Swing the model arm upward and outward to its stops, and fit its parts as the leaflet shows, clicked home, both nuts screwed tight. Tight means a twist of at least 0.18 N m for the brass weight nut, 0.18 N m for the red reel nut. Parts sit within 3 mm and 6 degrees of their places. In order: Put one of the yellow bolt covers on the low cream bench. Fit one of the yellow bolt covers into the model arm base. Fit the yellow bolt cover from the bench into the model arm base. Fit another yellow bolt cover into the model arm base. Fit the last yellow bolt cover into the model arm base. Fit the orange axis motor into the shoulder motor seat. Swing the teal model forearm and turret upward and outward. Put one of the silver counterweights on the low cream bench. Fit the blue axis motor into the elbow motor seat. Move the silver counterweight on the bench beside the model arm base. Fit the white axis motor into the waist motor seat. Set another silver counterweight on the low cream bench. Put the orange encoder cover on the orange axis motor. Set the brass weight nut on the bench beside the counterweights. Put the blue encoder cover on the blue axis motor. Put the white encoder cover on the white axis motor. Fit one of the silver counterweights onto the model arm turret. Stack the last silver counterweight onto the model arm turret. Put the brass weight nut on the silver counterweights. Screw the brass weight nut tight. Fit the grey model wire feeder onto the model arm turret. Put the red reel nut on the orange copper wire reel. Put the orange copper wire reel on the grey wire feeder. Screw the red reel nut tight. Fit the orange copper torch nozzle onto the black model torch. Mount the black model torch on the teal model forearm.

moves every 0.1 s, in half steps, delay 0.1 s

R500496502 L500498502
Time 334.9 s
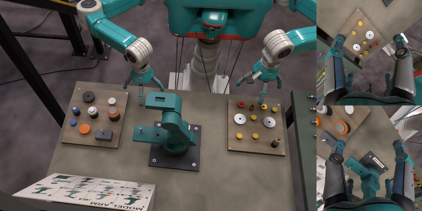C560 R479734406500600501599500490126t500427623i572500623m500572623r428500623e431689460 L585720399500600500400500510126t500573623i573500623m500427623r427500623e650678427

R500490502e500506498 L500490502
R500476502e502508496 L500476502e498496498
R502460502e504504494 L500458504e498490498
R502450502e506496494 L500450504e496482498
R500446502e508488496 L500446502e496470500
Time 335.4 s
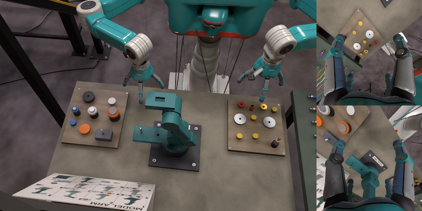C560 R479728406501600501599499490126t500427623i572500623m500572623r428500623e432690459 L585714399500600500400500510126t500573623i573500623m500427623r427500623e650677427

R500454502e506486496 L500456502e496470500
R500470502e506492496 L500470500e498478500
Re504502498 L500486500e500492498
hold
hold
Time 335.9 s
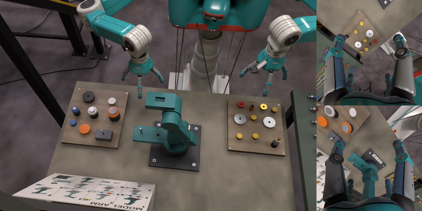C560 R479720406501600501599500490126t500427623i572500623m500572623r428500623e433688458 L585706399500600501400500510126t500573623i573500623m500427623r427500623e649670427

hold
hold
R510508516t500504500i496500500m500496500r504500500e494498506 L508510512t500496500i496500500m500504500r504500500e516496506
R522524532t500512500i488500500m500488500r512500500e488494512 L516528524t500488500i488500500m500512500r512500500e532496512
R534542552t500512500e482490518 L528550538t500488500i488500500m500512500r512500500e544510514
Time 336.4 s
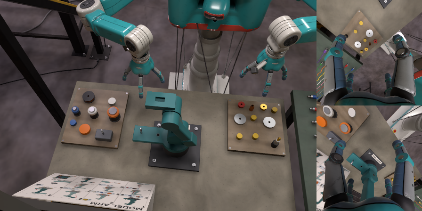C560 R480722408500600501599500490126t500430623i570500624m500570624r430500624e433688458 L586708401500600500400500510126t500570623i570500623m500430623r430500623e650670427

R542556564t500510499i490500499m500490499r510500499e486502516 L534564548t500490500i489500500m500511500r511500500
R546562570t500506499i490500499m500490499r510500499 L536572554t500494500i489500500m500511500r511500500
R548564572t500505500i489500500m500489500r511500500 L536574554t500495500i489500500m500511500r511500500
R548564572t500505500i488500500m500488500r512500500 L538576554t500495500i489500500m500511500r511500500
R548562572t500506500i488500500m500488500r513500500 L538574554t500494500i489500500m500511500r511500500
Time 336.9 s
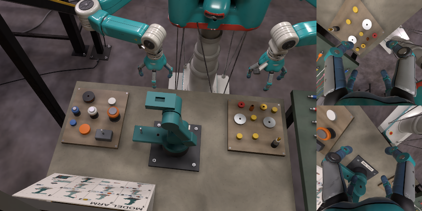C560 R492738425500600500599500490094t500445623i552500623m500552623r448500623e430691462 L595727413500600500400500510093t500555624i551500623m500449624r449500623e663676432

R548562572t500507500i488500500m500488500r512500500 L538574554t500493500i489500500m500511500r511500500e546546526
R546558568t500508500i488500500m500488500r512500500 L536574554t500492500i488500500m500511500r512500500e540548526
R536546554t500509500i488500500m500488500r512500500 L536574552t500491500i488500500m500512500r512500500
R524532538t500509500i488500500m500488500r512500500 L534568550t500491500i488500500m500512500r512500500
R512516520t500512500i489500500m500489500r511500500 L528554540t500489500i488500500m500512500r512500500
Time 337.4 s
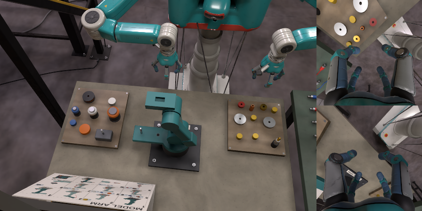C560 R503753442500600501599500490064t500456623i534500623m500534623r466500623e433702461 L605748427500600500400500510065t500544624i535500624m500465624r465500624e675687439

Rt500512500i495500500m500495500r505500500 L518536528t500488500i494500500m500506500r506500500
Rt500512500i495500500m500495500r504500500 L510518514t500487499i495500499m500505499r505500499
R500496502t500503500i495500499m500495499r505500499 Lt500496499i494500498m500506498r506500498
Rt500510496i482500493m500482493r518500493 L500498502t500489496i481500493m500519493r519500493
Rt500503500i499500500m500499500r501500500 Lt500498500i498500500m500502500r502500500
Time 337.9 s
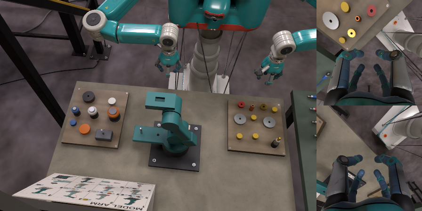C560 R504755443500600501599500490039t500471623i524500623m500524623r476500623e434704461 L608755432500600500400500510039t500529623i523500622m500476622r477500622e679692443

Rt500510497i490500496m500490496r510500496 Lt500490497i489500496m500511496r511500496
Rt500499502i508500503m500508503r492500503 Lt500500502i509500503m500491503r491500503
Rt500499501 L500496502
R500496502t500497502 L500494502m500491503
hold
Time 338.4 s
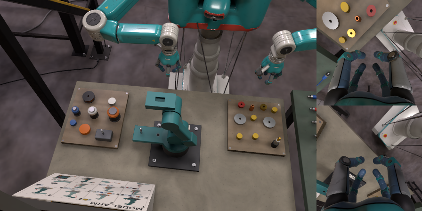C560 R504754443500600501599500490033t500476623i522500622m500522622r478500622e434704461 L608755432500600500400500510033t500524623i522500622m500478622r478500622e679692443

hold
hold
B500500497
B500500490
B500500478
B500500465
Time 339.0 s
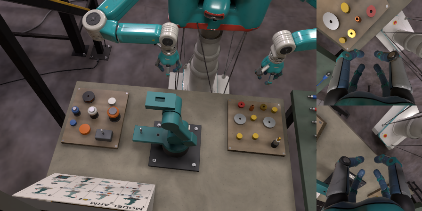C560 R504754444500600501599500489035t500475623i524500623m500524623r476500623e434704461 L608754431500600500401500510035t500524623i524500623m500476623r476500623e678692442

B500498455
R498498500 L498498498 B500497447
R498498500 B500496438
L498498500498502500500 B500494431
B500492427
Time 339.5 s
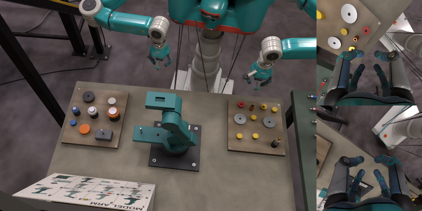C560 R493754454500600501596500472036t500475623i524500623m500524623r476500623e427704483 L594754424500600500404500527035t500524623i524500623m500476623r476500623e665692422

L500498502500500500500 B500490425
R500498502 B501487422
R500498502 L500498500 B501485421
L498498500 B501482425
B502480429
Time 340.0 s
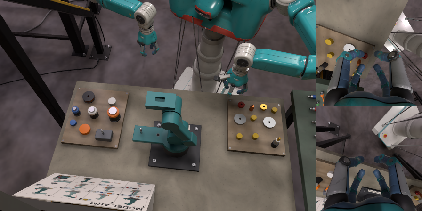C560 R480754474501600501585500447036t500475623i524500623m500524623r476500623e425704520 L568754417500600500415500553035t500524623i524500623m500476623r476500623e637692395

B503478433
B504476443
B504474454
L502498500 B503472466
B502470475
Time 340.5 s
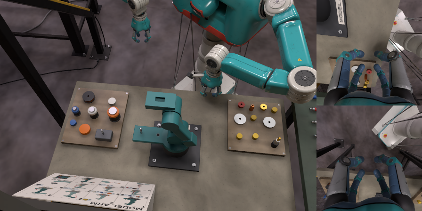C560 R473754493501600500569500428036t500475623i524500623m500524623r476500623e431704551 L545754416500600500431500572035t500524623i524500623m500476623r476500623e605692378

B502469480
B503469489
R500498500 B510468497
L502498500 B524467503
B537468514
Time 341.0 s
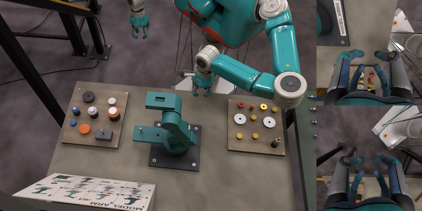C560 R471754498500600500563500422036t500475623i524500623m500524623r476500623e433704559 L536754416500600500437500578035t500524623i524500623m500476623r475500623e593692373

L496502494 B542469519
R500498496 B538470520
B525470522
B511470526
L506494504 B505470534
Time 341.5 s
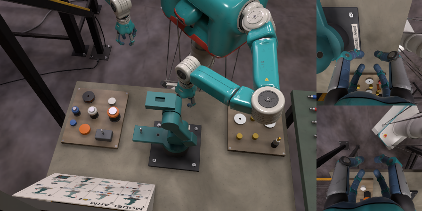C560 R456755488501600500561500421036t500475623i524500623m500524623r476500623e420704550 L520755404500600500438500579035t500524623i525500623m500476623r475500623e577692361

B505471533
B508472539
B511473557
R502496500 B513474577
L506498500500498500500 B515476588
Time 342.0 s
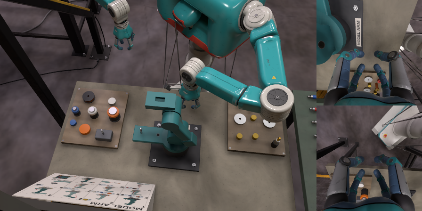C560 R454754479501600500568500427036t500475623i524500623m500524623r476500623e413704538 L525754401500600500432500573035t500524623i525500623m500476623r475500623e586692362

R500498498500498500500 B517478596
B518480603
R502498500 L502498500 B518483607
R502498500 B519486607
B520489604
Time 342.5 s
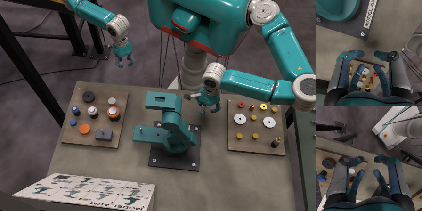C560 R456754453501600500584500447036t500475623i524500623m500524623r476500623e401704500 L544754396500600500415500553035t500524623i525500623m500476623r475500623e612692373

B521492601
B521494595
B519497585
B517499573
B516502558
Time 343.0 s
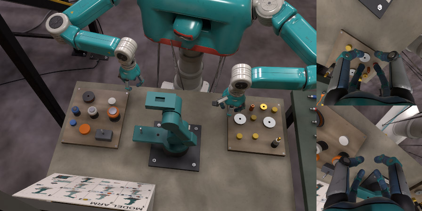C560 R466754424500600501596500474036t500475623i524500623m500524623r476500623e400704453 L567754395500600500404500526035t500524623i525500623m500476623r475500623e638692393

B513504544
B509505531
R500496504 L498496502 B506506515
R498496506500502500500
L498496502500502500500
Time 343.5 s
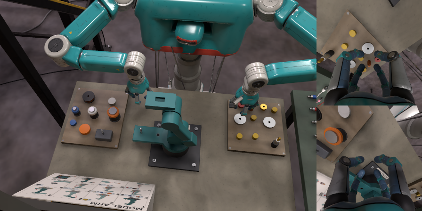C560 R473754410500600501599500488036t500475623i524500623m500524623r476500623e404704429 L577754396500600500401500512035t500524623i525500623m500476623r475500623e648692405

hold
L500498500
hold
hold
hold
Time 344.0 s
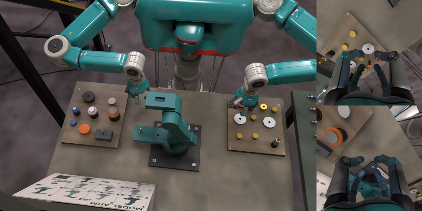C560 R473754409500600501599500487036t500475623i524500623m500524623r476500623e404704428 L577754395500600500401500513035t500524623i525500623m500476623r475500623e648692404

L500510490500502500500 B500500500
L502526476
L502546458500504500500
L502560446500508500500
L502564442500508500500
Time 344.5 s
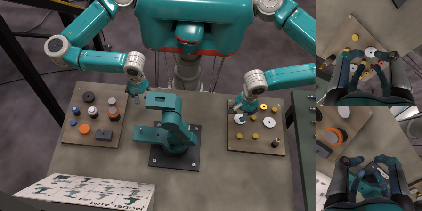C560 R473754410500600501599500487036t500475623i524500623m500524623r476500623e403704429 L577760390500600500401500515035t500524623i525500623m500476623r475500623e647695404

L502562444498506500500
L502548456498506500500
L502530470
L502514486
L500504496
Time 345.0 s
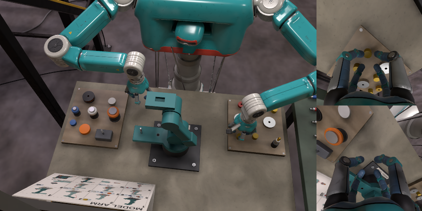C560 R473754410500600501599500487036t500475623i524500623m500524623r476500623e403704429 L577775377500600500402500520035t500524623i525500623m500476623r475500623e643702402

hold
hold
hold
L502512502
L502526502t500495500i496500500m500504500r504500500
L502532502i490500500m500510500r510500500
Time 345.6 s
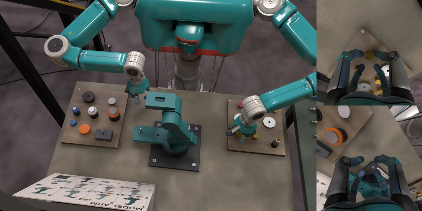C560 R473754410500600501599500487036t500475623i524500623m500524623r476500623e403704429 L578776376500600500402500520035t500524623i525500623m500476623r475500623e642703402

L500526502500502500500t500494500m500505500r510500500
L500516502t500494500i495500500m500506500r505500500
Lt500498499m500502499r501500499
L500500502t500494497i489500495m500511495r511500495
Lt500487492i478500487m500521487r522500487
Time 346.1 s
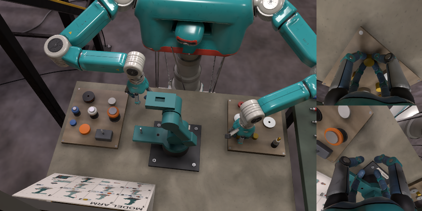C560 R473754410500600501599500487036t500475623i524500623m500524623r476500623e403704429 L578782376500600500402500521022t500517623i517500624m500482624r483500623e641707402

Lt500481488i471500480m500529481r529500481
L500496502t500480487i470500478m500529480r530500479
L500478500t500479486i468500476m500531477r532500476
L498458502t500478485i467500474m500532475r533500474
L484448510m500533475
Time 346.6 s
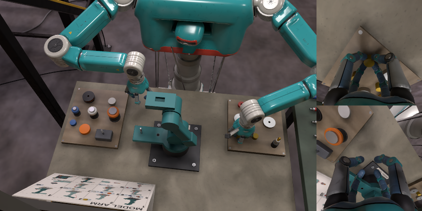C560 R473754410500600501599500487036t500475623i524500623m500524623r476500623e403704429 L578781376500600500402500521017t500515621i515500622m500485622r485500622e641706402

L468452520t500478485
L444472532r533500474
L426496546
L416510553
L414514553
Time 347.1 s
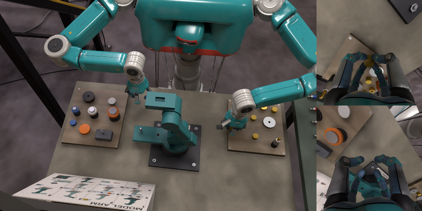C560 R473754410500600501599500487036t500475623i524500623m500524623r476500623e403704429 L567773383500600500402500521017t500515621i515500622m500485622r485500622e636705398

L412514553e424530476
L412512555500498502500e420528481
L414512555
L416512553
L414512553
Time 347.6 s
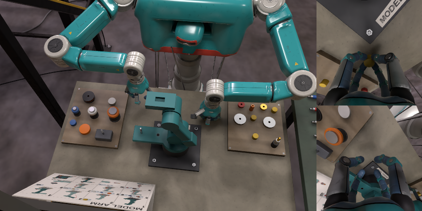C560 R473754410500600501599500487036t500475623i524500623m500524623r476500623e403704429 L543777397500600500402500520017t500515621i515500622m500485622r485500622e615714392

L418514551
L434522542
L454528528
L478532516
L494532506
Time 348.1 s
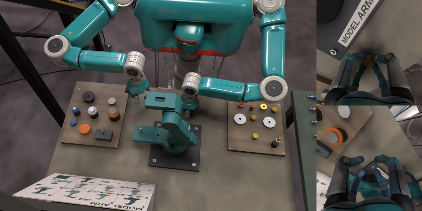C560 R473754410500600501599500487036t500475623i524500623m500524623r476500623e403704428 L525783408500600500402500520017t500515621i515500622m500485622r485500622e595721394

L500520502
hold
hold
L500498502t500488494i481500489m500519490r519500489
L500496502t500501500i499500500m500501500r501500500
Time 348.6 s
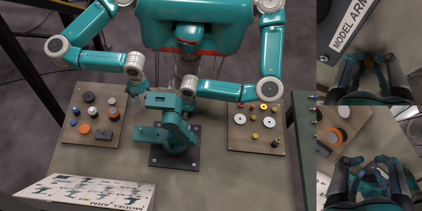C560 R473754410500600501599500487036t500475623i524500623m500524623r476500623e403704429 L524788408500600500402500520017t500515621i515500622m500485622r485500622e594723395

Lt500501500i501500500m500499500r499500500
Lt500502500i502500500m500498500r498500500
Lt500503499i503500499m500497499r497500499
L500494500t500505500i506500500m500495500r494500500
L498476498t500506501m500494501r494500501
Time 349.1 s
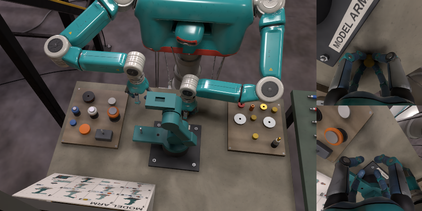C560 R473754410500600501599500487036t500475623i524500623m500524623r476500623e403704429 L524787408500600500402500520023t500518622i518500622m500482622r482500622e594723395

L498456494500502500500i505500501r495500501
L510456488500506500500
R504500502 L530466482500512500500
R520508502 L558478472500520500500m500499500
R542518500500502500500 L582488461500528500500
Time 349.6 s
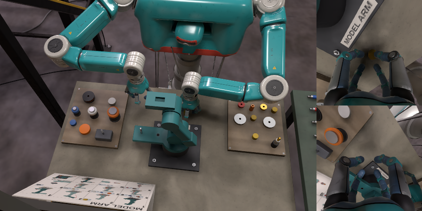C560 R473754410500600501599500487036t500475623i524500623m500524623r476500623e404704428 L526780406500600500403500525034t500524623i524500623m500476623r476500623e597718392

R568532500500504500500 L596494459500534500500
R586542497500504500500 L600494457500536500500
R594546499498504500500 L600494457500534500500
R594546499498504500500 L600494457500534500500
R594546499498506500500 L600492459500534498500
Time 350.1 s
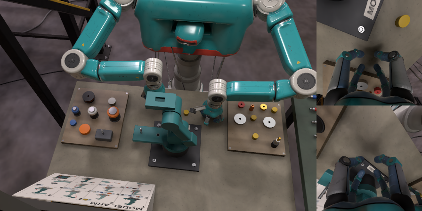C560 R492764409500600501599500484036t500475623i524500623m500524623r476500623e420714419 L551778395499600500415499552035t500524623i524500623m500476623r476500623e622709393

R596546499 L600492457500534498500
R594546499500504500500 L598492457500536500500
R590544499500504500500 L598494457500536500500
R572534500498504500500 L598492457500534500500
R550522500 L594492459500532500500
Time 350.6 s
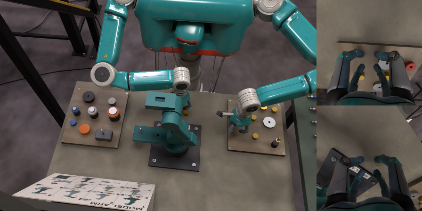C560 R517777409500600501598501480036t500475623i524500623m500524623r476500623e445724413 L577776383499600500435499576035t500524623i524500623m500476623r476500623e643698401

R524510500 L576494468500528500500
R508502502 L552494480500520498500
L526494490
hold
hold
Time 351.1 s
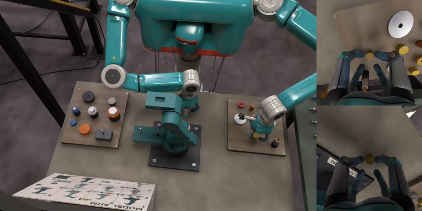C560 R524780409500600500598500479036t500475623i524500623m500524623r476500623e452725413 L594775376500600501453499588035t500524623i524500623m500476623r476500623e652693408

hold
hold
R498512502500502498500 L500512502500502500500
R498526504t500504500i496500500m500496500r504500500 L502526504t500497500i496500500m500504500r504500500
R498532504t500509500i492500500m500492500r508500500 L500532504t500492500i492500500m500508500r508500500
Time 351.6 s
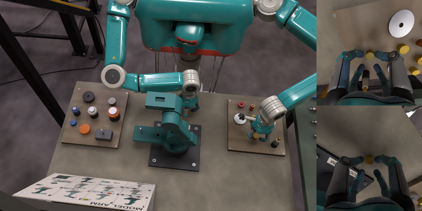C560 R523781409500600500598500478036t500475623i524500623m500524623r476500623e451726414 L594776376500600501453499588035t500524623i524500623m500476623r476500623e652693408

R500528502t500507497i489500496m500489496r511500496 L500528502t500494498i490500496m500510496r510500496
R500516500t500502500i497500500m500497500r503500500 L500518502t500499500i498500500m500502500r502500500
R500504502502500500500t500502501i499500501m500499501r501500501 Lt500497501i499500501m500501501r501500501
R500502502t500509497i487500495m500488495r512500495 Lt500492497i489500495m500511495r511500495
R500500500500500500500t500519489i473500483m500473483r527500483 Lt500482490i475500484m500526484r526500484
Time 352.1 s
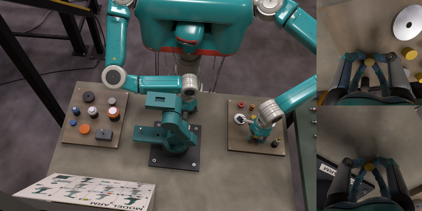C560 R523787409501600501598499478023t500482623i518500623m500518623r482500623e451729415 L594782376500600501453499588024t500519623i519500623m500482623r482500623e651697407

Rt500520486i471500479m500471479r529500479 L500498502t500476483i467500474m500534474r533500474
R500494502t500519488i473500481m500473481r527500481 L500496502t500478484i468500476m500532475
R500474502t500519487i472500480m500472480r528500480 L500478502t500479485i469500477m500531476r531500476
R494450500500498500500t500520487i471500479m500471479r529500479 L498456500t500479486r531500477
R472434492500492498500i471500478m500470478r530500478 L480446504500506500500i470500478m500531477
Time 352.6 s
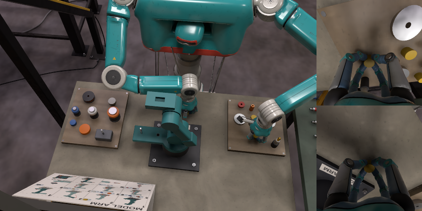C560 R523786409501600501598499478017t500485622i515500622m500515621r485500621e451728415 L594781376500600501453499588017t500515621i515500621m500485621r485500621e651696408

R446428486502484498500t500521486i470500477 L458448510500510500500
R420438477502474496500m500469477r531500477 L428468514500516500500
R406450473502470496500t500522485i469500476m500468476r532500476 L408492519500522500500
R398458473502468496500 L398506521500526500500
R398458471502468496500 L396508519500526502500e420522453
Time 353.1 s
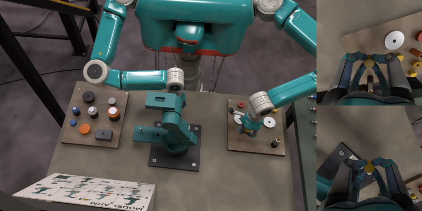C560 R507770404503600502600497495017t500485621i515500621m500515621r485500621e434718414 L580772379500600501464499593017t500515621i515500621m500485621r485500621e644695402

R400458469502468496500 L396506521500524502500
R402458467500468496500 L396506521500524502500
R402460461500470496500 L398508521500524500500
R406462453500474498500 L398506521500524500500
R414466441500478498500 L400506521500524502500
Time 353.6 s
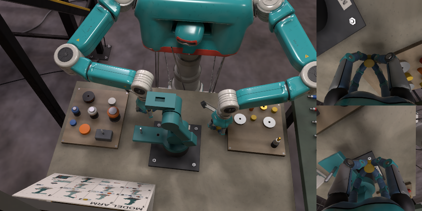C560 R481760395507600504597492524016t500485621i515500621m500515621r485500621e411706422 L553775384500600501486499599017t500515621i515500621m500485621r485500621e622701391

R424472426500482498500 L410506519498522502500
R445482412500486498500 L440514514498516500500
R473494404500488500500 L468520508500508500500
R513512406500486500500 L488516504500504502500
R545532418498484498500
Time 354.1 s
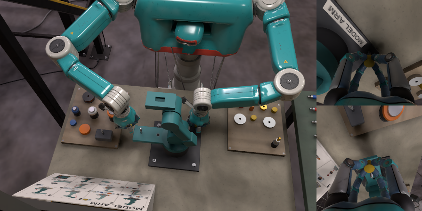C560 R464755374508599506592490539016t500485621i515500621m500515621r485500621e409700422 L533779387500600501503499600017t500515621i515500621m500485621r485500621e603706388

R562552432498482498500
R568564442498480498500
R568572450498478496500
R566572458498478496500
R552560478498484498500
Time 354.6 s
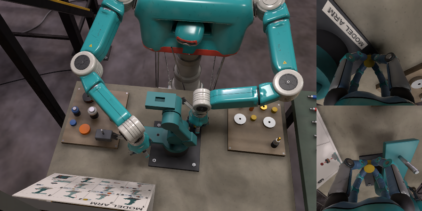C560 R478769355510599508583487554017t500485621i515500621m500515621r485500621e432707410 L533780387499600501503499600017t500515621i515500621m500485621r485500621e603706388

R536544496
R516526504498498500500
R506508504
hold
hold
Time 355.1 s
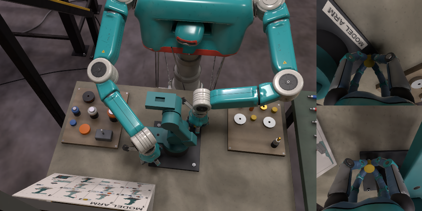C560 R486780352511599508579487560017t500485621i515500621m500515621r485500621e443712408 L533780387499600501503499600017t500515621i515500621m500485621r485500621e603706388

R500498502
hold
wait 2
L500500502500500498500
L502504502498500496500
L502506502
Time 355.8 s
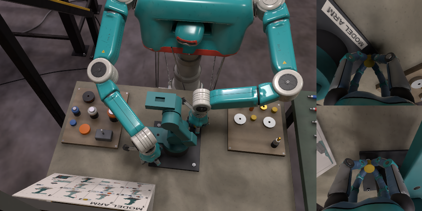C560 R486780352511599508579487560017t500485621i515500621m500515621r485500621e443712408 L533780387500600501503499600017t500515621i515500621m500485621r485500621e602706388

L502508502498500498500
L502510502
L500508502
L500508502
L500508502
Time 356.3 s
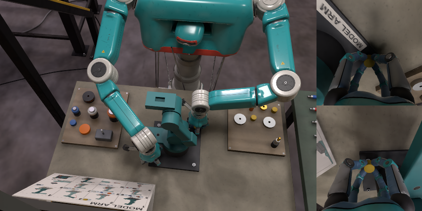C560 R486780352511599508579487560017t500485621i515500621m500515621r485500621e443712408 L533783388501600500503500600017t500515621i515500621m500485621r485500621e601708389

L502510502
L502514502
L502518500
L502520500r530500479
L502524502i469500477r530500478
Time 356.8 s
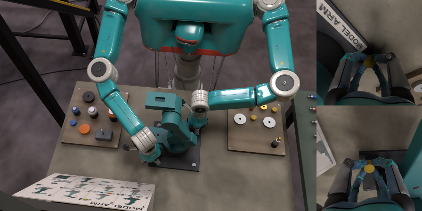C560 R486779353511599507579487560017t500485621i515500621m500515621r485500621e443712408 L533784388501600499503501600017t500515621i516500621m500485620r485500620e601708389

L502498500
hold
hold
hold
hold
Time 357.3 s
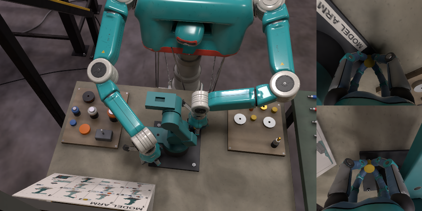C560 R487780352511599508579487560017t500485621i515500621m500515621r485500621e443712408 L533784387502600500503500600017t500515621i515500621m500485620r485500620e601708389

hold
L500498502
L502498504
L500502504498500500500
L500506504
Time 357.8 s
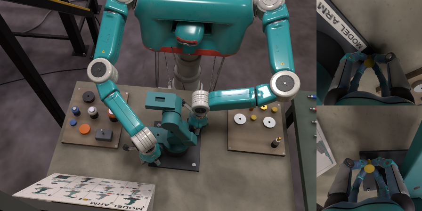C560 R486780352511599508579487560017t500485621i515500621m500515621r485500621e443712408 L533784387501600500503500600017t500515621i515500621m500485620r485500620e601708389

L500508504
L500510504
L500512504
L500516504
L500520504
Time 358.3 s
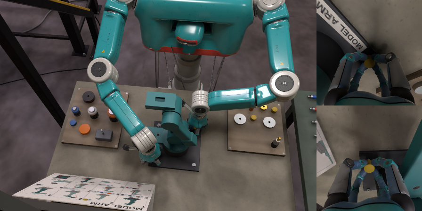C560 R486780352511599507579487560017t500485621i515500621m500515621r485500621e443712408 L533785387501600499503501600017t500515621i515500620m500485620r485500620e601709389

L500522504
L500524504
L500498500
L500498502
hold
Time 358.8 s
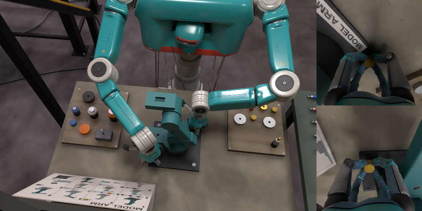C560 R487780352511599508579487560017t500485621i515500621m500515621r485500621e443712409 L533785387501600499503501600017t500515621i515500620m500485621r485500621e601709389

hold
hold
hold
hold
R500502500 L500502504
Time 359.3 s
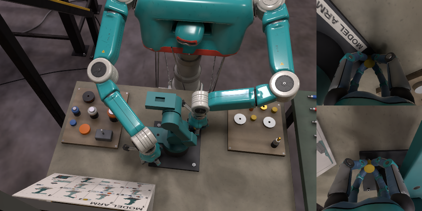C560 R487780352511599508579487560017t500485621i515500621m500515621r485500621e443712408 L533785387501600499503501600017t500515621i515500620m500485621r485500621e601709389

R502508500
R504510500
R504508500
R502508500
R500508500
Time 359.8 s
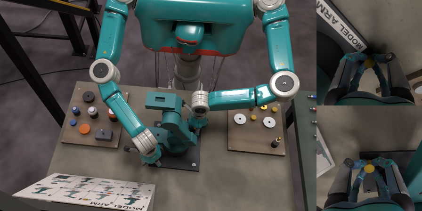C560 R487782352511599508579487560017t500485621i515500621m500515621r485500621e445713408 L533785387501600499503501600017t500515621i515500620m500485621r485500621e601709389

R500508500
R500508502
R502508502
R502508502
R502510502
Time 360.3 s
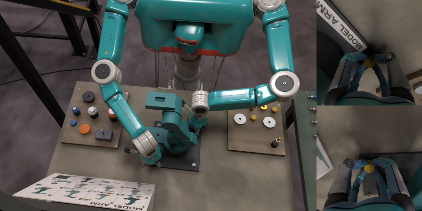C560 R487785352511599508579487560016t500485621i515500621m500515621r485500621e446714409 L533785387501600499503501600017t500515621i515500620m500485621r485500621e601709389

R500510502
R500512502
R500516502t500521486m499468475
R500520504
R500522504500500500500
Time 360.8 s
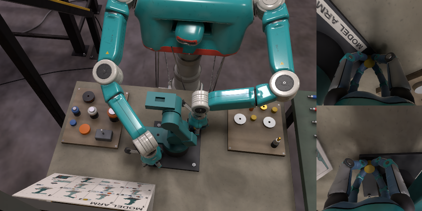C560 R487786352511599507579487560016t500486621i515500621m500515621r485500621e447715409 L533785387501600499503501600017t500515621i515500620m500485621r485500621e601709389

hold
R500498500 L500498498500500500500
hold
hold
hold
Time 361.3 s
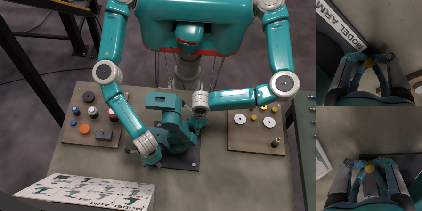C560 R487786352510599507579487560016t500486621i515500621m500516622r485500621e447715409 L533785387501600499503501600017t500515621i515500620m500485621r485500621e601709389

hold
hold
R500500502t500516491i476500485m500475484r524500485 Lt500485491i477500485m500523485r523500485
R500498502t500505498i492500497m500492497r508500497 L500496498t500495498i492500497m500508497r508500497
Rt500499500i501500500m500501500r499500500 Lt500501500i501500500m500499500r499500500
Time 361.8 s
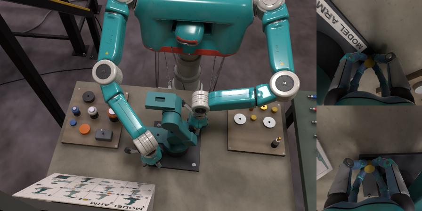C560 R487786352510599507579487560017t500485621i515500621m500516622r485500621e447715409 L533785387501600499503501600017t500516621i515500620m500485621r484500621e601709389

Rt500498500i502500500m500502500r498500500 L500496500t500502500i502500500m500498500r498500500
Rt500497499i503500499m500503499r497500499 L500496500t500503500i503500500m500497500r497500500
R498496500t500497500i503500500 L500492500
R496476498m500502500r498500500 L500476504i501500500
R490454498t500496500i504500500m500505500r495500500 L500460510500498498500
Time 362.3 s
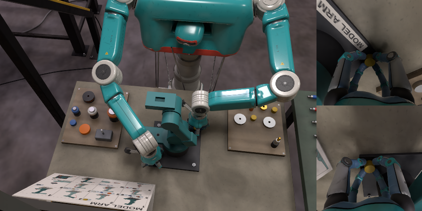C560 R487786352511599507579487560025t500481621i519500621m500520622r481500621e447715409 L533784387501600499503501600025t500520622i519500621m500482621r481500622e601708389

R476444502t500486501i514500501m500514500r486500501 L510458512500494498500t500501500i502500500m500497500r498500500
R458442510t500483502i517500502m500517501r482500502 L526466512500490500500t500503501i504500501m500496501r497500501
R438440520t500486502i515500502m500514501 L550480512500480502500t500504501i504500501m500496501r496500501
R424440528t500492501i509500501 L572490514500472502500t500503501i504500501m500496501
R418446537498500502500r496500500 L584496513500466500500t500502501i503500501
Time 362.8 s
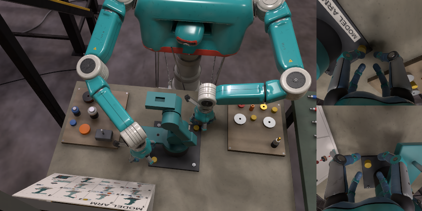C560 R476771354511599507579487560059t500464623i536500623m500536623r464500623e434709410 L541776390501600499492501600032t500523622i522500622m500478622r478500622e608703388

R420452545498498504500 L588496513500466500500i502500501m500498501r498500501
R428470562496498508500e414480549 L588496513500466500500
R438484578494500510500e416478555 L590496515502464500500
R451498590496500508500e424488560 L590496515502464500500
R459504596496500506500 L590496513500466500500
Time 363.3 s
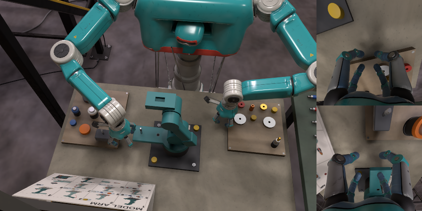C560 R457763369504600503579495561063t500462623i538500623m500538623r461500623e410703422 L565775393501600500460501592036t500524623i525500623m500475623r475500623e631701395

R463508598498500506500 L588496513500466500500
R463506598 L588496515500466500500
R463506596500500502500 L588496513500466500500
R465506592 L582496511500468502500
R472504572 L564496510502474500500
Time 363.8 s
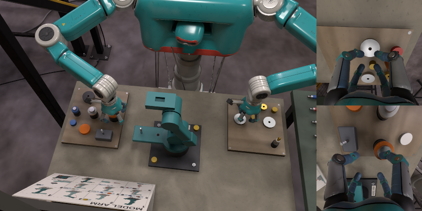C560 R446765395501600501579499561063t500462623i538500623m500538623r461500623e394701440 L588775397501600500433501575036t500524623i525500623m500475623r475500623e652696408

R482500548 L546498508502482500500
R490500524 L524498504
R496498510
hold
hold
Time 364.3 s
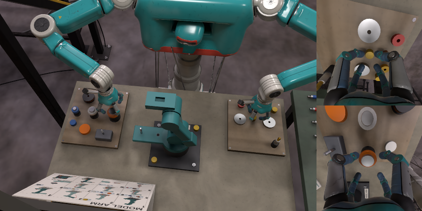C560 R443765404501600501579499561063t500462623i538500623m500538623r461500623e388698450 L596775398500600501426500567036t500524623i525500623m500475623r475500623e660692417

hold
L500514502500498500500
L498528502t500496500i497500500m500504500r505500500
L498534504t500490500i490500500m500511500
L500530502t500495500m500505500r506500500
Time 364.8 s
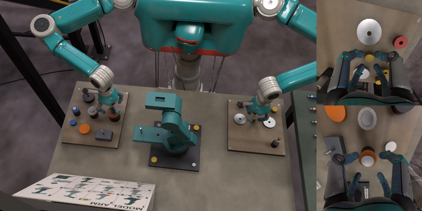C560 R443765404501600501579499561063t500462623i538500623m500538623r461500623e388698450 L596779398500600501425500566032t500522623i523500623m500477623r477500623e659694416

R500498502 L500518502t500495500i495500500m500506500r506500500
Lt500499500i496500500m500504500r506500500
L500500502t500494497i492500496m500509496r508500496
Lt500486492i481500489m500520488r519500489
Lt500482489i475500483m500526483r525500483
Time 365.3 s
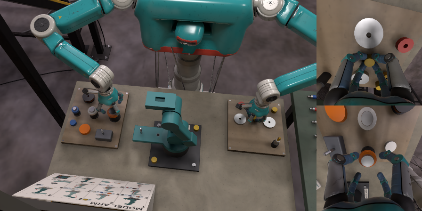C560 R443766404501600501579499561063t500462623i538500623m500538623r461500623e388698450 L596782398500600501425500566019t500516623i515500623m500484623r483500623e658697416

L500494500t500487493i482500489m500519489r518500489
L500476500t500487493i481500489m500520489r519500489
L496456500t500486493i480500489m500521488r520500489
L480446504498502500500t500486492i480500488m500521487r520500488
L456450508e478484472
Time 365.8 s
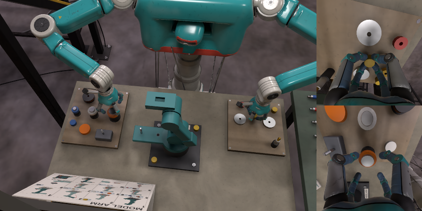C560 R443765404501600501579499561063t500462623i538500623m500538623r461500623e388698450 L595777398500600501425500566018t500515622i515500622m500484623r484500622e659695416

L426470510498502498500
L404492511498504498500
L396502513498506498500t500485492i479500488
L396502515498504498500m500522487r521500488
L396502513496504498500
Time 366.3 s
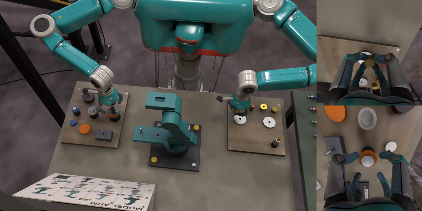C560 R442766404501600501579499561063t500462623i538500623m500538623r461500623e388698450 L573772401502600499428502569017t500515622i515500622m500484622r484500622e645699403

L394502511496506500500
L394502507498506500500
L394502505496504498500
L394502503496504498500
L396502499496506498500
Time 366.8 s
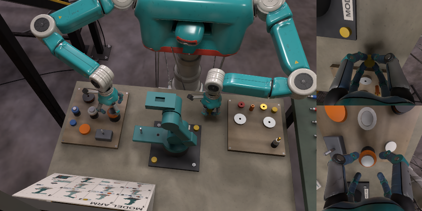C560 R442766404501600501579499561063t500462623i538500623m500538623r461500623e388698450 L545774402503600495431506572017t500515622i515500622m500485622r484500622e616709391

L396502493496506498500
L396502491496506498500m500521488r520500489
L396500489496506500500
L398500485496504500500t500483490i477500485m500524485r523500486
L398500483496504498500t500481489i474500483m500526483r525500484
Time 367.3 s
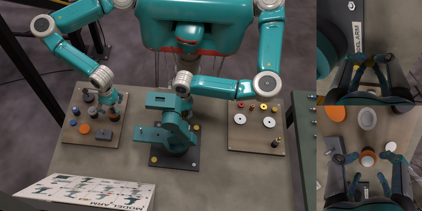C560 R442766404501600501579499561063t500462623i538500623m500538623r461500623e388698450 L517775399505600493435509575017t500515622i514500622m500484622r484500622e587711390

L398502483496506498500t500480487i472500480m500529480r528500481
L408502485496506498500
L424502484
L454510486498502500500t500480487m500529479
L484518486t500479487i471501479m500530479r529501480
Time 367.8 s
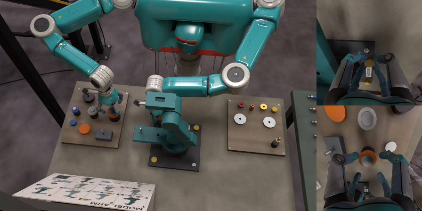C560 R442766404501600501579499561063t500462623i538500623m500538623r461500623e388698450 L493776395507599490438512578017t500515622i514500622m500485622r484500622e561709398

L500514490t500482489i474501482m500527482r526501483
L502504496t500485492i479501487m500522487r521501488
Li479501487r521501488
L500498502i479501487r521501488
Li479501487r521501488
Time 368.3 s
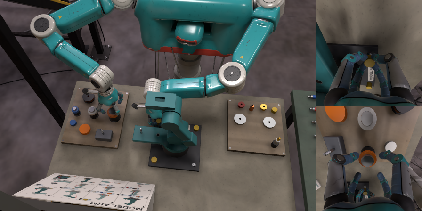C560 R442766404501600501579499561063t500462623i538500623m500538623r461500623e388698450 L492779393507599490438512578017t500515622i514500622m500485622r484500622e559710400

hold
Lt500485492i480501488r520501489
hold
L500498500i480501488m500521488r520501489
L500502500500502500500
L500506498502502500500
L500508498
L500510500
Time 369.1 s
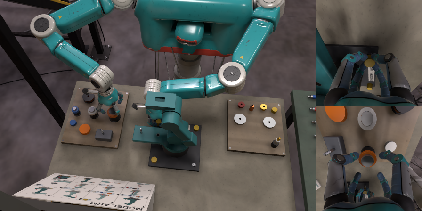C560 R442766404501600501579499561063t500462623i538500623m500538623r461500623e388698450 L492780393507599490439512578017t500515622i514500622m500485622r483500622e559711400

L500510500
L500508500
L500508502t500486492i481501488m500520488r519501489
L502508502
L502512502t500485491i479501487m500522487r521501488
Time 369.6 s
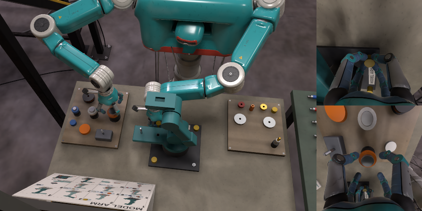C560 R442765404501600501579499561063t500462623i538500623m500538623r461500623e388698450 L492783392507599491439511578017t500515622i514500622m500484622r484500622e558712401

L502514502t500482489i475501483m500526483r524501485
L502518502t500480487i471501479m500531478r528501482
L502520502t500478486i468501476m500534475r530501479
L502524502t500477485i467500475m500534474r532500477
L500498500i467500474m500535473r532500477
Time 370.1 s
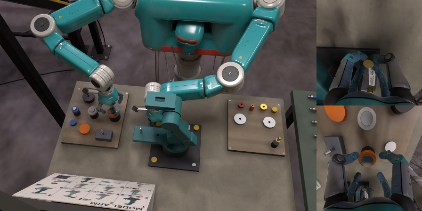C560 R443765405501600501579499561063t500462623i538500623m500538623r461500623e388698450 L492784392507599491439511578016t500514621i515500622m500484622r485500621e558712401

L502496502
hold
L502502502
hold
hold
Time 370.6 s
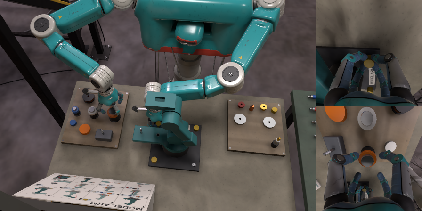C560 R443765404501600501579499561063t500462623i538500623m500538623r461500623e388698450 L492783392507599491439511578017t500514621i514500622m500484622r484500621e558712401

L504502504
L504502506
L504504508502500500500
L502508508t500477484i467500475m500534474r532500476
L502512506
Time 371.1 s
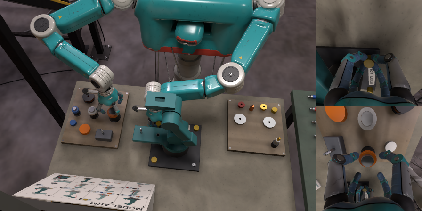C560 R442766404501600501579499561063t500462623i538500623m500538623r461500623e388698450 L492783392506599491439511578017t500514621i515500622m500484622r485500621e559712401

L500508504t500479487i470500479m500531478r530500479
L502508504t500477484i468500475m500534474r532500475
L502512504
L502516504
L502518504
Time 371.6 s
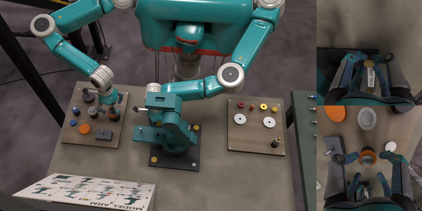C560 R442765404501600501579499561063t500462623i538500623m500538623r461500623e388698450 L492785393506599491439511578016t500514621i514500621m500484622r485500621e559713401

L502520504
L502524504
L500498500500500500500
L500498502
hold
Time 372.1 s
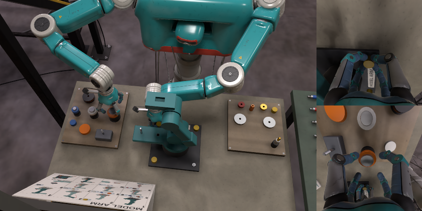C560 R443766405501600501579499561063t500462623i538500623m500538623r461500623e388698450 L492785392506599491439511578016t500514621i514500621m500484622r484500621e559713401

hold
hold
hold
L502500504t500479487i470500478m500532477r530500479
L502498504t500490495i485500492m500516492r515500493
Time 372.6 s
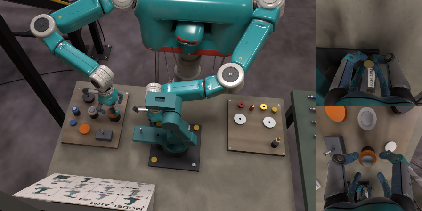C560 R443765404501600501579499561063t500462623i538500623m500538623r461500623e388698450 L492785392506599491439511578016t500514621i514500621m500484622r484500621e559713401

Lt500501500i499500500m500500501r500500501
Lt500502500i501500500m500499500r499500500
Lt500502499i502500499m500498499r497500499
L500496506t500503500i503500499m500497499r497500499
L498476510t500506500i506500500m500494499r494500500
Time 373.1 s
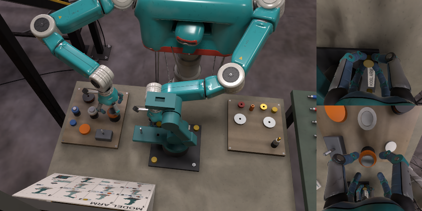C560 R442766404501600501579499561063t500462623i538500623m500538623r461500623e388698450 L492785393506599491439511578022t500516621i517500622m500481623r482500622e559713401

L500454516t500506502i507500501m500494500r495500501
L516452516500496500500t500505502m500495500r496500502
L540460514502488502500i503500501m500498500
L572468514502480502500i501500501
L598472513502474502500t500501500m500501500
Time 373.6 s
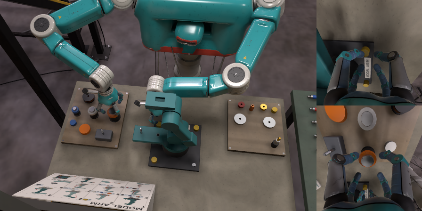C560 R442766404501600501579499561063t500462623i538500623m500538623r461500623e388698450 L496776396506599492436510576036t500523623i524500623m500474623r476500623e564709397

L608474513500470504500
L610476513500468504500e610506477
L610478513502468502500
L610478515502470502500
L610482513502470502500
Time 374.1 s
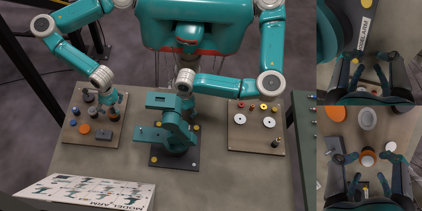C560 R442765404501600501579499561063t500462623i538500623m500538623r461500623e388698450 L524770399504600493418507556036t500524623i525500623m500475623r476500623e592709389

L610484513502468502500
L612490511502466502500
L612494511502466502500
L612498511502464502500
L612500511502464502500
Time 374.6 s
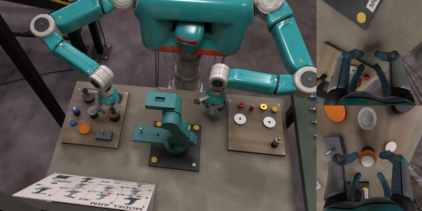C560 R442766404501600501579499561063t500462623i538500623m500538623r461500623e388698450 L554767403503600496404504529036t500524623i525500623m500475623r476500623e623707393

L612504509502464502500
L612506509502464502500
L612510509502464502500
L614512509502464502500
L612514507502464502500
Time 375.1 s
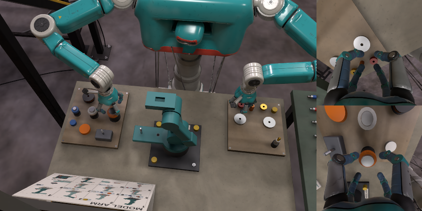C560 R442766404501600501579499561063t500462623i538500623m500538623r461500623e388698450 L584769405502600498400502495036t500524623i525500623m500475623r476500623e654701411

L612514507502462502500
L612516507502462502500
L606516507502464500500
L584514507502472500500
L560510504502480500500
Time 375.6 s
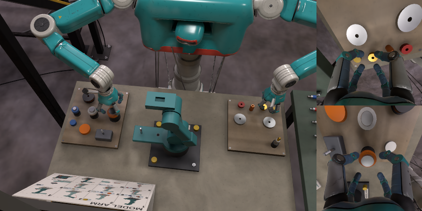C560 R443765404501600501579499561063t500462623i538500623m500538623r461500623e388698450 L613773408500600500408500462036t500524623i525500623m500475623r476500623e671686435

L532504502
L510500502500496500500
hold
hold
hold
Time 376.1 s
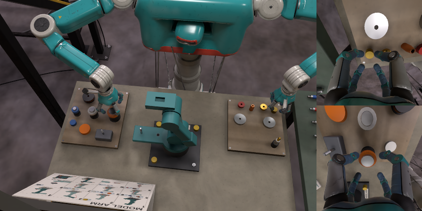C560 R442766404501600501579499561063t500462623i538500623m500538623r461500623e388698450 L621775408500600501412500453036t500524623i525500623m500475623r476500623e672681440

L498512500
L498528498500498500500t500496500i496500500m500503500r504500500
L498534498t500490500i489500500m500511500r505500500
L500530500t500493500i495500500r505500500e498520488
L500518502t500495500i494500500m500505500r506500500e498510492
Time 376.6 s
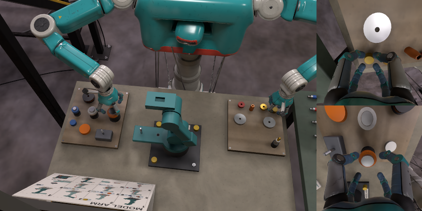C560 R443766404501600501579499561063t500462623i538500623m500538623r461500623e388698450 L621781408499600501412500452024t500518623i519500624m500480623r479500623e672686439

Lt500501500i496500500m500500499r506500500e500502496
Lt500495498i492500497m500508497r507500497
L500500502t500485492i480500488m500522488r519500488
Lt500483491i477500485m500525486r522500486
L500496500t500485492i479500487m500522487r520500488
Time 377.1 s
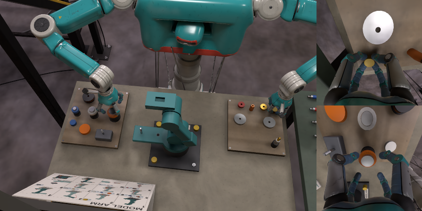C560 R442765404501600501579499561063t500462623i538500623m500538623r461500623e388698450 L621783408500600501412500452018t500515622i515500623m500484622r484500622e671687437

L500476500
L496454498m500522487r520500488
L480446488500502502500t500485491i479500487m500523487
L460450472
L438470456502504502500t500484491i478500486m500524486r521500487
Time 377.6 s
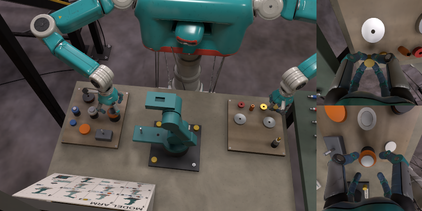C560 R442765404501600501579499561063t500462623i538500623m500538623r461500623e388698450 L618774406499600501412500453018t500515622i515500622m500484622r484500622e672683438

L420492445502504504500i477500485m500525484r523500486
L412502441504504504500t500483490i476500485m500526484
L412502441504504504500t500482489i475500484m500526483r524500485
L412502441502506504500i475500483m500527483e435544420
L412502441502506502500m500527482r525500484
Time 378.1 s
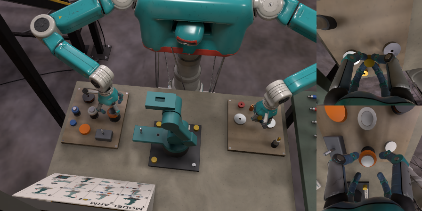C560 R442766404501600501579499561063t500462623i538500623m500538623r461500623e388698450 L596773391496600504410498456017t500515622i515500622m500484622r484500622e662695420

L412502443502504502500t500481488i474500482m500528481r526500483
L412502443502504504500i473500482m500529481
L414502441502506504500t500480488i472500481m500529480r527500482
L414502441502506504500t500479487i472500480m500530479r528500481
L412502441502504504500
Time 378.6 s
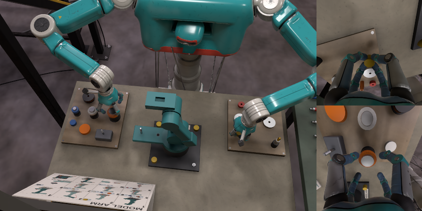C560 R443766404501600501579499561063t500462623i538500623m500538623r461500623e388698450 L573774374493599508408497461017t500515622i515500622m500484622r484500622e642704402

L412502443502504504500
L412502441500506504500
L412502441500506504500
L414502443500506504500
L414502443502504504500
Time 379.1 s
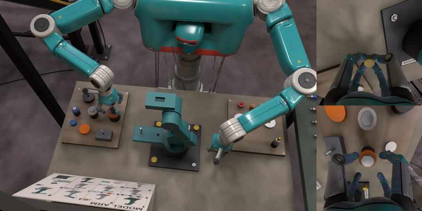C560 R442766404501600501579499561063t500462623i538500623m500538623r461500623e388698450 L549775358490599510406494465017t500515622i515500622m500484622r484500622e617709391

L418502445502504504500
L424504450500504504500
L446510472
L468518492
L486514500
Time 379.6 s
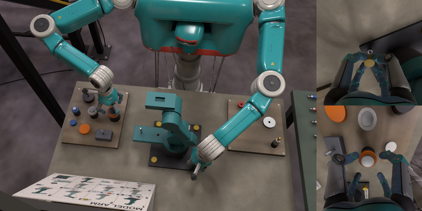C560 R442766404501600501579499561063t500462623i538500623m500538623r461500623e388698450 L530777347488598513405492468017t500515622i515500622m500484622r484500622e588709390

L494504502
hold
hold
hold
L500500500
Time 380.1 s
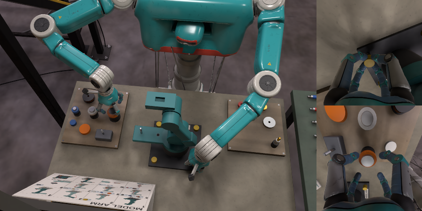C560 R442766404501600501579499561063t500462623i538500623m500538623r461500623e388698450 L528779347487598512406492468017t500515622i515500622m500484622r484500622e585710390

L500504500500500502500
L500508498
L500508498
L498508500
L500508502498500500500
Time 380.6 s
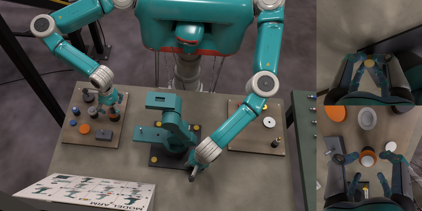C560 R442766404501600501579499561063t500462623i538500623m500538623r461500623e388698450 L528781346487598512406491468017t500515622i515500622m500484622r484500622e584711391

L502508502
L502508502
L500512502
L500510502
L500508504t500479486m500531478
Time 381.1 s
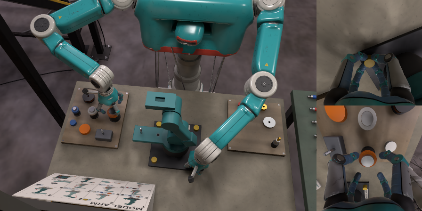C560 R442766404501600501579499561063t500462623i538500623m500538623r461500623e388698450 L528784346487598512406491468017t500515622i514500622m500485622r484500622e583712392

L500514504
L500516502r529499480
L500518504t500478486i471499480m500532478r530499479
L500522504t500477485m500532477r531499478
L500522504i470500477m500532476r532500476
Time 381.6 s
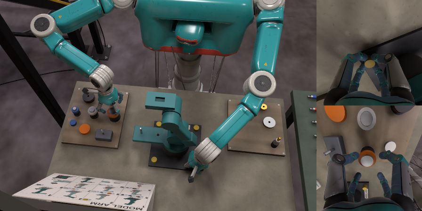C560 R443765405501600501579499561063t500462623i538500623m500538623r461500623e388698450 L528785346487599511406491468017t500515622i514500621m500485622r484500622e582713392

L500498500i470500478
Lm500532477
hold
hold
hold
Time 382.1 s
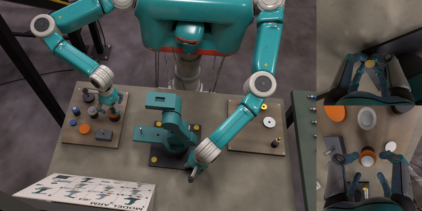C560 R443765405501600501579499561063t500462623i538500623m500538623r461500623e388698450 L528784346487599511406491468017t500515622i514500621m500485621r484500622e582713392

hold
R500516496 L500500502t500482489i476500484m500526484r526500483
R498534494t500504500i495500500m500496500r504500500 L500498502t500494497i491500496m500510496r510500496
R498542496t500510500m500490500r510500500 L500498500t500501500i501500500m500499500r499500500
R500538500t500505500i495500500m500495500r505500500 Lt500502500i501500500m500498500r498500500
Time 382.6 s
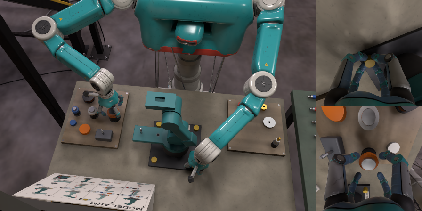C560 R442770403501600501579499561059t500464623i536500623m500536623r463500623e389700449 L528784346487599511406491468018t500516622i514500621m500484622r483500623e582713392

R500522500t500505500i494500500m500495500r505500500 Lt500503500i503500500m500498500r498500499
R500508500t500503500i494500500m500499500r501500500 L502494500t500503500i504500500m500497500r497500499
Rt500508498i489500497m500489497r511500497 L504480498t500506500i507500501m500494500r495500499
R500498502t500517493i477500490m500475490r525500490 L508462494i507500501m500494501r495500500
Rt500522489i470500484m500467483r533500483 L516444492i505500501
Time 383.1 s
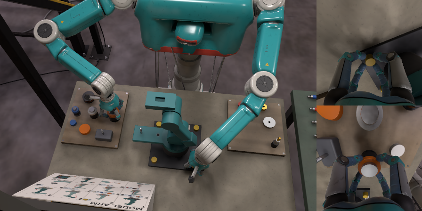C560 R442775403501600501579499561046t500471623i529500623m500531623r469500623e389703449 L529782345487598511406491468030t500522622i520500622m500479622r477500622e583712391

R500496502t500519492i474500488m500471487r529500487 L524432492t500502501i503500501r499500501
R500482502t500517493i477500490m500474489r526500489 L524440496
R500464502t500516494m500475490r525500490 L518456500
R502442500t500515494i479500491m500476490r524500490 L510476502
R502430502
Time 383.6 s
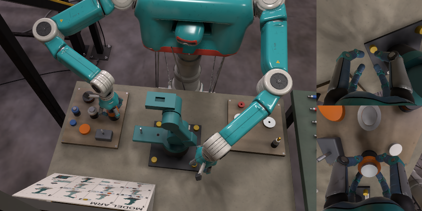C560 R442771403501600501579499561045t500472622i528500622m500530622r470500623e389702449 L534769344487598511406491468036t500525623i524500623m500476623r475500623e592705388

R500438504t500514494i480500492m500477491r523500491
R498456506
R498476506 L500496502
hold
hold
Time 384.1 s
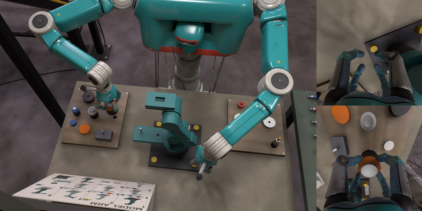C560 R442760404501600501579499561045t500472622i528500622m500530622r470500623e388695450 L534768344487598512406491468036t500525623i524500623m500476623r475500623e592705388

hold
Lt500502501i504500502m500497501r496500501
Lt500514504i516500504m500486504r485500503
Lt500530504i541500502m500469504r460500502
Lt500538500i556500492m500460500r444500492
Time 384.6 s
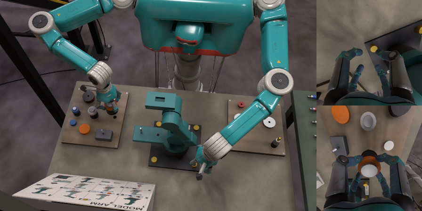C560 R442760404501600501579499561045t500472622i528500622m500530622r470500623e388695450 L534768344487598511406491468052t500533626i534500626m500468626r466500626e592705388

Lt500532496i549500487m500465496r451500486
Lt500520495i529500487
Li514500491r486500492
Li509500493r491500494
Li508500493r493500495
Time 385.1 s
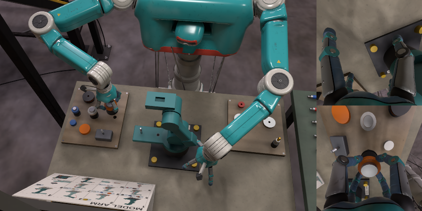C560 R442760404501600501579499561045t500472622i528500622m500530622r470500623e388695450 L534768344487598511406491468126t500572623i589500614m500428623r410500613e592705388

L502494504500498504500t500489500m500508500r495500496
L504490508502492508500t500487500m500512500
L506482514504486514500t500488500m500511500
Rt500515494m499476490 L508474518506480522500t500492500i501500500m500510500
L510472520508478526500t500494500m500511500
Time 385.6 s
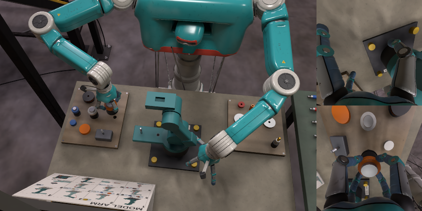C560 R442760404501600501579499561045t500472622i528500622m500530622r470500623e388695450 L534766346478597512409484461106t500559623i596500608m500440624r404500609e597705388

L510472520508476526500t500495500m500511500
L508472520510476526500t500495500m500511500
L508472518512478526500t500494500m500511500
L510474516512478526500t500493500m500511500
L508474516512478526500t500492500m500511500
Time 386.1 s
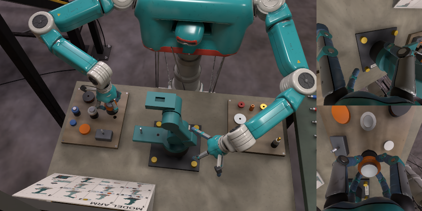C560 R442760404501600501579499561045t500472622i528500622m500530622r470500623e388695450 L536759350453587513425469441081t500550623i596500608m500456624r404500609e614709391

L506476514514478526500t500492500m500505500
L504476512516480526500t500493500m500505500
L504478510518480526500t500499499m500503499
L504478510518482526500t500493498i499500501m500514496r501500501
L506480510518482526500t500496500i499500500m500501500r500500499
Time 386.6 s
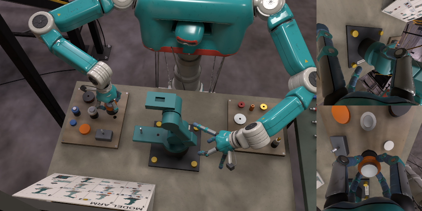C560 R442760404501600501579499561045t500472622i528500622m500530622r470500623e388695450 L537753353432572513447464423062t500541623i596500608m500465623r404500609e625714396

L504480510518484526500t500496501
L502482508520484526500t500497500m500501500r499500499
L502482506522484526500t500498500m500497500
L502482504522486526500i502500498r498500498
L500484502522488526500i504500496r497500497
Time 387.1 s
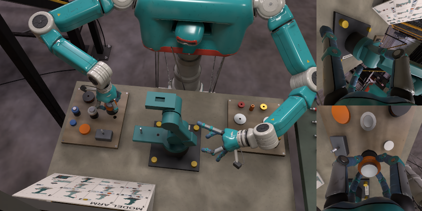C560 R442760404501600501579499561045t500472622i528500622m500530622r470500623e388695450 L537748355415551513468469411054t500535623i592500612m500468623r406500611e631721402

L498484502522488526500
L498486502522488526500r498500498
L498486500524490526500
L498486498524492526500
L496488498524494526500
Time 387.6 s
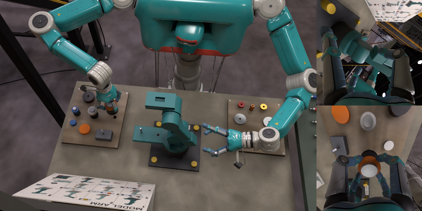C560 R442760404501600501579499561045t500472622i528500622m500530622r470500623e388695450 L537744355404526512483484403056t500535623i592500612m500465623r407500611e630729407

L496490498524494526500i502500498r498500498
L496490498522496522500
L496492498516498516500i504500496
L498492498510498510500r498500498
Lr496500496
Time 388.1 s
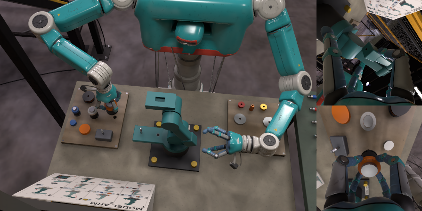C560 R442760404501600501579499561045t500472622i528500622m500530622r470500623e388695450 L536741353401505512488499401056t500535623i592500613m500465623r408500612e626736410

hold
hold
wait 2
L486496504498502500500
L472494504
L460494504
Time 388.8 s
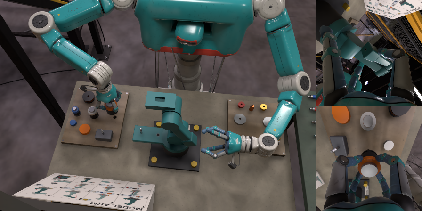C560 R442760404501600501579499561045t500472622i528500622m500530622r470500623e388695450 L534741354401504512488500401056t500535623i592500612m500465623r408500612e625736410

L458496506t500496500m500503500
L462498506t500489500m500511500
L470498506t500489500m500511500
L482498504t500488500m500511500
Lt500497499m500504499
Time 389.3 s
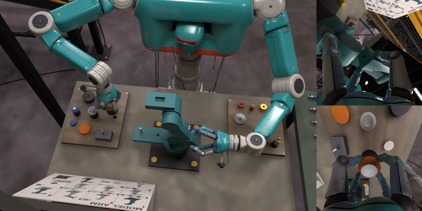C560 R442760404501600501579499561045t500472622i528500622m500530622r470500623e388695450 L524741355401504512488500401037t500525623i592500612m500474623r408500612e619737408

Ri480501492m499476490r523501490 Lt500489495i502500498m500516493r498500498
Lt500480489i499500500m500529483r501500500
Ri480501492m499476490r523501490 Lt500475484i497500502m500535476r503500502
Ri480501492m499476490r523501490 L500498502t500475485i497500503m500534477r503500502
Ri480501492m499476490r523501490 Lt500475485i498500502m500535477r502500501
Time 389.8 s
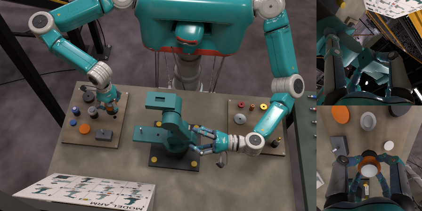C560 R442760404501600501579499561045t500472622i528500622m500530622r470500622e388695450 L524741355401504512488500401032t500522622i588500616m500477622r413500616e619737407

Ri480501492m499476490r523501490 L502496502498502500500i499500501r501500500
Ri480501492m499476490r523501490 L508490502498502494500i498500501
Ri480501492m499476490r523501490 L518482500498500484500
R502494502i480501492m499476490r523501490 L532470498496500474500
Ri480501492m499476490r523501490 L542460496494500468500i497500502r497500498
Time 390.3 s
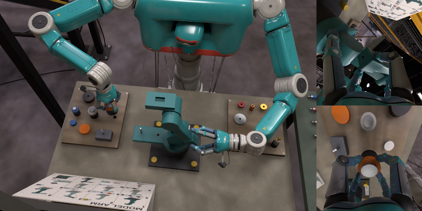C560 R442760404501600501579499561045t500472622i528500622m500530622r470500622e388695450 L525740354402512513487500401031t500522622i585500617m500477622r419500620e621734406

Ri480501492m499476490r523501490 L542454494494500464500i496500503
Ri480501492m499476490r523501490 L538450496494500464500
Ri480501492m499476490r523501490 L536446496494500464500i499500500
Ri480501492m499476490r523501490 L534444496494500464500i502500498
Ri480501492m499476490r523501490 L528442496494500462500
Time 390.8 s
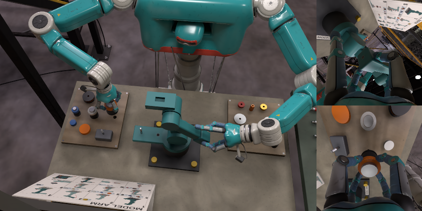C560 R442760404501600501579499561045t500472622i528500622m500530622r470500622e388695450 L535731353411545512487499401032t500522622i581500620m500477622r419500620e632715400

Ri480501492m499476490r523501490 L526436496494498462500
Ri480501492m499476490r523501490 L522434496494498464500
Ri480501492m498476490r523501490 L518434496494500464500
Ri480501492m498476490r523501490 L512436496494500464500
Ri480501492m498476490r523501490 L508434498494500464500
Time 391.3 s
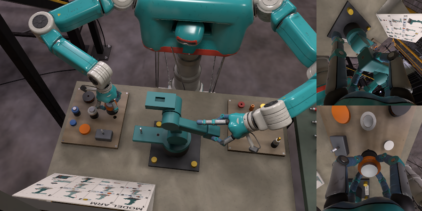C560 R442760404501600501579499561045t500472622i528500622m500530622r470500622e388695450 L541718353432573509486500401031t500521622i580500620m500476622r418500620e632694394

Ri480501492m498476490r523501490 L504434498494500464500
Ri480501492m498476490r523501490 L500434498494498464500
Ri480501492m498476490r523501490 L496434498492498464500
Ri480501492m498476490r523501490 L492436500492500464500
Ri480501492m498476490r523501490 L492446500494500470500t500477486m500537475
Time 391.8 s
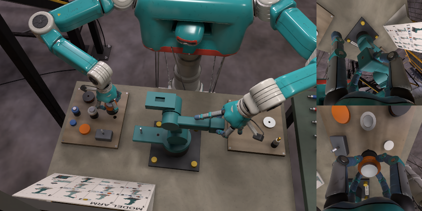C560 R442760404501600501579499561045t500472622i528500622m500530622r470500622e388695450 L542705353460592505487500401031t500521622i580500620m500476622r418500620e622675390

Ri480502492m498476490r523501490 L492456500496500478500
Ri480502492m498476490r523501490 L494466500496498484500
Ri480502492m498476490r523501490 L496474502496496490500
Ri480502492m498476490r523502490 L502480512496488496500
R500494502i480502492m498476490r523502490 L508482524498480502500
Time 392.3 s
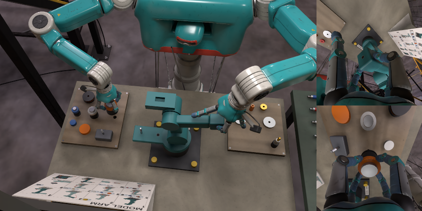C560 R442760404501600501579499561045t500472622i528500622m500530622r470500622e388695450 L541699353477597503489500401032t500521622i580500620m500476622r418500619e613666389

Ri480502492m498476490r523502490 L514484540498470502500
Ri481502492m498476490r523502490 L516484548498464502500t500474485m500534477
Ri481502492m498476490r523502490 L514484552500462502500
Ri480502492m498476490r523502490 L510484552500462502500
Ri480502492m498476490r524502490 L506484554500462502500
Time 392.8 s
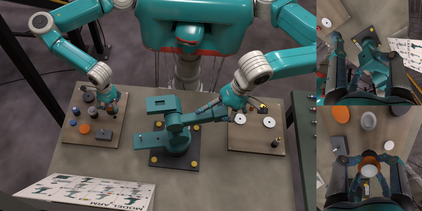C560 R442760404501600501579499561045t500472622i529500622m500530622r470500622e388695450 L545699362476597495517499402032t500523623i580500620m500478622r418500619e621664392

Ri480502492m498476490r524502490 L502482554500460502500
Ri480502492m498476490r524502490 L498482554500460502500
Ri480502492m498476490r523502490 L494482554500462502500
Ri480502492m498476490r523502490 L490482552500462502500
Ri480502492m498476490r523502490 L486482552500462502500
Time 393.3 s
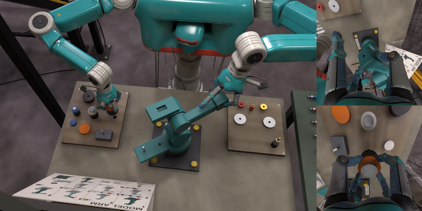C560 R442760404501600501579499561045t500472622i529500622m500530622r470500622e388695450 L545699374480597487550499414032t500524623i580500620m500479622r418500619e626660395

Ri480502492m498476490r524502490 L484482548500464502500t500472483m500533477
Ri480502492m498476490r524502490 L484482542500470502500
Ri480502492m498476490r524502490 L486484530498480502500
Ri480502492m498476490r523502490 L490488518498488504500t500478489i504500498m500526485
Ri480502492m498476490r523502490 L496490506498498504500t500492497i501500499m500510496r499500500
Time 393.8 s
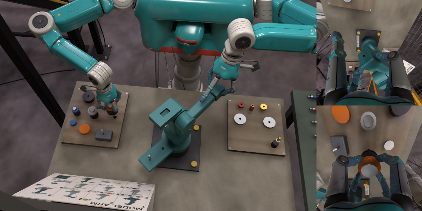C560 R442760404501600501579499561045t500472622i529500622m500530622r470500622e388695450 L543699383483597482571499429032t500524623i580500620m500479622r418500619e624656396

Ri480502492m498476490r523502490 L498490498498506504500t500501500i499500500m500499500
Ri480502492m498476490r524502490 L498492498t500502500m500498500
Ri480502492m498476490r524502490 L500494500t500503500i501500500m500497500
Ri480502492m498476490r524502490 Lt500504500m500497500r501500501
Ri480502492m498476490r523502490 L502496502t500508500i508500495m500490500r494500496
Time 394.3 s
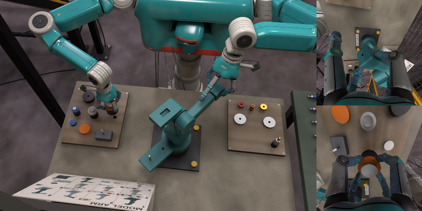C560 R442760404501600501579499561045t500472622i529500622m500530622r470500622e388695450 L543699382481596482569500428039t500527623i581500620m500475623r417500619e625656396

Ri481502492m498476490r523502490 Li508500494r492500494
Ri481502492m498476489r523502490 L502492502i507500495r491500493
Ri480502492m498476489r524502490 L504474506i507500494r492500493
Ri480502492m498476489r524502490 L508454510i508500494r493500495
Ri480502492m498476490r524502490 L510446512
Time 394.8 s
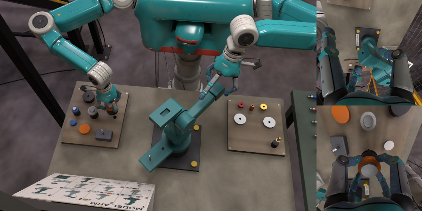C560 R442760404501600501579499561045t500472622i529500622m500530622r470500622e388695450 L543695383481596482569500428055t500534623i591500613m500466623r408500611e625655396

Ri480502492m498476490r524502490 L510450512
Ri480502492m498476490r524502490 L506468506r499500499
Ri480502492m498476490r524502490 L502486502i501500499
Ri480502492m498476490r524502490
Ri480502492m498476490r524502490
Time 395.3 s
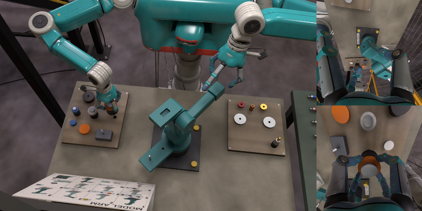C560 R442760404501600501579499561045t500472622i529500622m500530622r470500622e388695450 L545687384481596482569500428055t500535623i596500609m500466623r404500609e626651398

Ri480502492m498476490r524502490
Ri480502492m498476490r524502490
Ri480502492m498476490r524502490
Ri480502492m498476490r524502490
Ri480502492m498476490r524502490
Ri480502492m498476490r524502490
Ri480502492m498476490r524502490 L502496504
Ri480502493m498476490r524502490
Ri480502493m498476490r524502490
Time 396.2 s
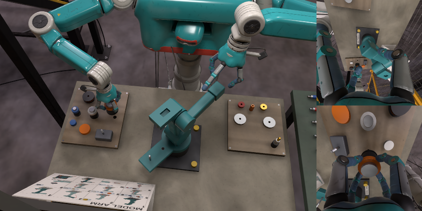C560 R442760404501600501579499561045t500472622i529500622m500530622r470500622e388695450 L545687385481597482569500428055t500535623i596500608m500466623r404500609e626651398

Ri480502492m498476490r524502490
Ri480502492m498476490r523502490
Ri481502492m498476490r523502490
R500490502i481502492m498476490r523502490 L500492502
R500476502i481502492m498476490r523502490e500488504 L500478504e498494494
R500460500i481502492m498476490r523502490e502476504 L500462504e498480492
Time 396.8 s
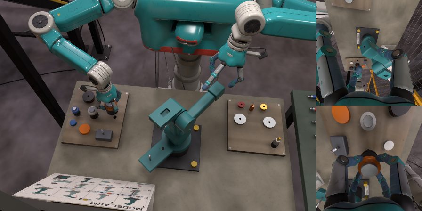C560 R442759404501600501579499561045t500472622i529500623m500530622r470500622e388695450 L545687385481596482569500428055t500535623i596500608m500466623r404500609e626651399

R500448500i481502492m498476490r523502490e502466504 L500450502e498468496
R502444502i481502492m498476490r523502490e500466504 L502448502e496466498
R502446502i481502492m498476490r523502490e500466504 L500450502e496468498
R502454502i481502492m498476490r523502490e502470504 L500456502e496470496
R500468502i481502492m498476490r523502490e502474504 L500468502e500474494
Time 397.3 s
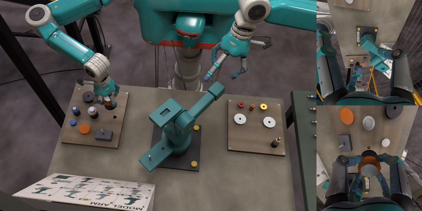C560 R442747404501600501579499561045t500472622i529500623m500530622r470500622e388687451 L545675385481596482569500428055t500535623i596500608m500466623r404500609e625643398

R500484502i481502492m498476490r523502490e502490504 Le500488496
Ri481502492m498476490r523502490e500500502
Ri481502492m498476490r523502490
Ri481502492m498476490r523502490
Ri481502492m498476490r523502490
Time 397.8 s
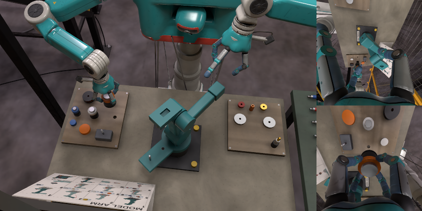C560 R442744404501600501579499561045t500472622i529500623m500530622r470500622e388684452 L545671385481597482569500428055t500535623i596500608m500466623r404500609e624640397

Ri481502492m498476490r523502490 Lt500501500m500499500
Ri481502492m498476490r523502490 Lt500507502i496500503m500493502r503500503
Ri481502492m498476490r523502490 Lt500519503i488500508m500481503r511500508
Ri481502492m498476490r523502490 Lt500529501i481500512m500470501r519500512
Ri481502492m498476490r523502490 Lt500527498i481500511m500469498r520500511
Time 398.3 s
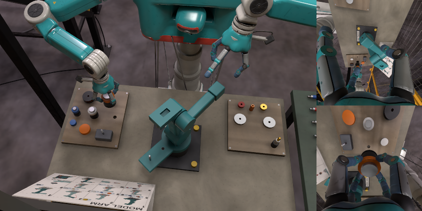C560 R442744404501600501579499561045t500472622i529500623m500530622r470500622e388684452 L545671385481596482569500428081t500548626i589500614m500454626r410500614e624640397

Ri481502492m498476490r523502490 Lr513500507
Ri481502492m498476490r523502490 Lt500510498
Ri481502492m498476490r523502490 Lt500505499r503500502
Ri481502492m498476490r523502490
R502496502498500498500i481502492m498476490r523502490 L504502500t500495500i494500501m500505500r506500501
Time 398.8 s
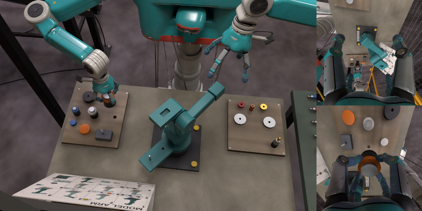C560 R442744404501600501579499561045t500472622i529500623m500530622r470500622e388684452 L545671385481596482569500428126t500572623i573500623m500428623r427500623e624640397

R510498498494498494500i481502492m498476490r523502490 L514516496500502498500t500488500i487500501m500512500r513500500
R518500494488498490500i481502492m498476490r523502490 L526536490502504496500t500489500i488500500m500512500
R528502494480498484500i481502492m498476490r523502490 L538560486502506496500t500491499i490500499m500511499r510500499
R534504496474498478500i481502492m498476490r523502490 L546580484504508494500t500494499i490500499m500511499r510500499
R536506498472496476500i481502492m498476490r523502490 L550590488504508492500t500495500i489500500m500511500r511500500
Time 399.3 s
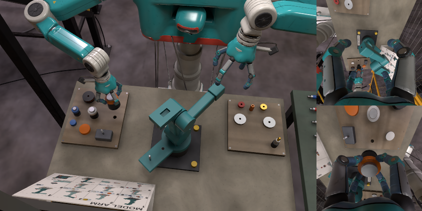C560 R447745402510599490578498562045t500472622i529500623m500530622r470500622e387685454 L551682382483597484567499425102t500559623i558500623m500443623r442500623e629645397

R536506496472496476500i481502492m498476490r523502490 L546592494504508494500t500495500i488500500m500513500r512500500
R536508496472496476500i480502492m498476490r523502490 L542594500504508494500t500494500i488500500m500513500r512500500
R538508496472496476500i480502492m498476490r523502490 L542594506504508494500t500492500i489500500m500506500r511500500
R536508496472496478500i480502492m498476490r523502490 L538596510504508494500t500491500i495500500m500505500r505500500
R538506498472496478500i480502492m498476490r523502490 L536596512504508494500t500491500i496500500m500503500r504500500
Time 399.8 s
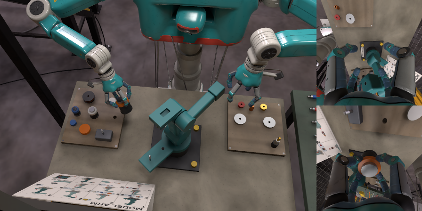C560 R457748400532589466575498566045t500472622i529500623m500530622r470500622e385690463 L563707381488599489561499421077t500549623i542500623m500458623r458500623e640658400

R538508496472496476500i480502492m498476490r523502490 L534596516504508494500t500492500
R538508496472498476500i480502492m498476490r523502490 L532596520504506494500t500498500i491500499m500508499r509500499
R536508496472498478500i480502492m498476490r523502490 L532598522504506494500t500489498i479500495m500520495r521500495
R538508496470496478500i480502492m498476490r523502490 L530598524504508494500t500495499i495500499m500505499r505500499e514542512
R538510496470496476500i480502492m498476490r523502490 L528598526504508494500t500499500i507500501m500494501r493500501
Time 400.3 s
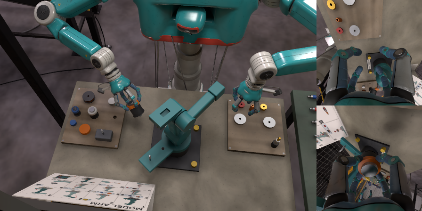C560 R467751398550569447573500568045t500472622i529500623m500530622r470500622e387700472 L572734385493600494555499417052t500536622i528500621m500472621r472500621e646672403

R536510496472498476500i480502492m498476490r523502490 L526596528504506496500
R536508496472498478500i480502492m498476490r523502490 L524596530504506496500t500503501
R538508496470498478500i480502492m498476490r523502490 L524596530504506494500
R538510496470500478500i480502492m498476490r523502490 L522596532502506496500
R538510494470500478500i480502492m498476490r523502490 L520590532502506496500e500546512
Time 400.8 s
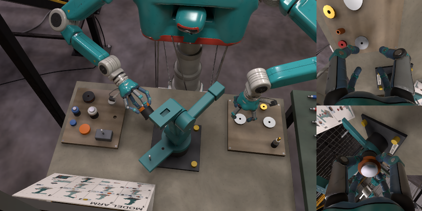C560 R478753396562540433572503569045t500472622i529500623m500530622r470500622e394716481 L579761393497600498550500413063t500539623i538500623m500462623r462500623e648685406

R540510494470500478500i480502492m498476490r523502490 L516568526502506496500
R538510494470498478500i480503492m498476490r523502490 L510544516502504498500
R536508494472498478500i480503492m498476490r523502490 L506522508
R536508494474500480500i480503492m498476490r523502490 L502506504
R534504488482500486500i480503492m498476490r523502490
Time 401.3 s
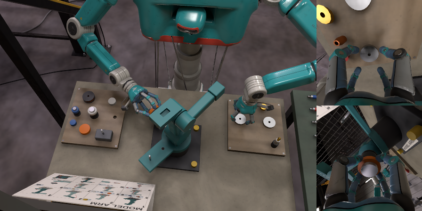C560 R488756394568508427573507568045t500472622i529500623m500530622r470500622e407732487 L582775397499600500547501412063t500539623i538500623m500462623r462500623e648693409

R528500484490500492500i480503492m498476490r523502490
R518496488i480503492m498476490r523502490
Ri480503492m498476490r523502490 L500498502
R500496500i480503492m498476490r523502490
Ri480503492m498476490r523503490
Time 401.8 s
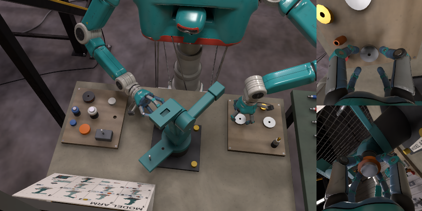C560 R493757391568500426573508568045t500472622i529500623m500530622r470500622e414737485 L582775397499600500547501412063t500539623i538500623m500462623r462500623e648693409

Ri480503492m498476490r523503490
Ri480503492m498476490r523503490
Ri480503492m498476490r523503490
Ri480503492m498476490r523503490
Ri480503492m498476490r523503490
R502496496i480503492m498476490r523503490
R504496492i480503492m498476490r523503490
R506496490498502500500i480503492m498476490r523503490
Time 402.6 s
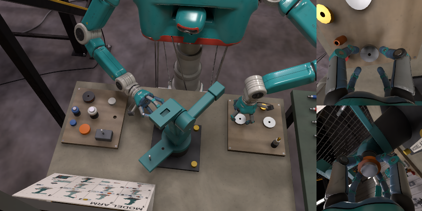C560 R493757390568500426573508567045t500472622i529500623m500530622r470500622e414737484 L582775397499600500547501412063t500539623i538500623m500462623r462500623e648693409

R506496492i480503492m498476490r523503490
R506496492i480503492m498476490r523503490
R506494492i480503492m498476490r523503490
R508496492i480503492m498476490r523503490
R508496492i480503492m498476490r523503490
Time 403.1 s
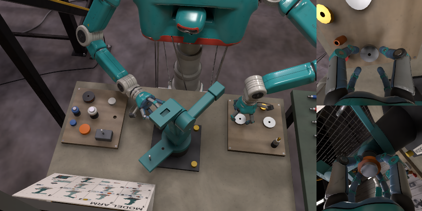C560 R494757388567500426574508567045t500472622i529500623m500530622r470500622e416738482 L582775397499600500547501412063t500539623i538500623m500462623r462500623e648693409

R508496492i480503492m498476490r523503490
R508496492i480503492m498476490r523503491
R508496492i480503492m498476490r523503491
R508494492i480503492m498476490r523503490
R512494488i480503492m498476490r523503490
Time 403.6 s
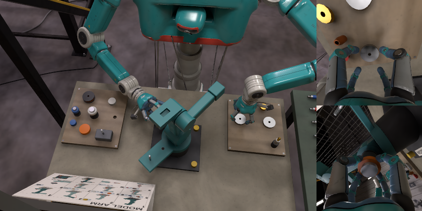C560 R496757386567500426574508567045t500472622i529500622m500530622r470500622e417739481 L582775398499600500547500412063t500539623i538500623m500462623r462500623e648693409

R514494486i480503492m498476490r523503490
R516494484t500516493i477500490m500475490r524500490
R518494482t500517493i476500489m500474489r526500489
R502496498t500518492i474500488m500472488r528500488
Rt500519492m500471488
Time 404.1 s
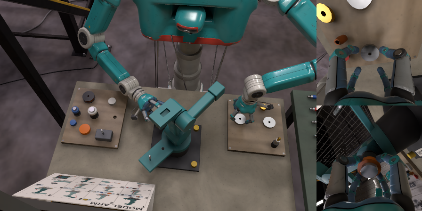C560 R496757386567500426574508567044t500472622i529500622m500530622r470500622e418740480 L581775398499600500547500412063t500539623i538500623m500462623r462500623e648693409

Rr528500487
hold
hold
hold
R502496498t500513495i481500492m500479492r521500492 L502514500
Rt500504499i494500499m500493499r506500499 L504530498500500498500t500496500i496500500m500504500r504500500
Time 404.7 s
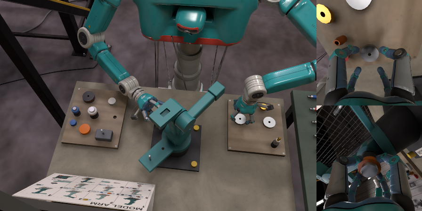C560 R496757386567500426574508567044t500472622i529500622m500530622r470500622e417739480 L582775398499600500547501412063t500539623i538500623m500462623r462500623e648693409

R500496498t500499500i501500500m500501500r499500500 L504538500t500488500i489500500m500511500r511500500
Rt500498500i502500500m500502500r498500500 L502532500t500492498i490500498m500510498r511500498
Rt500497500i503500500m500503500r497500500 L500520500t500498500i498500500m500501500r502500500
R498498502t500495500i503500500m500503500r496500500 Lt500498500i498500500m500500501r501500500
R486500518t500493500i506500500m500506500r494500500 Lt500488496i485500495m500516495r516500495
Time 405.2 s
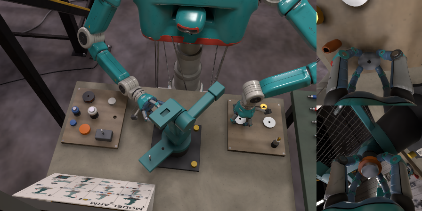C560 R496757385567500426574508567051t500469622i532500622m500533622r468500622e417739480 L582783397500600500547500412047t500530622i530500622m500470622r470500622e646698410

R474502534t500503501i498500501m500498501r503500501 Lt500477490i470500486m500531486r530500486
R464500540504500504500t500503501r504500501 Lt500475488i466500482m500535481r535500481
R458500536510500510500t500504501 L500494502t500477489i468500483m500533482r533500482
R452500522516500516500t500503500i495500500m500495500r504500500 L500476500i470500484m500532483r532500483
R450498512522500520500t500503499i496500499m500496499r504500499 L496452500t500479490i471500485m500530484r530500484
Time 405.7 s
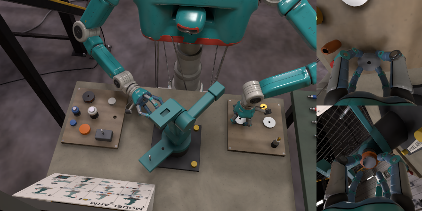C560 R489757393567505426574509567051t500469623i532500623m500533623r468500623e411735487 L582784397500600500547500412042t500527622i527500622m500472622r472500622e646698410

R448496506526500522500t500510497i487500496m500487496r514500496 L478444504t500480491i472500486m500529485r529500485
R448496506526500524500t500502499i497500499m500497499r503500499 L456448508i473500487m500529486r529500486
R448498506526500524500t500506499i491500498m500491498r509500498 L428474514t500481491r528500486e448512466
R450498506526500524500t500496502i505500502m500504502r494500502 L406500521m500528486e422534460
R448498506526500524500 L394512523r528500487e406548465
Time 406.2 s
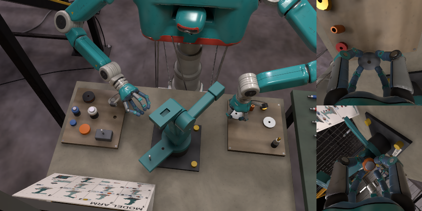C560 R475758395563534430572508569036t500475622i523500621m500524621r477500621e395719484 L573773399500600500547500412042t500527622i527500622m500472622r472500622e641696405

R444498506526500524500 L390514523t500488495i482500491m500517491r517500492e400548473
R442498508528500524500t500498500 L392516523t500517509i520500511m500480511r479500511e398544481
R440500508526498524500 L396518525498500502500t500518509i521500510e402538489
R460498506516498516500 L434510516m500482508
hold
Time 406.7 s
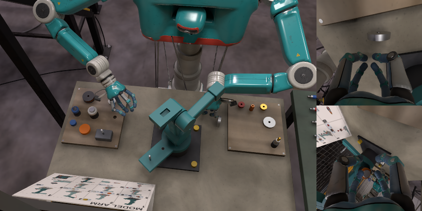C560 R460759397552563443570506571043t500472623i528500623m500528623r472500623e385696474 L545778404500600500547500412028t500522622i519500621m500481621r481500621e615708398

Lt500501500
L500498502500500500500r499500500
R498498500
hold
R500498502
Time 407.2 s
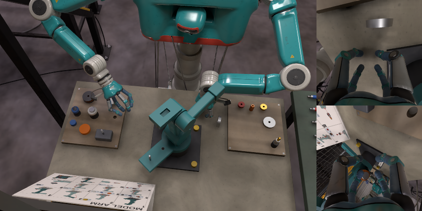C560 R458759397551566445569506572043t500471623i528500623m500528623r472500623e384693473 L542778405500600500547500412041t500527623i527500623m500473623r473500623e612709398

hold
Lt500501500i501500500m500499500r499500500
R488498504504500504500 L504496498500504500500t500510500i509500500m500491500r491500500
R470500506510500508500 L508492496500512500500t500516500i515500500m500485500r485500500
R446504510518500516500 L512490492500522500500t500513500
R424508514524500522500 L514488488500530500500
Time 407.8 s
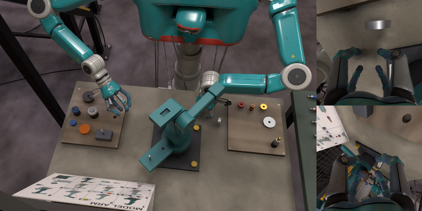C560 R455759398549569447569506572043t500471623i528500623m500528623r472500623e383689472 L543778405500600500543500410057t500536623i534500623m500466624r466500623e613708398

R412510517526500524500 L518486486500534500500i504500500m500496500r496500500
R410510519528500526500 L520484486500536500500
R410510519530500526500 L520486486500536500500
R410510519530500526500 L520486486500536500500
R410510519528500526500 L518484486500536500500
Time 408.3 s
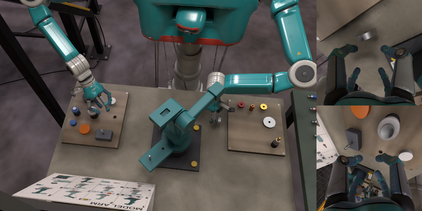C560 R432763402532589466568504573043t500471623i528500623m500528623r472500623e382673469 L547775401499600500514500401071t500542623i542500623m500458623r458500623e617702396

R410510519528500526500 L518484486500536498500
R410510517528500526500 L520486486500534498500
R412512517528500526500 L518486488500532500500
R424510514524500524500 L514492490500528500500
R444506512518500518500 L510502492500520500500
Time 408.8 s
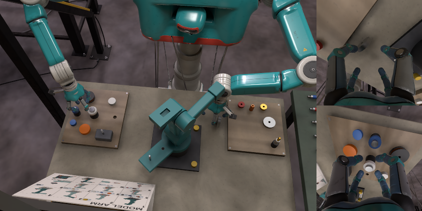C560 R407767407509599491567500574043t500471623i528500623m500528623r472500623e382671467 L552771397500600500482500402071t500542623i542500623m500458623r458500623e621695394

R466502508512500510500 L506518496500510500500
L504532500498504500500
R498498500 L498534504e490516502
L492524504500500500500
L488512504
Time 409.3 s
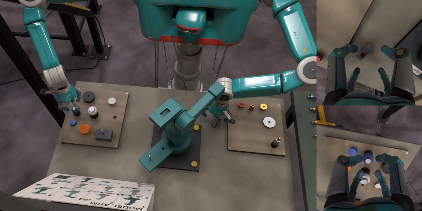C560 R399768409501600501567499574043t500471623i528500623m500528623r472500623e383672465 L553777396500600500472500404071t500542623i542500623m500458623r458500623e620697395

L486504506
L486500506
L486498506
L486496506
L486496504
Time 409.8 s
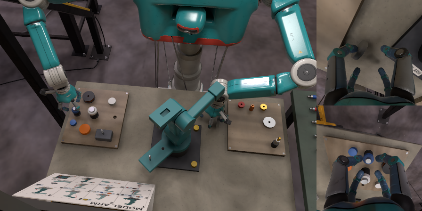C560 R399768409501600501567499574043t500471623i528500623m500528623r472500623e383672465 L550779397500600500472500404071t500542623i543500623m500458623r458500623e617699395

L490498502
L496498502
hold
hold
L500498502
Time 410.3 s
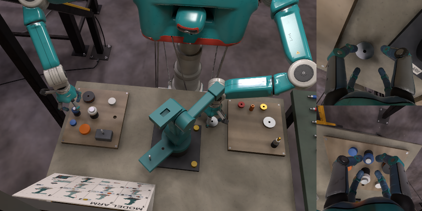C560 R399768409501600501567499574043t500471623i528500623m500528623r472500623e383672465 L548779397500600500472500404071t500542623i543500623m500458623r458500623e615699394

hold
hold
R500516500500500502500 L508502500500506500500t500496500i496500500m500504500r504500500
R498536498t500504500i496500500m500496500r504500500 L516510498500510500500t500493499i489500498m500511498r511500498
R500544498t500509500i492500500m500492500r508500500 L520520496500512500500t500497500i497500500m500503500r503500500
R500538500t500507498i490500497m500490497r511500497 L520528494500512500500t500493499i491500499m500510498r509500498
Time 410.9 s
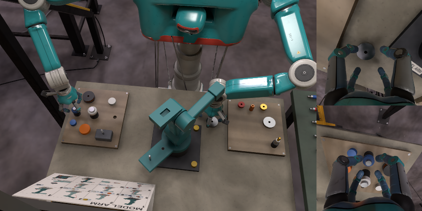C560 R399772409500600501567499574042t500472623i528500623m500528623r472500623e383674464 L549780397500600500468500405064t500539623i539500623m500462623r462500623e616700395

R500522502t500502500i498500500m500498500r502500500 L512532498500508500500t500484496i479500494m500521494r521500494
Rt500503501i497500501 L504528500t500494501i496500501m500504501r504500501
R498502502t500509497i487500495m500487495r513500495 L500516502t500498502i498500502m500501502r501500502
Rt500519489i473500484m500472484r528500484 Lt500503502i502500502m500498502r498500502
Rt500524484i467500476m500466476r535500476 L502514500t500496499i496500500m500504500r505500499
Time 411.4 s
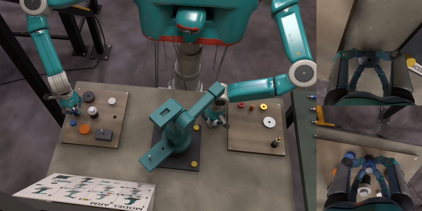C560 R399778409500600500567500574028t500480623i520500623m500521622r478500623e384678462 L552786397500600500463500407043t500529623i527500621m500473621r472500622e617702396

R500496500t500522486i469500478m500468478r533500477 Lt500494498i494500500m500506499r508500498
R500476500t500522486i469500478m500467478r534500477 L502514500
R502452498m500467477 L502512500
R516430496494498494500 L502494500
R534420490488498488500 L500474500500502502500
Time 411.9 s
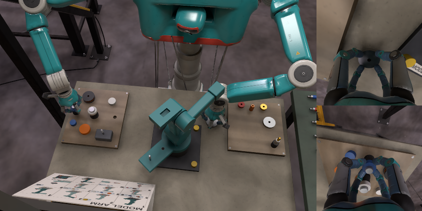C560 R399774409500600501567500574025t500482621i518500621m500520621r480500622e383675463 L552786397501600500463500407040t500527622i526500621m500473621r473500622e617702396

R550426488480498482500 L486454506500506502500t500497499i493500498m500506499r507500498
R562442488476496478500 L470446514498510502500t500503502i504500502m500496503r496500502
R566454488474496478500 L446468524500518500500i506500502m500494503
R544472490484498484500 L454490518500516500500
R516488496494500494500 L480500508
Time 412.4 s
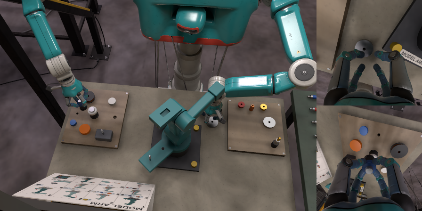C560 R413757405516597483566503576025t500482621i518500621m500520621r480500622e382666471 L546778399500600500456500410037t500526623i525500622m500475623r475500623e613698393

Lm500499500
L502498502
hold
Lt500502500i501500500m500499500r499500500
R510490498496500496500 L508500498500502500500t500510500i510500500m500490500r490500500
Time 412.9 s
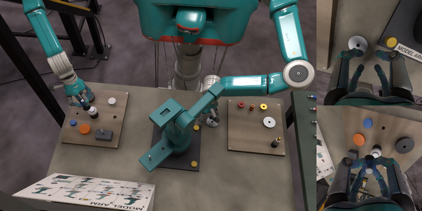C560 R415756404518596480566503575025t500482621i518500621m500520621r480500622e382666472 L543778400500600500453500412041t500527623i527500623m500473623r473500623e610699393

R526480496490498492500 L516502494500504500500t500511500i511500500m500489500r488500500
R544470492482498486500 L526504490500506500500
R558462488476498480500 L534506488500506500500i505500500r495500500
R566456486474496478500 L534506488500506500500
R568454486474496476500 L526504492500506500500m500499500
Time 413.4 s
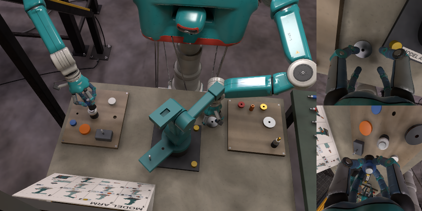C560 R423750402528591469565506576025t500482621i518500621m500520621r480500622e382664474 L548779398500600500450500413062t500538623i538500623m500462623r462500623e615698394

R570454484472496476500 L514500496
R568456484472498478500 L506498498
R568456484472498478500 L502498500
R570456484472496478500
R570456486470496476500
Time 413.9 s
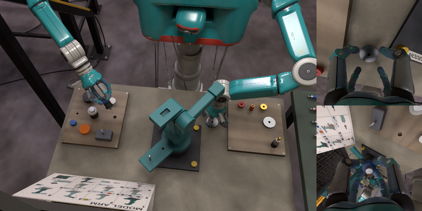C560 R442738397546573449565511575025t500482621i518500621m500520621r480500622e381664476 L552780396500600500448500415063t500538623i538500623m500462623r461500623e618697394

R572456486470498476500
R572456486472498478500
R570456486472498478500
R568456484470498478500
R568456484470500478500
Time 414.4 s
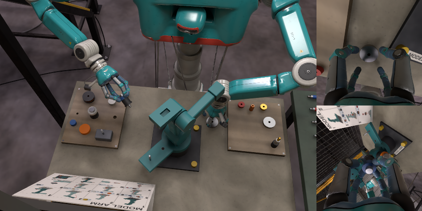C560 R462727392560546435566517573025t500482621i518500621m500520621r480500622e381680476 L552780396500600500448500415063t500538623i538500623m500462623r461500623e618697394

R570456482470500478500
R572456482470500478500r534500476
R570456484470500478500
R568458484472500478500
R560466482478500484500
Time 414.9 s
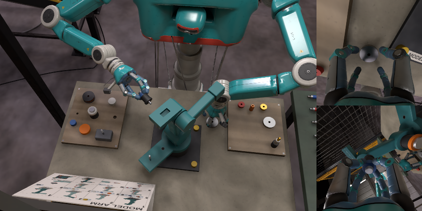C560 R480715387567514427570523568025t500482621i518500621m500520621r480500622e391711474 L552780396500600500448500415063t500538623i538500623m500462623r461500623e618697394

R546478480486500490500
R528490486
R512496494
hold
hold
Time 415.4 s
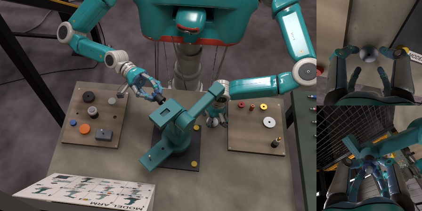C560 R491710383567500426572525565025t500482621i518500621m500520621r480500622e402724469 L552780396500600500448500415063t500538623i538500623m500462623r461500623e618697394

hold
R500498500
R504496498498498500500
R508496494
R508498492500498498500
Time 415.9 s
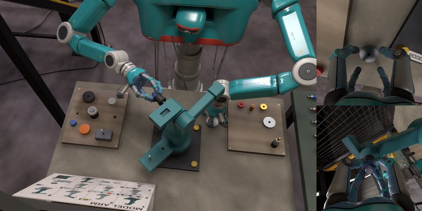C560 R491710382568500426571525565025t500482621i518500621m500520621r480500622e402724468 L552780396500600500448500415063t500538623i538500623m500462623r461500623e618697394

R508498492
R508496494
R508496494498500500500
R508498494
R508498494
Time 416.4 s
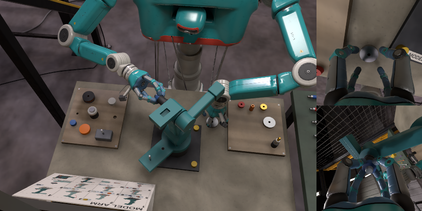C560 R493710380568499427571525566025t500482621i518500621m500520621r480500622e403725465 L552780396500600500448500415063t500538623i538500623m500462623r461500623e618697394

R508496492
R508496492
R508496494
R510498492
R512498488
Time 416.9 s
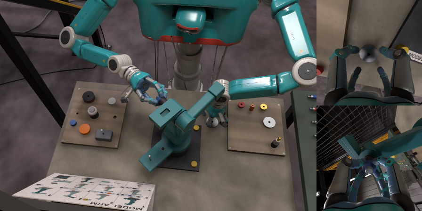C560 R494710378568499427571525566025t500482621i518500621m500520621r480500622e405725463 L552780397500600500448500415063t500538623i538500623m500462623r461500623e618697394

R516496486
R518496482
R504498498
hold
hold
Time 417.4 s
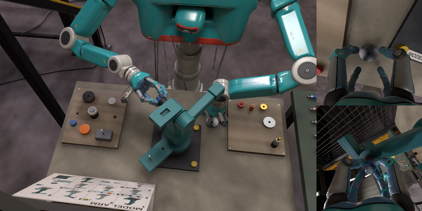C560 R495710378568499427571525566024t500482621i518500621m500520621r480500621e405725463 L551780397500600500448500415063t500538623i538500623m500462623r461500623e618697394

hold
hold
hold
R502496498t500518490i473500484m500473484r528500483 L502514502
R502498500t500507497i489500495m500488495r512500495 L502530504
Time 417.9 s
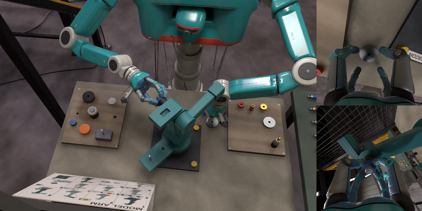C560 R495710378568499427571525566024t500482621i518500621m500520621r480500621e405725463 L552780397500600500448500415063t500538623i538500623m500462623r461500623e618697394

R500498500t500499500i501500500m500500501r499500500 L502534504
Rt500498500i501500500m500502500r499500500 L500528502
Rt500497500i502500500m500502500r498500500 L500518500
R498498504t500497500i503500500m500503500r497500500
R484498518t500497500i503500500m500503500
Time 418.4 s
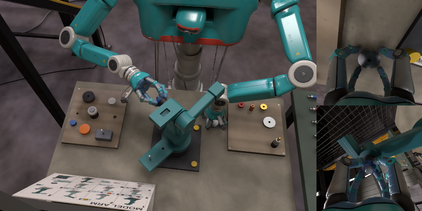C560 R494710378568499427571525566030t500479622i521500622m500522622r478500622e405725463 L552787397500600500448500415063t500538623i538500623m500462623r461500623e617702396

R468498534500500502500i504500500m500503500r497500500 L500498502
R460502538500498506500t500492501i509500501m500508501r492500501
R460510534502496514500t500492501i509500501m500508501r492500501
R460518524504494524500t500493501i507500501
R458526516506494532500m500504500r496500500
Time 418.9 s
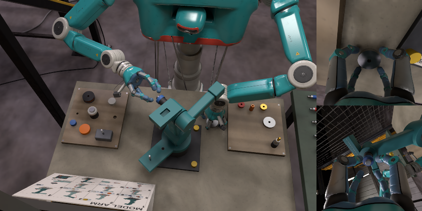C560 R487711385569503428569528567046t500471622i529500622m500530623r470500623e396718471 L552788397500600500448500415063t500538623i538500623m500462623r461500623e617702396

R458528512506492534500t500498500i503500500m500502500
R458530512506488536500i502500500
R456530512506486536500t500499500
R456530512506486536500
R458528512506486534500
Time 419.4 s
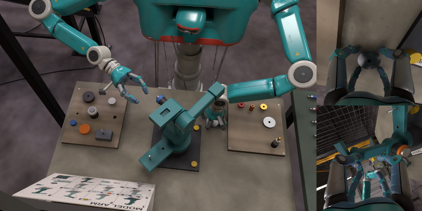C560 R476720389571529435551543574053t500467623i534500623m500533623r467500623e384690469 L552788397500600500448500415063t500538623i538500623m500462623r461500623e617702396

R458528512506484532500
R462524510506484528500
R468520510506486522500
R474518510506488520500
R474520510506486520500
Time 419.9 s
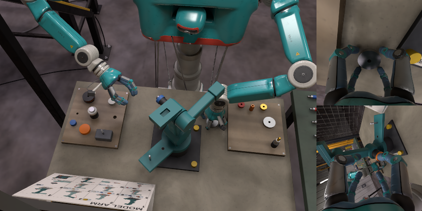C560 R465728392568550447528550582053t500467623i534500623m500533623r466500623e383664463 L552788397500600500448500415063t500538623i538500623m500462623r461500623e617702396

R472520508506486520500
R472520508506484522500
R468524510508480524500
R460528512508478526500
R458530512508476526500e536458456
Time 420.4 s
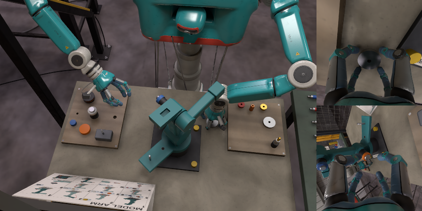C560 R458734394564565459506549587053t500467623i534500623m500533623r466500623e390647453 L552788397500600500448500415063t500538623i538500623m500462623r461500623e617702396

R458530512510474524500e524476468
R460528512510474522500e516494476
R458530512512472522500e512502478
R458532512512470522500e512504476
R456532512512470522500e514508472
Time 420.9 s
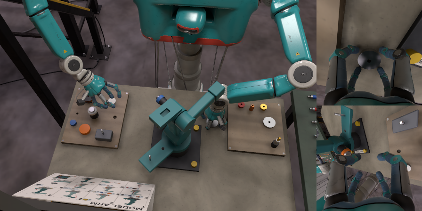C560 R446743398556580480475539589053t500467623i534500623m500533623r466500623e396641446 L552788397500600500448500415063t500538623i538500623m500462623r461500623e617702396

R458532512512470518500e512512472
R458532510514468516500e508522474
R458532510514468514500e504530476
R458532512516468514500e502536478
R458532512516468512500e500540482
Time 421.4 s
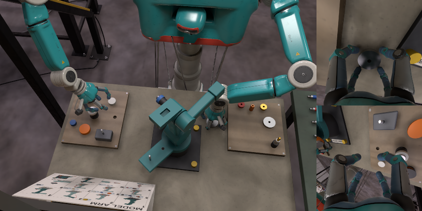C560 R434753401544590505445522581053t500467623i534500623m500533623r466500623e398646439 L552788397500600500448500415063t500538623i538500623m500462623r461500623e617702396

R458532512516468510500e500546482
R458532510516468508500e502546482
R458532510518468508500e506548478
R464528510516472506500e506548480
R474520508512478504500e504538488
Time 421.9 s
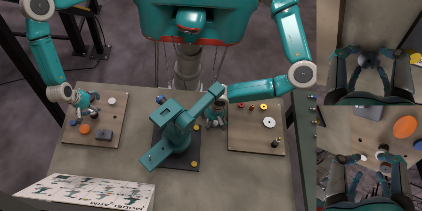C560 R423762404531590531422505562053t500467623i534500623m500533623r466500623e399658434 L552788397500600500448500415063t500538623i538500623m500462623r461500623e617702396

R484512506508486502500
R494504504
Re496506504
R500498502
Re494508506
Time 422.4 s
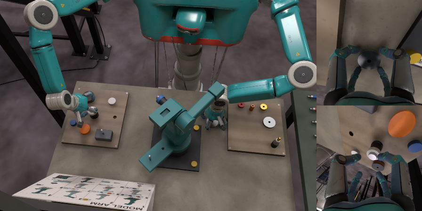C560 R419765405525588540415500553053t500467623i534500623m500533623r466500623e399664432 L552788397500600500448500415063t500538623i538500623m500462623r461500623e617702396

hold
hold
hold
hold
L500500502
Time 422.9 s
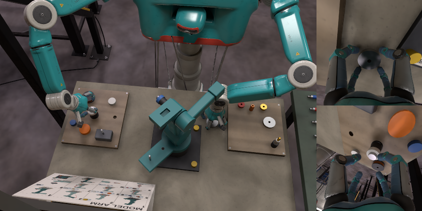C560 R419766405525588540416500554053t500467623i534500623m500533623r466500623e398664433 L552788397500600500448500415063t500538623i538500623m500462623r461500623e617702396

L500502502
L500498502
hold
hold
hold
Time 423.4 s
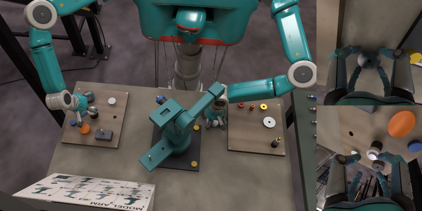C560 R419766405525588540416500554053t500467623i534500623m500533623r466500623e398664433 L552788397500600500448500415063t500538623i538500623m500461623r461500623e617702396

hold
hold
L502496498t500497500i498500500m500502500r503500500
L504496496t500489500i489500500m500511500r511500500
L504496496t500495499i494500499m500506499r507500499
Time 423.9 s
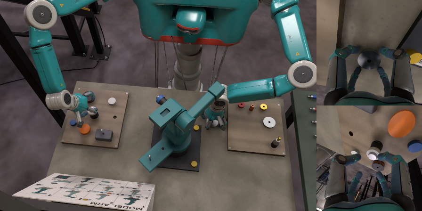C560 R418765405526588540416500554053t500467623i534500623m500533623r466500623e398664433 L552788397500600500448500415063t500538623i538500623m500462623r462500623e617702396

L502498496t500486496i480500494m500520494r520500494
Lt500499500i496500500m500505500r501500500
Lt500498500m500502500r503500500
L500496502t500488496i483500495m500517494r519500494
Lt500477489i469500484m500531484r533500483
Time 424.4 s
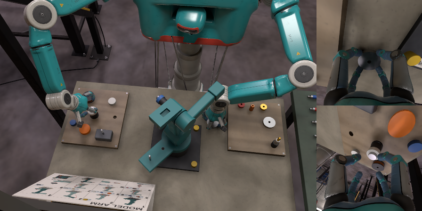C560 R419765405525588540416500554053t500467623i534500623m500533623r466500623e398664433 L552788396500600500448500415047t500530623i530500623m500470623r469500623e617702396

Lt500474487i465500480m500535480r536500479
Lt500477489i468500482m500532483r533500482
Lt500478490i469500484m500531484r532500483
Lt500479490i470500484m500530484r531500483
Lt500479491i471500485m500529485r530500484
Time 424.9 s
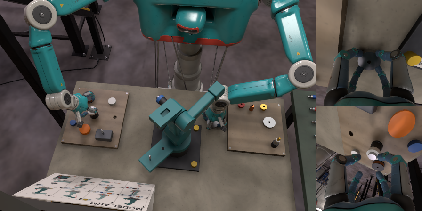C560 R419765405526588540416500554053t500467623i534500623m500533623r466500623e398664433 L552788396500600500448500415043t500528622i528500622m500472622r472500622e617702396

hold
hold
L498490504
L498484504
L498482504
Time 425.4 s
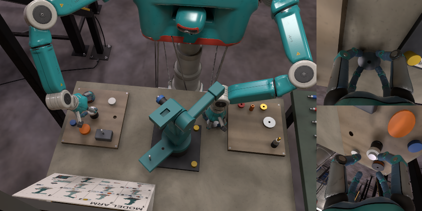C560 R419765405525588540416500554053t500467623i534500623m500533623r466500623e398664433 L552787396500600500448500415043t500528622i528500622m500472622r472500622e617702396

L498484504
L498486504t500480491m500528486r529500485
hold
hold
hold
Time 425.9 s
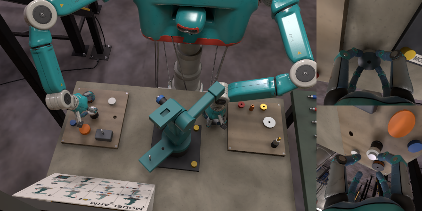C560 R418765405526588540416500554053t500467623i534500623m500533623r466500623e398664433 L552785397500600500448500415043t500528622i528500622m500472622r472500622e617700395

hold
R502518502 L482492508498504500500
R504540500502500500500t500503500i497500500m500496500r504500500 L460490518498508500500
R504548500t500511500i489500500m500489500r511500500 L436488528500512500500
R502542500t500511500i489500500m500489500r511500500 L420488535500514500500
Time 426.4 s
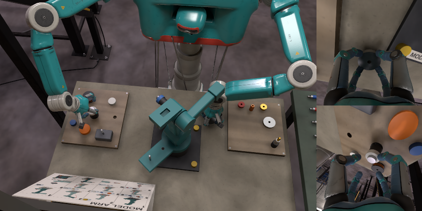C560 R419770406525588540416500554052t500467623i533500623m500533623r467500623e399668431 L548784398500600499445499416043t500528622i528500622m500472622r472500622e614701395

R500526502t500502499i496500499m500496499r504500499 L412486539500516500500
R500508502t500503498i493500497m500493497r507500497 L416488539500514500500
Rt500504498i493500497m500492496r507500497 L432498530500512500500
Rt500508498i490500497m500488496r510500497 L456514520500508502500
R502498502t500508498i489500497m500488496r510500497 L480526510500504502500
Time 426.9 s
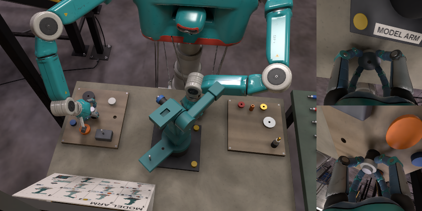C560 R419776405526588541416500554035t500475622i524500622m500524622r477500622e401673430 L527782407500600500435500424043t500528622i528500622m500472622r472500622e594705395

R502494502t500509498i488500496m500487496r511500496 L494528506
R500474502t500509497i487500495m500485495r513500495 L500516502
R504450500500502500500t500510496i485500494m500484494r514500494
R520434490498508502500t500511495i484500493m500483492r515500493
R542432474498516502500t500512495i483500493m500482492r516500493
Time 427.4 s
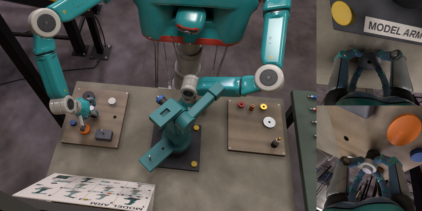C560 R419772405526588540416500554034t500476623i523500622m500524622r478500622e400669431 L524788408499600500434499425043t500528622i528500622m500472622r472500622e591708397

R566448458496526504500t500513494i482500492m500480491r518500492e518464482
R584466447496534504500i481500491m500479491r519500491e530478468
R594476443496536504500t500514493i479500490m500478489r520500490e534486466
R594478443496536504500t500515493i478500490m500477489r521500490e540488462
R594478443496536502500t500516493i477500489m500476488r522500489 L500498502
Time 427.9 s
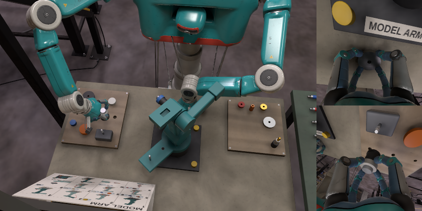C560 R437760394531590531432499573033t500477622i523500622m500523622r478500622e404661426 L524788408499600500434499425043t500528622i528500622m500472622r472500622e591708397

R592478443498536500500t500517492i476500488m500475487r523500488
R592476443498538500500t500518491i475500486m500474486r525500486
R592476443498538500500i474500486m500473485r526500486
R592478443498538498500t500519490i473500485m500472484r527500485
R592478443498536498500t500520490i472500484m500471484r528500484
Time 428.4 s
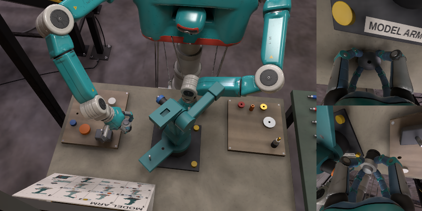C560 R463755378538591518460499592033t500477622i523500622m500523622r478500622e417659417 L524788408499600500434499425043t500528622i528500622m500472622r472500622e591708397

R592476445498536496500t500521489i471500483m500470482r529500483
R592476443500536494500i470500482m500469482r530500482e564494470
R588478445500536494500t500522488i469500481m500468481r531500481e566500470
R582482451500532494500t500523487i468500479m500467479r532500479e560504476
R558496468500522496500i467501478m500466478
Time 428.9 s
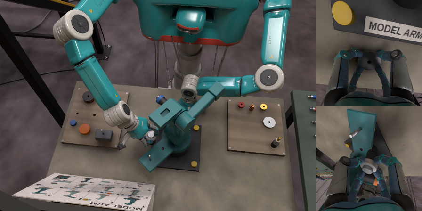C560 R487750362545589504493500600032t500477622i523500622m500523622r478500622e433658409 L524788408499600500434499425043t500528622i528500622m500472622r472500622e591708397

R530510482500512498500t500524486i466501477m500465477r533501477
R510512494500506498500t500525485i465501476m500465476r534501476
hold
R500496502
hold
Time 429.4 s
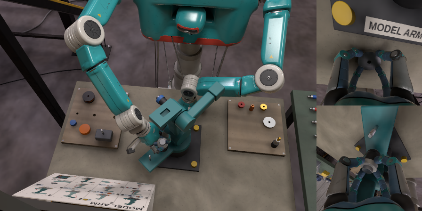C560 R496752357547588499504499600032t500477622i523500622m500523622r478500622e439661406 L524788408499600500434499425043t500528622i528500622m500472622r472500622e591708397

hold
hold
R500500502
R502506504
R502508506
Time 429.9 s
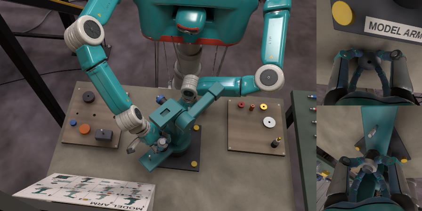C560 R496752357547588499504499600032t500477622i523500622m500523622r478500622e439661406 L524788408499600500434499425043t500528622i528500622m500472622r472500622e591708397

R500508504
R500508504
R500506502
R500506502
R500506502
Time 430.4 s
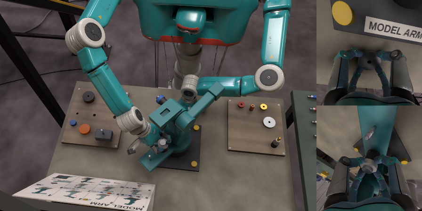C560 R496755357547588499504499600032t500477622i523500622m500523622r478500622e439663406 L524788408499600500434499425043t500528622i528500622m500472622r472500622e591708397

R500506502
R502506502
R502508502
R500512502
R500516502500500502500i465501477m500465477r534501477
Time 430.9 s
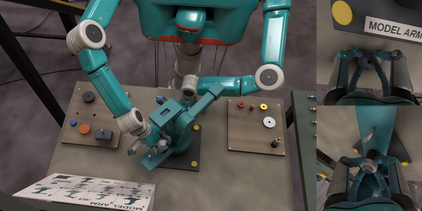C560 R496757357547588498504500600032t500477622i523500622m500523622r478500622e440664406 L524788408499600500434499425043t500528622i528500622m500472622r472500622e591708397

R500520502
R500522502
R500498500500500500500
hold
hold
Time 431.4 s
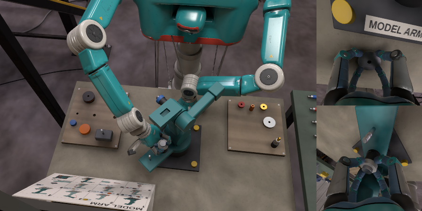C560 R496757357547588498504500600032t500477622i523500622m500523622r478500622e440665406 L524788409499600500434499425043t500528622i528500622m500472622r472500622e591708397

hold
hold
hold
R500498502t500521488i469500481m500469481r530500481 Lt500483493i474500487m500525489r526500488
R500496504t500509496i486500494m500485494r514500494 Lt500493498i488500496m500511497r511500497
Rt500499500i501500500m500501500r499500500 Lt500501500i501500500m500499500r499500500
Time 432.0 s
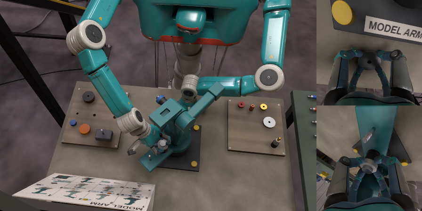C560 R496757357547588498504500600032t500477622i523500622m500523622r478500622e440664406 L524788408499600500434499425043t500528622i528500622m500472622r472500622e591708397

Rt500498500i502500500m500502500r498500500 Lt500502500i502500500m500498500r498500500
Rt500498500i503500500m500503500r497500500 L500498500t500503500i503500500m500498500r498500500
R498492504t500497500i504500500m500503500r496500500 L500494500t500503500i503500500m500497500r497500500
R490474504t500493500i507500500m500507500r492500500 L502476498t500506500i507500500m500493500r492500500
R480454506t500493500m500507500 L506460496t500506500m500493500r493500500
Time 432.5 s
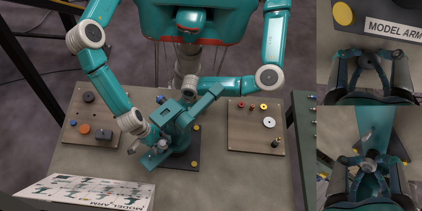C560 R496756358547588498504499600041t500472623i527500622m500527623r474500622e439664406 L524787408499600500434499425051t500533622i532500622m500468622r468500623e591708397

R470446510498498502500i505500501r494500501 L524460492500504500500i505500500
R460452518498496504500t500496501i505500501m500505501r495500501 L546470488500508500500
R440474528498494508500t500497501i505500501m500505501r495500501 L574480482500512500500t500501501i502500501m500499501
R420498539498492514500 L592486477500514500500
R406512545496490518500i502500500m500502500 L600490475500516498500
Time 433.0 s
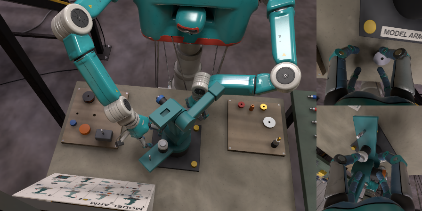C560 R483747362543590498501501600058t500464623i535500623m500535623r465500623e431653410 L536779404499600500429499430063t500538623i538500623m500462623r462500623e601702393

R402516545496488518500 L602490475500516500500
R400520545496488518500 L604488475500518500500
R400526543498488518500e448504530 L604488477500518500500e588456515
R402532541498488518500e440522532 L602490479500516500500e582454519
R402538539498488518500e438532536 L602490481500516498500
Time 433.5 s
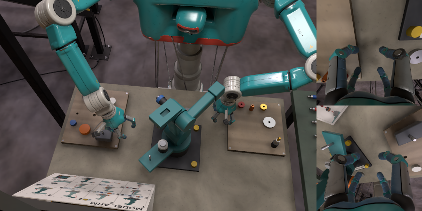C560 R457753373528596499490504599059t500464624i536500623m500537623r464500623e419649418 L564777398499600500419499442063t500538623i539500623m500462623r461500623e626692395

R404540535498488518500e446534534 L604492483500518498500
R406542533498488518500e452534534 L604494485502518500500
R406546533500488518500e458536532 L606494487502518500500
R406548531500488516500e464534530 L606494489500518500500
R406550531500488516500 L604496493500518500500
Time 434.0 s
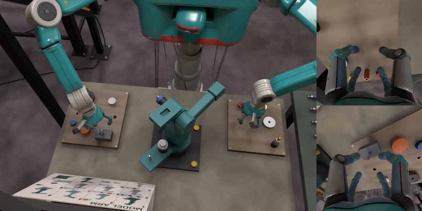C560 R431765382512599500478503598059t500464624i536500623m500537623r464500623e405658427 L592776393499600501410499456063t500538623i539500623m500462623r461500623e647680405

R412548529500488516500e478532520 L600496495500518500500
R430538520500492514500e480532520 L580496497500514500500
R450528514500494510500 L554498500500510500500
R474514508 L528498502500506500500
R492502502
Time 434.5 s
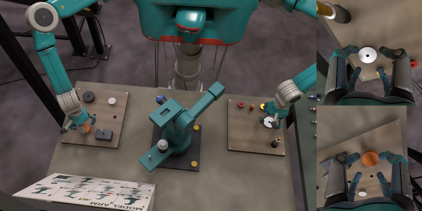C560 R412776388501600501470499595059t500464624i536500623m500537623r464500623e399666432 L612775393498600501405499468063t500538623i539500623m500462623r461500623e659672416

hold
hold
hold
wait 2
R500512500498500500500 L500514500500500498500
R500526500t500505500i496500500m500495500r505500500 L498528500500502496500t500495500i495500500m500505500r504500500
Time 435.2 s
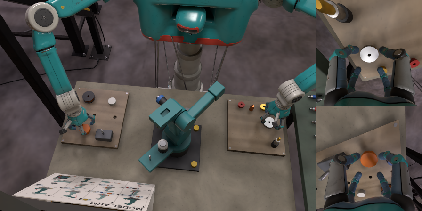C560 R411777388500600500470500595059t500464624i536500623m500537623r464500623e399667432 L613776392499600501405499468063t500538623i539500623m500462623r461500623e659672417

R500532500t500506500i490500500 L498534500t500489500i488500500m500511500r511500500
R500528498t500506500i495500500m500495500r506500500 L500530502t500492498i489500497m500511497r511500498
R500516502t500506500i495500500m500495500r506500500 L500518502t500497500i497500500m500503500r502500500
R500504502i496500500m500495500r506500500 Lt500497499i496500499m500505499r504500499
R500500502t500503499i495500499m500496499r504500499 Lt500486496i482500494m500519494r518500494
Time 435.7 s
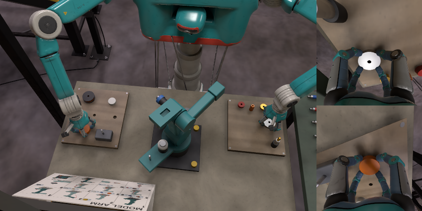C560 R411784387500600500470500595045t500472624i530500623m500531623r470500624e400672430 L612783392500600501405501469048t500530623i530500623m500469623r469500622e657677414

Rt500509496i486500495m500486495r513500495 Lt500476489i468500483m500533483r532500484
Rt500515494i478500491m500478491r522500491 L500498500t500473486i464500479m500537478r536500480
R500496502i479500491r521500491 Lt500476488i468500482m500534481r532500483
R500478502t500514494i479500491r521500491 L500498500t500479490i471500485m500531484r530500485
R502456502498500498500 Lt500480491i472500487m500530486r528500487
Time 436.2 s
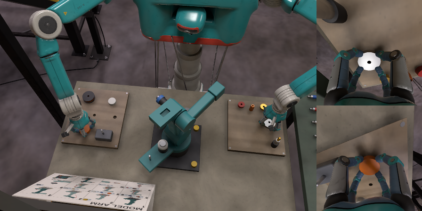C560 R411783388500600500470500595042t500473623i527500623m500529623r472500623e400672430 L612783392500600501405501469042t500527622i527500622m500472622r471500622e657677414

R514442502494500494500r520500492 Li473500487m500529486r527500487
R528440504488500488500 L500496502t500481492i474500488m500528487r527500488
R544456506480502482500 L500476502r526500488
R554476510476502478500 L496454502
R558486510474500476500 L480444508t500482492i475500489m500527488r525500489
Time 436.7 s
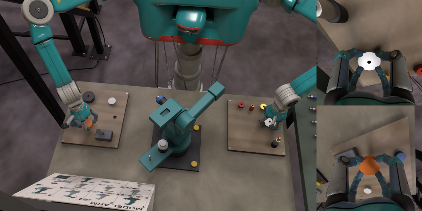C560 R419771388510599489471514595041t500474623i527500623m500529623r472500623e396663437 L612780392500600501405500469043t500527622i527500622m500472622r471500622e657676414

R558488510474500476500 L458448518
R560488510474500476500 L430470528m500526488e478502474
R560488512474500474500e478522536 L408496537e458528456
R560488510474498474500 L400508541e446544450
R560488510474500474500 L398508541500498502500e440552454
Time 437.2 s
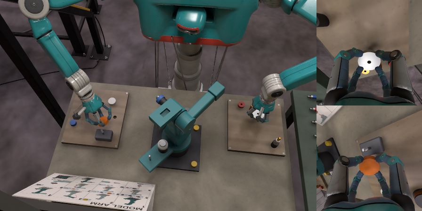C560 R435768390532588466478542588041t500474623i527500623m500529623r472500623e391664444 L596773399500600501405501469043t500527622i527500622m500471622r471500622e654675410

R562488512472500476500 L398510543e432556456
R560486510472500476500 L398510543500500502500e424554458
R558486508472500476500 L398510541e416554463
R560488508472500474500 L400510541e412554469
R558488510474500474500e506602570 L400508541498500502500e408554477
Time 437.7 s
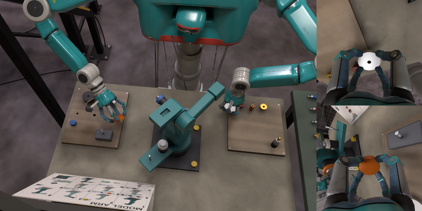C560 R452765391549569446490566575041t500474623i527500623m500529623r472500623e385683461 L569777409500600501405500468043t500527622i527500622m500471622r471500622e635689399

R560486510474500474500e516606572 L398508543e404552483
R558488508472500476500e528606568 L400508543e400548491
R560488508472500476500e538602564 L402510539e402544499
R558488508472500476500 L418516533e418538507
R560488510472500474500 L440524526e438536512
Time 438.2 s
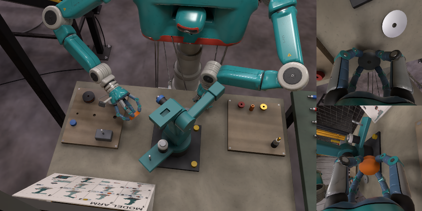C560 R468761393562541433507582556041t500474623i527500623m500529623r472500623e390709478 L542781419499600500405499469043t500527622i527500622m500471622r471500622e609703394

R562488508474500474500 L468532516e466530512
R562490508474502476500e554568526 L490534506e486522510
R560488508474502476500e550556514 L500520500
R556490504476500478500
R548492496482500484500
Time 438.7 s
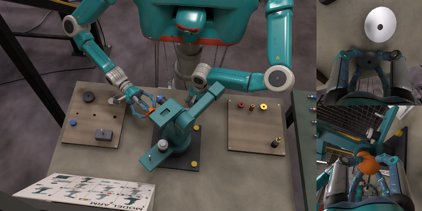C560 R484758395567509426527590535041t500474623i527500623m500529623r472500623e403728487 L536788422499600500405499468043t500527622i527500622m500471622r471500622e599709397

R538494488490500492500e526522480
R522496490e510508480
R506496496498500500500e500500488
Re500498496
R502498502
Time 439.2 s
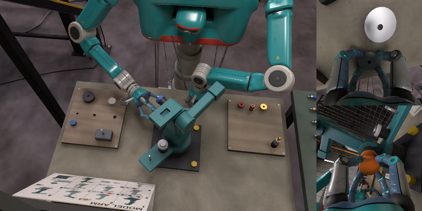C560 R490757393567500426532590529041t500474623i527500623m500529623r472500623e409733483 L536788422499600500405499468043t500527622i527500622m500471622r471500622e600709397

hold
Rr521500491
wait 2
R500496498
R502494494 Lt500483493i476499489r524499490
R504494492500498500500
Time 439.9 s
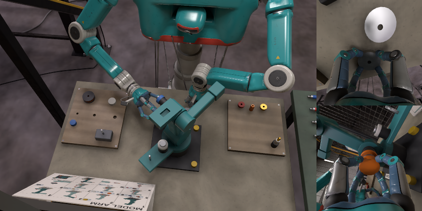C560 R490757392567500426532590529041t500474623i527500623m500529623r472500623e409733483 L536788422499600500405499468043t500527622i527500622m500471622r471500622e600709397

R506494492
R508496492
R508496492
R508498492
R508498492
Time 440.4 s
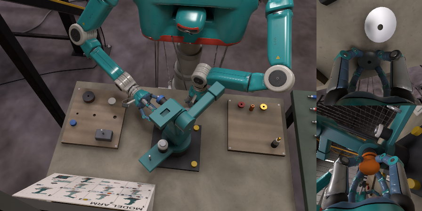C560 R492757390568500426532590529041t500474623i527500623m500529623r472500623e410734480 L536788422499600500405499468043t500528622i527500622m500472622r471500622e600709397

R508496492
R508496492i479500491m499479491
R512496488t500514494i478500490m499478490r522500490
R514496486t500515494i477500490m499477490r523500490
R516496484t500517493i475500489m500476490r525500489
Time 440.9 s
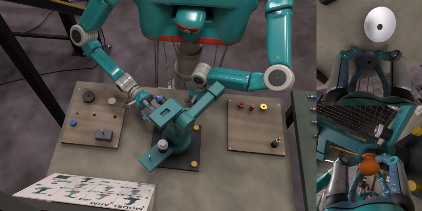C560 R493757389568500426532590529041t500473622i527500622m500528622r472500622e411734479 L536788422499600500405499468043t500528622i527500622m500472622r471500622e600709397

R516496482t500519492i472500487m500473488r528500487
R502498498t500520491i471500486m500471487r529500486
L502498498
Rm500471486
hold
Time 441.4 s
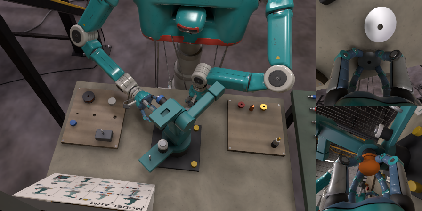C560 R493757389568500426532590529041t500474622i527500622m500528622r472500622e411734479 L536788422499600500405499468043t500528622i527500622m500472622r471500622e600709397

hold
hold
R500494498t500515494i478500491m500478491r523500491 Lt500487495i482499493m500520492r519499493
R498494498502498500500t500505498i492500498m500492498r508500498 L502498498t500495498i493500498m500507498r507500498
Rt500499500i501500500m500501500r499500500 Lt500501500i501500500m500499500r499500500
R498494498t500498500i502500500m500501500r498500500 Lt500502500i502500500m500498500r498500500
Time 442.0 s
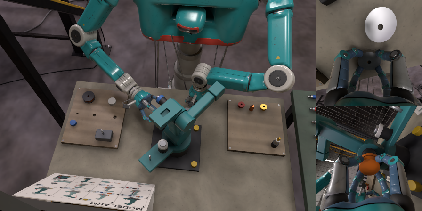C560 R493757389568501427531590530043t500473622i527500623m500529623r471500623e410734479 L536788422499600500405499468044t500528623i528500622m500471622r470500622e600709397

Rt500497500i503500500m500502500r498500500 L500496500t500503500i503500500m500497500r497500500
R496496502t500496500i504500500m500503500r497500500 L500494500t500504500i504500500m500497500r497500500
R484498516t500493500i506500500m500506500r494500500 L500478500t500507500i508500500m500493500r493500500
R468502530t500503500i496500500m500501500r504500500 L504460500t500496501i497500501m500503501r503500501
R452506528504500508500t500503500i496500500r504500500 L520458498500496500500t500496501i496500501r504500501
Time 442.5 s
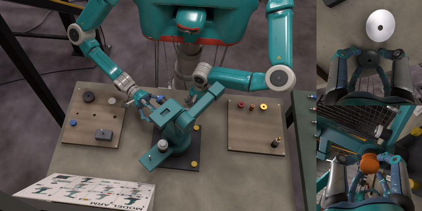C560 R490756391568500427531590530055t500467622i533500623m500535623r466500623e409733479 L536785421499600500405499468056t500535623i534500623m500465623r465500622e600708397

R444508518510500518500m500500501 L544466492500490500500t500495500i496500500m500505500r504500500
R438508508514500526500t500499500i499500500m500498500r501500500 L570474486500484500500t500497500i496500500m500504500r505500500
R432508504516498530500t500507498i490500497m500488497r511500497 L588478479502482500500t500494498i493500498m500507498r507500498
R430508502518498532500t500502501i498500501m500496500r503500501 L596478479502480500500t500498500i498500500m500502500r503500500
R430508500518498532500t500501501i500500501m500496501r501500501 L598478479500478500500e600458517
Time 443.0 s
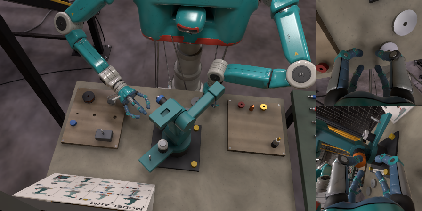C560 R474760394567522429512591540042t500474622i524500622m500529622r475500622e397721483 L553777418499600501410499457040t500526623i527500622m500473623r473500622e615702395

R432510500518496532500t500502500i496500499m500495499r504500499 L600478479500478498500
R434510502518494532500t500500501i501500500m500497500r499500500 L600480479500480498500t500501500
R432510500518494532500t500499500m500499500 L600482481500480500500
R432510500518494532500 L602484483500478500500
R432510500518494530500i502500501 L602488485500480500500e580446555
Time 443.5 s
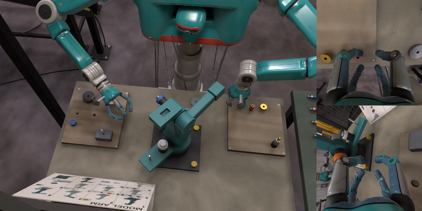C560 R456764395559552438484582555039t500474623i525500623m500526623r475500623e386702478 L579772413499600500420499440042t500528623i527500623m500473623r472500623e643690404

R432510500520494530500 L602494487502480498500
R432510500520492530500r499500500e494406438 L600500491502480498500
R432510500520492530500e502406434 L594508497500482500500
R430508500520492530500e510418438 L574514504500488500500
R430510500522492530500e512440452 L550516508500492500500
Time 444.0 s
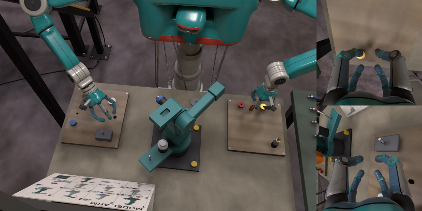C560 R437768395544576453460564566040t500473623i527500623m500527623r473500623e383678463 L605773410499600501432500427042t500528623i527500623m500473623r472500623e662677420

R430510500522490530500e510464466 L524508504
R432512500522488530500
R434510500522490528500
R434510500522490528500
R432510500522490526500 L500498502
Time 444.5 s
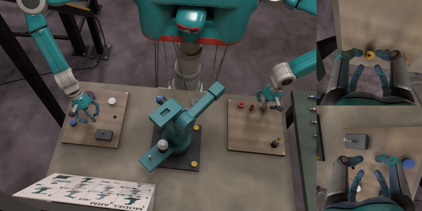C560 R418772395525593473440537572040t500473623i527500623m500527623r473500623e386668455 L610775411499600501434500425042t500528623i527500623m500473623r472500623e664675424

R432512498524488526500
R434512498524488526500
R438510500522490524500
R450506500518492520500
R466506500514494514500
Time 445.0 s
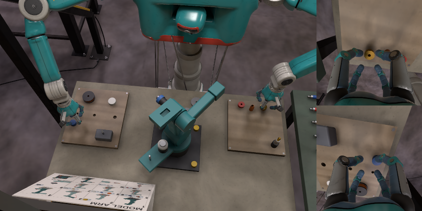C560 R401775395505600495428507569040t500473623i527500623m500527623r473500623e388670449 L610775411499600501434500425042t500528623i527500623m500473623r472500623e664675424

R482502500
hold
R498498502500500502500
hold
hold
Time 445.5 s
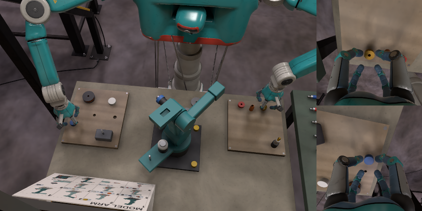C560 R397776395500600500427500568040t500473623i527500623m500527623r473500623e390671446 L610775411499600501434500425042t500528623i527500623m500473623r472500623e664675424

hold
R502512502 L500512502
R502528502t500503500i495500500m500497500r504500500 L498528502498500498500t500496500i496500500m500504500r504500500
R500534502t500511500m500490500r510500500 L498536502t500491500i492500500m500508500r508500500
R498528502i494500500r510500500 L500532502t500493497i489500496m500511496r510500496
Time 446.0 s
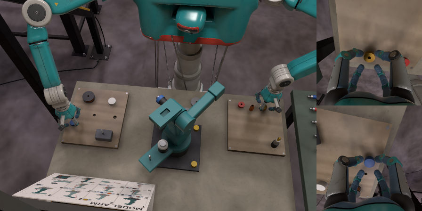C560 R397780396500600500427500568037t500475623i525500623m500525623r475500623e390673445 L610779411500600500434500425038t500526623i526500623m500474623r474500623e664678423

R500518502t500504500i494500500m500495500r505500500e506512490 L502518502t500498500i498500500m500503500r502500500
Rt500501500i494500500r504500500e504502492 Lt500498501i497500501m500499501r501500501
Rt500505498i493500497m500492497r507500497 Lt500492497i489500496m500511496r511500496
Rt500514493i483500490m500481490r519500490 L500498500t500482490i474500485m500526485r526500485
R500500502t500520488i474500482m500471482r528500481 Lt500476484i467500475m500534475r534500475
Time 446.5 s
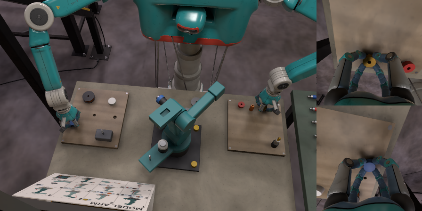C560 R397784396500600500427500568023t500482623i519500623m500519623r482500623e391676443 L610782411500600500434500425025t500519622i519500622m500481622r480500622e663681423

R500496502t500516491i478500487m500476486r524500486 L500496500m500533476r532500477
R500478502t500513494i483500491m500480490r519500490 L500476500t500478486i469500477m500532477
R504452502500498498500t500514493i482500490m500479489r520500489 L496456500i469500478
R518430500492496494500i481500490r521500489 L478446500
R538420498484494486500 L454450500e482488474
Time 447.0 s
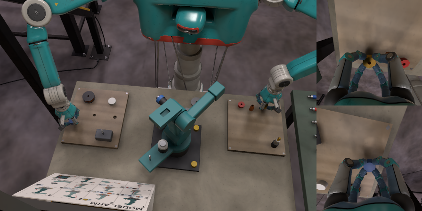C560 R398777396501600500426501567021t500483622i518500622m500518622r483500622e390672445 L609777411500600500434500425023t500518621i518500621m500482621r481500621e664679424

R554428498480492480500i482500490 L426472496
R564442496476490478500t500515492i481500489m500478488r522500488 L404496495
R568450496474488478500t500517491i478500488m500476486r524500486 L394506495
R568448496472488478500t500518489i476500485m500473483r526500483 L394508493e422556436
R568450498470488478500t500519489i475500485m500472483r527500483 L396508493e414548441
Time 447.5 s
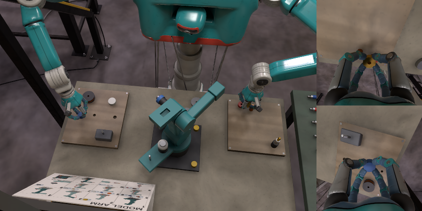C560 R414761394519596480423528557021t500483622i518500622m500518622r483500622e386663456 L586773410500600500433500425023t500518621i518500621m500482621r481500621e653685411

R568450498470490478500m500473483 L396510493500500502500e410544449
R568450498472490478500t500516491i479500488m500476486r523500486 L396512491e408542459
R568450496470490480500t500514492i482500490m500479488r520500488 L396514491
R570450496468490480500t500513493i483500491m500480489r519500489 L396514489
R568452496470490480500 L400516489
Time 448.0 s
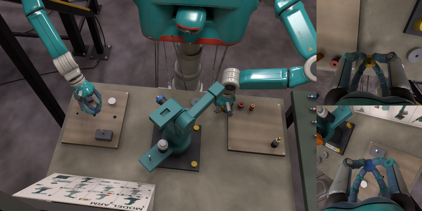C560 R432747392539581457426556538021t500483622i518500622m500518622r483500622e384659464 L559777407499600500433500425023t500518621i518500621m500482621r481500621e628697398

R566452496470492482500r520500489 L422522490
R566454498470492484500t500514493i482500491m500479489 L442526494
R566456500472492484500 L466530498
R560460498474494484500 L488530500
R560458496472494484500 L500524500
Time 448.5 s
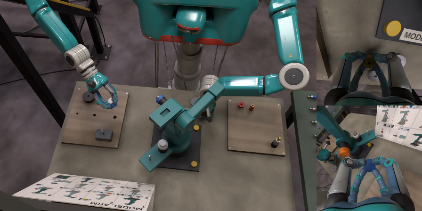C560 R450735391554560442434574515021t500483622i518500622m500518622r483500622e382663469 L542785405499600500433500425023t500518621i518500621m500482621r481500621e610706396

R564454496468494484500
R564452496466494484500i483500491m500480489r519500489e504606528
R564452494466496484500e514620524
R566450494466498484500e528630518
R570450494466498484500e542636514
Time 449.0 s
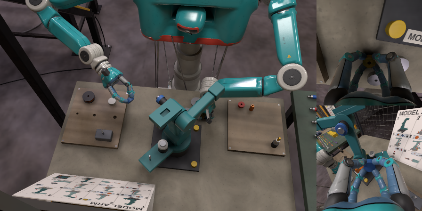C560 R468723389564533431446583490021t500483622i518500622m500518622r483500622e383688475 L542787405499600500433500425023t500518621i518500621m500482621r481500621e609707397

R570450494466498484500e556634508
R570450496466498484500e570628502
R564458494470500486500e574610496
R552472486480500492500e566582486
R536482484488500496500e550552482
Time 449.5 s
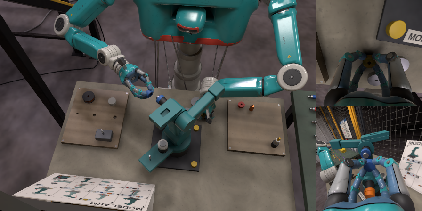C560 R485711387567504426457583465021t500483622i518500622m500518622r483500622e398721476 L542787405499600500433499425023t500518621i518500621m500482621r481500621e610707397

R518492490e526526490
R506496498e512512498
Re506508502 L500498502
hold
hold
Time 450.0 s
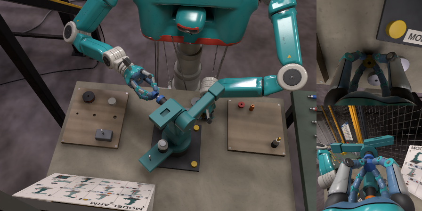C560 R489709385567501426458582462021t500483622i518500622m500518622r483500622e405729474 L542787405499600500433499425023t500518621i518500621m500482621r481500621e610707397

hold
R502498500
R506498498502498500500e506504496
R508498496502498502500e508506492
R510498496502498502500e510508490
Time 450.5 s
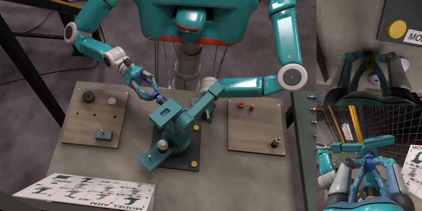C560 R489709384568501427458583463021t500483622i518500622m500518622r483500622e406730474 L542787405499600500434499425023t500518621i518500621m500482621r481500621e610707397

R510498494e512510492
R508496494e512508492
R508496494
R508498494
R508498492
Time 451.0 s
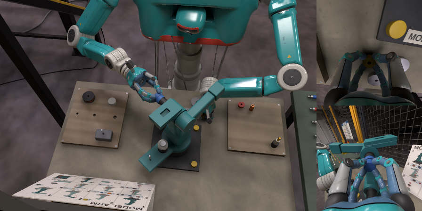C560 R492709382568502427458583463021t500483622i518500622m500518622r483500622e409732471 L542787405499600500433500425023t500518621i518500621m500482621r481500621e610707397

R510498490t500516491i481500490m500477487r522500488
R512498488t500518490i478500488m500475485r524500486
R516498486t500520488i475500485m500472482r527500482
R518498484m500471482r528500482
R502498498i472500482m500471481r529500481
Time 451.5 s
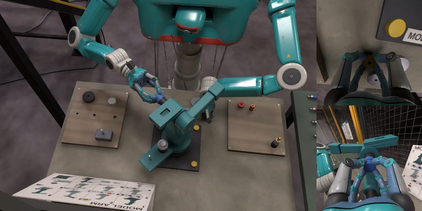C560 R492709382568502427458583463021t500484622i518500622m500518622r483500622e410732470 L542787405499600500433499425023t500518621i518500621m500482621r481500621e610707397

Rt500520488m500470481
hold
R504498498
hold
hold
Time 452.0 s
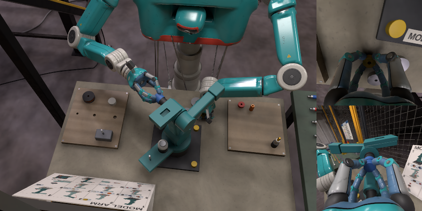C560 R492709382568502427458583463021t500484622i518500622m500518622r483500622e410732470 L542787405499600500433499425023t500518621i518500621m500482621r481500621e610707397

R502500500t500516492i478500488m500476487r523500487
R500500502498498500500t500505498i492500497m500491497r509500497
Rt500499500i501500500m500501500r499500500
Rt500498500i502500500m500502500r498500500
R500500502t500498499i502500499m500503499r497500499
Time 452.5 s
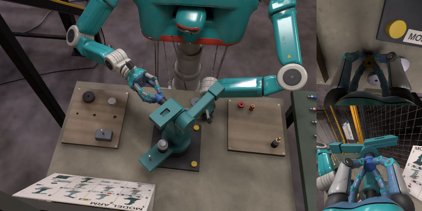C560 R492710382569501428458582462024t500482623i520500623m500519623r482500623e409731471 L542787405499600500433499425023t500518621i518500621m500482621r481500621e610707397

R498498504t500497499i503500499m500504499r496500499
R488496512t500493500i506500500m500506500r494500500
R478492520i506500501m500505501r494500501
R474492524t500496501i504500501
R478492522
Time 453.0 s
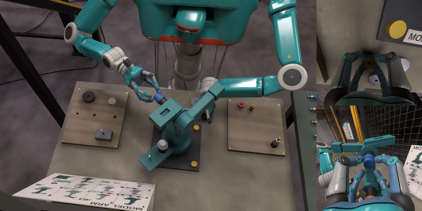C560 R488709385569502428458582462037t500474622i526500623m500525623r475500622e406730473 L542787405499600500433500425023t500518621i518500621m500482621r481500621e610707397

R486494514
hold
Rm500501500
Rr499500500
Rt500499500
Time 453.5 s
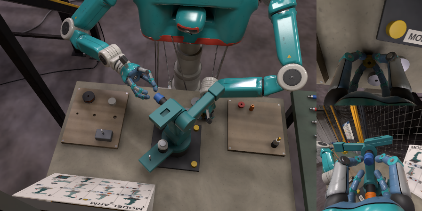C560 R486709387569502428458582462039t500474623i526500623m500526623r474500623e403727477 L542787405499600500433499425023t500518621i518500621m500482621r481500621e610707397

Rt500493502i511500503m500507502r489500503
Rt500478504i528500505m500521504r472500505
Rt500465502i550500497m500536502r450500497
Rt500465499i551500488m500538498r449500488
Rt500474496i536500486m500527496r459500482
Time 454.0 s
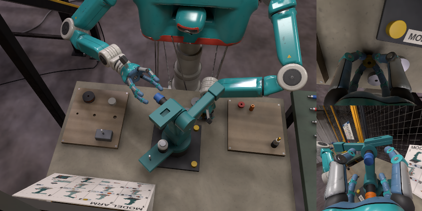C560 R486709387569502428458582462093t500446627i563500626m500553627r437500626e403727477 L542787405499600500433499425023t500518621i518500621m500482621r481500621e610707397

Rt500487497i519500490
Ri511500492r487500491
Ri509500493
R500498502502500500500t500504500m500496500 Lt500483491i475501485m500526484r526501485
R494506506506500502500t500512500m500488500 Lt500494497i491500496m500510496r510500496
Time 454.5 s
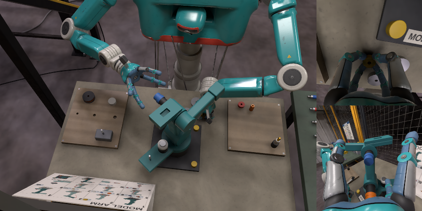C560 R486709387569502428458582462126t500427623i593500612m500572623r404500609e403727477 L542787405499600500433499425023t500518621i518500621m500482621r481500621e610707397

R486516512512500506500 Lt500501500i501500500m500499500r499500500
R476530520522500510500t500510499m500490499 Lt500502500i502500500m500498500r498500500
R468538524528502514500t500507499m500490499 L500496502t500503500i502500500m500497500r497500500
R466542526530502514500t500506500m500489500 Lt500503500i503500500m500497500r497500500
R466544526530502514500t500505500m500488500 L500492500
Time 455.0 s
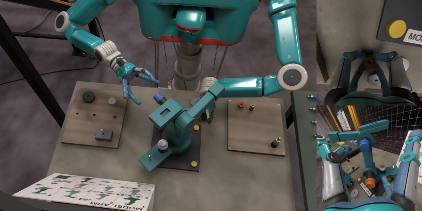C560 R480716391568520429451584477098t500443623i596500609m500555623r404500609e398722480 L542787405499600500433500425030t500521622i521500622m500478622r478500622e610707397

R466546526530502514500t500506500m500488500e472456512 L500476500t500502500i503500500m500497500r498500500
R466544524530504516500t500507500m500488500e472456508 L504458502t500503501i504500501m500497501r497500501
R468544524530504516500t500508500m500488500 L522458506500506500500t500504501i504500501m500497501r497500501
R468544526532506516500t500508500m500488500 L544466512500512500500m500497501r497500501
R468544526530506516500t500508500m500495500 L570476522500518500500i502500500
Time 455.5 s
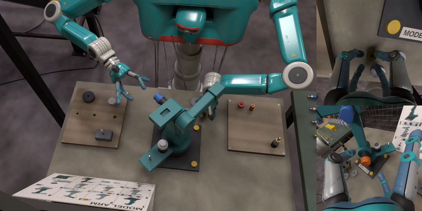C560 R471730398561548437440580502071t500453623i596500609m500537623r404500609e390710484 L545780405499600500431499427038t500526623i525500623m500474623r474500623e612704396

R466544526530506516500t500510500m500495500 L592480527500522500500i502500500
R466544524530506516500t500512500 L602484527500524500500t500501500r499500500
R468544524530508516500t500503500m500493499 L604488523500524500500
R468544524528508518500t500511497i498500501m500481494r502500502 L604490521500522500500e586452531
R466546526528508518500t500504499i500500499m500496499r500500499 L600490519500520498500e580452535
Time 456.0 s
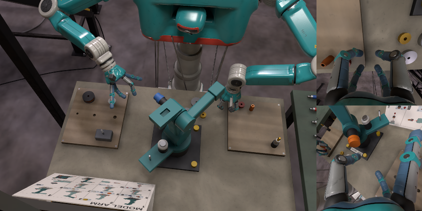C560 R462743405549572450430566527050t500465623i596500609m500529623r404500609e387704484 L570776412499600500418499443041t500528623i528500623m500473623r473500623e634695400

R466546524528508518500t500512497i499500501m500489496r501500501 L578492514500518498500
R468546524528510518500t500499502i502500498m500510503r498500498 L554496510502512500500
R468544524528510518500t500497502 L528496506
R466546524528510520500i503500497 L510496504500502500500
R468544524526510520500t500498500i502500498
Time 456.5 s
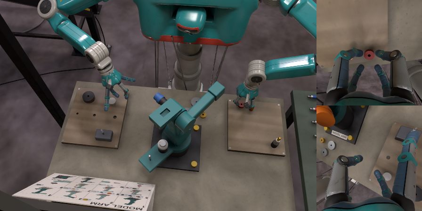C560 R453756412532589468424544548044t500471623i592500612m500528623r405500610e387703482 L586775415499600500412499452041t500528623i528500623m500473623r473500623e649686408

R468544524526510520500i502500498
R468546524526510520500
R468546524526510520500i502500498 L500498500
R468546524524510520500
R470542522522510520500
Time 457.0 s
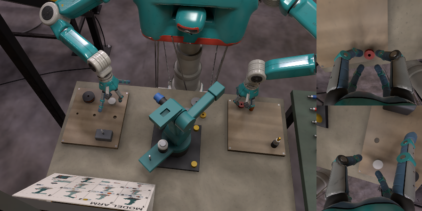C560 R444769419512599489423516562047t500470623i591500613m500530623r405500610e388706477 L586775415499600500412499453041t500528623i528500623m500473623r473500623e649686408

R476532518518508518500
R486522512512506512500i504500497
R492510506506504506500
R496502504
Ri503500497
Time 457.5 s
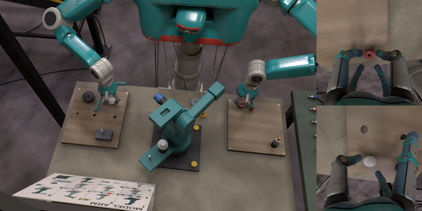C560 R439776422501600501426500568047t500470623i593500612m500530623r405500610e391710474 L586775415499600500412499453041t500528623i528500623m500473623r473500623e649686408

Ri503500497
Ri503500497
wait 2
R500512500
R498526502t500504500m500496500r499500499
R498530502t500510500m500495500
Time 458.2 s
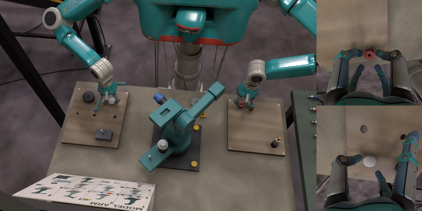C560 R438778422501600500426500568047t500470623i593500611m500530623r405500610e391710475 L586775415499600500412499453041t500528623i528500623m500473623r473500623e649686408

R500526500500500502500t500505500m500495500
R500516500t500505500m500495500
R500504500500500500500t500503500m500495500r498500498
Rt500501500i503500497m500498500
R500498502t500510495i502500498m500485493r499500499
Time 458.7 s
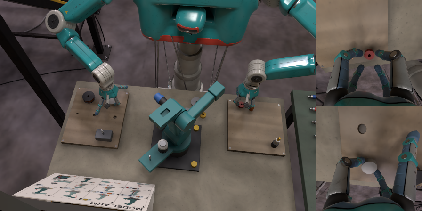C560 R438784422500600501426499568033t500478623i593500611m500524623r406500610e392713475 L586775415499600500412499453041t500528623i528500623m500473623r473500623e649686408

Rt500519490i499500501m500473485r502500502
R500496502t500521488i497500503m500470482r505500504
R500478500t500521489i495500504r506500504
R502456498t500521488i495500504m500470482r506500504
R512438482500506496500i496500503r506500504
R520434462500514494500i497500502r506500504
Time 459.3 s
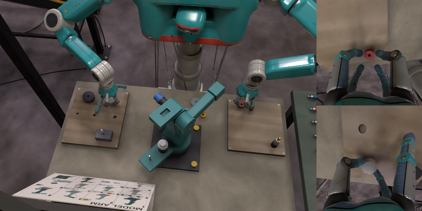C560 R438779422500600501426500568029t500480622i588500615m500522622r413500615e391711474 L586775415499600500412499453041t500528623i528500623m500473623r473500623e649686408

R534444440500520490500
R544458422502526488500r505500503
R549466416502528486500i498500501
R549468416502528486500
R549468416502528486500i497500502
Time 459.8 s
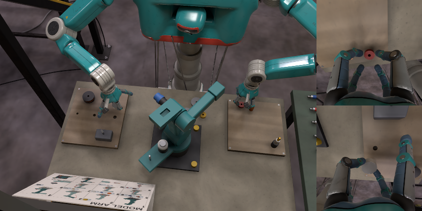C560 R448766405510600501441505581029t500480622i585500618m500522622r419500620e396713460 L586775415499600500412499453041t500528623i528500623m500473623r473500623e649686408

R549468416502530486500
R549468416504528486500
R549468418504528486500
R551468420504528486500i501500499r501500500
R553468420506528486500
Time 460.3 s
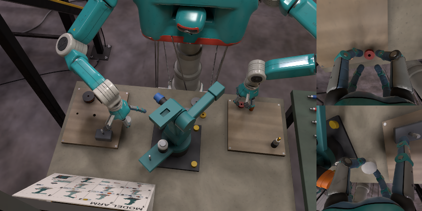C560 R462759382523597500465508593029t500480622i582500619m500522622r420500620e409716441 L586775415499600500412499453041t500528623i528500623m500473623r473500623e649686408

R558466422506528486500
R562466426506528486500i498500501r503500501
R568466436508526486500
R574466448508524488500i496500502
R580470467506520490500
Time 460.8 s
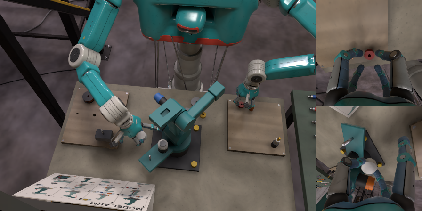C560 R478751362535594500491504600029t500480622i581500619m500522622r423500621e426712425 L586775415499600500412499453041t500528623i528500623m500473623r473500623e649686408

R580478487504516492500e552502478
R562494498502510494500i498500501e542510490
R540508498
R518510498500502500500
R506504500
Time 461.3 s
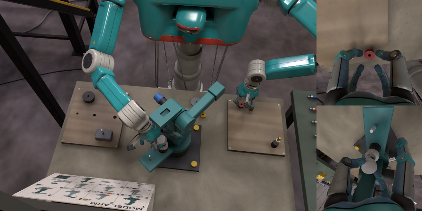C560 R496748357541591499503500600029t500480622i578500621m500522622r424500621e438712419 L586775415499600500412499453041t500528623i528500623m500473623r473500623e649686408

hold
R502498502500500500500
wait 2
R502500502
R500504502
R500508500
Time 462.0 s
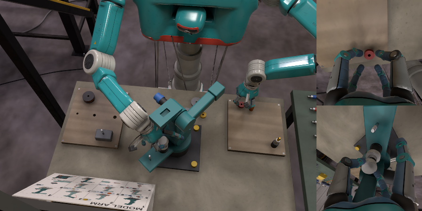C560 R496749357541591499504499600029t500480622i578500621m500522622r424500621e439712419 L586775415499600500412499453041t500528623i528500623m500473623r473500623e649686408

R498510500
R498510502
R496510502
R496512502
R496512502
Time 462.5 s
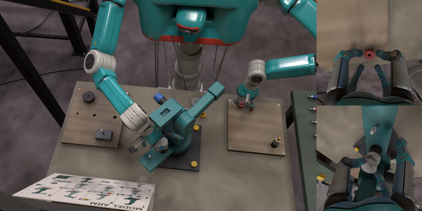C560 R496751357541591499504500600029t500480622i578500621m500522622r424500621e439712419 L586775415499600500412499453041t500528623i528500623m500473623r473500623e649686408

R496514502i499500500m500469481
R496516502502500500500
R494518502
R500512502i499500501
R500516502t500521488m500468480
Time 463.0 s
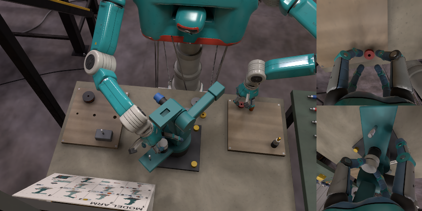C560 R496753357542591499504499600029t500480622i576500621m500522622r424500621e439713420 L586775415499600500412499453041t500528623i528500623m500473623r473500623e649686408

R500520502t500522488m500467480
R500520502m500467479
R500520502t500523487i501500499m500467479
Rt500524485m500466478
Ri500500499
Ri499500500
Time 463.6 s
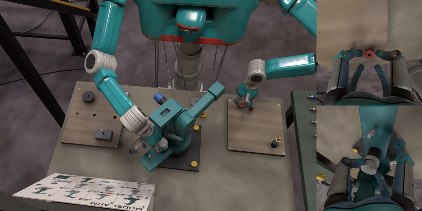C560 R496754357542591499504499600028t500480621i576500622m500522621r424500621e439713420 L586775415499600500412499453041t500528623i528500623m500473623r473500623e649686408

hold
R500514502t500513494m500480492
R502504502500500500500t500499500i501500500m500499500
R502498502t500499500m500501500
Rt500497500m500502500
hold
Rm500501500
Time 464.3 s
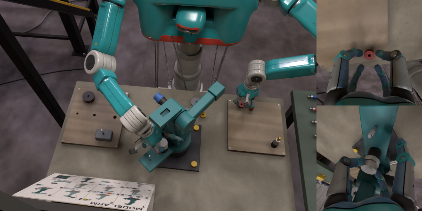C560 R496754357542591500504499600033t500478622i577500621m500524622r424500621e439713420 L586775415499600500412499453041t500528623i528500623m500473623r473500623e649686408

R500488502t500499500
R500474502t500498500i502500499r497500499
R498466500t500505502i520500487m500495502r480500487
R498466502t500509502m500491502
R500472502t500509501m500490501
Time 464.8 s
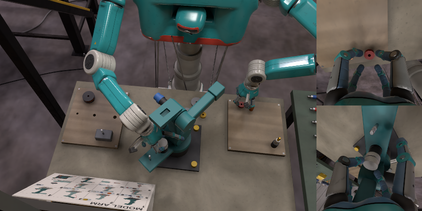C560 R496750357542591499504499600035t500477622i582500619m500525622r418500619e439712419 L586775415499600500412499453041t500528623i528500623m500473623r473500623e649686408

Rt500506497i504500496m500491496r495500496
Rt500517491i499500501m500476487r502500502
Rt500504499i501500499m500494498r499500499
Rt500507497i497500502m500490495r503500502
Rt500492504i501500499m500510506r498500498
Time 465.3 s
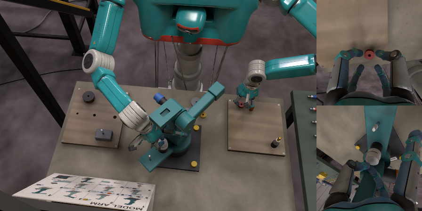C560 R496747357542591499504499600000t500494619i595500609m500505617r406500610e438711419 L586775415499600500412499453041t500528623i528500623m500473623r473500623e649686408

Ri503500497
R500500502i503500497
Ri503500497r498500499
Rt500499501i502500498
Ri502500498
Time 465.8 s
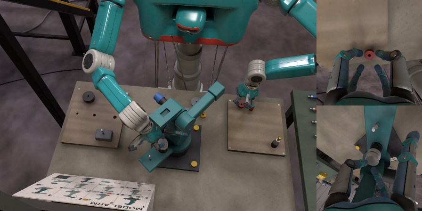C560 R496748357542591499504499600015t500486623i593500612m500514623r404500608e438711419 L586775415499600500412499453041t500528623i528500623m500473623r473500623e649686408

hold
Ri502500498
R500500500i502500498
R500504500i502500498
R500508502
R500508502
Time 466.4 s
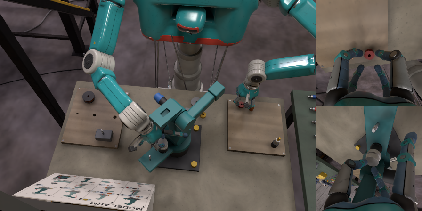C560 R496748357542591499504499600016t500485623i591500613m500515623r404500608e438711419 L586775415499600500412499453041t500528623i528500623m500473623r473500623e649686408

R500508502i504500497
R500508502
R498512502
R498518502i503500497
R498522502t500499500i503500497
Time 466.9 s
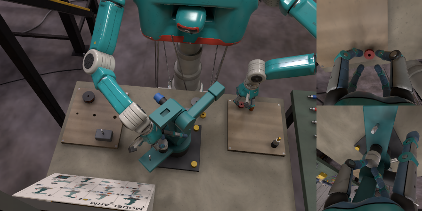C560 R496750357543590499504500600015t500486623i593500611m500515623r404500608e438712419 L586775415499600500412499453041t500528623i528500623m500473623r473500623e649686408

R498526502i503500497m500500501
R498526502
R498526502t500499501
R500500500502500500500m500500502
hold
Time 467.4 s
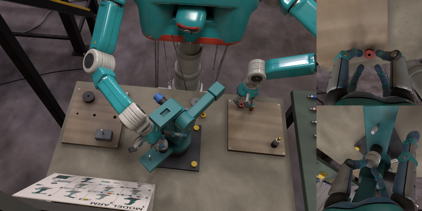C560 R496750357543590498503500600016t500486622i593500611m500515622r404500608e438712419 L586775415499600500412499453041t500528623i528500623m500473623r473500623e649686408

R500500500t500499501
hold
Rt500501500
hold
R496494502500500502500t500494500m500509501
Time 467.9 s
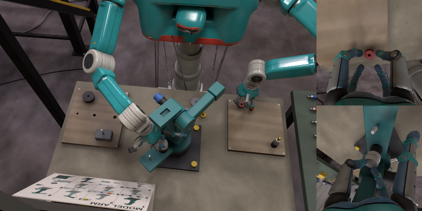C560 R496750357543590499503499600015t500485624i593500611m500514623r404500608e438712419 L586775415499600500412499453041t500528623i528500623m500473623r473500623e649686408

R486478498m500510501
R480468490m500509500
R484474478m500503499
R490486476m500500499
hold
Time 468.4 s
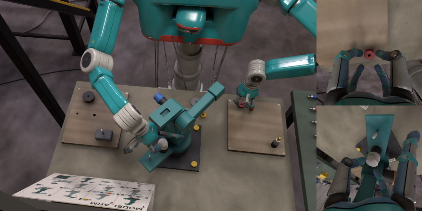C560 R493745353542591499503499600030t500479624i593500611m500523623r404500608e437709417 L586775415499600500412499453041t500528623i528500623m500473623r473500623e649686408

R500496498m500499500
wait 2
Rt500498501i501500499m500502501r501500501
Rt500486504i497500503m500513504r506500505
Rt500471504i489500507m500531504r514500510
Rt500457499i483500510m500543500r520500512
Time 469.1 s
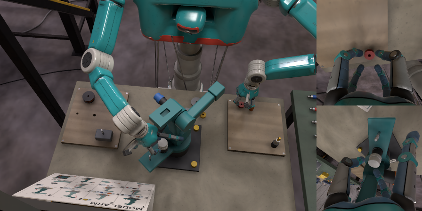C560 R492745352542591499503499600037t500475625i592500612m500525625r405500610e438707416 L586775415499600500412499453041t500528623i528500623m500473623r473500623e649686408

Rt500462496i484500509m500538496r518500510
Rt500476495
hold
hold
Ri499500500
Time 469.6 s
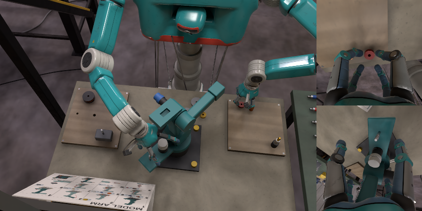C560 R492745352542591499503499600126t500427623i574500623m500571624r426500623e438707416 L586775415499600500412499453041t500528623i528500623m500473623r473500623e649686408

R490498504500500502500t500508500i492500500m500493500r508500500
R468498512500500504500t500513500i488500500m500489500r512500500
R450496530500498508500t500512500i489500500m500489500r511500500
R438488556498496512500t500509499i490500499m500490499r511500499
R447482580498494512500t500506500i490500500m500490500r511500500
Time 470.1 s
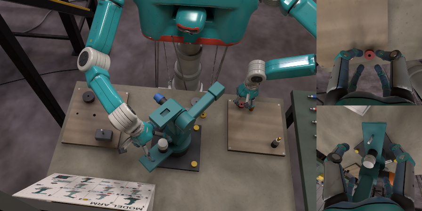C560 R486745355539592500503499600110t500438623i562500624m500562624r438500623e433708419 L586775415499600500412499453041t500528623i528500623m500473623r473500623e649686408

R467480598500494512500t500505500i490500500m500489500r511500500e440524550
R487488608502496512500t500505500i489500500m500489500r512500500e454528550
R499502610500496512500t500506500i489500500m500489500r512500500e456518548
R507520608500494512500t500508500i489500500m500490500r510500500e456508544
R513534606502494512500t500509500i496500500m500495500r505500500e468514540
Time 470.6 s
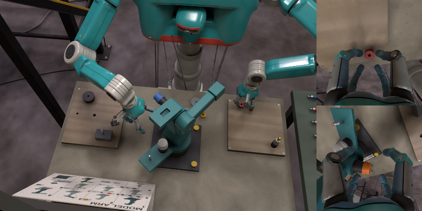C560 R478743380528596500498501600085t500447623i547500624m500546623r455500623e417713432 L586775415499600500412499453041t500528623i528500623m500473623r473500623e649686408

R523542600502496510500t500509500i495500500m500496500r503500500
R537546592502496510500t500508500r502500500
R553546584502496508500t500504499i488500498m500489498r511500498
R568546574500496506500t500502500i499500500m500499500r501500500
R580544561500498506500t500501500m500501500
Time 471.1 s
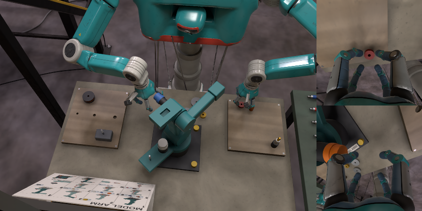C560 R485754406519598501494500600064t500460623i537500623m500538623r463500623e415720440 L586775415499600500412499453041t500528623i528500623m500473623r473500623e649686408

R590542549500498504500i504500500e564524476
R594546533500498506500t500501500e572516468
R592552515500496508500
R588556495500496510500
R580562473500494514500
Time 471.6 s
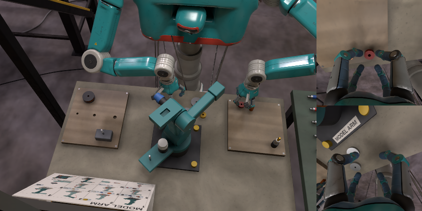C560 R509767417513599502492499600064t500461623i538500623m500538623r462500623e434728435 L586775415499600500412499453041t500528623i528500623m500473623r473500623e649686408

R564556462500494516500
R542542460500494512500
R522526472500496508500
R508510488
R502500498
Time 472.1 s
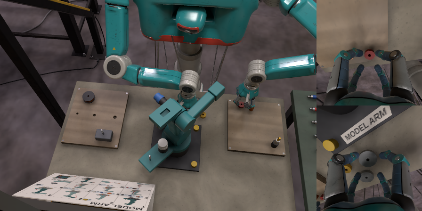C560 R523781409501600503487497599064t500461623i539500623m500538623r462500623e454727429 L586775415499600500412499453041t500528623i528500623m500473623r473500623e649686408

R500498500
hold
hold
R500512502500500498500
R500526502t500504500i496500500m500496500r504500500
R498530502t500512500i489500500m500489500r511500500
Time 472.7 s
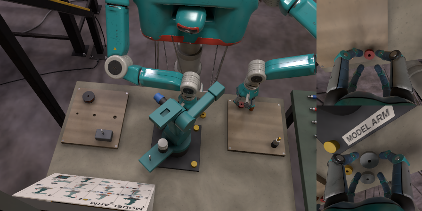C560 R524782408501600503487497599064t500461623i539500623m500538623r462500623e454728429 L586775415499600500412499453041t500528623i528500623m500473623r473500623e649686408

R500526500t500507499i489500498m500489498r511500498
R500516500t500502500i498500500m500498500r502500500
Rt500502500i498500500m500499500r501500500
Rt500512497i485500496m500484495r516500495
R500500502t500522491i470500487m500469486r531500486
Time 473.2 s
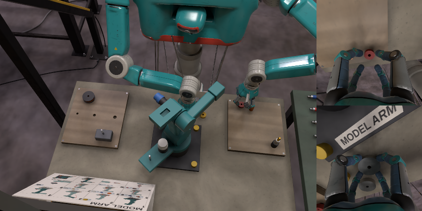C560 R524788408502600503487497599049t500469623i531500623m500531623r469500623e455729430 L586775415499600500412499453041t500528623i528500623m500473623r473500623e649686408

Rt500523489i468500483m500467482r533500482
Rt500521490i471500485m500470484r530500484
Rt500519491i474500487m500472486r528500486
Rt500518492i475500488m500473487r527500487
R500500500t500517493m500474488r526500488
R500496500i476500489
R500476502m500475489
R496452502r525500489
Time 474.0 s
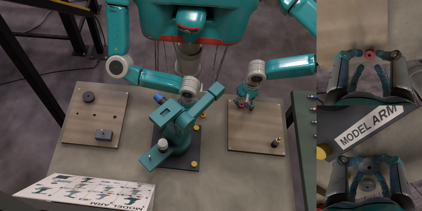C560 R524788408502600503487497599042t500473622i527500622m500528622r472500622e455729430 L586775415499600500412499453041t500528623i528500623m500473623r473500623e649686408

R482424504500502498500
R464408506500504498500
R442410510500504500500t500516493i477500489m500476489e438466478
R428418512500506500500e420450475
R420426509502506500500e414442481
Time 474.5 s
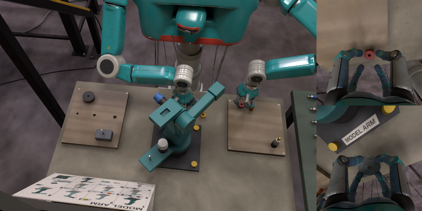C560 R516770410503600503489498599042t500473622i527500622m500528622r472500622e445724426 L586775415499600500412499453041t500528623i528500623m500473623r473500623e649686408

R416430503502506500500e412436487
R412436491502506500500e412432493
R412444477e418440505
R416454455502504500500
R424464436
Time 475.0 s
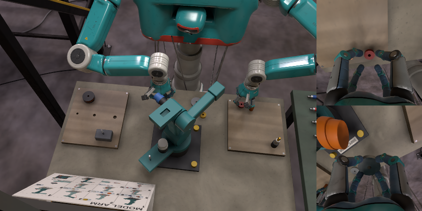C560 R493753408503600503494497600042t500473622i527500622m500528622r472500622e422707424 L586775415499600500412499453041t500528623i528500623m500473623r473500623e649686408

R439474416500504502500
R455480404500506502500
R469486396500506500500
R477492394500506500500
R479500396500506500500
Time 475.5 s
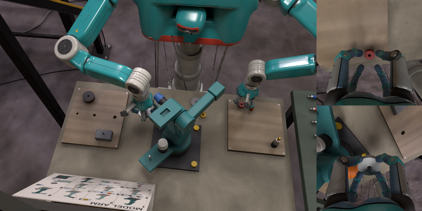C560 R478747385503600504498496600042t500473622i527500622m500528622r472500622e417698422 L586775415499600500412499453041t500528623i528500623m500473623r473500623e649686408

R483506396500506500500
R495508394500506500500
R509508394
R527502404498502502500
R538500422498502502500
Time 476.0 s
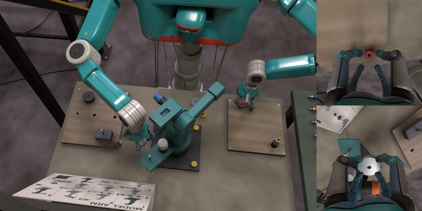C560 R476749356504600506503494600042t500473622i527500622m500528622r472500622e432693412 L586775415499600500412499453041t500528623i528500623m500473623r473500623e649686408

R536506456
R526516486
R514512500
R506502502
hold
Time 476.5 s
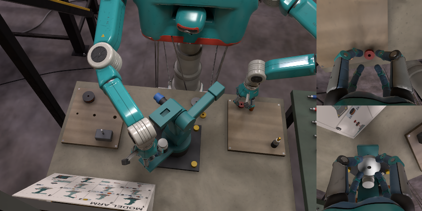C560 R483753346503600505504495600042t500473622i527500622m500528622r472500622e449691407 L586775415499600500412499453041t500528623i528500623m500473623r473500623e649686408

hold
hold
R502498502
R504502502498500498500
R506506502
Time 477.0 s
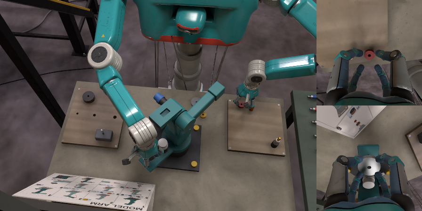C560 R484753345503600505504495600042t500473622i527500622m500528622r472500622e449691407 L586775415499600500412499453041t500528623i528500623m500473623r473500623e649686408

R504506500
R502506502500500498500
R500506502
R500506502
hold
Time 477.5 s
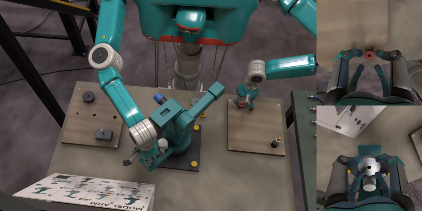C560 R484756345505600504504496600042t500473622i527500622m500528622r472500622e450692408 L586775415499600500412499453041t500528623i528500623m500473623r473500623e649686408

hold
hold
hold
hold
R502494502
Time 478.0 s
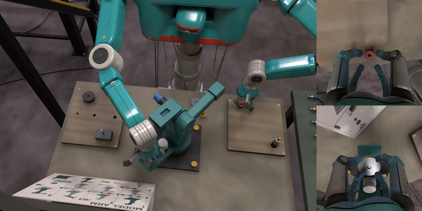C560 R484756345505600504504496600042t500473622i527500622m500528622r472500622e450693408 L586775415499600500412499453041t500528623i528500623m500473623r473500623e649686408

hold
hold
R502512502
R502532502t500512496i482500493m500481493r519500493
R502542504t500504499i494500498m500493498r507500498
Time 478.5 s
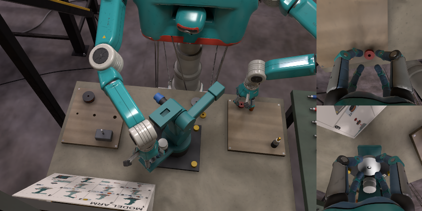C560 R484757345505600504504496600042t500473622i527500622m500528622r472500622e450693408 L586775415499600500412499453041t500528623i528500623m500473623r473500623e649686408

R500538504t500499500i501500500m500501500r499500500
R500538504t500498500i501500500m500502500r498500500
Rt500497500i502500500m500503500r497500500
Rt500496500i503500500m500503500r496500500
R500492502t500493500i509500500m500507500r493500500
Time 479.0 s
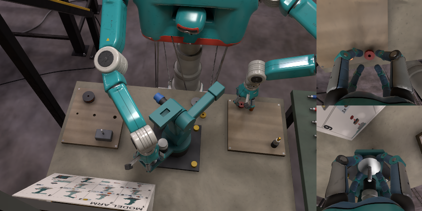C560 R485765346505600504504496600048t500470623i530500622m500531623r469500623e453696408 L586775415499600500412499453041t500528623i528500623m500473623r473500623e649686408

R496474496t500494500r493500500
R494452494t500495500i505500500
R490434494
R488432500i501500501
R482458522500494500500
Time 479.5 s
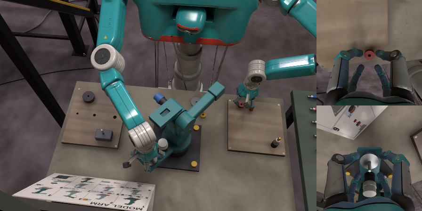C560 R483757344505600504504496600062t500462623i538500622m500538623r462500623e451692407 L586775415499600500412499453041t500528623i528500623m500473623r473500623e649686408

R476490550500486500500
R466510576498480500500e404534539
R463520596498474500500
R467526604500472500500
R475530606500472500500
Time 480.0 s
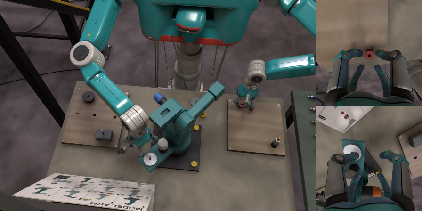C560 R476754359504600503490498600063t500462623i539500623m500538623r461500623e430696414 L586775415499600500412499453041t500528623i528500623m500473623r473500623e649686408

R485534606500470500500
R495536606500468500500
R509538604500468500500
R519540602500470500500
R533536600500470500500
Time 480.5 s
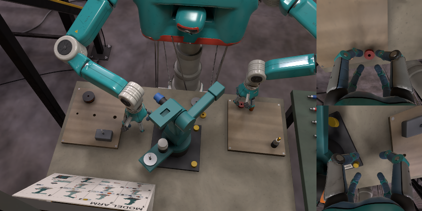C560 R473764387503600503463499593063t500462623i539500623m500538623r461500623e413703428 L586775415499600500412499453041t500528623i528500623m500473623r473500623e649686408

R545528598500468502500
R557520594500468502500
R567514586500468500500
R576516578500468500500
R582520567500468502500
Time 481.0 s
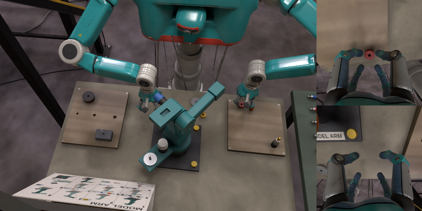C560 R485771412502600503438499578063t500462623i539500623m500538623r461500623e415711431 L586775415499600500412499453041t500528623i528500623m500473623r473500623e649686408

R592522543500468502500
R600522521498468500500
R606520507498470500500
R608516503500472500500
R610514501500474500500
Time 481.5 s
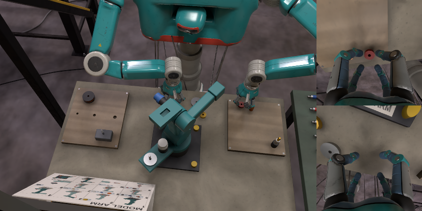C560 R510777422500600502418499557063t500462623i539500623m500538623r461500623e438719424 L586775415499600500412499453041t500528623i528500623m500473623r473500623e649686408

R606512499500476500500
R584508499500480500500
R558504500500486500500
R530502500
R510500500498498500500
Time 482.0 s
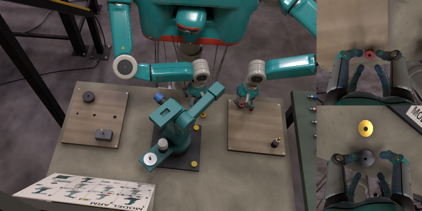C560 R535781422499600503408498539063t500462623i539500623m500538623r461500623e463719421 L586775415499600500412499453041t500528623i528500623m500473623r473500623e649686408

hold
hold
hold
hold
hold
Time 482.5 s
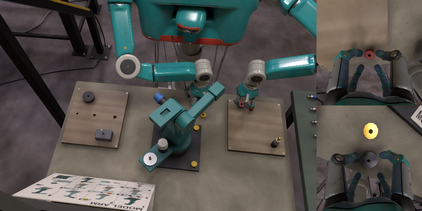C560 R536781422499600502408498539063t500462623i539500623m500538623r461500623e465719421 L586775415499600500412499453041t500528623i528500623m500473623r473500623e649686408

hold
hold
R500514500502500500500
R502528500504500498500t500503501i496500500m500497501r504500501
R502532502t500511501i488500500m500489501r511500501
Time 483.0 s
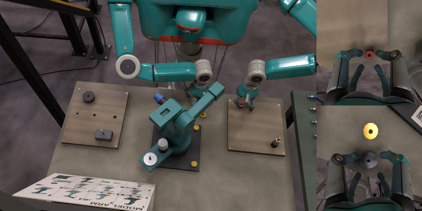C560 R536782422499600502408498539063t500462623i539500623m500538623r461500623e465719421 L586775415499600500412499453041t500528623i528500623m500473623r473500623e649686408

R500528502t500507499i490500498m500490498r510500498
R500516502t500502500i498500500m500498500r502500500
R500504500t500503499i497500499m500497499r503500499
R500500500t500514496i482500494m500481494r519500494
Rt500524489i468500484m500467484r533500484
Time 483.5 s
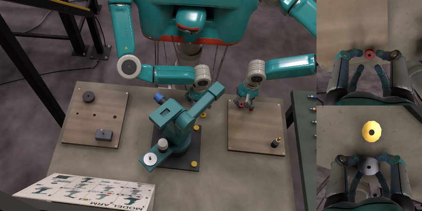C560 R536788422500600504408498539049t500469623i531500623m500531623r468500623e465722423 L586775415499600500412499453041t500528623i528500623m500473623r473500623e649686408

Rt500527486i464500479m500463478r538500478
Rt500525487i466500481m500465480r535500480
R500498500t500524489i468500483m500467482r533500482
Rt500523490i469500484m500468483r532500483
R500500502t500522490i470500485
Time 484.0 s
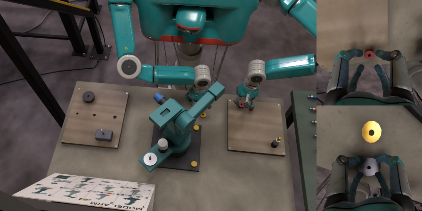C560 R536789422500600504408498539042t500472622i527500622m500528622r471500622e465722423 L586775415499600500412499453041t500528623i528500623m500473623r473500623e649686408

R500496502m500469484r531500484
R500476502
R498452498t500521491i471500486m500470485r530500485e492490492
R480430492500508500500i472500486
R456420484502516500500
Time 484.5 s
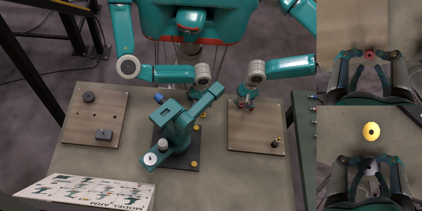C560 R536784422500600504408498539042t500472622i527500622m500528622r471500622e464720422 L586775415499600500412499453041t500528623i528500623m500473623r473500623e649686408

R432428472500524500500m500471485
R418442465500528502500
R410448463500532502500
R410448463500532500500
R410448465502532500500t500520491i472500487m500471486r529500486
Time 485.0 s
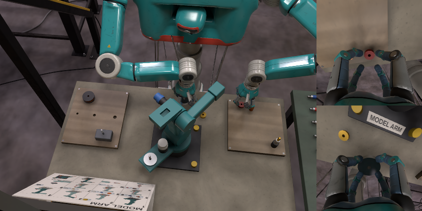C560 R518767414500600504419498558043t500472622i527500622m500528622r471500622e446714419 L586775415499600500412499453041t500528623i528500623m500473623r473500623e649686408

R414444469502532500500
R418438473500532502500
R418434475500530502500e428456510
R420444463500532500500e430444508
R422462444500534500500
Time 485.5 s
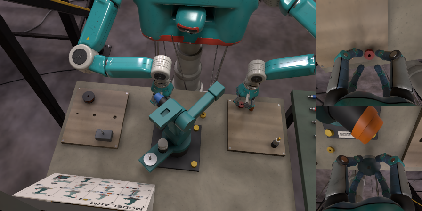C560 R495752406501600504439497579043t500472622i527500622m500528622r471500622e425705421 L586775415499600500412499453041t500528623i528500623m500473623r473500623e649686408

R432486426500534500500
R445506414500532502500
R457514404500532502500
R469510396500532500500
R479504394500532500500
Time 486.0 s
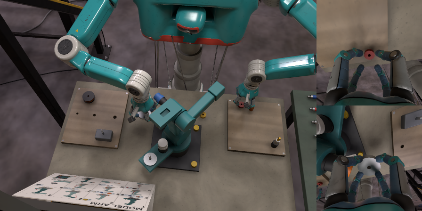C560 R478750385502600504466497594043t500472622i528500622m500528622r471500622e417698423 L586775415499600500412499453041t500528623i528500623m500473623r473500623e649686408

R487500394500534500500
R501496394500532500500
R517494396498528502500
R531490406498522502500
R542490424498516500500
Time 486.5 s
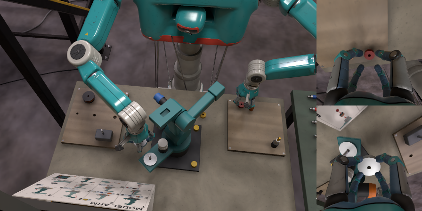C560 R476751356503600505495495600043t500472622i528500622m500528622r471500622e433694412 L586775415499600500412499453041t500528623i528500623m500473623r473500623e649686408

R538500456498510500500
R528510486498506502500
R514510500
R506502502
R504498502
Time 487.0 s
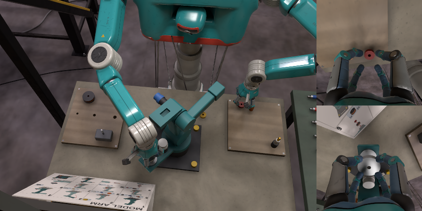C560 R484753345503600504504495600043t500472622i528500622m500528622r471500622e449691407 L586775415499600500412499453041t500528623i528500623m500473623r473500623e649686408

hold
hold
hold
hold
hold
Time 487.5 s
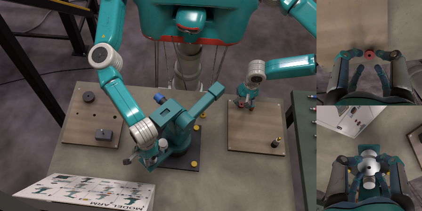C560 R484753345503600504504496600043t500472622i528500622m500528622r471500622e450691407 L586775415499600500412499453041t500528623i528500623m500473623r473500623e649686408

hold
hold
R500496502500500498500
R500500504
R502504504502500498500
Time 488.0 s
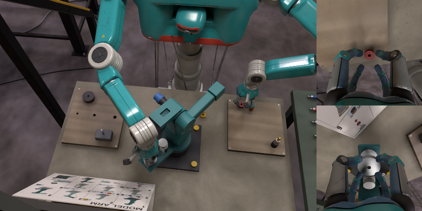C560 R484753345504600504504496600043t500472622i528500622m500528622r471500622e449692407 L586775415499600500412499453041t500528623i528500623m500473623r473500623e649686408

R502506502
R502506502500500498500
R500506502
R500502502
R500498502
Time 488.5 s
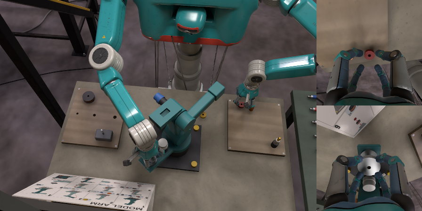C560 R484756346505600505504495600043t500472622i528500622m500528622r471500622e450693408 L586775415499600500412499453041t500528623i528500623m500473623r473500623e649686408

hold
hold
R500508502
R500522502t500515494i479500491m500478491r523500491
R500528502t500505499i492500498m500492498r508500498
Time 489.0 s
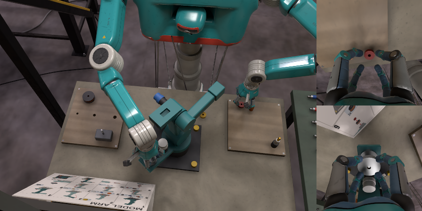C560 R484757346505600505504495600043t500472622i528500622m500528622r471500622e450693408 L586775415499600500412499453041t500528623i528500623m500473623r473500623e649686408

R500524502t500499500i501500500m500501500r499500500
R500512502t500498500i502500500m500502500r498500500
Rt500497500i503500500m500503500r498500500
Rt500496500i503500500m500503500r497500500
R500494500t500493500i508500500m500507500r493500500
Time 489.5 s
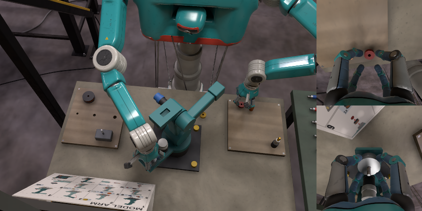C560 R484762346505600505504495600049t500469623i530500623m500531623r469500623e453695408 L586775415499600500412499453041t500528623i528500623m500473623r473500623e649686408

R496476496
R492456494m500505500
R486442494500498500500
R482440502t500504500i496500500m500496500r504500500
R478454530500494500500t500508500i492500500m500492500r508500500
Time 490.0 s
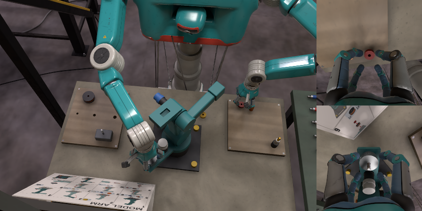C560 R483755344505600505504495600062t500462623i538500623m500538623r462500623e450692407 L586775415499600500412499453041t500528623i528500623m500473623r473500623e649686408

R474470560498490500500t500507499i489500498m500488498r512500498
R475478586498488500500t500504500i496500500m500496500r504500500e400524539
R481476600500488500500t500504501i497500501m500497501r504500501
R495480606500484500500t500508498i489500497m500489497r511500497
R505484608500478500500t500501500i499500500m500499500r501500500
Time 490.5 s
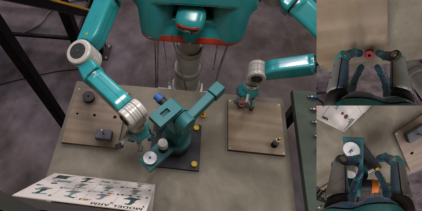C560 R476746361504600504495497600046t500470623i530500622m500529623r471500623e428694414 L586775415499600500412499453041t500528623i528500623m500473623r473500623e649686408

R515490608500474500500t500506498i492500498m500491497r509500497
R521494606500472500500t500498502i504500502m500504502r496500502
R531498604500472500500
R541502600500474500500
R555512590500480500500
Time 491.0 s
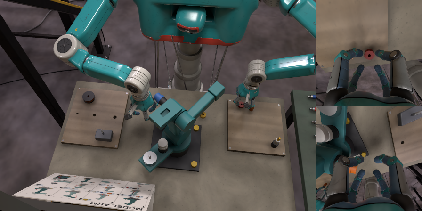C560 R480744389503600503472498596038t500474623i526500622m500525623r475500623e416697423 L586775415499600500412499453041t500528623i528500623m500473623r473500623e649686408

R566520576500484500500t500499500
R576536560500482500500
R580548545498478500500
R582556531498474502500
R582558517498472502500
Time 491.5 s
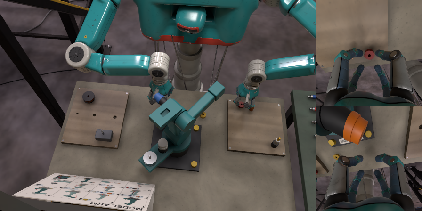C560 R498752407503600502455499589041t500472624i528500623m500527623r473500623e426705420 L586775415499600500412499453041t500528623i528500623m500473623r473500623e649686408

R586558505498470500500
R586556497498470500500
R588554493498468500500
R590552489498468500500
R590550487498470500500
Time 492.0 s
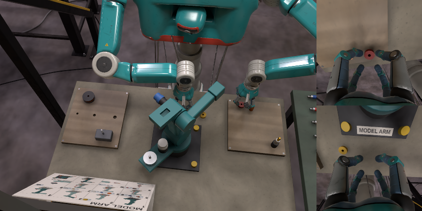C560 R521768409501600502432499573042t500472624i528500623m500527623r473500623e449712416 L586775415499600500412499453041t500528623i528500623m500473623r473500623e649686408

R586546487498470500500
R570536490498476500500
R550524492498482500500
R526512496
hold
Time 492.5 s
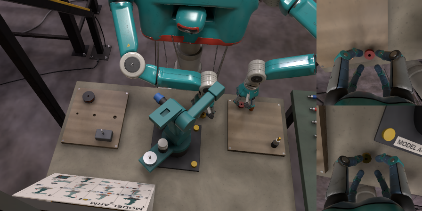C560 R541780406500600501417499555042t500472624i528500623m500527623r473500623e471712417 L586775415499600500412499453041t500528623i528500623m500473623r473500623e649686408

hold
hold
hold
R500512502498498500500
R500528502t500505500i496500500m500495500r505500500
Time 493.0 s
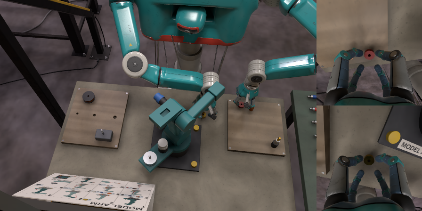C560 R542780405500600501416500554042t500472624i528500623m500527623r473500623e472713418 L586775415499600500412499453041t500528623i528500623m500473623r473500623e649686408

R502534502t500506500i490500500
R502528500498500500500t500506500i490500500m500494500r506500500
R500516500t500506500i495500500m500494500r506500500
Rt500505500i496500500m500494500r506500500
R500500502t500506497i491500496m500491496r509500496
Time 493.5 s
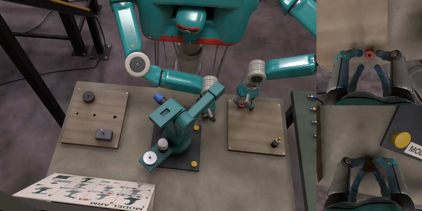C560 R542788405500600499416500554029t500479624i519500623m500521623r478500624e474715420 L586775415499600500412499453041t500528623i528500623m500473623r473500623e649686408

Rt500512493i482500490m500483490r518500490
Rt500513493i480500489m500481489r520500489
R500494500t500511494i483500491m500484492r517500491
R500474502t500511494i482500491m500483492r518500491
R494450502t500512494i481500490m500482491r519500490
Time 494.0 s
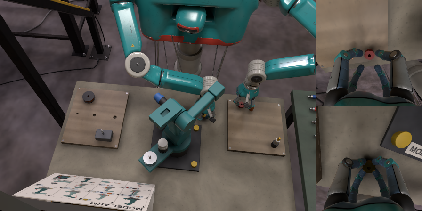C560 R542788406500600499416500554024t500482622i518500622m500519622r481500623e474715420 L586775415499600500412499453041t500528623i528500623m500473623r473500623e649686408

R472436506500494500500t500513493i480500489m500481490r520500489e458484480
R446432510500490500500t500514492i478500487m500479488r522500487
R418442517502486500500t500517491i475500485m500476486r525500485
R402454519502484500500t500519490i472500482m500473483r528500483
R396462521502482500500t500520488i470500479m500471481r530500480
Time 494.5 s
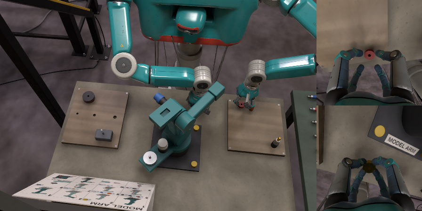C560 R531773407501600499412501548023t500482622i518500622m500519622r481500622e460710415 L586775415499600500412499453041t500528623i528500623m500473623r473500623e649686408

R394464519502480500500
R394464515502480500500i471500480r529500481
R396464507500480500500m500472482
R398464491500476500500
R400466473502474500500
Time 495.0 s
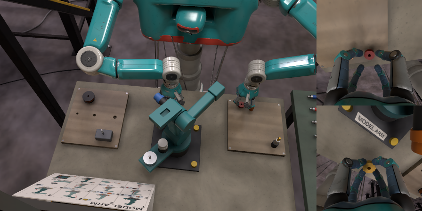C560 R503764411502600500405502531023t500482622i517500622m500518622r481500622e431702416 L586775415499600500412499453041t500528623i528500623m500473623r473500623e649686408

R412468451502472500500
R420474431502472500500
R427480416502472500500
R435484410500472500500
R453486404500474500500
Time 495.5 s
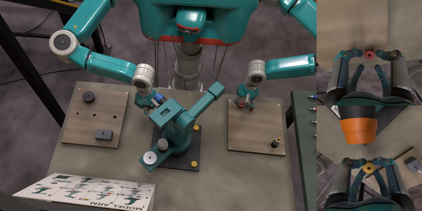C560 R480757396502600501400502506023t500482622i517500622m500518622r481500622e413689422 L586775415499600500412499453041t500528623i528500623m500473623r473500623e649686408

R471484396500474500500
R491480392500474498500
R505476392500476498500
R517476394498478500500
R525476396498480500500
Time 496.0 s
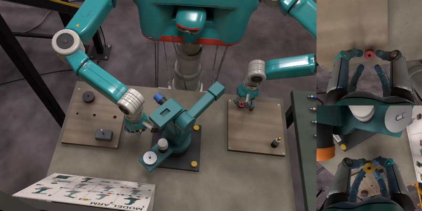C560 R474753368503600502401504483023t500482622i517500622m500518622r481500622e420685416 L586775415499600500412499453041t500528623i528500623m500473623r473500623e649686408

R533480406498484500500
R537484420498490500500
R534498454498494500500
R526512484
R512512500
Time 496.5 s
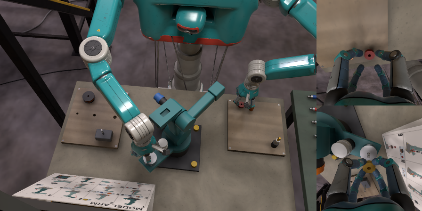C560 R482750346504600503404504471023t500482622i517500622m500518622r481500622e444683406 L586775415499600500412499453041t500528623i528500623m500473623r473500623e649686408

R504504502
hold
Ri470500479m500471481r530500480
R500496502500498500500
hold
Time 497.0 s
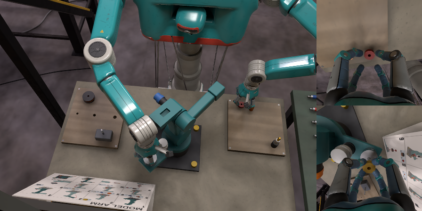C560 R484752346504600502405504471023t500482622i517500622m500518622r481500622e446685406 L586775415499600500412499453041t500528623i528500623m500473623r473500623e649686408

hold
R502498502
R502502500
R502506500502500500500
R502508500
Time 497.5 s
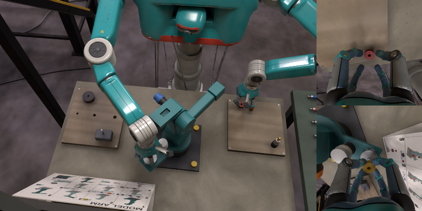C560 R484752345504600502405504470023t500482622i517500622m500518622r481500622e447685406 L586775415499600500412499453041t500528623i528500623m500473623r473500623e649686408

R502508502
R500508502
R500508502
R500508502500498500500
R500508502
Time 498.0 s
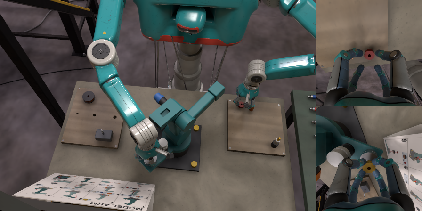C560 R484756345504600503405504470023t500482622i517500622m500518622r481500622e449686406 L586775415499600500412499453041t500528623i528500623m500473623r473500623e649686408

R500508502
R500508502
R500506502
R500496502
hold
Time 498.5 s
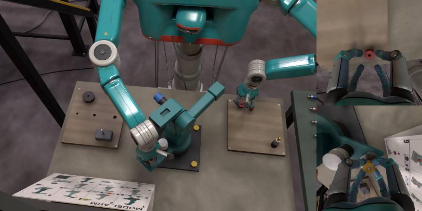C560 R485758345504600503405504469022t500482622i517500622m500518622r481500622e450688406 L586775415499600500412499453041t500528623i528500623m500473623r473500623e649686408

hold
hold
hold
hold
R500498502500508500500
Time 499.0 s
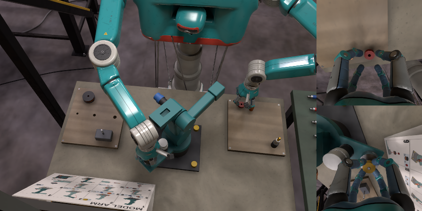C560 R485758345504600503405504469022t500482622i517500622m500518622r481500622e450687406 L586775415499600500412499453041t500528623i528500623m500473623r473500623e649686408

R500498502502548502500t500517491i473500483m500475485r527500483
R500498502504590502500t500515492i476500485m500478487r524500485
R500498502504608502500t500514493i477500487m500480489r523500487
R500498502502612502500t500513493i479500488m500481490r521500488
R500498502502614502500t500512494i480500489m500482491r520500489
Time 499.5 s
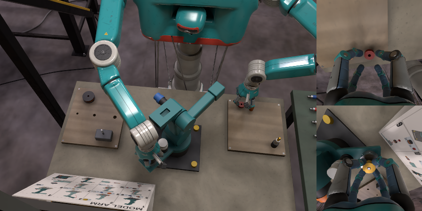C560 R484758345504600504403503522023t500482622i517500622m500519622r481500622e450688406 L586775415499600500412499453041t500528623i528500623m500473623r473500623e649686408

R502498502504614502500t500511495i481500490m500483492r519500490
R502498502504614502500
R502498502504614504500
R502498502504614502500i482500491m500484492r518500491
R502498500504614502500t500510495
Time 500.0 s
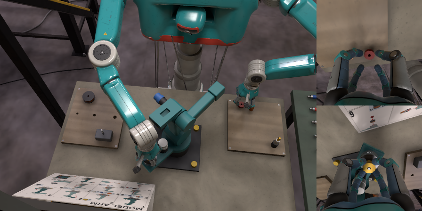C560 R484758345504600503471498596023t500482622i517500622m500519622r481500622e450688406 L586775415499600500412499453041t500528623i528500623m500473623r473500623e649686408

R502498500502614502500r517500491
R502498500502614504500i483500491m500484493
R502498500504614502500
R502498500504614502500
R502498500502614502500
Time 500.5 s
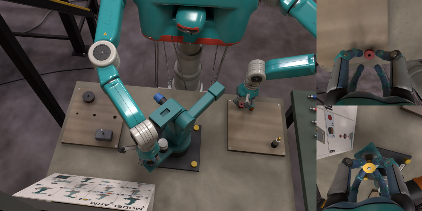C560 R484758346504600503569495573024t500482622i518500622m500519623r481500622e450688406 L586775415499600500412499453041t500528623i528500623m500473623r473500623e649686408

R502498500502614502500
R502498500504614502500
R502498500504614504500t500507497i486500493m500488494r513500494e506510504
R502498498502614504500t500503499i495500498m500496498r504500498
R500498498502606502500t500499500i501500500m500501500r499500500
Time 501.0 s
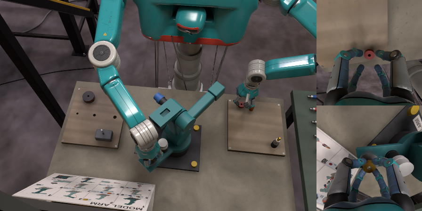C560 R484758346503600503597498476024t500481622i518500622m500519622r481500622e450689407 L586775415499600500412499453041t500528623i528500623m500473623r473500623e649686408

R500498500502568500500t500498500i502500500m500502500r498500500
R500498500500518500500t500497500i503500500m500503500r497500500
R500496500498454500500t500497500i503500500m500504500r496500500
R500494502496406498500t500495500i505500500m500505500r496500500
R500492502496384496500r496500500
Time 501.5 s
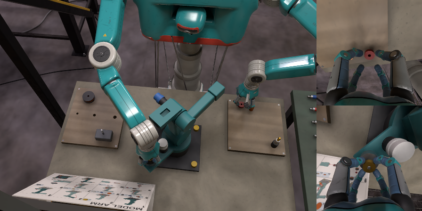C560 R484758345503600503582499443031t500477623i522500623m500522622r478500622e450690407 L586775415499600500412499453041t500528623i528500623m500473623r473500623e649686408

R500492500496380498500r497500500
R500494500496378498500m500502501r498500501
R500496502498378498500
R498496502498380498500i501500500
R500496502496380496500
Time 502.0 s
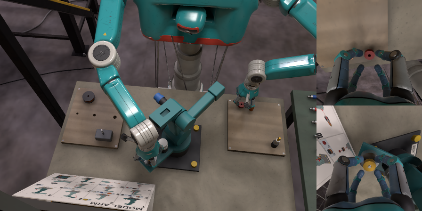C560 R484757345503600503588495548039t500473623i526500623m500526623r473500623e450688406 L586775415499600500412499453041t500528623i528500623m500473623r473500623e649686408

R502498502496380496500
R500498502496380498500
R500498502496378498500
R500496502496380496500
R500496502496380496500
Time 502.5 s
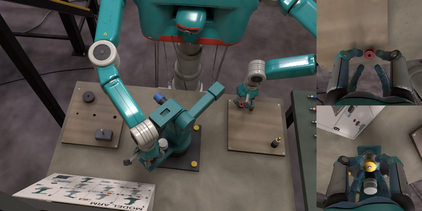C560 R485757345503600503496497600040t500473623i527500623m500527623r473500623e450688406 L586775415499600500412499453041t500528623i528500623m500473623r473500623e649686408

R500496500496380498500
R500496500496380498500
R500498502498378498500
R500498502498380496500
R500496502496378496500
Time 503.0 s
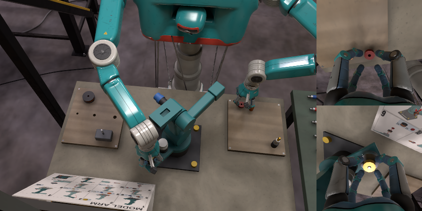C560 R484757345503600503409501541040t500473623i527500623m500527623r473500623e450687406 L586775415499600500412499453041t500528623i528500623m500473623r473500623e649686408

R500496502496378496500
R500498502496380498500
R502498502496380498500
R500496502496380496500
R498496502498378496500
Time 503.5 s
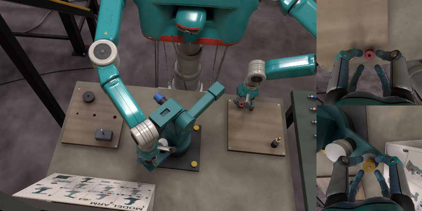C560 R485757345503600503423504436040t500473623i527500623m500527623r473500623e450686406 L586775415499600500412499453041t500528623i528500623m500473623r473500623e649686408

R500498502496378498500t500503500i496500500m500495500r504500500
R502500500496380498500t500504500m500494500r505500500
R500500500496388498500t500504500i496500500m500494500r505500500
R500502502498428498500t500504500i495500500m500495499r505500500
Rt500504501m500497500r504500500
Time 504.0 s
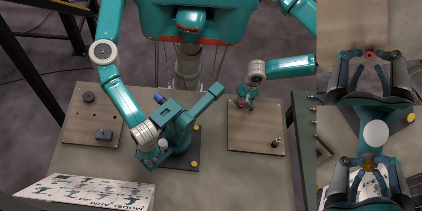C560 R485757345503600503521502402031t500477623i523500623m500522624r477500623e450686406 L586775415499600500412499453041t500528623i528500623m500473623r473500623e649686408

R500500502500496500500t500503499i495500498m500494498r505500498
Rt500509496i486500494m500485493r515500493
Rt500515491i479500488m500477487r522500487
Rt500513493i481500490m500480489r520500489
R500496502500508500500t500513493
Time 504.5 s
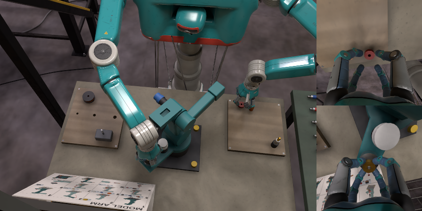C560 R484758345503600503533502406024t500480622i519500622m500517622r482500622e450686406 L586775415499600500412499453041t500528623i528500623m500473623r473500623e649686408

R500496502502550500500t500515492i479500488m500478487r522500488
R500496502502594502500t500516492i477500487m500476486r523500487
R502496502504616502500t500516491m500476485r523500486
R502496502504620502500
R502496502504620502500e500508502
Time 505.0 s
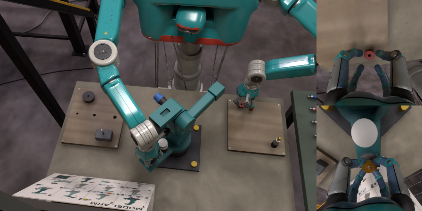C560 R484758345504600503477504403023t500481622i519500622m500517622r482500622e450687406 L586775415499600500412499453041t500528623i528500623m500473623r473500623e649686408

R502496502502622504500t500517491r524500486
R502496502502620504500i477500486m500475485
R502496500502620502500i476500486r525500485
R502496500502620502500
R502496500502622502500
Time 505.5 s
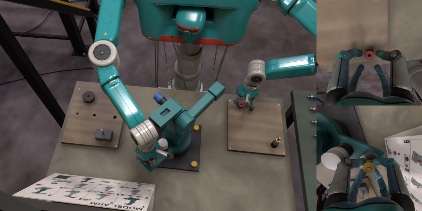C560 R484758346503600503403504478023t500481622i518500621m500517622r482500622e449688406 L586775415499600500412499453041t500528623i528500623m500473623r473500623e649686408

R502496500502622502500
R502496500502620502500
R502496498504620502500i477499487r525499485
R502496498504620502500
R502496498502622502500
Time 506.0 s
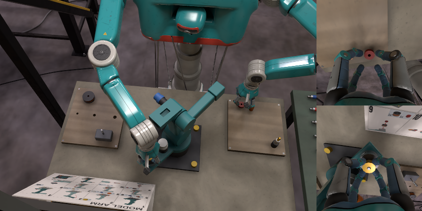C560 R484758346503600503437500578023t500481622i518500621m500517622r482500622e449688406 L586775415499600500412499453041t500528623i528500623m500473623r473500623e649686408

R502496498502622502500
R500496498502620502500
R500496498502620502500r524499486
R500496498502620502500
R500496498504622502500
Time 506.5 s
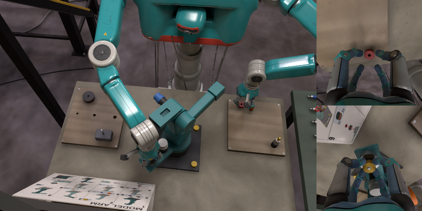C560 R485758346503600503542496591023t500481622i518500621m500518622r482500622e449688406 L586775415499600500412499453041t500528623i528500623m500473623r473500623e649686408

R500496498504622502500e506510502
R500496500502620504500
R500496500502620504500
R500496500504622502500t500512494i483499491m500481490r518499491
R500496500504622502500t500504498i494500497m500493497r506500497
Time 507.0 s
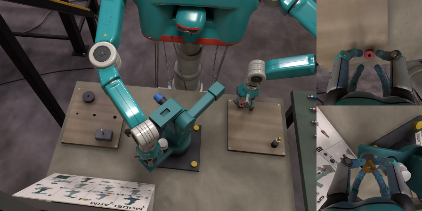C560 R485758346503600503600497502023t500481622i519500622m500517622r482500622e450690407 L586775415499600500412499453041t500528623i528500623m500473623r473500623e649686408

R500496500502612502500t500499500i501500500m500501500r499500500
R500496502500570502500t500498500i502500500m500502500r498500500
R500496502500518500500t500498500i502500500m500503500r497500500
R500496502500456498500t500497500i503500500m500503500r497500500
R500494502498406498500
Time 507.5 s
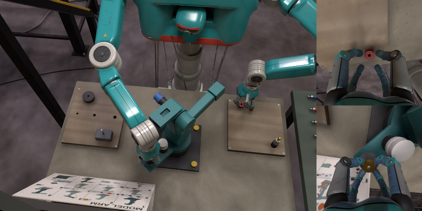C560 R485758345503600503575500434029t500478622i522500622m500520623r479500622e450690407 L586775415499600500412499453041t500528623i528500623m500473623r473500623e649686408

R500492502496384498500i503500500m500505500r496500500
R500492502496380498500t500498500
R500494502496378498500t500498501i502500501r497500501
R498496502496380498500i502500501m500502501
R498498500498380498500
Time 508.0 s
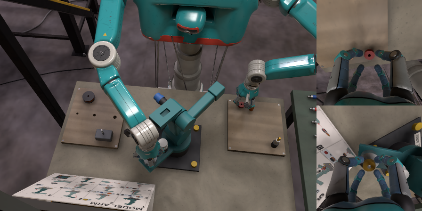C560 R485757345503600503596496527037t500475622i525500622m500525623r475500623e449689406 L586775415499600500412499453041t500528623i528500623m500473623r473500623e649686408

R500498500498378498500r499500500
R502496502496378496500
R500496502496380496500
R498498502496380498500
R502498502496380498500
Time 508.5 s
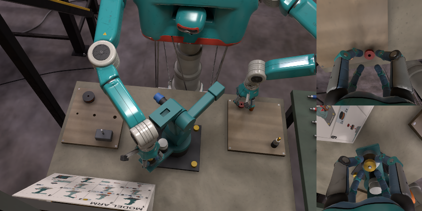C560 R484757345504600503518497598039t500474623i526500623m500526624r473500623e449688406 L586775415499600500412499453041t500528623i528500623m500473623r473500623e649686408

R502496502496378498500
R500496502496380498500
R500496502498380498500
R500496502498380498500
R500498500496380496500
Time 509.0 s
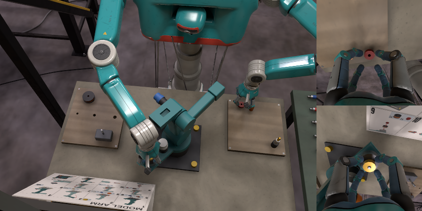C560 R484757345503600503420501560039t500474623i526500623m500526624r473500623e449687406 L586775415499600500412499453041t500528623i528500623m500473623r473500623e649686408

R498498500496380496500
R500498502496378498500
R502496502496378498500
R500496502498380498500
R498496502498380498500
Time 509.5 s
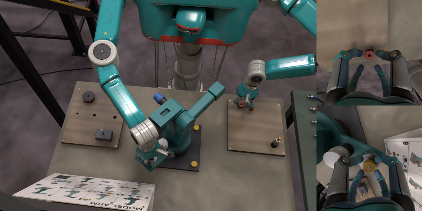C560 R485757345504600503411504454039t500474623i526500623m500526624r473500623e449687406 L586775415499600500412499453041t500528623i528500623m500473623r473500623e649686408

R500498502496378498500
R500498502496378496500t500504500i496500500m500495500r504500500
R500498502498380498500t500505500i495500500m500494500r505500500
R500500502498388498500t500505500i495500500m500494500r505500500
R502502502498428498500t500505500i495500500m500496500r505500500
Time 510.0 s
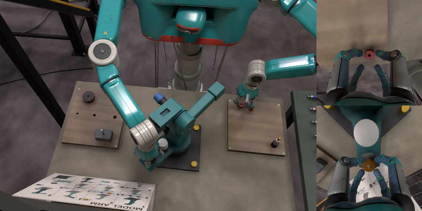C560 R484757345503600503502503400033t500477623i524500623m500523624r476500623e450686406 L586775415499600500412499453041t500528623i528500623m500473623r473500623e649686408

R500502502t500504498i495500498m500494497r505500498
R500500502500496500500t500509495i487500494m500486493r513500494
Rt500509495i487500493m500486493r513500493
Rt500511495i484500492m500484492r515500492
Rt500516492i478500488m500477487r522500488
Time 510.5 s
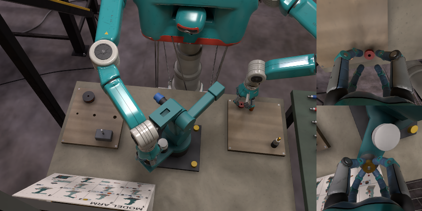C560 R485758346503600503533502406024t500480622i519500622m500518622r481500622e450687406 L586775415499600500412499453041t500528623i528500623m500473623r473500623e649686408

R500496500500508500500t500519490i475500485m500474484r525500485
R500496500500550502500t500518490
R500496500502594502500m500475485r524500486
R500496502502616502500t500517491i477500487m500476486r523500487
R500496502502620504500
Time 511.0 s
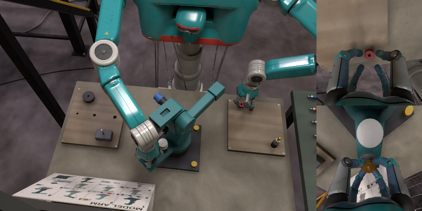C560 R484758345503600503488504401023t500481622i518500622m500517622r481500622e450687406 L586775415499600500412499453041t500528623i528500623m500473623r473500623e649686408

R500496502502620504500
R500496502504620502500e502510502
R500496502504622502500t500516491i478500487m500477486r522500487
R502496502502620504500
R502496502502620504500
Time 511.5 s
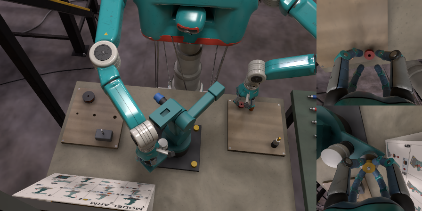C560 R484758345503600504406504467023t500481622i518500622m500518622r481500622e450688406 L586775415499600500412499453041t500528623i528500623m500473623r473500623e649686408

R502496500502622502500
R502496500504622502500t500517491m500476486r523500487
R502496500504622504500i478499487r524499486
R502496500504620504500
R502496500502620502500
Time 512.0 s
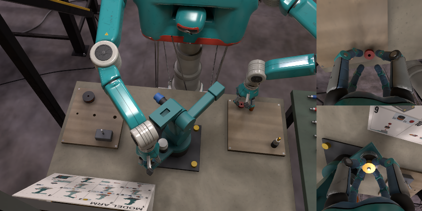C560 R484759346503600504429499571023t500481622i518500621m500518622r481500622e451688406 L586775415499600500412499453041t500528623i528500623m500473623r473500623e649686408

R502496500502622502500
R502496500502622504500
R502496500504620504500
R502496500502620502500
R502496500502620502500
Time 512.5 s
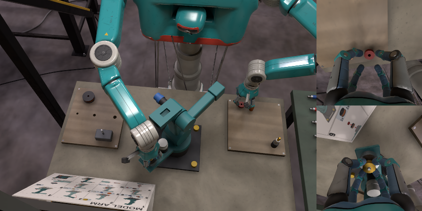C560 R484759346503600504532495595023t500482622i518500621m500518622r481500622e451688406 L586775415499600500412499453041t500528623i528500623m500473623r473500623e649686408

R500496500502620502500t500516492i478500488r523500487
R500496500504622502500
R500496500504622502500
R500496500504620504500
R500496500504620504500t500512494i483500491m500481490r517500491
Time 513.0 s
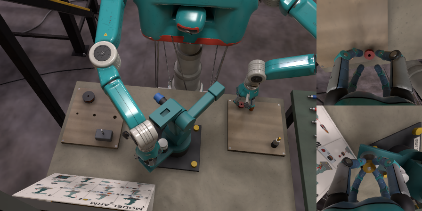C560 R484759346504600504599496513023t500481622i518500622m500518622r482500622e450689406 L586775415499600500412499453041t500528623i528500623m500473623r473500623e649686408

R500496500502622504500t500504498i494500497m500493497r506500497
R500496500502614502500t500499500i501500500m500501500r499500500e498510502
R500496500502570500500t500498500i502500500m500502500r498500500
R500498500500518500500t500497500i502500500m500503500r497500500
R500496502498456500500t500497500i503500500m500504500r496500500
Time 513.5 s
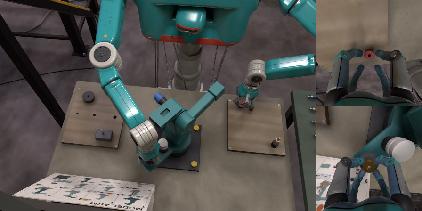C560 R484758345504600503574499433028t500478622i521500622m500520623r480500622e450690407 L586775415499600500412499453041t500528623i528500623m500473623r473500623e649686408

R500494502498406498500m500503500r497500500
R500492502498384496500i503500500m500504500r497500500
R502492502496380496500t500498500m500503500
R500494502496380496500i502500501m500503501r498500501
R498496502496378498500t500498501i502500501r498500501
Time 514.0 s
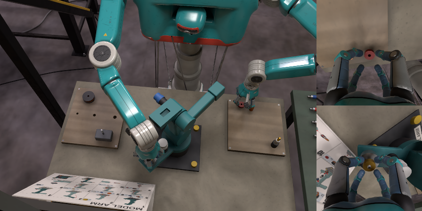C560 R485758345504600503599496516036t500475622i525500622m500525623r476500622e450689406 L586775415499600500412499453041t500528623i528500623m500473623r473500623e649686408

R500498502496380498500
R500498502496380496500i501500500m500501500
R500496502498378496500
R500496500496378498500
R502498502496380498500r499500500
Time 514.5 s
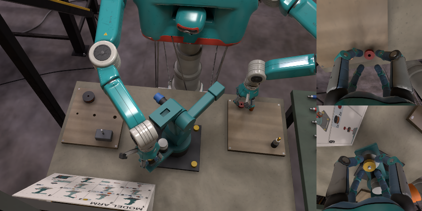C560 R484757345504600504529495596039t500474623i526500623m500527623r474500623e450688406 L586775415499600500412499453041t500528623i528500623m500473623r473500623e649686408

R500498502496380498500
R500496502498380496500
R500496502498380496500
R500496502496380496500
R498496500496378498500
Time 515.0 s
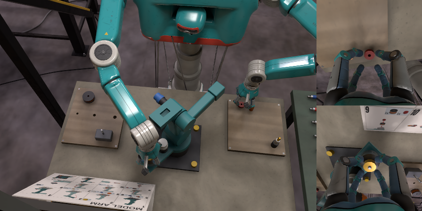C560 R485758346503600504427500569040t500474623i526500623m500527623r473500623e450687406 L586775415499600500412499453041t500528623i528500623m500473623r473500623e649686408

R500496500496378498500
R502498502498380496500
R500498502498380496500
R500498502496380496500
R500496502496380496500
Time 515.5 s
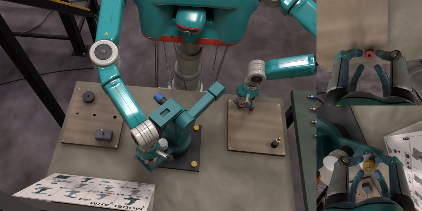C560 R485758345503600503407504465040t500474623i526500623m500527623r473500623e450687406 L586775415499600500412499453041t500528623i528500623m500473623r473500623e649686408

R500496502496380498500
R500496502496380498500
R500498502498380498500t500505500i496500500m500495500r504500500
R500500502498378496500i495500500
R500502502498386496500t500506500i495500500m500494500r504500500
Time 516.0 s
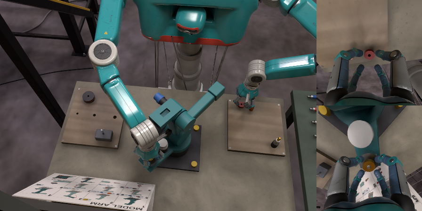C560 R485758345503600503490503401035t500476623i525500623m500525623r475500623e450686406 L586775415499600500412499453041t500528623i528500623m500473623r473500623e649686408

R498502502498430498500t500504500i495500500m500495500r505500500
R500502502498474500500t500501500
Rt500505498i494500498m500493497r506500498
R500498500500500500500t500511495i487500494m500486493r513500494
Rt500513493i484500491m500483491r515500492
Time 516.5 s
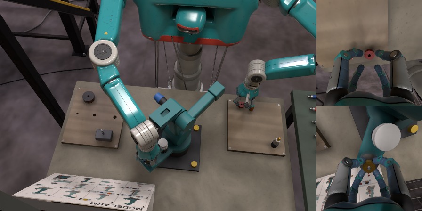C560 R484759345503600503533502406026t500480623i520500623m500519623r480500623e450687406 L586775415499600500412499453041t500528623i528500623m500473623r473500623e649686408

Rt500511495i486500493m500486493r513500494
R500496500500508500500i487500494m500487494r511500495
R500496500502550502500t500512494i484500492m500484492r514500493
R500496500502594502500t500513494r515500493
R500496500502616502500
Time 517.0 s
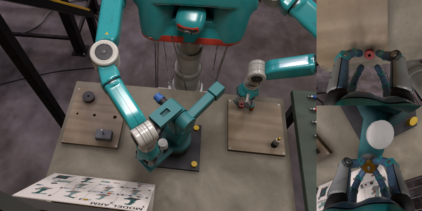C560 R484759345503600504509503400024t500481623i519500622m500518622r481500622e450687406 L586775415499600500412499453041t500528623i528500623m500473623r473500623e649686408

R500496502502620502500
R500496502504620504500
R500496500504622504500t500511495i487499494m500487494r512499494e506508502
R502496500502622502500t500509496i490499496m500490496r509499496
R502496502502620502500i489499495m500489495r510499495
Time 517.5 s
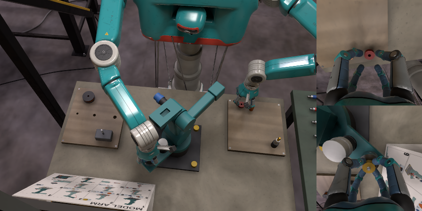C560 R484759345503600504415505448024t500481623i518500622m500518622r481500622e450688406 L586775415499600500412499453041t500528623i528500623m500473623r473500623e649686408

R502496502504620502500t500511495i488499494m500487494r513499494
R502496500504620502500t500509496i489499495m500488495r511499495
R502496500502622504500r511499495
R502496500502622504500t500511495i488499495m500486493r513499494
R502496500504620502500t500512494i486499493m500484492r515499492
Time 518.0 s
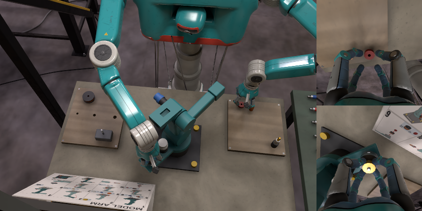C560 R484759345503600503415501553024t500481623i518500622m500519623r480500622e450688406 L586775415499600500412499453041t500528623i528500623m500473623r473500623e649686408

R502496500504620502500i485499493m500483491r516499492
R502496500502620502500i486499493r515499492
R502496500502622502500i485499493r515499492
R502496500504622502500
R502496500504620502500
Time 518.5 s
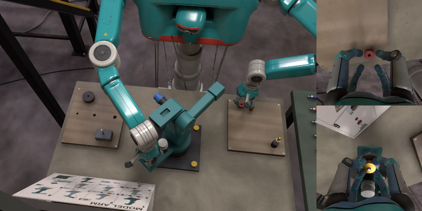C560 R484759346504600503510497599024t500482622i518500622m500519623r481500622e450689406 L586775415499600500412499453041t500528623i528500623m500473623r473500623e649686408

R502496500502620504500t500512494i484499492m499482490r516499492
R502496500502622504500i484499492m499482490
R502496500504620502500i484499492m499482490
R500496500504620502500i483499492
R500496500502622502500
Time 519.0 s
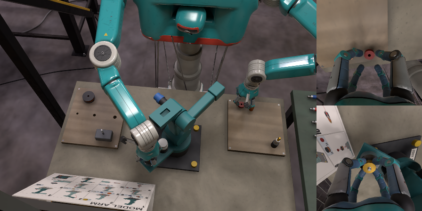C560 R484759346503600503594496535024t500481622i519500622m500518622r481500622e450689406 L586775415499600500412499453041t500528623i528500623m500473623r473500623e649686408

R500496500502622502500t500510495i487500494m499486493r512500494
R500496500504620502500t500503498i495500498m500495498r504500498e504510502
R500496500504612502500t500499500i501500500m500501500r499500500
R500496500502572502500t500498500i502500500m500502500r498500500
R500496500500518500500t500498500i503500500m500503500r497500500
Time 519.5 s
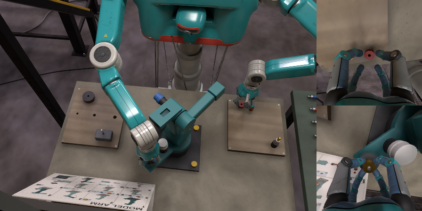C560 R484759345504600503577499436027t500479623i521500623m500520623r480500622e450690407 L586775415499600500412499453041t500528623i528500623m500473623r473500623e649686408

R500494502498454500500t500497500i503500500m500504500r496500500
R500494502496406498500t500495500i504500500m500505500r496500501
R500494502496384498500t500496500m500505500r496500501
R500492502498380498500
R502492502498378498500
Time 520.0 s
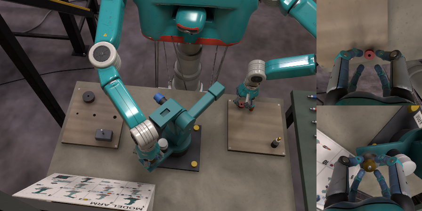C560 R484758345503600503600497494038t500474623i525500623m500525623r475500623e450690407 L586775415499600500412499453041t500528623i528500623m500473623r473500623e649686408

R502496502496380496500i501500500
R500498502496380496500r499500500
R498498502496380498500
R500496502496378498500
R500498502496380498500
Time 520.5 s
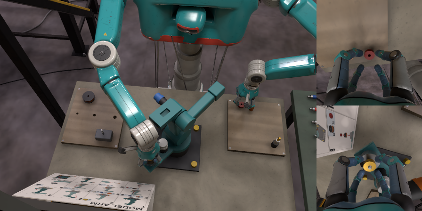C560 R485758345504600503549496587040t500473623i526500623m500527623r474500623e450688406 L586775415499600500412499453041t500528623i528500623m500473623r473500623e649686408

R498498502498380498500
R500496502498380496500
R502496500496380496500
R500496500496378496500
R500496502496380498500
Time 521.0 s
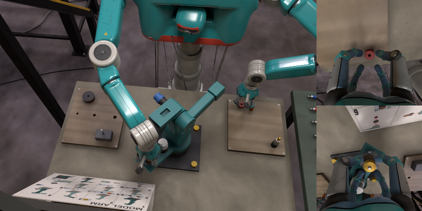C560 R485758345504600503444499583040t500473623i526500623m500527623r474500623e450688406 L586775415499600500412499453041t500528623i528500623m500473623r473500623e649686408

R500498502496380498500
R500498502496380498500
R500496502496380496500
R500496502496378496500
R500496500496378498500
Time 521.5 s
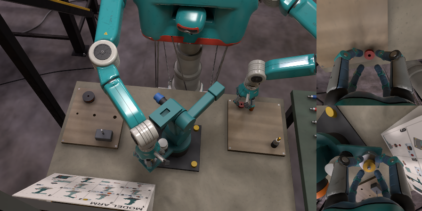C560 R484758345504600503401504486040t500473623i526500623m500527623r474500623e450687406 L586775415499600500412499453041t500528623i528500623m500473623r473500623e649686408

R500498500498380498500
R500498502498380498500
R500498504496380496500
R500496502496380496500t500503500i497500500m500497500r503500500
R500500502496378498500t500504500i496500500m500496500r504500500
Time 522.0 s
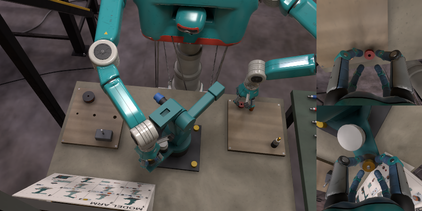C560 R485758345504600503468504405040t500474623i526500623m500527623r474500623e450687406 L586775415499600500412499453041t500528623i528500623m500473623r473500623e649686408

R500500502496386498500t500504500i496500500
R500502502498430498500t500504500i496500500m500496500r504500500
R500502502500474500500t500504500i496500500m500496500r504500500
Ri496500500m500496500r504500500
Rt500508496i487500494m500488494r512500494
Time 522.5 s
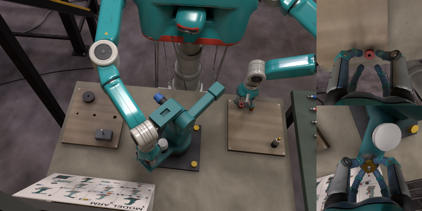C560 R484759346503600503533502406028t500479623i521500623m500521623r479500623e450687406 L586775415499600500412499453041t500528623i528500623m500473623r473500623e649686408

Rt500517490i475500485m500476486r525500485
Rt500520488i472500482m500473483r528500482
R500494500500508500500t500514493i481500489m500482490r519500489
R500494500500550500500t500512494i482500491m500483492r518500491
R500494500502594502500i481500490m500483491
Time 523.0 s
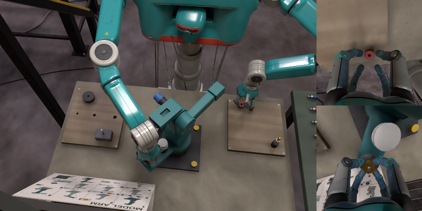C560 R484759346503600503527502404023t500481622i518500622m500518621r481500622e450687406 L586775415499600500412499453041t500528623i528500623m500473623r473500623e649686408

R500496500502616504500t500513493r519500490
R500496500502622504500
R500496500502622502500t500514493i480500489m500482490r520500489
R500496500502620502500t500516491i477500487m500479488r523500487e500508502
R500494500504620502500t500518489i475500484m500476485r526500484
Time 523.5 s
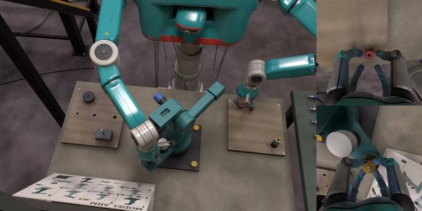C560 R484759345503600503429504430024t500481622i518500622m500518621r481500622e450687406 L586775415499600500412499453041t500528623i528500623m500473623r473500623e649686408

R502494500504622502500t500519489i474500484m500475485r527500483
R502496500502622504500t500517491i477500487m500478488r524500486
R502494502502620504500t500518490i475500485m500475485r527500483
R502494500502620502500t500519489i474500483m500474484r528500482
R502496500502622502500m500474483
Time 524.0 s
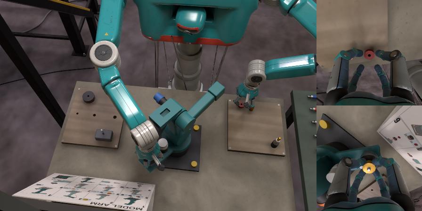C560 R484759346503600503406502533023t500482622i518500621m500518621r481500622e450688406 L586775415499600500412499453041t500528623i528500623m500473623r473500623e649686408

R502494500502620502500t500517491i477499486m500476486r525499484
R502494500504620502500t500519489i474499484m500474484r528499482
R502494500504620502500
R502494500504622504500
R502494500502620504500
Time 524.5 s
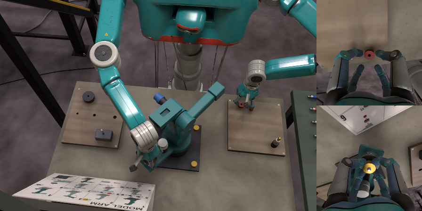C560 R484759346503600504488497599023t500482621i518500621m500518621r481500622e450689406 L586775415499600500412499453041t500528623i528500623m500473623r473500623e649686408

R502494500502620502500
R502494500502622502500
R502494500504622502500
R502496500504622502500
R500496500502622502500t500518490m499474484r526500483
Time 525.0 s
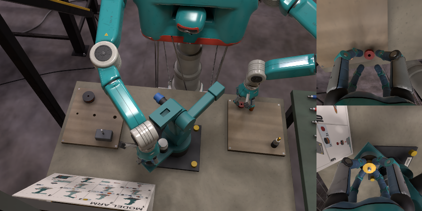C560 R484759346503600504584495554023t500482621i518500622m500518622r482500622e450689406 L586775415499600500412499453041t500528623i528500623m500473623r473500623e649686408

R500494500502620504500e500510502
R500496500504620502500t500514493i480500489m499480489r521500489
R500496500504622502500t500505498i492500497m500493497r508500497
R500496502500500500500t500499500i501500500m500501500r499500500
R500498502t500498500i501500500m500502500r498500500
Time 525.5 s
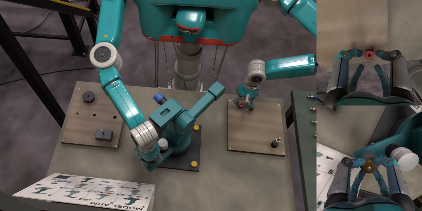C560 R484759345504600503590498457025t500481622i520500622m500519622r481500622e450691407 L586775415499600500412499453041t500528623i528500623m500473623r473500623e649686408

Rt500497500i502500500m500503500r497500500
Ri502500500m500503500r497500500
hold
Rt500499500m500502501r499500501
Rt500503501i497500501m500497501r503500501
Rt500503501m500497501
Rt500503501m500496500r504500500
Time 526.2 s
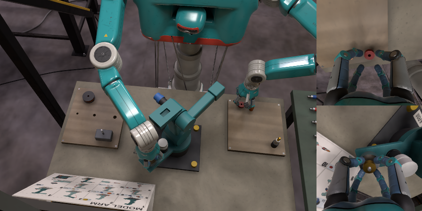C560 R484759346503600504598497480032t500478622i522500623m500523623r478500623e450690407 L586775415499600500412499453041t500528623i528500623m500473623r473500623e649686408

Rt500505498i492500497m500492497r508500497
Rt500511495i483500491m500484492r517500492
Rt500511494i482500490m500483491r518500491
Rt500509496i485500493m500486494r515500493
Rt500508496i486500493m500487494r514500493
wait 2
R500496502500516500500
R500496502500528500500
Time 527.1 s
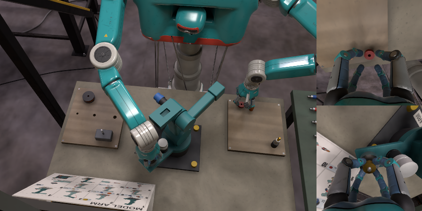C560 R484760346503600504598497480024t500481622i519500623m500519622r481500622e450690407 L586775415499600500412499453041t500528623i528500623m500473623r473500623e649686408

R500496502500522500500t500510495i484500492m500485493r516500492
Rt500511495i482500491m500483492r518500491
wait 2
Rt500506497i491500496m500491496r509500496
R500494502t500500499i499500500m500499500r501500500
Rt500498500i501500500m500501500r499500500
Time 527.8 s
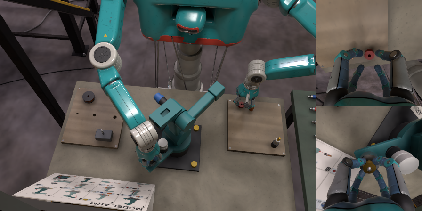C560 R484760346504600503595498467024t500481622i519500623m500519622r481500623e450691407 L586775415499600500412499453041t500528623i528500623m500473623r473500623e649686408

Rt500498500i503500500m500503500r498500500
Rt500497500i504500499m500504499r497500499
Rt500495501i506500500m500506500r494500500
Rt500495500i506500500r494500500
Rt500496501m500504501
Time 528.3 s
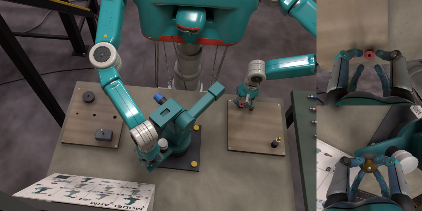C560 R484759346504600503594498467033t500477623i523500622m500523622r477500623e450690407 L586775415499600500412499453041t500528623i528500623m500473623r473500623e649686408

Rt500498500
hold
Rm500501500
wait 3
R498484498
R494462494
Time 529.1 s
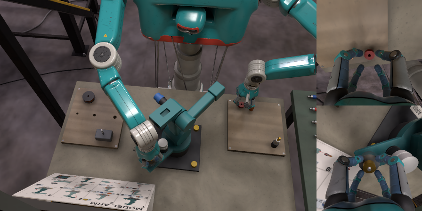C560 R484759346504600503594498467041t500473623i528500623m500527623r473500623e450690407 L586775415499600500412499453041t500528623i528500623m500473623r473500623e649686408

R490454492500498500500t500491500i509500500m500509500r491500500
R486462496500492500500t500482500i517500500m500517500r482500500
R484476504500482500500t500481500i519500500m500519500r481500500
R484490510500474500500
R482500514498468500500r493500500
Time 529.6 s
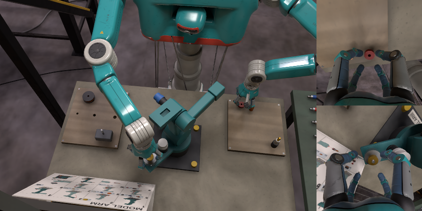C560 R481751345504600503597497476075t500455623i543500623m500543623r457500623e447686406 L586775415499600500412499453041t500528623i528500623m500473623r473500623e649686408

R482502514498464500500i503500500
R480502516498462500500
R482504516500462500500
R482504516500462500500
R480502516500462498500
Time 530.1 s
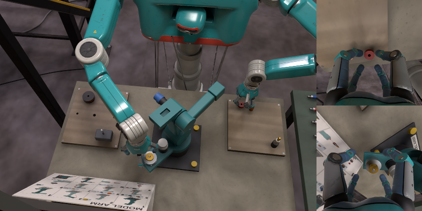C560 R476752348503600503600497509082t500452623i548500623m500548623r452500623e439687408 L586775415499600500412499453041t500528623i528500623m500473623r473500623e649686408

R480502516498462498500
R480502516498462500500
R482502514498462500500
R482502514500462500500
R480502516500464500500
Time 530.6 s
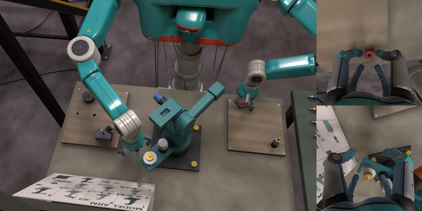C560 R471754352503600503590496544082t500452623i548500623m500548623r452500623e432687410 L586775415499600500412499453041t500528623i528500623m500473623r473500623e649686408

R480502516500464500500
R480502516498462498500
R482502516498462498500
R480502516500462500500
R482502514500462500500
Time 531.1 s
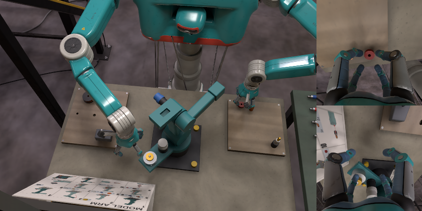C560 R466755356503600502569496572082t500452623i548500623m500548623r452500623e425687413 L586775415499600500412499453041t500528623i528500623m500473623r473500623e649686408

R482502514500464500500
R482502516498464500500
R480502516498462500500
R480502516500462500500
R480502516500464500500
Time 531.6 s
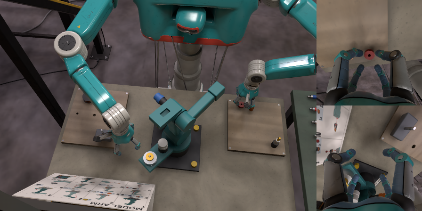C560 R460756359502600502540497592082t500452623i548500623m500548623r452500623e420687416 L586775415499600500412499453041t500528623i528500623m500473623r473500623e649686408

R482502516500462500500
R480502514498462500500
R482502516498462498500
R480502516500464498500
R482502516500464500500
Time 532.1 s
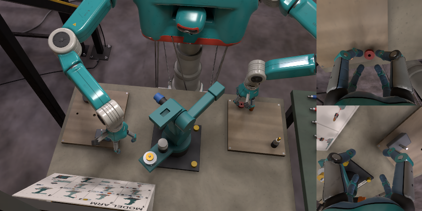C560 R455757363502600502506498600082t500452623i548500623m500548623r452500623e415686420 L586775415499600500412499453041t500528623i528500623m500473623r473500623e649686408

R482502514500462500500
R482502514500462500500
R480502514498464500500
R480502516498464500500
R480502516500462500500
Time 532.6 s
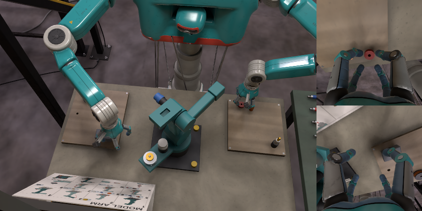C560 R450759367502600502472499596082t500452623i548500623m500548623r452500623e410686423 L586775415499600500412499453041t500528623i528500623m500473623r473500623e649686408

R480502516500462500500
R482504516500462500500
R480502516500462500500
R482502514498462500500
R482502514498462500500
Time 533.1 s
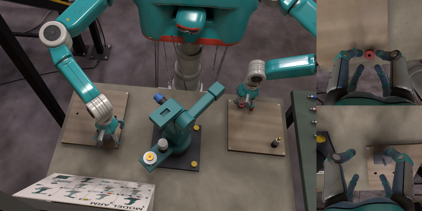C560 R445760371501600502440499580082t500452623i548500623m500548623r452500623e406685426 L586775415499600500412499453041t500528623i528500623m500473623r473500623e649686408

R482502516500464500500
R480502516500464500500
R480502516500462500500
R480502514500462500500
R482502514500462500500
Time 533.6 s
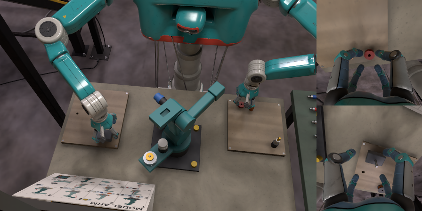C560 R440761374501600501416500554082t500452623i548500623m500548623r452500623e402684430 L586775415499600500412499453041t500528623i528500623m500473623r473500623e649686408

R482504516500462500500
R480502516500464500500
R480502516500464500500
R484502514500468500500
R488500510498476500500
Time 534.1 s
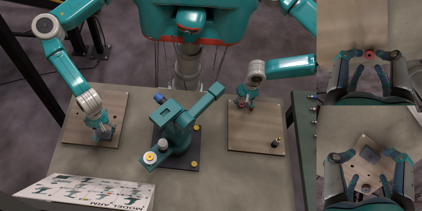C560 R435763378500600501403500522082t500452623i548500623m500548623r452500623e399683434 L586775415499600500412499453041t500528623i528500623m500473623r473500623e649686408

R494498506498484500500
hold
R500498502
hold
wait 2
R500512500
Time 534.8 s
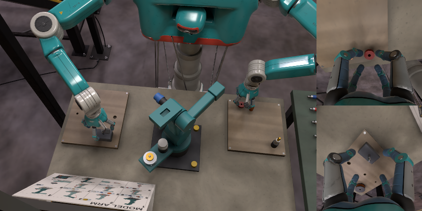C560 R433763379500600500401500513082t500452623i548500623m500548623r452500623e397683436 L586775415499600500412499453041t500528623i528500623m500473623r473500623e649686408

R500528500
R500540500502500500500
R500546500
R500546502
R500546502t500505500i496500500m500496500r504500500
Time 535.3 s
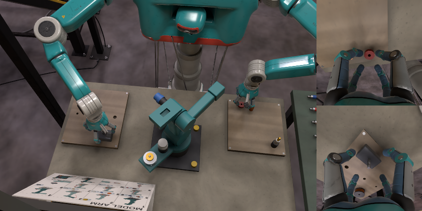C560 R433771379500600502401500513082t500452623i548500623m500548623r452500623e399687434 L586775415499600500412499453041t500528623i528500623m500473623r473500623e649686408

R500538502t500512500i488500500m500488500r512500500
R502530500t500512500i488500500m500488500r512500500
R500516500t500512500i488500500m500488500r512500500
R500506502t500499500i488500500m500501500r512500500
Ri488500500r512500500
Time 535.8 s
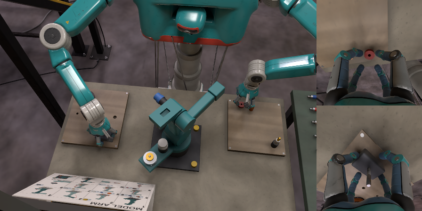C560 R434781379500600501401500513066t500461623i536500623m500541623r464500623e402693434 L586775415499600500412499453041t500528623i528500623m500473623r473500623e649686408

Rt500512497i488500496m500483496r513500496
Rt500525492i477500488m500467489r524500488
R500498500t500532487i469500481m500458481r532500480
Rt500531488i471500483
Rr530500482
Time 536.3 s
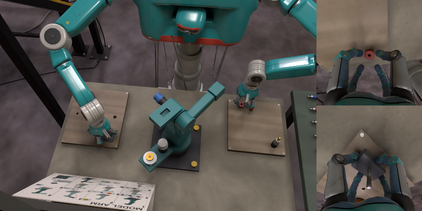C560 R433782379500600501401500513063t500462623i525500621m500539623r474500622e402693434 L586775415499600500412499453041t500528623i528500623m500473623r473500623e649686408

hold
hold
R500498502
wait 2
R500494502
R500476502
R502450500
R510420496498496500500
R520400494500492500500
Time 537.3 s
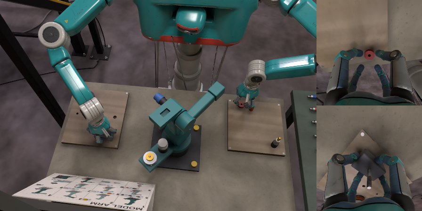C560 R434777379500600501401500513063t500463623i525500621m500539623r474500622e401691434 L586775415499600500412499453041t500528623i528500623m500473623r473500623e649686408

R534394490500486500500
R546396488500482500500
R550400486500480500500
R550400486500480500500i472500484r529500483
R550400486500480500500
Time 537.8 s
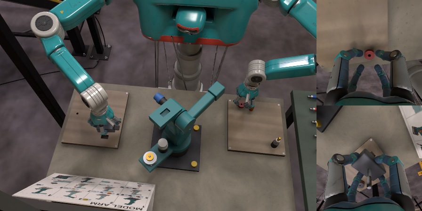C560 R443751376500600501400500500063t500463623i525500621m500539623r474500622e400678431 L586775415499600500412499453041t500528623i528500623m500473623r473500623e649686408

R550400486500480500500
R552398486500480500500
R552400486502480500500
R552402484502478500500
R554402484500478500500e540454470
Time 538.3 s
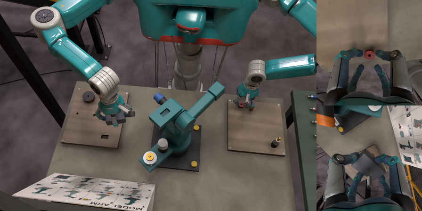C560 R456725372500600501402500481063t500463623i525500621m500539623r474500622e407667424 L586775415499600500412499453041t500528623i528500623m500473623r473500623e649686408

R558404484500478500500e546450470
R560406484500478500500
R564410482500476500500
R570416482498474500500t500530488i473500485m501459481
R580426479498470500500
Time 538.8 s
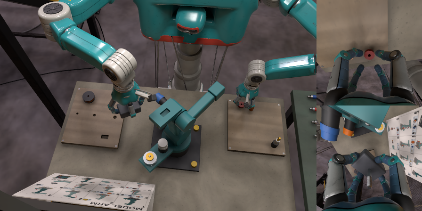C560 R472700366500600501408501461063t500463623i525500621m500539623r474500622e420655415 L586775415499600500412499453041t500528623i528500623m500473623r473500623e649686408

R588438477500468500500
R592454477500468500500
R586470479500472500500
R560492486498480500500
R534508494498488500500
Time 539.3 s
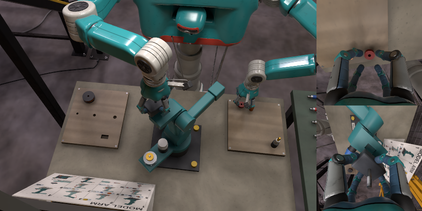C560 R495686360500600501423501437063t500462623i525500621m500539623r474500622e443648408 L586775415499600500412499453041t500528623i528500623m500473623r473500623e649686408

R512510498
R502502500
hold
hold
hold
R502500502i473499486m501459481r529499484
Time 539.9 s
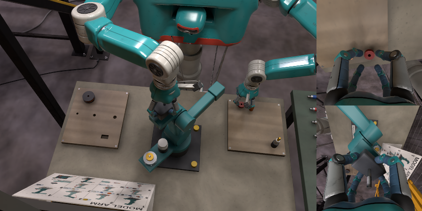C560 R499688359500600501426501433063t500462623i525500621m500539623r474500622e447649407 L586775415499600500412499453041t500528623i528500623m500473623r473500623e649686408

R502504502
R502506504502498500500
R500508504
R500508502
R500508502
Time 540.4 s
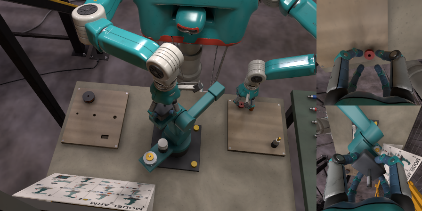C560 R499690359500600502427501432063t500462623i525500621m500539623r474500622e447650406 L586775415499600500412499453041t500528623i528500623m500473623r473500623e649686408

R502506502
R500508502
R500506502
R500506502
R500510502
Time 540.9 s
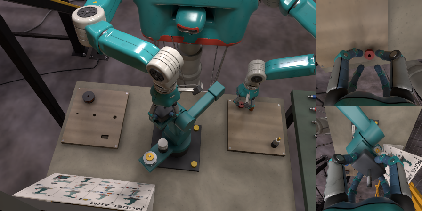C560 R500692359500600501427501432063t500462623i525500621m500539622r474500622e446651406 L586775415499600500412499453041t500528623i528500623m500473623r473500623e649686408

R500514502
R500518502
R500520502i473499487m501459481r528499485
R500524502
R500524502i471500483m500459482r530500482
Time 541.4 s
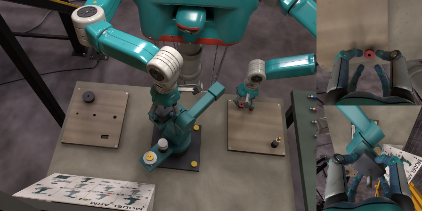C560 R500693359500600501427501432063t500463622i525500621m500539622r474500621e446651406 L586775415499600500412499453041t500528623i528500623m500473623r473500623e649686408

R500498500500500500500
hold
hold
R500498502500500500500
hold
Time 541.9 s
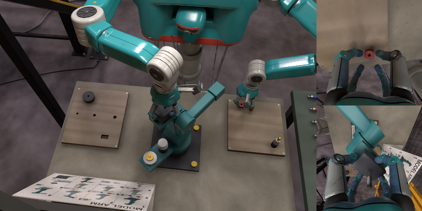C560 R500693359501600501427501432063t500463622i525500621m500539622r474500621e446651406 L586775415499600500412499453041t500528623i528500623m500473623r473500623e649686408

hold
R500500502t500523493i478500489m500468489r524500489 L500514502
Rt500508498i492500497m500488498r509500497 L498530502500500498500t500497500i497500500m500504500r504500500
R500498502502500500500t500499500i501500500m500501500r499500500 L500536504t500490500i490500500m500505500r510500500
Rt500498500i502500500m500502500r498500500 L500530502m500505500r507500500
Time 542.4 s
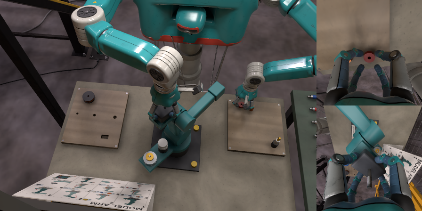C560 R499693359500600501427501432065t500462622i526500621m500540623r473500622e446651406 L585779415500600500412500453038t500526623i526500623m500474623r474500623e648689408

Rt500497500i502500500m500503500r497500500 L500518502t500496500i496500500m500505500r505500500
Rt500497500i503500500m500503500r497500500 Lt500497500i496500500m500505500r504500500
Rt500489500i520500501m500511500r482500501 L500500500t500496498i493500497m500507497r507500497
R500496502t500492500m500508500 Lt500487494i480500490m500520490r520500490
Rt500496501i515500501m500503501r486500501 Lt500484491i476500486m500524486r524500486
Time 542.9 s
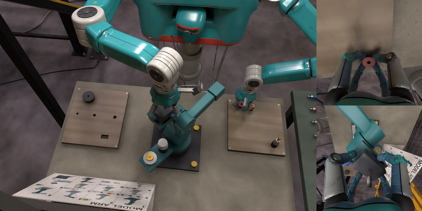C560 R499693359500600502427502432081t500453623i537500622m500548623r462500623e446651406 L586783415500600500412500453026t500518623i519500623m500479623r481500623e647692408

Rr493500500 L500496502t500486493i479500489m500521489r521500488
R500494502m500498500 L500482502t500487494m500520490r520500489
Rm500499500 L500464502
Ri501500500 L504446500m500519490
R500494502 L506434500e514450498
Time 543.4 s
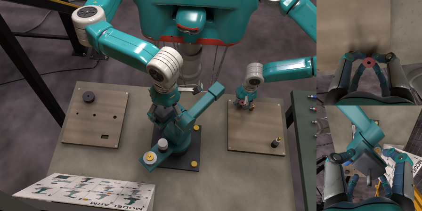C560 R499692359501600502427502432083t500452624i547500623m500548623r452500623e446651406 L586778415500600500412500453024t500517622i519500622m500480622r481500622e648690408

R502474500 L510440500t500488493i481500490m500518491r519500490
R500456500t500504500i495500500m500496500r505500500 L512456500t500488494i482500491
R488456506m500495500 L508476500r518500491
R470468514t500504500i495500500m500495500r505500500
R440484528t500505500i496500500m500495500r504500500e434480522
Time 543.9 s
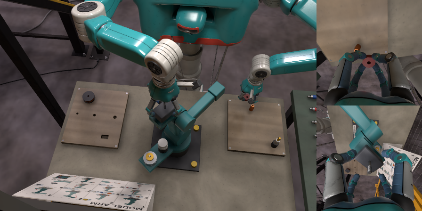C560 R498685360500600502427502432077t500455624i544500623m500545623r456500623e447648407 L588767415500600500412500453024t500517622i519500622m500480622r481500622e652680409

R418500543i494500500m500494500r506500500e404484535
R408516553t500513498i482500497m500482497r518500497
R412530555500498500500t500505499i494500499m500494499r506500499
R420546555500492500500t500498500i504500501m500504501r496500501
R426556554502488500500
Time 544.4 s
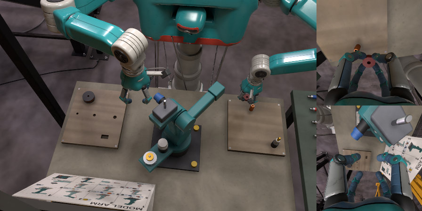C560 R476689371500600501428501431055t500465623i532500622m500533622r468500622e424647415 L588767415500600500412500453024t500517622i519500622m500480622r481500623e652680409

R430564554502488500500m500506501
R434568554500488500500i503500500r497500500
R438570554500486500500
R438572554500484500500
R438574552500486500500
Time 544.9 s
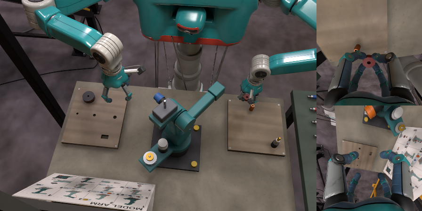C560 R458708386500600501437501423067t500460623i541500623m500540624r460500623e403655429 L588767415500600500412500453024t500517622i519500622m500480622r481500623e652680409

R440574552500486500500
R442574552502484500500
R442576552502484500500
R444578552500484500500
R444576552498484500500
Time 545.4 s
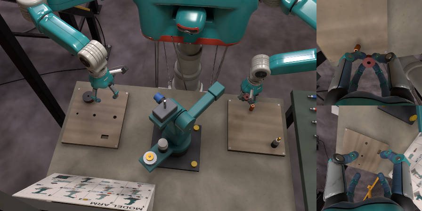C560 R442729399500600502448502414067t500460623i541500623m500541624r459500623e390663445 L588767415500600500412500453024t500517622i519500622m500480622r481500623e652680409

R444578552500484500500
R444578552500484500500
R444578552500484500500 Lm500517492
R446578552500484500500
R446580552500484500500
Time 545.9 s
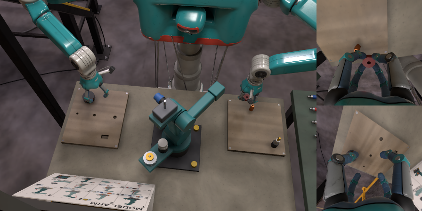C560 R427750413500600501462501408067t500460623i541500623m500541624r459500623e384667461 L588767415500600500412500453024t500517622i519500622m500480622r481500623e652680409

R446580550500484500500
R448578550500484500500
R450574548500486500500
R458560540498488500500
R472540528498492500500
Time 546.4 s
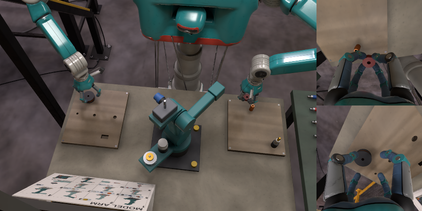C560 R413772426500600502475502403067t500460623i541500623m500541624r459500623e382671471 L588767415500600500412500453024t500517622i519500622m500480622r481500623e652680409

R486520514
R496506504500498502500
R500498500
R500496502500500500500
hold
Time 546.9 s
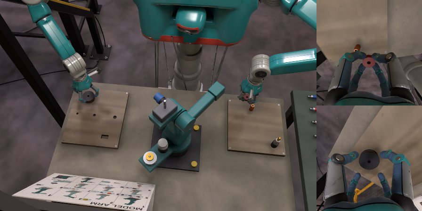C560 R411776429500600501479501402067t500460623i541500623m500541624r459500623e381673472 L588767415500600500412500453024t500517622i519500622m500480622r481500623e652680409

hold
R502498500
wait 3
L500498500
hold
hold
R500514502
R500528502t500504500i496500500m500495500r504500500
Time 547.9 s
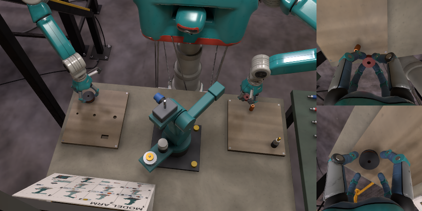C560 R411776429500600501478501402067t500460623i541500623m500541624r459500623e381673472 L588767415500600500412500453024t500517622i519500622m500480622r481500623e652680409

R500534502500500498500t500512500i488500500m500488500r512500500 L500498500
R500530500t500509500i491500500m500491500r509500500
R500518500t500508498i488500497m500488497r512500497
Rt500516494i476500491m500475490r524500491
R500500502t500526488i465500482m500464480r536500481
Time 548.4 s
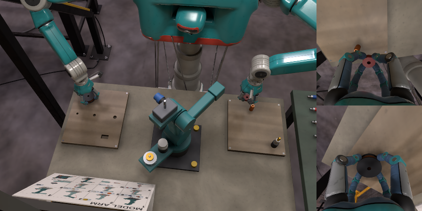C560 R411783429501600501478501402051t500468623i532500623m500532623r467500623e382678470 L588767414500600500412500453024t500517622i519500622m500480622r481500623e652680409

Rt500527487i464500481m500463479r537500480
R500500502
R500498502
R500484502i465500481m500463480
R500466502
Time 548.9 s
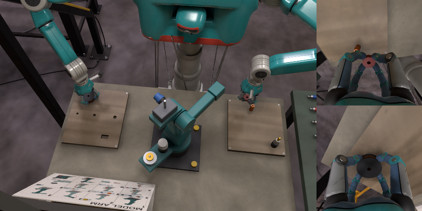C560 R411783429501600501478501402048t500470622i530500622m500531622r469500622e382678470 L588767414500600500412500453024t500517622i519500622m500480622r481500623e652680409

R500444500
R500432500
R500440500
R500458500
R500478500
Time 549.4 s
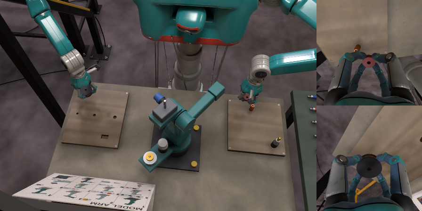C560 R411770429501600501478501402048t500470622i530500622m500531622r469500622e381669474 L588767414500600500412500453024t500517622i519500622m500480622r481500623e652680409

Lt500488493i482499491m500516493r518499491
Li482499491r518499491
R500496502 Li481499490m500517492r518499490
Lt500487493i480499490m500519491r519499490
R500490500e500492500 L500490500i479499489m500520490r520499489e508504510
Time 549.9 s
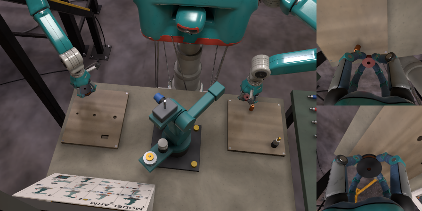C560 R411768429501600501478501402048t500470622i530500622m500531622r469500622e381667475 L588767414500600500412500453024t500517622i519500622m500479623r481500622e652680409

R500480500e500486502 L500480500i479499489r521499489e514504518
R500468500e500476506 L502468502i479499489r521499489e514496522
R502456502e500468508 L502458502i479498489r520498489e514484522
R500446502e500458508 L500448500i479498489r520498489e512476520
R500440502e500452510 L500440500i479498489r520498489e512470518
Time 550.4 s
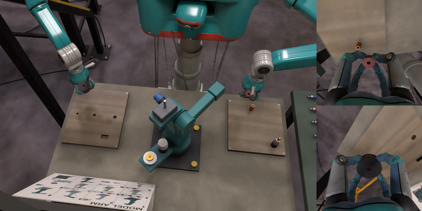C560 R411760429501600501478501402048t500470622i530500622m500531622r469500622e381662476 L588759414500600500412500453024t500517622i519500622m500479623r481500622e654679413

R500442500e500454510 L500442502i479498489r520498489e510470516
R502450500e500460506 L500450502i479498489r520498489e506470514
R500454502e500462504 L500456502i479498489r520498489e504470510
R500456502e500462504 L500456500i479498489r520498489e504470510
R500452502e500460504 L500454502i479498489r520498489e504470510
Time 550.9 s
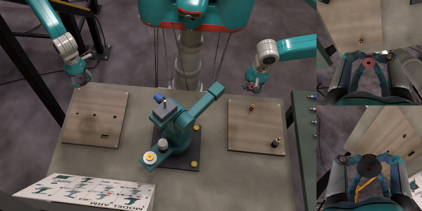C560 R411747429501600501478501402048t500470622i530500622m500531622r469500622e381651478 L588746414500600500412500453024t500517622i519500622m500479623r481500622e657670417

R500454500e500460504 L500454502i479498489r520498489e504470510
R500454500e500462504 L500454502i479498489r520498489e504470510
R502454502e500462504 L500454500i479498489r520498489e504470510
R500456502e500462504 L500458502i479498489r520498489e504472510
R500456502e500462504 L500458502i479498489r520498489e504474512
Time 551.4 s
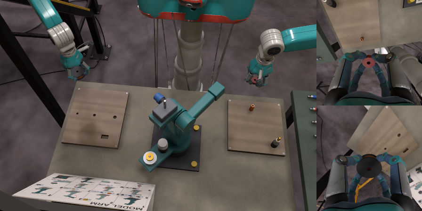C560 R411735429501600501478501402048t500470622i530500622m500531622r469500622e381640479 L588734414500600500412500453024t500517622i519500622m500479623r481500622e657662420

R500456500e500464504 L500458500i479498489r520498489e504474514
R500464500e500470502 L500464500i479498488r520498489e502478514
R500476500e500482502 L500476500i479498488r520498489e502490514
R500488502e500494504 L500488502i479498489r520497489e502504512
Li479497489r521497489
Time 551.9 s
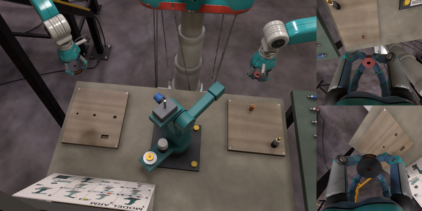C560 R411727429501600501478501402048t500470622i530500622m500531622r469500622e381632480 L588726414500600500412500453024t500517622i518500622m500479623r481500622e658656423

Li479497489r521497489
Li479497489r521497489
Ri465499480m499463480r537499480 Li479497489r521497489
R504494498i465499480m499463480r537499480 Li479497489r521497489
R516484488i465499481m499463480r537499480 Li479497489r521497489
R534474474i465499481m499463480r537499480 Li479497489r521497489
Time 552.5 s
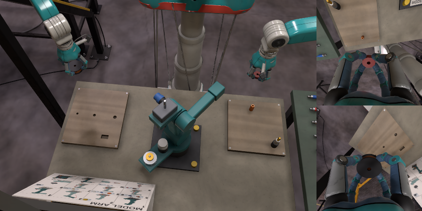C560 R411726429501600501478501402048t500470622i530500622m500531622r469500622e381632480 L588726414500600500412500453024t500517622i518500622m500479623r481500622e658657424

R554460456i465499481m499463480r537499480 Li479497489r521497489
R568450444500498500500i465499481m499463480r537499480 Li479497489r520497489
R574446438i465499481m499463480r537499480 Li479497489r520497489
R576446438i465499481m498463480r537499480 Li479497489r521497489
R576444438i465499481m498463480r537499480 Li479497489r521497489
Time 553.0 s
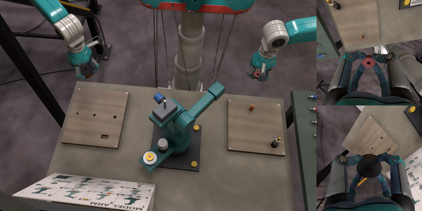C560 R427716415501600501479501402048t500470622i530500622m500531622r469500622e382638469 L588726414500600500412500453024t500517622i518500622m500479623r481500622e658657424

R576444438500498500500i465499481m498463480r537499480 Li479497489r521497489
R576446438i465499481m498463480r537499480 Li479497489r521497489
R578446438i465499481m498463480r537499480 Li479497489r521497489
R576446438498498500500i465499481m498463480r537499480 Li479497489r521497489
R576444438i465499481m498463480r537499480 Li479497489r521497489
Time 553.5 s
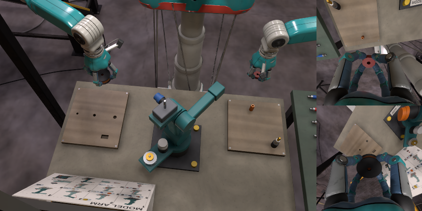C560 R448702398501600501480501402048t500470622i530500622m500531622r469500622e391644447 L588726414500600500412500453024t500517622i518500622m500479623r482500622e658657424

R576446440500498500500i465499481m498463480r537499480 Li479497489r521497489
R578446440500498500500i465499480m498463480r537499480 Li479497489r521496489
R578448440498496500500i465499480m498463480r537499480 Li479496489r521496489
R578448440i465499481m498463480r537499480 Li479496489m499521490r521496489
R578448440500496500500i465499481m498463480r537499480 Li479496489r521496489
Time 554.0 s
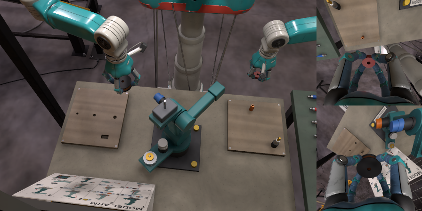C560 R468688381501600500483501401048t500470622i530500622m500531622r469500622e408642425 L588726414500600500412500453024t500517622i518500622m500479623r481500622e658657424

R578448440500496500500i465499481m498463480r537499480 Li479496489r521496489
R580448439498494500500i465499480m498463480r537499480 Li479496489r521496489
R580452443498492500500i465499480m498463480r537499480 Lt500488494i479496489m499521489r521496489
R580460449498488500500i465499481m498463480r537499480 Li479496489r520496489
R574474458498486500500i465499481m498463480r537499480 Li479496489r520496489
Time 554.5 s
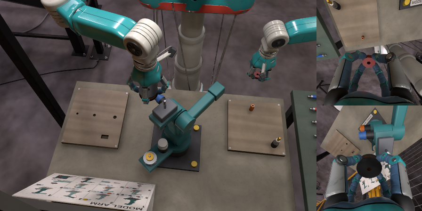C560 R490676365501600501489501401048t500470622i530500622m500531622r469500622e431635410 L588726414500600500412500453024t500517622i518500622m500480623r481500622e658657424

R552494474498488500500i465499481m498463480r537499480 Li479496489r520496489
R528510486i465499480m498463480r537499480 Li479496489m499520490r520496489
R510510494500498500500i465499480m498463480r537499480 Li480496489r520496489
R504502500i465499481m498463480r537499480 Li480496489m499520490r520496489
Ri465499481m498463480r537499480 Li480496489m499520490r520496489
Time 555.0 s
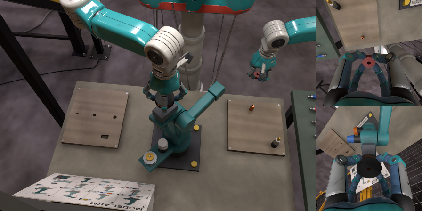C560 R499676359501600501496501400048t500470622i530500622m500531622r469500622e445632406 L588726414500600500412500453024t500517622i518500622m500480623r481500622e658657424

R500496502498500500500i465499480m498463480r537499480 Li480496489m499520490r520496489
Ri465499480m498463480r537499480 Li480496489m499520490r520496489
Ri465499481m498463480r537499480 Li480496489m499520490r520496489
Ri465499481m498463480r537499480 Li480496489m499520490r520496489
Ri465498481m498463480r537498480 Li480496489m499520490r520496489
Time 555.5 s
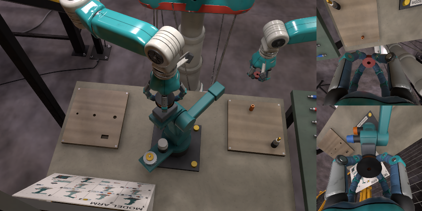C560 R499676359501600500496500400048t500470622i530500622m500531622r469500622e445632406 L588726414500600500412500453024t500517622i518500622m500480623r481500622e658657424

Ri465498480m498463480r537498480 Li480496489m499520490r520496489
R500500506502500498500i465498481m498463481r537498480 Li480496489m499520490r520496489
R500504508i465498481m498463480r537498480 Li480496489m499520490r520496489
R500506506i465498481m497463480r537498480 Li480496489m499520490r520496489
R500506504i465498481m497464481r537498480 Li480496489m499520490r520496489
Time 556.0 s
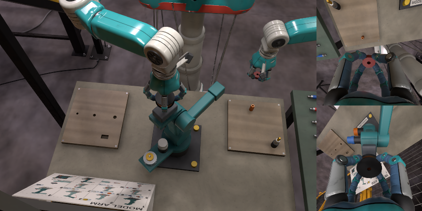C560 R499677360501600501496501400048t500470622i530500622m500531622r469500622e445633406 L588726414500600500412500453024t500517622i518500622m500480623r481500622e658657424

R500506502i465498481m497464481r537498480 Li480496489m499520490r520496489
R500504502i465498481m497463481r537498480 Li480496489m499520490r520496489
Ri465498481m497464481r537498480 Li480496489m499520490r520496489
R502498502i465498481m497464481r537498480 Li480496489m499520490r520496489
Ri465498481m497464481r537498480 Li480496489m499520490r520496489
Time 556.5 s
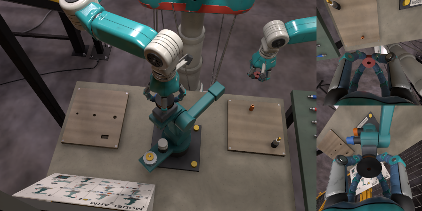C560 R499679360501600501496501400048t500470622i530500622m500531622r469500622e444634406 L588726414500600500412500453024t500517622i518500622m500480623r481500622e658657424

Ri465498481m497464481r537498480 Li480496489m499520490r520496489
R500498502i465498481m497464481r537498480 Li480496489r520496489
R500512502i465498481m497464481r537498480 Li480496489m499520489r520496489
R500528502t500520491i472499487m498471487r529499486 L498496500500498500500i480496489m499520489r520496489
R500534502t500507498i490499497m499489497r511499497 L486482494500492500500i480496489m499520490r520496489
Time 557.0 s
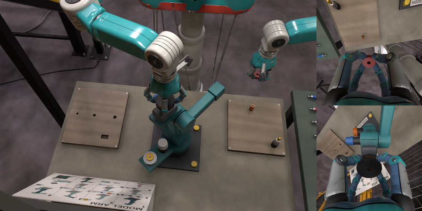C560 R500681360501600501496501400048t500470622i530500622m500531622r469500622e444634406 L588726414500600500412500453024t500517622i518500622m500480622r481500622e658657424

R500530502t500499500i501500500m500501500r499500500 L472466486500486500500i480496489m499520490r520496489
R500516502t500498500i502500500m500502500r498500500 L454448476500478500500i480496489m499520490r520496489
Rt500497500i503500500m500503500r497500500 L440434466500472500500i480496489m499520490r520496489
Rt500497500i503500500m500503500r497500500 L432426462500468500500i480496489m499520490r520496489
Rt500493500i507500500m500506500r494500500 L430428462500468500500i480496489m499520490r520496489
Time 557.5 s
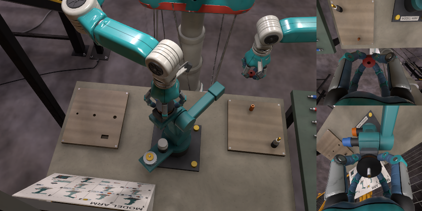C560 R500687360501600501496501400055t500466622i533500622m500534623r465500623e444638406 L577714408500600500422500437024t500517622i518500622m500480622r481500622e651658416

Rm500506500 L428430460500470500500i480496489m499520490r520496489
R500492502 L428432458500470500500i480496489m499520490r520496489
R500474502 L426436458500472500500i480496489m499520490r520496489e426464442
R500452504t500499501i502500501 L426438458500474500500i480496489m499520490r520496489e426446444
R496438506 L424440456498474500500i480496489m499520490r520496489e422448452
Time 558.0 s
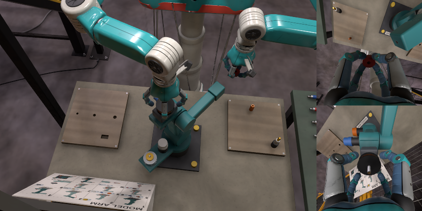C560 R500684360501600501496501400067t500460622i540500622m500540623r460500623e444637406 L557696396500600500442500418024t500517622i518500622m500480622r481500622e631654400

R488438508 L422444454498476502500i480496489m499520490r520496489e424446460
R466462522 L420448453500478502500i480496489m499520490r520496489e424450468
R440488538r499500501 L420452451500478500500i480496489m499520490r520496489e416458475
R416504549 L416458451500482500500i480496489m499520490r520496489e414470483
R406506555e402496541 L416464449498484500500i480496489m499520490r520496489
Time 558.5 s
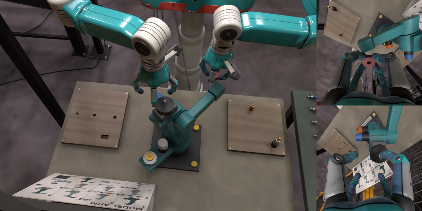C560 R490675365501600501496501400068t500459623i541500623m500540623r459500623e436632408 L536683383500600500461500408024t500517622i518500622m500480622r481500622e610641389

R406504557e400488551 L416468449498486500500t500487493i478496488m499521489r522496488
R408506557 L418472449498488500500t500485492i476496486m499524487r524496486
R406508557 L416472447498488502500t500483490i473496483m499526485r527496483
R404506557 L416474447498488502500t500482489i472496482m499527483r528496482
R406506557 L420476449498488500500i472496482r528496482
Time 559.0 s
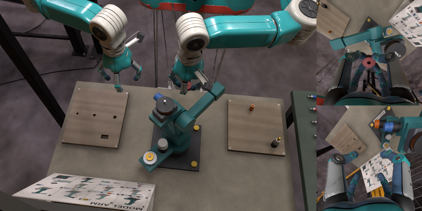C560 R464677379501600500496501400068t500459623i541500623m500540623r459500623e410632422 L513675368499600500473500404023t500517622i518500622m500480622r482500622e585633388

R412506553 L428478454498490500500i472496482m499528483r528496482
R430504542500500502500 L452494468498494500500t500481489i471496481m499528483r529496481
R450502530 L476510484498496500500i471496481r529496481
R476500516 L494512492i471496481r529496481
R494498506 Li471496481m499529483r529496481
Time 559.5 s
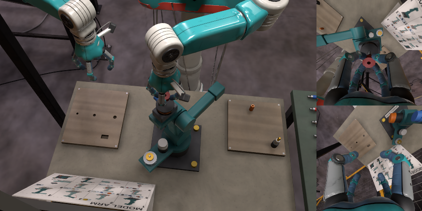C560 R445679390501600500495500400068t500459623i541500623m500540623r459500623e394630440 L499674360500600500479500402023t500517622i518500622m500480622r482500622e562627395

L500500500i471496481m499529483r529496481
Li471496481m499528483r529496481
Li471496481m499528482r529496481
R500496502 Li471496481m499528483r529496481
Li471496481m499528483r529496481
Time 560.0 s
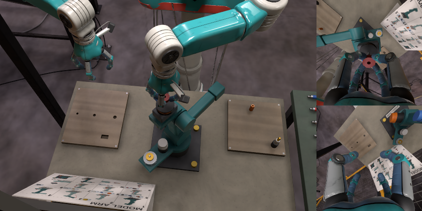C560 R445679390500600500496500400068t500459623i541500623m500540623r459500623e393630441 L499674359500600500479500402023t500517622i518500622m500480622r482500622e562628396

Li471496481m499528483r529496481
Li472496481m499528483r529496481
R500498502 L502502502i472496481m499528483r529496481
L502506502500500502500t500482489i472496482m499528483r529496482
L502508502i472496481m499528482r529496481
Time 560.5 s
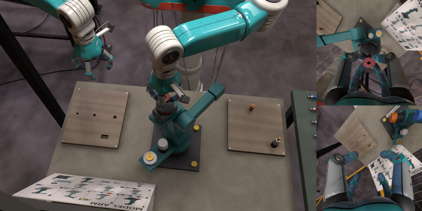C560 R445679390500600500496500400068t500459623i541500623m500540623r459500623e393630441 L499675359500600500479500402023t500517622i518500622m500480622r482500622e562628396

L500508502t500481489i471496481m499528482r529496481
L500510502i471496481m499529482r529496481
L500510504i471496481m499529482r529496481
L500508504i471496481m499529482r529496481
L500506502i471496482m499529483r529496481
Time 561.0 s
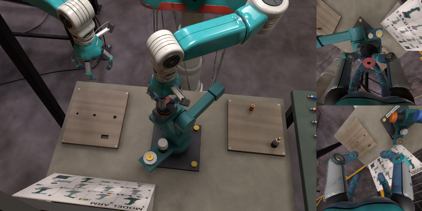C560 R445679390500600500496500400068t500459623i541500623m500540623r459500623e393630441 L499678359499600500479500402023t500517622i518500622m500480622r482500622e563630395

L500508502i471496482m499529483r529496481
L500508502i471496482m499528483r529496481
L500506502i472496481m499528482r529496481
L500496502i472496481m499528482r529496481
Li472496482m499528483r529496482
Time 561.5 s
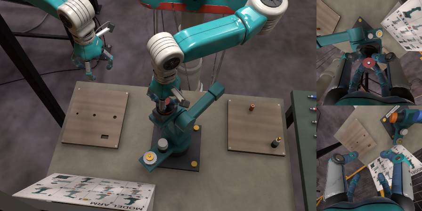C560 R445679390500600500496500400068t500459623i541500623m500540623r459500623e393630441 L499680359499600500479499402023t500517622i518500622m500480622r482500622e563631395

Li472496482m499528483r529496481
Li472496482m499528483r529496482
Li472496482m499528483r529496481
Li472496482m499528483r529496481
L502498502500514500500t500483490i474496484m499524486r526496484
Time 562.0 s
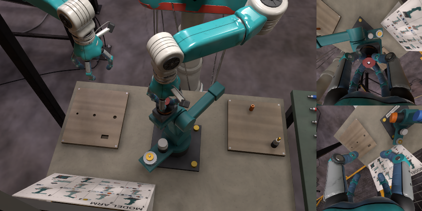C560 R445679390500600500496500400068t500459623i541500623m500540623r459500623e393630441 L499680359499600500479500402023t500517622i518500622m500480622r482500622e562631395

L502502502498558500500t500486492i477496487m499521489r523496487
L502504502498596500500t500488494i480496489m499518491r520496489
L502504502498612498500i481496490m499517492r519496490
L502504502500616498500t500489494i482496490m499516492r519496490
L502504502500616498500t500489495i482496491m499516493r518496491
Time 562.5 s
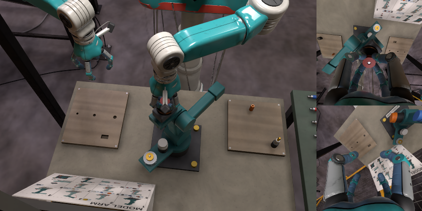C560 R445679390500600500496500400068t500459623i541500623m500540623r459500623e393630441 L499680359499600499421498438024t500517622i518500622m500480622r481500622e563630395

L502504502498616500500i483496491m499516492r518496491
L504504500498616500500i482496491m499517492r518496491
L504504500498616498500i483496491m499516493r518496491
L502504500498616498500i483496492m499516493r517496492
L504504500500618498500t500489495i483496492m499515494r517496492
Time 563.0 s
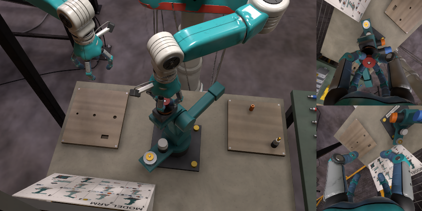C560 R445679391500600500496500400068t500459623i541500623m500540623r459500623e393630441 L499680360498600500408499539024t500518622i518500622m500480622r481500622e563629395

L504504498500616498500t500490495i484496492m499514494r517496492
L502506498498616498500i484496492m499515493r516496492
L502504498498616500500i484496492m499515493r516496492
L502504498498616500500i484496492m499515493r516496492
L502502498498618500500i484496492m499515493r516496492e500510498
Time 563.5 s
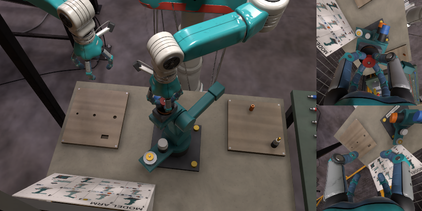C560 R445679391500600500496500400068t500459623i541500623m500540623r459500623e393630441 L499680360498600500490500599024t500518622i519500622m500480622r481500622e563628395

L502500498498616498500t500493497i489497495m499510496r511497495
L502500498498616498500t500498499i497499499m500503499r503499499
L500498498500602500500t500501500i501500500m500499500r499500500
L500498498500560500500t500502500i502500500m500498500r498500500
L500498498498506500500t500503500i503500500m500497500r497500500
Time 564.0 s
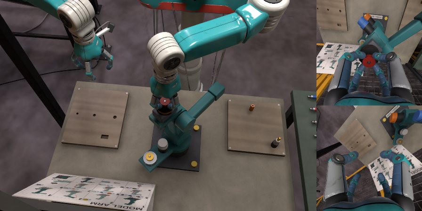C560 R445679390500600500496500400068t500459623i541500623m500540623r459500623e393630441 L499680359498600501577501564027t500519623i521500623m500479623r480500623e563629395

L500496500500446500500t500505500i504500500m500495500r495500500
L500494500500400500500t500506500i505500500m500496500r495500500
L500492502500382500500
L500492504502380500500
L500494504502378502500
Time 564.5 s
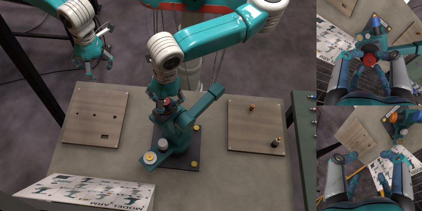C560 R445679390500600500496500400068t500459623i541500623m500540623r459500623e393630441 L499679359499600500518500598039t500527623i526500623m500474623r475500623e563628395

L500496502500378502500m500499500
L502498502500380500500
L502498502502380500500
L500498502502380502500
L500498502500378502500e500510498
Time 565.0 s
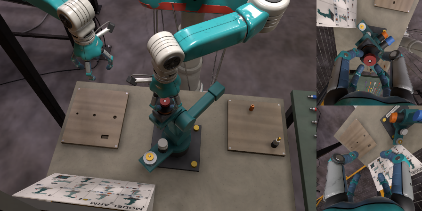C560 R445679390500600500496500400068t500459623i541500623m500540623r459500623e393630441 L499679359499600500420499560040t500527623i527500623m500473623r474500623e563628395

L500496502500378500500
L500498504502378500500
L500496502500380500500
L500498502500380500500
L500496502500380502500
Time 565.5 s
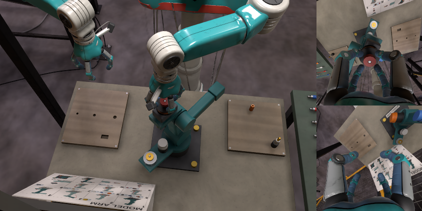C560 R445679390500600500496500400068t500459623i541500623m500540623r459500623e393630441 L499679359499600500411499454040t500527623i527500623m500473623r474500623e563629395

L500496502502378502500
L500498502502378500500
L500498504502380500500
L500496502500380500500
L502496502500380500500
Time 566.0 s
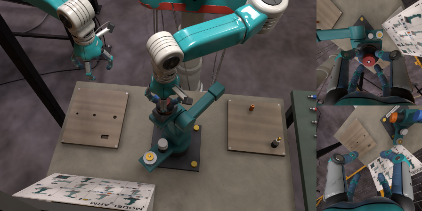C560 R445679390500600500496500400068t500459623i541500623m500540623r459500623e393630441 L499679359499600500502500400040t500527623i527500623m500473623r474500623e562629395

L500496502500380500500e498510502
L500498502500380502500
L500498502502378502500
L502496502502378500500t500496500i496500500m500504500r504500500
L502500504502380500500
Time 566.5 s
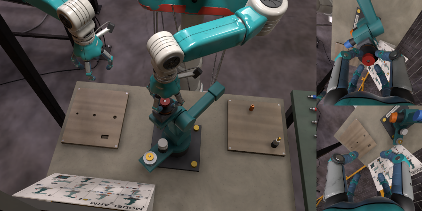C560 R445679390500600500496500400068t500459623i541500623m500540623r459500623e393631441 L499679359499600500591501458040t500527623i527500623m500473623r474500623e563631395

L500502502500394500500m500504500
L500502502500438500500t500496500i496500500m500504500r504500500
L500502502i496500500m500504500
Lt500496500i496500500m500504500r503500500
Lt500496499i493500498m500507498r506500498
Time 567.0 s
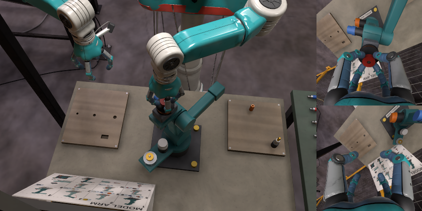C560 R445679390500600500496500400068t500459623i541500623m500540623r459500623e393631441 L499680359499600500599501517028t500521623i521500623m500479623r480500623e562632395

Lt500490495i484500492m500516492r516500492
Lt500487493i479500489m500520489r520500489
L500498502500514500500t500489494i483500491m500517491r516500492
L500500502500558500500t500490495m500516492r515500493
L500502502498600500500i483500491r515500492
L502502502498618500500t500489495i482500491m500518491r517500492
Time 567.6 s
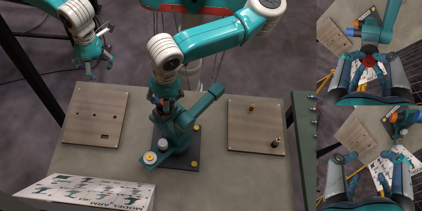C560 R445679390500600500496500400068t500459623i541500623m500540623r459500623e393631441 L499680359499600501600501499024t500519622i520500622m500481622r482500622e562632396

L502502502500620500500t500486493i479500488m500521488r520500489
L502502500500620500500t500484491i476500486m500524485r523500486
L502502500500620500500t500483491i474500485m500526484r525500485
L502502500498622498500t500483490
L502502500498622498500i474500484r525500484
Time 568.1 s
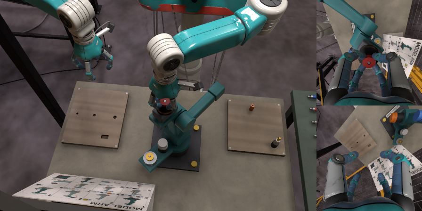C560 R445679390500600500496500400068t500459623i541500623m500540623r459500623e393631441 L499681359499600501545501411023t500518622i519500622m500482622r482500621e562631395

L502502500500620500500m500526483
L502502500500620500500t500482490i473500483m500527483r526500484
L502502500498620500500t500482489i472500482m500528482r527500483
L502502500498622500500
L502502500500622500500
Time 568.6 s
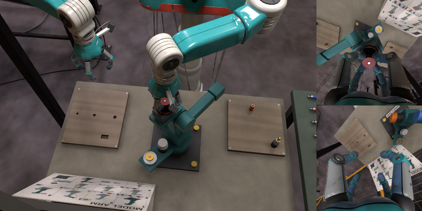C560 R445679391500600500496500400068t500459623i541500623m500540623r459500623e393631441 L499681360499600500439500421023t500518621i519500621m500482622r482500621e562630395

L502502498500620500500
L502502498498620500500t500481489i471500482m500529481r528500482
L502500498498620500500i471500481m500530480r529500481
L502502498498622500500e500506498
L502502498498620500500
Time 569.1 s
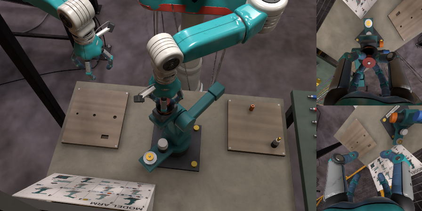C560 R445679391500600500496500400068t500459623i541500623m500540623r459500623e393631441 L499681360499600500402499519023t500518621i519500621m500482621r482500621e562629395

L502500498498620500500
L500502498500622498500
L500502498500622498500
L500500500498620500500
L500498500498620500500
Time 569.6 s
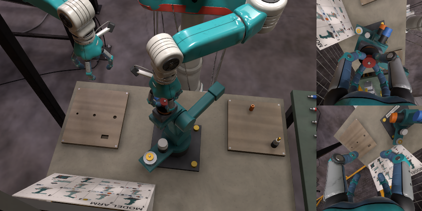C560 R445679391500600500496500400068t500459623i541500623m500540623r459500623e393631441 L499681359500600500474500597023t500518621i519500621m500482621r482500621e562629395

L500498500500622500500t500487493i480500489m500520489r520500489
L500496500500622500500t500497499i495500498m500505498r505500498
L500494500500606500500t500501500i501500500m500499500r499500500
L500494500500562500500t500502500i502500500m500498500r498500500
L500494502500506500500t500503500i502500500m500497500r497500500
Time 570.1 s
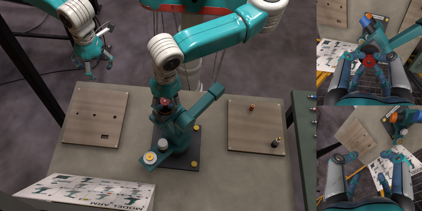C560 R445679390500600500496500400068t500459623i541500623m500540623r459500623e393631441 L499681359499600500572501569026t500520622i521500622m500481622r481500622e563629395

L500494502500444500500
L500494502500400500500
Re498500500 L500494502500382500500t500501500i502500500m500497500r497500500e500506500
L500492502500380500500t500502500r497500500
L500494502500380500500t500502501i503500501m500497501r497500501
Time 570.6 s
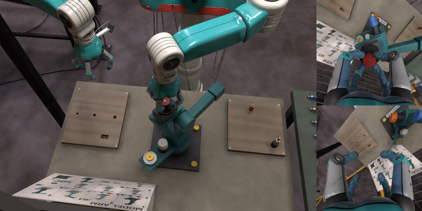C560 R445679390500600500496500400068t500459623i541500623m500540623r459500623e393631441 L499680359499600500528500596032t500523622i523500622m500477622r478500622e563629395

L500494502500380500500t500502501r497500501
L502498504500380500500t500502501i502500501m500498501
L502498504500378502500
L500498502500378502500i501500500
L500498502502380500500m500499500
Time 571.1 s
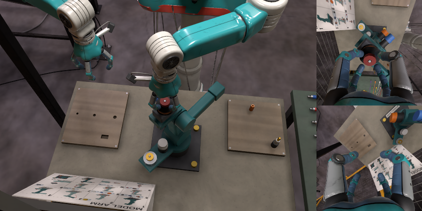C560 R445679390500600500496500400068t500459623i541500623m500540623r459500623e393631441 L499679359499600500426500567038t500526623i526500623m500474623r474500623e563629395

L500496502502380500500r499500501
L500496502500380500500
L500498502500378500500r499500500
L500498502500380500500
L500498502500380500500
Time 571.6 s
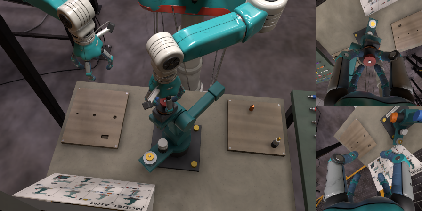C560 R445679390500600500496500400068t500459623i541500623m500540623r459500623e393631441 L499679359499600501407500463039t500526623i526500623m500473623r473500623e562628395

L500496502500378500500
Re498500500 L502496502500378500500e502512500
L502496502500380500500
L500498504500380500500
L500498502500380500500
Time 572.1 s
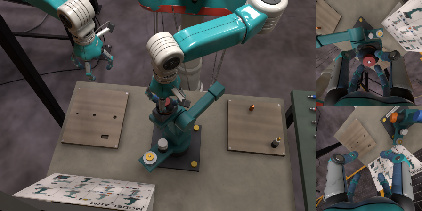C560 R445679390500600500496500400068t500459623i541500623m500540623r459500623e393631441 L499679359499600501492501400039t500526623i526500623m500473623r473500623e562630395

L500498502500380500500
L500498502500378500500
L500496502500378502500
L500496502500378502500t500495500i495500500m500505500r504500500
L502500502502380500500
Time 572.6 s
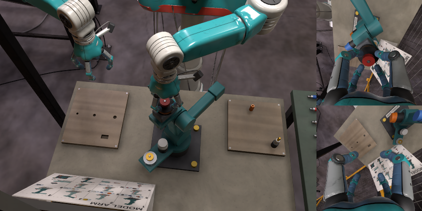C560 R445679390500600500496500400068t500459623i541500623m500540623r459500623e393631441 L499679359499600500586501449039t500526623i526500623m500473623r473500623e563630395

L500502504502394500500t500495500i495500500m500505500r504500500e496510502
L500502504500438500500t500496500i495500500m500505500r505500500
L500502502i499500500
Lt500496498i494500498m500506498r505500498
Lt500491495i486500493m500513493r512500494
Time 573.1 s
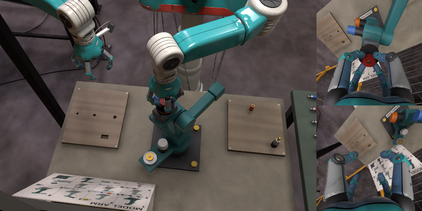C560 R445679390500600500496500400068t500459623i541500623m500540623r459500623e393631441 L499680359499600500598501518027t500520623i521500623m500479623r479500623e562631395

Lt500487494i481500491m500517491r516500492
Lt500490495i485500493m500514493r511500494
L502498502500514500500t500489495i484500492m500515493r512500494
L502500500500560500500i485500493m500514493
L500504500500600500500
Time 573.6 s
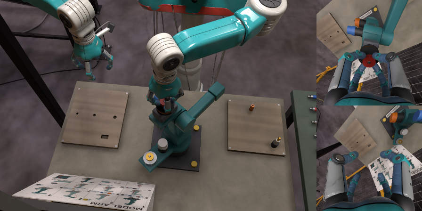C560 R445679390500600500496500400068t500459623i541500623m500540623r459500623e393631441 L499681359499600500599501514024t500519622i519500622m500481622r482500621e562631395

L500504500500618500500t500488495i483500492m500516492r514500494
L502502500500622500500t500486493i480500490m500519490r516500492
L502502500498622500500t500485492i478500488m500522488r519500490
L502502500498622500500
L502502500500620500500m500521488r518500490
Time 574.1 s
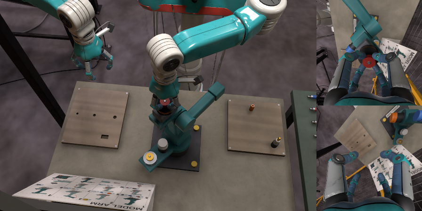C560 R445679390500600500496500400068t500459623i541500623m500540623r459500623e393631441 L499681359499600501563501423024t500518622i519500622m500481622r482500621e562631395

L502502500500620500500
L502502500498622500500m500522488r519500490
L502502500498622500500
L502502500500622498500
L502502500500622498500
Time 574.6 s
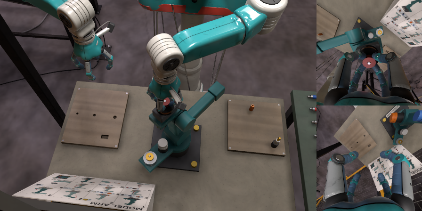C560 R445679391500600500496500400068t500459623i541500623m500540623r459500623e393631441 L499681359499600500459500409024t500518622i519500622m500481622r482500621e562630395

L502502500500620500500
L502502500500620500500
L502502500498622500500
L502502500498622500500
L502502498500622500500
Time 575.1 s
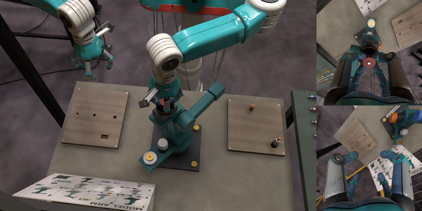C560 R445679391500600500496500400068t500459623i541500623m500540623r459500623e393631441 L499681360500600500400500497024t500518622i519500622m500481622r482500621e562629395

L502502498500620500500
L502502500500620500500
L502502498500622500500e498508500
L500502498498622498500
L500502500498620500500
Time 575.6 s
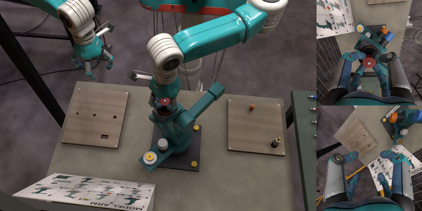C560 R445679390500600500496500400068t500459623i541500623m500540623r459500623e393631441 L499681359499600500454499589024t500519622i519500622m500482622r482500621e563629395

L500500500498622500500
L500498500500622500500t500489495i485500493m500515493r513500494
L500496500500622498500t500497499i496500499m500504499r503500499
L500496500498606500500t500501500i501500500m500499500r499500500
L500496500500562500500t500502500i502500500m500498500r498500500
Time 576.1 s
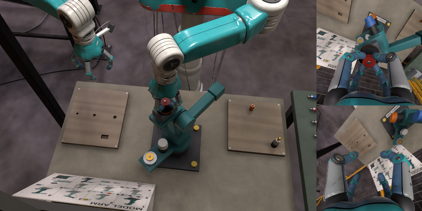C560 R445679390500600500496500400068t500459623i541500623m500540623r459500623e393631441 L499681359499600500559500581025t500519623i520500622m500481622r482500621e563629395

L500496500500506500500t500503500i503500500m500497500r497500500
L500494502500444500500t500503500m500497500r496500500
L500492502500400500500i502500500r498500500
L500492502500382500500t500502500i502500500m500497500r498500501
L500494504500380500500t500502500i502500500m500497500r497500501
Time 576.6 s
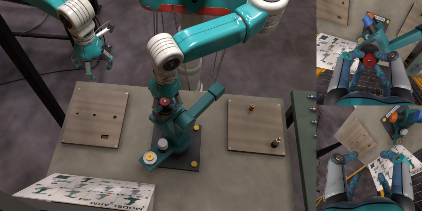C560 R445679390500600500496501400068t500459623i541500623m500540623r459500623e393631441 L499680359499600500549500587033t500524623i523500623m500477623r477500622e563628395

L500494504500380500500t500502500i502500500
Re498500500 L500496502500380502500t500502500i502500500m500498500e500508500
L500498502500380502500r498500500
L502498502500378500500
L502496502500378500500
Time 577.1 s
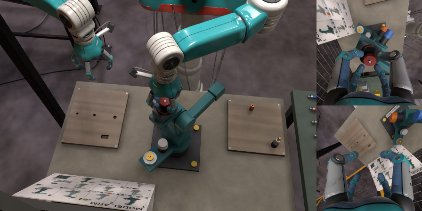C560 R445679390500600500496500400068t500459623i541500623m500540623r459500623e393630441 L499680359499600500444499583039t500526623i526500623m500474623r475500623e562629395

L500496502500380500500
L500498502500380500500
L500498504500380500500
L500498502500380502500
L500498502500380502500
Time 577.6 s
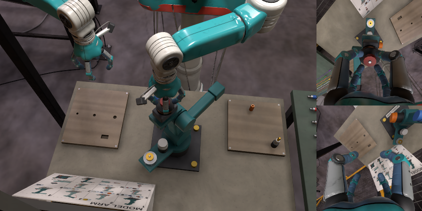C560 R445679390500600500496500400068t500459623i541500623m500540623r459500623e393630441 L499680359500600500401500486039t500527623i526500623m500474623r474500623e562629395

L502496502500380500500
L500496502502380500500
L500496502500380500500
Re498500500 L500498502500378500500e500510500
L502498502500378500500
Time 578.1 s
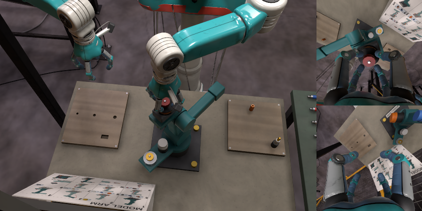C560 R445679390500600500496500400068t500459623i541500623m500540623r459500623e393630441 L499680359499600501469501405039t500527623i526500623m500474623r474500623e562629395

L500498504500378500500
L500494502500380500500
L500496502500380500500
L500498502500380500500
L500498502500380500500t500496500i496500500m500504500r504500500
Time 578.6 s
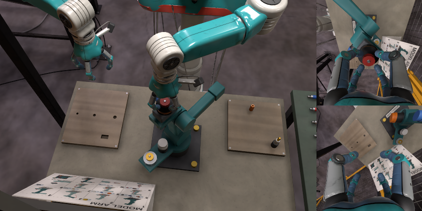C560 R445679390500600500496500400068t500459623i541500623m500540623r459500623e393630441 L499679359499600500572501431039t500527623i526500623m500474623r474500623e562630395

L500500502500380502500
L502502502500394502500t500496500i496500500
L502502502500438500500t500496500i496500500m500504500r504500500
L500500502500478500500t500496500i496500500
Li501500500m500503500r504500500
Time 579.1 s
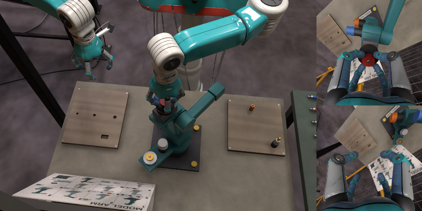C560 R445679390500600500496500400068t500459623i541500623m500540623r459500623e393630441 L500680359499600500599501516030t500522623i523500623m500478623r478500623e563631395

L500498502t500495498i492500496m500507497r507500497
Lt500489495i482500492m500515493r515500493
Lt500487493i479500490m500518490r517500491
L500498502500516500500t500489494i482500492m500516492r514500493
L500502502500560500500i483500492
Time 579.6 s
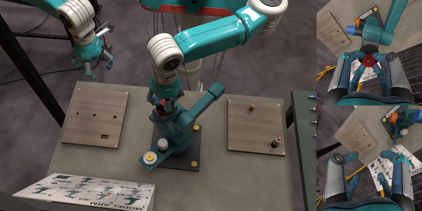C560 R445679390500600500496500400068t500459623i541500623m500540623r459500623e393630441 L499681359499600500598501518024t500519622i520500622m500481622r482500621e563631395

L500504502500600500500
L500504502498618498500t500489494i482500491m500516491r515500492
L500504502498620498500t500486493i478500489m500520489r518500490
L502504502500622498500t500484491i475500486m500524486r522500487
L502502502500622500500t500481489i472500483m500527484r525500484
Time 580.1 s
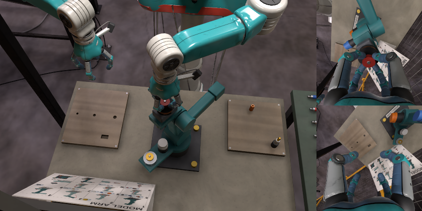C560 R445679390500600500496500400068t500459623i541500623m500540623r459500623e393630441 L499681359499600500579501438024t500518622i520500622m500481621r483500621e562630395

L502502502498622500500
L502502502498622500500
L502502500498622498500m500527483
L502502500498622498500
L504502500498622498500
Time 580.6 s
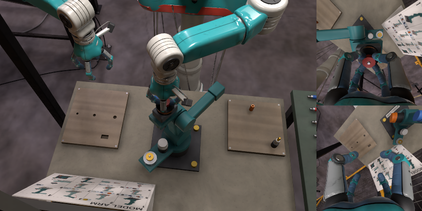C560 R445679390500600500496500400068t500459623i541500623m500540623r459500623e393630441 L499681359499600500479500402023t500518621i519500622m500482621r483500621e563630395

L504502500500620500500t500481489i472500482
L504502498500620500500
L502502498498622500500
L502502498498622498500
L502502498498622498500
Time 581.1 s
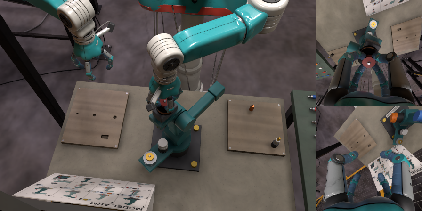C560 R445679391500600500496500400068t500459623i541500623m500540623r459500623e393630441 L499681360499600500403499476023t500518621i519500621m500482621r483500621e563629395

L502502498498622500500e500510498
Re498502500 L502502498500622500500r526500484
L502502498500622500500
L500502498498620498500
L500502498498620498500
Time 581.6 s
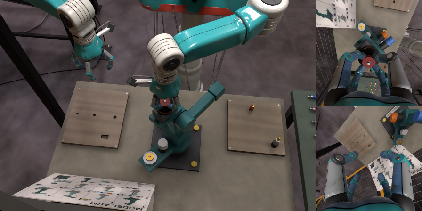C560 R445679391500600500496500400068t500459623i541500623m500540623r459500623e393631441 L499681360499600500436499577023t500518622i519500621m500482621r483500621e563630395

L500502498498622500500
L500500498500622500500
L500498498500622500500t500487493i480500490m500519490r518500490
L500496500498622500500t500497498i495500498m500505498r505500498
L500494500498608500500t500501500i501500500m500499500r499500500
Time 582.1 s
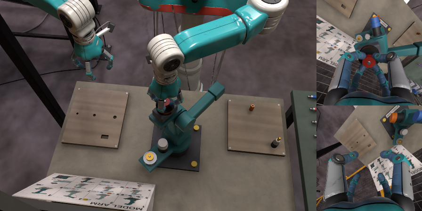C560 R445679390500600500496500400068t500459623i541500623m500540623r459500623e393631441 L499681359499600501540500592023t500518622i519500622m500482621r483500621e563630395

L500496500500562500500t500502500i502500500m500498500r498500500
L500496502500506500500t500503500i502500500m500497500r497500500
L500494502500444500500
L500492502500400500500r498500500
L500492502500382500500t500502501i502500500m500498501r497500501
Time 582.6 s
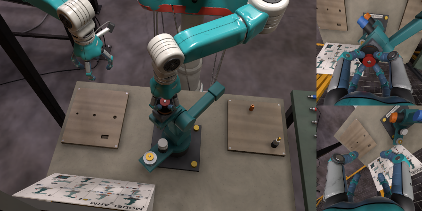C560 R445679390500600500496500400068t500459623i541500623m500540623r459500623e393631441 L499681359498600500567501574031t500522622i523500622m500478622r479500621e563629395

L500494502500380500500i502500500m500498501r497500501
L500496502502380500500t500502501i503500501m500497501r497500501
L500496502502378502500t500502501r497500501
L500496502500378502500m500498501r497500501
L502496502500378500500t500502500i501500500m500498500
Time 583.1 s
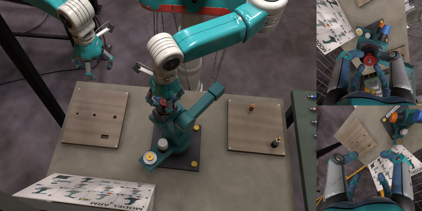C560 R445679390500600500496500400068t500459623i541500623m500540623r459500623e393631441 L499680359499600500464499593036t500525623i525500623m500475623r476500622e563628395

Re498500500 L502498502500380500500e500508500
L500498502500380500500m500499500
L500498504500380502500
L500496502500378502500
L500498502502380500500
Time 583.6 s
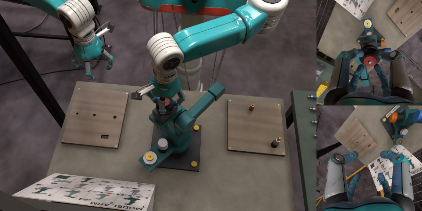C560 R445679390500600500496501400068t500459623i541500623m500540623r459500623e393631441 L499680359499600500400499509040t500527623i526500623m500474623r474500623e563629395

L500498502502380500500
L500496504500380500500
L502496502500378500500
L502496502500378500500
L500498502500380502500
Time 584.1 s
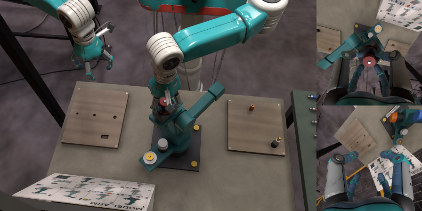C560 R445679390500600500496500400068t500459623i541500623m500540623r459500623e393631441 L499680359499600500449500414040t500527623i526500623m500473623r474500623e563629395

L498498504500380502500
L500498502502380500500
L500496502502378500500
L500496502500380500500
L500498502500380500500
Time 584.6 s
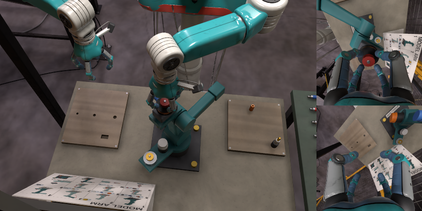C560 R445679390500600500496500400068t500459623i541500623m500540623r459500623e393631441 L499680359499600500554501416040t500527623i526500623m500473623r474500623e562629395

L502498502500378502500t500495500i495500500m500505500r505500500
L502500502500380502500
Re498500500 L502502502502394500500t500495500i495500500m500505500r505500500e498518502
L500502502502438500500t500495500i495500500m500505500r505500500
L498502502500480500500t500495498i492500497m500507497r507500497
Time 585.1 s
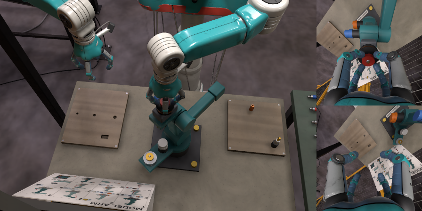C560 R445679390500600500496500400068t500459623i541500623m500540623r459500623e393630441 L500680359499600500600501507031t500522623i523500623m500478623r478500623e563630395

L500500502t500489494i483500491m500517491r517500491
Lt500488494i481500490m500518491r517500491
Lt500491496i485500493m500513494r513500494
Lt500490495i483500492m500515493r515500493
Lt500489495i482500491m500516492r516500492
hold
L500498502500534500500
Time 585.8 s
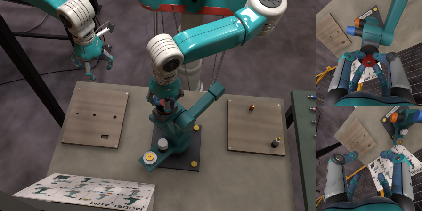C560 R445679390500600500496500400068t500459623i541500623m500540623r459500623e393630441 L499681359499600500599501516024t500519622i520500622m500481622r482500622e562631395

L500502502500580500500
L500504502498610500500
L502502502498616500500t500488494i481500490m500518491r517500491
L502502502500618500500t500486493i478500488m500520489r520500489
L502502500500618498500t500484491i476500486m500523486r523500486
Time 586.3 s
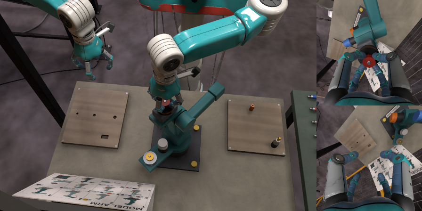C560 R445679390500600500496500400068t500459623i541500623m500540623r459500623e393630441 L499681359499600500586501448024t500519622i519500622m500481622r482500622e563631395

L502502500498618498500i475500486m500524486
L502502500498618500500i475500485r523500486
L502502500500616500500t500483490i474500484m500525485r524500485
L502502500500618498500r525500485
L502502500498618498500i473500484m500526484r525500484
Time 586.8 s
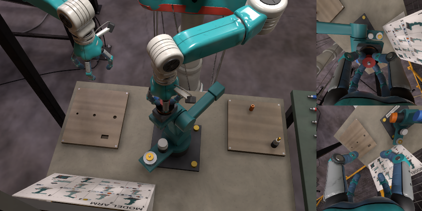C560 R445679390500600500496500400068t500459623i541500623m500540623r459500623e393630441 L499681359499600501495501400023t500518621i519500622m500481621r482500621e562630395

L502502500498618500500t500482489i473500483m500527483r526500483
L502502500500618500500
L502502500500618500500i472500482
L502502498498618500500r527500483
L502502498498616500500t500481489i471500482m500528482r527500482
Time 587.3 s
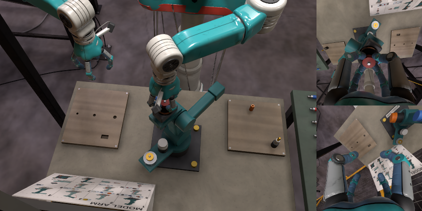C560 R445679390500600500496500400068t500459623i541500623m500540623r459500623e393630441 L499682360499600501409500458023t500518621i519500621m500481621r482500621e562630395

L502502498498600500500
L502502498500576500500
L502502498500562500500
L502502498500558500500
L502502498500556500500
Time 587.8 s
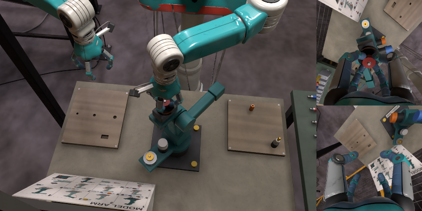C560 R445679391500600500496500400068t500459623i541500623m500540623r459500623e393630441 L499682360499600500408499539023t500518621i519500621m500482621r482500621e563629395

L502502498498556500500
L500502498498556498500
L500502498500556498500
L500502498500556500500
L500502498500556500500e504508498
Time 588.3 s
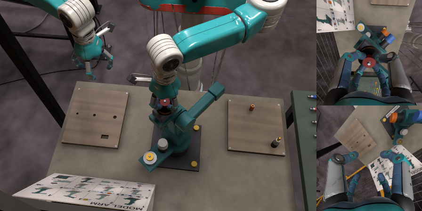C560 R445679391500600500496500400068t500459623i541500623m500540623r459500623e393630441 L499682360500600500440499580023t500518621i519500621m500482621r482500621e562629395

L500502498498558500500
L500500498500558500500
L500502498500558500500
L500502498500556500500
L500502500498546500500
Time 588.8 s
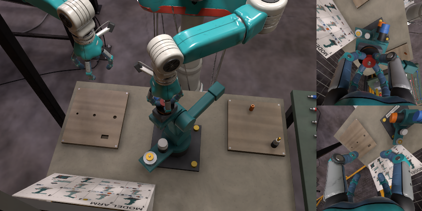C560 R445679391500600500496500400068t500459623i541500623m500540623r459500623e393632440 L499682360499600500488499599023t500518621i519500621m500482621r482500621e563630395

L500498500500492500500
R500498500
hold
hold
hold
L500502500500520500500
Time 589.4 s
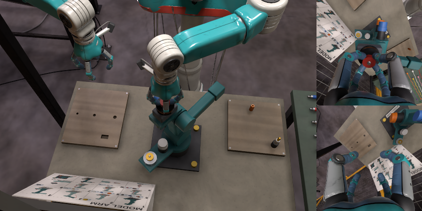C560 R445679390500600500496500400068t500459623i541500623m500540623r459500623e393632440 L499682360499600501496499600023t500518621i519500622m500482621r483500621e563629395

L500504500500538500500
L500504500498528500500
hold
L500504500500502500500
hold
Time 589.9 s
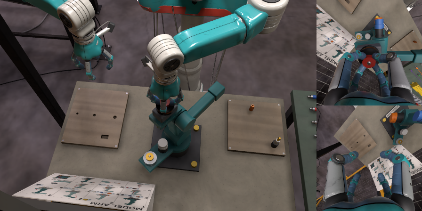C560 R445679391500600500496500400068t500459623i541500623m500540623r459500623e393632440 L499682360499600500513500599023t500518621i519500622m500482621r482500621e563629395

hold
L500504500500506500500
L500504500500510500500
hold
hold
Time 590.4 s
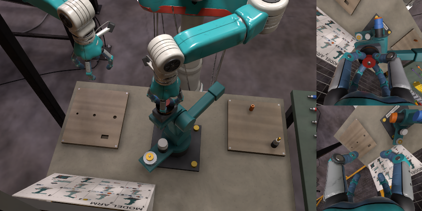C560 R445679391500600500496500400068t500459623i541500623m500540623r459500623e393632440 L499682360498600500517500599023t500518621i519500622m500482621r482500621e563630395

L500504500500508498500
L500504500500512498500
L500504500500510500500
hold
hold
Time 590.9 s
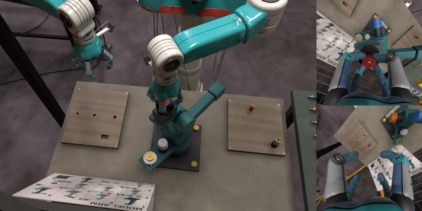C560 R445679391500600500496500400068t500459623i541500623m500540623r459500623e393632440 L499682359499600501523500597023t500518621i519500622m500482621r482500621e563629395

L500500500500500500500t500485492i477501487m500521488r521501488
L500498500500498500500t500495498i492500497m500508497r508500497
Lt500501500i501500500m500499500r499500500
L500498500t500502500i502500500m500498500r498500500
Lt500503500i503500500m500497500r497500500
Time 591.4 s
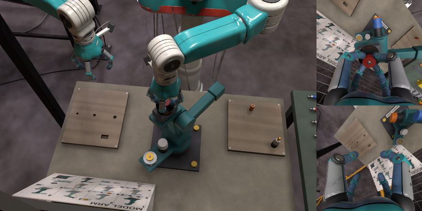C560 R445679390500600500496500400068t500459623i541500623m500540623r459500623e393632440 L499681359499600501522500598027t500520622i521500622m500480622r481500622e563629395

L500494502t500503500i503500500m500496500r497500500
L502476500m500497500
L504458500t500502501i502500501m500497501r497500501
L512462508500496500500t500495499i491500498m500508498r507500498
L520480520500490500500t500499501i499500501m500500501r500500501
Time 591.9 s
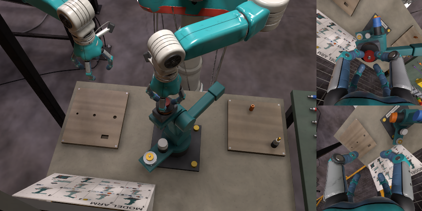C560 R445679390500600500496500400068t500459623i541500623m500540623r459500623e393632440 L500676359499600500522500598034t500524622i524500623m500476622r477500622e563627395

L536510536500482500500t500495498i492500497m500507498r507500498
L548536554500476500500t500502501i503500501m500497502r497500502
L550556566500470500500
L542566570500468500500
L534572572502468500500
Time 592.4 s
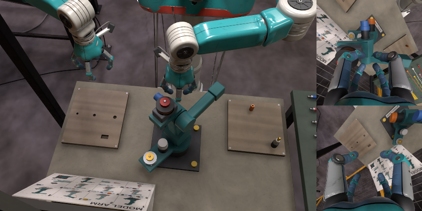C560 R445679390500600500496501400068t500459623i541500623m500540623r459500623e393632440 L511684371499600499501501600031t500522623i521500622m500478623r479500623e580630389

L530576570502468500500
L530578570502468500500
L530578570502468500500
L530576566500468500500e528558506
L532578564500466500500e530558508
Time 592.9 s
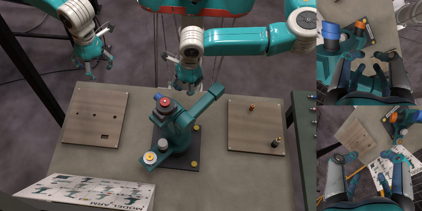C560 R445679390500600500496501400068t500459623i541500623m500540623r459500623e393632440 L519706389499600500472500596032t500523623i522500623m500477623r478500623e590642388

L544578556500464500500e536556510
L554576548502464500500
L562572542502464500500
L566570536500464500500
L570568530500464500500
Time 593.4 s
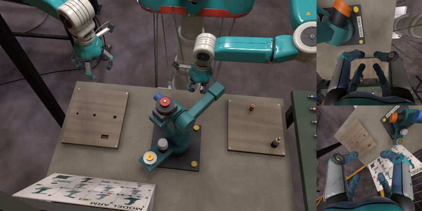C560 R445679390500600501496501400068t500459623i541500623m500540623r459500623e393632440 L532727402499600500442499582032t500523623i522500623m500477623r478500623e601657391

L576566526500462500500
L580562521500462500500
L584562519500464498500
L586560515500464500500
L588560513500464500500
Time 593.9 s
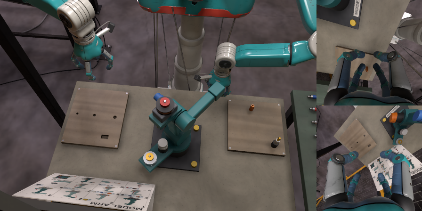C560 R445679390500600500496500400068t500459623i541500623m500540623r459500623e393632440 L553745408500600500418500557032t500523623i522500623m500477623r478500623e619668399

L588556509500464500500
L590556507500464498500
L592554505500464498500
L592554503500466500500
L592552501500466500500
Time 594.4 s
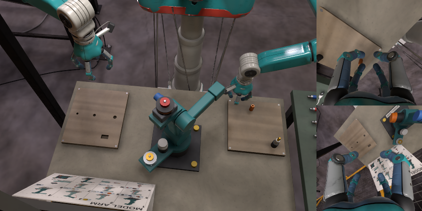C560 R445679390500600500496500400068t500459623i541500623m500540623r459500623e393632440 L577760410500600500403500526032t500523623i522500623m500477623r478500623e639672412

L590548501500466500500
L570536502500474500500
L548524500500482500500
L526512500
hold
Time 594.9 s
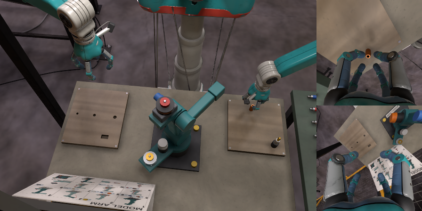C560 R445679390500600500496500400068t500459623i541500623m500540623r459500623e393632440 L596771410500600501400500502032t500523623i522500623m500477623r478500623e651672422

hold
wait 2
L500518500498500500500
L500540500t500496500i497500500m500504500r504500500
L500548502t500488500i489500500m500511500r511500500
L500542502t500494498i491500497m500510496r510500496
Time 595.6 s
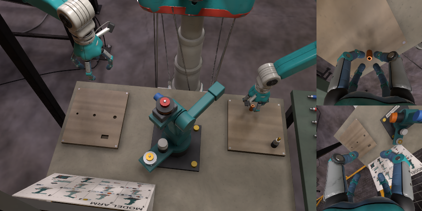C560 R445679390500600500496500400068t500459623i541500623m500540623r459500623e393632440 L596776410500600500400500502031t500522623i522500623m500478623r478500623e650675424

L500526500t500498500i498500500m500503500r503500500
Lt500497500i496500500m500502500r502500500
L500500502t500491497i488500495m500512495r512500495
Lt500481489i474500483m500526483r526500483
Lt500481488i474500481m500527481r527500481
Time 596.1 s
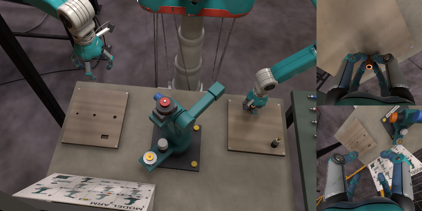C560 R445679390500600500496500400068t500459623i541500623m500540623r459500623e393632440 L596782410500600500400500502013t500513623i513500622m500486622r487500623e647679424

L500496500t500484490i478500485m500522485r523500485
L500482500
L500464500m500522485r523500485e512476492
L500446500i478500485m500523485r523500484e520464490
L500436500e524460492
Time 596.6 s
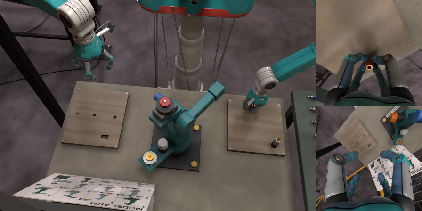C560 R445679390500600500496500400068t500459623i541500623m500540623r459500623e393632440 L596779410500600500400500502011t500512622i512500621m500488621r488500622e648677424

L500442502500500502500
L500458500
L500478502500500500500
L500490500
hold
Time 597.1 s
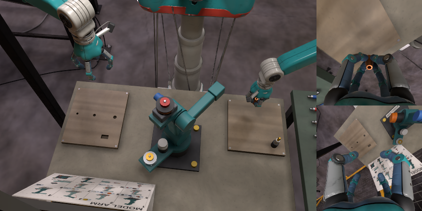C560 R445679390500600500496500400068t500459623i541500623m500540623r459500623e393632440 L596767410499600500400499502011t500512622i512500621m500488621r488500622e653669423

hold
R500496502
R500488502e500504500 L500490502e506510524
R500478502e502504498 L500478502e512514546
R502474502e502500498 L500474504e510512550
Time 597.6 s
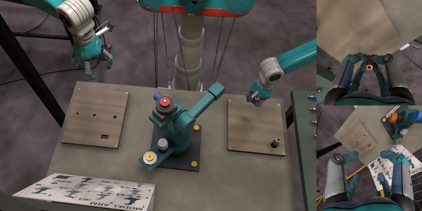C560 R445677390500600500496500400068t500459623i541500623m500540623r459500623e394632440 L596765410499600500400499502011t500512622i512500621m500488621r488500622e653670424

R502482502e502502498 L500482502e506516542
Re502506498 Le502516526
hold
hold
R500496502
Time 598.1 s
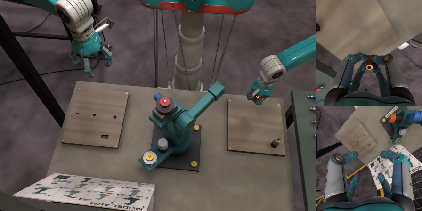C560 R445675390500600501496501400068t500459623i541500623m500540623r459500623e394632440 L596762410499600500400499503011t500512622i512500621m500488621r488500622e655673433

hold
L506496490500496500500
L512494474500490500500
L520492450500482500500
L528492428500474500500
L533490416500470500500
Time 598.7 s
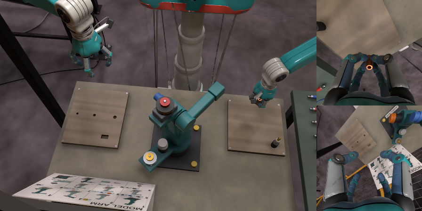C560 R445674390500600500496500400068t500459623i541500623m500540623r459500623e394632440 L598762404499600500400499495011t500512622i512500621m500488621r488500622e655672432

L535488412500470500500
L535488410500470500500
L533488410500468498500
L533490414500470498500
R500498502 L532490422500472500500
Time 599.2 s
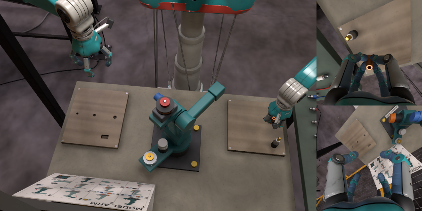C560 R445674390500600500496500400068t500459623i541500623m500540623r459500623e394632440 L608760380500600500405500467011t500512622i512500621m500488621r488500622e652670425

L524500442500480500500
L514512468500488500500
L506514486t500484489
L502506496
hold
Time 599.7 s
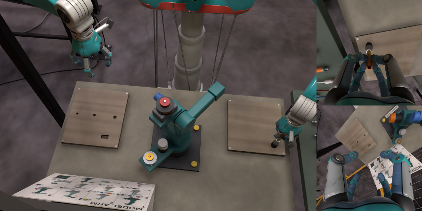C560 R445675390500600500496500400068t500459623i541500623m500540623r459500623e394632440 L613761367499600501412500453011t500512622i512500621m500488621r488500622e646671420

hold
hold
hold
hold
L500500502
L500506502498498500500
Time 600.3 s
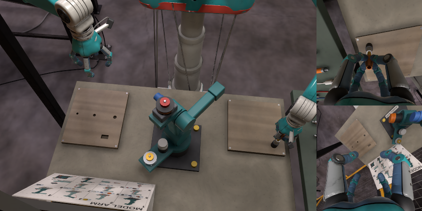C560 R445675390500600500496500400068t500459623i541500623m500540623r459500623e394632440 L613761366499600501412500453011t500512621i512500621m500488621r488500622e646671420

L500508504
L500508504
L500508502
L500510502
L500510502
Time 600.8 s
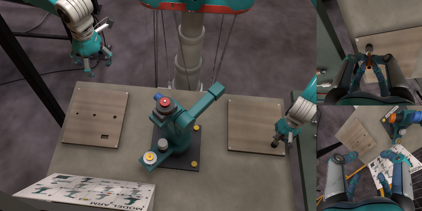C560 R445675390500600500496500400068t500459623i541500623m500540623r459500623e394632440 L613764367499600500412499452011t500512621i512500621m500488621r488500622e645673420

L500508502t500483489i476500484m500525483r525500483
L500510502t500481487i473500481m500528480r528500479
L502512502t500478485i471500478m500530477r530500476
L500512502
L500512504t500483489i476500484m500524483r524500483
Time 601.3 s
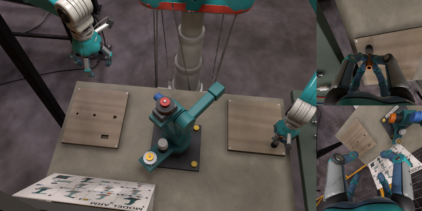C560 R445675390500600500496500400068t500459623i541500623m500540623r459500623e394632440 L613767367499600500412499452010t500512621i512500621m500488621r488500621e643674420

L502514504t500481487i473500481m500527480r527500480
L502516504t500479485i471500478m500530477r530500477
L500516502t500477484i469500476m500531475r531500475
L500518504
L502522504t500478484
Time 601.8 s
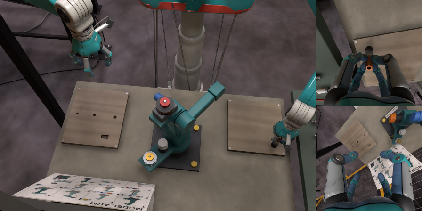C560 R445675391500600500496500400068t500459623i541500623m500540623r459500623e394632440 L613769366499600499412499452010t500511621i512500621m500488621r489500621e642675420

Li469500475m500531475r531500475
L502498502
hold
L500502500
hold
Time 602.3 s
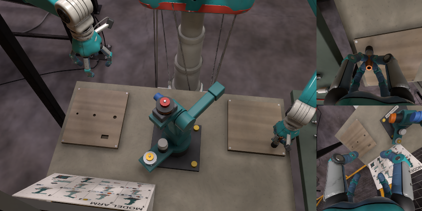C560 R445675390500600501496501400068t500459623i541500623m500540623r459500623e394632440 L613769366499600500412499452010t500511621i512500621m500488621r489500621e642675420

hold
hold
L500500502t500488493i482500489m500518489r518500489
Lt500501500i499500500m500501500r501500500
L500500502t500501500i501500500m500499500r499500500
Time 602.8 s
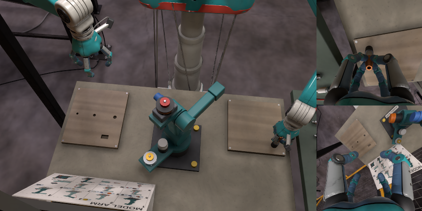C560 R445675390500600500496500400068t500459623i541500623m500540623r459500623e394632440 L613768367499600500412499452012t500513621i513500621m500487621r488500621e642675420

Lt500502500i502500500m500498500r498500500
Lt500503500i503500500m500497500r497500500
Lt500509500i508500500m500491500r491500500
Lt500512501i513500501m500488501r487500501
L500500500i510500501
L500518500
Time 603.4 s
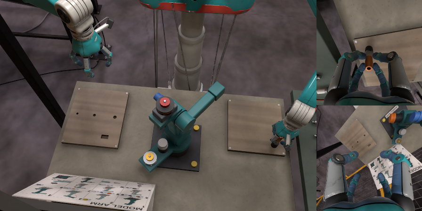C560 R445675390500600500496500400068t500459623i541500623m500540623r459500623e394632440 L613769367499600500412499452029t500522622i521500622m500479622r479500622e642675420

L500538502t500497501i497500501m500503501r503500501
L498546502500502500500t500489501i490500501m500511501r511500501
L500544500t500491500i491500500m500508500r509500500
L500526500t500492497i488500496m500512496r512500496
Lt500485492i477500487m500523487r523500487
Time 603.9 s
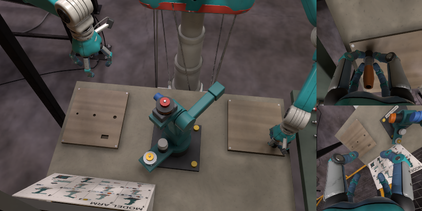C560 R445675390500600500496500400068t500459623i541500623m500540623r459500623e394632440 L613779366499600500412499453024t500518623i519500623m500481624r481500624e635680419

L500500502t500481489i473500483m500528482r527500483
Lt500478486i469500478m500532477r530500478
Lt500478486i468500477m500533476r531500477
L500496502r531500478
L500476502t500478486r531500478
L498450502i467500476m500534475r531500477
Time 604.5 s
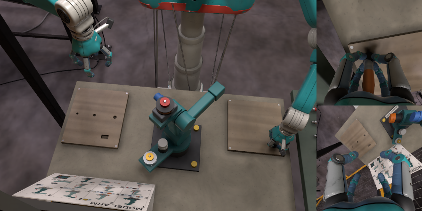C560 R445675390500600500496500400068t500459623i541500623m500540623r459500623e394632440 L613780367499600500412499453019t500516622i517500622m500483622r484500622e634681419

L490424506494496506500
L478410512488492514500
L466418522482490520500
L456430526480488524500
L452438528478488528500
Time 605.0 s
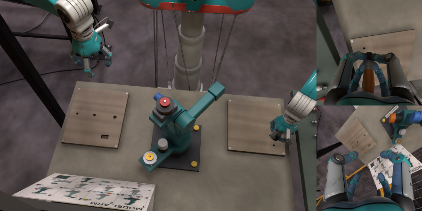C560 R445675390500600500496501400068t500459623i541500623m500540623r459500623e394632440 L608762369491599491415488449019t500516622i517500622m500483622r484500622e649672424

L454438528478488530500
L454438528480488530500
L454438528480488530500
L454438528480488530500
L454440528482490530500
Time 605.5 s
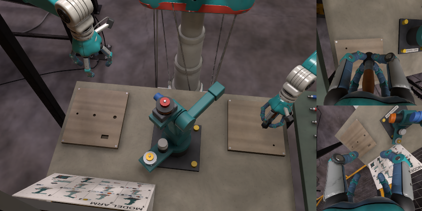C560 R445675390500600501496501400068t500459623i541500623m500540623r459500623e394632440 L595746376469590470428457445019t500516622i517500622m500483622r484500622e660668437

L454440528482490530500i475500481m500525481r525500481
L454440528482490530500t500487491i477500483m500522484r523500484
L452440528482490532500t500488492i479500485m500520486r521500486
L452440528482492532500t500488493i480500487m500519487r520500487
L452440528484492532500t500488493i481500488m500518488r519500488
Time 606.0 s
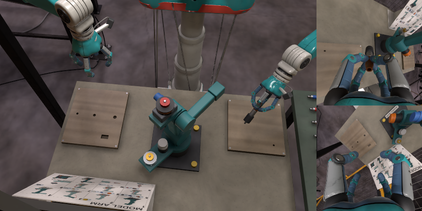C560 R445675390500600501496501400068t500459623i541500623m500540623r459500623e394632440 L582730382449572453449431449007t500511619i511500619m500491619r490500619e664672451

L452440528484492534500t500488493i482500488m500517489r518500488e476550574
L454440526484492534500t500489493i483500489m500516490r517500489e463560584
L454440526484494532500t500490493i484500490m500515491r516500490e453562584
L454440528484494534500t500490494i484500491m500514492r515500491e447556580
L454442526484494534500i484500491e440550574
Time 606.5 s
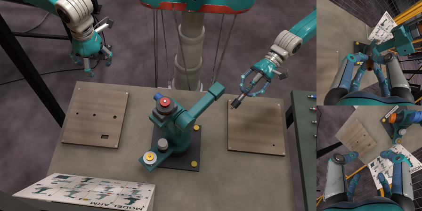C560 R445674390500600500496500400068t500459623i541500623m500540623r459500623e394632440 L569713389435546440476412458010t500513621i512500620m500489620r488500620e657685471

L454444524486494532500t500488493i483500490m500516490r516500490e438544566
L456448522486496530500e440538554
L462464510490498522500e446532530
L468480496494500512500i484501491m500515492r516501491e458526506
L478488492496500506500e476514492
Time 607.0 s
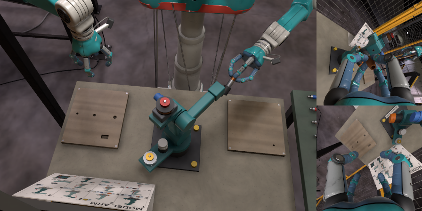C560 R445675391500600500496500400068t500459623i541500623m500540623r459500623e394632440 L558700394429521433503405468012t500514622i512500620m500488619r487500621e641696487

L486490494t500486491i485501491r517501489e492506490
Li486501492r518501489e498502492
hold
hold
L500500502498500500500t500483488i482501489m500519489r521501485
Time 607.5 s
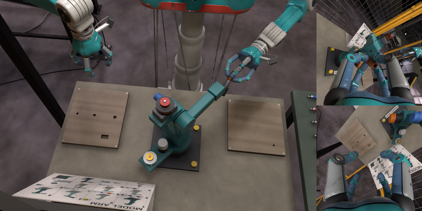C560 R445674391500600500496500400068t500459623i541500623m500540623r459500623e394632440 L556700394429519433504405468014t500515622i512500620m500487619r487500621e638698487

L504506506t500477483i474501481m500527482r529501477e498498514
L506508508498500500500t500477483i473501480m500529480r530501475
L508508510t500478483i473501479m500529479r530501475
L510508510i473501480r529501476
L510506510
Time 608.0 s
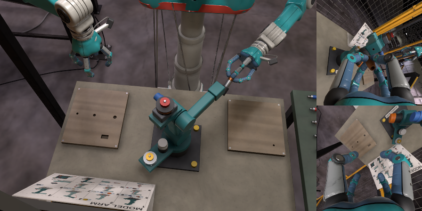C560 R445675390500600500496500400068t500459623i541500623m500540623r459500623e394632440 L557702395429520432503405469011t500512621i512500620m500488620r488500620e638697490

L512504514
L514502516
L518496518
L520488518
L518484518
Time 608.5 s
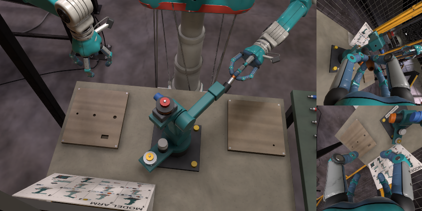C560 R445675390500600500496500400068t500459623i541500623m500540623r459500623e394632440 L561703398429520432504405469010t500512620i512500620m500488620r488500620e643693492

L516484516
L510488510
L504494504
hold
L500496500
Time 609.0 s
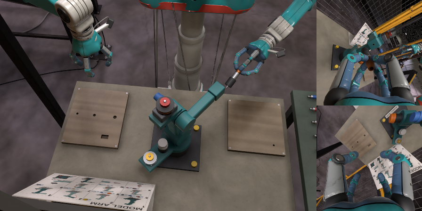C560 R445675390500600500496500400068t500459623i541500623m500540623r459500623e394632440 L564701402429520432503405469010t500512620i512500620m500488620r488500620e646690495

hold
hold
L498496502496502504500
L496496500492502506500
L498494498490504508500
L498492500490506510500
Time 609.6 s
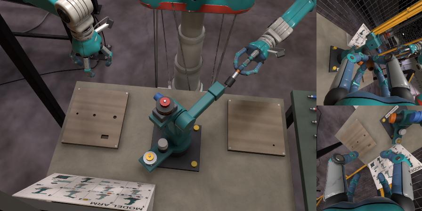C560 R445675390500600500496500400068t500459623i541500623m500540623r459500623e394632440 L564700401428515432506404472010t500512620i512500620m500488620r488500620e648689494

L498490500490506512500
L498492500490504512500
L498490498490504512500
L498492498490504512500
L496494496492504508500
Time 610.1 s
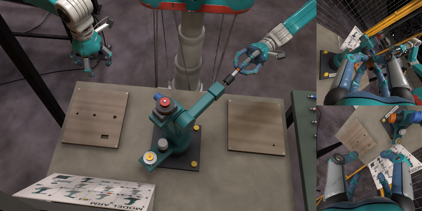C560 R445675390500600500496500400068t500459623i541500623m500540623r459500623e394632440 L563698401424501435515403481010t500512620i512500620m500488620r488500620e656684484

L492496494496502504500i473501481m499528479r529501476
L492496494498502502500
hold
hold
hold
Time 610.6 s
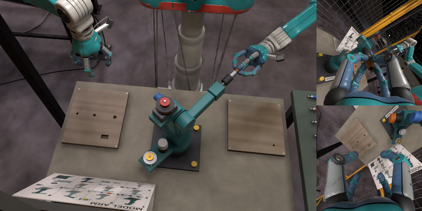C560 R445675390500600500496500400068t500459623i541500623m500540623r459500623e394632440 L562698399423497437518403483010t500512620i512500620m500488620r488500620e658683478

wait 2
L496498498500498500500
L494500494500496498500
L492500494
L492498494
L492498494
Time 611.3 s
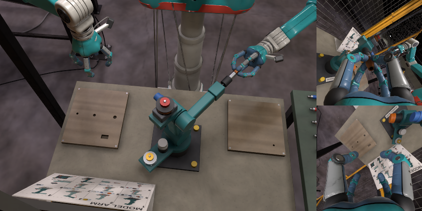C560 R445675390500600500496500400068t500459623i541500623m500540623r459500623e394632440 L561698398424498435517403483010t500512620i512500620m500488620r488500620e655686479

L490500490
L488500488
L486498488
L498498498
L498496498t500480487i472500478m500528478r528500478
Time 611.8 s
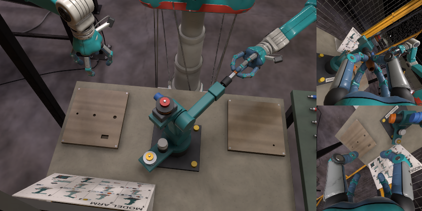C560 R446674391500600500496500400068t500459623i541500623m500540623r459500623e394632440 L560698398424498435517403483010t500512620i512500620m500489620r488500620e654687479

hold
hold
hold
hold
L500496500
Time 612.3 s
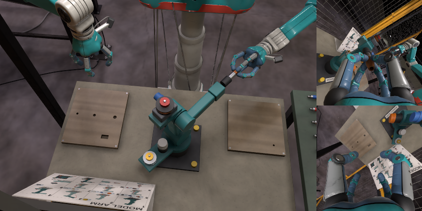C560 R445674391500600500496500400068t500459623i541500623m500540623r459500623e394632440 L560698398424498435517403483011t500513620i512500620m500489620r488500620e655686479

L502496502
L502496502500498498500
L504494500
L502494500500500498500
L502496500
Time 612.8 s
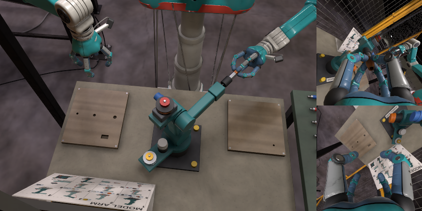C560 R445675390500600500496500400068t500459623i541500623m500540623r459500623e394632440 L561698398424498435517403483011t500513620i512500620m500489620r488500620e655686480

hold
hold
hold
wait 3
L498498500
L498498498500500498500
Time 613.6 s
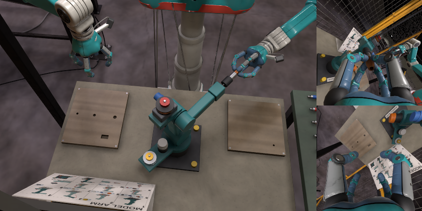C560 R445675390500600500496500400068t500459623i541500623m500540623r459500623e394632440 L561698398424499435516403483011t500513620i512500620m500489620r488500620e655686480

L496498496
L494498496
L494498496
L494500494
L494500494
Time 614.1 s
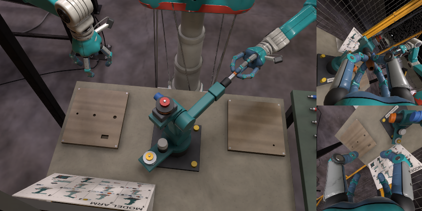C560 R445675390500600500496500400068t500459623i541500623m500540623r459500623e394632440 L560698397424500435515403483011t500513620i512500620m500489620r488500620e653688480

L492498496
L492498496
L492498494
L490498492
L488500488
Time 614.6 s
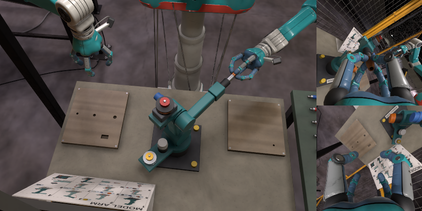C560 R445674391500600500496500400068t500459623i541500623m500540623r459500623e394632440 L559698396424500435515403483010t500513620i512500620m500489619r488500620e652689479

L486500486t500479485m500528479
L484500486t500480486
L496498498
hold
hold
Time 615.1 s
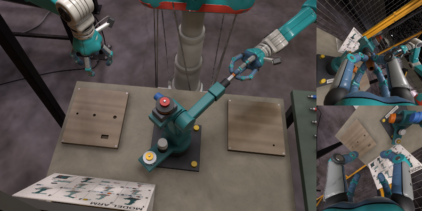C560 R445674391500600500496500400068t500459623i541500623m500540623r459500623e394632440 L559698396424500435515403483010t500513620i512500620m500489620r488500620e652689479

hold
hold
hold
L496496500500498500500
L496494504
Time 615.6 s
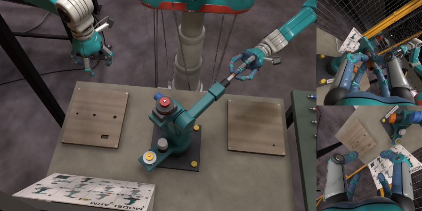C560 R445674391500600500496500400068t500459623i541500623m500540623r459500623e394632440 L559698396424500435515403483011t500513620i512500620m500489620r488500620e652689479

L496494506498498500500
L494494508498498500500m500529477
hold
hold
L496494504
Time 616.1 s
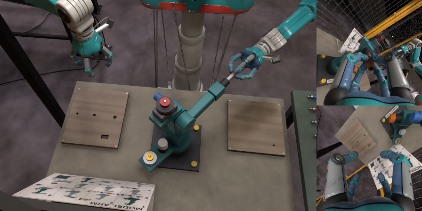C560 R445675390500600500496500400068t500459623i541500623m500540623r459500623e394632440 L558698396425500433515403484011t500513620i512500620m500489620r488500620e650690482

hold
hold
L498494506
L500494506
L502494506
hold
L502494506
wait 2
L500496502t500489494i484500490m500516490r516500490
L498498498t500501500i499500500m500501500r501500500
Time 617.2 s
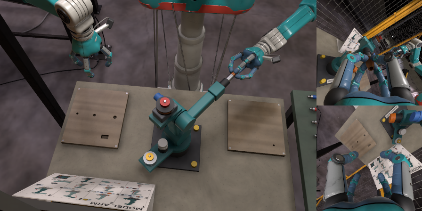C560 R445675390500600501496501400068t500459623i541500623m500540623r459500623e394632440 L558698396425500433515403484011t500513620i512500620m500489620r488500620e650690482

L496498498t500501500i501500500m500499500r499500500
L496498498t500502500i502500500m500498500r498500500
Lt500503500i503500500m500497500r497500500
Lt500509501i509500501m500490501r491500501
Lt500511502i513500502m500485502r487500502
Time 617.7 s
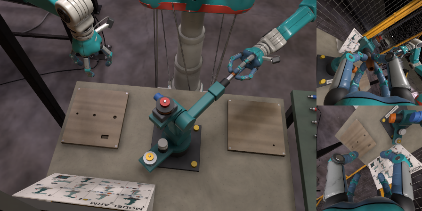C560 R445675390500600500496500400068t500459623i541500623m500540623r459500623e394632440 L558698396425499433515403484017t500516621i515500621m500486620r485500621e650691482

L502498502t500509502m500488502
Lt500506501
L502498504i504500501r496500501
L512496512m500499501
L522492522
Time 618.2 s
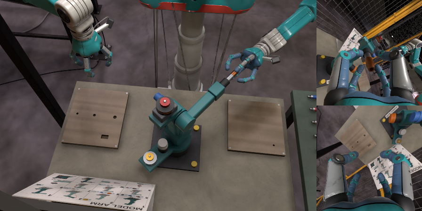C560 R445675390500600500496500400068t500459623i541500623m500540623r459500623e394632440 L558698396425499433515403484042t500528623i527500623m500472622r473500623e650690482

L530490528
L536488534
L542488540
L546486544
L540488538
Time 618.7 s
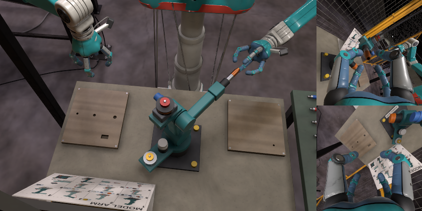C560 R445675390500600500496500400068t500459623i541500623m500540623r459500623e394632440 L567696404425500433515403484044t500528623i528500623m500472623r472500623e660680486

L530490528
L518494516
hold
hold
L500498502
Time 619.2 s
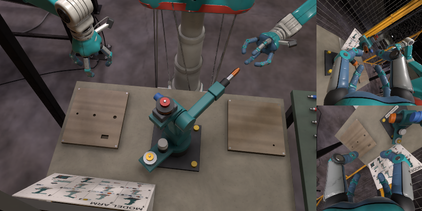C560 R445675390500600500496500400068t500459623i541500623m500540623r459500623e394632440 L573695410425500433515403484044t500528623i528500623m500472623r472500623e666669488

hold
hold
hold
hold
hold
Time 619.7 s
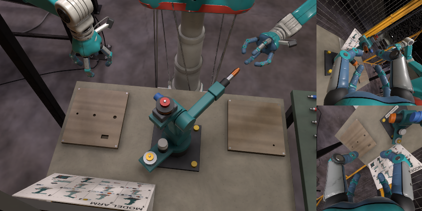C560 R445675390500600500496500400068t500459623i541500623m500540623r459500623e394632440 L573695410425499433515403484044t500528623i528500623m500472623r472500623e666669488

hold
hold
hold
hold
hold
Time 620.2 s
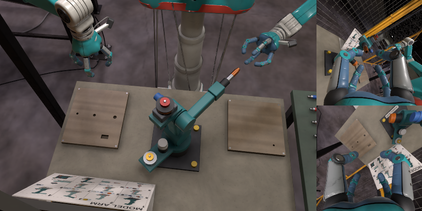C560 R445675390500600500496500400068t500459623i541500623m500540623r459500623e394632440 L573695410425499433515403484044t500528623i528500623m500472623r472500623e666669488

done
